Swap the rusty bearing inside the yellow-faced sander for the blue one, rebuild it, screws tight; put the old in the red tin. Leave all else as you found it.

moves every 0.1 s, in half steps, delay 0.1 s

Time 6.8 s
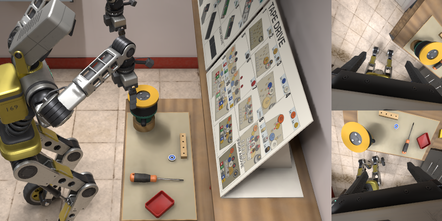C546 R468792548500600500543500410110e418762502 L452799637500600500543500410110e389757670

hold
B500500498
B500500491
B500500483
B500500474
R500500498 L500500498 B500500465
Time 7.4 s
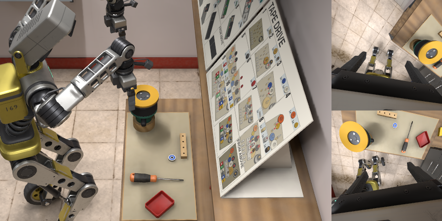C546 R467792545500600500541500409110e416762500 L453799634500600500541500409110e391757670

B500500456
R498500498 B500500449
B500500443
B500500437
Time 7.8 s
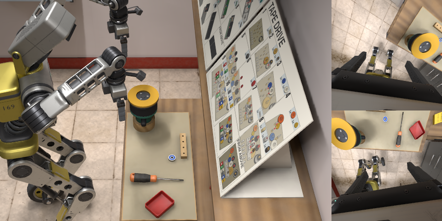C546 R460792532500600500529500404110e404762494 L457799623500600500529500404110e400757665

B500500431
L500500498 B500500426
B500500422
B500500419
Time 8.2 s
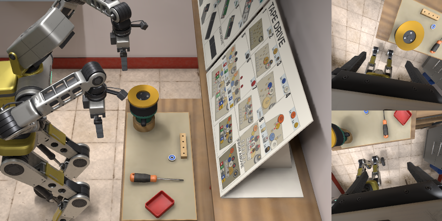C546 R445792514500600500509500400110e383762487 L461799602500600500509500400110e414757656

B500500417
R498500498 B500500416
B500500416
R500500500 B500500417
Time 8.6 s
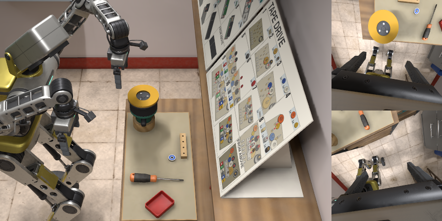C546 R423792495500600500485500401110e356763485 L460799578500600500485500401110e428757641

B500500419
B500500422
B500500425
B500500429
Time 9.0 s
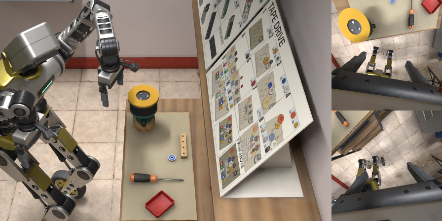C546 R398792483500600500461500408110e330763489 L453799554500600500462500408110e437757623

B500500435
B500500441
B500500448
B500500455
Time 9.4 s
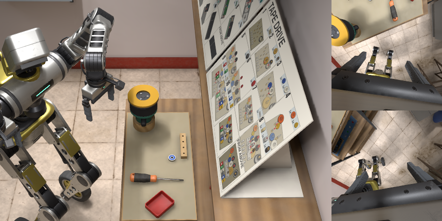C546 R375792478500600500444500417110e310763497 L444799537500600500444500417110e441757608

R502500500 B500500463
L502500502 B500500471
B500500480
B500500489
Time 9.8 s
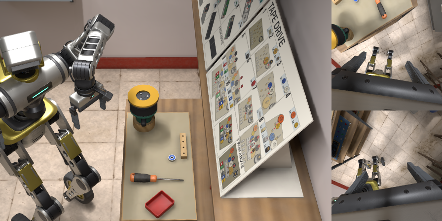C546 R362792477500600500435500424110e300762503 L437799528500600500435500424110e442757598

R502500500 B504500497
L502500500 B515500500
B531500501
B544500500
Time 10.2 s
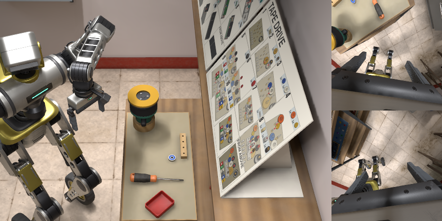C546 R362792476500600500434500425110e300762503 L437798525500600500434500425110e444757595

B549500500
B544500500
B531500500
hold
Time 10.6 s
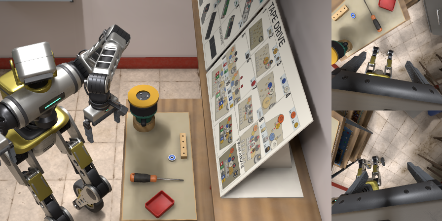C546 R377792462500600500434500425110e314762490 L452799512500600500434500425110e459757583

B501500506
B498500517
B499500529
R506502499 L504502499 B500500540
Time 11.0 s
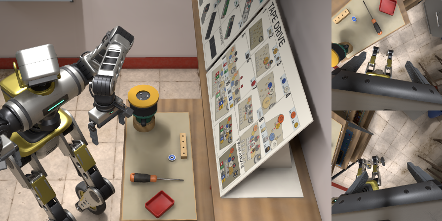C546 R381792461500600500435500424110e319762487 L455799512500600500435500424110e461757582

L502500502 B500500551
B500500560
R502500500 B501500568
B501500573
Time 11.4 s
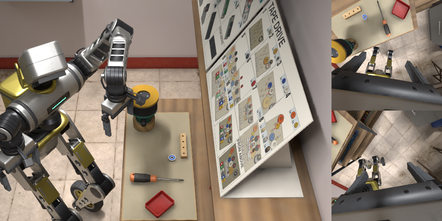C546 R398792462500600500447500415110e332762479 L464799524500600500447500415110e459757594

B500500577
L500500502 B500500579
B500500579
B500500577
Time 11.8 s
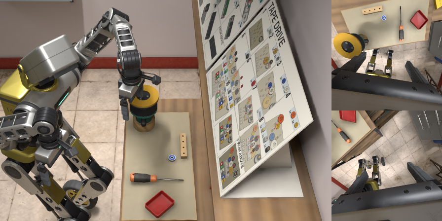C546 R424792470500600500467500406110e356762471 L474799544500600500467500406110e454757612

B500500573
B500500567
B500500559
B500500550
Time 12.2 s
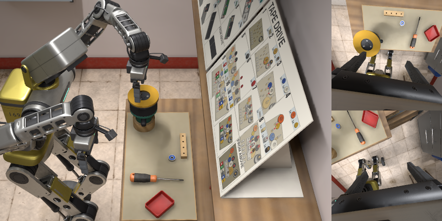C546 R446792482500600500488500401110e379762469 L479799566500600500488500401110e444757628

L500500498 B500500540
B500500529
R498500498 B500500517
L498500498
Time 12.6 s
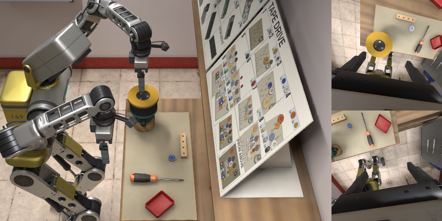C546 R458792491500600500501500400110e394762470 L480799579500600500502500400110e437757636

R498500498
hold
hold
hold
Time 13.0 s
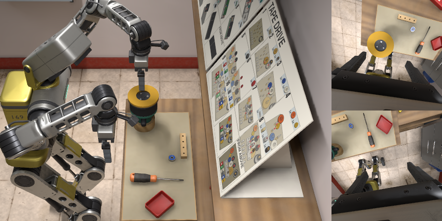C546 R458792491500600500502500400110e394762470 L480799579500600500502500400110e437757635

R500498500 L500498500
R500488500e500488500 L500488500e500488500
R500474500e500474500 L500474500e500474500
R500460500e500462500 L500460500e500462500
R500450500e501456504 L500450500e500458498
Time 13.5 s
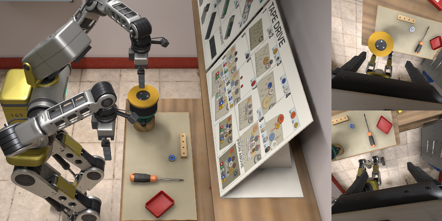C546 R458788491500600500502500400110e394760470 L480795579500600500502500400110e437755635

R500450500e501454504 L500450500e500456498
R500454500e500456502 L500454500e500456498
R500458500e500458500 L500458500e500458500
R500460500e500460500 L500460500e500458500
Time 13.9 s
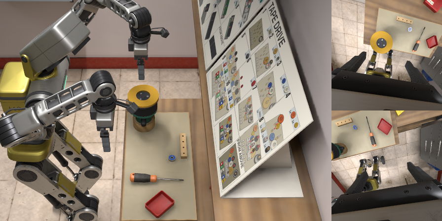C546 R458778491500600500502500400110e394750470 L480784579500600500502500400110e437746635

R500458500e500460500 L500458500e500458500
R500458500e500458500 L500458500e500458500
R500458500e500458500 L500458500e500458500
R500462500e500460498 L500462500e500458500
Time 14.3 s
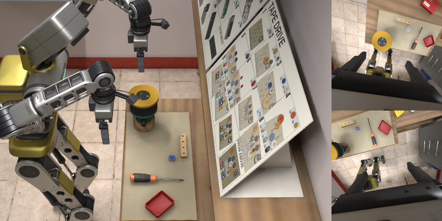C546 R458769491500600500502500400110e394741470 L480775579500600500502500400110e437737635

R500466500e499462496 L500466500e502460502
R500478500e499468496 L500478500e501466504
hold
L500498500
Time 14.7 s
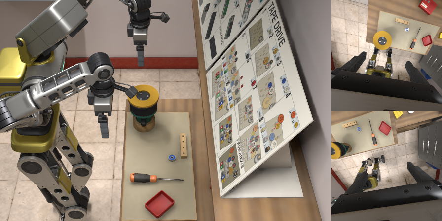C546 R458763491500600500502500400110e394733470 L480769579500600500502500400110e437728635

hold
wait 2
R500498500
R500498498500502500500
R497500495502506498500
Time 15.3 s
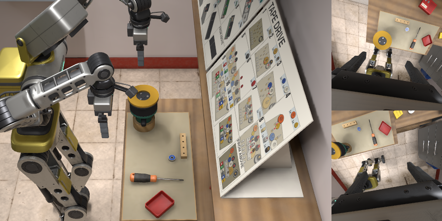C546 R458763491500600500502500400110e394733470 L480769579500600500502500400110e437728635

R495500491505512497500
R492500487508518497500
R490500482511524495500
R489500480513528496500
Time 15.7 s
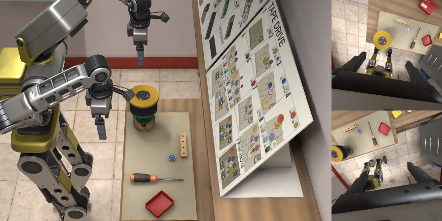C546 R457763490502600503494504400110e392734468 L480769579500600500502500400110e437728635

R487502480515532496500e480530473 L500500500
R485504478519538497500e480538469
R485508476523542497500e478544469
R487510478524544499500e478550469
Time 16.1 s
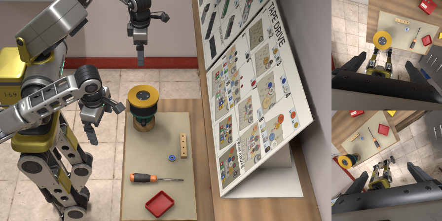C546 R454763485507599514470515406110e387741463 L480769579500600500502500400110e437728636

R488512482528546500500e482554469
R490514486530546502500e486560468
R493516489533546507500e492564469
R497518493537546511500e500566472
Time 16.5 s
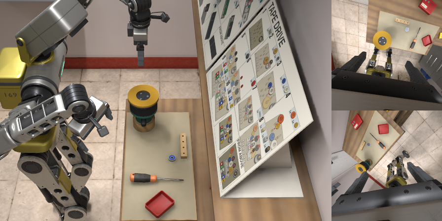C546 R451766481515594530442533426110e383753456 L480769579500600500502500400110e437728635

R502520502538544516500e508572473
R508520511538542518500e519570477
R514518518535540523500e529570480
R521518525535538527500e541566484
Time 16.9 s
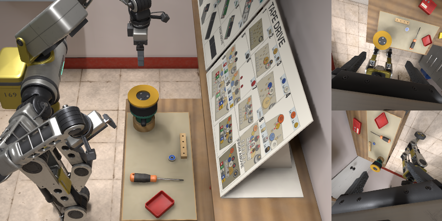C546 R452770481519585550419542460110e385768450 L480769579500600500502500400110e437728635

R528518532534536531500e546558488
R535516541531536535500e556550492
R538514548527536540500e563546499
R543514555522534544500e568540504
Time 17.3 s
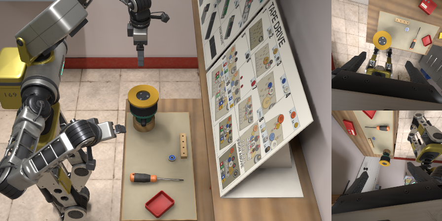C546 R457773488517574565404528494110e394780447 L480769579500600500502500400110e437728635

R546512561520534545500e570528508 Le502496502
R547510567516534547500e567518514 Le502502500
R544508571510534546500e570510516
R542508575503534547500e568502520 Le500502500
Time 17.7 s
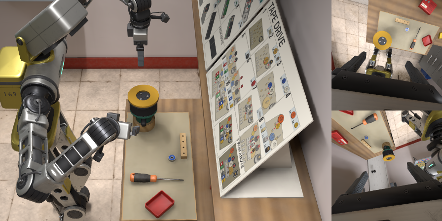C546 R467776501510569572402494520110e409787449 L480770579500600500502500400110e437727636

R540510576499534546500e566494521
R535512578496536544500e563488525 Le500502500
R532516575490536543500e559482529 Le500504500
R531522569484538540500e554476530
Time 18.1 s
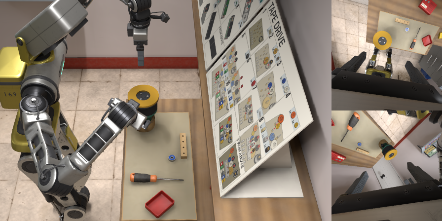C546 R476778517504571570418463543110e424786454 L480769579500600500502500400110e437728636

R532530557479540537500e550470531
R530540543473540533500e542466530
R529548520468540526500e529464524
R528550500465538519500e520468519
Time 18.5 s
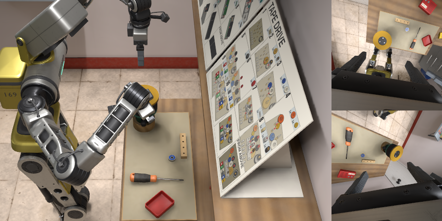C546 R482785530501582557446452569110e435780461 L480769579500600500502500400110e437728636

R527550484466534515500e516474516
R524550473466530513500e512478514
R521546467466528509500e508478511
R517540464469526508500e505480509
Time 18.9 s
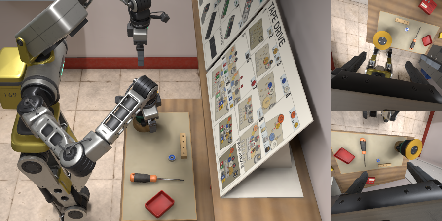C546 R488796527501594534472468590110e439774464 L480769579500600500502500400110e437728636

R516534462471524506500e505482509
R513528464475520505500e503486507
R511522467477516503500e501490504
R506518471482514501500e501490504
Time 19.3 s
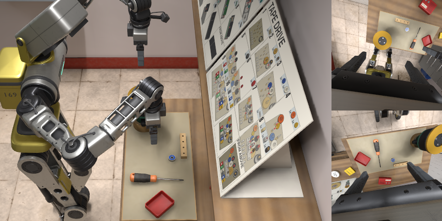C546 R491803520500599513490487599110e440770466 L480769579500600500502500400110e437728636

R505512477486512500500e501490504
R505508482490508501500e500492502
R503506490492506501500
R501504496
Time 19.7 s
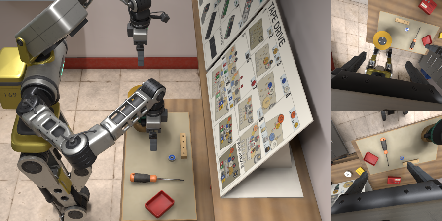C546 R492806514500600502499498600110e440768467 L480769579500600500502500400110e437728636

hold
R500500498
hold
R500500500
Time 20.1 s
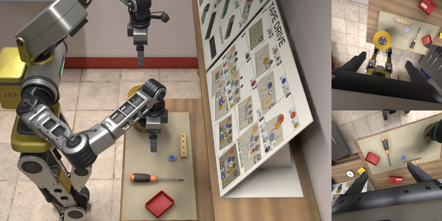C546 R493807514500600500501500600110e440768467 L480769579500600500502500400110e437728636

R500514500500500500460
R500540500500500500460
R500566500500500500460
R500586500500500500460
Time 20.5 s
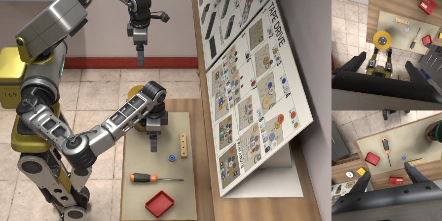C546 R493810514500600500501500600080e440769467 L480769579500600500502500400110e437728636

R500596500500500500465
R500598500
R500598500
R500598500e502532498
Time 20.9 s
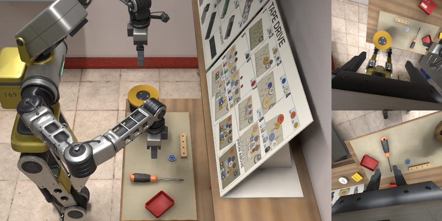C546 R493830514500600500501500600035e440777465 L480769579500600500502500400110e437728636

R500598500e504530501
R500598502502500498500e506532503
R500588502e506530503
R500572500e505524505
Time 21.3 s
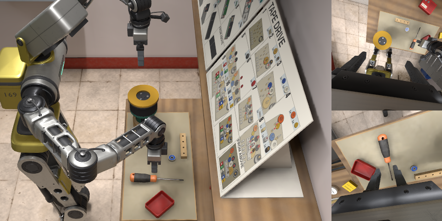C546 R493851514500600500501500600035e441784465 L480769579500600500502500400110e437728636

R500546500
R500520500
hold
hold
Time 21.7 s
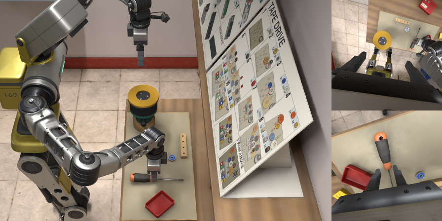C546 R493862514500600500501500600035e442788466 L480769579500600500502500400110e437728636

R499514504
R497528508
R497538506500502500500
R498536502
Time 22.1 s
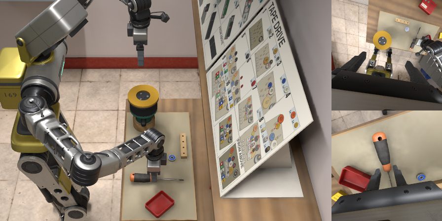C546 R492865515500600500501500600035e443789466 L480769579500600500502500400110e437728636

R500524500
hold
hold
hold
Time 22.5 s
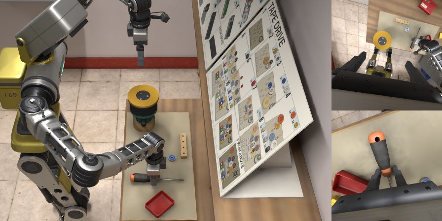C546 R492870515500600500502500600035e443791467 L480769579500600500502500400110e437728636

R500502500
R500506500
R500510500
R500510500
R500500500
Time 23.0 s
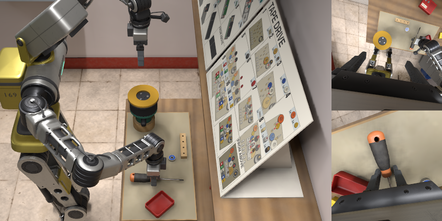C546 R492871515500600500502500600035e443792467 L480769579500600500502500400110e437728636

hold
hold
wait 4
R500498498
R498494498498500502465
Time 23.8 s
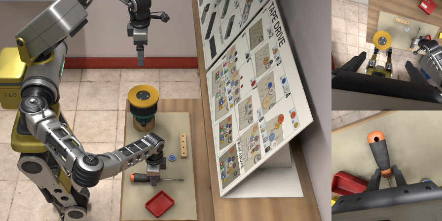C546 R492871515500600500502500600035e443792467 L480769579500600500502500400110e437728636

hold
R500498500
hold
hold
hold
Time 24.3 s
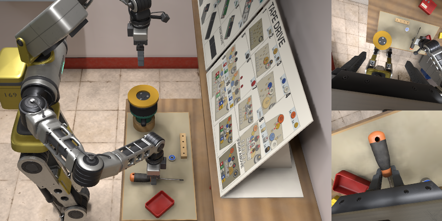C546 R492870514499600499502501600026e443791467 L480769579500600500502500400110e437728636

R500468500
R500432500
R500406500
R500398500
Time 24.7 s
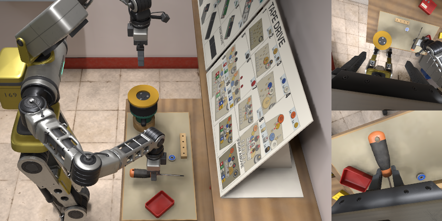C546 R492861515500600500502500600026e442789466 L480769579500600500502500400110e437728636

R502392500
R500392502
R499392506502502502500e494458499
R500394514506506503500e501460506
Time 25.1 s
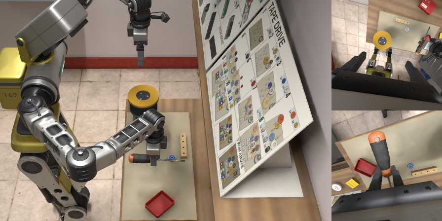C546 R492838515500600500502500600026e441781465 L480769579500600500502500400110e437728636

R499402538513516510500e514464518
R497414564522526517500e524472528 L500500500498498498460
R496430586531536523500e530482533 L496504499486486488460
R496442600537542525500e530490533 L492506497471472476462
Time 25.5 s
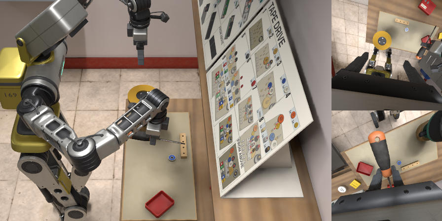C546 R492818525492599513516489598026e443773468 L480770579502600499504499400083e437728636

R494448610540546532500 L488504496462464468500
R494452612541550538500 L486504496458462468500
R494456610544552549500 L489506494454462471500
R495458606545552555500 L493508493453466473500e467512578
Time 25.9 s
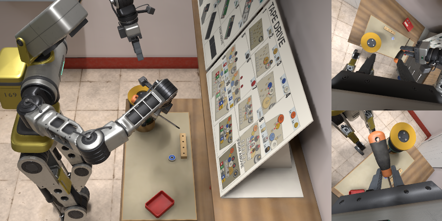C546 R491807548478586545554472579026e449773475 L477771578527593475525468409060e427724652

R497464591539544554500 L502520488465474479500e494520554
R498472568530532545500 L512532484477484489500
R501484536516518527500 L512526486489494494500
L503510492
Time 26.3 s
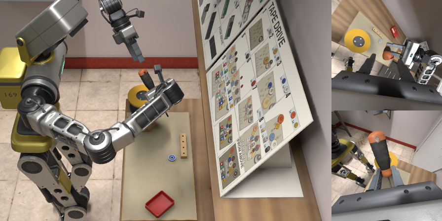C546 R490800565468562572582480553026e453778479 L478776575544581461534445424060e424727662

L498500500
hold
R500502500
hold
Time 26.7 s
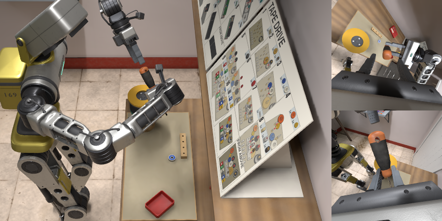C546 R490800566468561573583481552026e453778479 L478776575544580460533444424060e424727662

L507512495
L518532484
L528550476
L531558470
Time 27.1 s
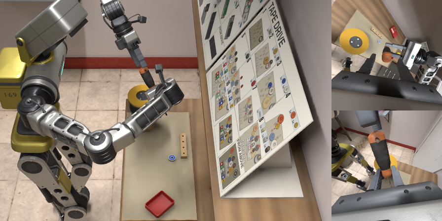C546 R490800566468561573583480552026e453778479 L481781573544580460533444424060e426727661

L530558472
L528552474e526504461
L521540481
L512520490500498500500
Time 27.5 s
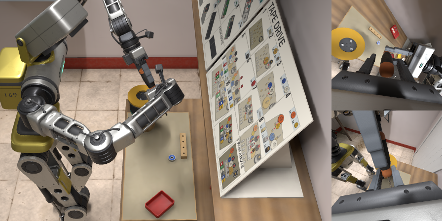C546 R490800566468561573583480552026e453778479 L487792567544581460533444424060e433728653

L505506497
hold
hold
L500500500500502500460
L500500502500502500460
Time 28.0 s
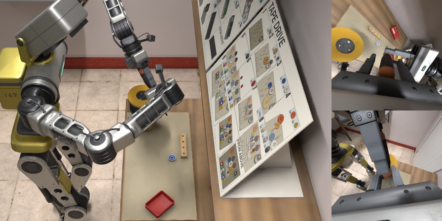C546 R490800566468561573583480552026e453778479 L488794566544581461534444424060e434728650

L500500502500500500460
L500500500500498500490
L500500500500500500490
L500500500500500500490
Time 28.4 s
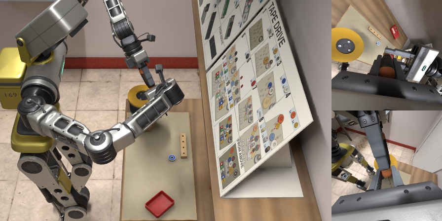C546 R490800566468561573583480553026e454778479 L488794566544581460534444424029e434729651

hold
hold
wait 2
R500500500500502500529
hold
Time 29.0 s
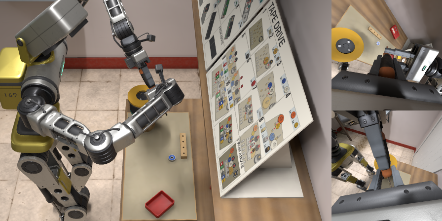C546 R490800566468561573583480552026e453778479 L488794566544580460534444424029e434729651

hold
hold
R504490486500500500492
R515470466
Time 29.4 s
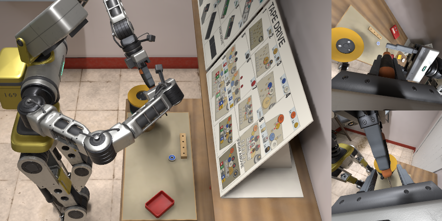C546 R490800566469561573583480552055e453778479 L488794566544581460534444424029e434729651

R524452445500498498500
R530442430501496494500
R533438422500494488500
R534436420499490482500
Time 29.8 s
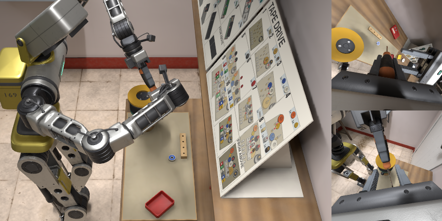C546 R494791555469561573582479553047e452775478 L488794566544581460534444424029e434729650

R517456440499480465500 L500494512505500507500
R491490475496466443500 L501484535518500519500
R467524507492454426500e473496466 L499474552526500528500
R451544533491450422500e469504461 L498470560530500533500
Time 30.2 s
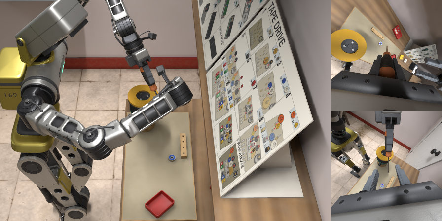C546 R498783543476569568565460564047e450771477 L488793569539585465537451421029e436730652

R443556544488446426500e474510468 L495472562531500535500
R443558548484444429500e484506482 L493478562533500537500
R443558548479442432500 L487498551531500537500
R443556548477440436500 L480526529528500530500
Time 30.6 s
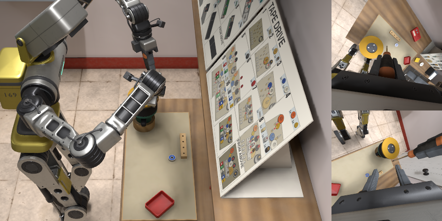C546 R487793551495584555508446584047e445772470 L487787582516598486546480413029e439732650

R441556548472436439500 L482534514519500521500
R441556548468436443500 L491520505
R441554548463436446500
R441554548458434452500 L500500500
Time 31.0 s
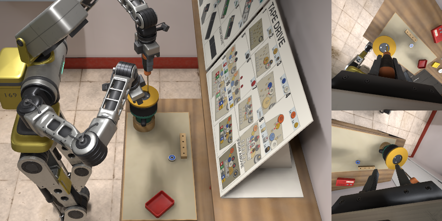C546 R474805562514591538448474582047e447771473 L484792586500600500547500412029e442734645

R443554546454434455500
R445554545451434459500e546458605
R463552549450436465500
R496550558450440469500
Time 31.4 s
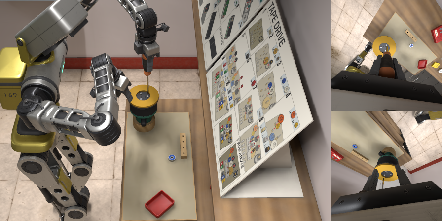C546 R462817572532593518414520547047e457764491 L484792586500600500547500412029e442734645

R526544560457450476500
R541534552466462483500
R535522535479478491500
R518508515490490497500
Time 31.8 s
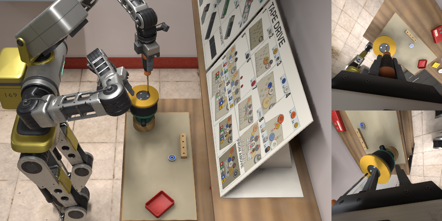C546 R465826584545589503411545502047e463761515 L484792587500600499547500412029e442734645

R506500503
hold
R500500500502502500500
hold
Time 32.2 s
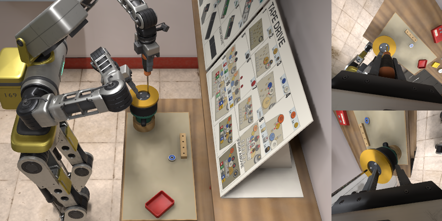C546 R468827586547588501412547496047e463762518 L484792586500600500547500412029e442734645

hold
R502506500 L500498500500538500500e506504501
R506514499 L502496500500578502500
R508516499 L502498500500594502500
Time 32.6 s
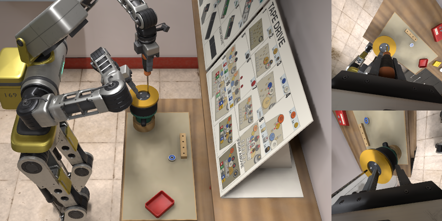C546 R468828586547589501412547497047e463762518 L484792586500600500538500408029e443735646

R508514501 L500504502502594500500e517522508
R506510501 L498506502500594500500
R502508500 L498506500500594500500e515520508
L500508500500594500500
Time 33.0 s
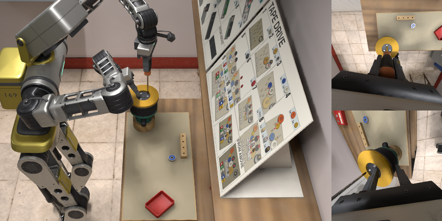C546 R469831586546589501412547497047e464764518 L484792587499600500470500405029e447740648

R500502500500502500460 L500508498500588500500
R500500500500502500460 L500506500500556500500
R500500500500500500460
R500500500500500500490 L498500500500504500500
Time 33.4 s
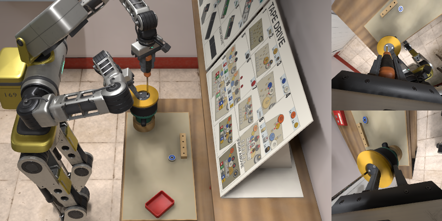C546 R469832586547589501412547498037e464764518 L484794587499600501422500437029e450744649

R500500500500500500490
R500500500500500500490
hold
hold
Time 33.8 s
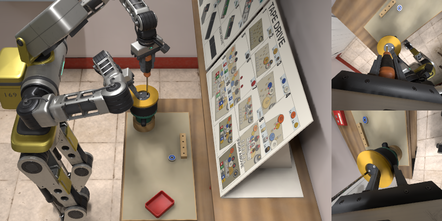C546 R469832586547589501412547497037e464764518 L484794587499600501421500438029e450744649

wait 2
L500510500
L500520498500492498500e498498500
L500518500500450498500e492488497
L498508498500406500500e487478492
L500508500500384500500e485476490
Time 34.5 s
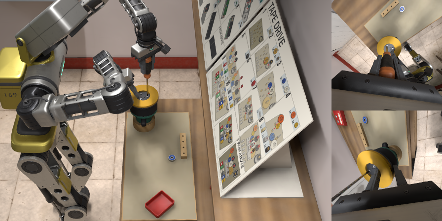C546 R469832586546589501411546498037e464764518 L484795586500600501431501428029e449743649

L500508500500380500500e484476488
L500508500500378500500e482476487
L500506498500378500500e480474485
L500506498500378500500
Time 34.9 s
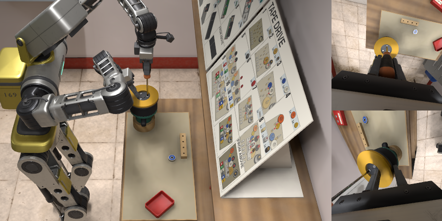C546 R469832586546589501411546497037e464764518 L484796586499600501510501400029e445738647

L500506498500378500500e476472482
L500506500500378500500
L500506500500380500500e473472478
L500506500500380500500
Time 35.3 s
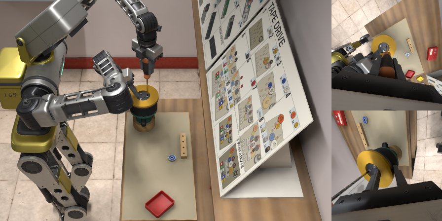C546 R469832586546589501411546498037e464764518 L484796586499600500584501445029e441732643

L500506498500378498500e488488488
L500506498500378498500e498498500
L502506500500378500500e500500502
L502506500498378500500e500500502
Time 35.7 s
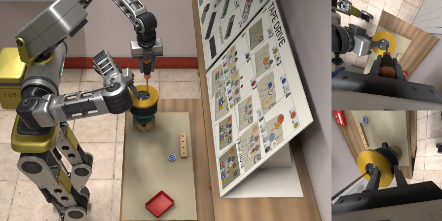C546 R469832586546589501411546498037e464764518 L484796586500600500596500530029e437729640

L502506500500378500500e502502502
L502506500500378500500e500500500
L502506500500378500500e498498498
L500506500500378498500e502502502
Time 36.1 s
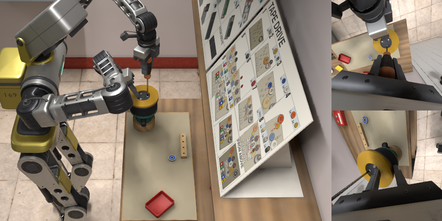C546 R469832586546589501411546498037e464764518 L484796586500600499537501593029e437729640

L500506500500378498500e500500500
L502506500500378500500e500500498
L502506500500380500500e502502498
L500506500500380500500e506504503
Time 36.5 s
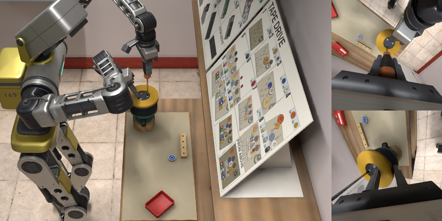C546 R469831586546589501411546498037e464764518 L484796586501600500451501587029e437728640

L500506500500378500500e506506503
L500506500500378500500
L500506500500386500500
L500506500500428500500
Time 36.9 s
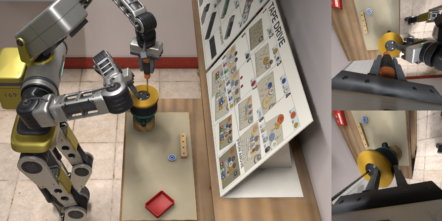C546 R469832586546589501411546498037e464764518 L484796586501600501402501518029e437728639

L500506500500472500500
hold
hold
L500496500500538500500
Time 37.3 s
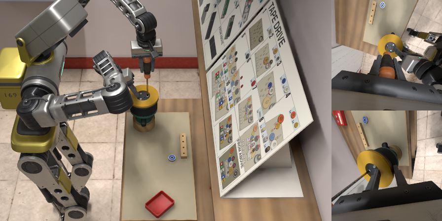C546 R469832586546589501411546498037e464764518 L484796586501600501401501486029e435727637

L502488500500576500500
L502486500500602500500
L500492500500614500500
L500498500500620500500
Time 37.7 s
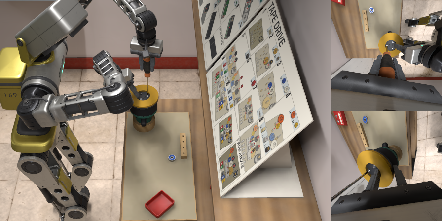C546 R469831586547588501412547497037e464764518 L484794586501600500405501532029e438729641

L500500500500620500500
L500500500500620500500
L498500498500622500500
L500500498500622500500e520526513
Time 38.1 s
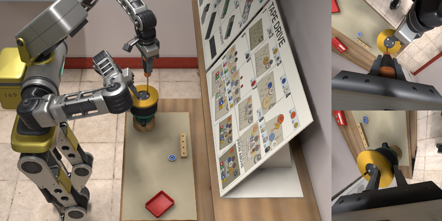C546 R469831586547588501412547497037e464764518 L484793586501600500464501593029e443736646

L500500500500620500500
L500500500500620500500
L498500500500622500500
L500500500500622500500e517524506
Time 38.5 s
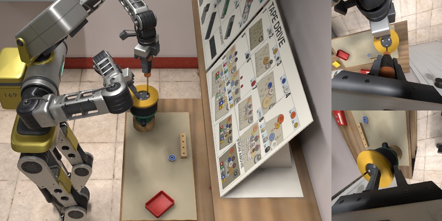C546 R469831586547588501412547498037e464764518 L484793586500600499550501587029e448742649

L500500500500622500500
L500500500500622500500
L500502500500622500500
L500500500500620500500e512522500
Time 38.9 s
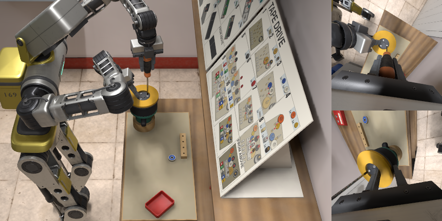C546 R469831586547588501412547498037e464764518 L484793586500600499599500515029e452748650

L500500500500620500500
L500500500500622500500
L500500500500622500500
L500500500502622500500e508516497
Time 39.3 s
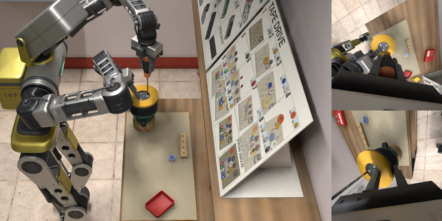C546 R469831586547588501412547497037e464764518 L484794586499600500574500432029e455753651

L500502500502614500500
L500510500500572500500
L500516500500520500500
L500512500500456500500
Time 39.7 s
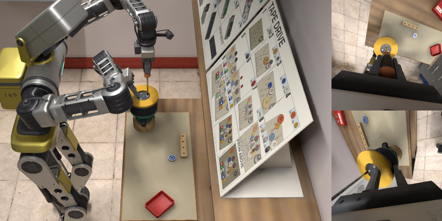C546 R469831586547588501412547497037e464764518 L484794586499600501508501400029e457757650

L500508500500408500500
L500504500500384500500e490480503
L500504500500380500500
L500504498500380500500
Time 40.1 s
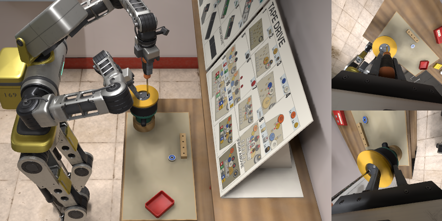C546 R469831586546589501411546498037e464764518 L484795586499600500557501418029e456755651

L500504500500378500500e488476500
L500504500500378500500
L500504500500380500500
L500504498500380500500
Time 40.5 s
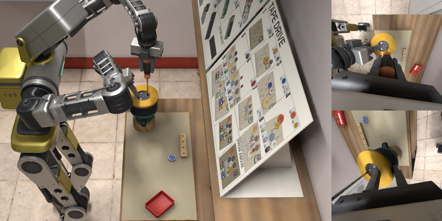C546 R469831586546589501411546497037e464764518 L484795586499600500600501491029e453750651

L500506498500378500500e482472495
L500504498500378500500
L500504500500380500500
L500504500500380500500
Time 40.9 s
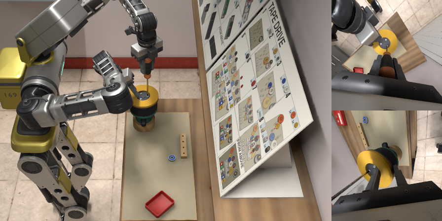C546 R469831586547588501412547498037e464764518 L484795586500600499571501571029e450744650

L500504500500378500500e479470489
L500504500500378500500
L500504500500380500500
L500504500500380500500
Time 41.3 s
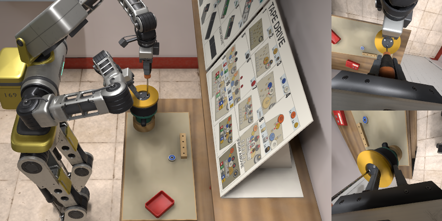C546 R469831586547589501412547497037e464764518 L484795586500600499492501600029e446739648

L500504500500378500500e477468477
L500504500500378500500
L500504498502378500500
L500504500502380500500
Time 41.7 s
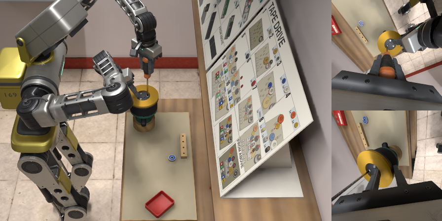C546 R469831586546589501411546498037e464764518 L484795586501600500418501558029e441732644

L500504500500388500500
L500504500500426500500
L502504500500470500500
hold
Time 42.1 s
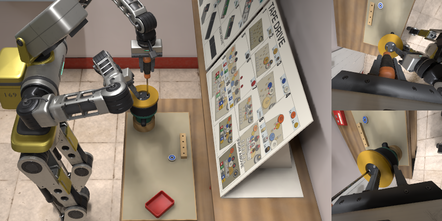C546 R469831586547589501412547497037e464764518 L484795586501600501401501488029e437728639

hold
L500496500500536500500
L500486500500574500500
L500486500500600500500e515516522
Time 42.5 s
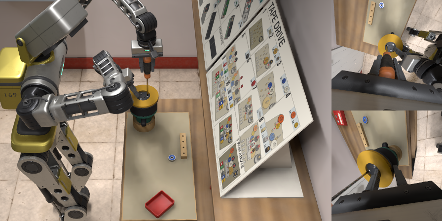C546 R469831586547588501412547498037e464764518 L484795586500600501400500496029e437729639

L500494500500614500500e519520523
L500498500500620500500
L500500500500622500500
L500500500500622500500
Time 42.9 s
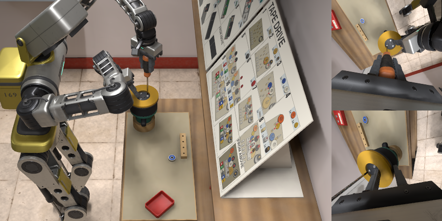C546 R469831586547588501412547497037e464764518 L484793586501600500427500569029e442733644

L500500500500620500500
L500500500500620500500e518526513
L500500500500622502500
L500500500500622502500
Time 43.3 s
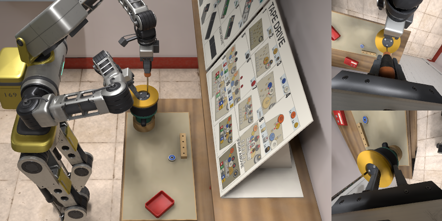C546 R469831586547588501412547498037e464764518 L484793586501600500508500600029e446739648

L500500500500622500500
L500500500498622500500e515524506
L498500500500620500500
L500500500500620500500
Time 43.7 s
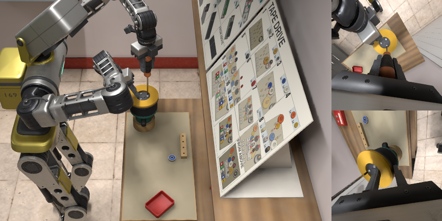C546 R469831586547588501412547497037e464764518 L484793586500600499589501546029e451747650

L500502500500622500500
L500502500500622500500e514522500
L500500500500622500500
L500500500500622500500
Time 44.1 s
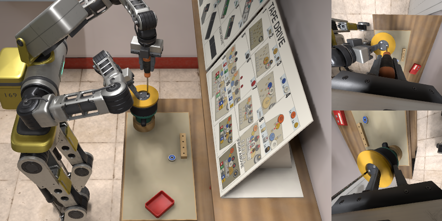C546 R469831586547588501412547497037e464764518 L484794586499600500596500471029e454751651

L500500500502622500500
L500500500502622500500e509516495
L500502500500612500500e504506499
L500510500500572500500e500500502
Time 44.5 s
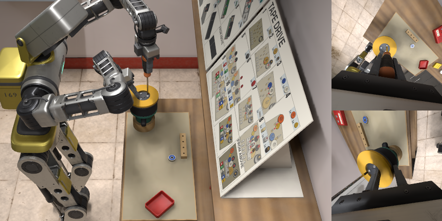C546 R469831586547588501412547498037e464764518 L484794586500600501537501407029e456755650

L500516500500520500500e495494503
L500512500500456500500e494488501
L500504500500408500500e490480503
L500504500500384500500
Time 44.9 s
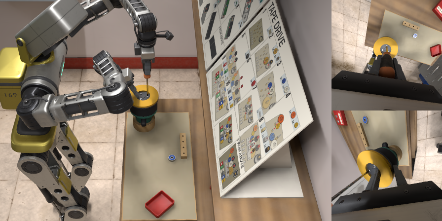C546 R469831586547588501412547497037e464764518 L484795586499600501519501402029e455754651

L500504500500380500500
L500504500500380500500
L500504498500380500500e486476498
L500504498500380500500
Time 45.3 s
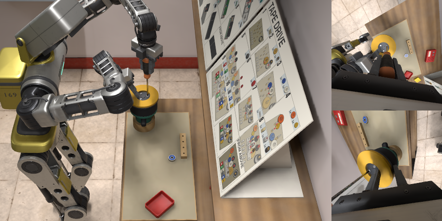C546 R469831586547588501412547498037e464764518 L484795586499600500586501450029e453750651

L500504498500380500500
L500504500500378500500
L500504500500378500500
L500504500500380500500
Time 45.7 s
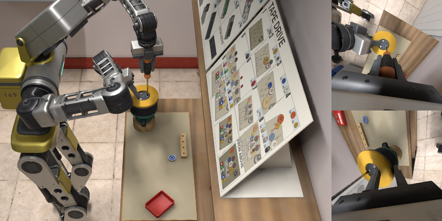C546 R469831586547588501412547498037e464764518 L484795586499600500594501534029e450745650

L500504498500380500500
L500504498500380500500
L500506500500380500500e480470487
L500504500500380498500
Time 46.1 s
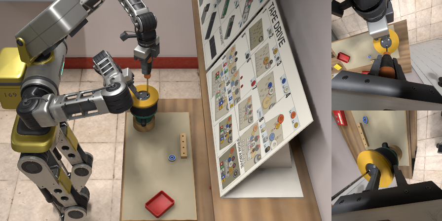C546 R469831586547588501412547498037e464764518 L484795586500600499535500594029e447740648

L500504500500380498500
L502504500500378500500
L502504500500378500500
L502504498500380500500e474470472
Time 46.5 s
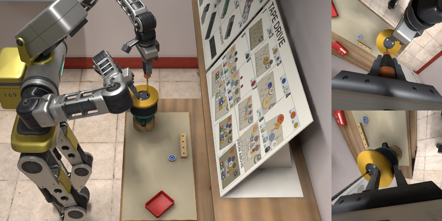C546 R469831586547588501412547497037e464764518 L484795586501600500450501587029e442734645

L500504500500380500500
L500504500500380500500
L500504500500388500500
L500504500500428500500
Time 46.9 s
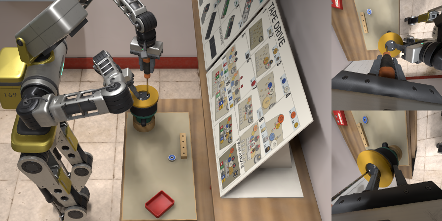C546 R469831586547588501412547497037e464764518 L484795586500600500400500508029e436727638

L500504498502470500500
hold
hold
L500496500500538500500
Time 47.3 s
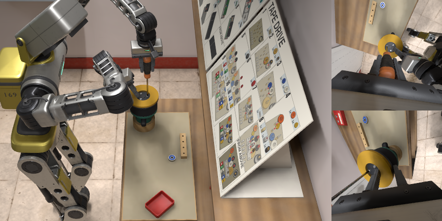C546 R469831586547589501412547498037e464764518 L484795586500600501401501485029e435726637

L500488500500576500500
L502486500498602500500
L500492500500614500500
L500498502500620500500
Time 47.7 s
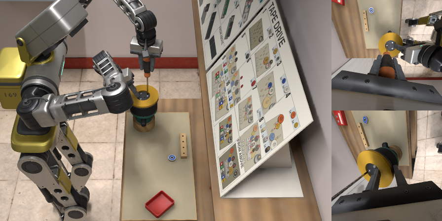C546 R469831586547588501412547497037e464764518 L484793586501600500405501532029e438729641

L500500500500620500500
L500500500500620500500
L500500500500622500500
L500500500500622500500
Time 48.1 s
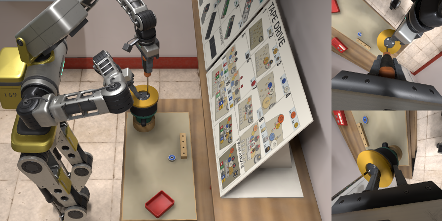C546 R469831586547588501412547497037e464764518 L484793586501600500464501593029e443735646

L500500500500620500500e519526511
L500500498500620500500
L500500500500622500500
L500500500500622500500
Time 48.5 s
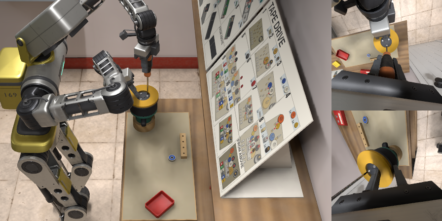C546 R469831586547588501412547497037e464764518 L484793586500600499550500587029e448742649

L500500500500622500500e516524504
L500500500500622500500
L498500500500622500500
L500502500500620500500
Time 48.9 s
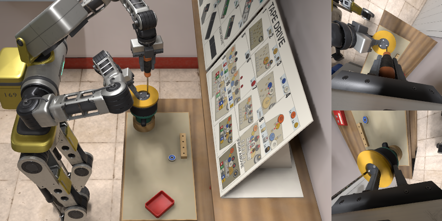C546 R469831586547588501412547497037e464764518 L484793586500600499599500515029e452747650

L500502500500620500500e512520498
L500500500502622500500
L500498500502622500500
L500500500500622500500
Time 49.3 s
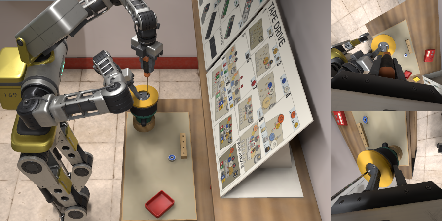C546 R469831586547588501412547498037e464764518 L484793586499600500574500432029e455752650

L500502500500614500500
L500510500500572500500e506512501
L500516500500520500500e502504502
L500514500500456500500e497496504
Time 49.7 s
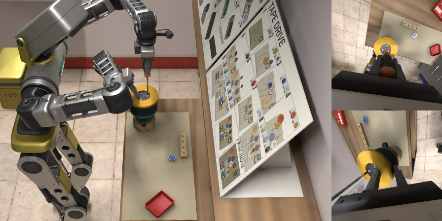C546 R469831586547588501412547497037e464764518 L484794586500600501508501400029e457757650

L500506500500408500500e494488501
L500504500500386500500
L500504500500382500500
L500504500500382500500e488476500
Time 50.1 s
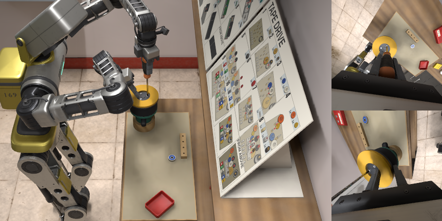C546 R469831586547588501412547498037e464764518 L484795586499600500557501418029e456755651

L500504498500382500500
L500504498500382500500
L500504500500382500500
L500504500500380500500
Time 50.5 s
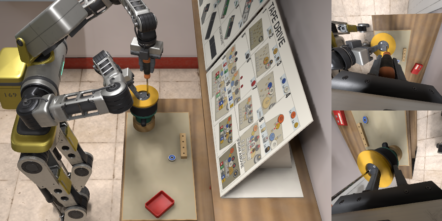C546 R469831586547588501412547498037e464764518 L484795586499600500599501488029e453750650

L500504500500380500500e484474498
L500504498500382500500
L500504498500382500500
L500504500500382500500e481472491
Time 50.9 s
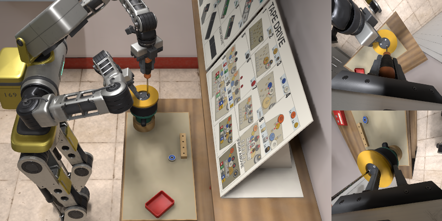C546 R469831586547588501412547497037e464764518 L484795586500600499573501568029e450745650

L500504500500382500500
L500504500500382500500
L502504500500380500500
L500504500500380500500e478468483
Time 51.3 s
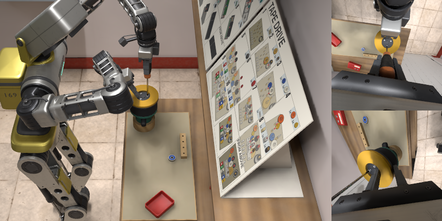C546 R469831586547588501412547497037e464764518 L484795586500600500497501600029e446739648

L500504500500382500500
L500504500500382500500
L500504500502382500500
L500504500502382500500
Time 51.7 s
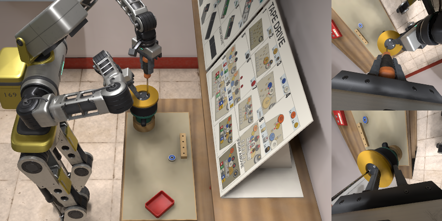C546 R469831586547588501412547498037e464764518 L484795586501600500422501563029e442733645

L500504500500380500500e472472468
L500504500500380500500
L500504500500390500500
L500504500502430500500
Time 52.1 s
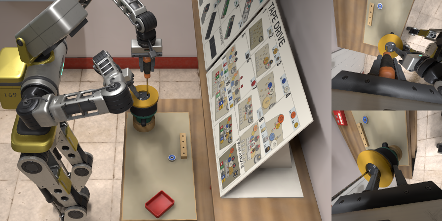C546 R469831586547588501412547497037e464764518 L484795586500600500402500482029e436727639

L500504500502472500500
hold
L502504502500498500500
hold
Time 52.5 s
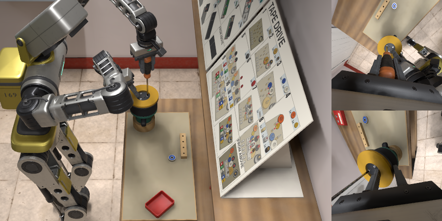C546 R469831586547588501412547497037e464764518 L484795586500600501412501453029e434726636

L500494502
L500484502500508500500
L500482500500548500500
L500490500500592500500
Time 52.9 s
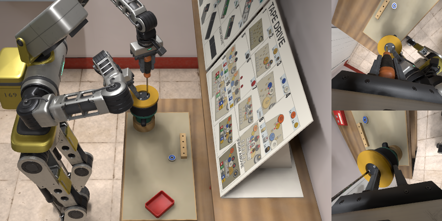C546 R469831586547588501412547498037e464764518 L484794586500600501411501455029e434726636

L500498500500614500500
L498498502500618500500
L496498501500618500500
L496498501500618500500e521522525
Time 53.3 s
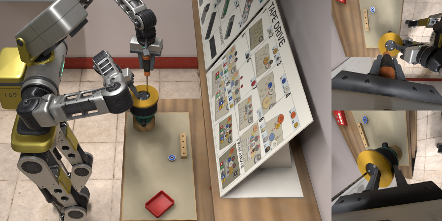C546 R469831586547588501412547497037e464764518 L484792586501600501404501528029e439730642

L496500501500618502500
L495498503500618502500
L495500503500618500500
L495500503500618500500e516524518
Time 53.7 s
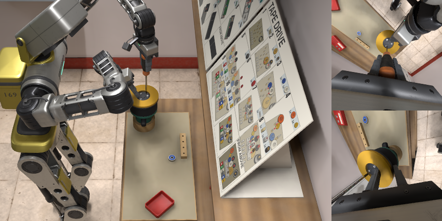C546 R469831586547588501412547498037e464764518 L483792587500600500460500592029e443736647

L493500503500618500500
L493498503500618500500
L493500503500618500500
L493500503500618500500e514526512
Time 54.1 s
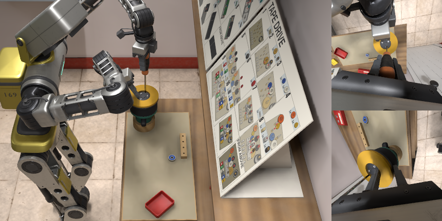C546 R469831586547588501412547497037e464764518 L482792588500600500544500590029e447741651

L493500503500620500500
L492500503500620502500
L493502503500618502500e511522508
L493502505500618500500
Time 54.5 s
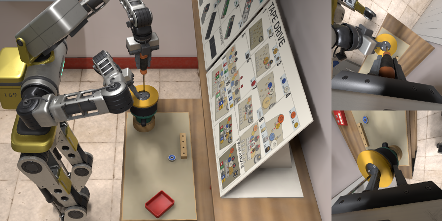C546 R469831586547588501412547497037e464764518 L480792588500600500597500524029e451747653

L493500505500618500500
L493500503500618500500
L494502501500618500500
L496502501500620500500e510520501
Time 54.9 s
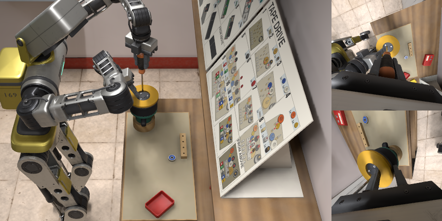C546 R469831586547588501412547497037e464764518 L479792589500600500581500441029e453752655

L495502503500620500500e502504502
L495502503500618500500e500500502
L496502501500618500500e500500502
L498502502502618500500e497498504
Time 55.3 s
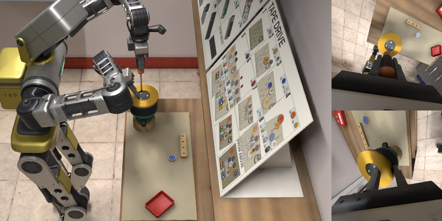C546 R469831586547588501412547497037e464764518 L478793590500600500507500400029e454755656

L498502502502618500500
L500502500500612500500
L500502500500572500500
L500500500
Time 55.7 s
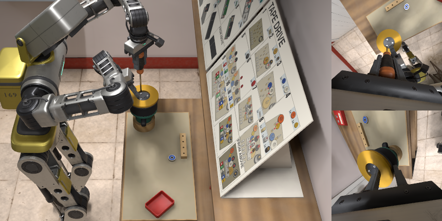C546 R469831586547588501412547498037e464764518 L477793590500600501429501429029e455757656

L500498500500504500500
hold
hold
L500512500e499502504
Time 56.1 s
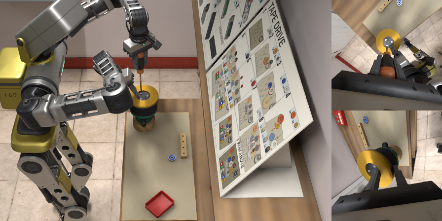C546 R469831586547588501412547497037e464764518 L477793590500600501421501438029e455758656

L500522500500492500500e499502506
L500518500500452500500e495494505
L500506500500406500500e492484503
L500506500500384500500
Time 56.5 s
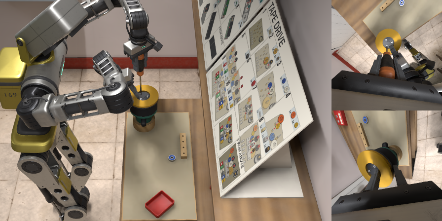C546 R469831586547588501412547497037e464764519 L477795590500600501431500428029e455757656

L500506500500378500500
L500506500500378500500e488476500
L500504500500378500500
L500504500500378500500
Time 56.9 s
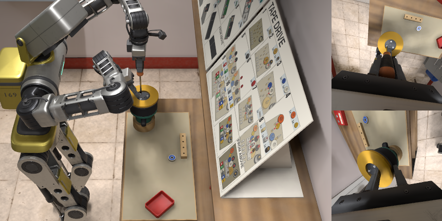C546 R469831586547588501412547497037e464764519 L477796590500600501510501401029e453753657

L500504500500378500500e484474498
L500504498500378500500
L500504498500380500500
L500504498500380500500e483470494
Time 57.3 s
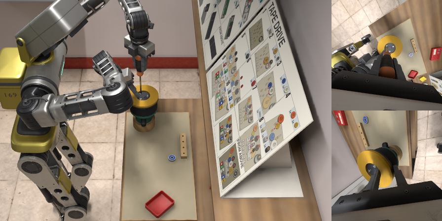C546 R469831586547588501412547497037e464764519 L477796590499600500584500445029e450747656

L500504500500378500500
L500504500500378500500
L500504500500378500500e477470489
L500504498500380500500
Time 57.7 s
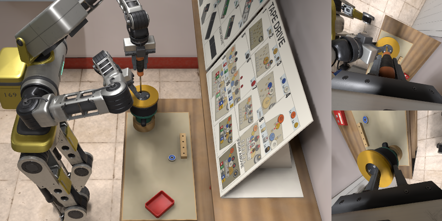C546 R469831586547588501412547497037e464764518 L477796590500600500595501530029e446742655

L500504498500380500500
L500504498500378500500e476466482
L500504500500378500500
L500504498500380500500
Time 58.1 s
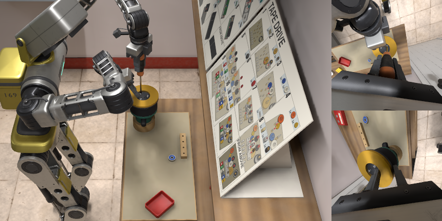C546 R469831586547588501412547497037e464764518 L477796590500600499537501593029e441735652

L500504500500380500500e470468471
L500504498500378500500
L500504498500378500500e483480479
L500504498500380500500e497494492
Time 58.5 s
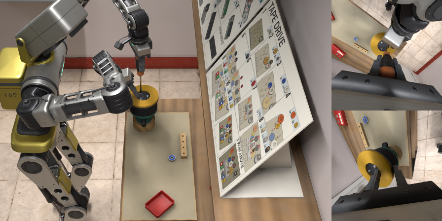C546 R469831586547588501412547497037e464764519 L477796590500600499452501587029e434728647

L502504500500380500500e502502500
L500504500500378500500
L500504500500386500500
L500504498500428500500
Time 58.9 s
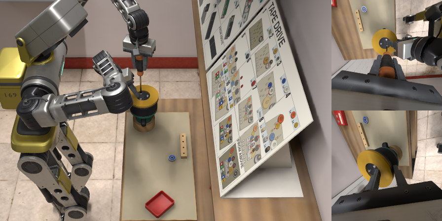C546 R469831586547588501412547497037e464764518 L477796590500600500402500518029e433726645

L500504498500472500500
hold
L500504500
L500502500500508500500
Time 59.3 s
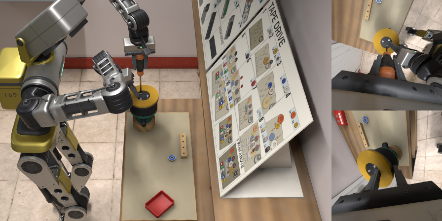C546 R469831586547588501412547497037e464764518 L477796590500600500401500485029e431724643

L500494500500538500500
L500486500500574500500
L500488500500600500500
L500494500500614500500
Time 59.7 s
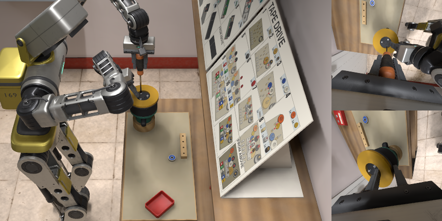C546 R469831586547588501412547497037e464764518 L477794590500600500402500522029e434727647

L500498498500620500500
L502500500500620500500
L500500500500620500500
L500500500500622500500e524530518
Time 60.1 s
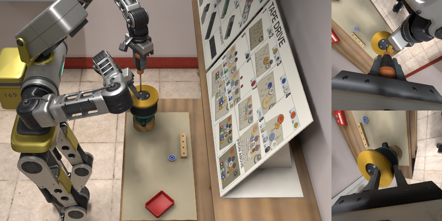C546 R469831586547588501412547497037e464764518 L477794590500600500445500583029e439733651

L500500498500622500500
L500500498500620500500
L500500500500620500500
L500500502500622500500e519526509
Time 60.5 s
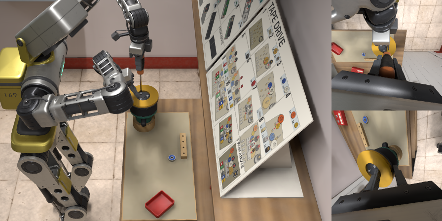C546 R469831586547588501412547497037e464764518 L477794590500600500530500595029e444740654

L500500500500622500500
L500500500500622500500
L500502500500620502500
L500500500500620502500e516526502
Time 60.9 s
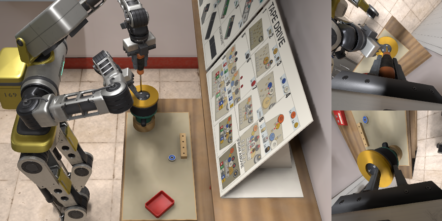C546 R469831586547588501412547498037e464764518 L477794590500600500593500536029e449746656

L500500500500622500500
L500500500500622500500
L500500500500622500500e514524500
L500500500500622500500
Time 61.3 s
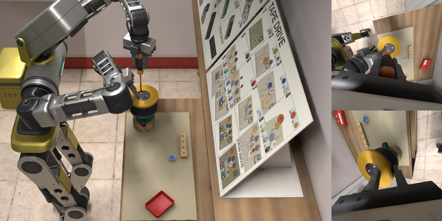C546 R469831586547588501412547497037e464764518 L477794590499600500587501450029e452752656

L498500500500622500500
L500502500500614500500e506512499
L500510498500572500500e498498500
L500516500500518500500e493490503
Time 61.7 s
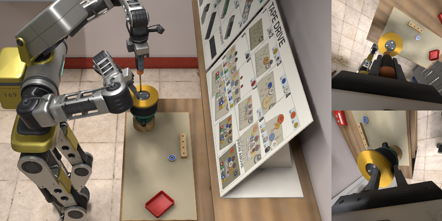C546 R469831586547588501412547497037e464764518 L477794590500600500517500402029e455756656

L500512500500456500500
L500504500500408500500
L500504500500386500500
L500504500500380500500e486474500
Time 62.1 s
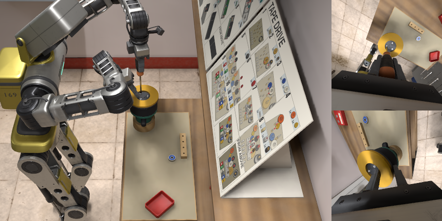C546 R469831586547588501412547497037e464764519 L477796590500600500538500408029e453753657

L500504500500378500500
L500504498500380500500
L500504498500380500500e484474496
L500504498500380500500
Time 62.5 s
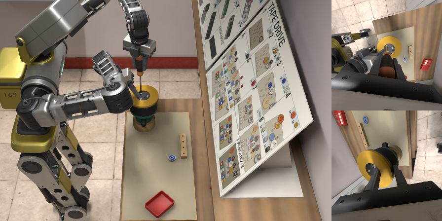C546 R469831586547588501412547497037e464764519 L477796590500600500595500470029e450748657

L500504500500380500500
L500504500500380500500
L500504500500380500500
L500504498500380500500
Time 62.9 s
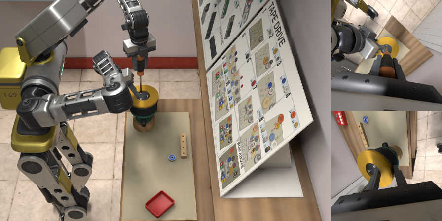C546 R469831586547588501412547497037e464764519 L477796590500600500585501553029e447743656

L500504498500378500500
L500504498500378500500
L500504500500380500500e474466482
L500504500500380500500
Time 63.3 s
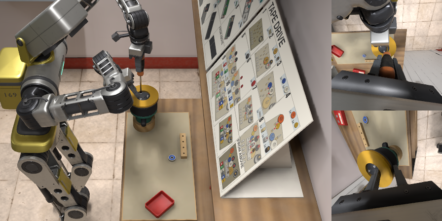C546 R469831586547588501412547497037e464764519 L477795590500600500513500599029e443737654

L500504500500380500500
L500504498500380500500
L500504498500380500500
L500504498500380500500
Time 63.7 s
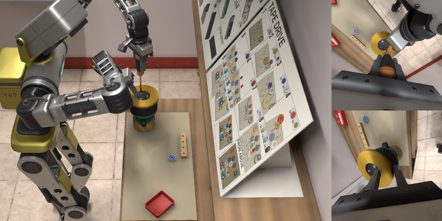C546 R469831586547588501412547497037e464764519 L477795590500600500433501574029e437731650

L500504500500380500500e484482482
L502504500500388500500
L502504500500428500500
L500504500500472500500e499500496
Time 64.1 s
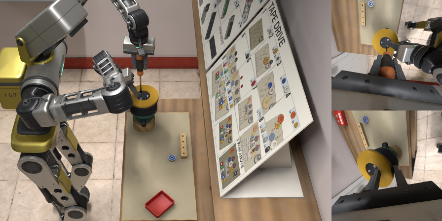C546 R469831586547588501412547497037e464764518 L477795590500600500400500498029e433726645

hold
hold
L500496500500536500500
L500486498500574500500
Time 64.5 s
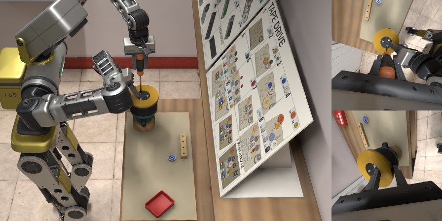C546 R469831586547588501412547497037e464764519 L477795590500600500401500486029e433726645

L500486500500602500500
L500494500500614500500
L500500500500620500500
L502500498500620500500
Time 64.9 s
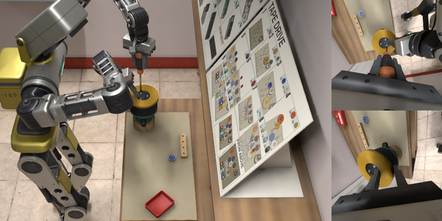C546 R469831586547588501412547497037e464764518 L477794590500600500414500551029e437731650

L500500500500620500500e524528516
L500500500500622500500
L500500500500622500500
L500500500500622500500
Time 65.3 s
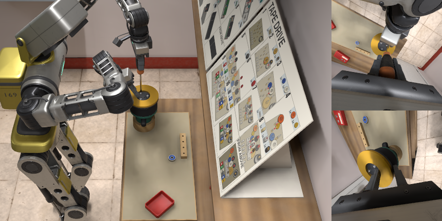C546 R469831586547588501412547497037e464764518 L477793590500600500486500599029e443737654

L500500500500620500500e519528509
L500500500500620500500
L500500498500622500500
L500500500500622500500e518526505
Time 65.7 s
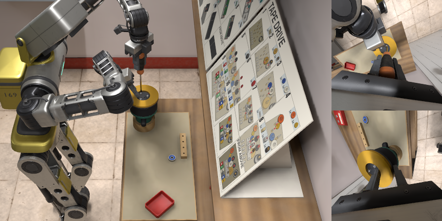C546 R469831586547588501412547497037e464764518 L477793590500600500568500573029e447744656

L500500500500622500500
L500500500500622500500
L500500500500622502500
L500500500500620502500e512522498
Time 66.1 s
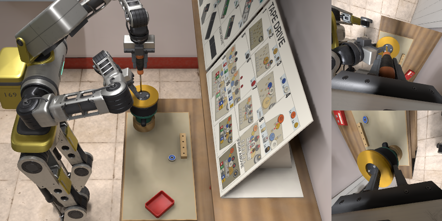C546 R469831586547588501412547498037e464764518 L477794590500600500600500492029e451750656

L500500500500620500500
L498500500500622500500
L500502500500622500500e508514497
L500502500500614500500e500498498
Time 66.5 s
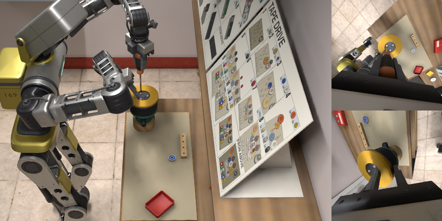C546 R469831586547588501412547497037e464764518 L477793590499600500557500418029e454755656

L500508500500572500500
L500516500500520500500
L500514500500456500500
L500506500500408500500
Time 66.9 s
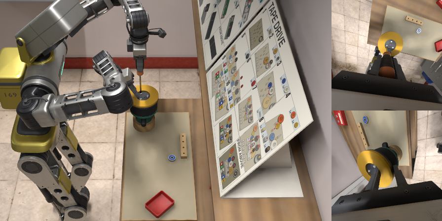C546 R469831586547588501412547497037e464764518 L477795590499600500508500400029e455756656

L500504500500386500500e486474502
L500504500500380500500
L500504498500378500500
L500504498500380500500
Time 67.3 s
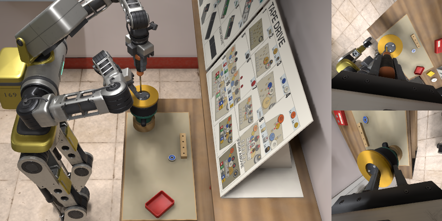C546 R469831586547588501412547497037e464764519 L477795590499600500573500432029e452752657

L500504498500380500500e484472498
L500504500500380500500
L500504500500380500500
L500504500500380500500
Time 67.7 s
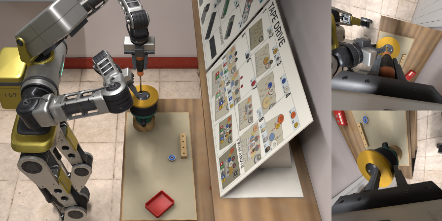C546 R469831586547588501412547497037e464764519 L477795590500600500599500513029e449746656

L500504498500378500500
L500504498500378500500
L500504498500380500500
L500504500500380500500
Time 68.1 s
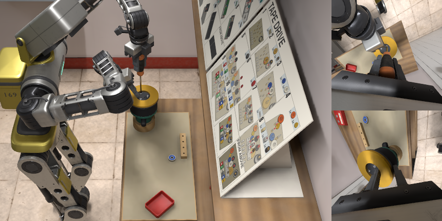C546 R469831586547588501412547497037e464764519 L477795590500600500554500584029e446741655

L500504500500380500500e476468486
L500504500500380500500
L500504498500380500500
L500504498500380500500
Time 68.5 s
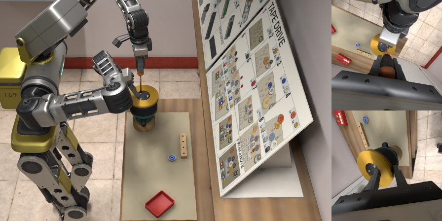C546 R469831586547588501412547497037e464764519 L477795590500600500470501596029e441735653

L502504500500378500500e471468474
L502504500500378500500
L500504500500380500500
L500504498500388500500
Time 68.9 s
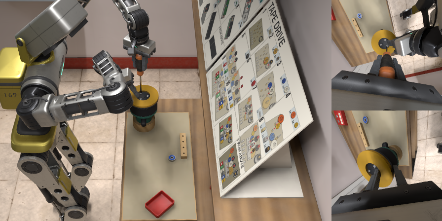C546 R469831586547588501412547497037e464764519 L477795590500600500408500538029e435729648

L500504500500428500500
L500504500500472500500
hold
hold
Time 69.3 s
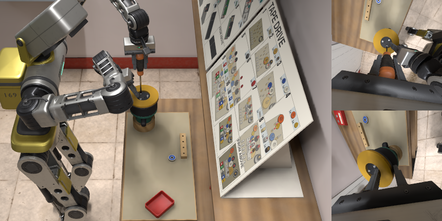C546 R469831586547588501412547497037e464764518 L477795590500600500401500486029e432725644

L500496498502536500500
L500488498500576500500
L500486500500602500500e521520525
L502492502500614500500e523524525
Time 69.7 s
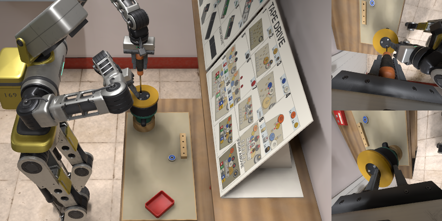C546 R469831586547588501412547497037e464764518 L477794590500600500401500512029e433727646

L502498500500620500500e527528524
L500500498500620500500
L500500500500620500500
L500500500500622500500
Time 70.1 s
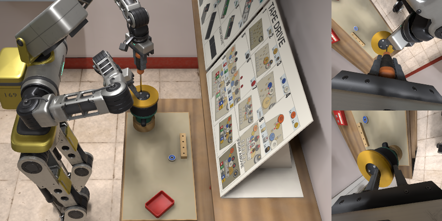C546 R469831586547588501412547497037e464764518 L477793590500600500444500583029e439733651

L500500500500622500500
L500500500500622500500e521528511
L500500500500620500500
L500500500500620500500
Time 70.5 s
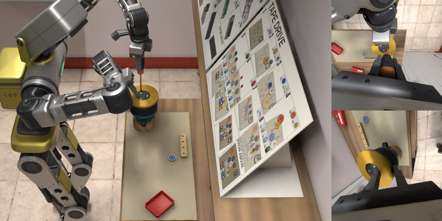C546 R469831586547588501412547497037e464764518 L477793590500600500530500595029e444740654

L500500498500622500500
L500500500500622502500e518526505
L500500500500622502500
L500500500500622500500
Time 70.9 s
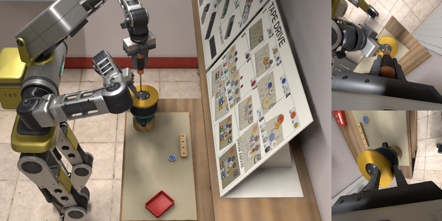C546 R469831586547588501412547497037e464764518 L477793590500600500593500536029e449746656

L500502500500622500500
L500500500500620500500e514522500
L500500500500620500500
L498500500500622500500
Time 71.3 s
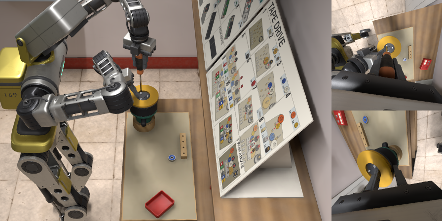C546 R469831586547588501412547497037e464764518 L477793590500600500587500450029e452752656

L500502500500622500500e510522497
L500502500500614500500e500502498
L500508498500572500500
L500514500500520500500
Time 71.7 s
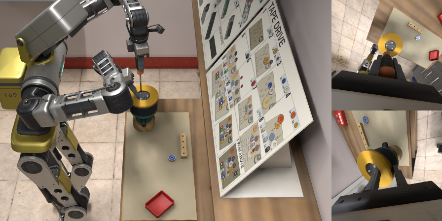C546 R469831586547588501412547497037e464764518 L477794590500600500518500402029e454755656

L500514500500456500500e496492501
L500506500500408500500e490478501
L500506500500386500500
L500506500500382500500
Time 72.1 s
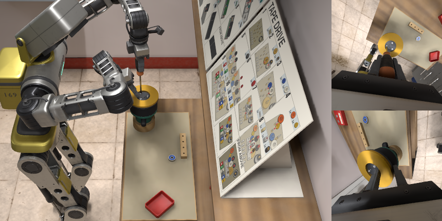C546 R469831586547588501412547497037e464764518 L477795590500600500538500408029e453753657

L500506500500382500500e484474498
L500506498500382500500
L500506498500382500500
L502506498500382500500e484474496
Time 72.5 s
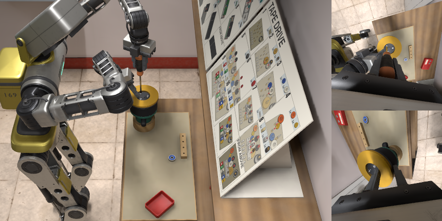C546 R469831586547588501412547497037e464764519 L477795590500600500595500468029e450748656

L502504500500380500500
L500504500500380500500
L500506500500382500500
L500506500500382500500
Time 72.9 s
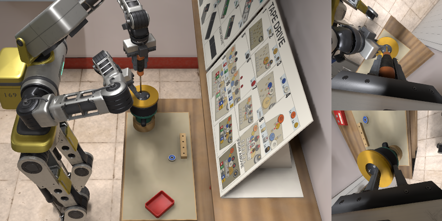C546 R469831586547588501412547497037e464764518 L477795590500600500586501551029e447743655

L500506498500382500500
L500504498500380500500
L500504498500380500500
L500504500500382500500
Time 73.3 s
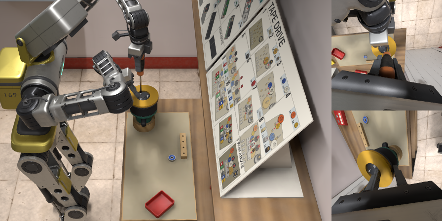C546 R469831586547588501412547497037e464764518 L477795590500600500518500598029e443737654

L500506500500382500500e473466480
L500506500500382500500
L500506498502380500500
L500504498502380500500
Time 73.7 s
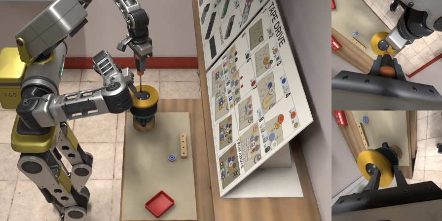C546 R469831586547588501412547497037e464764518 L477795590500600499438501578029e437731650

L500504500500382500500
L500506500500382500500
L500506500500380500500
L500504500500388500500
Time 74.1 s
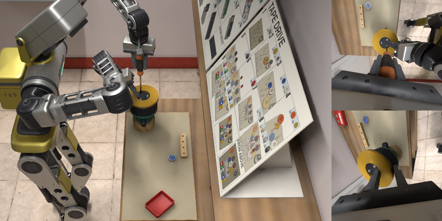C546 R469831586547588501412547497037e464764518 L477795590500600500400500504029e432725644

L500504500500428500500
hold
hold
hold
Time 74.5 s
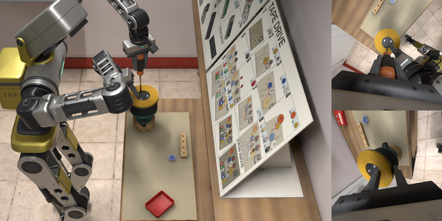C546 R469831586547588501412547497037e464764518 L477795590500600500412500453029e428722639

L500494500
L502484500500506500500
L502482500500546500500
L500490500500592500500
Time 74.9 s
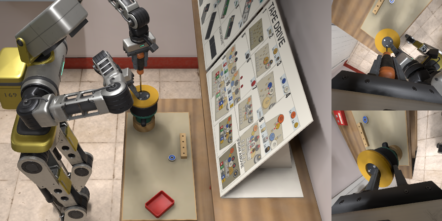C546 R469831586547588501412547497037e464764518 L477793590500600500409500458029e428722639

L500498498500614500500
L501500496500618500500
L501498496500618500500
L501498496500618500500
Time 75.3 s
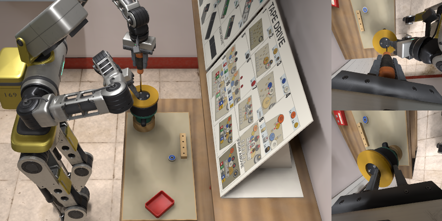C546 R469831586547588501412547497037e464764518 L477792590500600500408500538029e434727646

L501498494500618500500
L499500494500618500500
L499500494500618500500e525526512
L499500494500618500500
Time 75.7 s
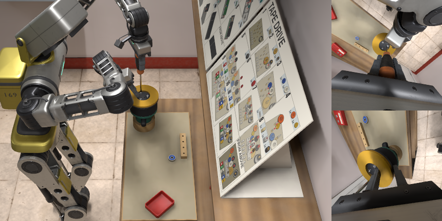C546 R469831586547588501412547497037e464764518 L477792589500600500470500595029e440734651

L501498492500618500500
L501500492500618500500
L501500492500620500500e522528501
L501500492500620500500e518524499
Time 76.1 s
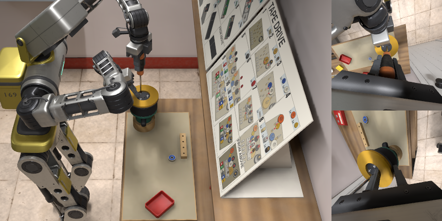C546 R469831586547588501412547497037e464764518 L477792587500600500553500585029e446740652

L501500492500618500500e519524497
L499502492500618500500
L499502492500618500500
L499500492500618500500
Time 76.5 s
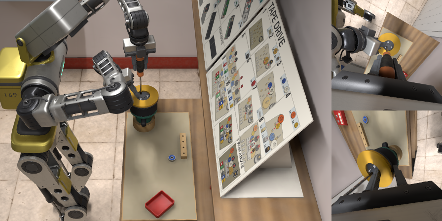C546 R469831586547588501412547497037e464764518 L478792585500600500599500513029e450746652

L501500492500618500500
L501502494500620500500e515522494
L501502494500620500500
L499502494500618500500
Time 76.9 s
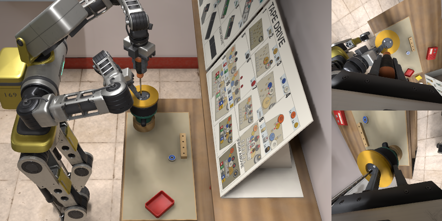C546 R469831586547588501412547497037e464764518 L478792584500600500574500432029e454751651

L501502494500618500500e511518492
L501502494502618500500e501500494
L501502496502618500500
L499502496500620500500e500498498
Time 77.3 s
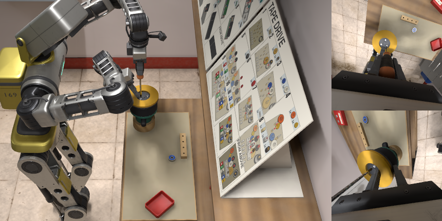C546 R469831586547588501412547497037e464764518 L478793583500600501496501400029e456755649

L500502498500620500500e500500500
L500500500500610500500
L500502500500570500500
L500500500500526500500
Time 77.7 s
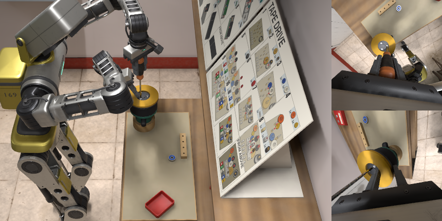C546 R469831586547588501412547497037e464764518 L478793582500600500425500434029e457756649

L500500500500504500500
hold
L500502500500500500500
L500512500
L500520500500492500500
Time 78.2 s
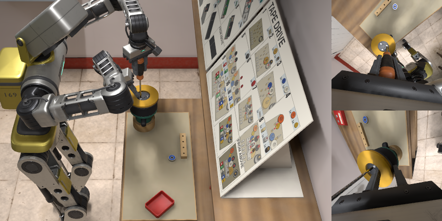C546 R469831586547588501412547497037e464764518 L477794582500600500421500438029e457757649

L500516500500452500500e495494505
L500508500500406500500e489480505
L500508500500384500500e490478503
L502508500500378500500e490478503
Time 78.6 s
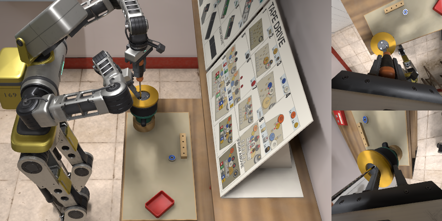C546 R469831586547588502412547498037e464764518 L477795582500600500456500410029e456755650

L502506500500378500500e488478502
L500504500500378500500
L500504500500378500500
L500504500500378500500e484472498
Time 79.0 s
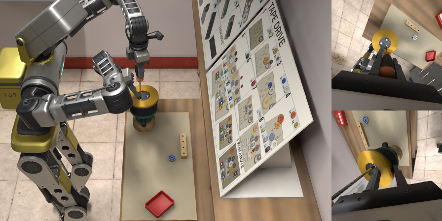C546 R469831586547588501412547498037e464764518 L477796582500600500542500409029e454750650

L500504500500380500500
L500504500500380500500
L500504500500378500500e481470493
L500504500500378500500
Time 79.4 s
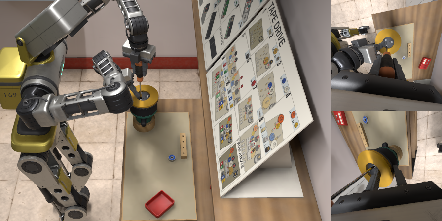C546 R469831586547588501412547498037e464764518 L477796582500600500597500475029e450745649

L500504500500378500500
L500504500500380500500e478468487
L500504498502380500500
L500504498502378500500
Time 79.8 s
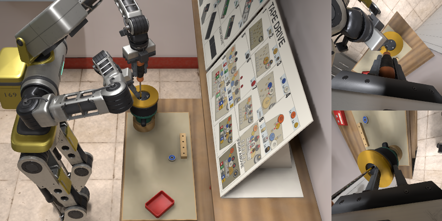C546 R469831586547588501412547498037e464764518 L477796582500600499581500559029e446738647

L500504500500378500500e473468480
L500504500500378500500
L500504500500378500500
L500504500502380500500
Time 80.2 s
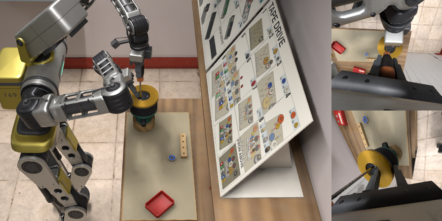C546 R469831586547588501412547498037e464764518 L477796582500600500505500600029e440732644

L500504500500380500500e468470467
L500504500500378500500e477480477
L500504500500378500500e493494491
L500504500500378500500e502500498
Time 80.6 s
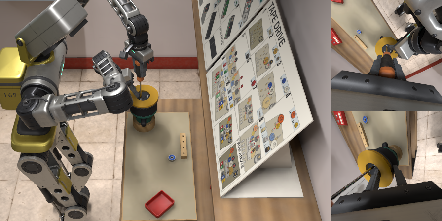C546 R469831586547588501412547498037e464764518 L477796582500600500426501567029e435726639

L500504500500378502500
L500504500500388502500
L500504500502428500500
L500504500502472500500
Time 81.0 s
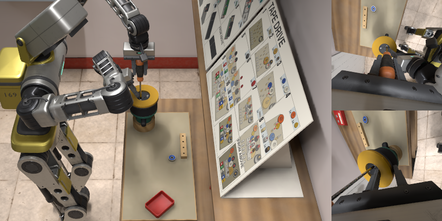C546 R469831586547588501412547498037e464764518 L478796582500600500400500491029e432725636

L500504500
hold
L500504500500506500500
L500496500500538500500
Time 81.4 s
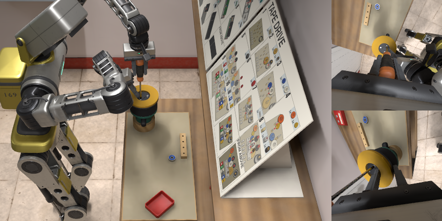C546 R469831586547588501412547498037e464764518 L478796582500600500401500486029e431724635

L500488500500574500500
L500486500500600500500
L500492500500614500500
L502498498500620500500
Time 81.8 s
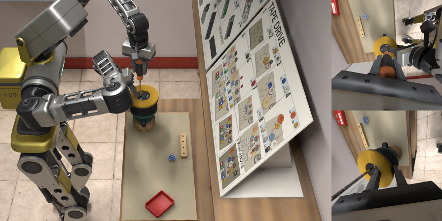C546 R469831586547588501412547497037e464764518 L477794582500600500409500542029e435726639

L502500500500620500500
L500500500500620500500
L498500500500622500500
L500502500500622500500e524528514
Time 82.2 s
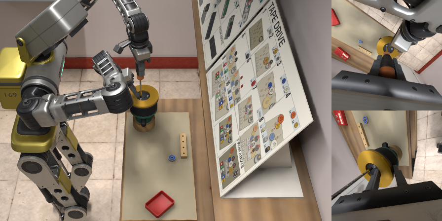C546 R469831586547588501412547497037e464764518 L478794582500600500475500597029e442733645

L500502500500620500500
L500500500500620500500
L500500500500622500500
L500500500500622500500e519528507
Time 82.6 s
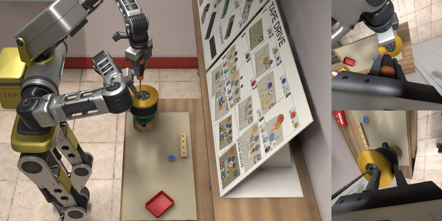C546 R469831586547588501412547498037e464764518 L477794582500600500560500580029e447740648

L500500500500622500500
L500500500500622500500
L500500500500620502500
L500500500500620502500e514524500
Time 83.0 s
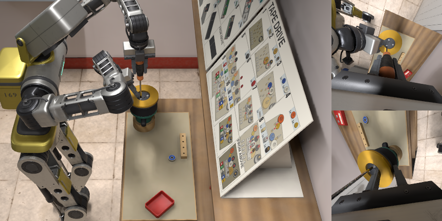C546 R469831586547588501412547497037e464764518 L477794582500600500600500503029e451746649

L500500500500622500500
L500500500500622500500
L500500500500622500500
L500500500500622500500e512520498
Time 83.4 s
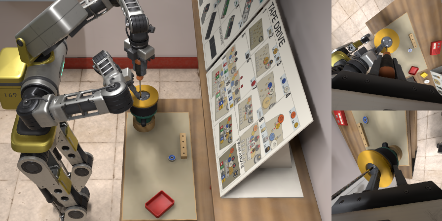C546 R469831586547588501412547497037e464764518 L477794582499600500566500425029e455752649

L500502500500614500500
L500510500500572500500
L500518500500518500500
L500514500500456500500
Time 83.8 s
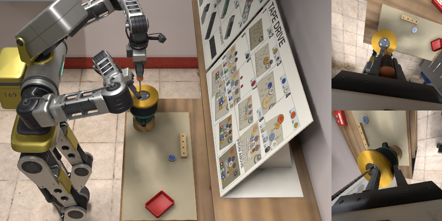C546 R469831586547588501412547498037e464764518 L477795582500600500507500400029e457756649

L500506500500408500500
L502506500500386500500e488476500
L502506500500380500500
L502506500500378500500
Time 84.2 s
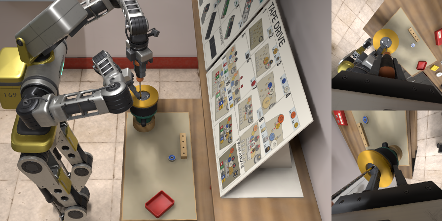C546 R469831586547588501412547498037e464764518 L477796582500600500565500424029e456754650

L500506500500378500500
L500506500500378500500e484472500
L500506500500380500500
L502506500500380502500
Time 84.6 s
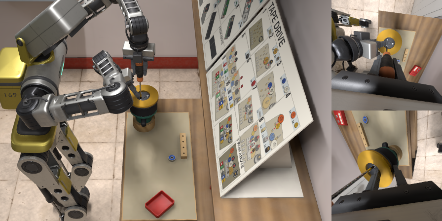C546 R469831586547588501412547498037e464764518 L477796582500600500600500502029e453749649

L502506500500378502500
L500506500500378500500e479468493
L500506500502380500500
L500506500500380500500
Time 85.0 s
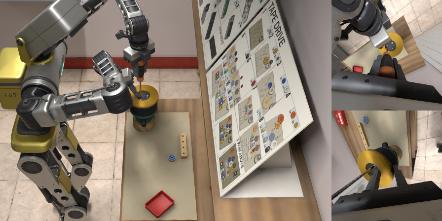C546 R469831586547588501412547498037e464764518 L477796582500600500563500578029e449743649

L500506500500378500500
L500506500500378500500e476466484
L500506498500380502500
L502506500500380502500
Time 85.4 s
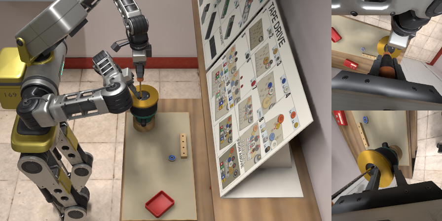C546 R469831586547588501412547498037e464764518 L477796582500600499481501598029e444736647

L500506500500378500500
L500506500500378500500e467468473
L500506498502380500500
L502506498500380502500
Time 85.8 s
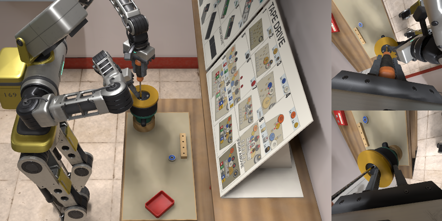C546 R469831586547588501412547498037e464764518 L477795582501600500413501549029e438730643

L502506500500386500500
L500506500500426500500
L500506500500470500500
hold
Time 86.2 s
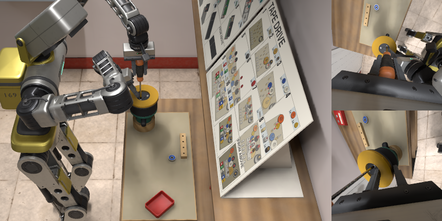C546 R469831586547588501412547498037e464764518 L477795582501600500401501487029e433725637

hold
L500496500500536500500
L500488500500574500500
L502486500500602502500
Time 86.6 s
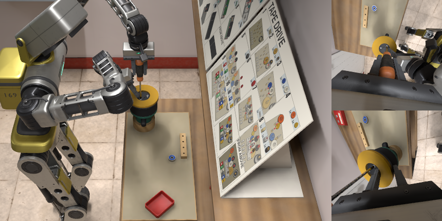C546 R469831586547588501412547498037e464764518 L477795582501600500400501504029e433726638

L502492500500614502500
L500498500500620500500e527526524
L500500500500620500500
L500500500500620500500
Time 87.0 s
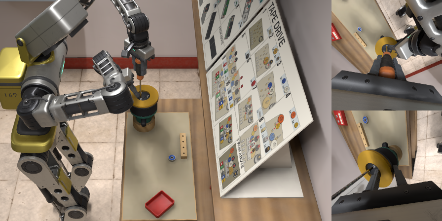C546 R469831586547588501412547497037e464764518 L477793582500600500436500577029e439731643

L500502498498622500500
L500502500498622500500e524528516
L500500500500620500500
L500500500500620500500
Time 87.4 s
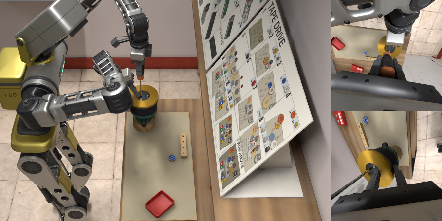C546 R469831586547588501412547497037e464764518 L478794582500600500519501598029e445738647

L500500500500622500500
L500500500500622500500e518526505
L500500500500622500500
L500500500500622500500
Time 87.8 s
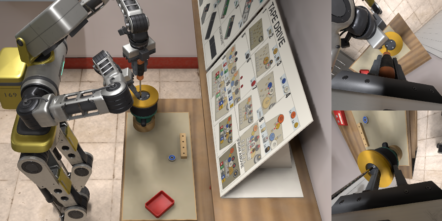C546 R469831586547588501412547498037e464764518 L477793582500600500589500546029e450744649

L502500500500622500500
L500502500500620500500e514524500
L500502500500620500500
L500500500500622500500
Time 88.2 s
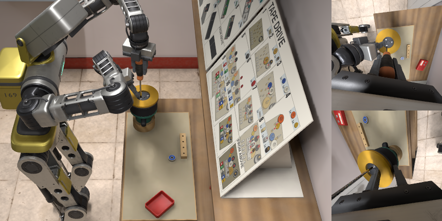C546 R469831586547588501412547497037e464764518 L477794582500600500592500460029e453750649

L502500500500622500500
L500500500500622500500e512522498
L500502500502614500500e504508499
L500510500502572500500e498496500
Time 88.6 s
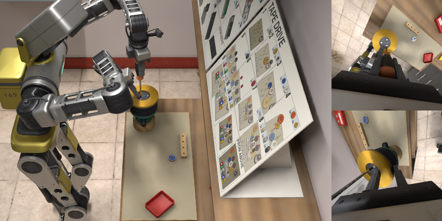C546 R469831586547588501412547497037e464764518 L478794582500600500527500404029e456755649

L500516500500518500500e495492503
L500512500500456500500e493488505
L500506500500408500500e490480501
L500506500500384500500
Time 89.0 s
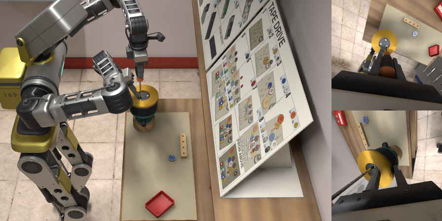C546 R469831586547588501412547498037e464764518 L477795582500600500528500404029e456754649

L500506500500380500500
L502506500500380500500
L502506500500378502500e484474498
L500506500500378500500
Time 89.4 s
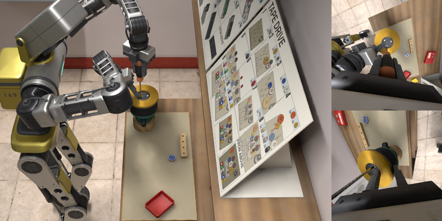C546 R469831586547588501412547498037e464764518 L477795582500600500591500459029e453749649

L500506500500380500500
L500506500500380500500
L500506500500378502500
L500506500500378500500
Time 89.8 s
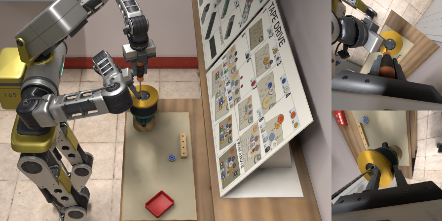C546 R469831586547588501412547498037e464764518 L477795582500600500590500544029e449744649

L500506500500380500500
L500506500502380502500
L500506498502378502500
L500506500500378500500e476468482
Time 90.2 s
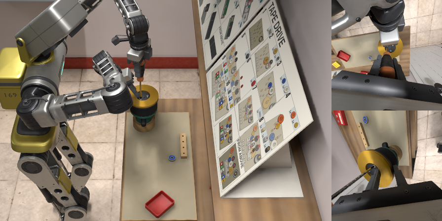C546 R469831586547588501412547498037e464764518 L478795582500600500524500597029e446738647

L500506500500380500500
L500506500500380500500
L500506500500378502500e471468474
L500506500500378502500
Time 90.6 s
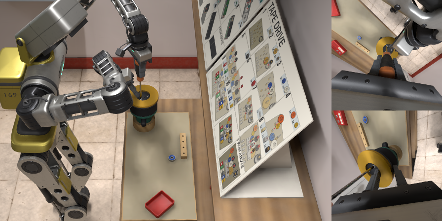C546 R469831586547588501412547498037e464764518 L477795582500600499441501581029e440732644

L500506498500380500500
L500506498502380500500
L500506500500386500500e477482475
L500506500500426500500
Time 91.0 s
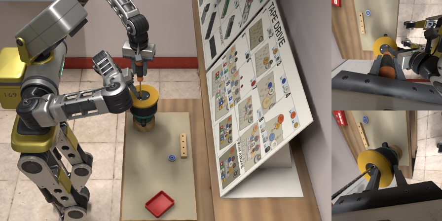C546 R469831586547588501412547498037e464764518 L477795582501600500400501508029e434725638

hold
hold
hold
L502496500500534500500
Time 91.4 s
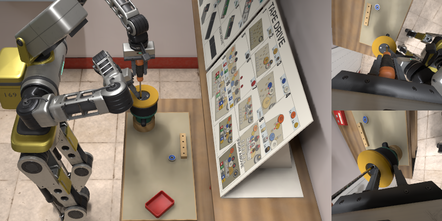C546 R469831586547588501412547498037e464764518 L477795582501600500401501486029e432724636

L502488500500574500500
L502488500500602502500
L500492500500614502500
L500498500500620500500
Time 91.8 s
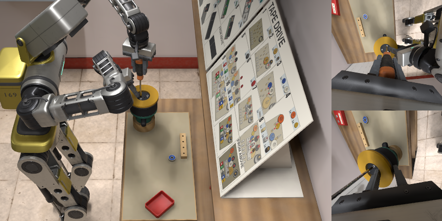C546 R469831586547588501412547497037e464764518 L478793582500600500409500542029e436727640

L500500500500620500500e525526522
L500500500500620500500
L500500498500622500500
L500500500500622500500
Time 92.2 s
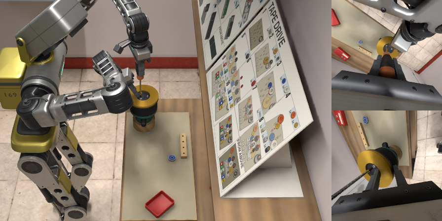C546 R469831586547588501412547497037e464764518 L478793582500600500475500597029e442733645

L500502500500622500500
L500500500500620500500e521528511
L500500500500620502500
L500500500500622502500
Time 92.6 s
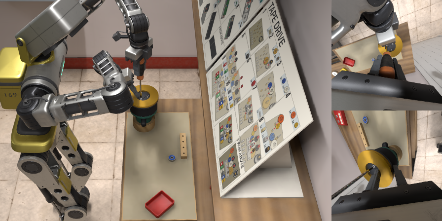C546 R469831586547588501412547497037e464764518 L478793582500600500559500580029e447740648

L500502500500622500500e517526506
L500500500498622500500
L500500500500622500500
L500500500500622500500
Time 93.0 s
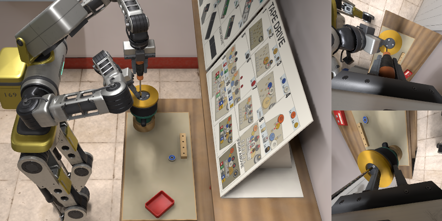C546 R469831586547588501412547497037e464764518 L477793582499600500600501503029e451746649

L500500500500620500500e512522500
L500500500500620500500
L500500500500622500500
L500500500500622500500
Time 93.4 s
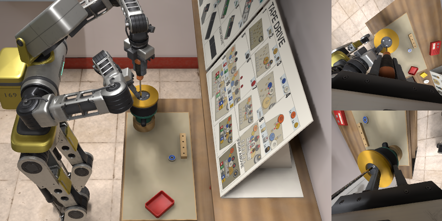C546 R469831586547588501412547497037e464764518 L477793582500600500566500425029e455752649

L500502500502614500500e510520497
L500510500502572500500
L500518500500520500500
L500514500500456500500
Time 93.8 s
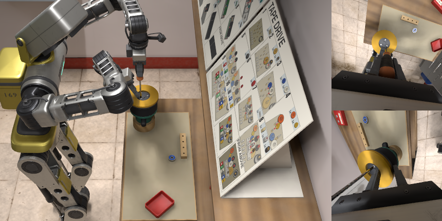C546 R469831586547588501412547497037e464764518 L477795582500600501507501400029e457756649

L500506500500408500500
L502506500500386500500e490478501
L502506500500382502500
L502506500500382500500
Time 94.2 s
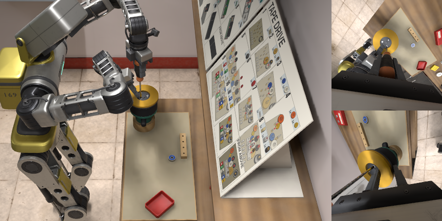C546 R469831586547588501412547498037e464764518 L477795582500600501565500424029e456754649

L500506500500382500500e486474500
L500506500500380500500
L500506500500380500500
L500506500500382500500
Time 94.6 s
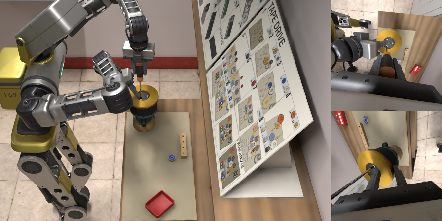C546 R469831586547588501412547498037e464764518 L477795582500600500600500499029e453749649

L500506500500382502500e482472495
L500506500500380502500
L500506500500380502500
L500506500500382500500
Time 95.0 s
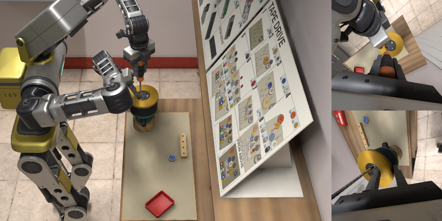C546 R469831586547588501412547498037e464764518 L477795582500600500566500575029e449743649

L500506500500382500500e477468489
L500506500500380502500
L500506498500380502500
L500506498502380502500
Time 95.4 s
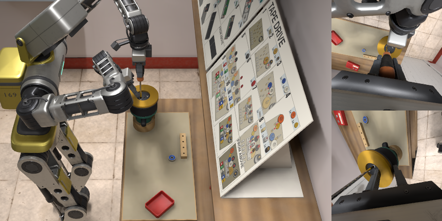C546 R469831586547588501412547498037e464764518 L477795582500600499486501599029e445737647

L500506498500382502500e473468478
L500506500500382500500
L500506500500380500500
L500506500500380500500
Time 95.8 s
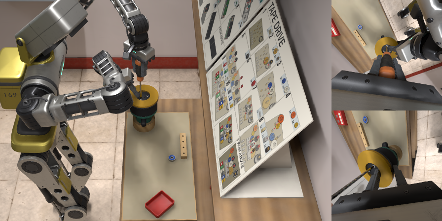C546 R469831586547588501412547498037e464764518 L477795582501600500416501555029e439731643

L500506500500380500500
L500506500500380500500
L502506500500390500500
L502506500500428502500
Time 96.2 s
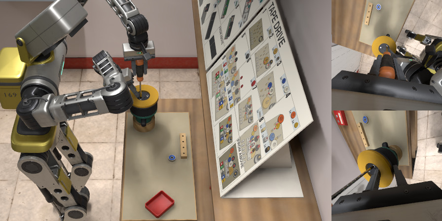C546 R469831586547588501412547498037e464764518 L477795582501600500404501473029e433725637

hold
hold
L500506500500498500500
hold
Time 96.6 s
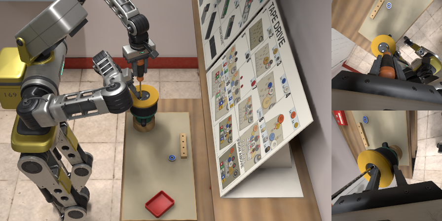C546 R469831586547588501412547498037e464764518 L478795582500600500412500453029e431723634

L500500500
L500478502
L499454508
L494452542
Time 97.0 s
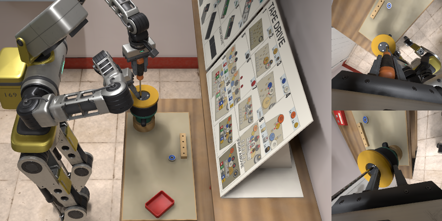C546 R469831586547588501412547497037e464764518 L477791583500600500412500453029e429722635

R500502500500500500510 L488470581500508500500
R500502500500500500509 L485488605500550500500e488514611
L484496611500594500500e511546639
L487500609500612500500e502554628
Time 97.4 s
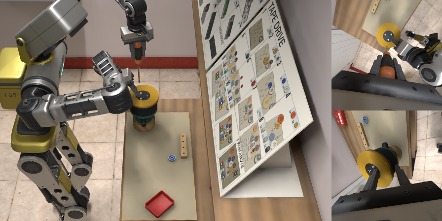C546 R469832586547588501412547497046e464764518 L475787599501600499403501475029e426723649

L487502605502612500500e487550605
R498498500499500508500 L483500603502614500500e481552594
R498496500499500518500 L483500603502618500500e477558592
R498496502500500528500 L487500591500620500500e481556576
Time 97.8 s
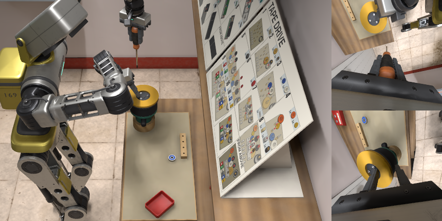C546 R469831586543590501410543497046e464764518 L472787622500600499417501555029e424734674

R498496500499500536500 L490500571502622500500e488550557
R498494500498500542500 L494500542502622500500e499538532
R498494500498500542500 L498500516502620500500e508528515
R498496500499500536500 L500500502500620500500e513520506
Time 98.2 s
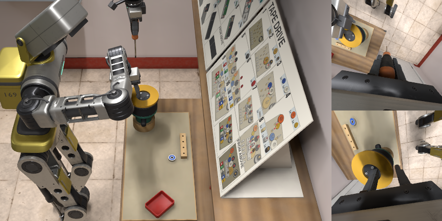C546 R469830586517598500402517497046e464767514 L470787635500600500491500600029e421745686

R500498498500500528460 L500500498500622500500
R500498500500500516460 L500500498500622500500
R500500500499500506460 L500500500500620500500e514518504
R500500500500500502490 L500500500500620500500
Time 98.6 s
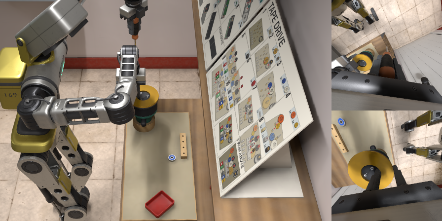C546 R469830586500600500400500497035e465771514 L470787635500600500571500570029e425749688

R500502500500500500490 L500500500500620500500
R500502500500500500490 L500500500500620500500e510514501
L500500500500622502500
L500498500500622500500
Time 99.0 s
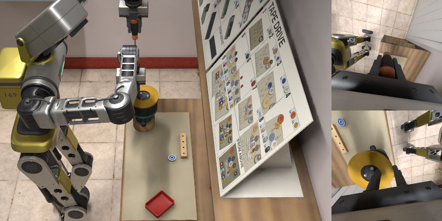C546 R469830586500600500400500497035e465771514 L470787635500600501599500489029e427753689

L502500500500620500500e510514501
L500500500500620500500
L500500500500618500500e500500500
L500500500500582500500
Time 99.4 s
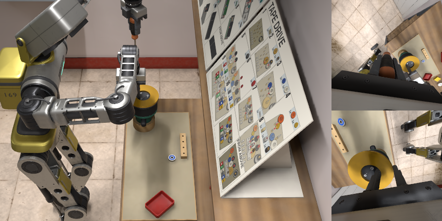C546 R469830586500600500400500497035e465771514 L470787635500600500554500416029e429756689

L500500500500534500500
hold
hold
hold
R500498500
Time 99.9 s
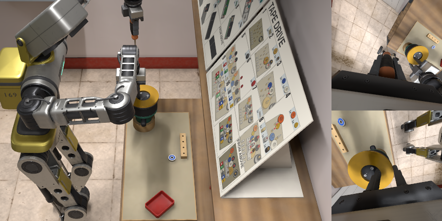C546 R469830586500600500400500497035e465771514 L470787635500600500531500405029e429756689

R500494500
R500490500 L500498500
R500488500
R500490500
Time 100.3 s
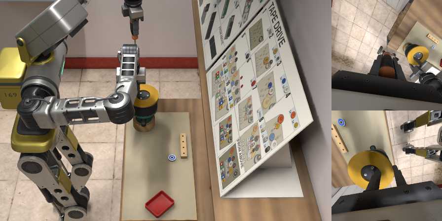C546 R469828586499600500400499497035e465771514 L470787635500600500532500405029e429756689

hold
L500500500500502500500
hold
hold
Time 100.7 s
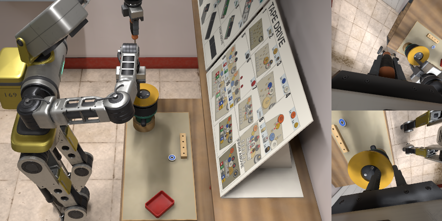C546 R469827586499600500400499497035e465770514 L470787635500600500531500405029e429756689

R500472500
R501448496500498500500
R503452482500484498500
R507474465500468500500
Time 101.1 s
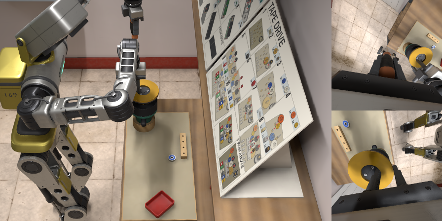C546 R469821585500600500400500495035e464768513 L470787635500600500531500405029e429756689

R514490445500452500500
R518498430500438500500
R517500424498432500500
R517500424498430500500
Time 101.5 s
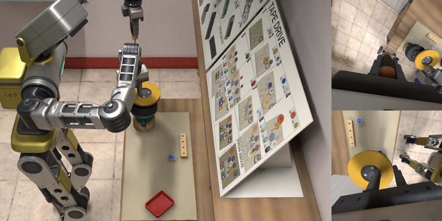C546 R472819573500600500409500458035e463769503 L470787635500600500531500405029e429756689

R517500424500430500500
R517500424500430500500e473512434
R517498424500430500500e470508439
R517498424498430500500
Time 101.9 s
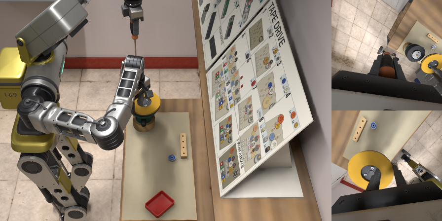C546 R475819556500600500442500419035e458772489 L470787635500600500531500405029e429756689

R517502424498430500500
R516510430500434500500
R511540451500454500500
R506570475500476500500
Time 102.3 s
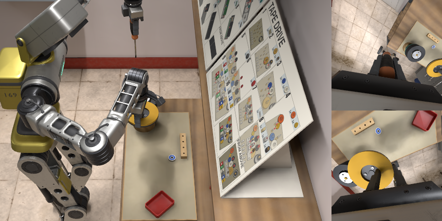C546 R479820541500600500486500401035e451776477 L470787635500600500531500405029e429756689

R503588492500490500500
R500592498
R498592500
R500592500e498534498
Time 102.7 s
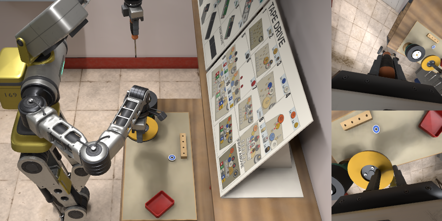C546 R479839539500600500493500400035e449785473 L470787635500600500531500405029e429756689

R500592500
R500590500
R500582500
R500570500
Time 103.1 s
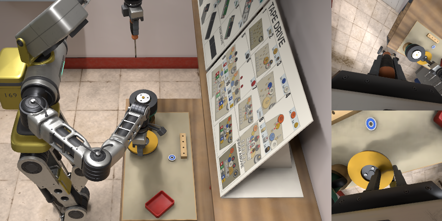C546 R479859539500600500493500400035e449793474 L470787635500600500531500405029e429756689

R498544502
R500522500
R500510500
R500508500500500500510
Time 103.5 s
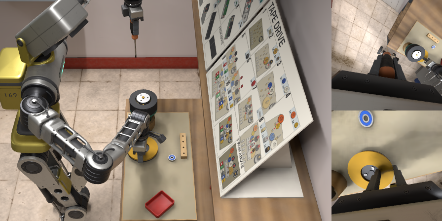C546 R479867539500600500493500400035e449798475 L470787635500600500531500405029e429756689

R500504500500500500508
hold
hold
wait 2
R500470500
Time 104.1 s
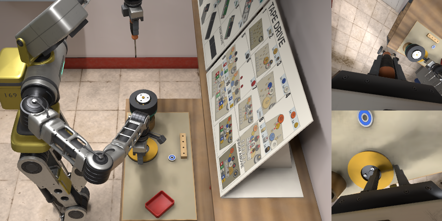C546 R479868539500600500493500400043e449798475 L470787635500600500531500405029e429756689

R500440500 L500500498
R500414500 L501500490500496500500
R500402500 L505500477500494500500
R500394500 L508502459500494500500e520480475
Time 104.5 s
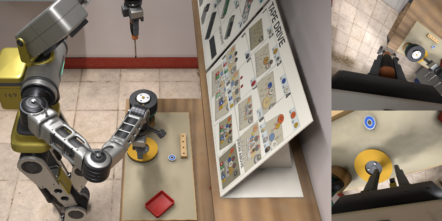C546 R479857539500600500493500400043e449793474 L470787634500600500532500405029e430756689

R500396500 L512504441500494500500
R499396504 L515508425500494500500
R502402516506498501479e505454509 L518512414500492500500
R503430553520496501500 L519514408500492500500
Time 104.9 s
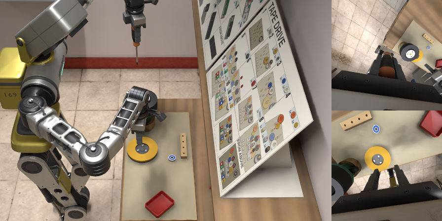C546 R479835539500600500493500400043e449784473 L473788622500600501536501407029e436752681

R501460589532494501500 L519516406500494500500
R503484609538492499500 L519516408498494498500e539484427
R502494613542492500500 L519516412498494498500e532484428
R501500605540492500500 L515514421498494500500
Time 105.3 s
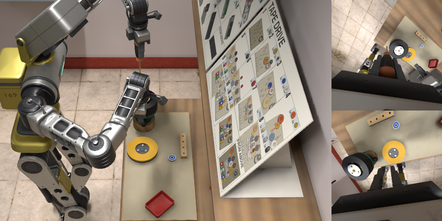C546 R480824555500598520497520402022e453782478 L477791602500600501541501409029e445748666

R501506589535494499500 L514512433500494500500
R502522557522496499500 L511510451500492500500
R501536524 L506508469
R499528506 L502504484498496498500
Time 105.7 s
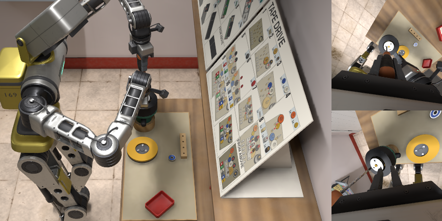C546 R480826574498591542502542409022e456788483 L480794588500600501546501411029e451747653

R500512502
hold
L500500502
hold
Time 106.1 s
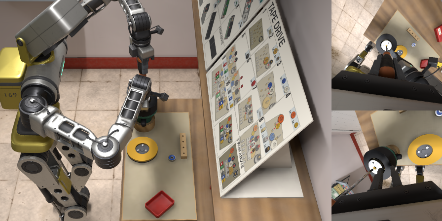C546 R480829575499590543502543410022e456790483 L480795586501600500547500412029e451747652

L500498500
L500496500502506502500
L500494500502540502500
L500494500500574500500e506512501
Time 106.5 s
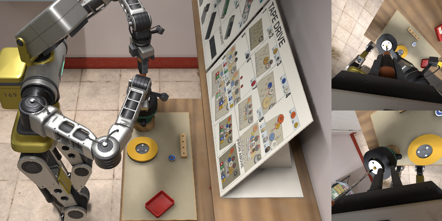C546 R480829574499590543502543410022e456790483 L480794586500600501543501410029e451747652

L500496500500590500500
L500498500500594500500
L500502500500594500500e510518503
L500504502500594500500
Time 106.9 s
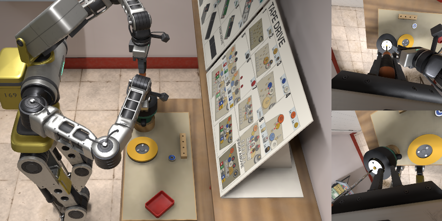C546 R480829574499590543502543410022e456790483 L480794586500600500478501402029e453751652

L498504502500596500500
L500504500500588500500
L500504500500556500500
hold
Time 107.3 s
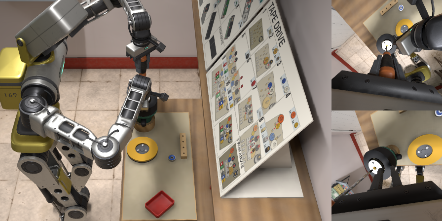C546 R480829574499590543502543410022e456790483 L480795586501600500424500435029e455755653

hold
L500498498500500500500
hold
L500502500
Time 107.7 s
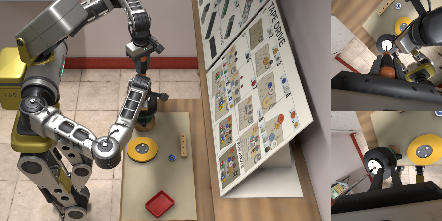C546 R480829574499590543502543410022e456790483 L480795586501600500421500438029e456756652

L500512500
L500522500
L500524500e502504502
L500520500500492500500
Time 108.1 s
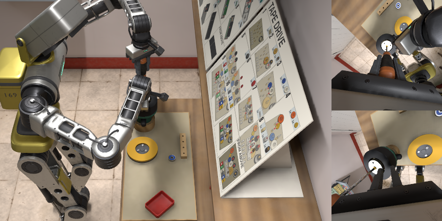C546 R480829574499590543502543410022e456790483 L480797586500600500421500438029e456757653

L502522500500452500500
L502522500500406502500
L502522500500382502500e492484501
L502522500500378502500e490480499
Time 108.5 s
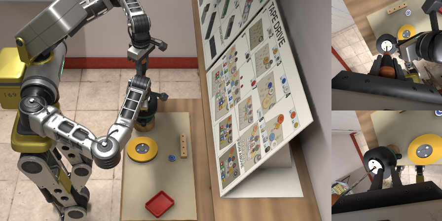C546 R480829574499590543502543410022e456790483 L480797586501600500456500410029e455755653

L502522500500378502500e490482499
L502520500500378502500e490482499
L502520500500376502500e490482497
L500520500500376502500e490480497
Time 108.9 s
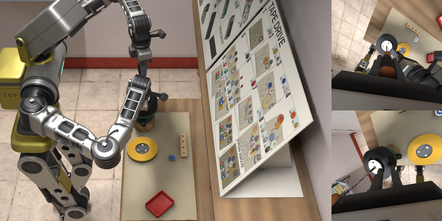C546 R480829574499590543502543410022e456790483 L480797586501600500541500409029e452750652

L500520500500376502500e488480496
L500520500500376502500e487478494
L500520500500378502500e487478492
L500520500500378502500e485478492
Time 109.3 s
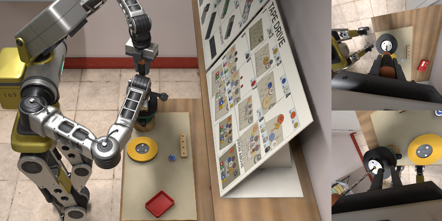C546 R480829574499590543502543410022e456790483 L480797586500600500597500476029e449744651

L500518498500378502500e483476490
L500516498500378502500e484476488
L500514498500378502500e482474487
L500514500500378500500e480474485
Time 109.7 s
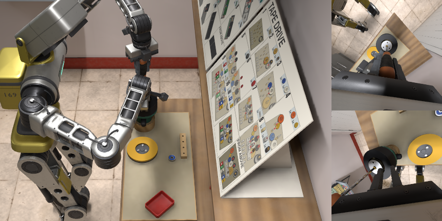C546 R480829574499590543502543410022e456790483 L480797586500600500580500560029e445738649

L500512500500378500500e476472482
L500512500500378500500e475472478
L502512500500378502500e475472476
L502510498500378500500
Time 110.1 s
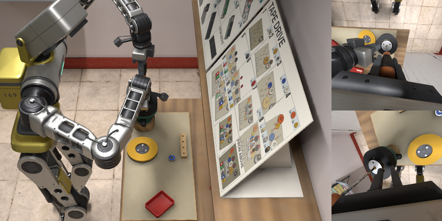C546 R480829574499590543502543410022e456790483 L480797586500600500505500600029e440732645

L500510498500378500500e484482482
L500510500500380500500e495494495
L502508500498380500500e500502502
L502508500498378500500e502502502
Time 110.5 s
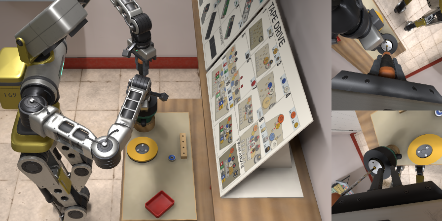C546 R480829574499590543502543410022e456790483 L480797586500600500426500567029e436727641

L502508500500378500500e495496493
L502506498500386500500e484486482
L500506498500426500500
hold
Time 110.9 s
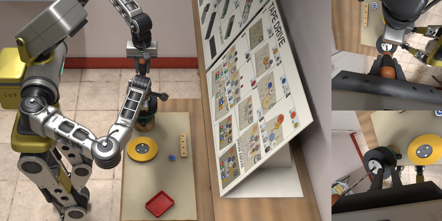C546 R480829574499590543502543410022e456790483 L480797586500600500400500492029e434726640

hold
hold
L500496500500536500500
L500488500500574500500
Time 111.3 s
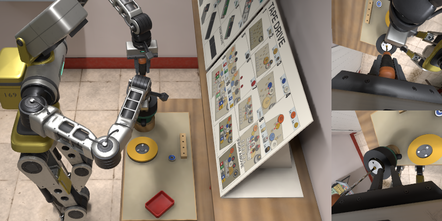C546 R480829574499590543502543410022e456790483 L480797586500600500401500489029e433726639

L502488500498600500500
L500494502500614500500
L500498500500620500500
L500500500500622500500
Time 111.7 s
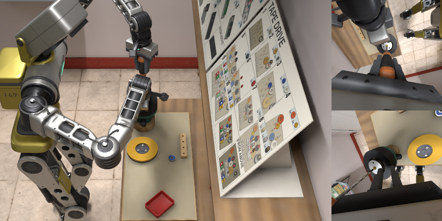C546 R480829574499590543502543410022e456790483 L480795586500600500421500561029e438730644

L500500500500620500500e526528518
L500500500500620500500
L500500500500622500500
L500502500500622500500
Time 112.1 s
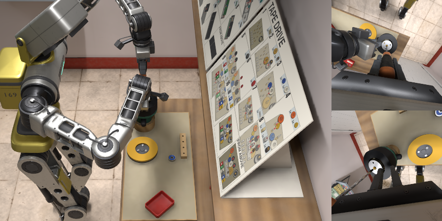C546 R480829574499590543502543410022e456790483 L480795586500600500497500600029e444736649

L500500500500620500500e519526509
L500500500500620500500
L500500500500622500500
L500502500500622502500
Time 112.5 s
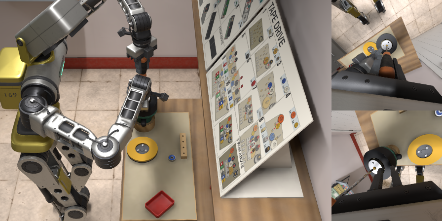C546 R480829574499590543502543410022e456790483 L480795586500600500576500565029e448743651

L500500500500622502500e514524502
L500500500500622500500
L500500500500622500500
L500500500500622500500
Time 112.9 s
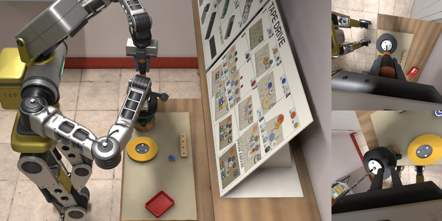C546 R480829574499590543502543410022e456790483 L480795586500600500598500481029e452749652

L500500500500620500500e512522502
L498500500500620500500
L498500500500622500500
L500502500500614500500
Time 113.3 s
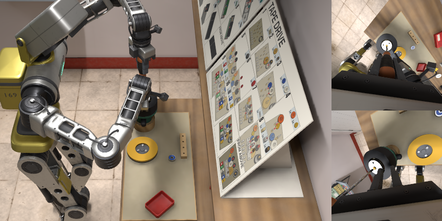C546 R480829574499590543502543410022e456790483 L480795586500600500547500412029e455754652

L502510500500572500500
L500518500500520500500e502504502
L498512500500456500500
L500506500500408500500
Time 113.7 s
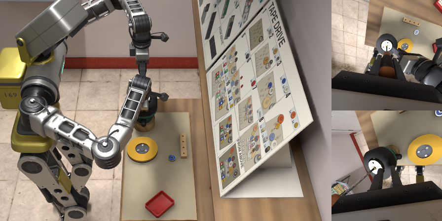C546 R480829574499590543502543410022e456790483 L480797586500600500511500401029e457758653

L500506500500384500500
L500506500500380500500
L500506500500380500500e488474498
L502506500500378502500
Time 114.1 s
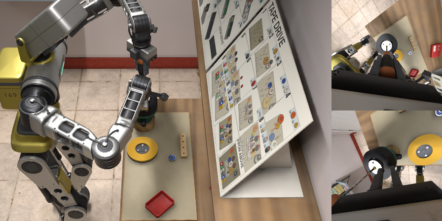C546 R480829574499590543502543410022e456790483 L480797586500600500580500440029e455754653

L500506498500378500500
L500506498502380500500e484474496
L500506500500380500500
L500506500500378500500
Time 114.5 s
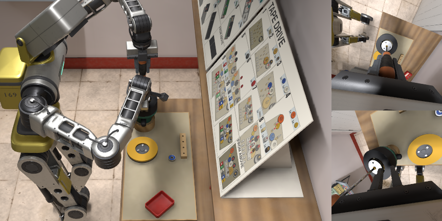C546 R480829574499590543502543410022e456790483 L480797586500600500597500523029e452748652

L500506500500378500500
L500506498500378500500e481470491
L500506500500380500500
L500506500500380500500
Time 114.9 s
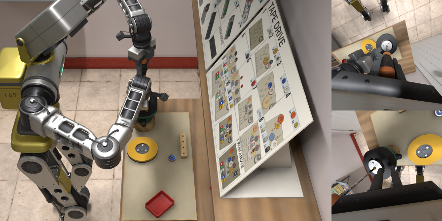C546 R480829574499590543502543410022e456790483 L480797586500600500545500589029e448743651

L500506500500378500500
L502506498500378500500e476468482
L502506498500380500500
L500506500500380500500
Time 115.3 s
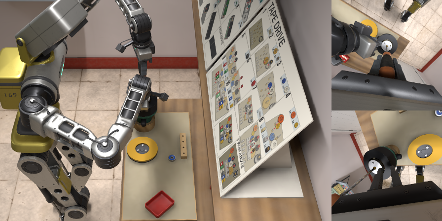C546 R480829574499590543502543410022e456790483 L480797586500600500460500592029e444737649

L500506500500378500500
L500506500500378500500
L500506500502378500500e470468467
L502506500500386500500
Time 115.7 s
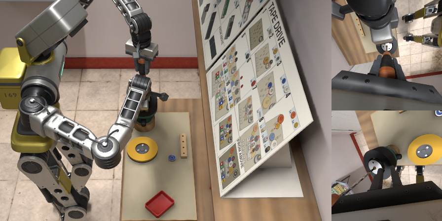C546 R480829574499590543502543410022e456790483 L480797586500600500404500529029e439731645

L502506500500428500500
L500506500500472500500
hold
hold
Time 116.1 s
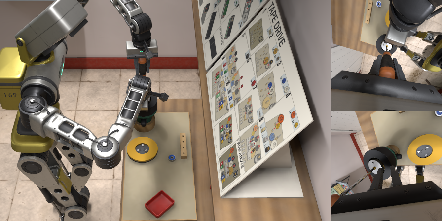C546 R480829574499590543502543410022e456790483 L480797586500600500401500487029e435727641

L500496500500534500500
L502488500500574500500
L502488500500602502500
L500494500500614500500
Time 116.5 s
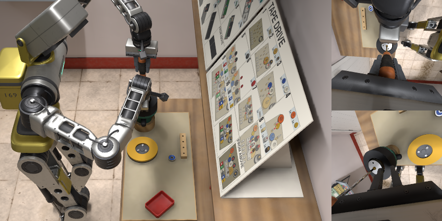C546 R480829574499590543502543410022e456790483 L480795586500600500402500522029e436728643

L500498500500620500500e525526522
L500500500500620500500
L500500500500620500500
L500500500500620500500
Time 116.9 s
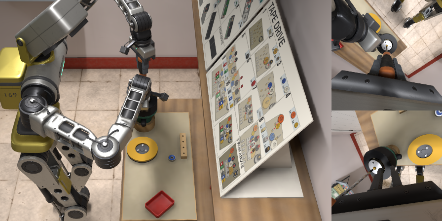C546 R480829574499590543502543410022e456790483 L480795586500600500454500589029e442734647

L500500500500622500500e520528513
L500500500500622500500
L500500500500622502500
L500500500500622502500
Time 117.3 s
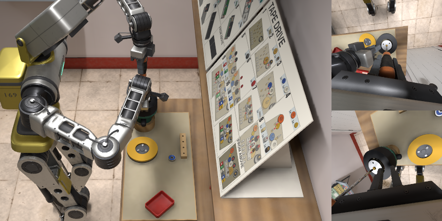C546 R480829574499590543502543410022e456790483 L480795586500600500541500591029e447741650

L500500500500620500500e517526506
L500500500498620500500
L500500500500622500500
L500500500500622500500e514524502
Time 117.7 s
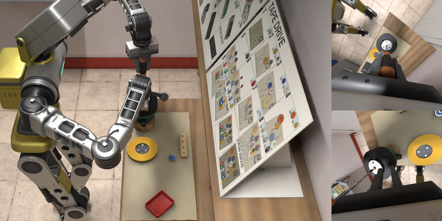C546 R480829574499590543502543410022e456790483 L480795586500600500597500526029e451747652

L500500500500622500500
L498500500500622500500
L500500500500622500500e512522500
L500500500500622500500
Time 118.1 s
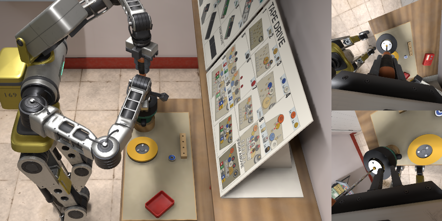C546 R480829574499590543502543410022e456790483 L480795586500600500580500441029e454753652

L500500498500622500500
L500502500500612500500
L500510500502572500500
L500518500502520500500
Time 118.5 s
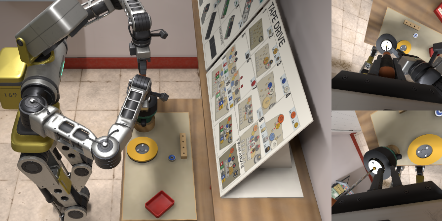C546 R480829574499590543502543410022e456790483 L480795586500600500511500401029e457758652

L500514500500456500500e496492501
L500506500500406500500e490480503
L500506500500384500500
L500506500500380500500
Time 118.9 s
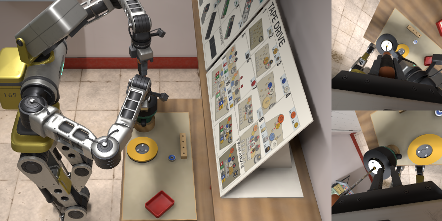C546 R480829574499590543502543410022e456790483 L480797586500600500548500412029e456757653

L500506500500380500500
L500506500500380500500e488474500
L500506500500378500500
L500506500500378500500
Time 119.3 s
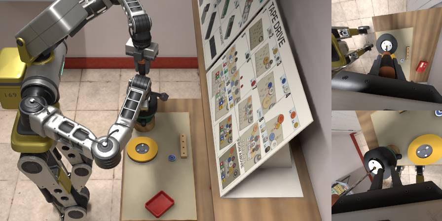C546 R480829574499590543502543410022e456790483 L480797586500600500598500480029e454752653

L500506500500380500500
L500506500500380500500e483472494
L500506498500378500500
L500506498500378500500
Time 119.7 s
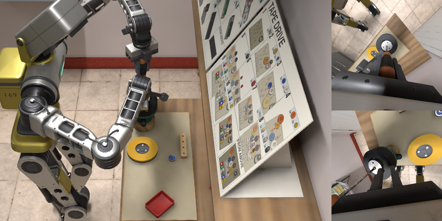C546 R480829574499590543502543410022e456790483 L480796586500600500579500562029e451747652

L502506500500378500500
L502506500500378500500e481470491
L500506500500380500500
L500506500500380500500
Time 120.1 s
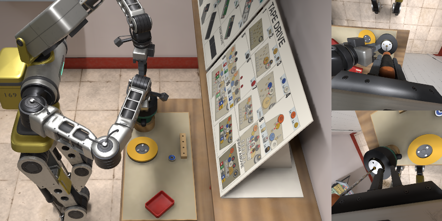C546 R480829574499590543502543410022e456790483 L480796586500600500503500600029e447741650

L500506500500378500500
L502506500500378500500e475468480
L500506500500380500500
L500506500502378500500
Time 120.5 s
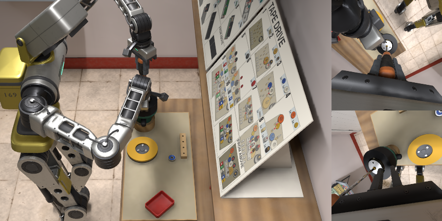C546 R480829574499590543502543410022e456790483 L480796586500600500425500567029e442735648

L500506500500378500500
L502506500500386500500
L502506500500428500500
L502506500500472500500
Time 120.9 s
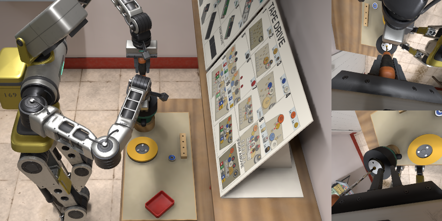C546 R480829574499590543502543410022e456790483 L480796586500600500400500491029e437729643

hold
L500506500500498500500
L500504500500504500500
L500496500500534500500e503504505
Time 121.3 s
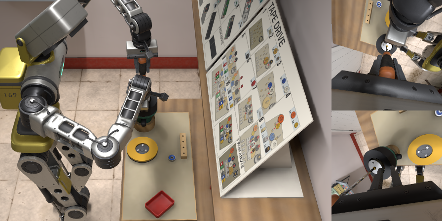C546 R480829574499590543502543410022e456790483 L480796586500600500401500487029e436728642

L502488500500570500500
L502488500500600500500
L500492500500614500500
L500498500500620500500
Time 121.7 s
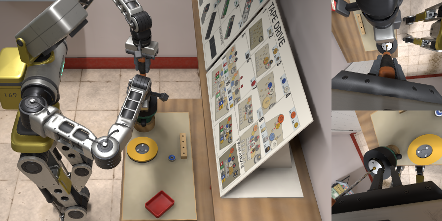C546 R480829574499590543502543410022e456790483 L480795586500600500409500542029e438731645

L500500500500620500500
L500500500500620500500e522526515
L500500500500622500500
L500500500500622500500
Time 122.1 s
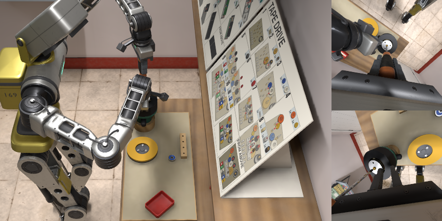C546 R480829574499590543502543410022e456790483 L480794586500600500475500597029e444737649

L500500502500622500500
L500500500500622500500e519528509
L500500500500620500500
L500500500500620502500
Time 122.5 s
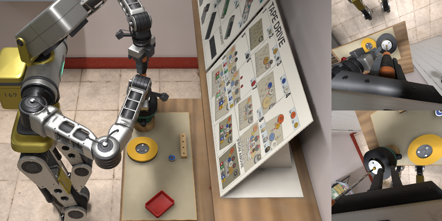C546 R480829574499590543502543410022e456790483 L480795586500600500560500580029e449743651

L500500500500622502500e516526504
L500500500500622500500
L500500500500622500500
L500500500500622500500
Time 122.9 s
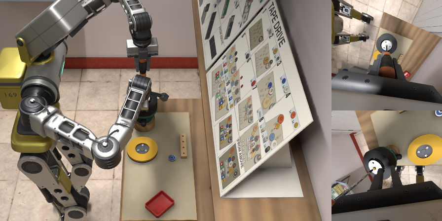C546 R480829574499590543502543410022e456790483 L480794586500600500600500504029e452749652

L500500500500622500500e512522502
L498500500500622500500
L498500500500620500500
L500502500500620500500e510520497
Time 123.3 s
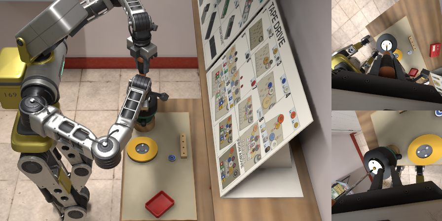C546 R480829574499590543502543410022e456790483 L480795586500600500565500424029e455754652

L500502500500614500500e500502500
L500510500500572500500
L500516500500520500500e498496502
L500514500500458500500
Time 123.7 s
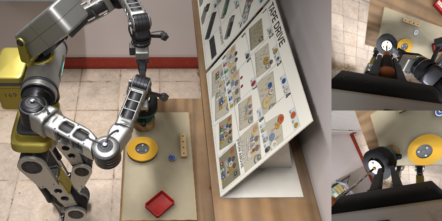C546 R480829574499590543502543410022e456790483 L480796586500600500507500400029e456757653

L500506500502410500500
L500506500502386500500
L500506500500382500500e488478498
L500506500500380500500
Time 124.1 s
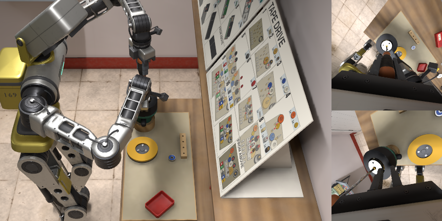C546 R480829574499590543502543410022e456790483 L480796586500600501565500424029e455754652

L500506500500380500500
L500506500500382500500e486474498
L500506500500382500500
L500506500500380500500
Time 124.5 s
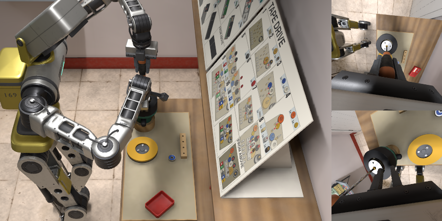C546 R480829574499590543502543410022e456790483 L480796586500600500600500499029e452748652

L500506500500380500500
L500506500500382500500
L500506498500382500500
L500506498500380500500
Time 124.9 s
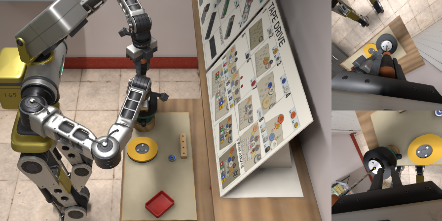C546 R480829574499590543502543410022e456790483 L480796586500600500566500575029e449743651

L502506500500380500500
L502506500500382500500
L500506500500382500500e478470485
L500506500500380500500
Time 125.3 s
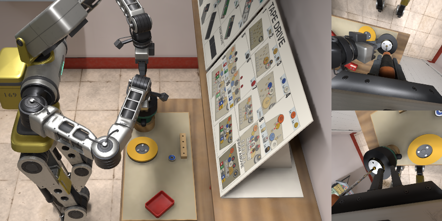C546 R480829574499590543502543410022e456790483 L480796586500600500487500599029e445738649

L500506500500380500500
L500506498500380500500
L502506498502382500500e472468472
L502506500500382500500
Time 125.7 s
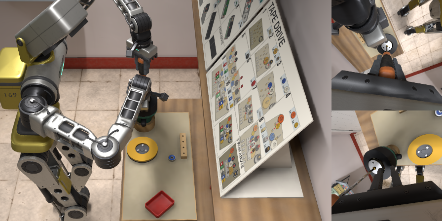C546 R480829574499590543502543410022e456790483 L480796586500600500416500554029e440732646

L500506500500380500500
L500506500500380500500
L500506500502388500500
L500506500502428500500
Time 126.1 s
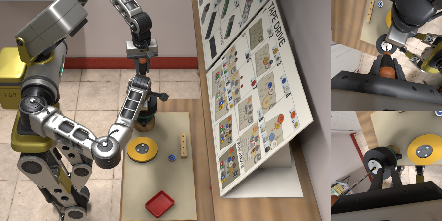C546 R480829574499590543502543410022e456790483 L480796586500600500404500473029e434726640

hold
L500506502500494500500
hold
hold
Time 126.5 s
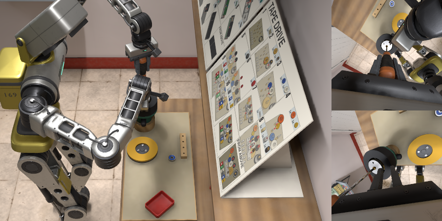C546 R480829574499590543502543410022e456790483 L480796586500600500412500453029e431724637

L500472502
L498442512
L490444553
L480470598500502500500
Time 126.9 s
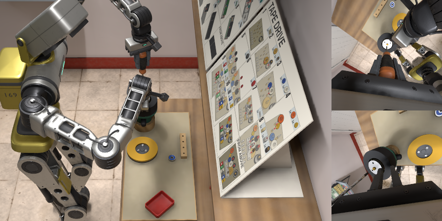C546 R480829574499590543502543410022e456790483 L479789588500600500412500453029e430723638

L474490624500512502500e476518628
R500498502 L474498628500524502500e487546646
R501482504496502499500 L476502628500530500500e487568646
R501466510488502500500 L474500624502532500500e482576629
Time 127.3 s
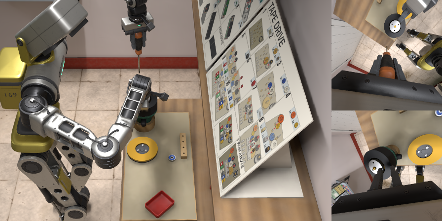C546 R480829574499590543502543410022e456790483 L474787614500600499407500464029e424726662

R500476528470506500500 L477500606502532500500e480570600
R499500546451510501500 L484500583502530500500
R499510550445510500500 L493500548502518502500
R498508544449510501500 L498500516
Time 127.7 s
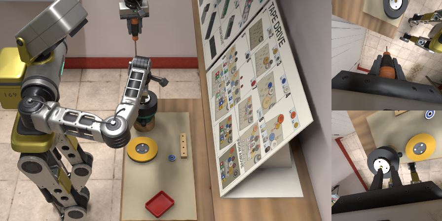C546 R480826582499598519497519402022e463781498 L470787634500600500401500485029e420740684

R499504524470506500500 L498500498500502500500
R499502508488502498500
hold
hold
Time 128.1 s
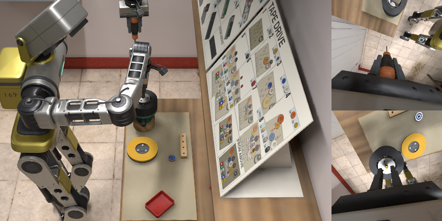C546 R479826586500600499493499400022e466776516 L470787635500600500401500486029e419741685

R502514500502500500500
R500524502
R500522500
R500512500
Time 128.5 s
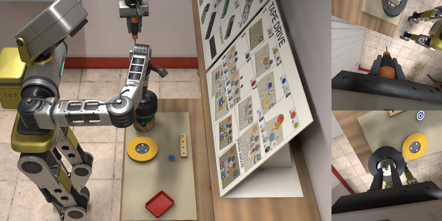C546 R480830586500600500493500400022e466777515 L470787635500600500401500486029e419741685

hold
hold
R500500500500500500478
hold
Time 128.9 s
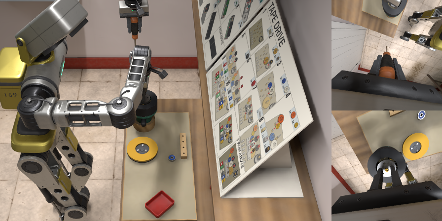C546 R480830586500600500493500400022e466778515 L470787635500600500401500486029e419741685

hold
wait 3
R500498500
R500494500
R500490500
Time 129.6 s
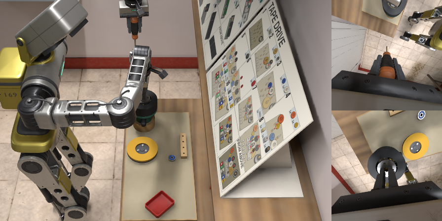C546 R480830586500600500493500400009e466778515 L470787635500600500401500486029e419741685

R500490500
R500492500
hold
hold
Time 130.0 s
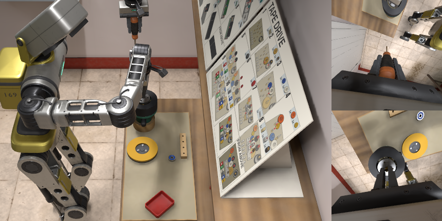C546 R480828586500600500493500400009e466777515 L470787635500600500401500486029e419741685

hold
R507482495
R516464486
R541470465
R568490447
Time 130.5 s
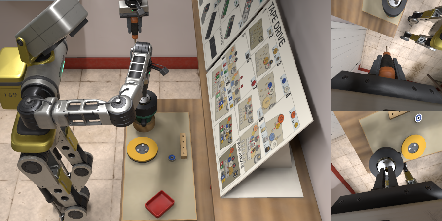C546 R481825585500600500493500400009e466775515 L470787635500600500401500486029e419741685

R584506433
R587516430
R582538435
R573562444
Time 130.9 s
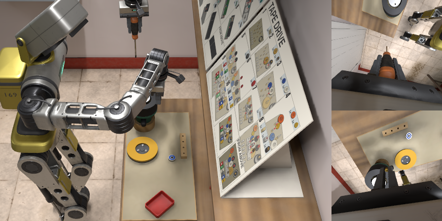C546 R497825572499600500493500400009e465777508 L470787635500600500401500486029e419741685

R564582450
R555592455
R550598459
R550596463
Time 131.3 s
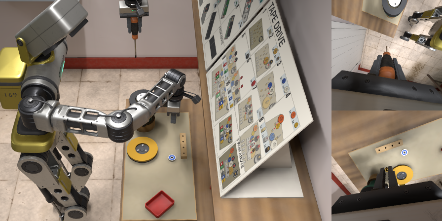C546 R511841561499600500493500400009e465785505 L470787635500600500401500486029e419741685

R543582468
R534564473
R520536485
hold
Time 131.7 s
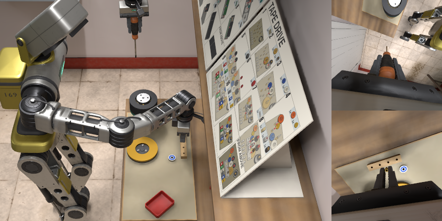C546 R520858553499600500493500400009e465794508 L470787635500600500401500486029e419741685

hold
hold
R500500500
R498504500
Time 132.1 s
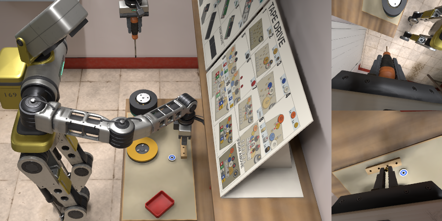C546 R521860553500600500493500400009e465795508 L470787635500600500401500486029e419741685

R498508500
R498512498
R498512498
R496512497
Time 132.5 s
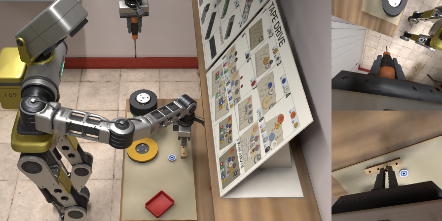C546 R521862553500600500493500400009e465795508 L470787635500600500401500486029e419741685

R498512500
R500512500
R500512500
R500510500
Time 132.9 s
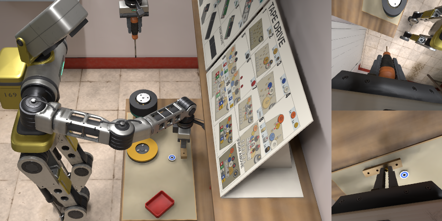C546 R521864553500600500493500400009e465797508 L470787635500600500401500486029e419741685

R500506500
hold
hold
R500506500
R500512500500500500512
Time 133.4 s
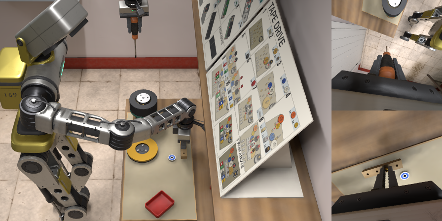C546 R521865552500600500493500400009e465797508 L470787635500600500401500486029e419741685

hold
hold
hold
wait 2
R498468502
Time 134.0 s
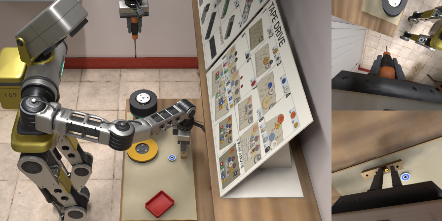C546 R521867552500600500493500400021e465798509 L470787635500600500401500486029e419741685

R491436507500496500500
R477416519500490500500
R461412531500484500540e502450486
R454410538500480500540e502448488
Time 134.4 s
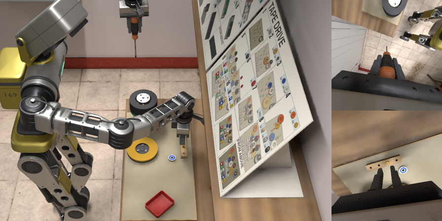C546 R518856554500600500497500400021e465793506 L470787635500600500401500486029e419741685

R450412539500478502526e499450496
R443418544500476502500e498458500
R438426550500474502500
R429446559500470500500
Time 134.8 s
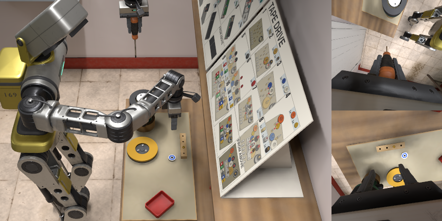C546 R508837563500600500513500401065e465782505 L470787635500600500401500486029e419741685

R422468566500466500500
R417486569500464502500
R418496567500464502500
R429500559500468500500
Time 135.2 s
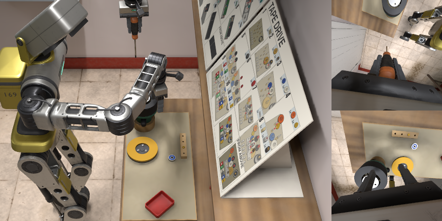C546 R492829576500600500536500407065e466778509 L470787635500600500401500486029e419741685

R445500547502476500500
R468500526502486502500
R489502508
R500502500500500500500
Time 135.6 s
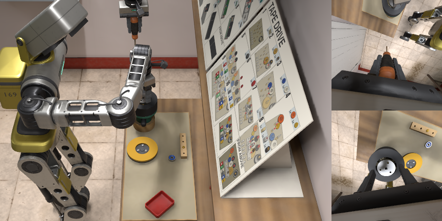C546 R480829586500600500552500415065e466778515 L470787635500600500401500486029e419741685

hold
R500502500
R500510500500498500500
R500520498500496500500
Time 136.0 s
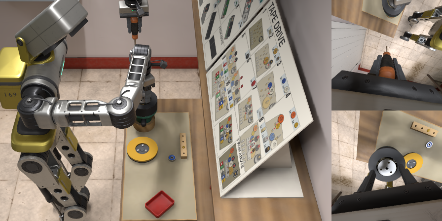C546 R480829586500600500553500415065e466778515 L470787635500600500401500486029e419741685

R502520498
R502512500
hold
hold
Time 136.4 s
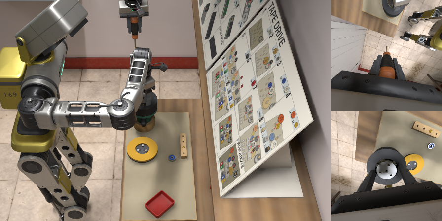C546 R480833586500600500554500416065e467780515 L470787635500600500401500486029e419741685

R500500500500500500460
R500500500500500500460
R500500500500500500460
R500500500500500500490
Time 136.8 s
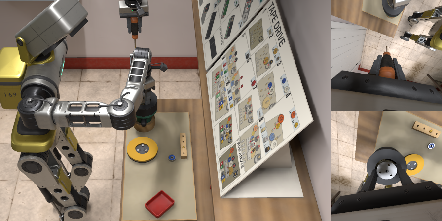C546 R480833586500600500554500416053e467780515 L470787635500600500401500486029e419741685

R500500500500498500490
R500500500500500500490
R500500500500500500500
hold
hold
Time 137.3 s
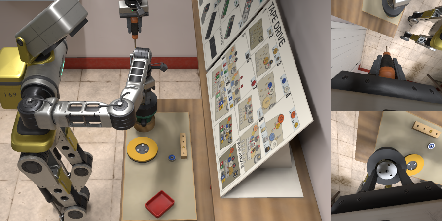C546 R480833586500600500554500416053e467780515 L470787635500600500401500486029e419741685

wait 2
R498470500
R501446496500502500500
R507450481500506500500
R514472460500512500500
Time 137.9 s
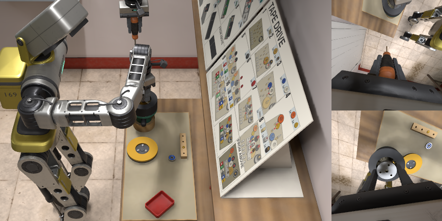C546 R480827586500600500554500416053e466777515 L470787635500600500401500486029e419741685

R522488430500522500500
R532498406500528500500
R535506394500532500500
R535516394500532502500
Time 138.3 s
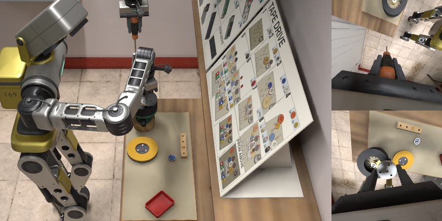C546 R484823572500600501541500409053e464776503 L470787635500600500401500486029e419741685

R532538404498530502500
R528560413498528500500e474524440
R525576421500526500500e475530448
R523584426500522500500
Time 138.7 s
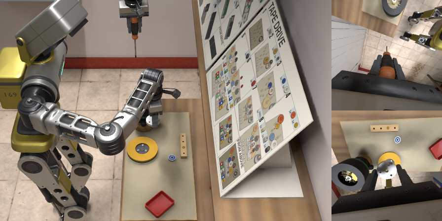C546 R491831552500600500520500402053e459780487 L470787635500600500401500486029e419741685

R524586431500522500500
R524586433500522498500
R524588433500520498500
R521588436500518500500
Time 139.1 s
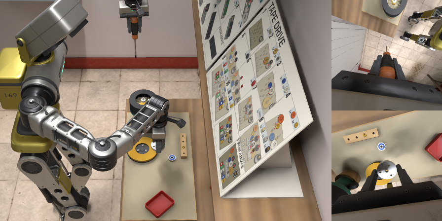C546 R496849536500600501503501400053e453788479 L470787635500600500401500486029e419741685

R514582460500514500500
R505570480
R501546496
R502520500500500498512
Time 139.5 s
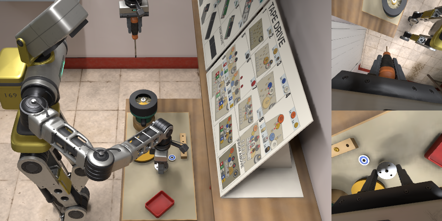C546 R499867527499600500493500400053e451796476 L470787635500600500401500486029e419741685

R500506502
hold
hold
hold
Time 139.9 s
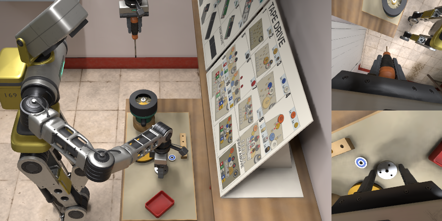C546 R499870527500600501493501400065e451797476 L470787635500600500401500486029e419741685

hold
R500466502
R497434510
R488414529
R479410546498500502469e512458512
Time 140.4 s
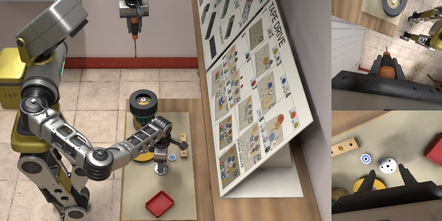C546 R499861528500600501493501400065e451794475 L470787635500600500401500486029e419741685

R478406555e519452521
R478406557
R473412561
R470418568
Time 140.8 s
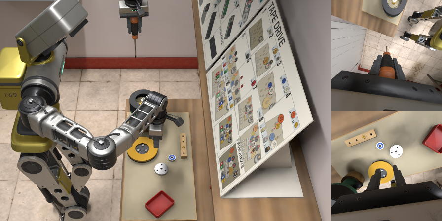C546 R494841540500600500493500400034e454785479 L470787635500600500401500486029e419741685

R464440580
R463462592
R460482599
R457494601
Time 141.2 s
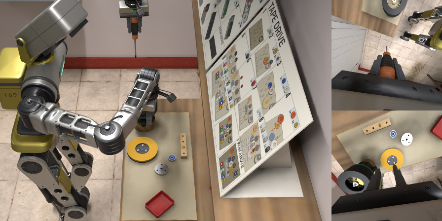C546 R486830558500600500493500400034e459779489 L470787635500600500401500486029e419741685

R463500588
R472500567
R484500538
hold
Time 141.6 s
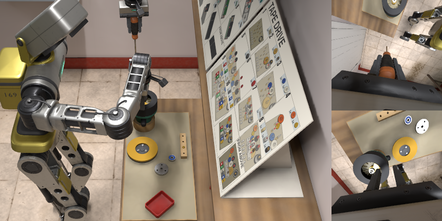C546 R479829575500600499493499400034e464778504 L470787635500600500401500486029e419741685

hold
hold
hold
R500520500
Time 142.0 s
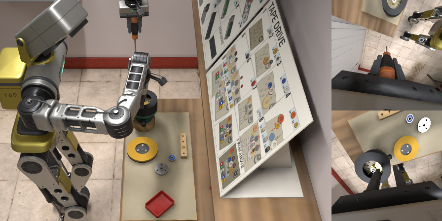C546 R479829575500600500493500400034e465778505 L470787635500600500401500486029e419741685

R498538500
R498534500
R500516500
hold
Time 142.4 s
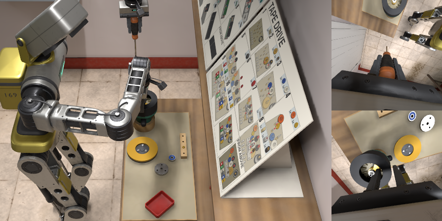C546 R479835575500600500493500400034e465781505 L470787635500600500401500486029e419741685

hold
R500500500500500500466
hold
hold
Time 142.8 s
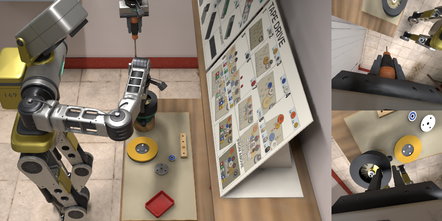C546 R479835575500600500493500400024e465781505 L470787635500600500401500486029e419741685

hold
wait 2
R500468500
R500434500e496460499
R500412500
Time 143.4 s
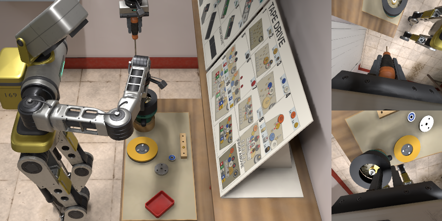C546 R479831575500600500493500400024e465780505 L470787635500600500401500486029e419741685

R499414496
R501440480
R500470456
R501490425
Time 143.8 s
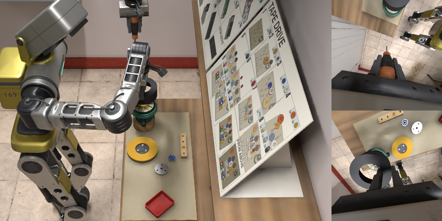C546 R479816573500600500493500400024e464771504 L470787635500600500401500486029e419741685

R502498401
R500500389
R500502389500500500500
R499514391
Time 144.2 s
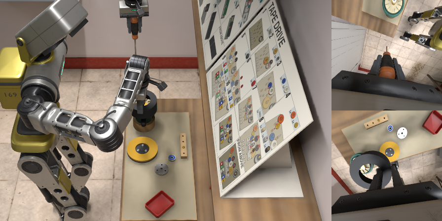C546 R479815552500600500493500400024e457773487 L470787635500600500401500486029e419741685

R501530395e441522417
R502550403e441524429
R500566411
R500576417
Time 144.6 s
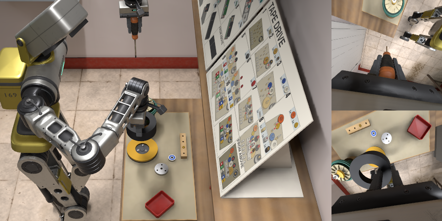C546 R479824530500600500493500400024e445778470 L470787635500600500401500486029e419741685

R499578421
R501578423
R501580423
R501582423
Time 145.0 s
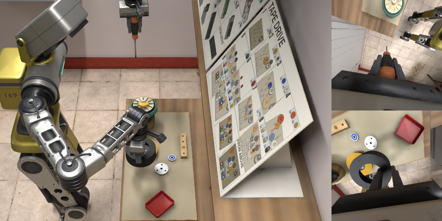C546 R479840513500600500493500400024e433785459 L470787635500600500401500486029e419741685

R500582429
R501576454
R499568480
R501544494
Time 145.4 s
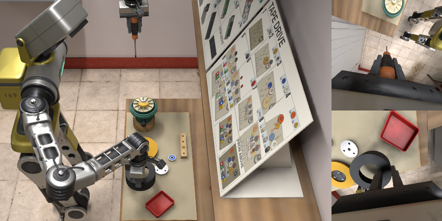C546 R479858501500600500493500400024e425791455 L470787635500600500401500486029e419741685

R500520500500500500510
hold
hold
R500500500
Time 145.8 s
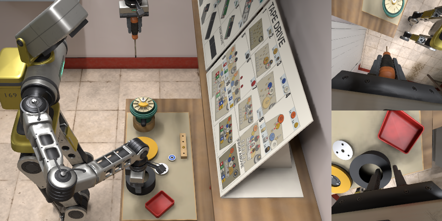C546 R479862501500600500493500400034e425792455 L470787635500600500401500486029e419741685

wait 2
R499470508
R499444520e506478501
R501436551
R501446581500500500495
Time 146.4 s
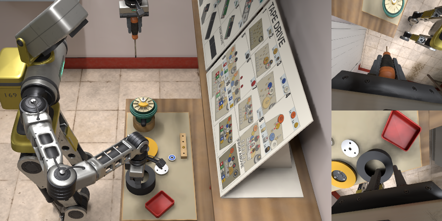C546 R479854503500600500493500400034e426790455 L470787635500600500401500486029e419741685

R500450597
R502452599
R500454599
R500452599
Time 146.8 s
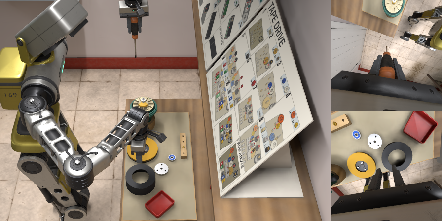C546 R479844524500600500493500400029e438788462 L470787635500600500401500486029e419741685

R500452599
R500454599e561474571
R502460601e557472579
R501466603
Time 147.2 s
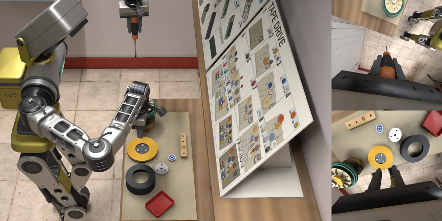C546 R479834545500600500493500400029e452784476 L470787635500600500401500486029e419741685

R501478605
R501488607
R501494609
R499498607
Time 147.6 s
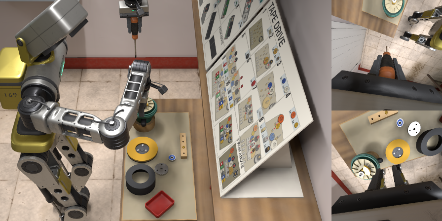C546 R480829568500600500493499400029e462780495 L470787635500600500401500486029e419741685

R499500593
R500500571
R501500538
hold
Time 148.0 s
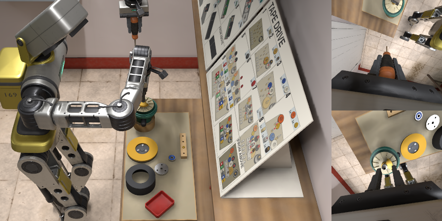C546 R480829586500600499493499400029e466779514 L470787635500600500401500486029e419741685

R502500500
hold
R500504500
R500522500
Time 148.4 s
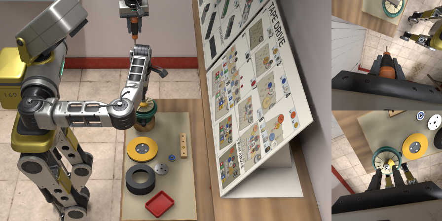C546 R480829586500600500493500400029e467779516 L470787635500600500401500486029e419741685

R500538498
R500532498
R500516500
hold
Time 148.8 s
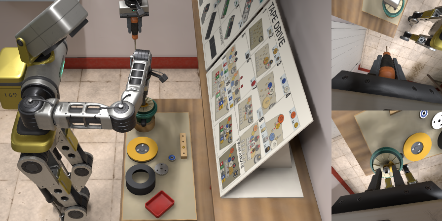C546 R480835586500600500493500400029e467782515 L470787635500600500401500486029e419741685

hold
R500500500500500500471
hold
hold
hold
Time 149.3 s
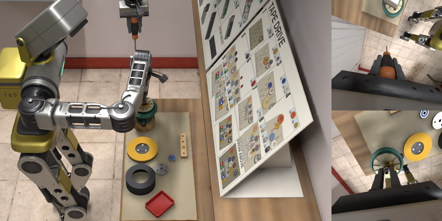C546 R480836586500600500493500400017e467783515 L470787635500600500401500486029e419741685

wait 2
R500472500
R500444498
R505442493
R514460484
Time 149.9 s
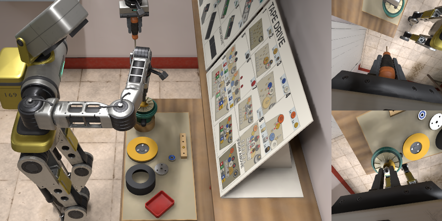C546 R480830586500600500493500400017e467780515 L470787635500600500401500486029e419741685

R537480465
R556492445
R568500431
R573508428
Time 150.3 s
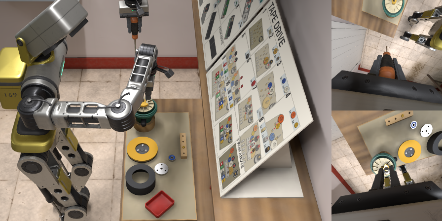C546 R487824579500600500493500400017e466778510 L470787635500600500401500486029e419741685

R570528431
R561550438
R549574450
R538588463
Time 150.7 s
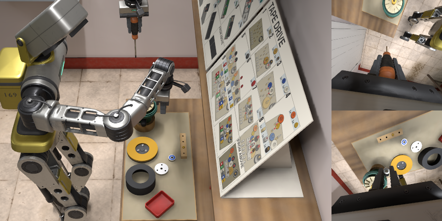C546 R501830564499600500493500400017e465781503 L470787635500600500401500486029e419741685

R531596470
R528598472
R528600474
R525598477
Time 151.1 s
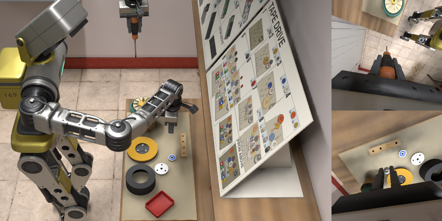C546 R509850557499600500493500400017e464791501 L470787635500600500401500486029e419741685

R516584486
R507568493
R500542498
R500520500500500498512
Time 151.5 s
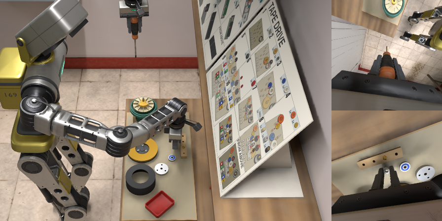C546 R512868554500600500493500400017e463800503 L470787635500600500401500486029e419741685

hold
hold
hold
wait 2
R498470502
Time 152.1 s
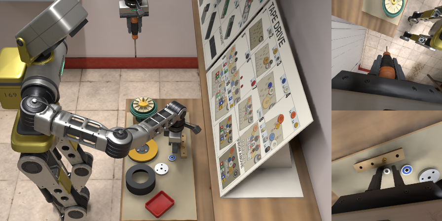C546 R512871554500600500493500400029e463801503 L470787635500600500401500486029e419741685

R495438503
R486414512
R477406519500500502519e505448495
R472402526500498502500
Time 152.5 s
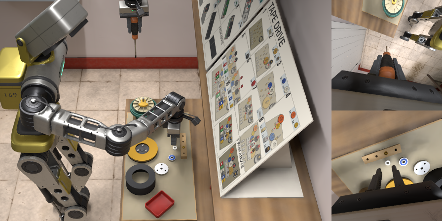C546 R510857555501600500493500400029e464796501 L470787635500600500401500486029e419741685

R470402528
R463408533
R456414540500498500500
R442438554
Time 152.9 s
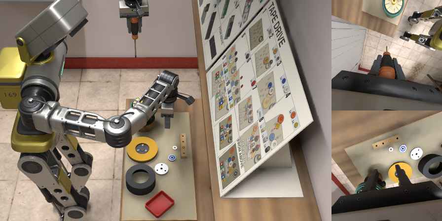C546 R503837562500600500494500400048e464785501 L470787635500600500401500486029e419741685

R432462565500498500500
R425484570500496502500
R423494570
R433500561
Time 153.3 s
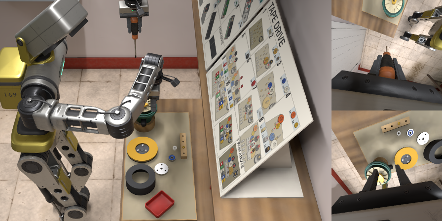C546 R489829576500600500497500400048e465780506 L470787635500600500401500486029e419741685

R449500547502498500500
R472500526
hold
hold
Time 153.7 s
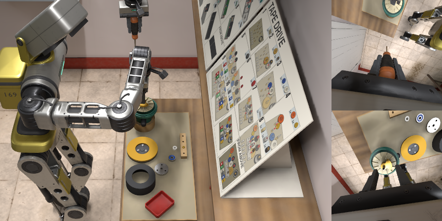C546 R480829584500600500497500400048e466780513 L470787635500600500401500486029e419741685

hold
R502514500500490500500
R502528500498480500500
R502536500498484500500
R500536500
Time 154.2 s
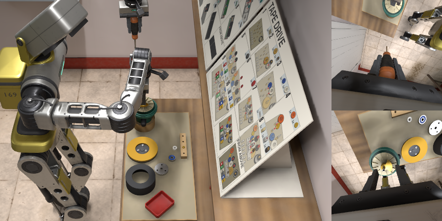C546 R480832584500600500505500400048e467781513 L470787635500600500401500486029e419741685

R500526500
R500514500
R500506500
hold
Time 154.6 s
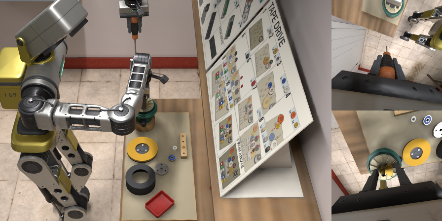C546 R480838584500600500507500400048e467784513 L470787635500600500401500486029e419741685

hold
R500498500500500500460
R500498500500500500460
R500500500500500500490
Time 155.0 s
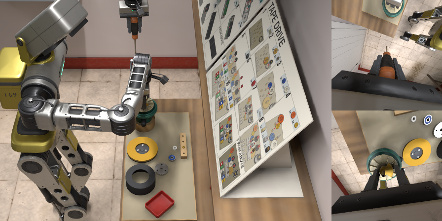C546 R480838584500600500507500400036e467784513 L470787635500600500401500486029e419741685

R500500498500500500490
R500500498500500500490
hold
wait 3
R500468498
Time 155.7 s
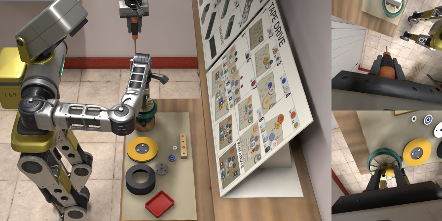C546 R480838584500600500507500400036e467784513 L470787635500600500401500486029e419741685

R500436498
R499426496
R499436490
R498460471
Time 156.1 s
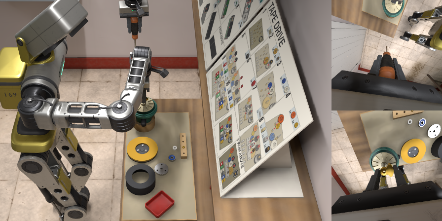C546 R480828584500600500507500400036e466779513 L470787635500600500401500486029e419741685

R497484447
R496496417
R495500396
R492504388
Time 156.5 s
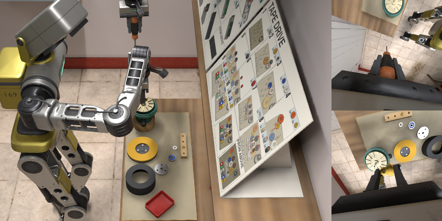C546 R479822573500600500507500400036e464777503 L470787635500600500401500486029e419741685

R492510388e456508401
R493522392e447512402
R495534394
R495544396
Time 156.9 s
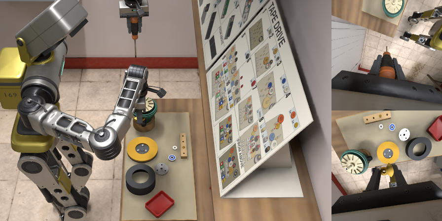C546 R478825549500600500507500400036e455779481 L470787635500600500401500486029e419741685

R494550400
R494554402
R494554400
R494552400
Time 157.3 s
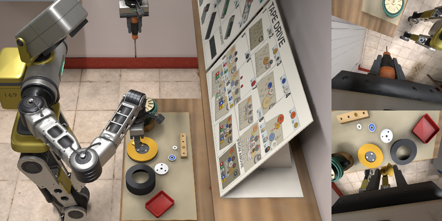C546 R477835528500600500507500400036e441785465 L470787635500600500401500486029e419741685

R494552400
R494552400
R496552400
R496552400
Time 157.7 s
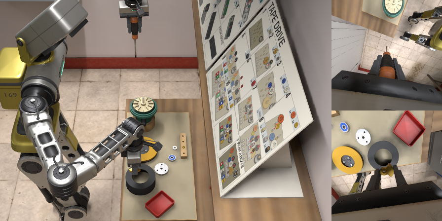C546 R475846506500600500507500400036e425789455 L470787635500600500401500486029e419741685

R494552402500500500500
R494554402
R495558408
R497562439
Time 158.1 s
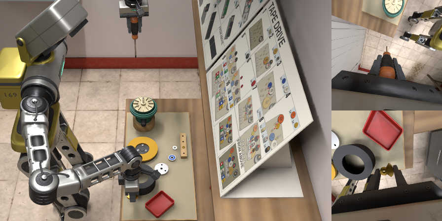C546 R474858485500600500507500400036e412790450 L470787635500600500401500486029e419741685

R498562471
R501544492
R502520500500500500512
hold
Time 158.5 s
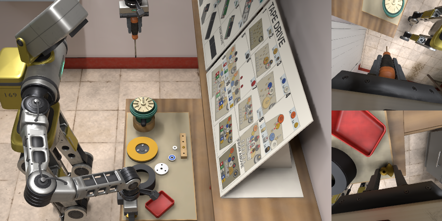C546 R473870476500600500507500400036e411792450 L470787635500600500401500486029e419741685

hold
R498500500
hold
R500500500
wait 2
R500468500
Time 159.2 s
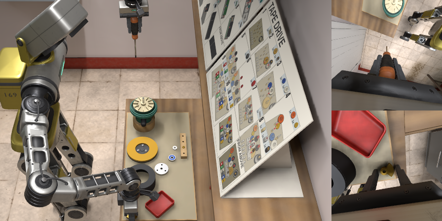C546 R473871477500600500507500400048e411792450 L470787635500600500401500486029e419741685

R501436508
R503426537500502500500
R504434571500504500540e524488503
R505446594500504500540
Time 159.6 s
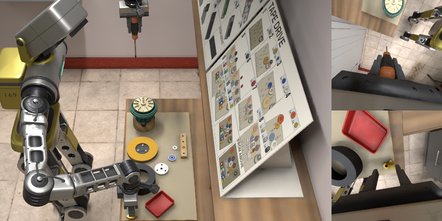C546 R474860480500600500507500400048e410790449 L470787635500600500401500486029e419741685

R506454602500504500540
R505460606500504500511
R505460606
R507460608500502500500
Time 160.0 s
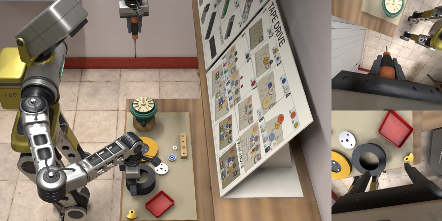C546 R475850501500600500504500400095e421789453 L470787635500600500401500486029e419741685

R507460608502504500500e580488546
R505462606502504500500
R505460604500504500500
R505460606500504500500
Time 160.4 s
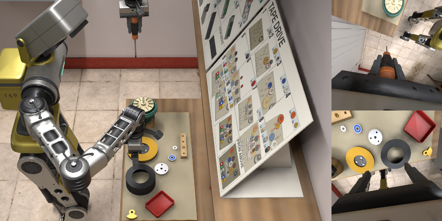C546 R476841523500600500501500400095e438787462 L470787635500600500401500486029e419742685

R507460608502504500500
R505464608502504500500
R507468608500504500500
R507478610500504500500
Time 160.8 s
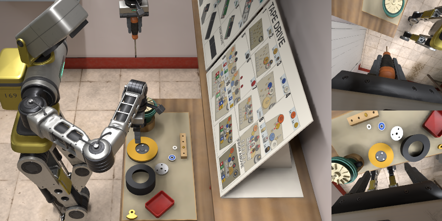C546 R478833546500600500498500400095e453784478 L470787635500600500401500486029e419742685

R506486612
R506494612502504500500e538486602
R507498610
R505500596500504498500
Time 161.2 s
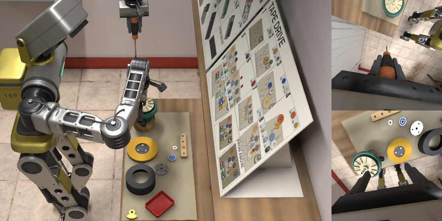C546 R479829570500600500495500400095e464781500 L470787635500600500401500486029e419741685

R503502575
R502500541
R502500512502500500500
R502500500
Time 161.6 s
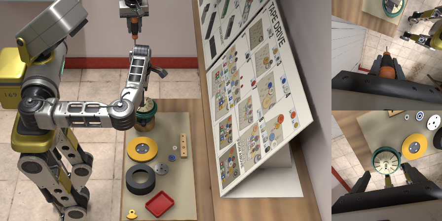C546 R480829586500600499493499400095e467780516 L470787635500600500401500486029e419741685

hold
R500504500500498500500
R500518500500488500500
R500536500500480500500
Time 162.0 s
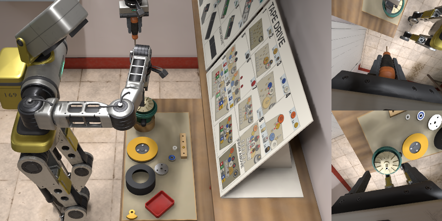C546 R480830586500600500494500400095e467781516 L470787635500600500401500486029e419741685

R500550500500486500500
R500550498500494500500
R500536500
R500516500
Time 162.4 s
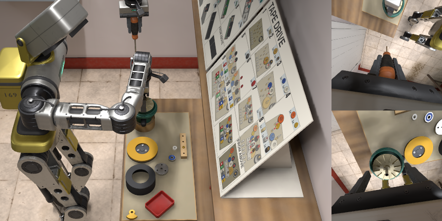C546 R480839586500600500503500400095e467785515 L470787635500600500401500486029e419741685

R500504500
hold
R500500500500500500460
R500500500500500500460
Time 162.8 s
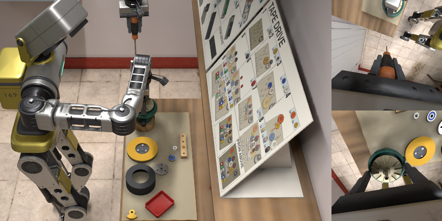C546 R480841586500600500504500400095e467786515 L470787635500600500401500486029e419741685

R500500500500500500460
R500500500500500500490
R500500500500500500490
R500500500500500500490
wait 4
R500466500
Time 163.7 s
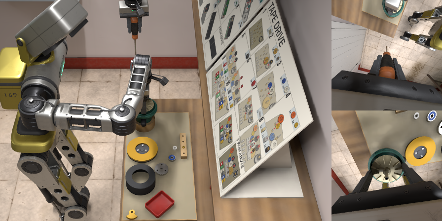C546 R480841586500600500504500400082e467786515 L470787635500600500401500486029e419741685

R500434500
R500418498
R501422494
R510446483500502500500
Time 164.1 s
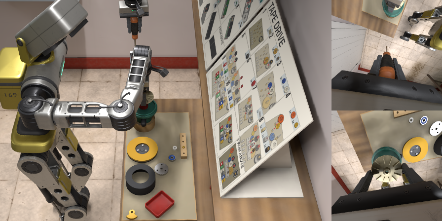C546 R480828586500600500504500400082e467781515 L470787635500600500401500486029e419741685

R521474465
R537494437500502500500
R550498416500504500500
R558502405500506500500
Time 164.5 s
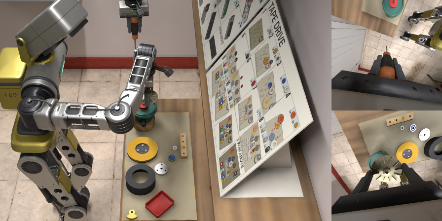C546 R486822576500600500502500400082e466778509 L470787635500600500401500486029e419741685

R558504403
R556518405500504500500
R553536409498504500500
R550558416498504500500
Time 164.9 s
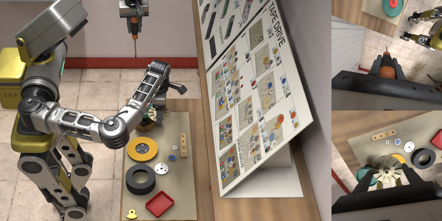C546 R498825556500600501499501400082e462780495 L470787635500600500401500486029e419741685

R545572426500504500500
R542580429
R540580431500502498500
R540580433500504498500
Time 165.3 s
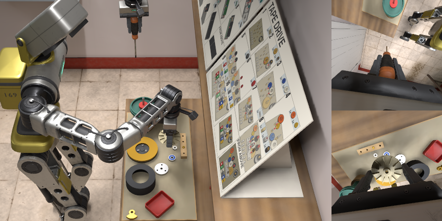C546 R507840540499600500496500400082e459787487 L470787635500600500401500486029e419741685

R540582433
R540582433498504500500
R537584439
R526580459
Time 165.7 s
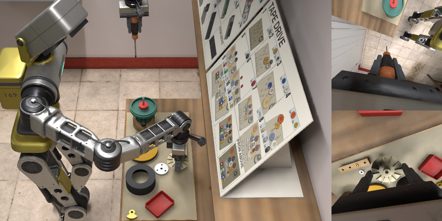C546 R516858525499600500494500400082e457794485 L470787635500600500401500486029e419741685

R511570481
R503544496
R502520500500500498512
hold
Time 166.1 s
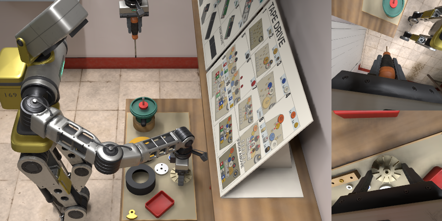C546 R518870521500600500494500400085e457801486 L470787635500600500401500486029e419741685

hold
hold
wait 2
R497472504
R493444509
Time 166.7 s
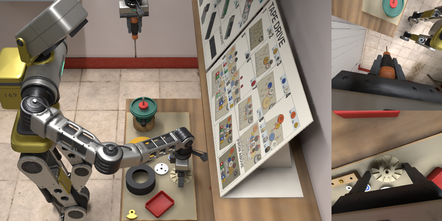C546 R518871521500600500494500400094e457801486 L470787635500600500401500486029e419741685

R482428530
R468430554500500502460
R460432569500500502460
R457436573500500500460e509468509
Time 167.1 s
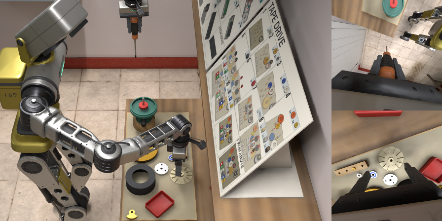C546 R515857527500600500494500400093e457795485 L470787635500600500401500486029e419741685

R455438572500500500487e512466516
R455438572
R455438572
R457438575
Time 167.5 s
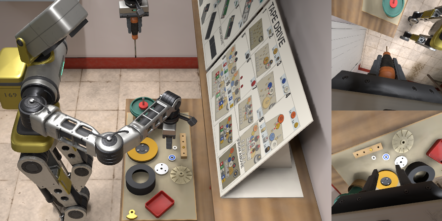C546 R505844543501600500493500400048e459789488 L470787635500600500401500486029e419741685

R455446576
R452454580
R450468584
R447480587
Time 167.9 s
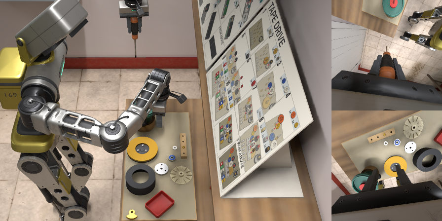C546 R496832559501600500493500400048e462783496 L470787635500600500401500486029e419741685

R447490589
R449496588
R455500576
R466502558
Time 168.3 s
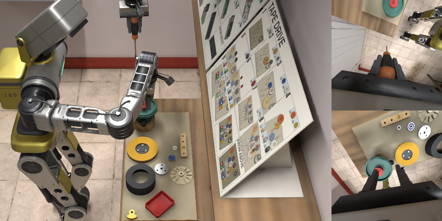C546 R485829578500600500494500400048e466782509 L470787635500600500401500486029e419741685

R481502532
R494500511
hold
hold
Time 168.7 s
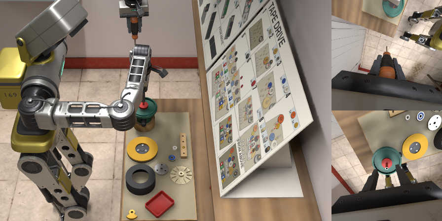C546 R480829586500600500493500400048e467781516 L470787635500600500401500486029e419741685

R500528498
R500554498
R500564498
R500556500
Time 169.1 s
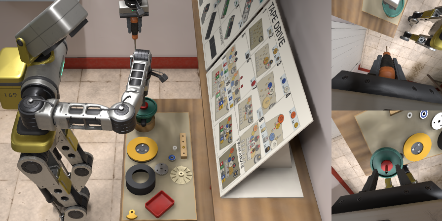C546 R480837586500600500494500400048e467784515 L470787635500600500401500486029e419741685

R498536500
R500516500
hold
R500502500
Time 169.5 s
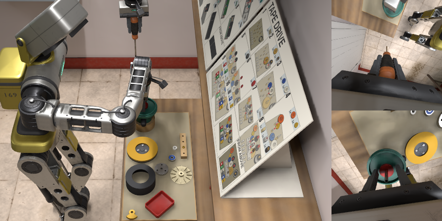C546 R480843586500600500494500400048e467788515 L470787635500600500401500486029e419741685

R500500500502500500460
R500500500500502500460
R500500500500500500460
R500500500500500500490
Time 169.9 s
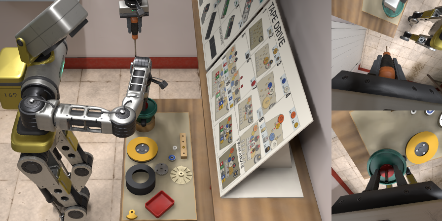C546 R480843586500600500493500400037e467789515 L470787635500600500401500486029e419741685

R500500500500500500490
R500500500500500500490
hold
hold
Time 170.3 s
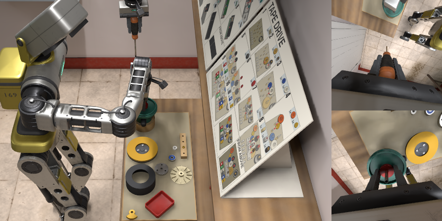C546 R480843586500600500493500400037e467789515 L470787635500600500401500486029e419741685

hold
hold
R500468500
R500434500
R500414500
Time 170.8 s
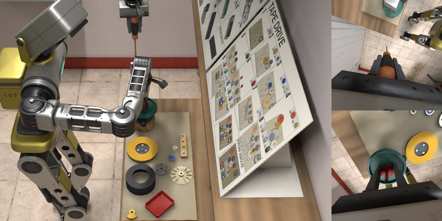C546 R480841586500600500493500400037e467788515 L470787635500600500401500486029e419741685

R501414496
R510438485
R520470471
R538490445
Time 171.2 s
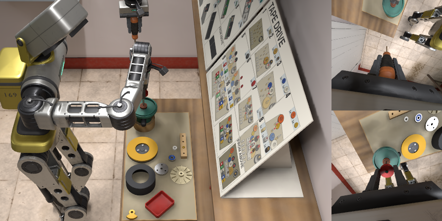C546 R481824585500600501493501400037e466779514 L470787635500600500401500486029e419741685

R555498423
R563500412
R564504408
R563510412
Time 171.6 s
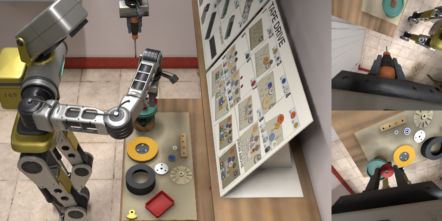C546 R491823570500600501493501400037e465780504 L470787635500600500401500486029e419741685

R556526421
R535562452
R513596482
R500610498
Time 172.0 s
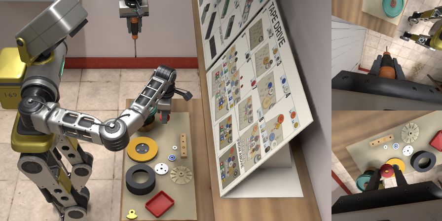C546 R502830555500600501493501400037e462783495 L470787635500600500401500486029e419741685

R500612502
R500612502
R500610502500500500500
R500594502
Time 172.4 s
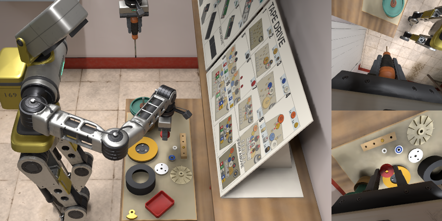C546 R502854554500600500493500400037e462795495 L470787635500600500401500486029e419741685

R500574500
R500544500
R500520500500500500512
R500506500
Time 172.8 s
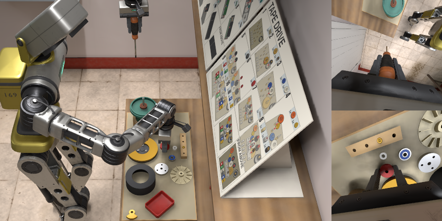C546 R502870554500600500493500400037e461802497 L470787635500600500401500486029e419741685

hold
hold
hold
hold
R498470502
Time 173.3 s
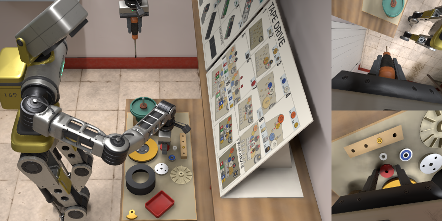C546 R502871554500600500493500400049e461803497 L470787635500600500401500486029e419741685

R498440502
R495416507
R490406515500500500492
R487400520e506446501
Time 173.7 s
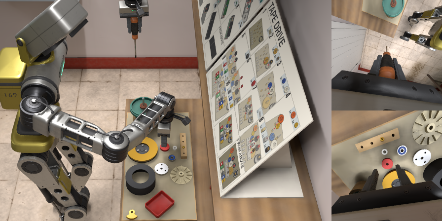C546 R501857556500600500493500400046e462798496 L470787635500600500401500486029e419741685

R485400522
R480404527
R472414538
R460438557
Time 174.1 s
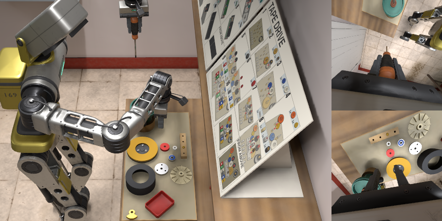C546 R498836561500600500493500400041e463787497 L470787635500600500401500486029e419741685

R447464573
R442484581
R442496583
R449500572
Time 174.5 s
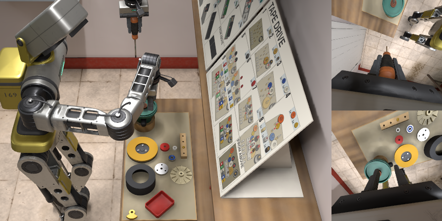C546 R487829576500600500493500400041e465782506 L470787635500600500401500486029e419741685

R462500555
R480500529
R493500509
hold
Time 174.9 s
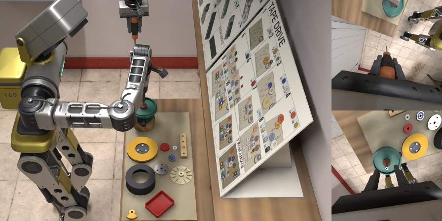C546 R480829586500600500493500400041e467782516 L470787635500600500401500486029e419741685

hold
R500528500
R500556500
R500568500
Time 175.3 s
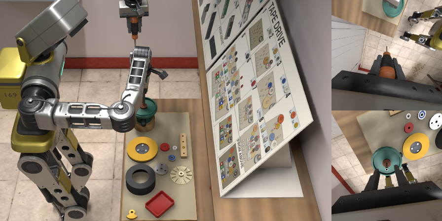C546 R480833586500600500493500400041e467783515 L470787635500600500401500486029e419741685

R500560500
R498540500
R500518500
hold
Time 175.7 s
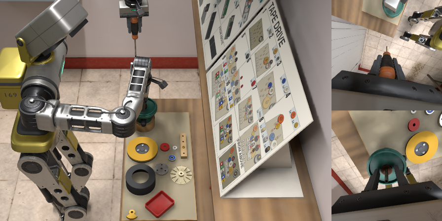C546 R480844586500600500493500400041e467789515 L470787635500600500401500486029e419741685

hold
R500500500500500500460
hold
hold
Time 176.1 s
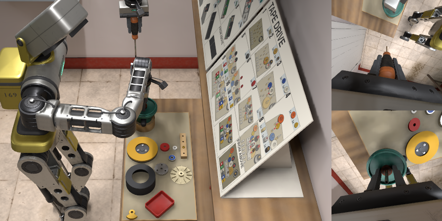C546 R480844586500600500493500400029e467789515 L470787635500600500401500486029e419741685

hold
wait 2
R500468500
R500434500
R500414498
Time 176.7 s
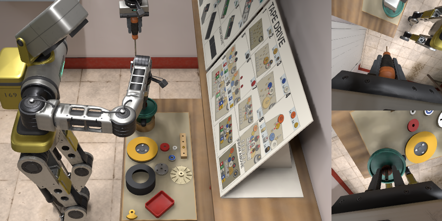C546 R480840586500600500493500400029e467788515 L470787635500600500401500486029e419741685

R501416496
R503440478500502500500
R508470457
R515490425500502500500
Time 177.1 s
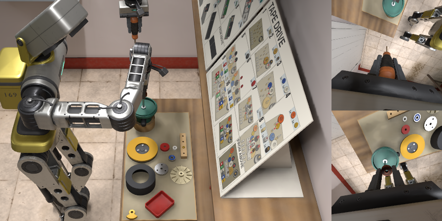C546 R480825583500600500492500400029e467780514 L470787635500600500401500486029e419741685

R520498404500502500500
R519504392500504500500
R519510392500504500500
R519522394500504500500
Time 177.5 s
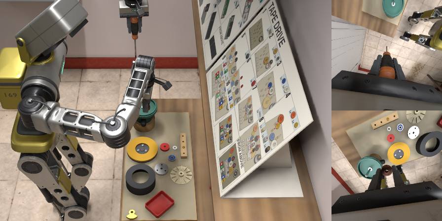C546 R484825563500600501490501400029e463781497 L470787635500600500401500486029e419741685

R521534396
R521544398498504502500
R520550402
R518552402500504500500
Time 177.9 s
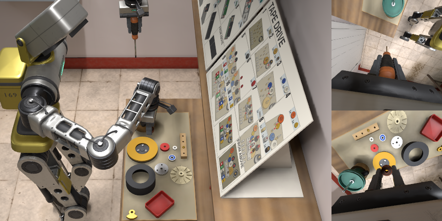C546 R488833541500600501488500401029e454785480 L470787635500600500401500486029e419741685

R518552402500504498500
R518552402498504500500e452514451
R520552402498504500500e457508460
R520550404500504500500
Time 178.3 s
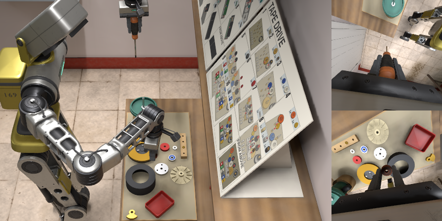C546 R492844520500600500485500401029e444790468 L470787635500600500401500486029e419741685

R520552402
R518552402500504500500
R517550406
R516542417
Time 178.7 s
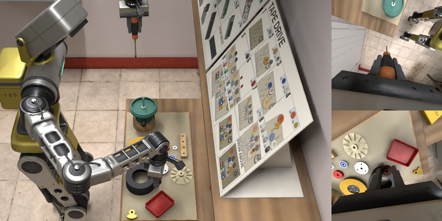C546 R496855499499600501483501402029e436793461 L470787635500600500401500486029e419741685

R513534435498502498500
R507518465
R504504488
hold
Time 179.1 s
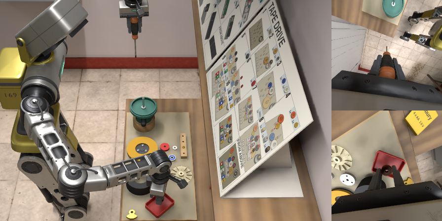C546 R498861487500600500482500402029e433794459 L470787635500600500401500486029e419741685

R500500500
R500502500
R498514498
R499528494
R499536494
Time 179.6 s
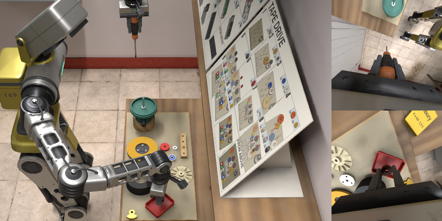C546 R498862487500600500482500402029e433795459 L470787635500600500401500486029e419741685

R500536498
R500528500
R500516500500500500510
R500506500500500500509
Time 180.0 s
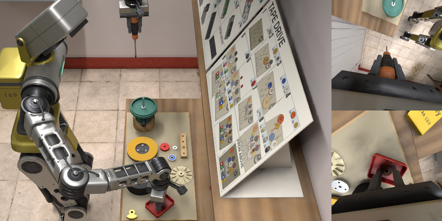C546 R498869486500600500482500402029e433797460 L470787635500600500401500486029e419741685

hold
hold
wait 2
R500466502
R502438512
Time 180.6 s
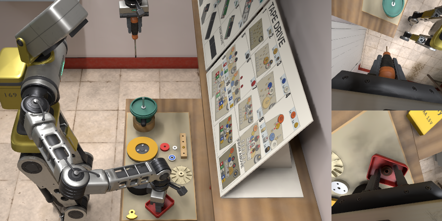C546 R498870486500600500482500402038e433798460 L470787635500600500401500486029e419741685

R509446548500498500500
R518474585500494502503
R524492604500494502500e556502544
R523502608500494500500e557504551
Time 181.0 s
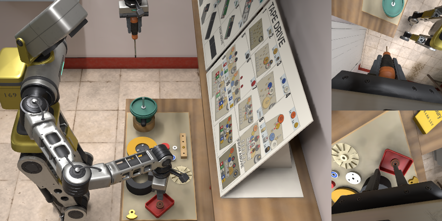C546 R500860496500600500484500401040e437795463 L470787635500600500401500486029e419741685

R521506610500494500500e557506557 L500500500
R522508612500492500500e557508565
R522506612500492500500
R523506608502494500500
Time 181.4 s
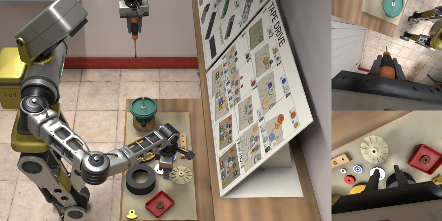C546 R505861519500600500488500401041e450796475 L470787635500600500401500486029e419741685

R519506594502494498500
R514506573
R508502542500498500500
hold
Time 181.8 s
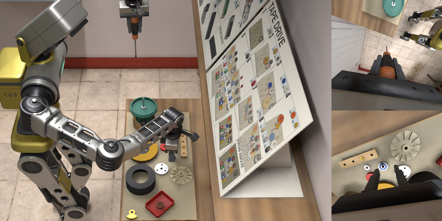C546 R509862539500600500492500400041e458798489 L470787635500600500401500486029e419741685

hold
hold
hold
R498516500
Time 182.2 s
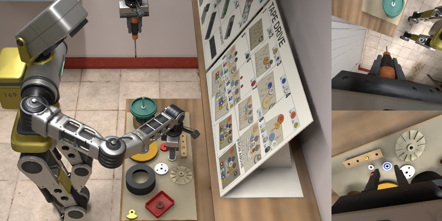C546 R510862541499600500493500400041e459798490 L470787635500600500401500486029e419741685

R496532497500498498500
R496538497
R500530498500500500500
R500522500
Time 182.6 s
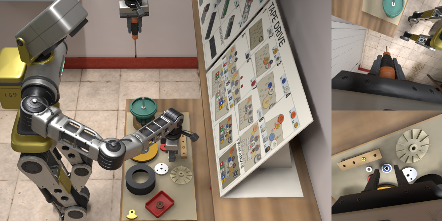C546 R509867541500600500494500400041e459801490 L470787635500600500401500486029e419741685

R500512500
hold
hold
R500500500500500500460
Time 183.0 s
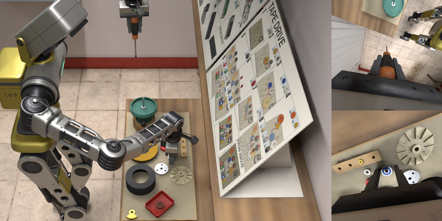C546 R509871541500600500493500400041e459802491 L470787635500600500401500486029e419741685

hold
hold
hold
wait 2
R498468502
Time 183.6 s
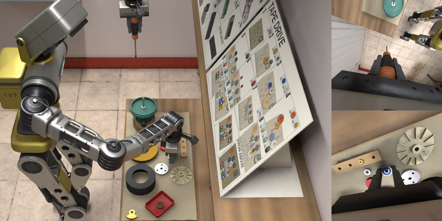C546 R509871541500600500493500400028e459802491 L470787635500600500401500486029e419741685

R495436509
R482414528
R469414546
R462412557
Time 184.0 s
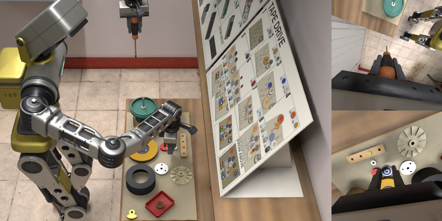C546 R507857545500600500493500400028e459797490 L470787635500600500401500486029e419741685

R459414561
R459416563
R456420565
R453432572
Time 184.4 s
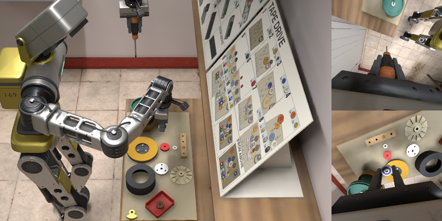C546 R498839558500600500493500400028e462790494 L470787635500600500401500486029e419741685

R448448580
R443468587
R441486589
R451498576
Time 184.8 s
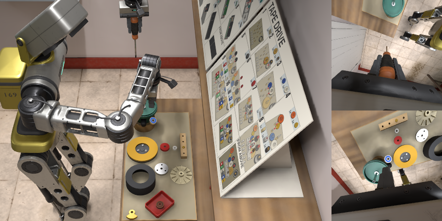C546 R487829575500600500493500400000e465784505 L470787635500600500401500486029e419741685

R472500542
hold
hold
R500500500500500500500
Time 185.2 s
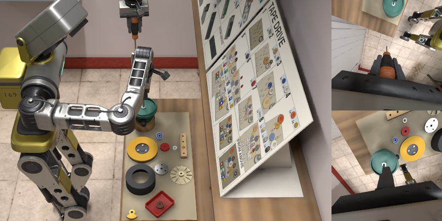C546 R482829583500600500493500400000e467784513 L470787635500600500401500486029e419741685

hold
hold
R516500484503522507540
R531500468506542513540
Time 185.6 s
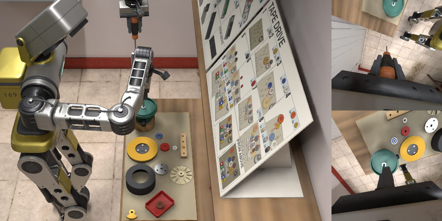C546 R482829583500600500492500400000e467783513 L470787635500600500401500486029e419741685

R540500457508554515535
R542504458508560515500
R542516458506562517500
R542534460506556517500
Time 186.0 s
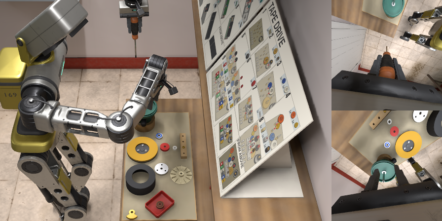C546 R490830574490599508452502412041e466786506 L470787635500600500401500486029e419741685

R531564470505540511500
R517590482503524507500
R507604495502510502500
R502602498
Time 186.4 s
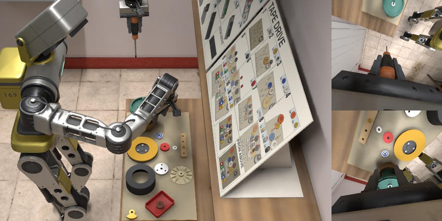C546 R496845569484598514431500428041e464793501 L470787635500600500401500486029e419741685

R500588500
R500568500
R500538500
hold
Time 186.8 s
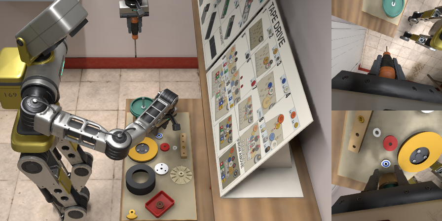C546 R496862568485598514431500428041e463802502 L470787635500600500401500486029e419741685

R500500500
hold
R500502500
R500514502
R500528502
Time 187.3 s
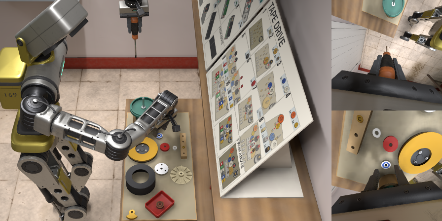C546 R496863569485598514431500428041e462803502 L470787635500600500401500486029e419741685

R500534502
R500530500
R500520500
R500512500
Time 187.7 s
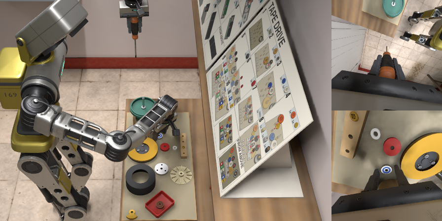C546 R496869569485598514431500428041e462806503 L470787635500600500401500486029e419741685

hold
hold
R500498500500500500460
hold
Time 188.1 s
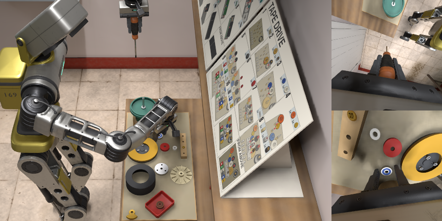C546 R496870569485598514431500428041e462807503 L470787635500600500401500486029e419741685

hold
hold
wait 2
R500474500
R500444500
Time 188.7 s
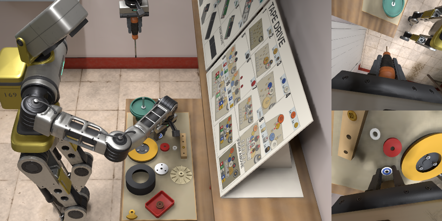C546 R496870569485598514431500428028e462807503 L470787635500600500401500486029e419741685

R500418500
R500406500
R500398500
R498400500
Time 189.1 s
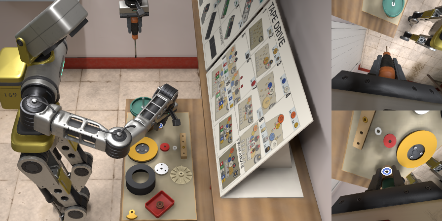C546 R496852569485598514431500428028e463799501 L470787635500600500401500486029e419741685

R493402507500492500500
R483410518500480500500
R469434534500462500500
R457462546500448502500
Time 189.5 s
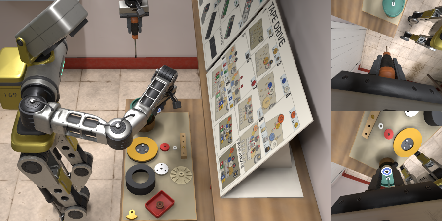C546 R494832571484598513438501421028e465790503 L470787635500600500401500486029e419741685

R450484552500440502500
R453496550500440500500
R455500546500446500500
R462500539500454500500
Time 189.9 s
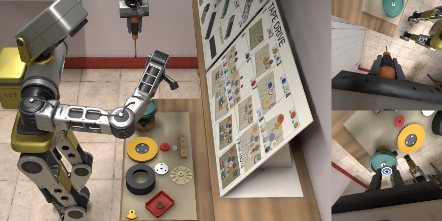C546 R484829582480598505477500403028e467787512 L470787635500600500401500486029e419741685

R479500523500474500500
R493500507500492500500
R500500500
hold
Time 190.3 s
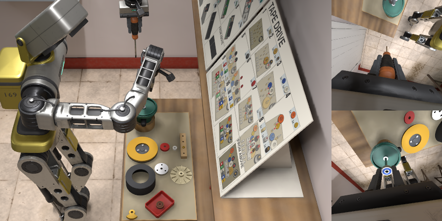C546 R480829586479598501493500400028e467787518 L470787635500600500401500486029e419741685

R500502500500500500500
R502506500
R502508500
R502510502
R500512502
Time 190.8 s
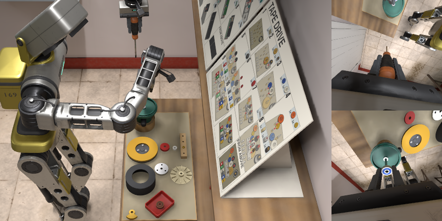C546 R480830586479598501493500400028e467787518 L470787635500600500401500486029e419741685

R500512500
R500510500
R500500500
hold
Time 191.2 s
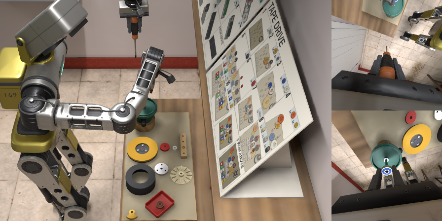C546 R480831586479598502493500400028e467788518 L470787635500600500401500486029e419741685

hold
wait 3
R502502498
hold
R502502500
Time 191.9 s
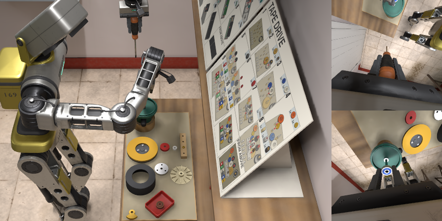C546 R480831586479598502493500400028e467788518 L470787635500600500401500486029e419741685

hold
R498504500
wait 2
R498504498
hold
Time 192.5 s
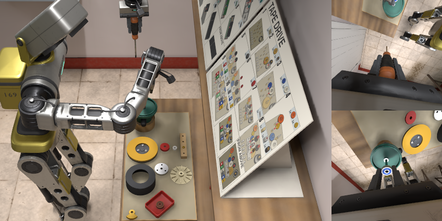C546 R480831586479598502493500400028e467788518 L470787635500600500401500486029e419741685

R500504498
hold
R502500498
R502500500
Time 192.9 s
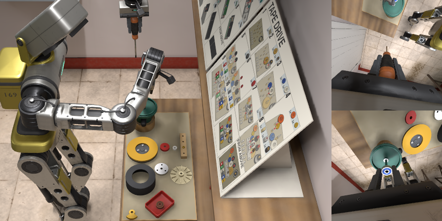C546 R480832586479598502493500400028e467788518 L470787635500600500401500486029e419741685

hold
hold
R500502500
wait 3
R500522500
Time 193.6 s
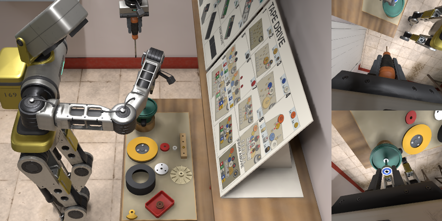C546 R480832586479598502493500400028e467788518 L470787635500600500401500486029e419741685

R500544500
R500554500
R500548500
R500532500
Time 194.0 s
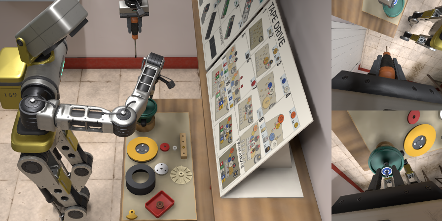C546 R480839586479598501493500400028e467792518 L470787635500600500401500486029e419741685

R500516500500500500512
hold
hold
hold
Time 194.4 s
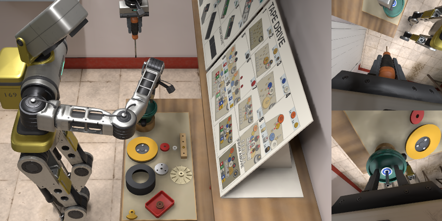C546 R480844586479598501493500400040e467794518 L470787635500600500401500486029e419741685

R500470500
R500440500
R500422498
R503426494e500450498 Le500500500
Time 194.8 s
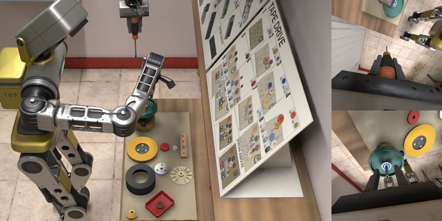C546 R480836586479598501493500400040e467791518 L470787635500600500401500486029e419741685

R518448474499500496500e499448482
R533476452499500492508
R546494430500500488500
R558500417500500484500
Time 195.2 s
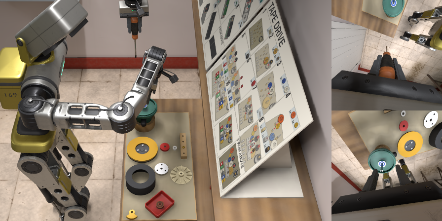C546 R485826579483599501493500400048e467782514 L470787635500600500401500486029e419741685

R563502412498500484500
R561504414498498484500
R553526425498500486500
R541552439498500488500
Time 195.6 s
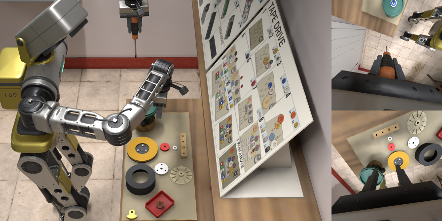C546 R498827561496600501494500400048e464782500 L470787635500600500401500486029e419741685

R523580465
R508596487
R502604500500500498500
R500602500
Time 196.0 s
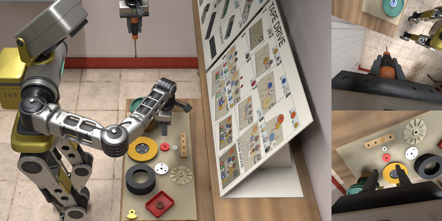C546 R502845554499600500494500400048e462789495 L470787635500600500401500486029e419741685

R500588500
R500566500
R500536502
hold
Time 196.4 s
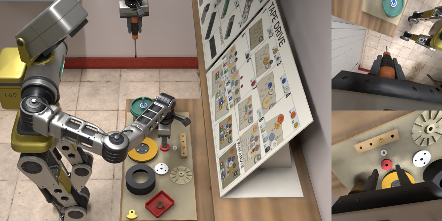C546 R502862554500600500494500400048e461798495 L470787635500600500401500486029e419741685

R500500500
hold
R500502500
R500514500
R500530500
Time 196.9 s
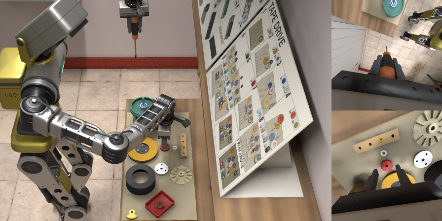C546 R502863554500600500494500400048e461799495 L470787635500600500401500486029e419741685

R500536500
R500532500
R500520500
R498512500
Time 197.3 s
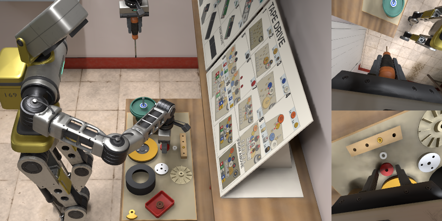C546 R502870554500600500494500400048e461802496 L470787635500600500401500486029e419741685

hold
hold
R500498500500500500460
R500498500500500500460
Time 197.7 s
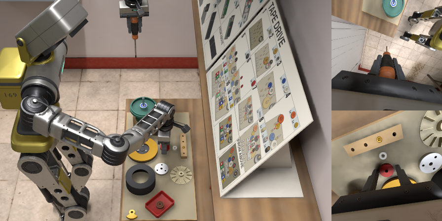C546 R502871554500600500494500400048e461802496 L470787635500600500401500486029e419741685

R500500500500500500460
hold
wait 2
R500470500
R500440500
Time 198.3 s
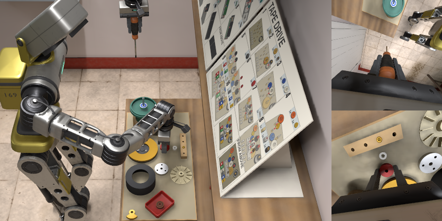C546 R502871554500600500494500400037e461802496 L470787635500600500401500486029e419741685

R500414502
R497404506
R490400515
R482402526
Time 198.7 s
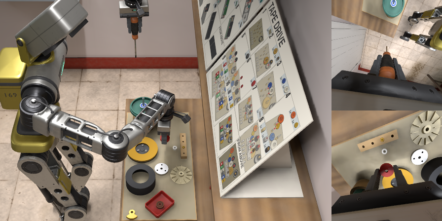C546 R502854555501600500494500400037e462795495 L470787635500600500401500486029e419741685

R475408537
R467416546
R457438561
R447460573
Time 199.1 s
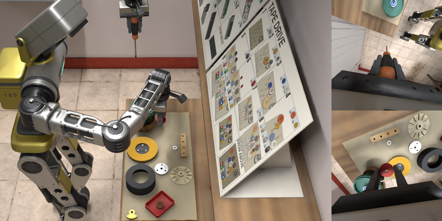C546 R496835562500600500494500400037e463786498 L470787635500600500401500486029e419741685

R442480581e512482554
R442494581
R452500570
R462502555
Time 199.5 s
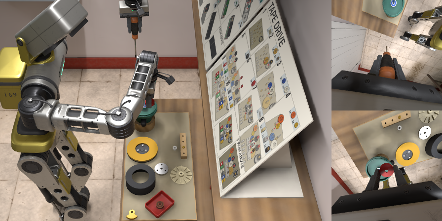C546 R485829579500600500494500400037e466782510 L470787635500600500401500486029e419741685

R479500531
hold
hold
R500500498
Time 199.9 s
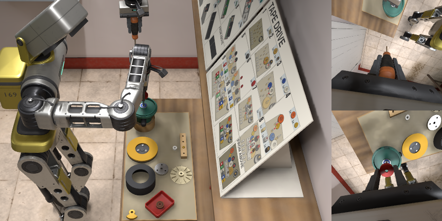C546 R480829586500600500494500400037e467782516 L470787635500600500401500486029e419741685

hold
R500504500
R500510500
R500512500
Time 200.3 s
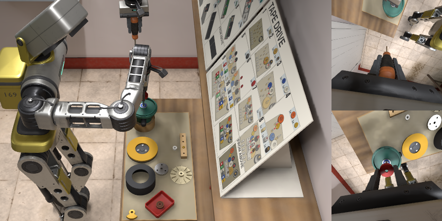C546 R480829586500600500494500400037e467782516 L470787635500600500401500486029e419741685

R500512500
R498512500
R498512500
hold
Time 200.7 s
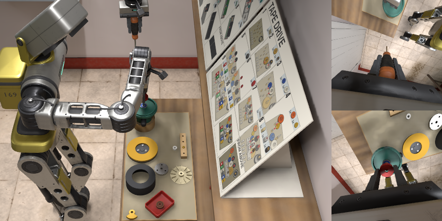C546 R480832586500600500494500400037e467783515 L470787635500600500401500486029e419741685

hold
hold
R500520500
R500538500
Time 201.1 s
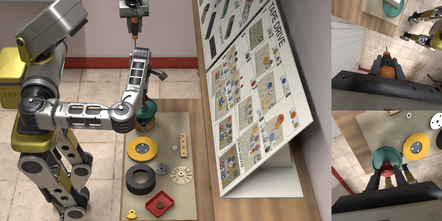C546 R479833586500600500494500400037e467784515 L470787635500600500401500486029e419741685

R500546500
R500542500
R500530500
R500516500500500500512
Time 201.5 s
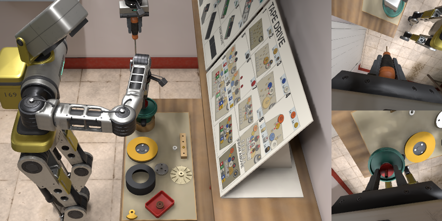C546 R479841586500600500494500400037e467788515 L470787635500600500401500486029e419741685

hold
hold
hold
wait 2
R500468500
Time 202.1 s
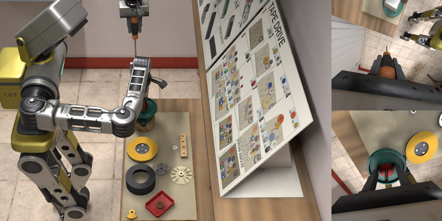C546 R479843586500600500494500400049e467789515 L470787635500600500401500486029e419741685

R500436500
R503422496
R506430489
R521454467
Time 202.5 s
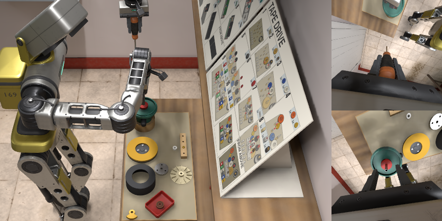C546 R480831586500600500494500400049e467784515 L470787635500600500401500486029e419741685

R534482442500500500540
R548496420500500500540
R553502409500500500534
R556508405
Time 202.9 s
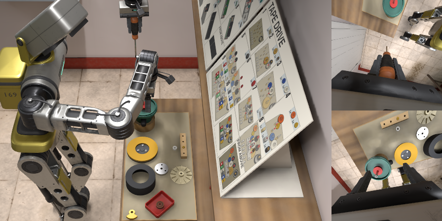C546 R488826572500600500494500400090e465781506 L470787635500600500401500486029e419741685

R556518407
R553534413
R550552418
R545564424
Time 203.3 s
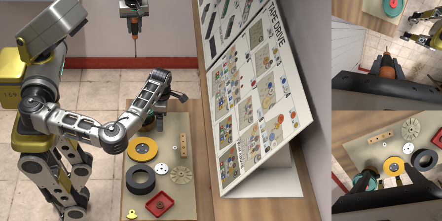C546 R499832553500600500494500400095e461784493 L470787635500600500401500486029e419741685

R543570427
R543570427500500500500
R545570428
R545572428
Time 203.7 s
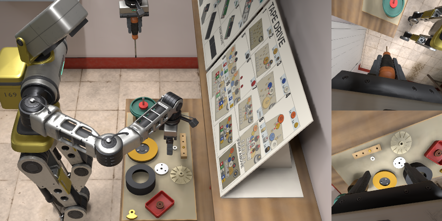C546 R509847537500600500494500400095e458790486 L470787635500600500401500486029e419741685

R542570429
R535560440
R527546453
R516526474
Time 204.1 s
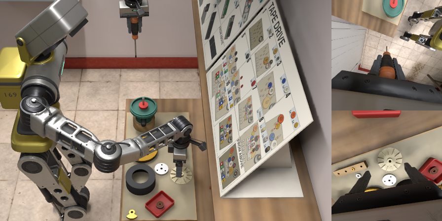C546 R517861523499600500494500400095e456796485 L470787635500600500401500486029e419741685

hold
R500500500
hold
R500502500
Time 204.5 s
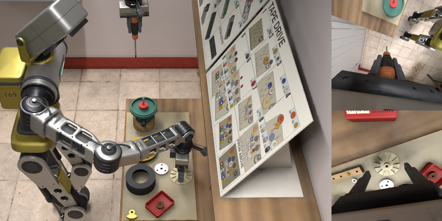C546 R518863521500600500494500400095e456798485 L470787635500600500401500486029e419741685

R500514500500502500500
R500530500500504500500
R500536500
R500532502
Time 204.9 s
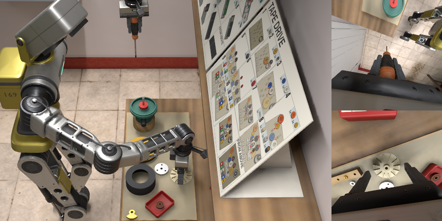C546 R518867521500600500492500400095e456799485 L470787635500600500401500486029e419741685

R500522500
R500510500
R500504500
hold
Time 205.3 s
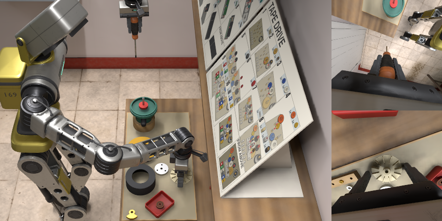C546 R518871521500600500492500400095e456801486 L470787635500600500401500486029e419741685

hold
R500500500500500500460
R500498500500500500460
R500498500500500500460
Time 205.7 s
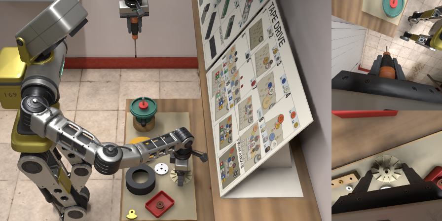C546 R518871521500600500492500400083e456801486 L470787635500600500401500486029e419741685

R500500500500500500490
R500500500500500500490
R500500500500500500490
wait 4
R500470500
R497438504
R487420522
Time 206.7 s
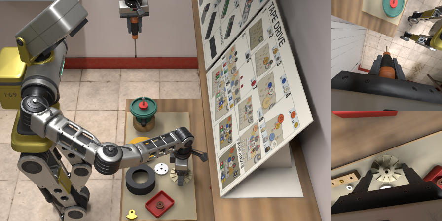C546 R518869521500600500492500400082e456800486 L470787635500600500401500486029e419741685

R473422545
R463428561
R457436573
R455442578
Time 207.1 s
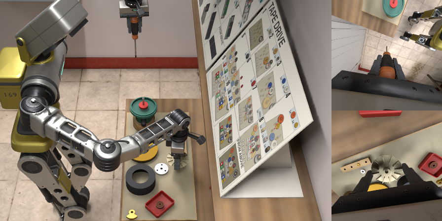C546 R513852529500600500492500400082e457794484 L470787635500600500401500486029e419741685

R455442578
R453442576
R453442576e518468531
R452448580
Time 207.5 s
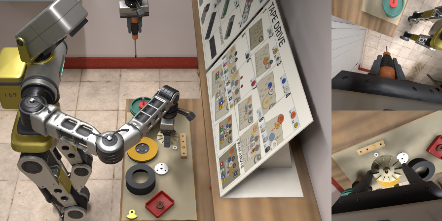C546 R504840546500600500492500400082e459789489 L470787635500600500401500486029e419741685

R452456584
R449470588
R447482589500498500500
R447490591
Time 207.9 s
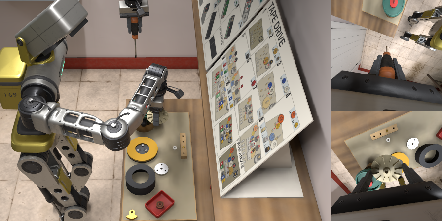C546 R493830564500600500492500400082e463783498 L470787635500600500401500486029e419741685

R447496589
R455500576
R463500559
R479500533
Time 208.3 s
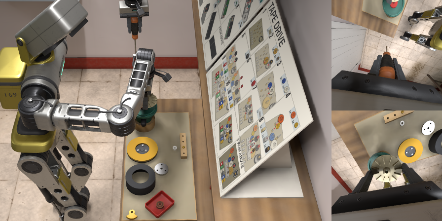C546 R482829582500600499493499400082e466782512 L470787635500600500401500486029e419741685

hold
hold
hold
hold
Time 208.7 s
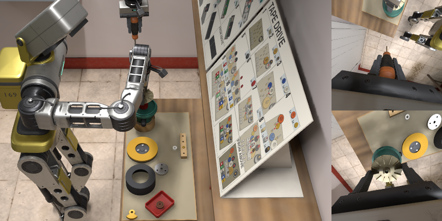C546 R480829586500600500493500400082e467782516 L470787635500600500401500486029e419741685

R500506500
R500510500
R500512500
R500512500
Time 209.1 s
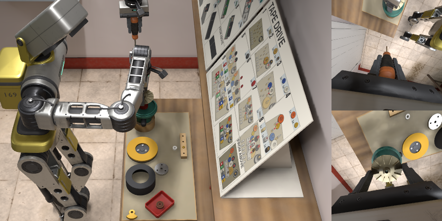C546 R480830586500600500493500400082e467783516 L470787635500600500401500486029e419741685

R500512500
R500510500
R500506500
hold
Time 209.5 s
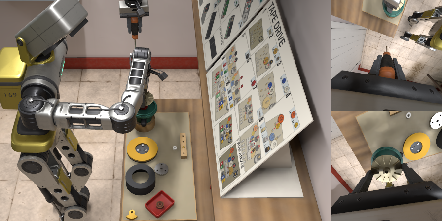C546 R480833586500600500493500400082e467784516 L470787635500600500401500486029e419741685

hold
R500514500
R500530500
R500536500
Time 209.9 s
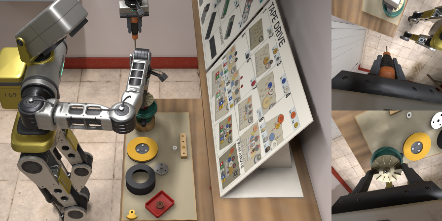C546 R480835586500600500493500400082e467785516 L470787635500600500401500486029e419741685

R500532500
R500522500
R500512500500498500512
hold
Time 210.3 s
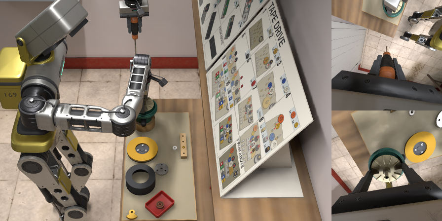C546 R480841586500600500493500400082e467788515 L470787635500600500401500486029e419741685

hold
hold
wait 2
R500468500
R500436498
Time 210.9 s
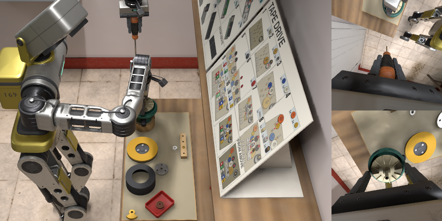C546 R480841586500600500494500400094e467788515 L470787635500600500401500486029e419741685

R499428492
R497444477
R498468445
R496488413500498500460
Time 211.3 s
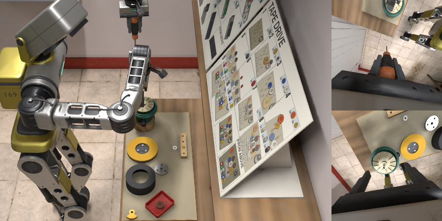C546 R479827583500600500494500400094e467782514 L470787635500600500401500486029e419741685

R495500394500496502460
R494504388500494502462
R494510388
R494518388500496500500
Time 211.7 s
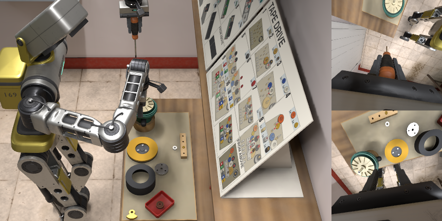C546 R478827560500600500497500400048e462783494 L470787635500600500401500486029e419741685

R493530392500496500500
R495540394500496500500
R495546396498496502500
R495548396498496502500
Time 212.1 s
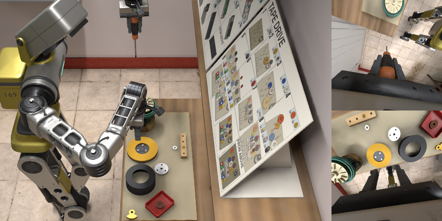C546 R477834537500600501499501400048e449787474 L470787635500600500401500486029e419741685

R494548398e424510435
R494548398500496500500
R494548398
R495548396500496500500
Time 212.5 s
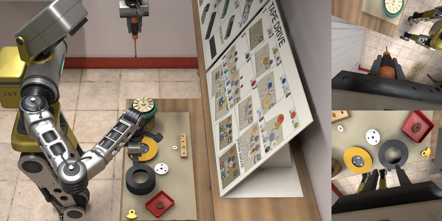C546 R476844515500600501502501400048e434790460 L470787635500600500401500486029e419740685

R497546396
R497548396498496500500
R494548398498496500500
R494546400
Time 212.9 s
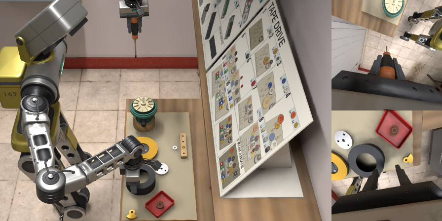C546 R475855493500600500505500400048e418791452 L470787635500600500401500486029e419741685

R494540412500498500500
R495532433
R499518462500498500500
hold
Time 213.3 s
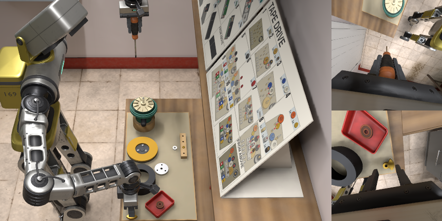C546 R473863477499600501506501400048e409790449 L470787635500600500401500486029e419740685

hold
hold
hold
R500514500498504500500
R500530500498508500500
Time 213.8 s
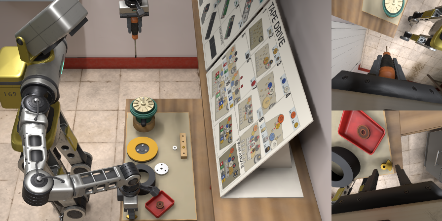C546 R474863476500600501507501400048e409790449 L470787635500600500401500486029e419740685

R498536502500508500500
R498532500
R500522500
R500512500
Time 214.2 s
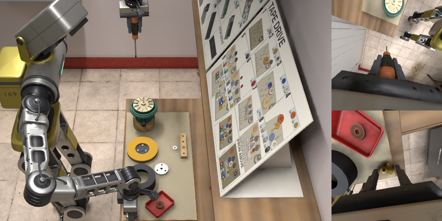C546 R473869476500600500502500400048e410792450 L470787635500600500401500486029e419740685

hold
hold
R500500500500500500460
R500500500500500500460
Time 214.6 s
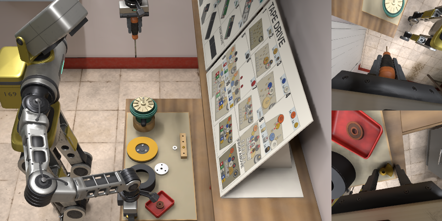C546 R473871476500600500502500400048e411792450 L470787635500600500401500486029e419740685

R500500500500500500460
R500500500500500500490
R500500500500500500490
R500500500500500500490
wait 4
R499470504
R500440514
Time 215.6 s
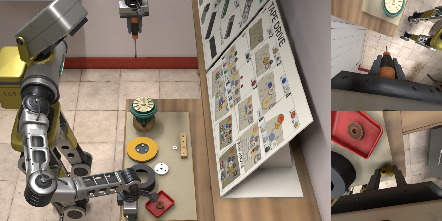C546 R473870476500600500502500400036e411792450 L470787635500600500401500486029e419740685

R503432547
R505444581
R506454600
R506458602e558498518
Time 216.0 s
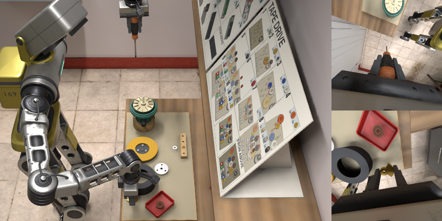C546 R474857488500600500502500400036e412791450 L470787635500600500401500486029e419740685

R506460602
R506458602
R505458604
R505460604
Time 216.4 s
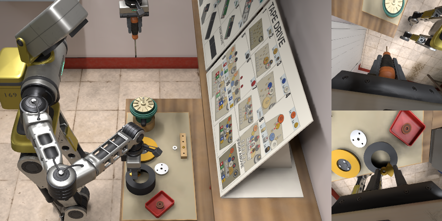C546 R475848510500600500502500400036e426791455 L470787635500600500401500486029e419741685

R506460602
R506460602
R506458602
R506458602
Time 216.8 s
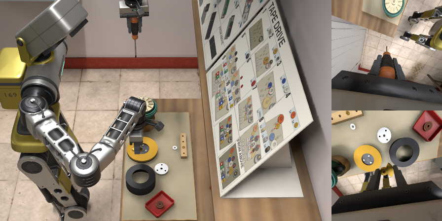C546 R477840532500600500502500400036e442790466 L470787635500600500401500486029e419741685

R506460602
R505462604e561476583
R507468606e554476592
R507478608e547482598
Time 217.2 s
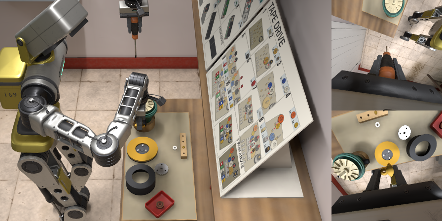C546 R478831554500600500502500400036e456786483 L470787635500600500401500486029e419741685

R507488610
R505496606
R505498592
R504500573
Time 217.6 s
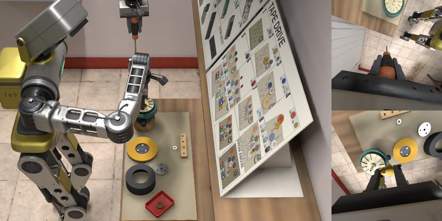C546 R479829577499600500502500400036e465783504 L470787635500600500401500486029e419741685

R502500541
hold
hold
hold
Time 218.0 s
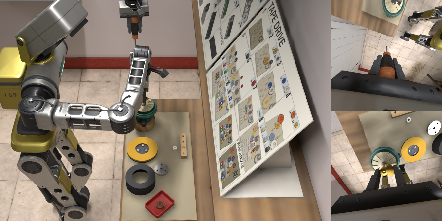C546 R480829584500600500502500400036e467783514 L470787635500600500401500486029e419741685

R500500500
R500504502
R498508502
R498512502
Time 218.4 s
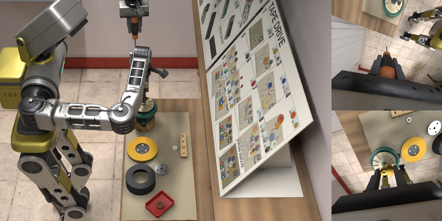C546 R480830584500600500502500400036e467783514 L470787635500600500401500486029e419741685

R500512502
R500512500
R500510500
R500500500
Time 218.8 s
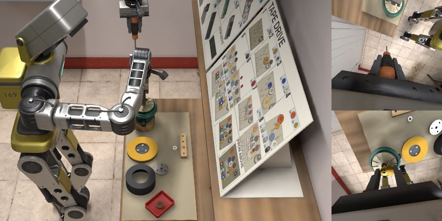C546 R480832584500600500502500400036e467784514 L470787635500600500401500486029e419741685

hold
hold
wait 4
R502502500500500498500
R500502500
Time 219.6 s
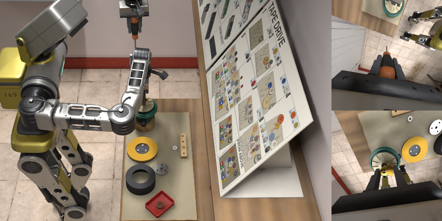C546 R480832584500600500502500400036e467784514 L470787635500600500401500486029e419741685

R500502502
R498502502
R498502500
hold
R498502498
hold
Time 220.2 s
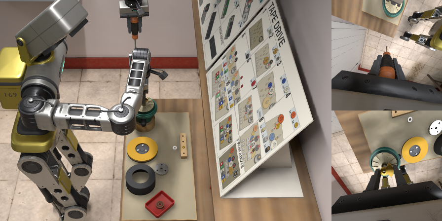C546 R480832584501600500502500400036e467784514 L470787635500600500401500486029e419741685

hold
R502502498
hold
R502504500
hold
hold
R500506500
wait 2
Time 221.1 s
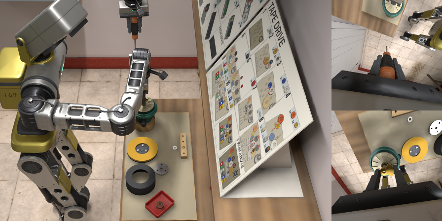C546 R479832584501600500503500400036e467784513 L470787635500600500401500486029e419741685

R500504502
R498502502
hold
R500502502
R502502502
hold
R502504500
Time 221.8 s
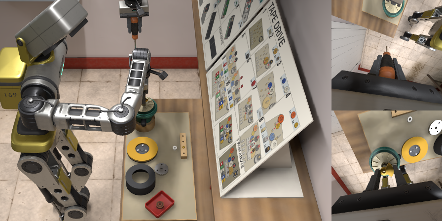C546 R479832584501600500502500400036e467784514 L470787635500600500401500486029e419741685

hold
R502504498
hold
R500504498
R498504498
hold
R498504500
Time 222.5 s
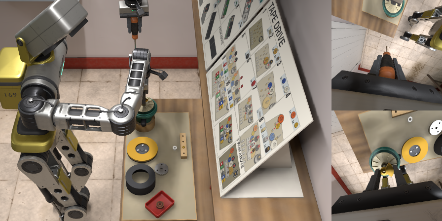C546 R480832584501600501503501400036e467784513 L470787635500600500401500486029e419741685

hold
R498504502
hold
R500506500
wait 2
R500504498
R501502496
R503502496
R502502498
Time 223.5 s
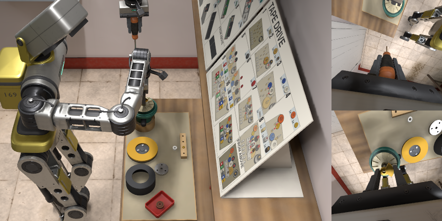C546 R480832584501600501503501400036e467784513 L470787635500600500401500486029e419741685

R504502501
hold
R502502502
R499502504
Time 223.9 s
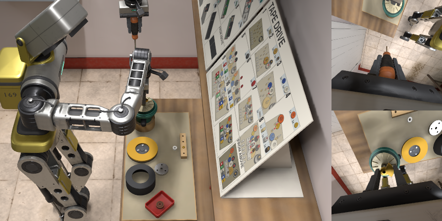C546 R480832584500600500503500400036e467784514 L470787635500600500401500486029e419741685

hold
R497502504
hold
R496500501
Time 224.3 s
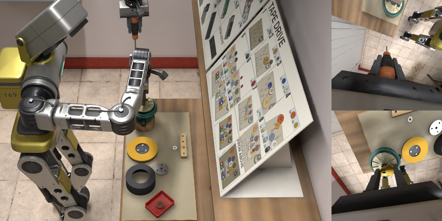C546 R480832585501600500502500400036e467784514 L470787635500600500401500486029e419741685

hold
R496500499
R498500498
R499500496
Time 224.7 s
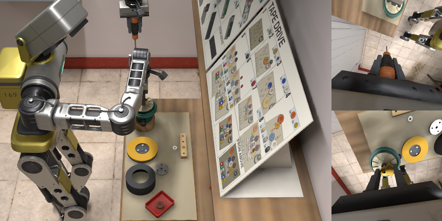C546 R479832585501600500502500400036e467784514 L470787635500600500401500486029e419741685

hold
R500500498
R502500498
R502500498
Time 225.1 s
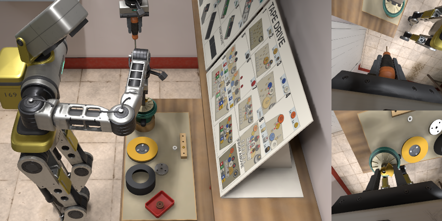C546 R479832584501600500503500400036e467785513 L470787635500600500401500486029e419741685

R502500500
R500502502
hold
hold
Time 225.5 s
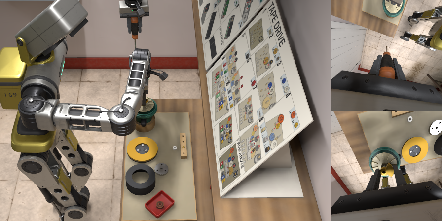C546 R480832584501600500502500400036e467785514 L470787635500600500401500486029e419741685

hold
R498518500
R498532500
R498530500
R500514500500500500512
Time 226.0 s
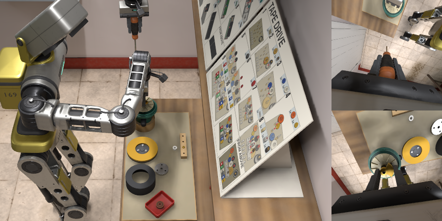C546 R479836584501600500502500400036e467786513 L470787635500600500401500486029e419741685

R500504500
hold
hold
hold
hold
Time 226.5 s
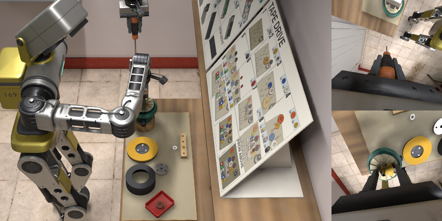C546 R480838584501600500502500400048e467787513 L470787635500600500401500486029e419741685

R500470500
R505444497
R525450477500502500500
R547476454500504502500
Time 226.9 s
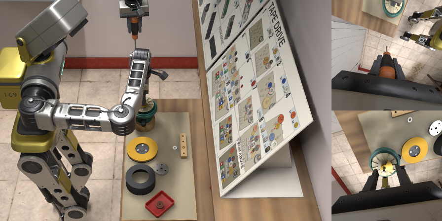C546 R480831584501600500502500400048e467784513 L470787635500600500401500486029e419741685

R568492435500506502500
R577500426500506500481
R579516424500506500500
R575538430500506500500
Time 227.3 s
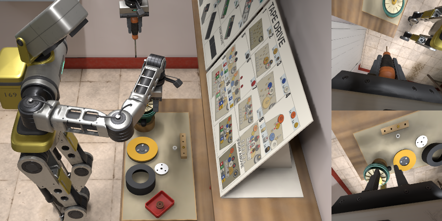C546 R495829570500600500498500400029e465783506 L470787635500600500401500486029e419741685

R560566444498506500500
R546590458
R535602467500502498500
R531602470500502498500
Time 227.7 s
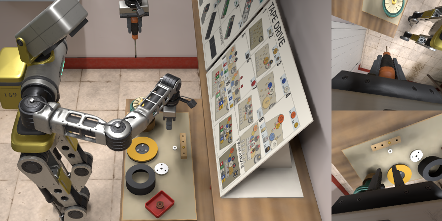C546 R507845558499600500495500400029e464789501 L470787635500600500401500486029e419741685

R526590475500502500500
R521572483500502500500
R511540492
hold
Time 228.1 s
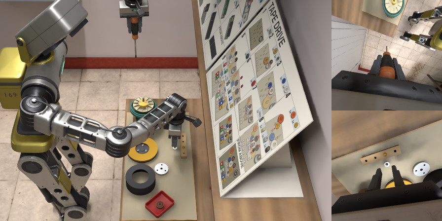C546 R512862554499600500493500400029e463798501 L470787635500600500401500486029e419741685

R500500500
hold
R500502498
R500514500
R500528500
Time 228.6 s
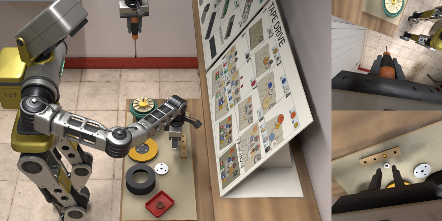C546 R512863554500600500493500400029e463799501 L470787635500600500401500486029e419741685

R500534500
R500532500
R500522502
R500512500
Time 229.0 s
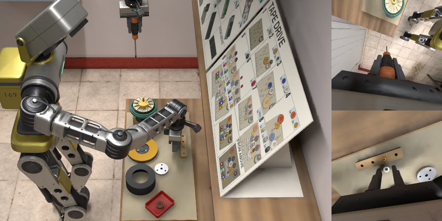C546 R512869553499600500493500400029e463802502 L470787635500600500401500486029e419741685

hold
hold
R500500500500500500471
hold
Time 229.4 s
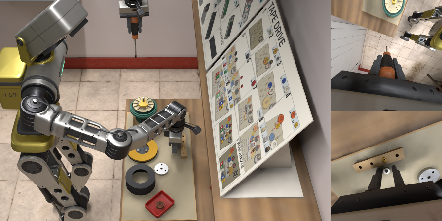C546 R512871553499600500493500400029e463803503 L470787635500600500401500486029e419741685

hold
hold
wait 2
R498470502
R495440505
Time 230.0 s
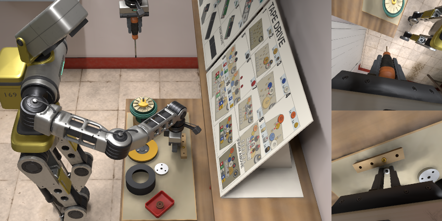C546 R512871553499600500493500400017e463803503 L470787635500600500401500486029e419741685

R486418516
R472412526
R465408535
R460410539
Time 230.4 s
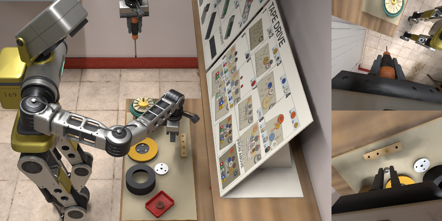C546 R509855557500600500493500400018e464796501 L470787635500600500401500486029e419741685

R458412542500500500500
R455418544
R448432553
R439450562
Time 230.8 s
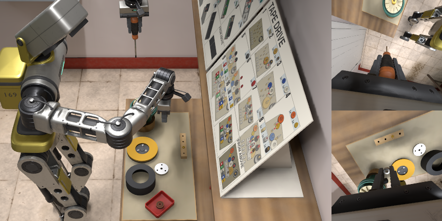C546 R500836566500600500493500400017e465787503 L470787635500600500401500486029e419741685

R432472569
R429488571
R439498562
R453500548
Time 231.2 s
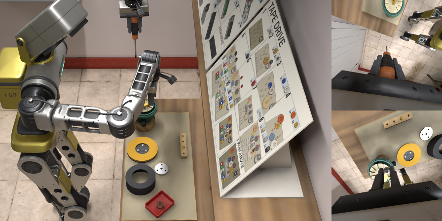C546 R486829580500600500493500400017e466783511 L470787635500600500401500486029e419741685

R472500526
R491500509
hold
hold
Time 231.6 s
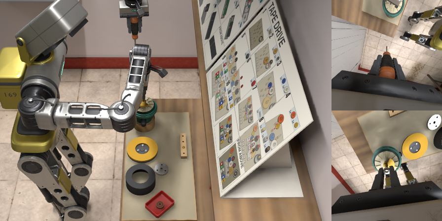C546 R480829586500600500493500400017e467783516 L470787635500600500401500486029e419741685

R500502500
R500506500
R500510500
R500510500
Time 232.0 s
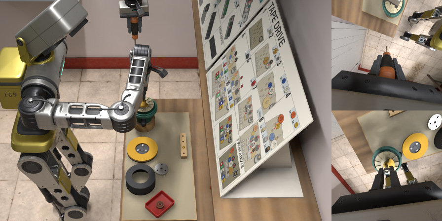C546 R480830586500600500493500400017e467784516 L470787635500600500401500486029e419741685

R500510500
R500512500
R500512500
R500500500
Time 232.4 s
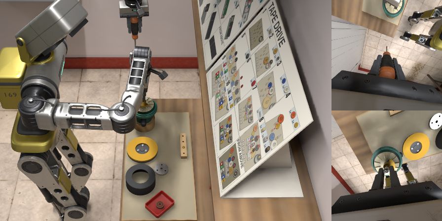C546 R480832586500600500493500400017e467785516 L470787635500600500401500486029e419741685

hold
hold
hold
hold
hold
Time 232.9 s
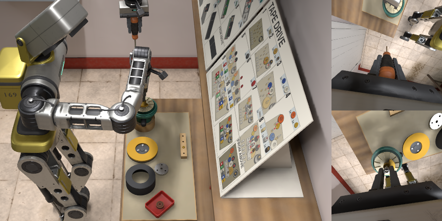C546 R480832586500600500493500400017e467785516 L470787635500600500401500486029e419741685

hold
R502502500
R500502502
hold
R498502502
hold
R498500500
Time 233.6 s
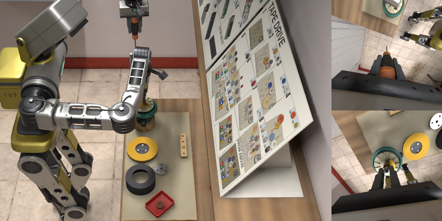C546 R480832586500600500493500400017e467785516 L470787635500600500401500486029e419741685

hold
R498500500
R500500498
hold
R502500500
hold
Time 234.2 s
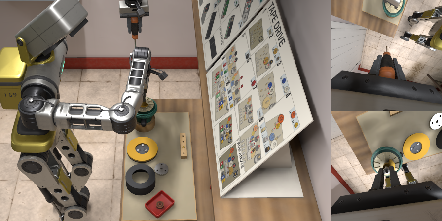C546 R480832586500600500493500400017e467785516 L470787635500600500401500486029e419741685

R500500502
R500502502
R498502500
hold
hold
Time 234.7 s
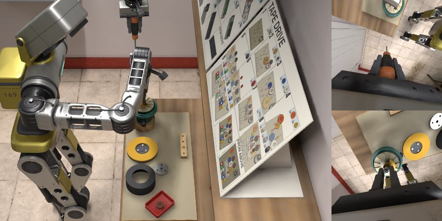C546 R480832586500600500493500400017e467785516 L470787635500600500401500486029e419741685

R500510500
R500518500
R500518500
R500510500500500500512
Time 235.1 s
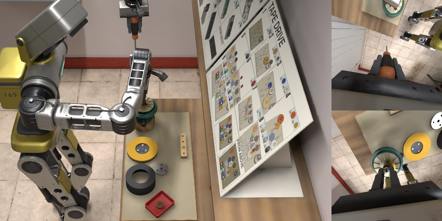C546 R480834586500600500493500400017e467786516 L470787635500600500401500486029e419741685

hold
hold
R500500500
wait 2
R499474496
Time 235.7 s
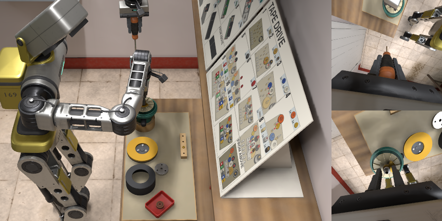C546 R480836586500600500493500400029e467787516 L470787635500600500401500486029e419741685

R500452486
R500460456
R499486421500500500505
R500498399
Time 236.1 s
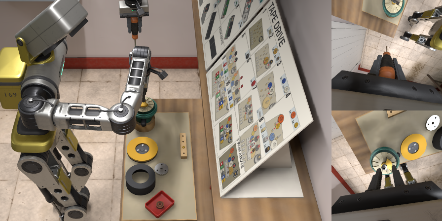C546 R480829582500600500493500400029e466784512 L470787635500600500401500486029e419741685

R499502391
R500508389
R500518389
R499532391
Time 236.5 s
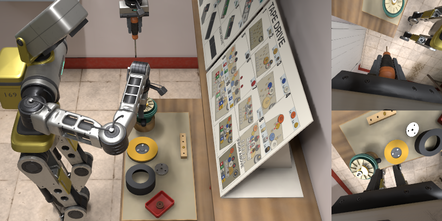C546 R479829560500600500493500400034e460785491 L470787635500600500401500486029e419741685

R499542395
R499546397
R499548397
R499548397
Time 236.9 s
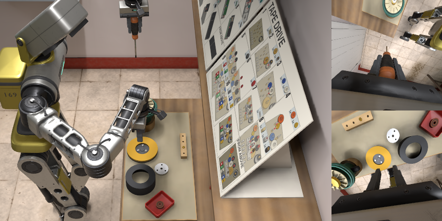C546 R479837537500600500493500400034e448789472 L470787635500600500401500486029e419741685

R500548397
R500548399
R500548401
R500542413
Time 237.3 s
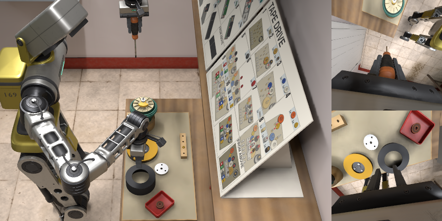C546 R479848515500600500493500400034e433792459 L470787635500600500401500486029e419741685

R500532431
R499518464
R500504488
hold
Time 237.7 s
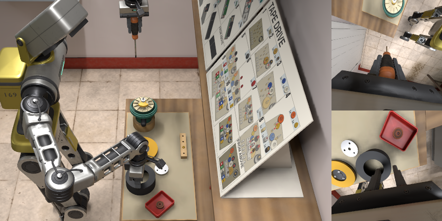C546 R479855501500600500493500400034e424793454 L470787635500600500401500486029e419741685

hold
hold
hold
R500514500
R500528500
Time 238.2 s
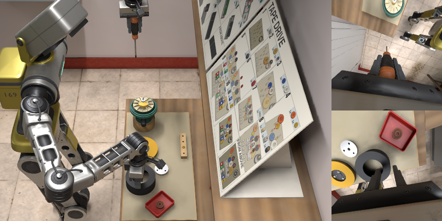C546 R479855500500600500493500400034e424793454 L470787635500600500401500486029e419741685

R500532500
R502526500
R500520500
R500512500
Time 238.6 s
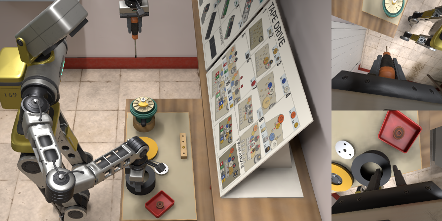C546 R479860500500600500493500400034e424795455 L470787635500600500401500486029e419741685

hold
hold
R500500500500500500466
hold
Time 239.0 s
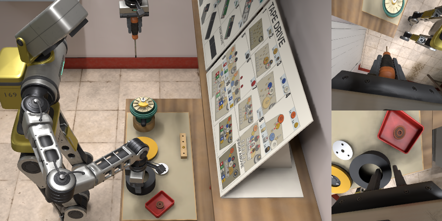C546 R479862500500600500493500400034e424795455 L470787635500600500401500486029e419741685

hold
hold
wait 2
R500468500e500482498
R500436502
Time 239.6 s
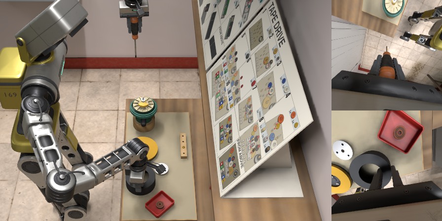C546 R479862500500600500493500400024e424795455 L470787635500600500401500486029e419741685

R500412514
R499408532
R500414557
R499426577
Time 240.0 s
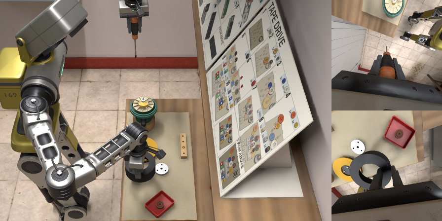C546 R479843505500600500493500400024e426790455 L470787635500600500401500486029e419741685

R500434585
R500434587
R500434587
R500436589
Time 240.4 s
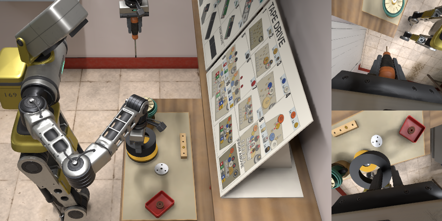C546 R479829523500600500493500400024e438787463 L470787635500600500401500486029e419741685

R501446593e562470563
R500460599e560468573
R499476605e557472581
R499490609e549468582
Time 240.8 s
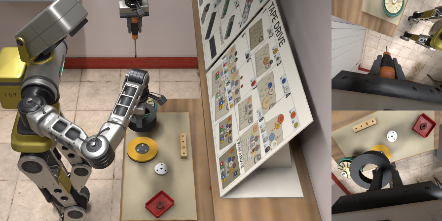C546 R479818543500600499493499400024e451780476 L470787635500600500401500486029e419741685

R501496609e542470585
R501500605e538480590
R500502597e530490585
R499506581
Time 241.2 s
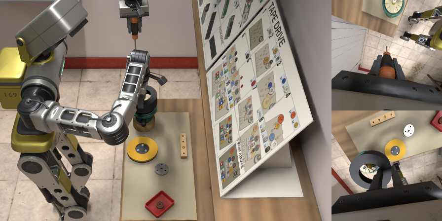C546 R479818566500600499493499400024e461775495 L470787635500600500401500486029e419741685

R499526550
R499548520
R501560504
R500560500
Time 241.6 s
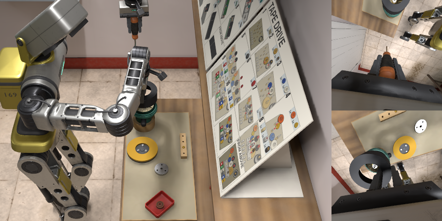C546 R479825575500600500493500400024e465776505 L470787635500600500401500486029e419741685

R500538500
R500514500
hold
hold
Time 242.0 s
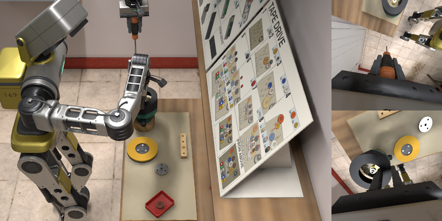C546 R479831576500600500493500400024e465781505 L470787635500600500401500486029e419741685

hold
R498504500
R498508500
R500512500
R500512500
R500512500
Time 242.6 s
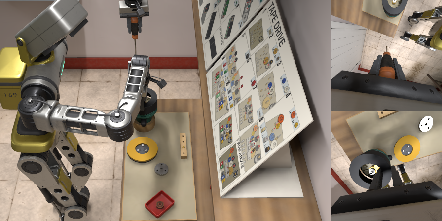C546 R479833575500600500493500400024e465782505 L470787635500600500401500486029e419741685

R500510500
hold
hold
hold
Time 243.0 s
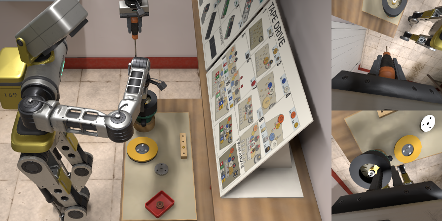C546 R479835575500600500493500400024e465783505 L470787635500600500401500486029e419741685

R500500500
R500502500500500500510
hold
hold
hold
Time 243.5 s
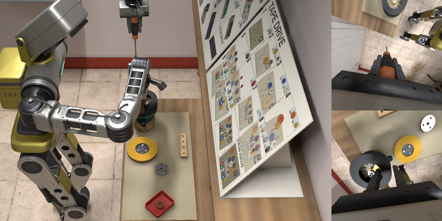C546 R479835575500600500493500400034e465783505 L470787635500600500401500486029e419741685

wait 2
R500476498
R503454492
R512458473
R522478447
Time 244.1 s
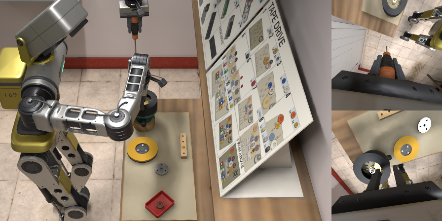C546 R479829574500600500494500400034e465781504 L470787635500600500401500486029e419741685

R531492422
R537500408500500500531
R540508405
R540516407
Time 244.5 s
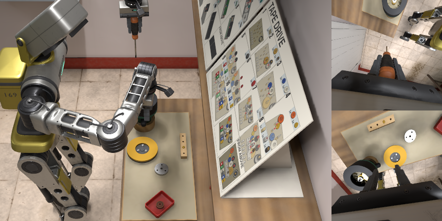C546 R486828557500600500493500400061e461780492 L470787635500600500401500486029e419741685

R536538416
R530562428
R525580439
R522588447e482528473
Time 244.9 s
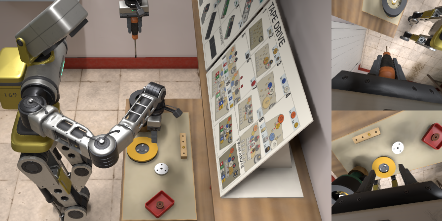C546 R493838540500600500493500400065e455785481 L470787635500600500401500486029e419741685

R519590450e483532479
R519588452e484536484
R516576460e489530490
R512560469e493520493
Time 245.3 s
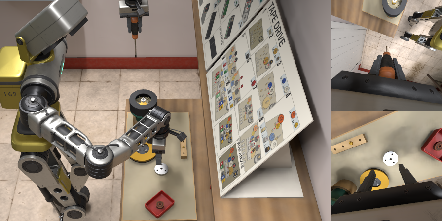C546 R497857530500600500493500400065e451792476 L470787635500600500401500486029e419740685

R508530483e498508498
Re500502500
hold
hold
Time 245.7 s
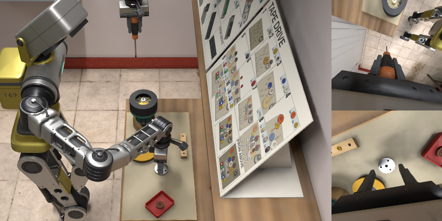C546 R499862527500600500493500400065e450795475 L470787635500600500401500486029e419741685

R500516500
R500528500500502500500
R500532502
R500528502
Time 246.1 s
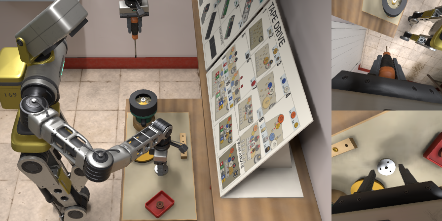C546 R499866527500600500493500400065e450796475 L470787635500600500401500486029e419741685

R500520500
R500512500
hold
hold
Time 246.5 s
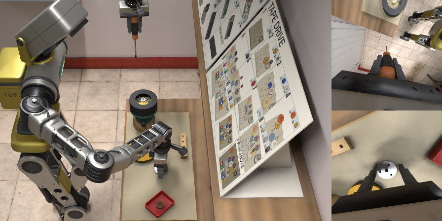C546 R499870527500600500493500400065e450798476 L470787635500600500401500486029e419741685

R500498500500500500460
R500498500500500500460
R500500500500500500460
R500500500502500500490
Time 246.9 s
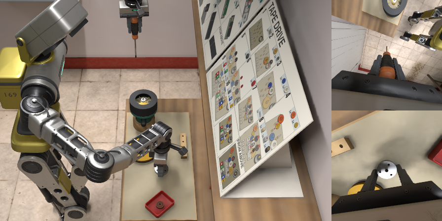C546 R499870527500600500492500400053e450798476 L470787635500600500401500486029e419741685

R500500500500500500490
R500500500500500500490
R500500500
hold
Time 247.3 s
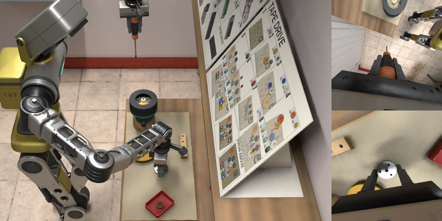C546 R499870527500600500493500400053e450798476 L470787635500600500401500486029e419741685

hold
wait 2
R500470500
R499438504
R495418523
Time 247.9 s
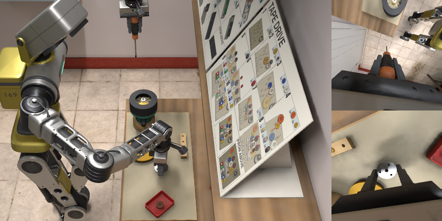C546 R499866527500600500493500400053e450797476 L470787635500600500401500486029e419741685

R486416544
R479420564
R475428573
R475432579
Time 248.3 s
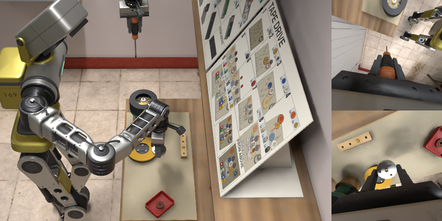C546 R496849537500600500493500400053e453791478 L470787635500600500401500486029e419741685

R475432579
R472434581
R472440583
R471452589
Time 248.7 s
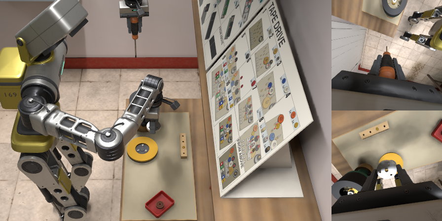C546 R490835554500600500493500400053e459785487 L470787635500600500401500486029e419741685

R470466595
R468482598
R468494598
R472500585
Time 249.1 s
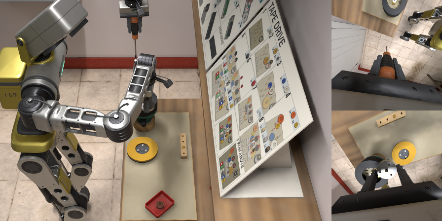C546 R483828575500600500493500400053e465781503 L470787635500600500401500486029e419741685

R479500566
R489500537
hold
R500500500
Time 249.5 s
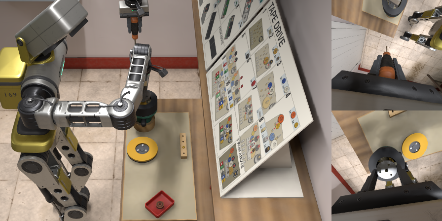C546 R480828586500600500493500400053e467780516 L470787635500600500401500486029e419741685

hold
hold
R498504500
R498508500
R498512500e500498500
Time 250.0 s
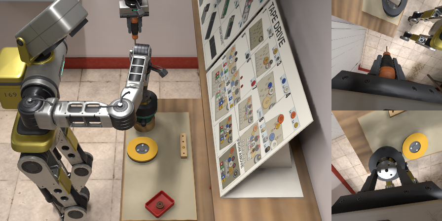C546 R480829586500600500493500400053e467780516 L470787635500600500401500486029e419741685

R498512500
R500510500
R500510498
R500500500
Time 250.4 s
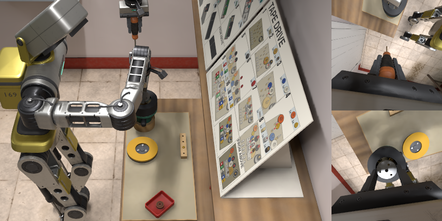C546 R479831586500600500493500400053e467780515 L470787635500600500401500486029e419741685

hold
hold
hold
hold
hold
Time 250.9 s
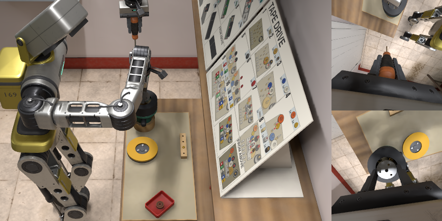C546 R479831586500600500493500400053e467780515 L470787635500600500401500486029e419741685

R502500498500498500500
R502502498
hold
hold
R498500502
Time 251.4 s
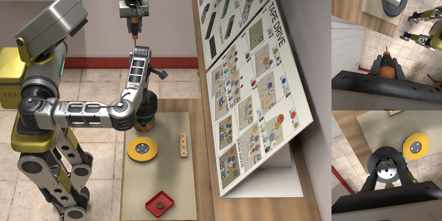C546 R480831586500600500493500400053e467781515 L470787635500600500401500486029e419741685

hold
R498500500
R498500498
R500500498
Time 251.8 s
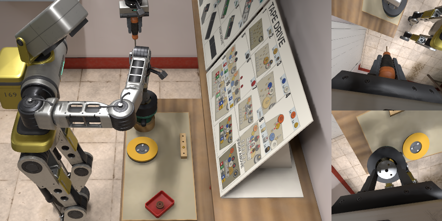C546 R479831586500600500493500400053e467781515 L470787635500600500401500486029e419741685

R500500498
R502500498
hold
R502500500
hold
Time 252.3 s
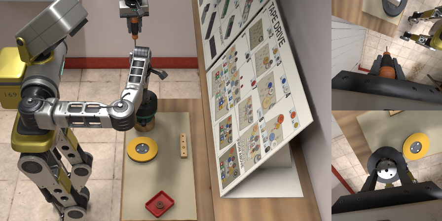C546 R480831586500600500493500400053e467781515 L470787635500600500401500486029e419741685

R500502500
hold
hold
hold
R500504500
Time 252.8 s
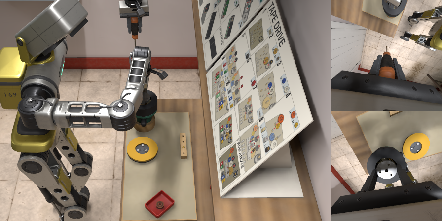C546 R480832586500600500493500400053e467781515 L470787635500600500401500486029e419741685

R500510500500500500512
hold
hold
R500500500
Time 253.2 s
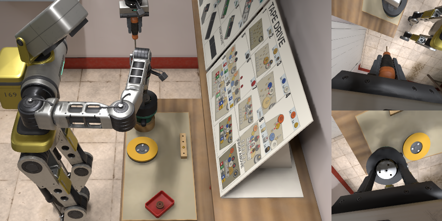C546 R480833586500600500493500400065e467782515 L470787635500600500401500486029e419741685

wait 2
R500478498
R507458493
R527464478
R548484460500500500460
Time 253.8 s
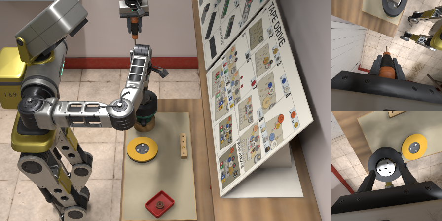C546 R481828585500600500493500400065e467779515 L470787635500600500401500486029e419741685

R566496447500500500460
R577500438500500500460
R580508435498500500490
R578516436
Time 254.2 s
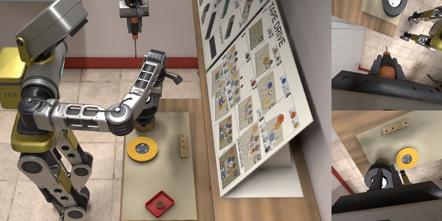C546 R495827573500600500493500400022e466779509 L470787635500600500401500486029e419741685

R571538441
R562560450
R553580457
R544586464
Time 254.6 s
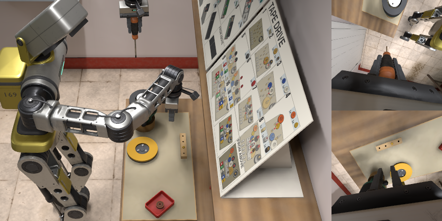C546 R510836561500600500493500400022e465783505 L470787635500600500401500486029e419741685

R539590467
R539588469
R534576475
R527558480
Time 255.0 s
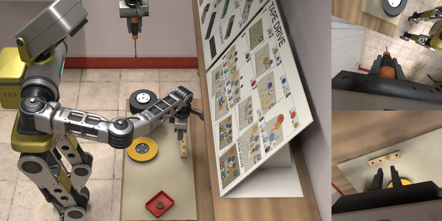C546 R518855554500600499493499400022e465792506 L470787635500600500401500486029e419741685

R514530488
R505510497
hold
hold
R500520500
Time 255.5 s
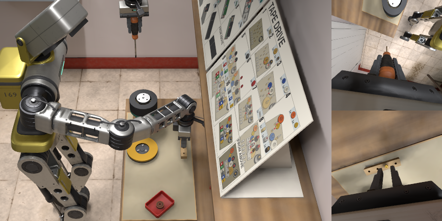C546 R521861552500600500493500400022e465796508 L470787635500600500401500486029e419741685

R500536500
R498532500
R500514500
R500504500
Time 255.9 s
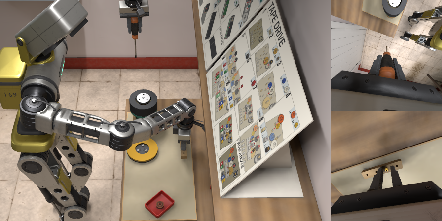C546 R521866552500600499493499400022e465799508 L470787635500600500401500486029e419741685

hold
R500500502502500500478
R500500500
R500500500500500500500
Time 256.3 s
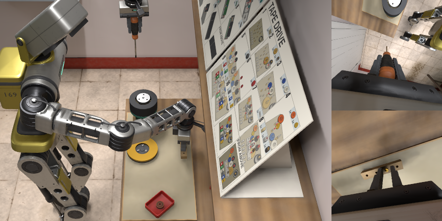C546 R521867552500600500493500400020e465799508 L470787635500600500401500486029e419741685

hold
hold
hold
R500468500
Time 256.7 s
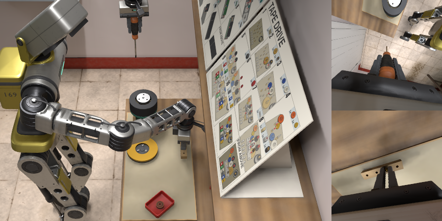C546 R521867552500600500493500400009e465799508 L470787635500600500401500486029e419741685

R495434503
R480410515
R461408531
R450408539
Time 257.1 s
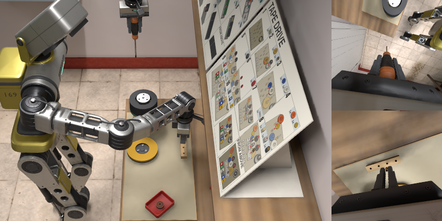C546 R519855554500600500493500400009e465793506 L470787635500600500401500486029e419741685

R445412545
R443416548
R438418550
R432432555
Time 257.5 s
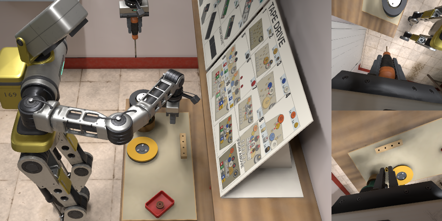C546 R508836563501600500493500400010e465784505 L470787635500600500401500486029e419741685

R425448562
R418472567
R417488569
R427498560
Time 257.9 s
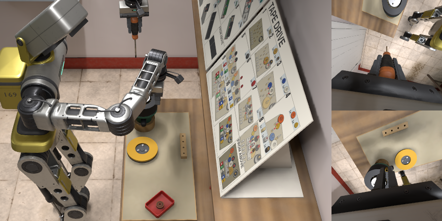C546 R492825576501600500493500400009e466779509 L470787635500600500401500486029e419741685

R441500548
R466502527
hold
R500500500
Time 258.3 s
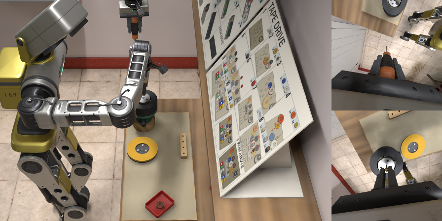C546 R480825586500600500494500400009e467778516 L470787635500600500401500486029e419741685

hold
hold
R502504500
R502510500
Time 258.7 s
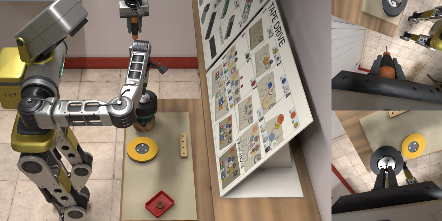C546 R480825586500600500493500400009e467778516 L470787635500600500401500486029e419741685

R500514500
R500512502
R502512502
R502512500
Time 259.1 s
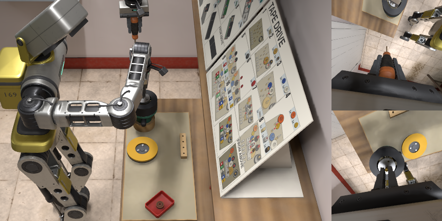C546 R480827587500600500493500400009e467779516 L470787635500600500401500486029e419741685

R500512500
R500510500
R500500500
hold
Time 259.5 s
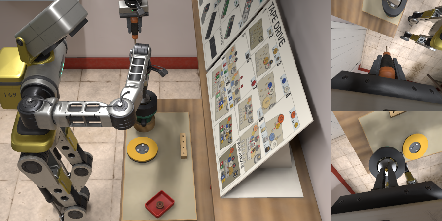C546 R480828587500600500493500400009e467780516 L470787635500600500401500486029e419741685

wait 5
R500502500
R500502502
hold
R498502502
hold
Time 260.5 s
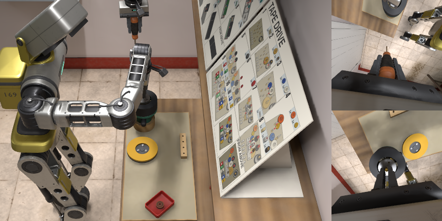C546 R480828587500600500493500400009e467780516 L470787635500600500401500486029e419741685

R498504500
R498504498
hold
R501504496
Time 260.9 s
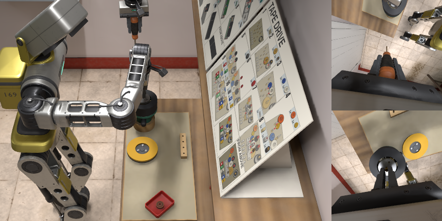C546 R480828587500600500494500400009e467780516 L470787635500600500401500486029e419741685

hold
R502504498
R502504500
hold
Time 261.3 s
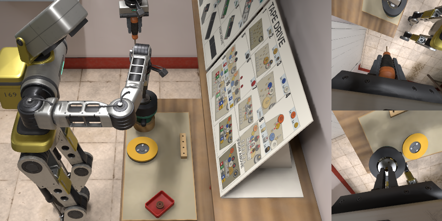C546 R480828587500600500494500400009e467780516 L470787635500600500401500486029e419741685

hold
R500506500
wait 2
R498504500
R498504502
hold
R500504502
R502504502
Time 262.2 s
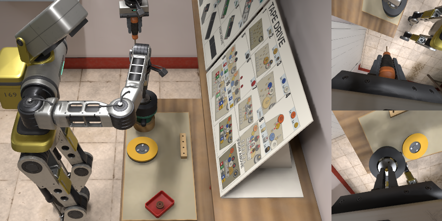C546 R480828587500600500493500400009e467780516 L470787635500600500401500486029e419741685

hold
R502504500
R502504498
R503504496
hold
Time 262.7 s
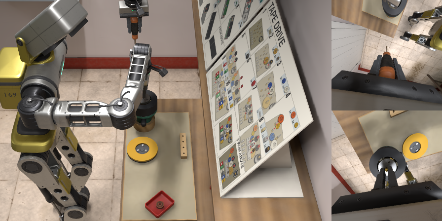C546 R480828587500600500494500400009e467780516 L470787635500600500401500486029e419741685

R501504496
R498504498
hold
R496504499
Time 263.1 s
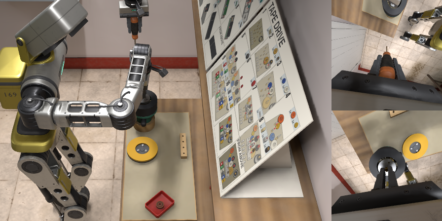C546 R480828587500600500493500400009e467780516 L470787635500600500401500486029e419741685

hold
R498504502
R500506502
R500506500
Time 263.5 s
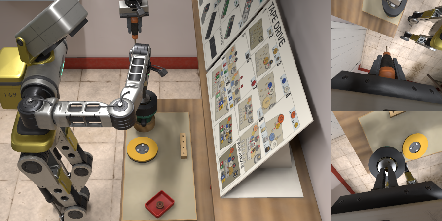C546 R480828587500600500493500400009e467780516 L470787635500600500401500486029e419741685

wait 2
R500504498
R503504496
hold
R504504499
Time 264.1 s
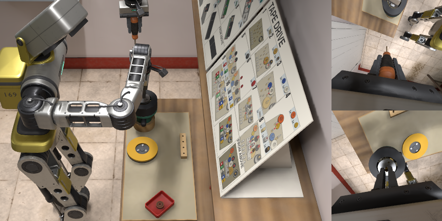C546 R480828586500600500494500400009e467780516 L470787635500600500401500486029e419741685

R504504501
R502504502
hold
R499504504
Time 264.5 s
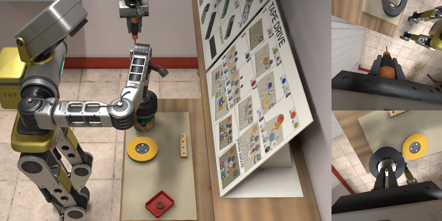C546 R480828586500600500493500400009e467780516 L470787635500600500401500486029e419741685

hold
R497504504
hold
R496504501
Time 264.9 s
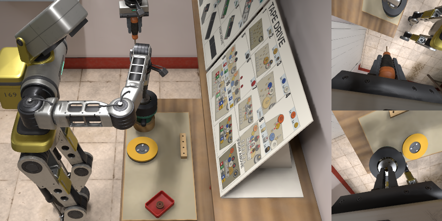C546 R480828587500600500493500400009e467780516 L470787635500600500401500486029e419741685

hold
R496504499
R496504497
hold
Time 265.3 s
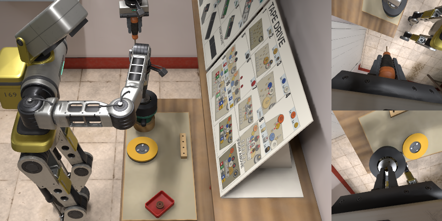C546 R480828587500600500493500400009e467780516 L470787635500600500401500486029e419741685

R501504496
hold
R503504496
hold
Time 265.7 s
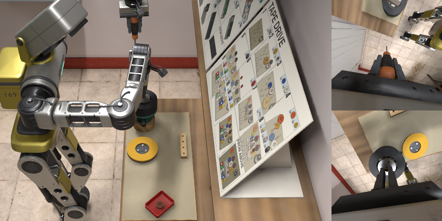C546 R479828587500600500494500400009e467780516 L470787635500600500401500486029e419741685

R502506498
R502506500
hold
hold
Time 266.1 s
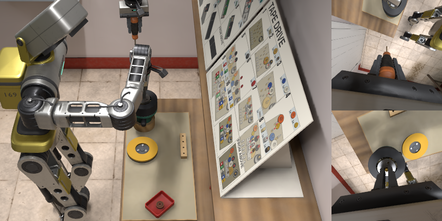C546 R480829586500600500493500400009e467781516 L470787635500600500401500486029e419741685

R502504502
R502508502500500500513
R500508502
hold
hold
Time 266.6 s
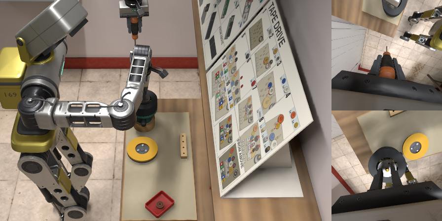C546 R480830587500600500493500400022e467781516 L470787635500600500401500486029e419741685

hold
hold
R501482496504500499500 L501500490500522500500
R501466490510498499500 L505500477500544500500
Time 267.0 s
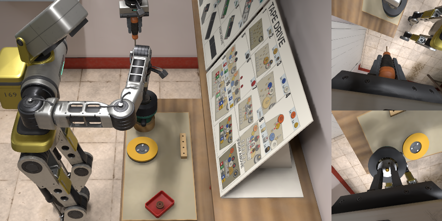C546 R480830587500600500494500400022e467781516 L470787635500600500401500488029e419741685

R502470474526496500500 L508502457500554500500
R502488460542492500500 L512504441500554500500
R501498450553490499500 L515508423500554500500
R501502452551490499500 L516510413500554500500
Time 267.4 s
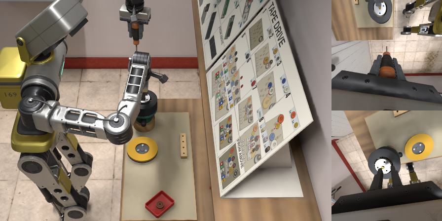C546 R480825581500597523498523403022e465783502 L472787625500600500404500527029e425740681

R499516465535494499500 L517512407500554500500
R498528484518496501500 L519514406498552500500e550490432
R501522496 L519514410498552500500
L518514414498554500500
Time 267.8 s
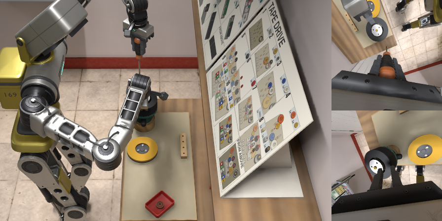C546 R480829574499590544502544410022e457793484 L476790605499600500421499562029e436738667

L517514422498554498500
L514512433498554498500
L509510451500552500500
L506508469500548500500
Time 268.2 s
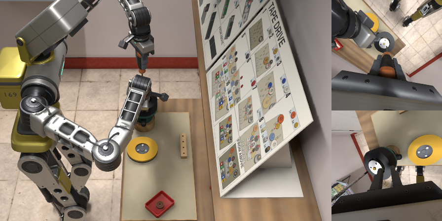C546 R480829574499590544502544410022e456794484 L479793589500600500452500588029e445740654

L504504486500532500500
hold
hold
hold
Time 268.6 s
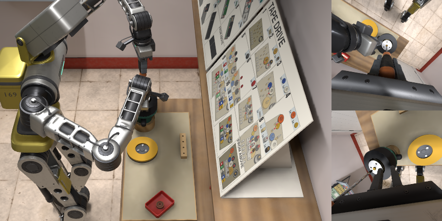C546 R480829574499590544502544410022e456794484 L480794586499600500469500595029e448742651

L500498500500460500500
L500496500500422500500
L500494500500406500500
L500494498500406500500e477472489
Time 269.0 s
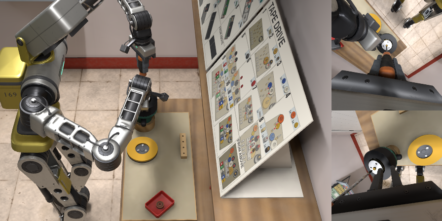C546 R480829574499590544502544410022e456794484 L480793586499600500437500578029e447740650

L500498500500406500500
L500502500500406500500
R500500500 L498504500500406500500
L500504500500412500500
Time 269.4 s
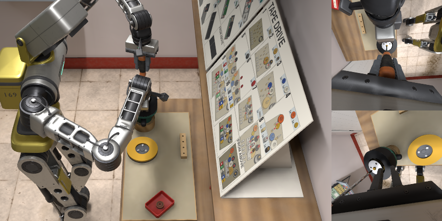C546 R480829574499590544502544410022e456794484 L480793586500600499402500520029e443735648

L500502500500444500500
hold
L500500500500496500500
L500500500
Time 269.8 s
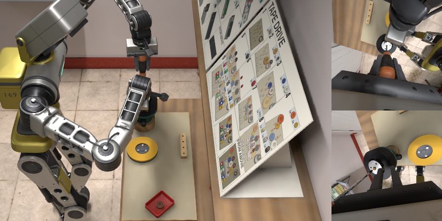C546 R480829574499590544502544410022e456794484 L480794586500600499401500486029e440732647

hold
L500502500
L500512500
L500522500500508500500
L500516500500550500500
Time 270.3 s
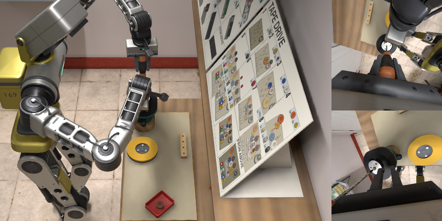C546 R480829574499590544502544410022e456794484 L480795586500600499401500486029e440732647

L500508500500594500500
L500508500500616502500
L500508500500622502500e524530516
L500508500500622500500e520528513
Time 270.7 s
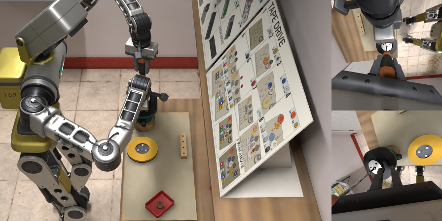C546 R480829574499590544502544410022e456794484 L480796586500600500409500541029e444737649

L500506502500622500500e520530513
L500506500500622500500
L502506500500622502500
L502506500500622502500
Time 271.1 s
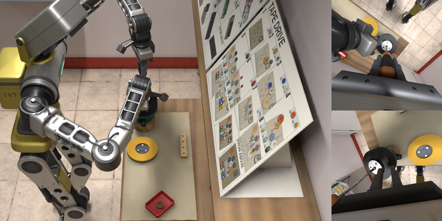C546 R480829574499590544502544410022e456794484 L480796586500600500474500597029e449743651

L500506502500622500500
L500506502498622500500e513526506
L500508500500622502500
L502506500500622500500
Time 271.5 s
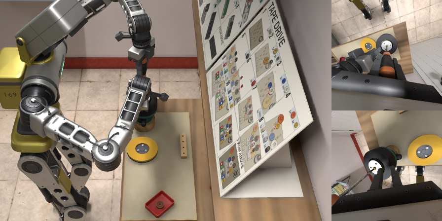C546 R480829574499590544502544410022e456794484 L480796586500600500558500581029e452749652

L500506500500622500500
L502506500500622502500
L500506500500622500500e512522502
L500506500500622500500
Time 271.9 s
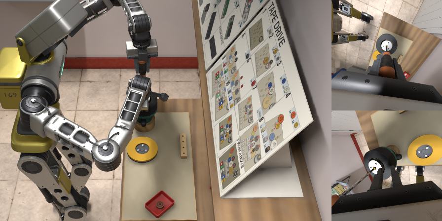C546 R480829574499590544502544410022e456794484 L480796586500600501600500506029e455755652

L500508500500622500500
L502506500500622502500e508520499
L502506500500622500500e500502500
R500500500 L500506500500622500500
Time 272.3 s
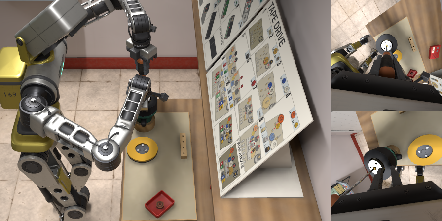C546 R480829574499590544502544410022e456794484 L480796586501600500568500427029e457758653

L500506500500622500500e500502502
L500506500500622500500e500498500
L500508500500622500500
L500506498500622500500
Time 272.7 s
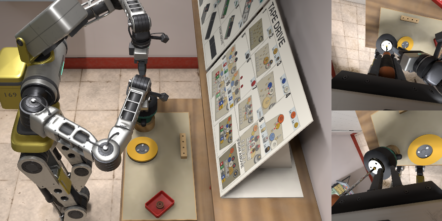C546 R480829574499590544502544410022e456794484 L480796586501600500486500401029e457758653

L502506498502614500500e509520495
L500506500500572500500
L500506500500528500500
hold
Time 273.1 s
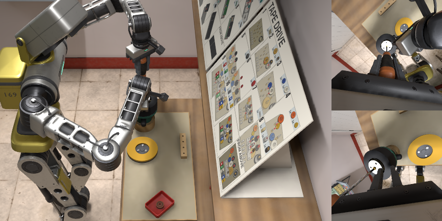C546 R480829574499590544502544410022e456794484 L480796586500600500423500436029e458761653

hold
L500496500500464500500
L500488500500424500500e486466500
L500486500500398500500e480450501
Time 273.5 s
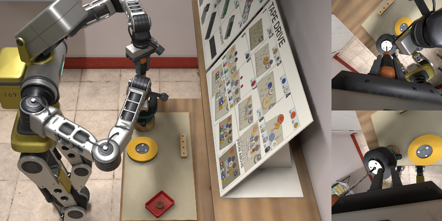C546 R480829574499590544502544410022e456794484 L480796586501600500428500431029e458761652

L500492500500386500500e482458501
L500498500498380500500e486470500
L502500500498380500500
L500498500500380500500
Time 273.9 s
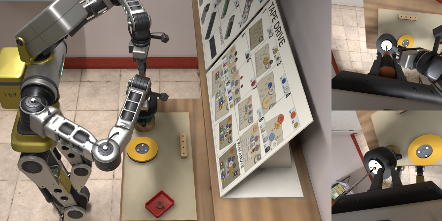C546 R480829574499590544502544410022e456794484 L480795586501600500500500400029e454753653

L498498500500378500500e484472496
L498500500500378500500
L500500500500378500500
L500500500500378500500e483472494
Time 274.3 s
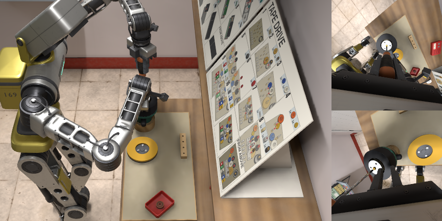C546 R480829574499590544502544410022e456794484 L480795586501600501578500437029e451747652

L500500500500378500500
L500498500500380500500
L500500500500380500500
L500500500500378500500
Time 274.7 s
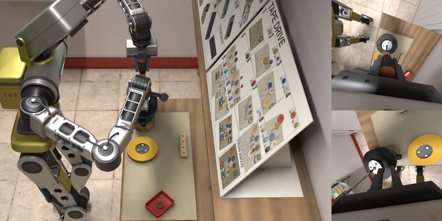C546 R480829574499590544502544410022e456794484 L480795586500600501598500521029e448742651

L500500500500378498500
L500498500500378498500
L500500500500378500500
L500500500500378500500e476468482
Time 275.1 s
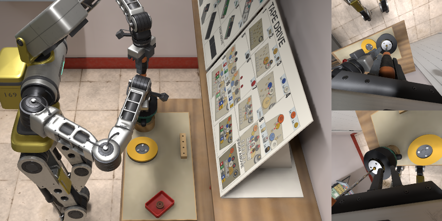C546 R480829574499590544502544410022e456794484 L480795586500600501545500589029e444737649

L500500500500380500500
L498498500500380500500
L500500500500386500500e471472476
L500508500500428500500
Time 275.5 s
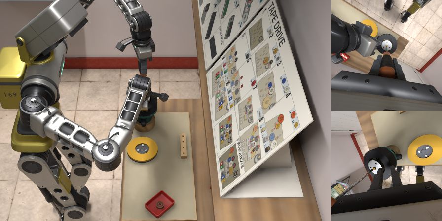C546 R480829574499590544502544410022e456794484 L480795586499600500459500591029e439730645

L500516500500482500500
L500514500500544500500
L502508500500592500500
L502506500500616500500
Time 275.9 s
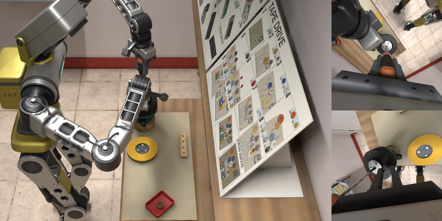C546 R480829574499590544502544410022e456794484 L479796586499600500443500582029e438729644

L502506502500620500500e525530520
L502506502500620500500
L502506500500622500500
L502506500500622500500
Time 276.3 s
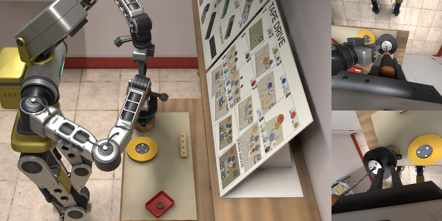C546 R480829574499590544502544410022e456794484 L479796586499600501523500597029e443735648

L502506500498622500500e520530515
L502506500498620500500
L502506500498620500500
L502506500498622500500e519528511
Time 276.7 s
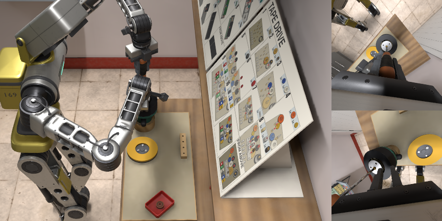C546 R480829574499590544502544410022e456794484 L480796586500600501589500545029e448742650

L502506500498622500500e513518508
L500506498500622500500
L500506498500620500500
L500506498500620502500e515530506
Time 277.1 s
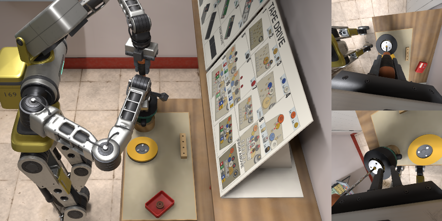C546 R480829574499590544502544410022e456793484 L480797586501600501592500460029e451746652

L500506500498622502500
L500506500500622502500
L500506500500622502500e514528504
L500506500500622502500
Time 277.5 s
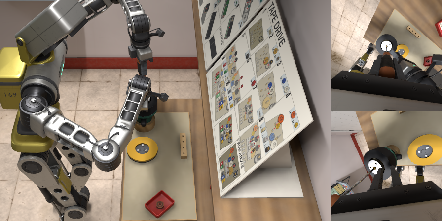C546 R480829574499590544502544410022e456794484 L480797586502600500528500404029e454752653

L500506500500620502500
L500506500500620502500e512526500
L500506500502614502500
L500506500502574502500
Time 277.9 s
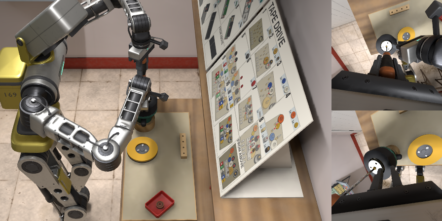C546 R480829574499590544502544410022e456794484 L480797586501600499445500417029e456757653

hold
hold
hold
L500496502500466500500
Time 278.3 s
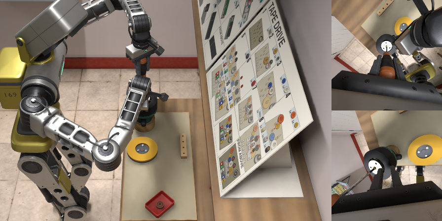C546 R480829574499590544502544410022e456794484 L480797586501600499422500438029e457759653

L500488502500426500500
L500486502500398500500e488472500
L500492500500386500500e486468500
L500498500500380500500e486472500
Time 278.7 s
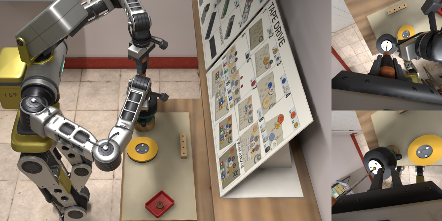C546 R480829574499590544502544410022e456794484 L480795586501600500457500410029e455755653

L500500500498378500500
L500500500498378500500
L500498500500380500500e484472496
L500500500500380500500
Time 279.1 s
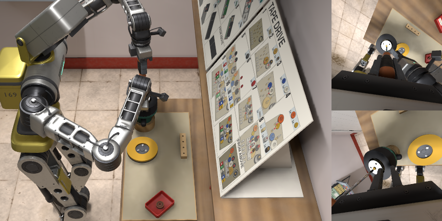C546 R480829574499590544502544410022e456794484 L480795586501600500543500410029e453750653

L500500500500378500500
L500500500500378500500e483472492
L500498500500378500500
L500498500500378500500
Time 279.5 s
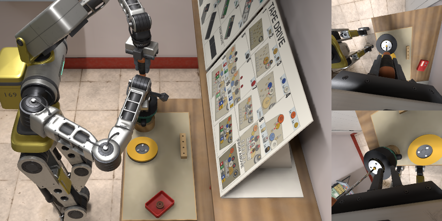C546 R480829574499590544502544410022e456794484 L480795586500600501597500476029e449744651

L500500500500378500500e481470489
L500500500500378500500
L498500500500380500500
L498500500500380500500
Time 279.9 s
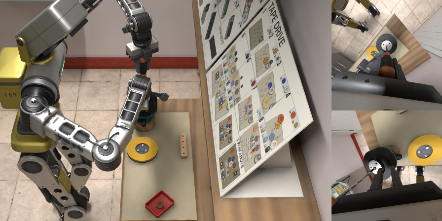C546 R480829574499590544502544410022e456794484 L480795586499600501579500561029e445738649

L500498500502378500500e473468480
L500498500502378500500
L500498500500378500500
L500500500500380500500e471470478
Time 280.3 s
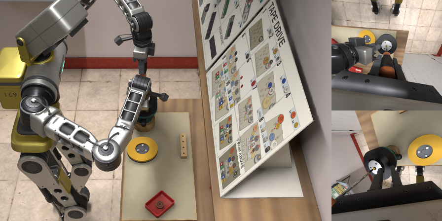C546 R480829574499590544502544410022e456794484 L480795586499600501502499600029e440732645

L500502500500388500500
L500510498500428500500
L500516500500480500500e507506505
L500514500500544500500e527526522
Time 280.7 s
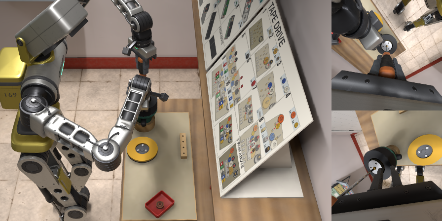C546 R480829574499590544502544410022e456794484 L480796586499600499433500575029e435727641

L500506500500592500500
L500506502500616500500
L502506502500620500500
L502506502500622500500
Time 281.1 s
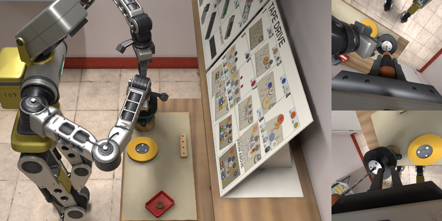C546 R480829574499590544502544410022e456794484 L479797586499600500480500598029e441733646

L502506500500622500500e524530516
L502506500500622500500
L502506500500620500500
L502506500500620500500e518530513
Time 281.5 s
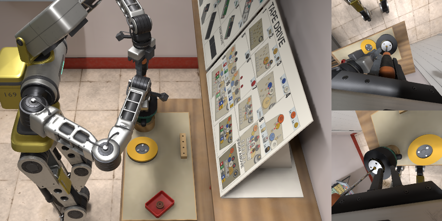C546 R480829574499590544502544410022e456794484 L479797586499600501562499578029e446739649

L502506500498622500500
L502506500498622500500e513522510
L502506500500622500500
L502506500500622500500e513522508
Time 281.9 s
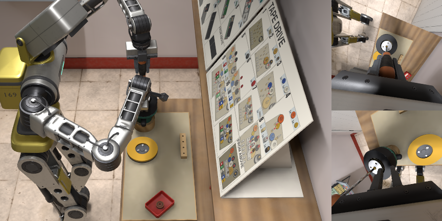C546 R480829574499590544502544410022e456794484 L480797586500600501600500503029e449744651

L502506500500620502500
L502506500500620502500
L500506500500622500500e515530508
L500506500498622500500
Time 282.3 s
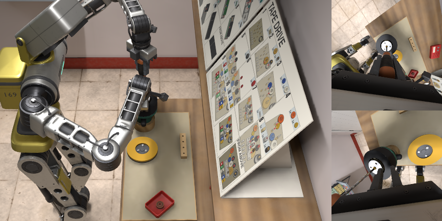C546 R480829574499590544502544410022e456794484 L480797586501600501566500425029e452749652

L502506500500620502500
L502506500500620502500e512526504
L500506500500622502500
L500506500500622500500
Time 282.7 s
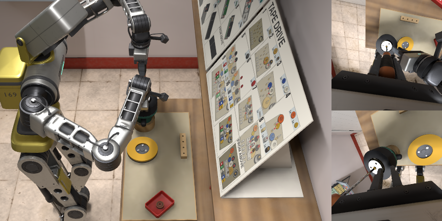C546 R480829574499590544502544410022e456794484 L480797586501600500486500401029e455755653

L500506500500614502500e510522501
L500506500500572502500
L500506500500528500500
hold
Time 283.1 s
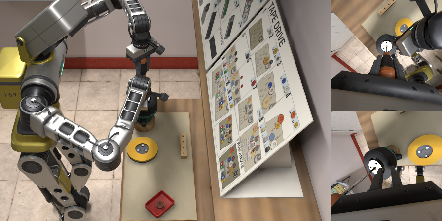C546 R480829574499590544502544410022e456794484 L480797586501600499423500436029e457758653

hold
L502496500500466502500
L502488500500426502500
L500488500500398500500
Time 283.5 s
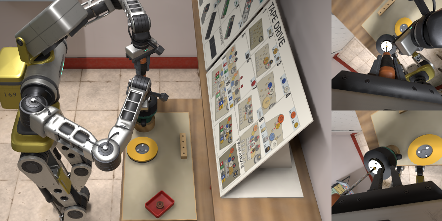C546 R480829574499590544502544410022e456794484 L480797586501600499428500431029e457758653

L498492500500386498500e486472500
L500498500500380500500e484470502
L500498500500378500500
L500500500500378500500
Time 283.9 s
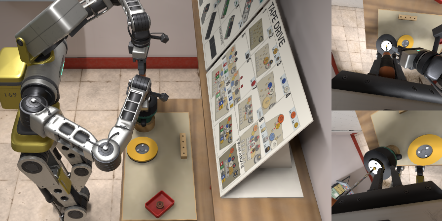C546 R480829574499590544502544410022e456794484 L480795586501600500499500400029e454752653

L500500500500380500500
L500500500498380500500e484472496
L500498502500378500500
L500498502500378500500
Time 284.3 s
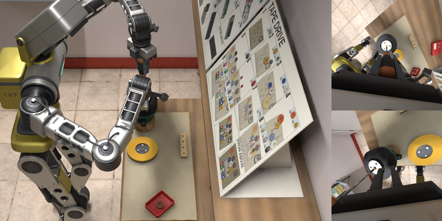C546 R480829574499590544502544410022e456794484 L480795586501600501577500437029e451747652

L500500500500378500500
L500500500500378498500e481470489
L500500500500378500500
L498498500500380500500e478468487
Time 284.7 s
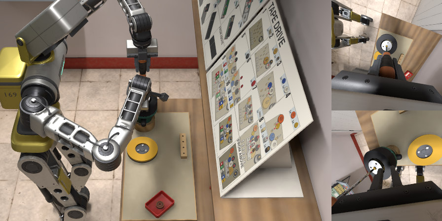C546 R480829574499590544502544410022e456794484 L480795586500600501598500521029e448742650

L500500500500378500500
L500498500500378500500
L498500500500378500500
L498500500500380500500e473468480
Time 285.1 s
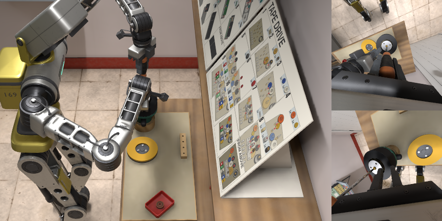C546 R480829574499590544502544410022e456794484 L480795586499600500545500589029e443736648

L500500498500380500500
L500498498502378500500
L500500500502386500500
L500508500500428500500
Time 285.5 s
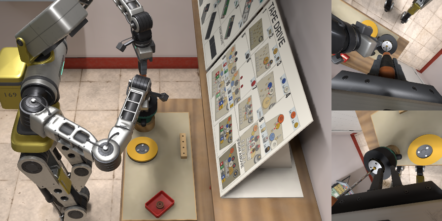C546 R480829574499590544502544410022e456794484 L480795586498600500459500591029e438729643

L500516500500482500500
L500516500500544500500e511510506
L500508500500592500500
L500510502500616500500
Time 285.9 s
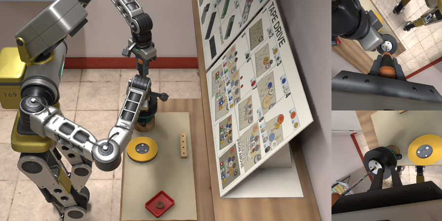C546 R480829574499590544502544410022e456794484 L480797586499600500443500582029e437728642

L502510502500620502500
L502512502500620502500e527532520
L502512502500622500500e526530518
L502514502500622500500e526532518
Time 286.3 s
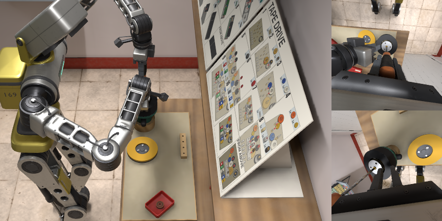C546 R480829574499590544502544410022e456794484 L480797586499600501523500597029e442734647

L502514502500620500500e526534518
L502516500500620502500e524534516
L502516500500622502500e522534513
L502518500500622502500e520536513
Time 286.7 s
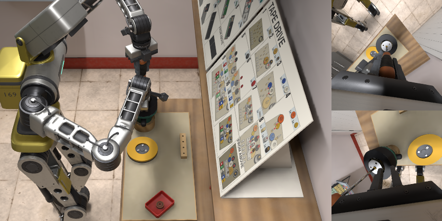C546 R480829574499590544502544410022e456794484 L479797586500600502589499545029e447740649

L502518500500622502500e520536515
L502520500500622502500e520536513
L502520500498614502500e518534513
L502520500498572502500
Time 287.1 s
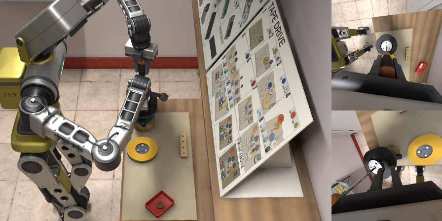C546 R480829574499590544502544410022e456794484 L479797586501600502592500460029e451746651

L502520500500528502500
hold
hold
L502520500500516502500
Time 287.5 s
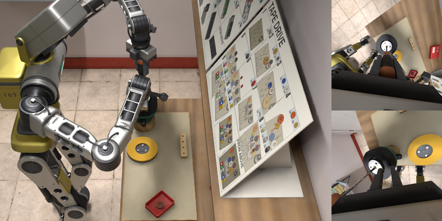C546 R480829574499590544502544410022e456794484 L480797586502600501575500433029e452748652

L502520500498532502500
L502520500498538502500
L502520500500536502500
L502520498500528502500
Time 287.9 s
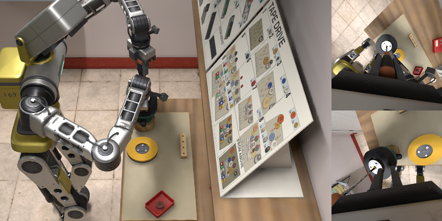C546 R480829574499590544502544410022e456794484 L480797586502600501562500422029e452749653

L502520498500520502500
L502520500500514502500
L502520500500514502500
L502520500500514502500
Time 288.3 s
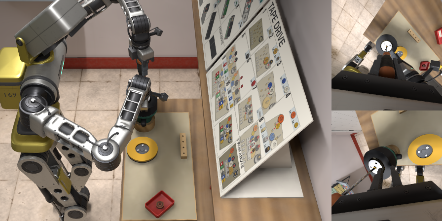C546 R480829574499590544502544410022e456794484 L480797586502600501549500413029e453750652

L502520500500514502500
L502520500500522502500
L500520500500532502500
L500520500500528502500
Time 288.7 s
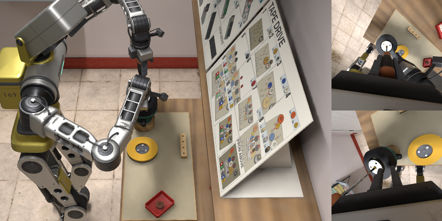C546 R480829574499590544502544410022e456794484 L480797586502600501539500408029e453751653

L502520500500518502500
L502520500500514502500
L502520500500514502500
L502520500500514502500
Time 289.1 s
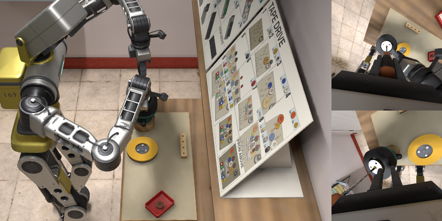C546 R480829574499590544502544410022e456794484 L480797586502600501525500403029e454752653

L502520500500514502500
L502520500500514502500e501506504
L502520500500514502500
L502520500500512502500
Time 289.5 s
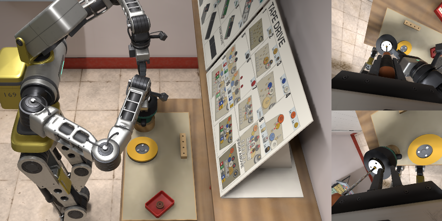C546 R480829574499590544502544410022e456794484 L480797586502600501515500401029e454752653

L502520500500512502500
L502520500500514502500
L500520500500516502500
L500520500500522502500
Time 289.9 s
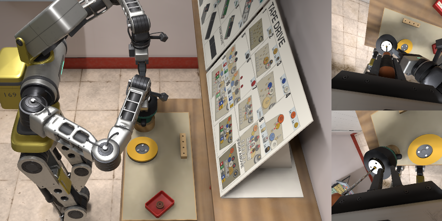C546 R480829574499590544502544410022e456794484 L480797586502600500507500400029e454753653

L502520500500530502500
L502520500500528502500
L502520500500520502500
L502520500500514502500
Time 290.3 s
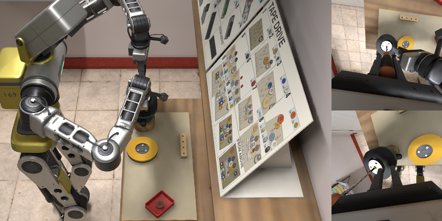C546 R480829574499590544502544410022e456794484 L480797586502600500489500401029e455754653

L502520500500514502500
L502520500500514502500
L502520500500514502500
L502520500500514502500
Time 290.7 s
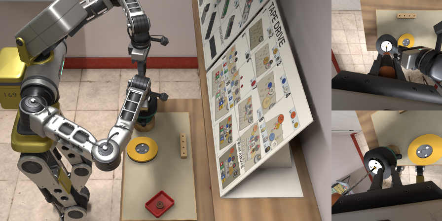C546 R480829574499590544502544410022e456794484 L480797586502600500480500402029e455755653

L502520500500514502500
L500520500500514502500
L500520500500514502500
L502520500500514502500
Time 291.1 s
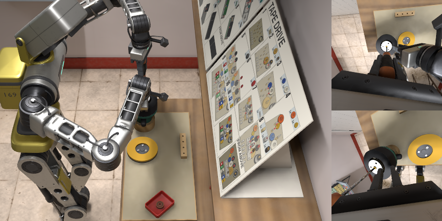C546 R480829574499590544502544410022e456794484 L480797586502600500472500404029e455755653

L502500500500500500500
hold
hold
hold
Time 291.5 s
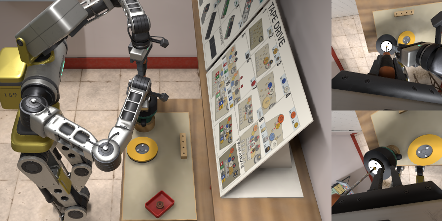C546 R480829574499590544502544410022e456794484 L480797586502600500470501405029e455755653

hold
L502510500500512500500
L502520500500520500500
L502520500500516500500
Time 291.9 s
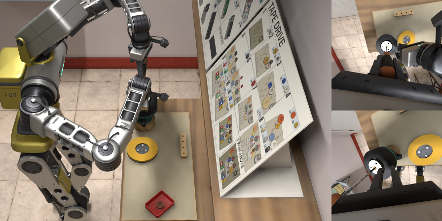C546 R480829574499590544502544410022e456794484 L480797586502600500467500406029e455756653

hold
L504522501500504502500
hold
hold
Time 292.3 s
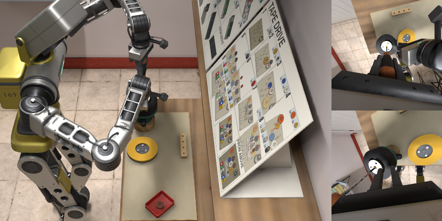C546 R480829574499590544502544410022e456794484 L480797586502600500461500408029e456756653

L502522500500514500500
L502522500500524500500
hold
L502522500500508502500
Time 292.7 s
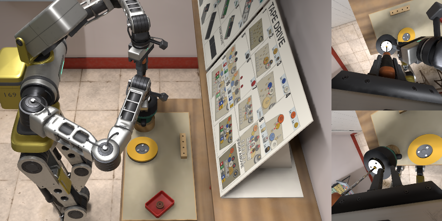C546 R480829574499590544502544410022e456794484 L480797586502600499454500411029e456757653

hold
hold
L502522498500516500500
L502522498500524500500
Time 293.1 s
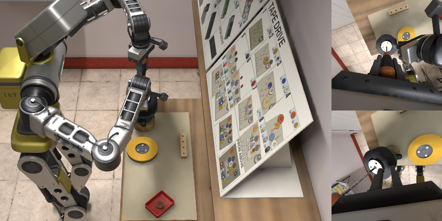C546 R480829574499590544502544410022e456794484 L480797586502600499451500413029e456757653

L502522500500520502500
hold
hold
hold
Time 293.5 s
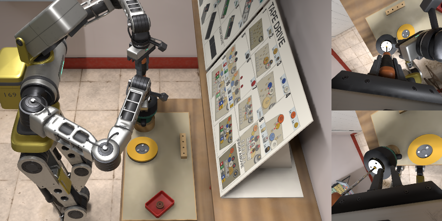C546 R480829574499590544502544410022e456794484 L480797586502600499443500418029e456758654

L502522498500516500500
L502522498500528500500
L502522498500522502500
L502522500502512502500
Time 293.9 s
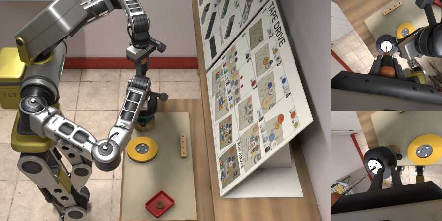C546 R480829574499590544502544410022e456794484 L480797586502600499435500424029e456758653

hold
hold
R503480494498500500500 L500494500
R502462484494502501500 L499466506
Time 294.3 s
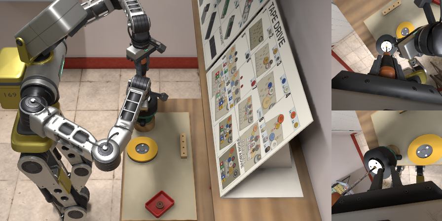C546 R480829574499590543502544410022e456794484 L480797586502600499434500425029e457758653

R499470449482504501500 L494444529e481472518
R496490417470506500521 L486444557500496500500
R495502392460508500500 L484468585500470500500
R497508382455508502500 L481490602500444500500e447484589
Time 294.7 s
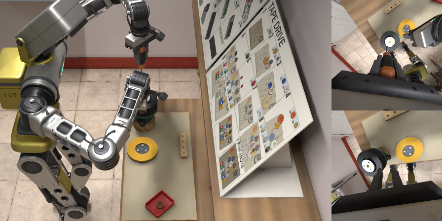C546 R479824561500596529499529404039e455788481 L478787594501600499435500424029e453754657

R496524388457508502500 L478500610500430500500e434484594
R495546406464506501500 L476498612500428500500e435498590
R498580441478504501500 L476500610500428502500e438512580
R499604478 L479500604500430502500e437516572
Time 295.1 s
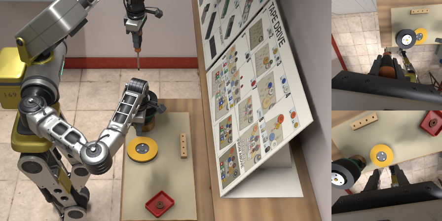C546 R479831540500600501493502400043e450785474 L474787618502600499480500402029e441753676

R499614496 L484500587500430500500e446514553
R500610500 L487498565502434500500e458508537
R500596500 L493500535502458500500
R500574500
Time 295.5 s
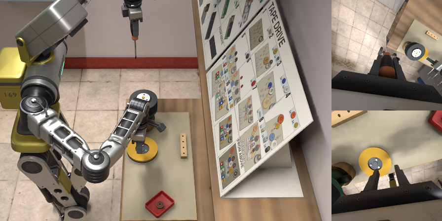C546 R479854539500600500493500400043e449795473 L470787634502600500529500404029e430756689

R500542500 L500500500500498500500
R500514500
L500500500
hold
hold
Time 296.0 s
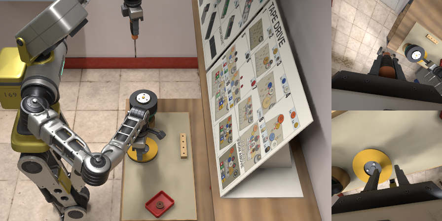C546 R479862539500600500493500400043e448799474 L470787635502600500531500405029e429756689

hold
R500512500
R502524500
R502530500
R500526500
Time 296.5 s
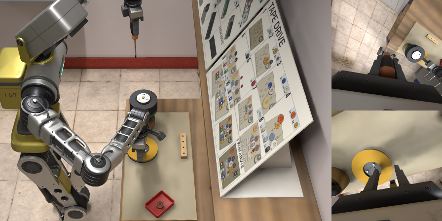C546 R479864539500600500493500400043e448800474 L470787635502600500531500405029e429756689

R500518500
R500510500
hold
hold
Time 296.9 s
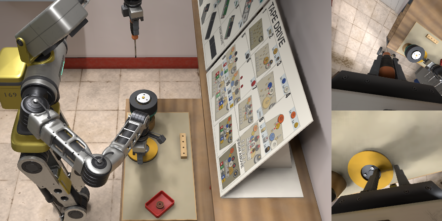C546 R479868539500600500493500400043e448802475 L470787635502600500531500405029e429756689

R500500500500500500460
R500500500500500500460
R500500500500500500460
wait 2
R500500500500500500465
hold
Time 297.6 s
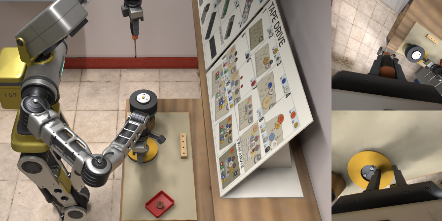C546 R479868539500600500493500400035e448802475 L470787635502600500531500405029e429756689

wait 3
R500472500
R500442500
R500422500
R500416500
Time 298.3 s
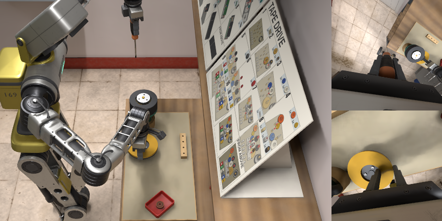C546 R479860539500600500493500400035e448799474 L470787635502600500531500405029e429756689

R500414500
R500414500
R500414500e506456503
R500414500
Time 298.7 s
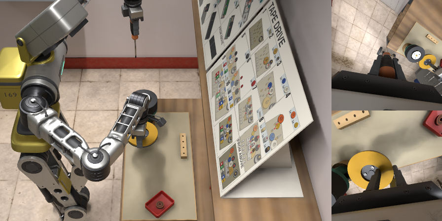C546 R479842539500600500493500400035e449792473 L470787635502600500531500405029e429756689

R500414502
R499420508
R501444536500502500500
R501470565
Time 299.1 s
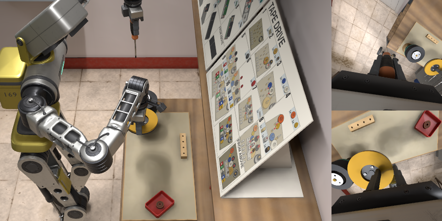C546 R479824540500600500493500400035e450784474 L470787635502600500531500405029e429756689

R499490581500504500500
R500496585500504500500
R498500585500504500500
R498500585
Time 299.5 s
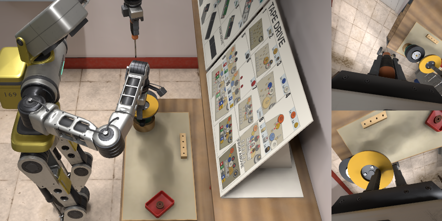C546 R479822557500600499490499400035e459781487 L470787635502600500531500405029e429756689

R498502583502504498500
R500504573
R499514548
R501522524e505504521
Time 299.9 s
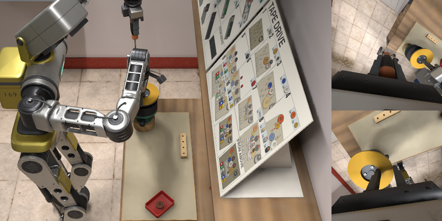C546 R479823574500600500488500401035e464780503 L470787635502600500531500405029e429756689

R501518508e501500506
R500506502500500500500
hold
hold
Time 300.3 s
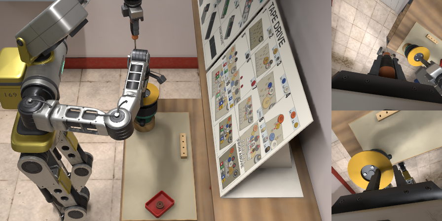C546 R479826575500600500488500401035e465781505 L470787635502600500531500405029e429756689

hold
R498504498500502500500
R497508495500504500500
R498510498
R500510500
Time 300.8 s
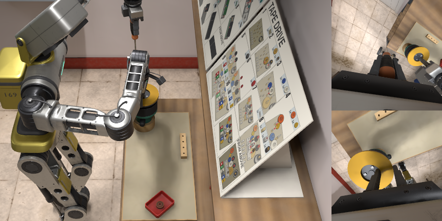C546 R478827575500600500486500401035e465781505 L470787635502600500531500405029e429756689

hold
R502504500
R502506500
R500508500
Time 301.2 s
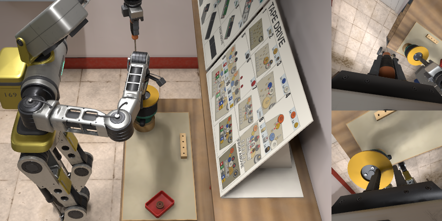C546 R478829575500600500486500401035e465782505 L470787635502600500531500405029e429756689

hold
R500500500
hold
hold
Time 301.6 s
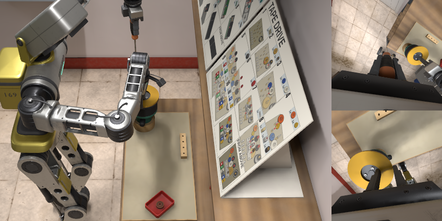C546 R478829575500600500486500401035e465782505 L470787635502600500531500405029e429756689

hold
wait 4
R500502500
R500502502
R498502502
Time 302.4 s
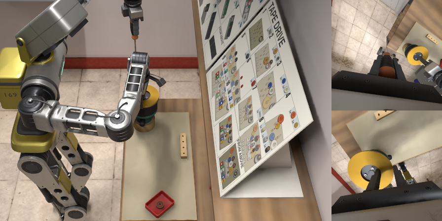C546 R478829575500600500486500401035e465782505 L470787635502600500531500405029e429756689

R496502501
R496502499
R498500498502500500500
R499500496
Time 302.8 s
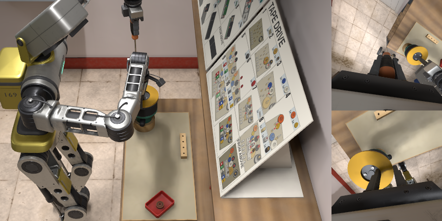C546 R478829575500600500486500401035e465782505 L470787635502600500531500405029e429756689

hold
R501498496
R503498496
R504500499
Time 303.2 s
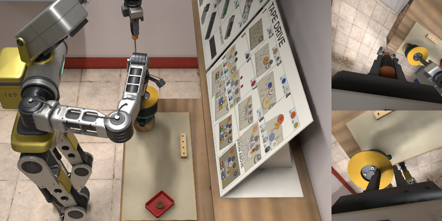C546 R478829575500600501486501401035e465783504 L470787635502600500531500405029e429756689

hold
R502500500
R502500502
R500500500
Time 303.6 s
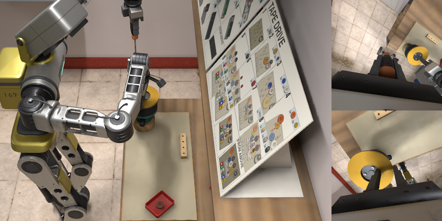C546 R478829575500600501486500401035e465783504 L470787635502600500531500405029e429756689

R498502500
hold
hold
R498502500498500500512
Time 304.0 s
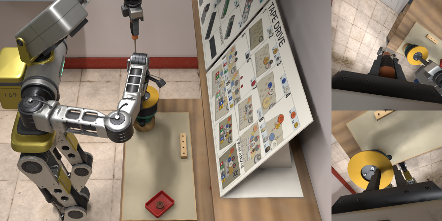C546 R478829575500600501486501401035e465783504 L470787635502600500531500405029e429756689

hold
hold
hold
R502500500506498499500
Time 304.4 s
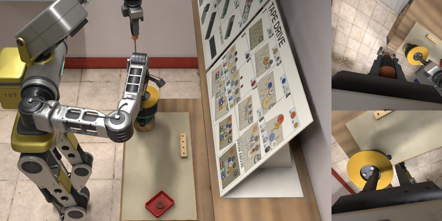C546 R478830575500600500486500401047e465783505 L470787635502600500531500405029e429756689

R502500500518498499500
R502504498529498498500
R500506498535498497500
R500506502537498495500
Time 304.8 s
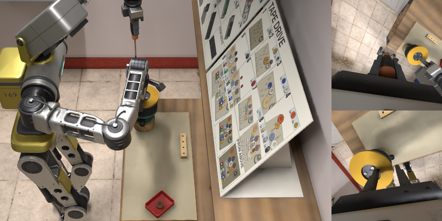C546 R479830575502599515487515402047e463785499 L470787635502600500531500405029e429756689

R499504504537500495500
R500504502535500495500
R500504502531500496500
R502502502523500497500
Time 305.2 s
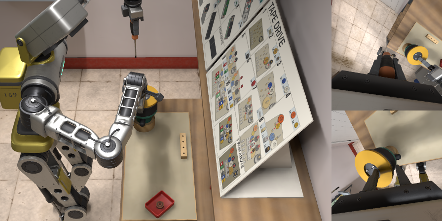C546 R478831575505592540489540409047e458793486 L470787635502600500531500405029e429756689

R502500502
hold
hold
R500500500500500500460
R500500500500500500460
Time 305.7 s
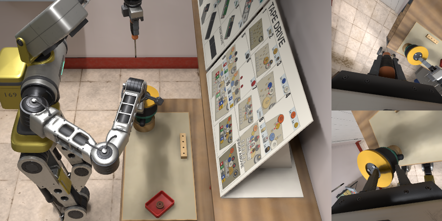C546 R479831576506588546489547412047e455796482 L470787635502600500531500405029e429756689

R500500500500500500462
hold
hold
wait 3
L501498496500454500500
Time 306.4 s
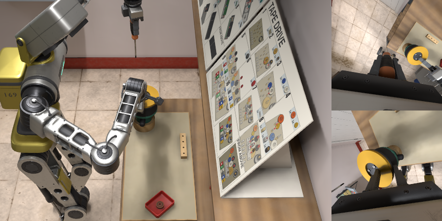C546 R479831576506588546489547412037e455796482 L470787635502600500531500405029e429756689

L503498490500408500500
L505500482500390500500e502476484
L505500477500388500500e503470480
L506500469500388500500e505470477
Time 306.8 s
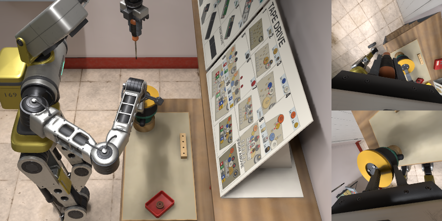C546 R479831576506588546489547412037e455796482 L471787632501600501581500441029e429753688

L507502463500388500500e510470471
L510504457500388500500e511468467
L511504453498388498500e511466463
L511504449498388498500e510464459
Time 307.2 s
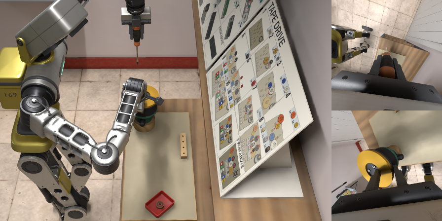C546 R479831576506588546489547412037e455796482 L473788624500600502598500520029e431747681

L512506447500388500500e513464453
L512506443500388500500e512464447
L512508443500388500500e510466445
L512506443500388498500e506466444
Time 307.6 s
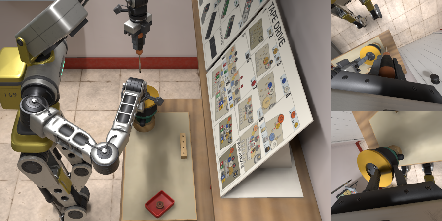C546 R479831576506588546489547412037e455796482 L475789612499600501552500585029e434739671

L514506445500388498500e504468444
L512508447498388500500e500468443
L511508451498388500500
L510506455500388500500
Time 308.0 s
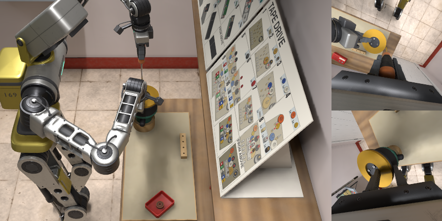C546 R479831576506588546489547412037e455796482 L478791601498600500473500596029e434732659

L510506459500388500500e499482451
L509506465500388498500e503490464
L506506473500388500500e504496474
L505504480500388500500e496490473
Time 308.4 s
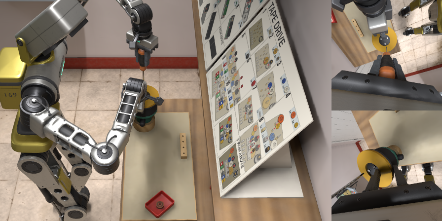C546 R479831576506588546489547412037e455796482 L480792593500600499411500545029e434728649

L504504488500394500500e484484469
L501500494500432500500
L500500498
hold
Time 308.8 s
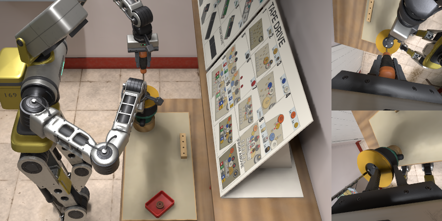C546 R479831576506588547489547412037e455796482 L480793590500600499401500486029e432726643

L500500500500500500500
hold
L500500500
L502504500
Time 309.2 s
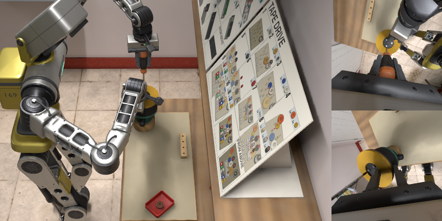C546 R479831576506588546489547412037e455796482 L480793590500600499401500486029e432725643

L502506500498500500500
L500512500
L500516500500508500500
L500514500500550500500
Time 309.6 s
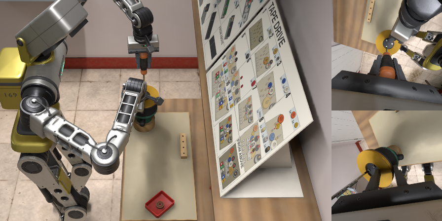C546 R479831576506588546489547412037e455796482 L481795590500600498401500486029e433726644

L500506500500594500500
L500506500500616500500
L500506500500622500500
L500506500500622500500
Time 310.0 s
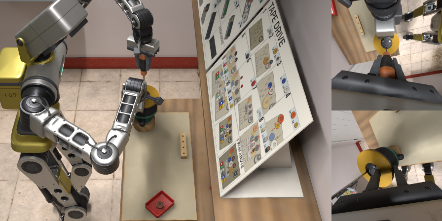C546 R479831576506588546489547412037e455796482 L480795590499600499414500551029e437730647

L502506500498622500500e526530518
L502506500498622502500
L502506500500622500500
L500506500500622500500
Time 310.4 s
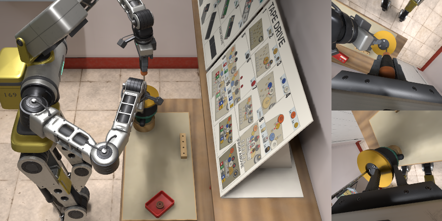C546 R479831576506588546489547412037e455796482 L480795590498600500485499599029e443736651

L502506500498622502500
L502506500498624502500e519528511
L502506500498624500500
L500506498500622500500
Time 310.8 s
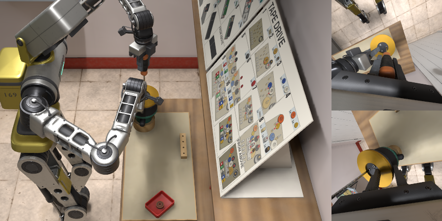C546 R479831576506588546489547412037e455796482 L481795591499600502567499574029e447743653

L502506498500622502500
L502506498500622502500e515526508
L500506500498622502500
L500506500498622502500
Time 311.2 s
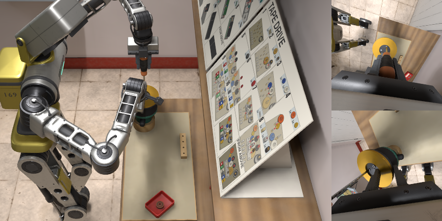C546 R479831576506588546489547412037e455796482 L481795590500600503600500495029e451748654

L500506498500624502500
L500506498500624502500e511526506
L500506498500622502500
L500506500500622502500
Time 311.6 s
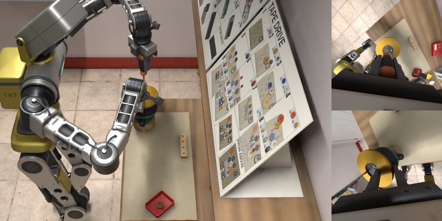C546 R479831576506588547489547412037e455796482 L481795590502600502558500419029e454753655

L500506500500622502500
L500506500500622502500e507522505
L500506500500622502500e501508504
L500506498500624502500e499502504
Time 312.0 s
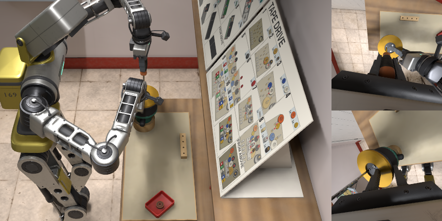C546 R479831576506588547489547412037e455796482 L481795590502600500474500403029e456758656

L500506498500616502500
L500506498500574500500
L500506500500528500500
hold
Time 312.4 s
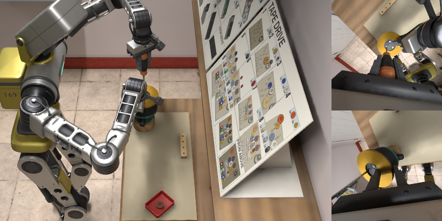C546 R479831576506588546489547412037e455796482 L481795590502600499421500439029e456759656

hold
L500496500500464500500
L502488500500424500500
L502488500500398500500e488472496
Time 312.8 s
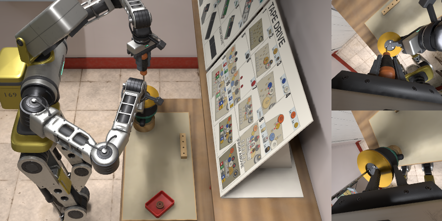C546 R479831576506588546489547412037e455796482 L481795590502600499432500426029e456759656

L500492500500386500500e486468496
L500496500500380500500e486472500
L500498500500380500500
L500500500500380500500
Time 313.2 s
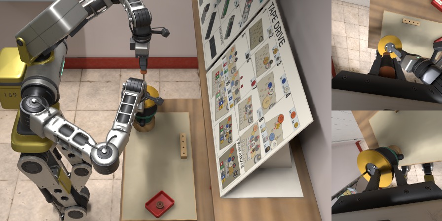C546 R479831576506588546489547412037e455796482 L481793590502600501509501400029e453753656

L498500500498378500500e486474496
L498500502498378500500
L500500502500378500500
L500500500500378500500e485474492
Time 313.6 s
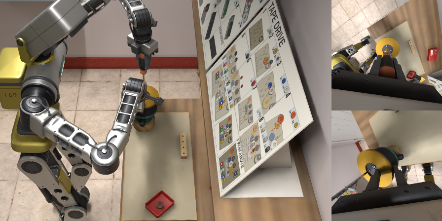C546 R479831576506588546489547412037e455796482 L481793591501600501583500445029e451748655

L500500498500378500500
L500498500500380500500
L500500500500380500500e483472492
L500500500500378498500
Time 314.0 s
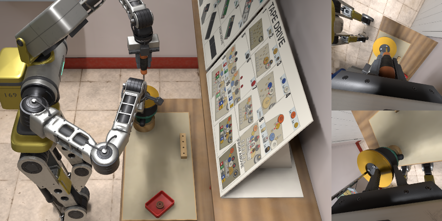C546 R479831576506588546489547412037e455796482 L481794591499600502595500530029e448743653

L498500500500378498500
L498500500500378500500e477472489
L500498500500378500500
L500498498500378500500
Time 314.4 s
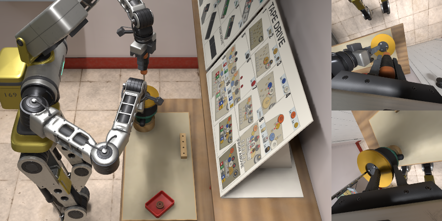C546 R479831576506588546489547412037e455796482 L481794590498600501536500593029e443737651

L500500498500380500500e474470482
L500500500500380500500
L500500500500386500500
L500508500500428500500
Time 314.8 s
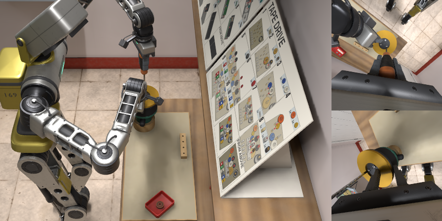C546 R479831576506588546489547412037e455796482 L481794590499600499451500587029e438731648

L500516500500482500500
L500514500500544500500
L500508500500592500500e522522517
L502506500500616500500e525528520
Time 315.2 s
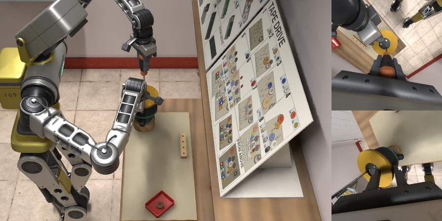C546 R479831576506588546489547412037e455796482 L480795590499600500452500588029e437730647

L502506500498620500500
L502506500498620500500
L502506500498622502500e524530518
L502506500500622502500
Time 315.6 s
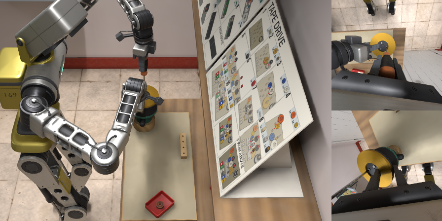C546 R479831576506588546489547412037e455796482 L480795590499600501535499594029e443736651

L500506500500622500500
L500506500498620500500
L502506500498620502500e518530513
L502506498500622502500
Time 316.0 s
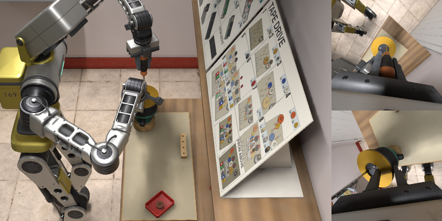C546 R479831576506588546489547412037e455796482 L480795591500600502594499533029e447742653

L502506498500622502500
L502506500498622502500e515528510
L502506500498620502500
L500506500500620502500
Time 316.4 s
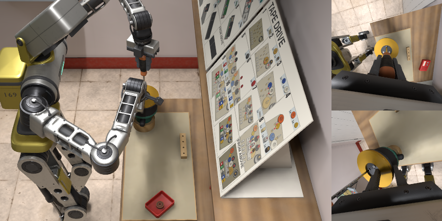C546 R479831576506588547489547412037e455796482 L481795591501600502586500449029e450747654

L500506498500622502500
L500506500500622502500e513528508
L500506500500620502500
L500506500500620502500
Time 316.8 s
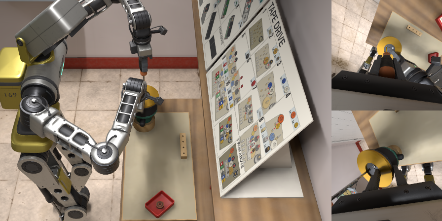C546 R479831576506588546489547412037e455796482 L481795590502600501516500401029e453753656

L500506500500622502500e512526504
L500506500500622502500
L500506500500612502500
L500506500500572500500
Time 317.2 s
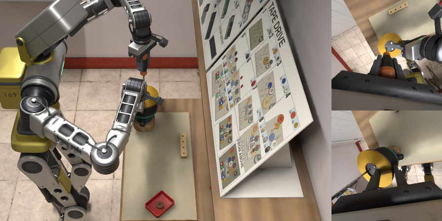C546 R479831576506588546489547412037e455796482 L481795590502600499435501424029e455757656

L500506500500530500500
hold
L502506500
L502504500500494502500
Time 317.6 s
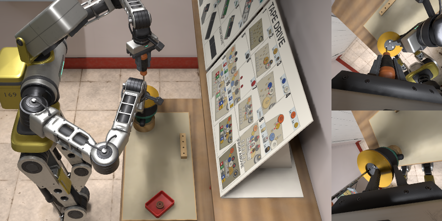C546 R479831576506588546489547412037e455796482 L481795590502600499420501440029e456759656

L502496500500464500500
L500488500500428500500e490476499
L500488502500400500500e486470498
L500492502500386500500e486472498
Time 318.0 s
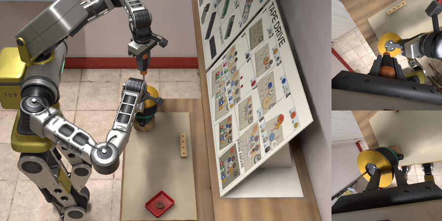C546 R479831576506588546489547412037e455796482 L481794590502600500446501416029e455757656

L502498500500380500500e488476498
L502498500500378500500
L500500500500378500500
L498500500500380500500e486474498
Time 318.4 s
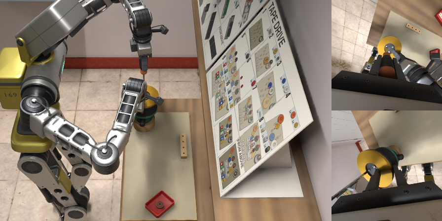C546 R479831576506588546489547412037e455796482 L481794590501600501531501405029e453752655

L498500500498380500500
L500498500500378498500
L500500502500378500500e485474494
L500500500500378500500
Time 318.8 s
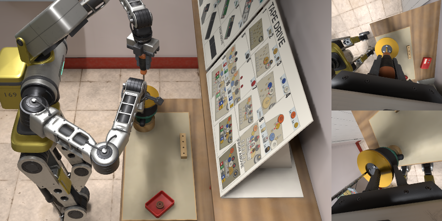C546 R479831576506588546489547412037e455796482 L481794590500600502593500464029e450747654

L500500500500378500500
L500500500500378500500e481472491
L500498500500378498500
L500498500500380498500
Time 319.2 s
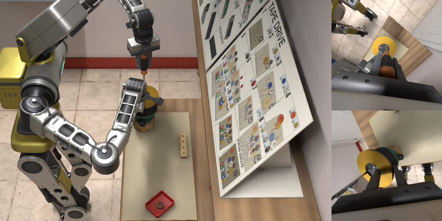C546 R479831576506588546489547412037e455796482 L481794590499600501586500551029e447741653

L498500500500380500500
L500500500500378500500e476470486
L500500498500378500500
L500498498500378500500
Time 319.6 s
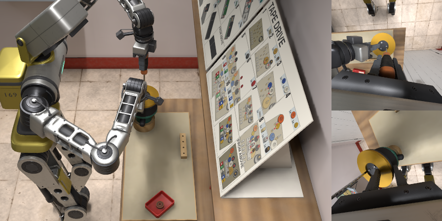C546 R479831576506588546489547412037e455796482 L481794590498600500514500599029e442735651

L500500500500380500500e471468480
L500502500500388500500
L500508500500428500500
L500516500500480500500
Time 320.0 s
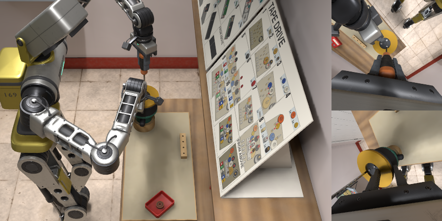C546 R479831576506588546489547412037e455796482 L481794590499600499437500578029e436729646

L500514500500544500500
L500508500500594500500
L500506500500616500500
L502506500500620500500e525530520
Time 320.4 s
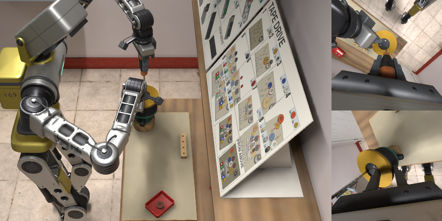C546 R479831576506588546489547412037e455796482 L480795590499600500471500596029e438731648

L502506500500620502500
L502506500498622502500
L502506500498622502500e522530517
L500506500498622500500
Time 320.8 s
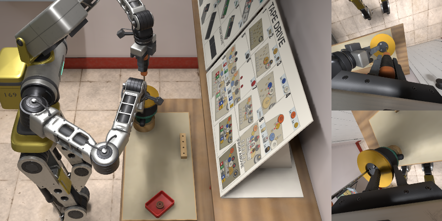C546 R479831576506588546489547412037e455796482 L481795590498600502555499584029e444737651

L500506500498622500500
L502506500498620502500
L502506500500620502500e517528510
L500506498500622502500
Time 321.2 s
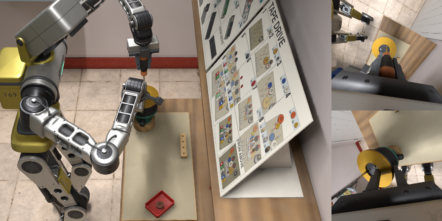C546 R479831576506588546489547412037e455796482 L481795591500600502599500512029e448743653

L500506500500622502500
L502506500500622502500e515530510
L502506500500622502500
L500506500500620502500
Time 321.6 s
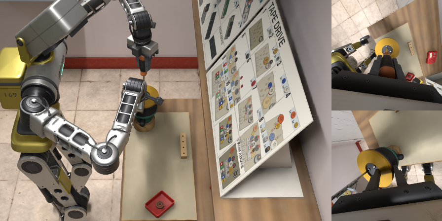C546 R479831576506588546489547412037e455796482 L481795590502600502573500431029e451748655

L500506500500620502500e513526508
L500506500500622502500
L500506500500622502500
L500506500500620502500
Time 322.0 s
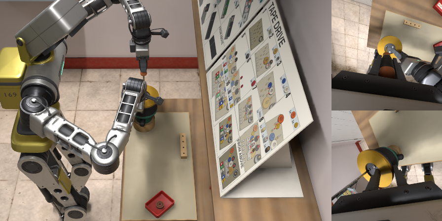C546 R479831576506588546489547412037e455796482 L481796590503600500494500400029e453753656

L500506500500620502500e510524501
L500506500502614502500
L500506500500574502500
hold
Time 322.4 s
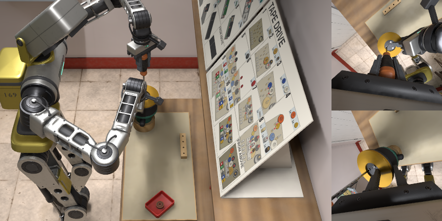C546 R479831576506588546489547412037e455796482 L481796590502600499424501435029e455758656

L500506500500506500500
hold
L502504500500496500500
L502496502500464502500
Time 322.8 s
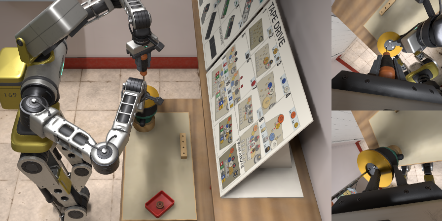C546 R479831576506588546489547412037e455796482 L481796590502600499421501439029e456759656

L502488502500428502500
L500488502500402500500e488472498
L500492500500386498500e486468498
L500498500500380498500e488474498
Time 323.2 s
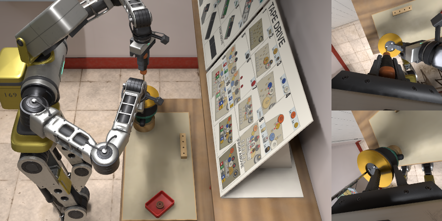C546 R479831576506588546489547412037e455796482 L481794590502600500465501406029e455756656

L500500500500378500500
L500500500498378500500e486474496
L500498500498378500500
L500498502500378500500
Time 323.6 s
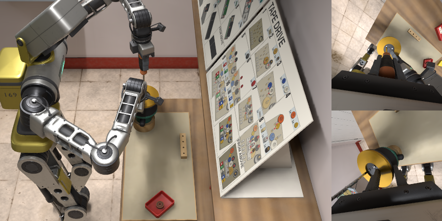C546 R479831576506588547489547412037e455796482 L481794590502600501551500414029e452750655

L500500502500378500500
L500500500500380500500e485472494
L498500500500380500500
L500500498500378500500
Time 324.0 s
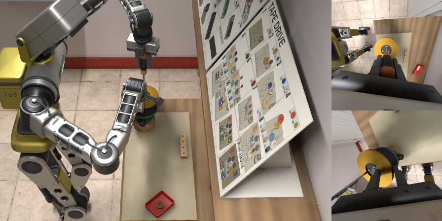C546 R479831576506588546489547412037e455796482 L481794591500600502599500486029e449745654

L500500500500378500500e481472491
L500498500500378498500
L498498500500378498500
L500500500500380500500e477472489
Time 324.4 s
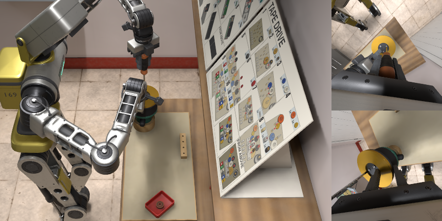C546 R479831576506588546489547412037e455796482 L481794590499600501573500569029e445739652

L500500500500380500500
L500500498500378500500
L500500498500378500500
L500500500500378500500e471468480
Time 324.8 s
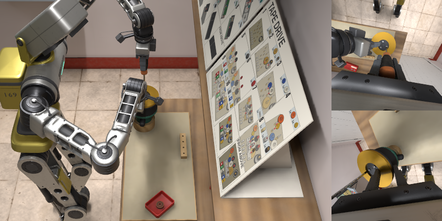C546 R479831576506588546489547412037e455796482 L481794590498600500492500600029e441734650

L500500500500386500500
L500508500500428500500
L500516500500482500500
L500514502502544500500
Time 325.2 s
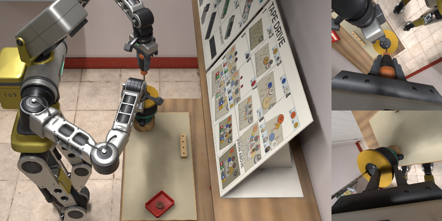C546 R479831576506588546489547412037e455796482 L481795590499600498434500575029e436728646

L500508500500592500500
L502506500500616500500e525530522
L502506500500622500500
L502506500500622500500
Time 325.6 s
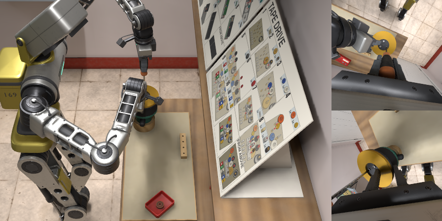C546 R479831576506588546489547412037e455796482 L480796590498600500492499600029e440732648

L502506502498620500500e523530519
L502506502498620502500
L502506500498622500500
L502506500500622500500e520530513
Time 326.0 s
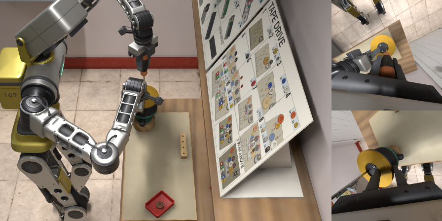C546 R479831576506589546489546412037e455796482 L480796591499600502571500570029e444738652

L502506500500622502500
L502506500500622502500
L502506500500620502500e517528510
L500506500498620502500
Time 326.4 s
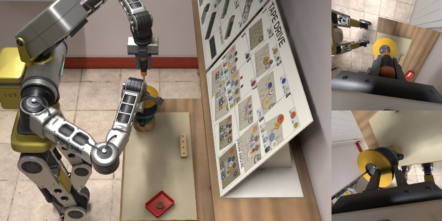C546 R479831576506589546489547412037e455796482 L481796590500600503599500490029e449744654

L500506500500622502500
L500506500500622502500e513528508
L500506500500622502500
L500508500500622502500
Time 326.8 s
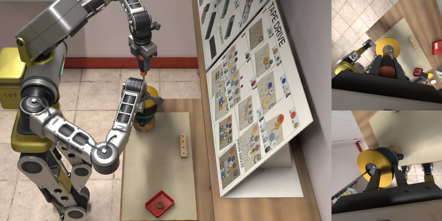C546 R479831576506588546489547412037e455796482 L481796590502600502556500417029e451749655

L500508500500620502500e513526506
L500506500500620502500e511524506
L500506500500622502500
L500508500502622502500
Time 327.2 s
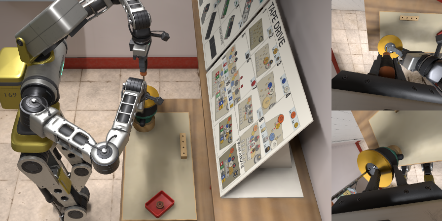C546 R479831576506589546489546412037e455796482 L481796590503600500473500404029e454754656

L500508500502614502500
L500508500500574502500e506514501
hold
hold
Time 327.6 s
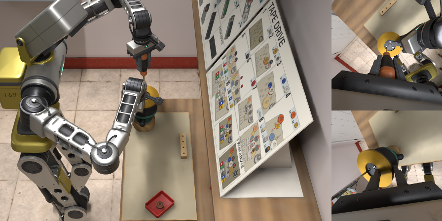C546 R478831576506589546489546412037e455796482 L481796590502600499421500439029e456759656

hold
L502498500500466500500
L502490500500428500500
L500488500500400500500
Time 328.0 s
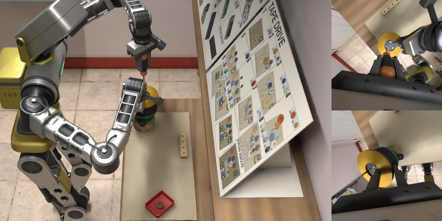C546 R479831576506588546489547412037e455796482 L481795590502600499432500426029e455758656

L500492502500386500500e488474498
L502496502500380500500e486470498
L500498502500380500500
L500500500500380500500
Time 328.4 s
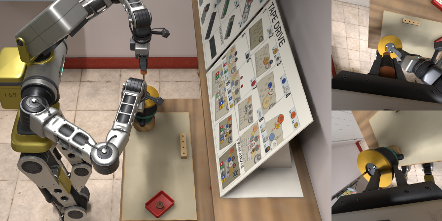C546 R479831576506588546489547412037e455796482 L481794590502600501508501400029e453753656

L500502500498388500500
L500510500498430500500e492486499
L500516500500482500500
L500512500500542500500
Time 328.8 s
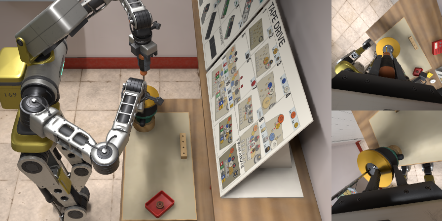C546 R479831576506588546489547412037e455796482 L481795590502600501566500425029e451749655

L500508500500588500500
L500508500500610500500
L500508498500616502500e512526504
L500508498500616502500e510522503
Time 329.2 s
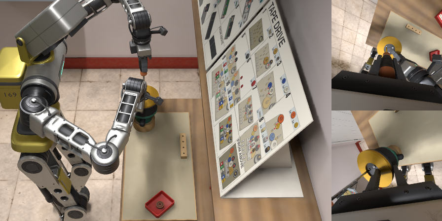C546 R478831576506589546488546412037e455796482 L481796590503600500512500401029e453752656

L500508500500618502500
L500508500500618500500
L500508500500610500500
L500508500502572500500
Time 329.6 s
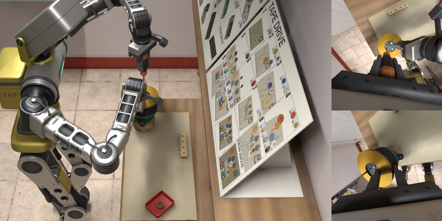C546 R478831576506589546488546412037e455796482 L481796590502600498436500423029e455757657

L500508500502532500500
hold
hold
L500494500
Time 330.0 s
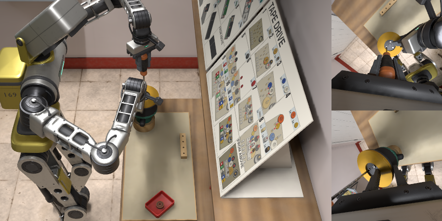C546 R478831576506589546488546412037e455796482 L481796590502600498422501438029e456759657

L500482500500498500500
L500478500500456500500e490476497
L498478500500410500500e486468496
L498494498500384502500e489472494
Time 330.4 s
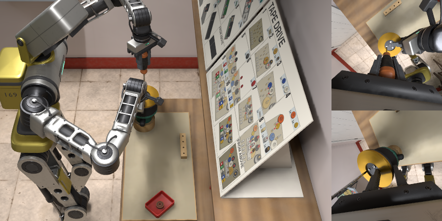C546 R479831576506588547489547412037e455796482 L481793590502600499437501422029e455757656

L500500498500380500500
L498498498500380500500
L494498497498380500500e487474494
L495498495498378500500
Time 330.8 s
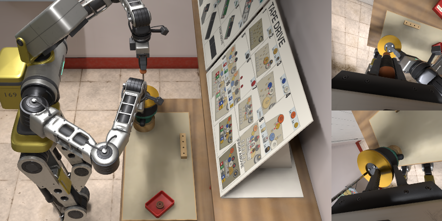C546 R479831576506588547489547412037e455796482 L480792590502600501519500402029e453751655

L495498495500378500500
L495498495500380500500e486470488
L495498495500380500500
L495498495500378500500
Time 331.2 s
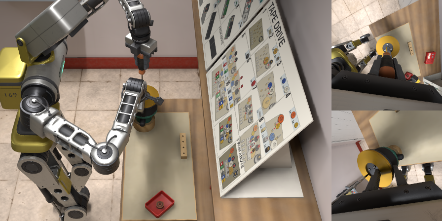C546 R479831576506588547489547412037e455796482 L479792589501600502588500453029e450745653

L495498493500378500500e480470487
L495498493500380500500
L495498493500380498500
L495500493500380500500e478468487
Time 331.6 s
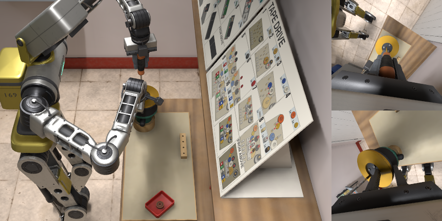C546 R479831576506588547489547412037e455796482 L478792588499600502592500539029e446739651

L493500493500378500500
L493500493500378500500
L495500493500380500500e470470482
L497500493500380500500
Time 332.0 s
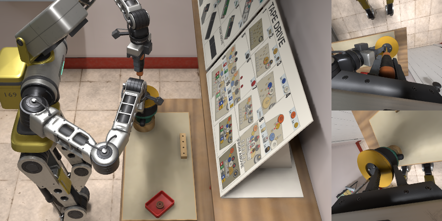C546 R479831576506588547489547412037e455796482 L477792586498600500527500596029e441733648

L497500493500380500500
L495502495500380500500
L497502495500378500500
L499502496500378500500e480484485
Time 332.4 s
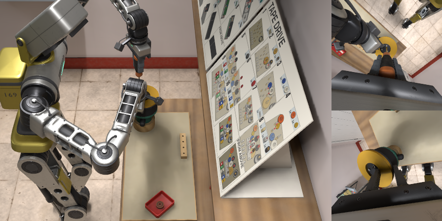C546 R479831576506588547489547412037e455796482 L476792585498600498443501582029e434727643

L498500498500380500500e491492495
L498502498500380500500e493494495
L500502498500388500500
L500500500500428500500
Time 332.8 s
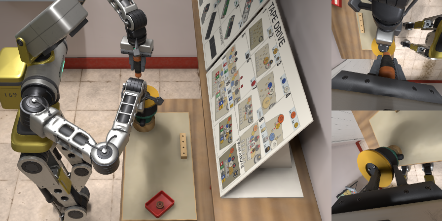C546 R479831576506588547489547412037e455796482 L476793584501600498400501508029e431724641

hold
L500500500500496500500
hold
L500502498
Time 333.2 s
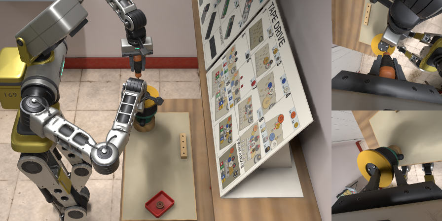C546 R479831576506588547489547412037e455796482 L476793584501600498401501486029e429722639

L500512500
L500522500500508502500
L500516500500548502500
L500506500500594500500
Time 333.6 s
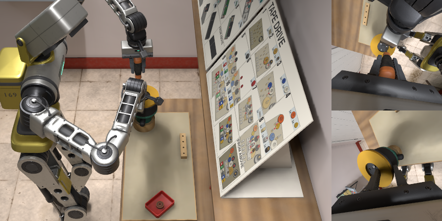C546 R479831576506588547489547412037e455796482 L476795584500600498400500492029e430723639

L500506500500616500500
L500506500500622500500
L500506500500622500500
L502506502500622502500
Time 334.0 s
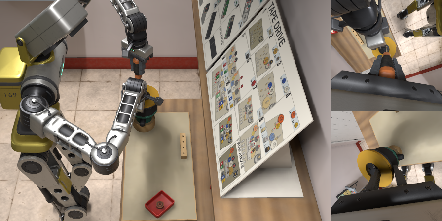C546 R479831576506588547489547412037e455796482 L475795584499600499427500569029e437729644

L502506502498622502500
L500506502498622502500e528532516
L500506500500622500500
L500506500500624500500
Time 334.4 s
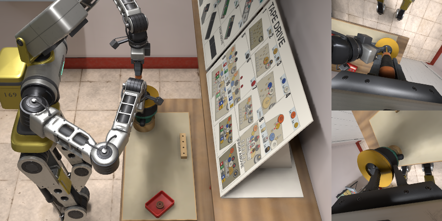C546 R479831576506588546489547412037e455796482 L475795585498600500507500600029e443736648

L502506500500624502500
L502506500500622502500e521530509
L502506500498622502500
L500506500498622502500
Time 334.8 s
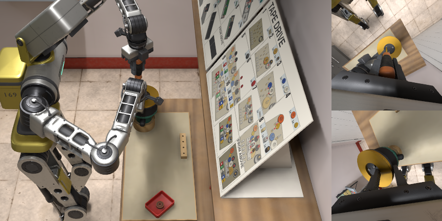C546 R479831576506588547489547412037e455796482 L475795585499600503582500557029e448742650

L500506500500622500500e517528508
L500506500500622500500
L502506500500622502500
L502506500500624502500e515530506
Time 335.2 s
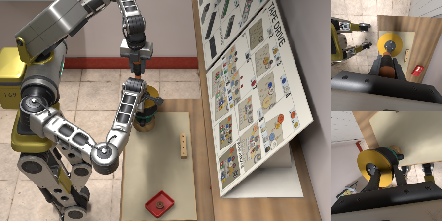C546 R479831576506588547489547412037e455796482 L475795585501600503596500473029e452748651

L502506500500624502500
L500506500500622502500
L500506500500622500500e511526506
L500506500500622500500
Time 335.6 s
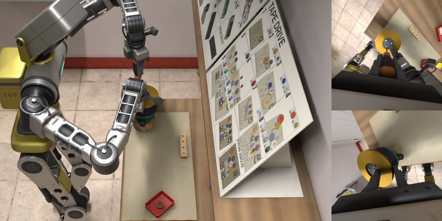C546 R479831576506588547489547412037e455796482 L476795585502600501539500408029e455754652

L502506500500622502500
L502506498500622502500e506514503
L500506498500622500500e499502504
L498506498500616500500
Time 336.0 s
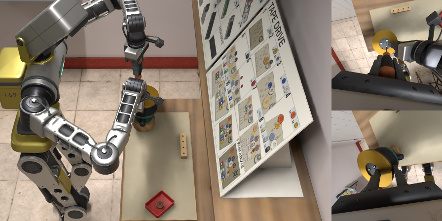C546 R479831576506588546489547412037e455796482 L476795585502600499454500411029e457758653

L500506500500574500500
L502506500500528500500
L500506500500506500500
hold
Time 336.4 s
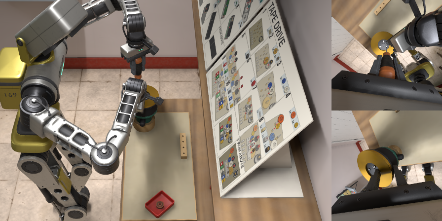C546 R479831576506588547489547412037e455796482 L476795585502600498421500439029e457759653

L500504500500494500500
L502496500500464500500
L502488500500428500500
L500488500500400500500e486468498
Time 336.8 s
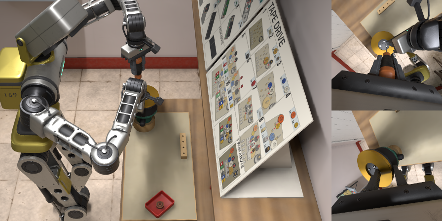C546 R479831576506588547489547412037e455796482 L476795585502600498432500426029e457759653

L498492500500386500500e484466498
L500496500500380500500e486470498
L500500500500380500500
L500500500500380500500
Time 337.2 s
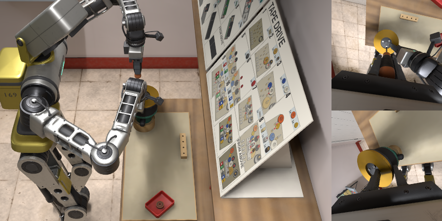C546 R479831576506588546489547412037e455796482 L476793585502600501509500400029e454752652

L500500500500378500500e484472496
L500500500500378500500
L500500502500378500500
L500500502500378500500e480470495
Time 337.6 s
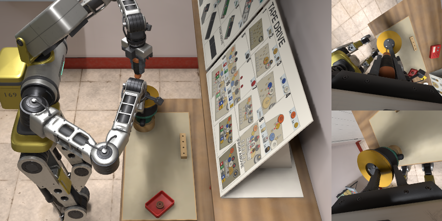C546 R479831576506588547489547412037e455796482 L476794585501600502583501445029e451747651

L500498500500378498500
L498498498500378498500
L498500500500380500500
L500500500500380500500e477470491
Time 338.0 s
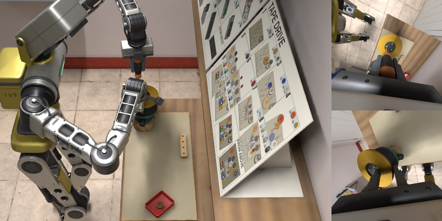C546 R479831576506588547489547412037e455796482 L475794585499600502595500530029e447741650

L500500500500378500500
L500498498500378498500
L500500500500378500500e474468486
L500500498500380500500
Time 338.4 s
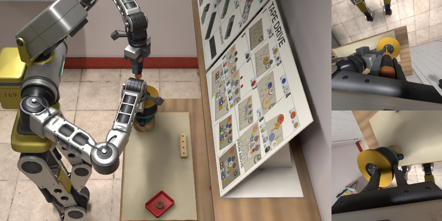C546 R479831576506588547489547412037e455796482 L475794585498600501536500593029e443735648

L500500498500380500500
L500500500500378500500
L500500500500386500500e467470477
L500508500500428500500
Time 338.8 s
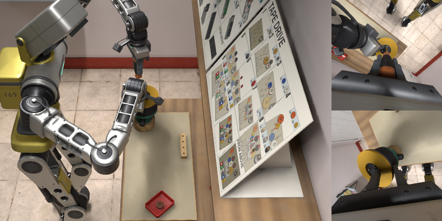C546 R479831576506588547489547412037e455796482 L475794585498600499450500587029e437729644

L500516500502482500500
L500514500502544500500
L500506500500592500500
L500506500500616500500
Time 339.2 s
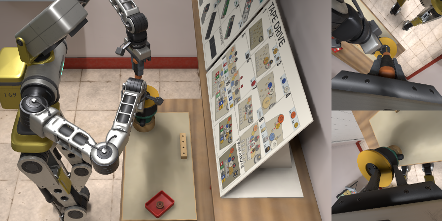C546 R479831576506588547489547412037e455796482 L475795584498600500452499587029e435727643

L502506502500620500500e529532520
L502506502500622500500
L502506502498622502500
L502506500500620502500e526532514
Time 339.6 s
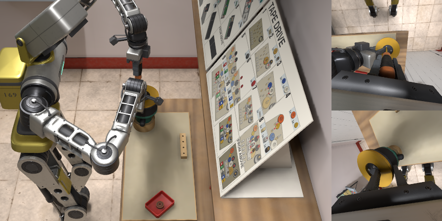C546 R479831576506588547489547412037e455796482 L475795585498600501536499593029e441734647

L502506500500620502500
L500506500500622500500
L502506500498622502500e522530513
L502506500500622502500
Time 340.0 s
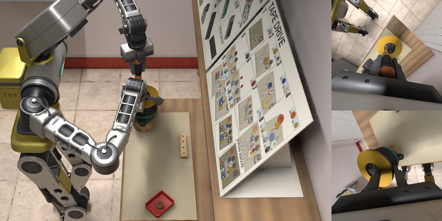C546 R479831576506588547489547412037e455796482 L475795585500600503594499533029e447740649

L502506500500620502500
L500506500500620502500
L502506500500622502500e517530510
L502506500500622502500
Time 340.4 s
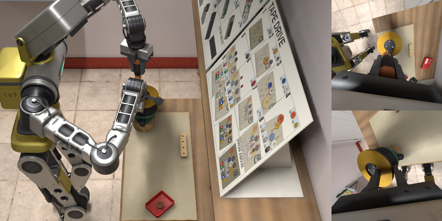C546 R479831576506588547489547412037e455796482 L476795585502600503586500449029e451746651

L502506500500620502500
L500506500500620502500e513530508
L500506500500622502500
L500506500500622500500
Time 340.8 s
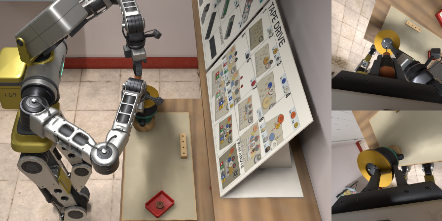C546 R479831576506588547489547412037e455796482 L476795585503600501517500401029e454751652

L500506500500620502500e513528506
L502506500500620502500
L500506500500614502500
L500506500500574500500
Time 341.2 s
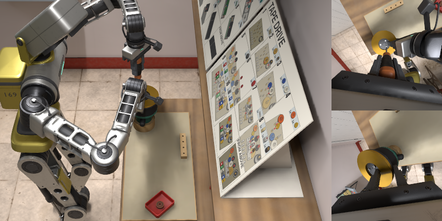C546 R479831576506588547489547412037e455796482 L476795584502600499436500424029e456757653

hold
hold
hold
hold
L502496500500466500500
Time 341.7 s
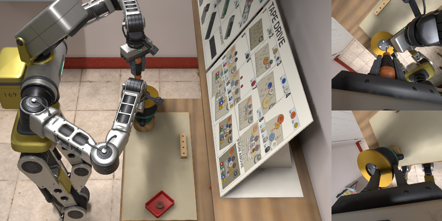C546 R479831576506588547489547412037e455796482 L475795584502600498421500439029e457759653

L502488500500426502500e490476499
L500488500500398500500e486468498
L500492500500386500500e486470498
L500498500500380500500e486472498
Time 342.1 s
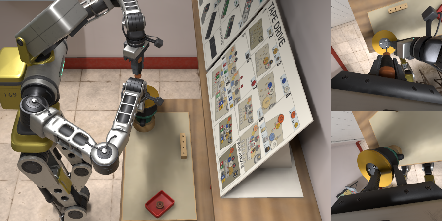C546 R479831576506588547489547412037e455796482 L476794584502600500466500406029e455755653

L502500500500378500500
L500500500500378500500
L500498500498380500500e484472496
L500498502500380500500
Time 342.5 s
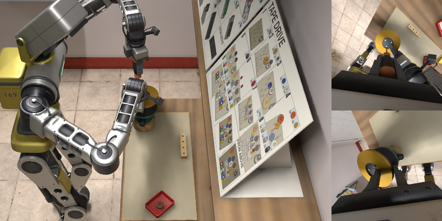C546 R479831576506588547489547412037e455796482 L476794585502600501551500414029e453750652

L500500502500378500500
L500500500500378500500e483472494
L500500500500378498500
L498498500500378498500
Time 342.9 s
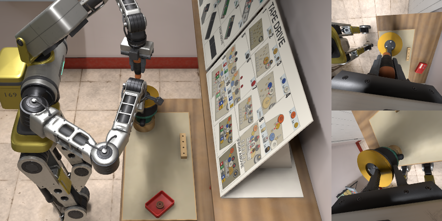C546 R479831576506588547489547412037e455796482 L476794585500600502599500486029e449744651

L498500500500378500500e477470489
L500500498500380500500
L500500500500380500500
L500498500500378500500e475468488
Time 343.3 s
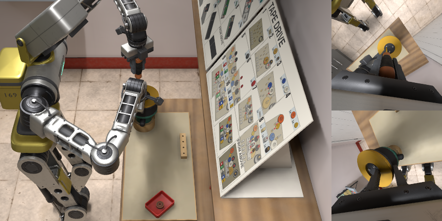C546 R479831576506588547489547412037e455796482 L475794585498600502573500568029e445738648

L500500500500378500500
L500500498500378500500
L500500500500380500500
L500500498500380500500e465468477
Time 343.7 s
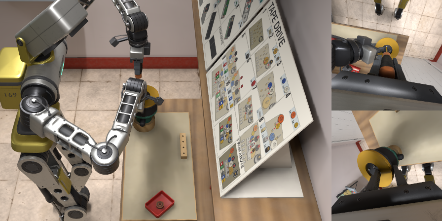C546 R479831576506588547489547412037e455796482 L475794585497600500492500600029e440731646

L500500498500386500500
L500508500502428500500
L500516500502482500500
L500514500500544500500
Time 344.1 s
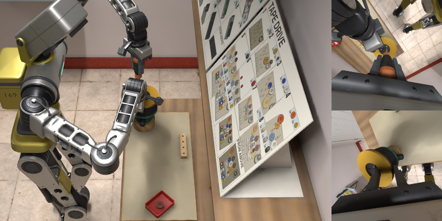C546 R479831576506588547489547412037e455796482 L475795584498600499434500575029e434726642

L500506502500592500500
L500506502500616500500
L502506502500620500500e531530521
L502506500500620502500
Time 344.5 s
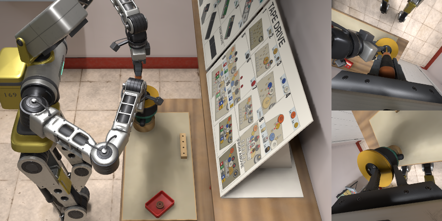C546 R479831576506588547489547412037e455796482 L475795584498600500493499600029e438730645

L502506500500622502500
L502506500500622500500e524532516
L502506502498620500500
L502506500498620502500
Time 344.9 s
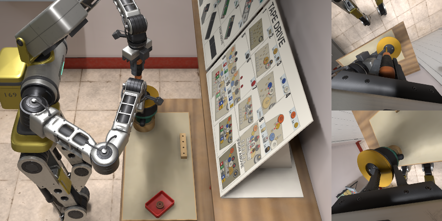C546 R479831576506588547489547412037e455796482 L475796585499600503571499570029e444736648

L502506500500622502500e523530511
L502506500500622502500
L500506500498622500500
L502506500498620502500e518530513
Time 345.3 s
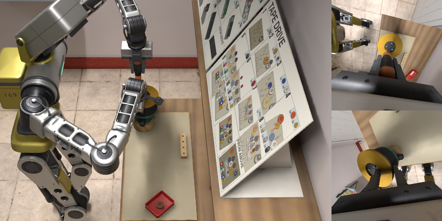C546 R479831576506588547489547412037e455796482 L475796585501600503600500490029e448742650

L502506500500620502500
L502506498500622502500
L500506500500622502500
L500506500500620502500e513530508
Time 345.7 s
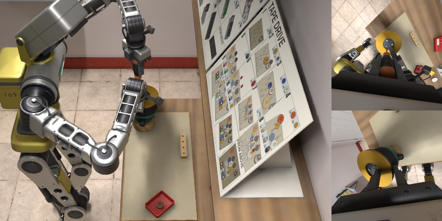C546 R479831576506588547489547412037e455796482 L476796585502600502556500417029e452748652

L500506500500620502500
L500506500500622502500
L500506500500622502500e514528504
L500506500500622502500
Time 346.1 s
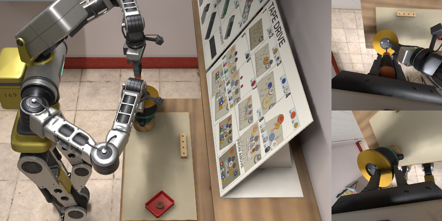C546 R479831576506588547489547412037e455796482 L476796585503600500473500404029e455754653

L500506500500612502500
L500506500500572502500
hold
L500506500500506500500
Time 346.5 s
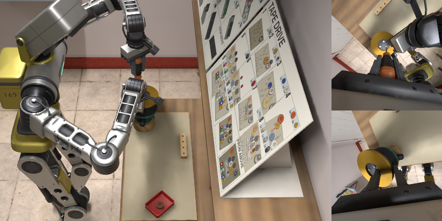C546 R479831576506588547489547412037e455796482 L476796584502600498421500439029e457759653

hold
hold
L502496500500464502500
L502488500500426502500e490476499
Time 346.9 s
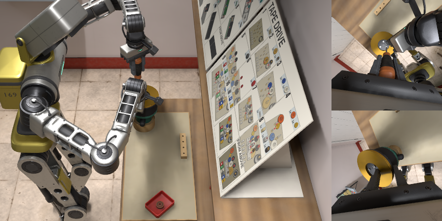C546 R479831576506588547489547412037e455796482 L475796584502600498422500437029e457759653

L500488500500400500500e486468498
L500492500500386500500e486470498
L500498500500380500500e486472498
L502500500500378500500
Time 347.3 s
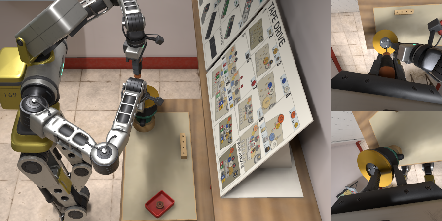C546 R479831576506588547489547412037e455796482 L476794585502600500487500401029e455754653

L500500502500378500500
L500498500500378500500e484472496
L500498500500378500500
L500500500500380498500
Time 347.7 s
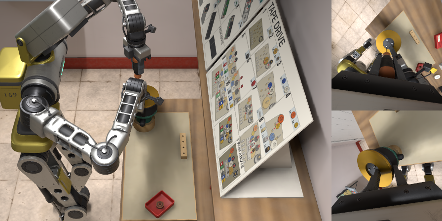C546 R479831576506588547489547412037e455796482 L476794585501600502569500428029e452748652

L500500502500380500500e481470493
L500500500500378500500
L500498500500378500500
L498500500500378498500e479470491
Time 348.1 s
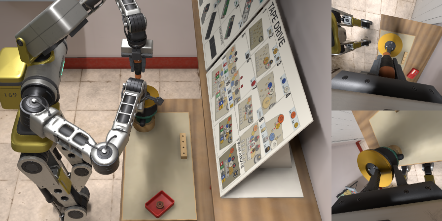C546 R479831576506588547489547412037e455796482 L476794585499600503600500508029e448742650

L500500500500378498500
L500500500500378500500
L500500498500380500500e474470486
L500500498500380500500
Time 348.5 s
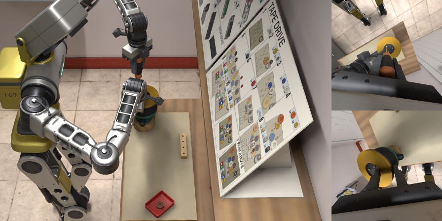C546 R479831576506588547489547412037e455796482 L475794585498600501556500583029e444736648

L500498498500378500500
L500498500500378500500e468468481
L500500500500378500500
L500502500500388500500
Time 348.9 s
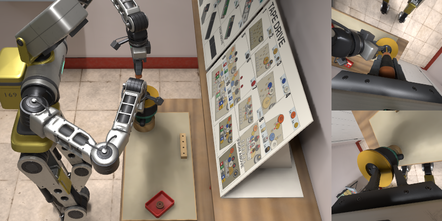C546 R479831576506588547489547412037e455796482 L475794585498600499470500595029e438730645

L500508500500430500500
L500516500502480500500
L500514500502544500500
L500506500500592500500e526522516
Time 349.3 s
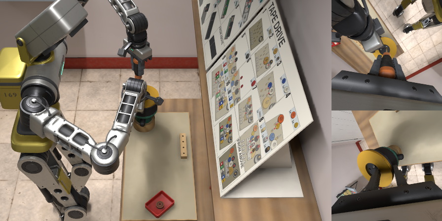C546 R479831576506588547489547412037e455796482 L475796584498600499437500578029e434726642

L500506502500616500500
L502506502500620500500
L502506500500622500500
L502506500500622502500e528532516
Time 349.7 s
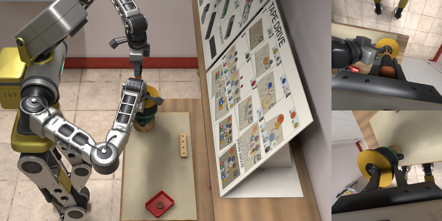C546 R479831576506588547489547412037e455796482 L475796585498600501514499599029e440731646

L502506500500620502500
L502506500498620502500
L502506502498622502500e524532516
L502506500498622500500
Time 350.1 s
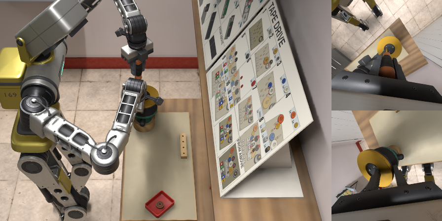C546 R479831576506588547489547412037e455796482 L475796585499600503585500553029e445738648

L500506500500620500500
L502506500500620502500e521532511
L502506500500622502500
L502506500500622502500
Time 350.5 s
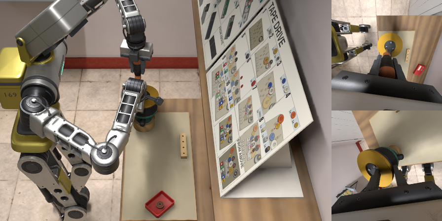C546 R479831576506588547489547412037e455796482 L476796585501600503595500469029e449744650

L502506500500620502500e517530510
L502506500500620502500
L500506500500622502500
L500506498500622502500e513530506
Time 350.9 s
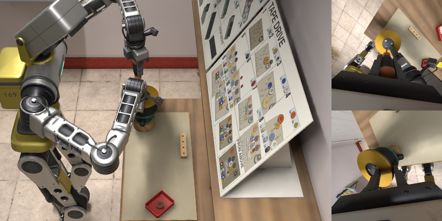C546 R479831576506588547489547412037e455796482 L476796585503600501538500407029e453750652

L500506498500622502500
L500506500500622502500
L500508500500622502500e514530502
L500506500500612502500e510524503
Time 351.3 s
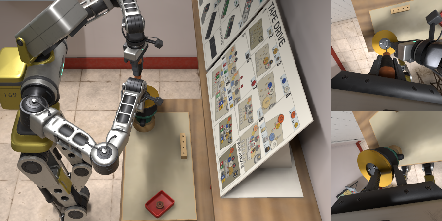C546 R479831576506588547489547412037e455796482 L476796584503600499453500412029e455755653

L500506500500572502500
L500506500500530502500
hold
hold
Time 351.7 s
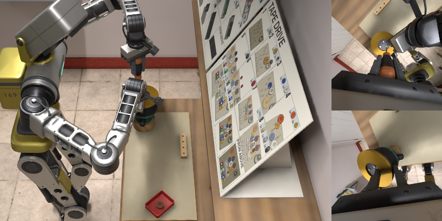C546 R479831576506588547489547412037e455796482 L476796584502600498421500439029e457758653

L500498500500466500500
L500488500500426500500
L500488500500400500500
L500494500500388500500e486470498
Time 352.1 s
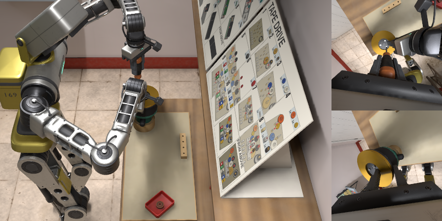C546 R479831576506588547489547412037e455796482 L476794584502600499447500415029e456757653

L502498500500382500500
L502498500500380500500
L500500500500378500500e484472496
L500502500498386500500
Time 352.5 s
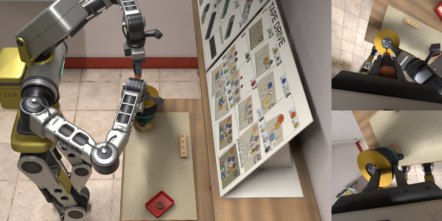C546 R479831576506588547489547412037e455796482 L476794585502600501530501405029e453751652

L500508502498428500500
L500516502500482500500
L500514500500542500500
L500508498500588500500e512520504
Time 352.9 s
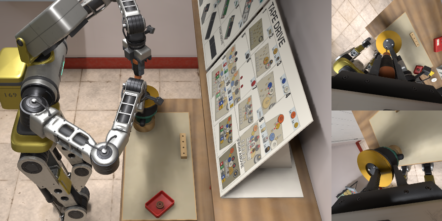C546 R479831576506588547489547412037e455796482 L476796585502600502563500422029e452748652

L500506498500610502500e513524506
L500506498500616502500
L500506498500618502500
L500506498500618502500
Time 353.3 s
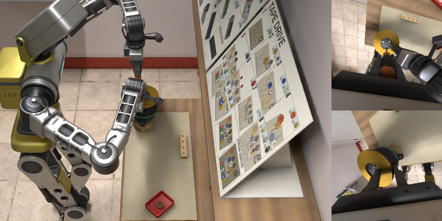C546 R478831576506588547489547412037e455796482 L476796585503600500492501400029e454752653

L500506500500618502500e510526503
L500506500500612500500
L500506500500574500500
hold
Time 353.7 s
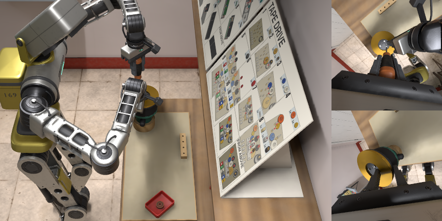C546 R478831576506588547488547413037e455796482 L476796585502600498425500434029e456758653

hold
hold
L500492498
L500480498500498500500
L500478498500458500500
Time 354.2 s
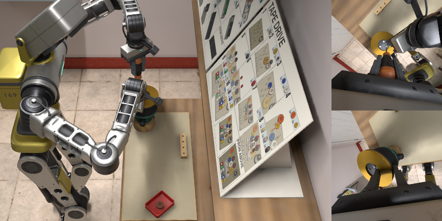C546 R478831576506588547488547413037e455796482 L476796584502600498422500438029e457758653

L500478500500410500500e488468496
L500492500500384500500e486466498
L504500501500380500500e486472498
L506500501500380500500
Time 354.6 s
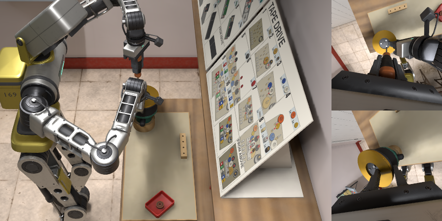C546 R479831576506588547489547412037e455796482 L476792584502600499465500406029e455753652

L506498501500380500500
L506498499500378500500e485472492
L506498499500378500500
L506498499500380500500
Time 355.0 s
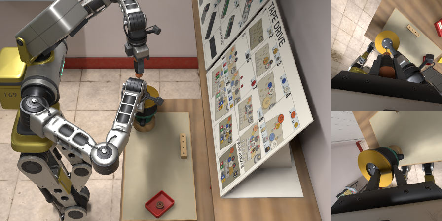C546 R479831576506588547489547413037e455796482 L477792584502600502551501414029e452748651

L506498499500380500500e483472490
L506498499500378498500
L506498499500378498500
L508500499500380500500e484474488
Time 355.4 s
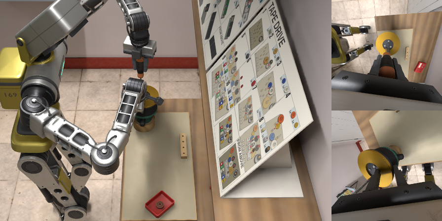C546 R479831576506588547489547413037e455796482 L478792584500600503599500485029e449742648

L508500497500380500500e482472485
L508500497500380498500e480474485
L508500497500380498500e480476485
L508500497500378500500e480476483
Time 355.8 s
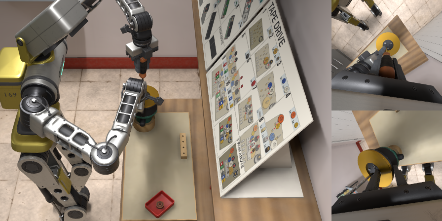C546 R479831576506588547489547413037e455796482 L480792584498600502574500567029e445737645

L508500499500378500500e478474483
L506500499500380500500e477474481
L507500497500380500500
L507500497500380500500
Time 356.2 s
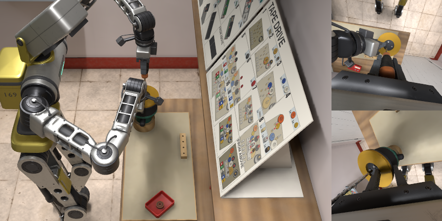C546 R479831576506588547489547413037e455796482 L481792583498600500494500600029e440731641

L506502499500380500500e480482483
L504502499500380500500e486488488
L504502499502378500500e491492493
L504500499500378500500e495496495
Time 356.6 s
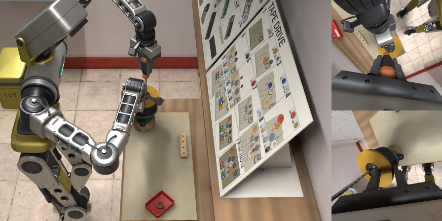C546 R479831576506588547489547413037e455796482 L483793583499600498419500559029e436728638

L502502500500388500500
L500502500500430500500e491494493
L500498500500472500500
hold
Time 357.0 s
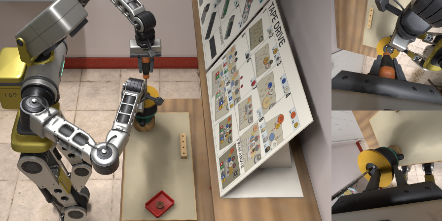C546 R479831576506588547489547413037e455796482 L483793583501600498401500488029e434726636

hold
hold
hold
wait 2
L500512498
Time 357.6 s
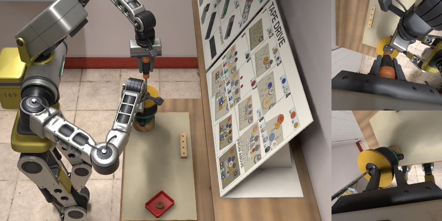C546 R479831576506588547489547413037e455796482 L483793583500600498401500486029e434726636

L500524498500508500500
L500520500500550500500
L500510500500594500500
L500510500500616500500
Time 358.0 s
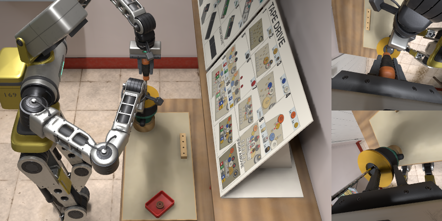C546 R479831576506588547489547413037e455796482 L483795583500600498400500510029e436727637

L500510500500622500500
L500510502500622500500
L500508502500622502500
L502508500500622502500e526530514
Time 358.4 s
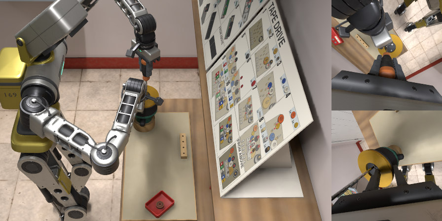C546 R479831576506588547489547413037e455796482 L483795583498600499444500583029e443734642

L502508500500622502500e521526511
L500508500498624500500
L500508500498624500500
L502508500500622502500
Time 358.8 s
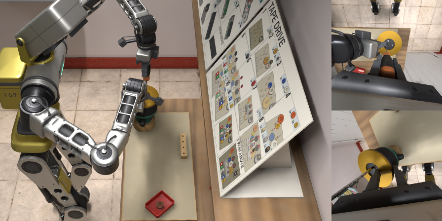C546 R479831576506588547489547413037e455796482 L483795583498600501529500596029e447739645

L502508500500622502500
L500508500498622502500e515524508
L500508500498622500500
L500508500500622500500
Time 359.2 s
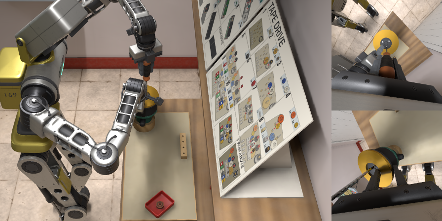C546 R479831576506588547489547413037e455796482 L483795583499600503592500538029e451745646

L502508500500622502500
L502508500500622502500
L502508500500624502500e511524508
L500508498500624502500e511522506
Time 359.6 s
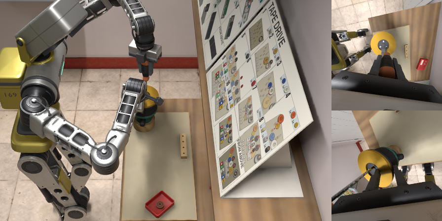C546 R479831576506588547489547413037e455796482 L483795583502600503588500452029e454750647

L500508498500622502500e511524506
L500508498500622502500e511526506
L500508500500622502500e511526506
L500508500500622502500e511528506
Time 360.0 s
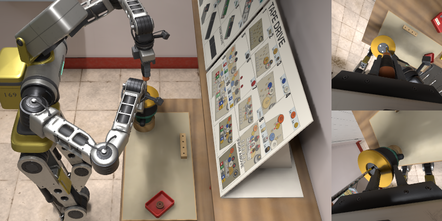C546 R479831576506588547489547413037e455796482 L483795583503600501518501402029e456754648

L500508500500622502500e510526503
L500508498500624500500e510524501
L500508498500616500500e508520501
L500508500500574500500e506516501
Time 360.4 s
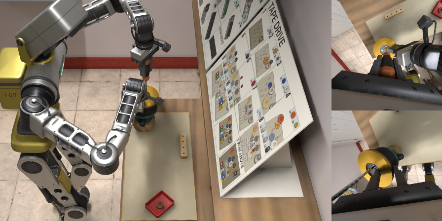C546 R479831576506588547489547413037e455796482 L483795583502600499435501424029e458759649

hold
hold
hold
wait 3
L502498500500464500500
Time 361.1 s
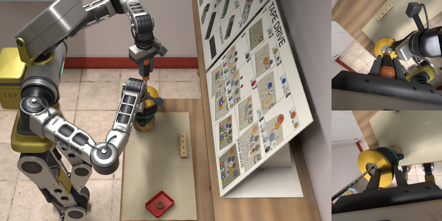C546 R479831576506588547489547413037e455796482 L483795583502600498420501439029e459761649

L502490500500426500500
L500488500500398500500e482456497
L500492500500386500500e478450497
L500496500500380500500e484464496
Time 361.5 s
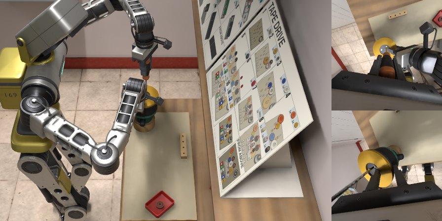C546 R479831576506588547489547412037e455796482 L483794583503600500466501406029e457757649

L500500500500378500500
L500500500500378500500
L500498500500380500500e487474494
L500498502500380500500
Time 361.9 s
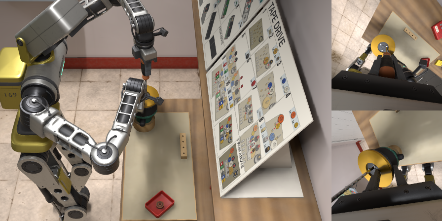C546 R479831576506588547489547412037e455796482 L483794583502600502551501414029e454750648

L500500502500378500500
L500500500500378498500e485476494
L498500500500378498500
L498500500500378500500
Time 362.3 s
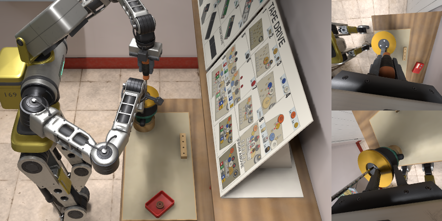C546 R479831576506588547489547413037e455796482 L483794583500600503599500486029e451745646

L500500500500378500500
L500500498500378500500
L500498498500380498500
L500500500500380498500
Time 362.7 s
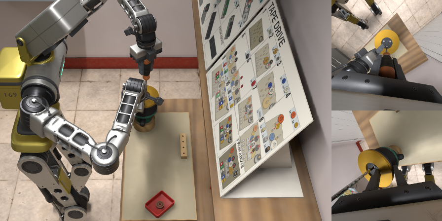C546 R479831576506588547489547413037e455796482 L483794583498600502573500569029e449741645

L500500500500378500500e477472491
L500500500500378500500
L500498498500378500500
L500500498500378500500
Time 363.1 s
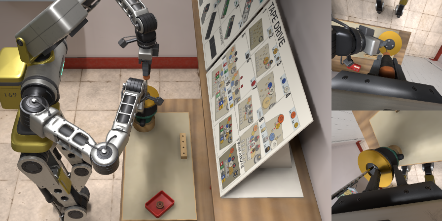C546 R479831576506588547489547413037e455796482 L483794583498600500492500600029e444735643

L500502500500388500500e472472482
L500510500500428500500
L500516500500480500500
L500512500500544500500
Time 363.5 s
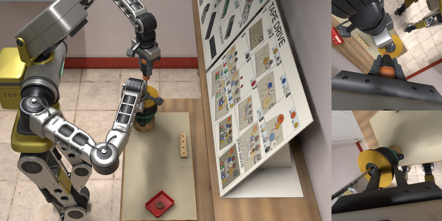C546 R479831576506588547489547413037e455796482 L483795583498600498433500575029e439730640

L500508500500594500500
L502508500500616500500
L502508502500620502500
L502508502500622502500e524528516
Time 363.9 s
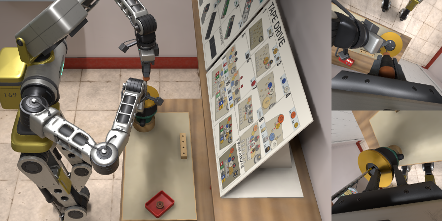C546 R479831576506588547489547413037e455796482 L483795583498600500492499600029e443734642

L502508502498622500500e520526513
L500508500498622500500e520528513
L502508500500620500500e521530511
L502508500500620502500e517524508
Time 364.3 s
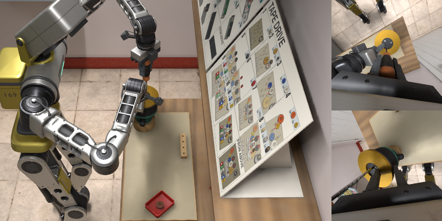C546 R479831576506588547489547413037e455796482 L483795583498600502572499570029e448740644

L502508500500622502500e513520508
L502508500498622502500e513522510
L502508500498622502500
L502508500500622502500
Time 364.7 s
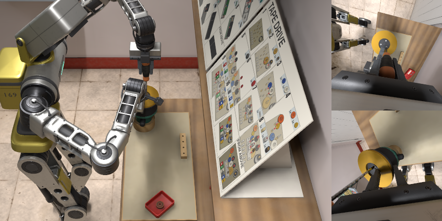C546 R479831576506588547489547413037e455796482 L483795583500600503600500490029e450744646

L500508498500622502500
L500508498500620502500e514528512
L500508500500620502500e512524512
L502508500500622502500e512526512
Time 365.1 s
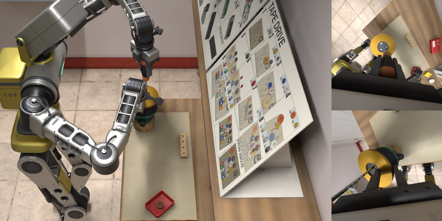C546 R479831576506588547489547413037e455796482 L483795583503600503557501418029e454749647

L502508500500622502500e513528510
L500508500500620502500e511528508
L500508500500620502500e511528506
L500508498500622502500e512528504
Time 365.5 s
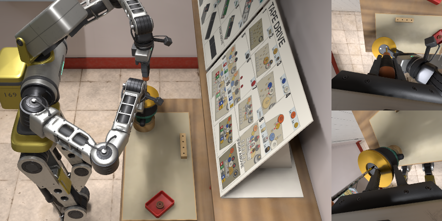C546 R479831576506588547489547413037e455796482 L483795583503600500473501404029e456754649

L500508500500614502500
L500508500500572502500
L502508500500528502500
hold
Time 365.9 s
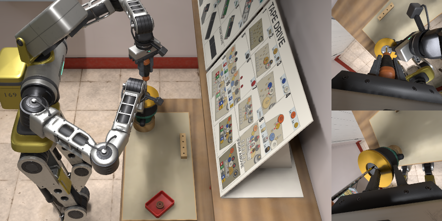C546 R479831576506588547489547413037e455796482 L483795583502600498421501439029e457758649

hold
L500508500500502500500
hold
hold
L502498500500464502500
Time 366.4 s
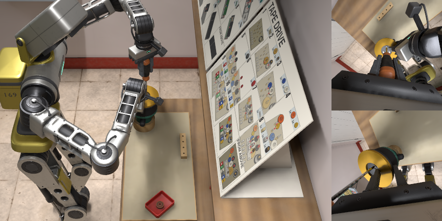C546 R479831576506588547489547413037e455796482 L483795583502600498420501440029e458758649

L502490500500426502500
L500488502500398500500
L500492502500386498500e486470498
L500496500500380500500e486470498
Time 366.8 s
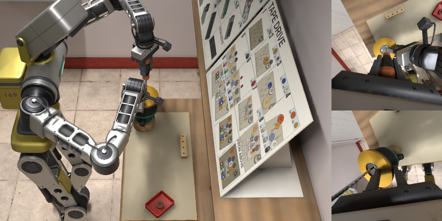C546 R479831576506588547489547413037e455796482 L483794583502600500455501410029e457756649

L502498500498378500500
L500500500500378500500
L500500502500378500500e487476494
L500500500500378500500
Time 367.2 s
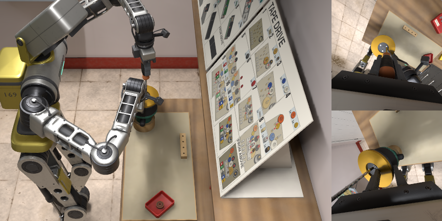C546 R479831576506588547489547412037e455796482 L483794583502600502541501409029e454750648

L500500500500380498500
L500500500500380498500e485474492
L500500500500378500500
L500498500500378500500
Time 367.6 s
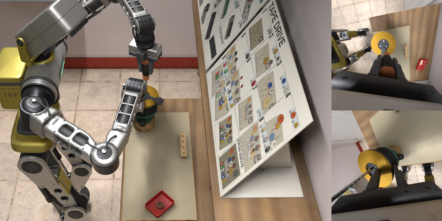C546 R479831576506588547489547413037e455796482 L483794583501600503597500475029e451745646

L498500500500378500500e481474491
L498500500500378500500
L500498500500378500500
L500500500500380498500
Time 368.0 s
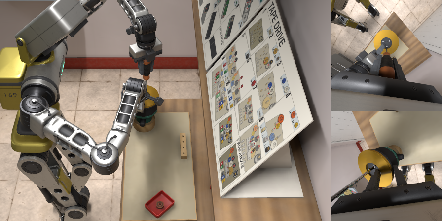C546 R479831576506588547489547413037e455796482 L483794583498600502580500560029e448740644

L500500498500380498500e475470488
L500500498500378500500
L500498498500378500500
L500500500500378500500e472470482
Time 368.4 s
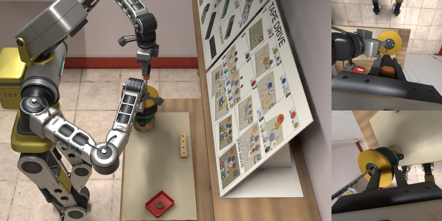C546 R479831576506588547489547413037e455796482 L483794583498600500504500600029e443734642

L500502500500388500500
L500510500500428500500
L500516500500480500500
L500512500500544500500
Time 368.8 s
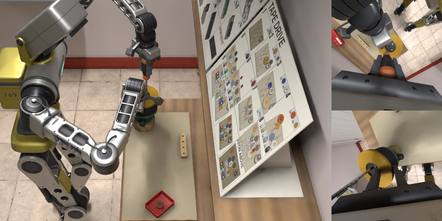C546 R479831576506588547489547413037e455796482 L483795583498600498434500576029e438729639

L500508500500594500500
L502508500500616502500
L502508502500620502500e526528516
L502508502498620502500e522526515
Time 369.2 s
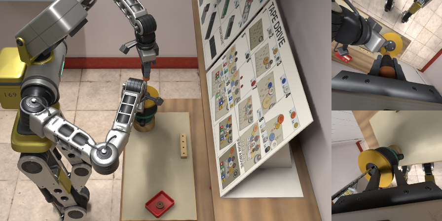C546 R479831576506588547489547413037e455796482 L483795583498600500482499598029e442733641

L500508500498622500500
L502508500500622500500
L502508500500622502500
L502508500498622502500
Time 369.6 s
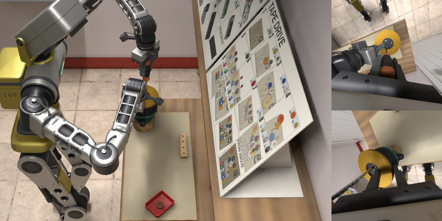C546 R479831576506588547489547413037e455796482 L483795583498600502563499577029e447738644

L502508500498622502500e516526512
L502508500498620502500
L502508500500620502500
L502508500500622502500
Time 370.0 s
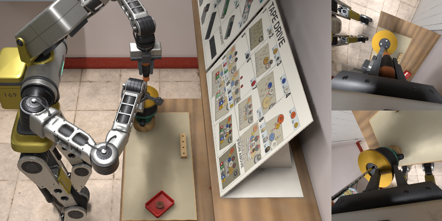C546 R479831576506588547489547413037e455796482 L483795583500600503600500501029e450744646

L502508500500622502500e514526512
L500508500498622502500e512524512
L500508500500620502500e512526512
L500508498500620502500e513528508
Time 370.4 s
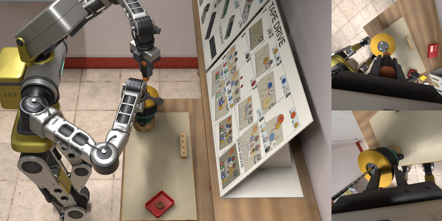C546 R479831576506588547489547413037e455796482 L483795583502600502565500424029e453749647

L502508498500622502500e513530508
L500508500500622502500e513530508
L500508500500622502500e513528508
L500508500500620502500e511526506
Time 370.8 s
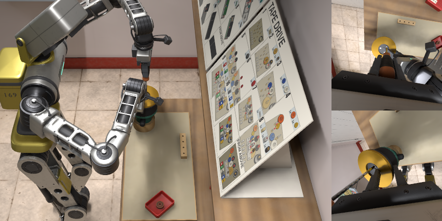C546 R479831576506588547489547413037e455796482 L483795583503600500484501401029e456754649

L500508500500612502500
L500508500500572502500
L502508500500530502500
hold
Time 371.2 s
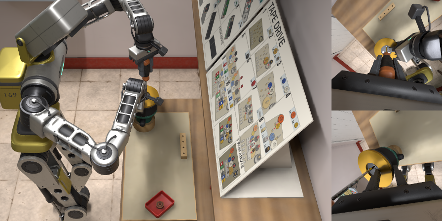C546 R479831576506588547489547413037e455796482 L483796583502600499422501437029e457758649

hold
hold
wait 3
L500498500500464500500
L500490500500426500500
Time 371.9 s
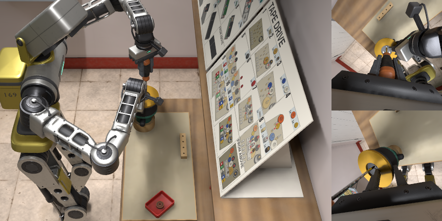C546 R479831576506588547489547413037e455796482 L483796583502600499422501438029e458758649

L500488502500398500500
L502492502500386500500e488474498
L502498500498380500500e486470496
L500498500498378500500
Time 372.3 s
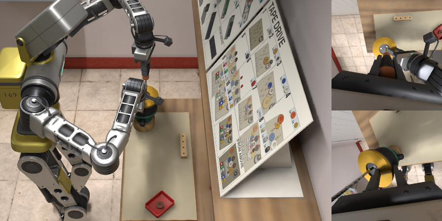C546 R479831576506588547489547412037e455796482 L483794583503600501487501401029e456754648

L500498502500378500500
L500500500500378500500
L500500500500378500500e487474492
L500500500500380500500
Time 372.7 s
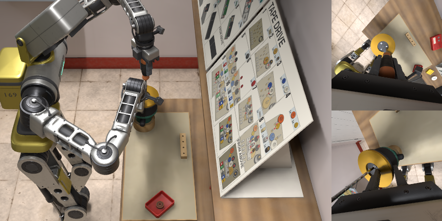C546 R479831576506588547489547413037e455796482 L483794583501600502569501428029e453749647

L500498500500380500500
L498500500500378500500e483474492
L498500500500378498500
L500500500500378498500
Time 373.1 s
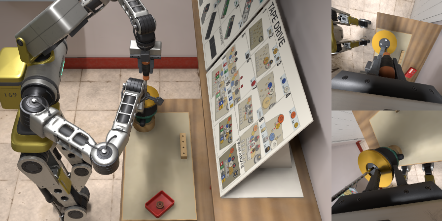C546 R479831576506588547489547413037e455796482 L483794583499600503600501508029e450743646

L500500500500378500500
L500500500500378500500e479472489
L500500500500380500500
L500498498500380500500
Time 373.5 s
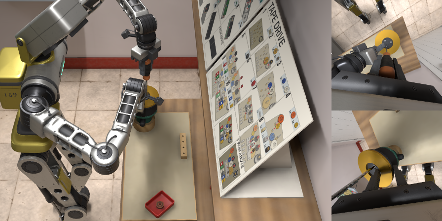C546 R479831576506588547489547413037e455796482 L483794583498600502556500583029e447738644

L500500498500378500500
L500500500500378500500e472470484
L500500500500378500500
L500500500500388500500
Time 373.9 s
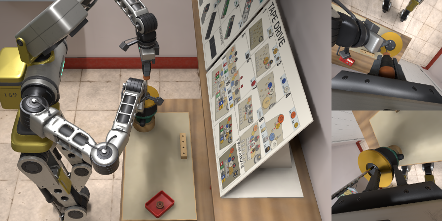C546 R479831576506588547489547413037e455796482 L483794583497600499470500596029e442733641

L500508500500428500500
L500516500502480500500
L500514500502544500500
L500508500500594500500
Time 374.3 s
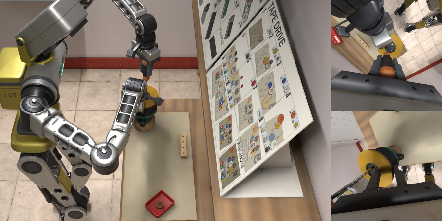C546 R479831576506588547489547413037e455796482 L483796583498600499437500578029e438729638

L502508502498616500500e525526520
L502508502498620502500
L502508500500620500500
L502508500500622500500
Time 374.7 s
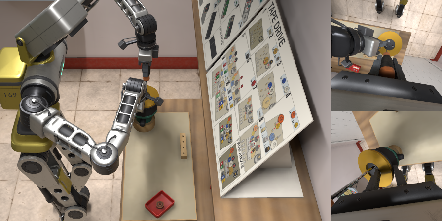C546 R479831576506588547489547413037e455796482 L483796583497600501514500599029e443734642

L502508500498622502500
L502508500498622502500e520526513
L502508500498622502500
L500508500498622500500
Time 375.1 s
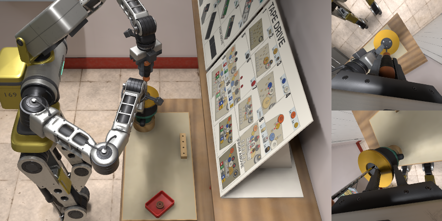C546 R479831576506588547489547413037e455796482 L483796583499600503585500553029e448740644

L502508500498620502500
L502508498500620502500e517528510
L502508498500622502500e513524508
L500508500500622502500
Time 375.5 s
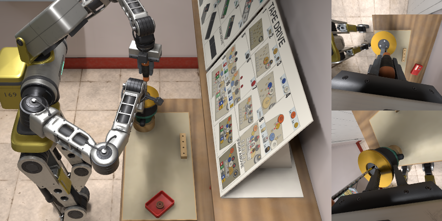C546 R479831576506588547489547413037e455796482 L483796583501600504595500469029e451745646

L500508500498620502500
L502508500500620502500
L502508498500622502500e513528508
L500508498500622502500e511524508
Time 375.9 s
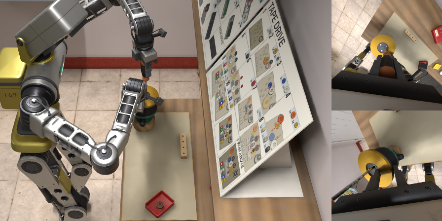C546 R479831576506588547489547413037e455796482 L483796583503600502537501407029e454750648

L500508500500622502500e511526508
L500508500500622502500e513528508
L500508500500620502500e513530506
L500508500500612502500e512526504
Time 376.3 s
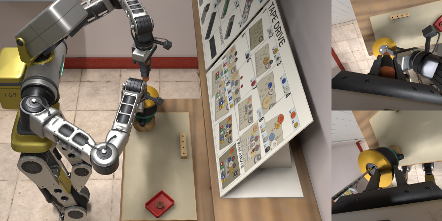C546 R479831576506588547489547413037e455796482 L483796583503600499453501412029e456755649

L500508500500574502500
hold
hold
hold
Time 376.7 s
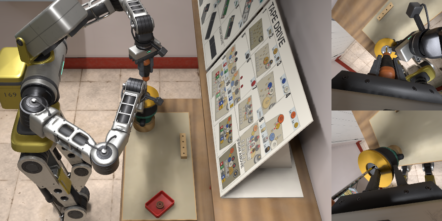C546 R479831576506588547489547413037e455796482 L483796583502600498421501439029e457758649

L500498500500466500500
L502490500500426500500
L502488502500400500500
L500492502500388500500e488474496
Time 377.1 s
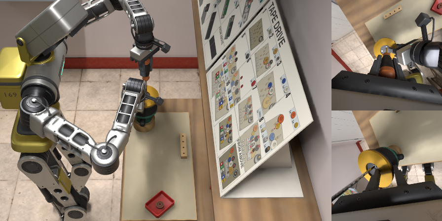C546 R479831576506588547489547413037e455796482 L483795583503600499446501416029e457756649

L500498500500380500500e486472496
L500500500498380500500
L500500500498380500500
L500500500500388500500e487476494
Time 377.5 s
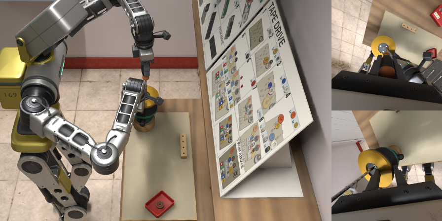C546 R479831576506588547489547413037e455796482 L483794583502600501530500405029e455751648

L500510500500428500500
L500516500500480500500
L502514502500542500500
L500508498500588500500
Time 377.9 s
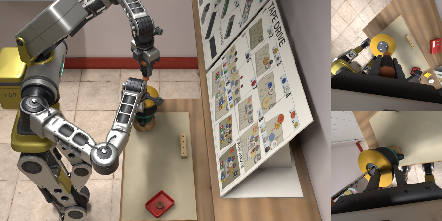C546 R479831576506588547489547413037e455796482 L483796583502600502563500422029e453748647

L500508498500610502500
L500508498500616502500e511524508
L500508500500618502500e509522507
L500508500500618502500
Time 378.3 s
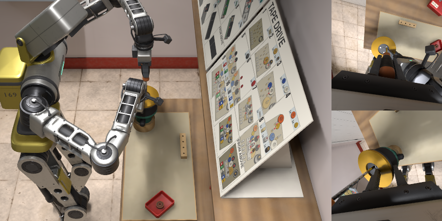C546 R479831576506588547488547413037e455796482 L483796583503600500491501400029e455753649

L500508500500618502500
L500508500500610502500
L500508500500572500500
hold
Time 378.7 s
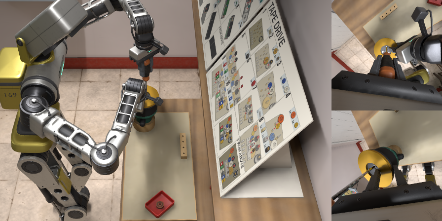C546 R479831576506588547488547413037e455796482 L483796583502600498424501434029e457758650

hold
hold
R500502498498498500510
hold
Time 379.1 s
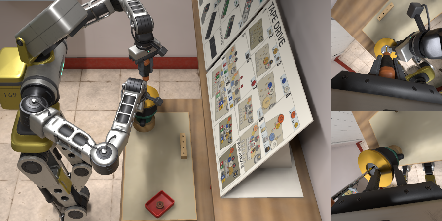C546 R479831576506588547488547413038e455796482 L483796583502600498422501438029e458758650

R500500500500498500500
hold
R500492498
R499480490
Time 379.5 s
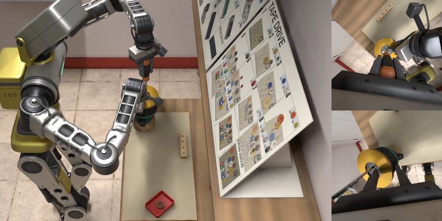C546 R478831576506588547489547413047e455796482 L483796583503600498421501439029e458758650

R498474471501508506508 L502498500
R498478445504522517500 L502486500
R497480423506540527500 L502472502496490497500
R497476411507552535500 L504462503487466490500
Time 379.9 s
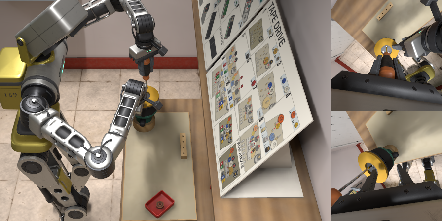C546 R478827567504588548475547415055e452794477 L484794583502600498421500439029e458758649

R501468421508562546500 L505464505480446487500e479476533
R512462447507570551500 L506470501476438486500
R523458469506574555500e490478488 L507482491473434488500
R525456481506574557500e502476500 L510498475469434490500
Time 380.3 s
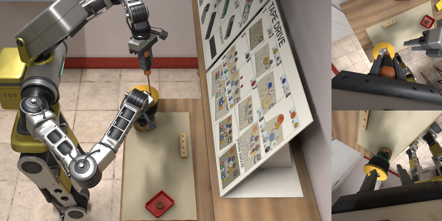C546 R479819553499585552426534442055e442792466 L485787583515598486450495413029e454754655

R525456483506574559500e502480500 L509512465465434491500
R523458483503574561500e507478505 L508520459465436493500
R525454483501572561500 L510520457462436495500
R525454483499570561500 L508522457458438498500
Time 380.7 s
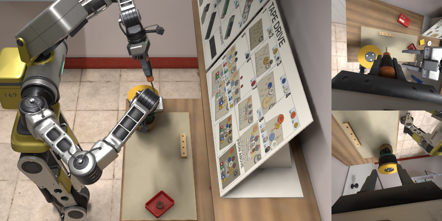C546 R484810549492581558400495492055e442787466 L486790575530591473495474404029e452754659

R523456483497570562500 L508520459458442498500
R522456485497570564500 L507518465460448500500
R524456485495568566500 L504512472470462500500
R525456483492566568500 L502506488486482500500
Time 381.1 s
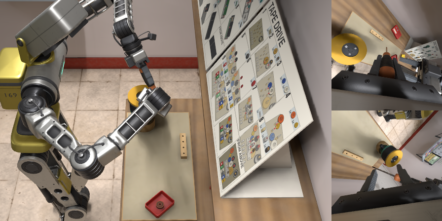C546 R489800545486577563422452540055e444783468 L488794567544582463531447421029e453755659

R525456483492566568500
R523456483490566567500
R523454483488564569500
R525454483488562571500
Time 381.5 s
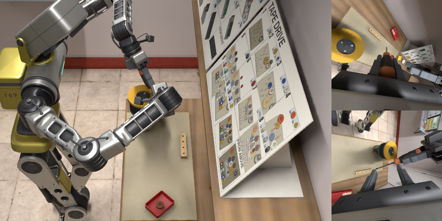C546 R494790542479572567480430569055e447777471 L488794566546580462534445424029e453755658

R525456483488560571500
R522456485486558573500
R516468498484556572500e512470526
R505490521482554570500
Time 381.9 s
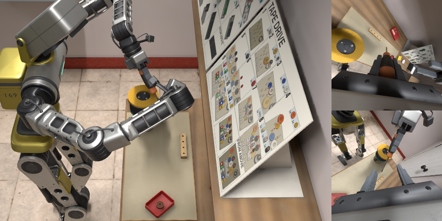C546 R499781538473565571547445569055e450771477 L488794566546580462534445424029e453755658

R490518545484544558500
R477546565490530539500
R469562576495518523500
R464566580496512516500
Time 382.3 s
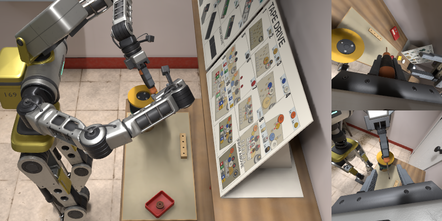C546 R497786549469561573580475555055e451771478 L488794566546580462534445424029e453755658

R467560574499506508500
R473552563500502502500
R482538544
R489520523
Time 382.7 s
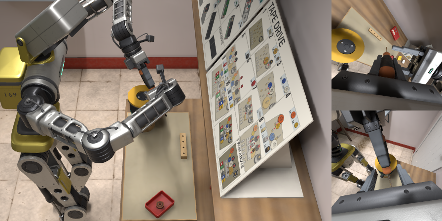C546 R490798564469561573583480552055e452775478 L488794566546580462534445424029e453755658

R495506507
hold
R502500500500500500460
R502500500500500500460
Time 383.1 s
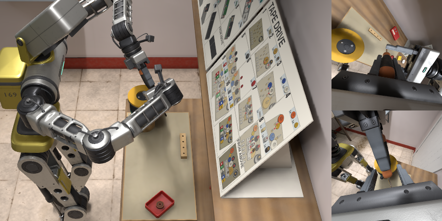C546 R489800566469561573583480552055e453776479 L488794566546580462534445424029e453755658

R500500500500500500460
R500500500500500500473
hold
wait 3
L500500500500500500531
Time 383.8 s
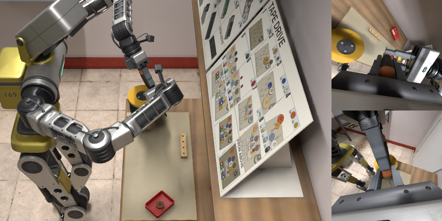C546 R490800566469561573583480552026e453776479 L488794566546580462534445424029e453755658

hold
hold
hold
L493488505
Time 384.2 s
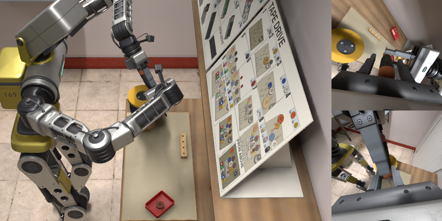C546 R490800566469561573583480552026e453776479 L488794566546580462534445424060e453755658

L480466515
L466444529
L456430542
R500506484495494489500 L455440560
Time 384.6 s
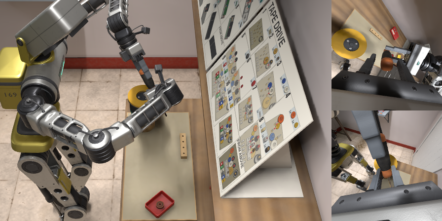C546 R490800566469561573583480552026e453776479 L483786571546580462534445424060e451752661

R500518458484482471500 L458468581
R502528430470468455500 L464494594
R503536408459456446500 L468508598e441530589
R505542396457450445500e475472478 L468514600
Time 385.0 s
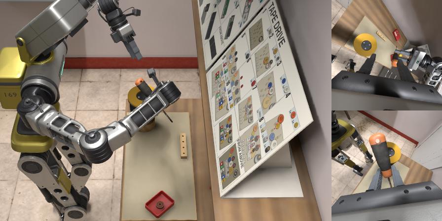C546 R490804555474577558567471568026e451774477 L475780588546580462534444424060e442753676

R504546389456448453500 L468514600
R504548389457450462500 L470514601
R505552392460452468500 L470514601
R504560400463458475500 L473512593
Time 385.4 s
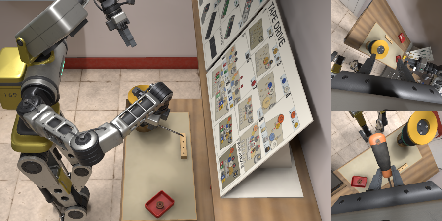C546 R491814532488597523528481594026e445770471 L468783609547580462534444424060e427762693

R502572413469464479500 L477512576
R503586438478474485500 L485510550
R503596466487486492500 L493504523
R502604486494494497500e499528494
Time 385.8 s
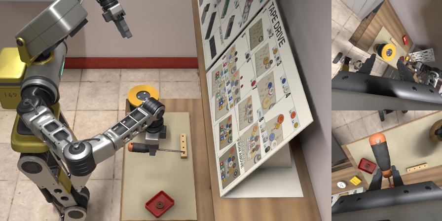C546 R491831516499600502503498600026e440775465 L464784623546580462534444424060e412772703

R501606496498498498500
R500606500
R500606500
R500598500
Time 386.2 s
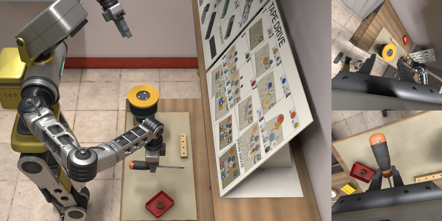C546 R491854515500600500501500600026e441782465 L464784623546580462534445424060e412772703

R500582500
R500558500
R500532500
R500512502500500500510
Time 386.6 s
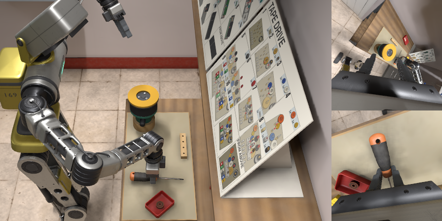C546 R491869515500600500502500600026e443789467 L464784623546580462534445424060e412772703

R500502500500500500509
hold
hold
hold
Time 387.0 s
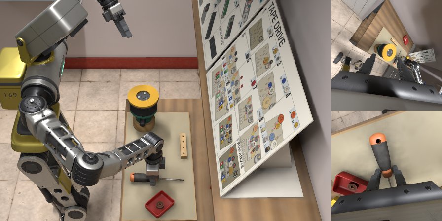C546 R491870515500600500502500600035e443790467 L464784623546580462534445424060e412772703

hold
R500466500
R500430500e493468491
R500402500e489456490 L500500500e498496500
R496394501500500500530e489456492
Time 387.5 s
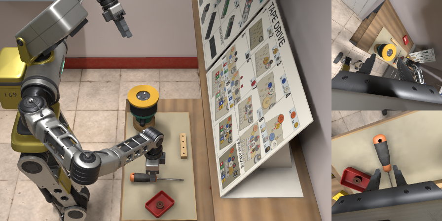C546 R491860515500600500502500600035e442787466 L464784623546580462534445424060e412772703

R478396513
R456404524
R436420535
R423432544
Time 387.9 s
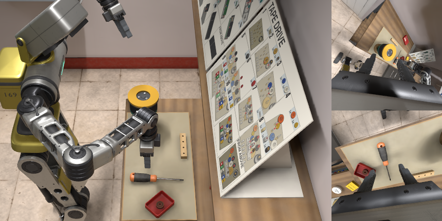C546 R485839518501600500502500600065e439778464 L464785623546580462534445424060e411772703

R417436547
R417438545
R428446540
R443458532e501470508
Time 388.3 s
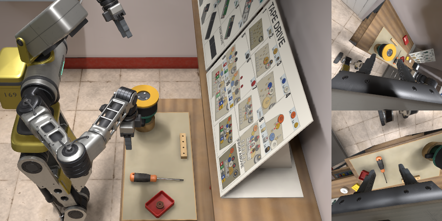C546 R468825528501600500501500600065e436773463 L464785623546580462534445424060e411772703

R467476520
hold
hold
hold
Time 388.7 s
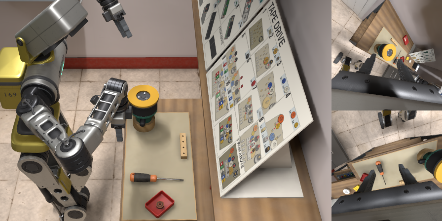C546 R462821531501600500502500600065e436769464 L464785623546580462534445424060e411771703

hold
hold
hold
hold
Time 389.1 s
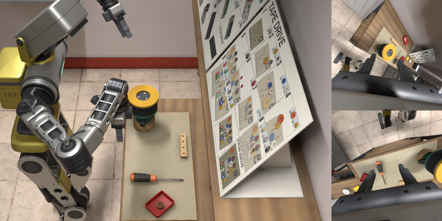C546 R462821531500600500501500600065e436769464 L464785623546580462534445424060e411771703

hold
hold
hold
hold
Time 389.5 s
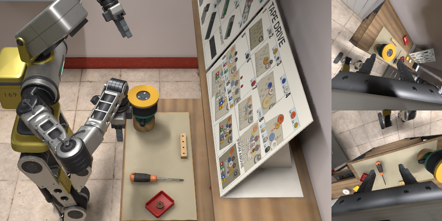C546 R462821531500600500501500600065e436769464 L464785623546580462534445424060e411771703

done
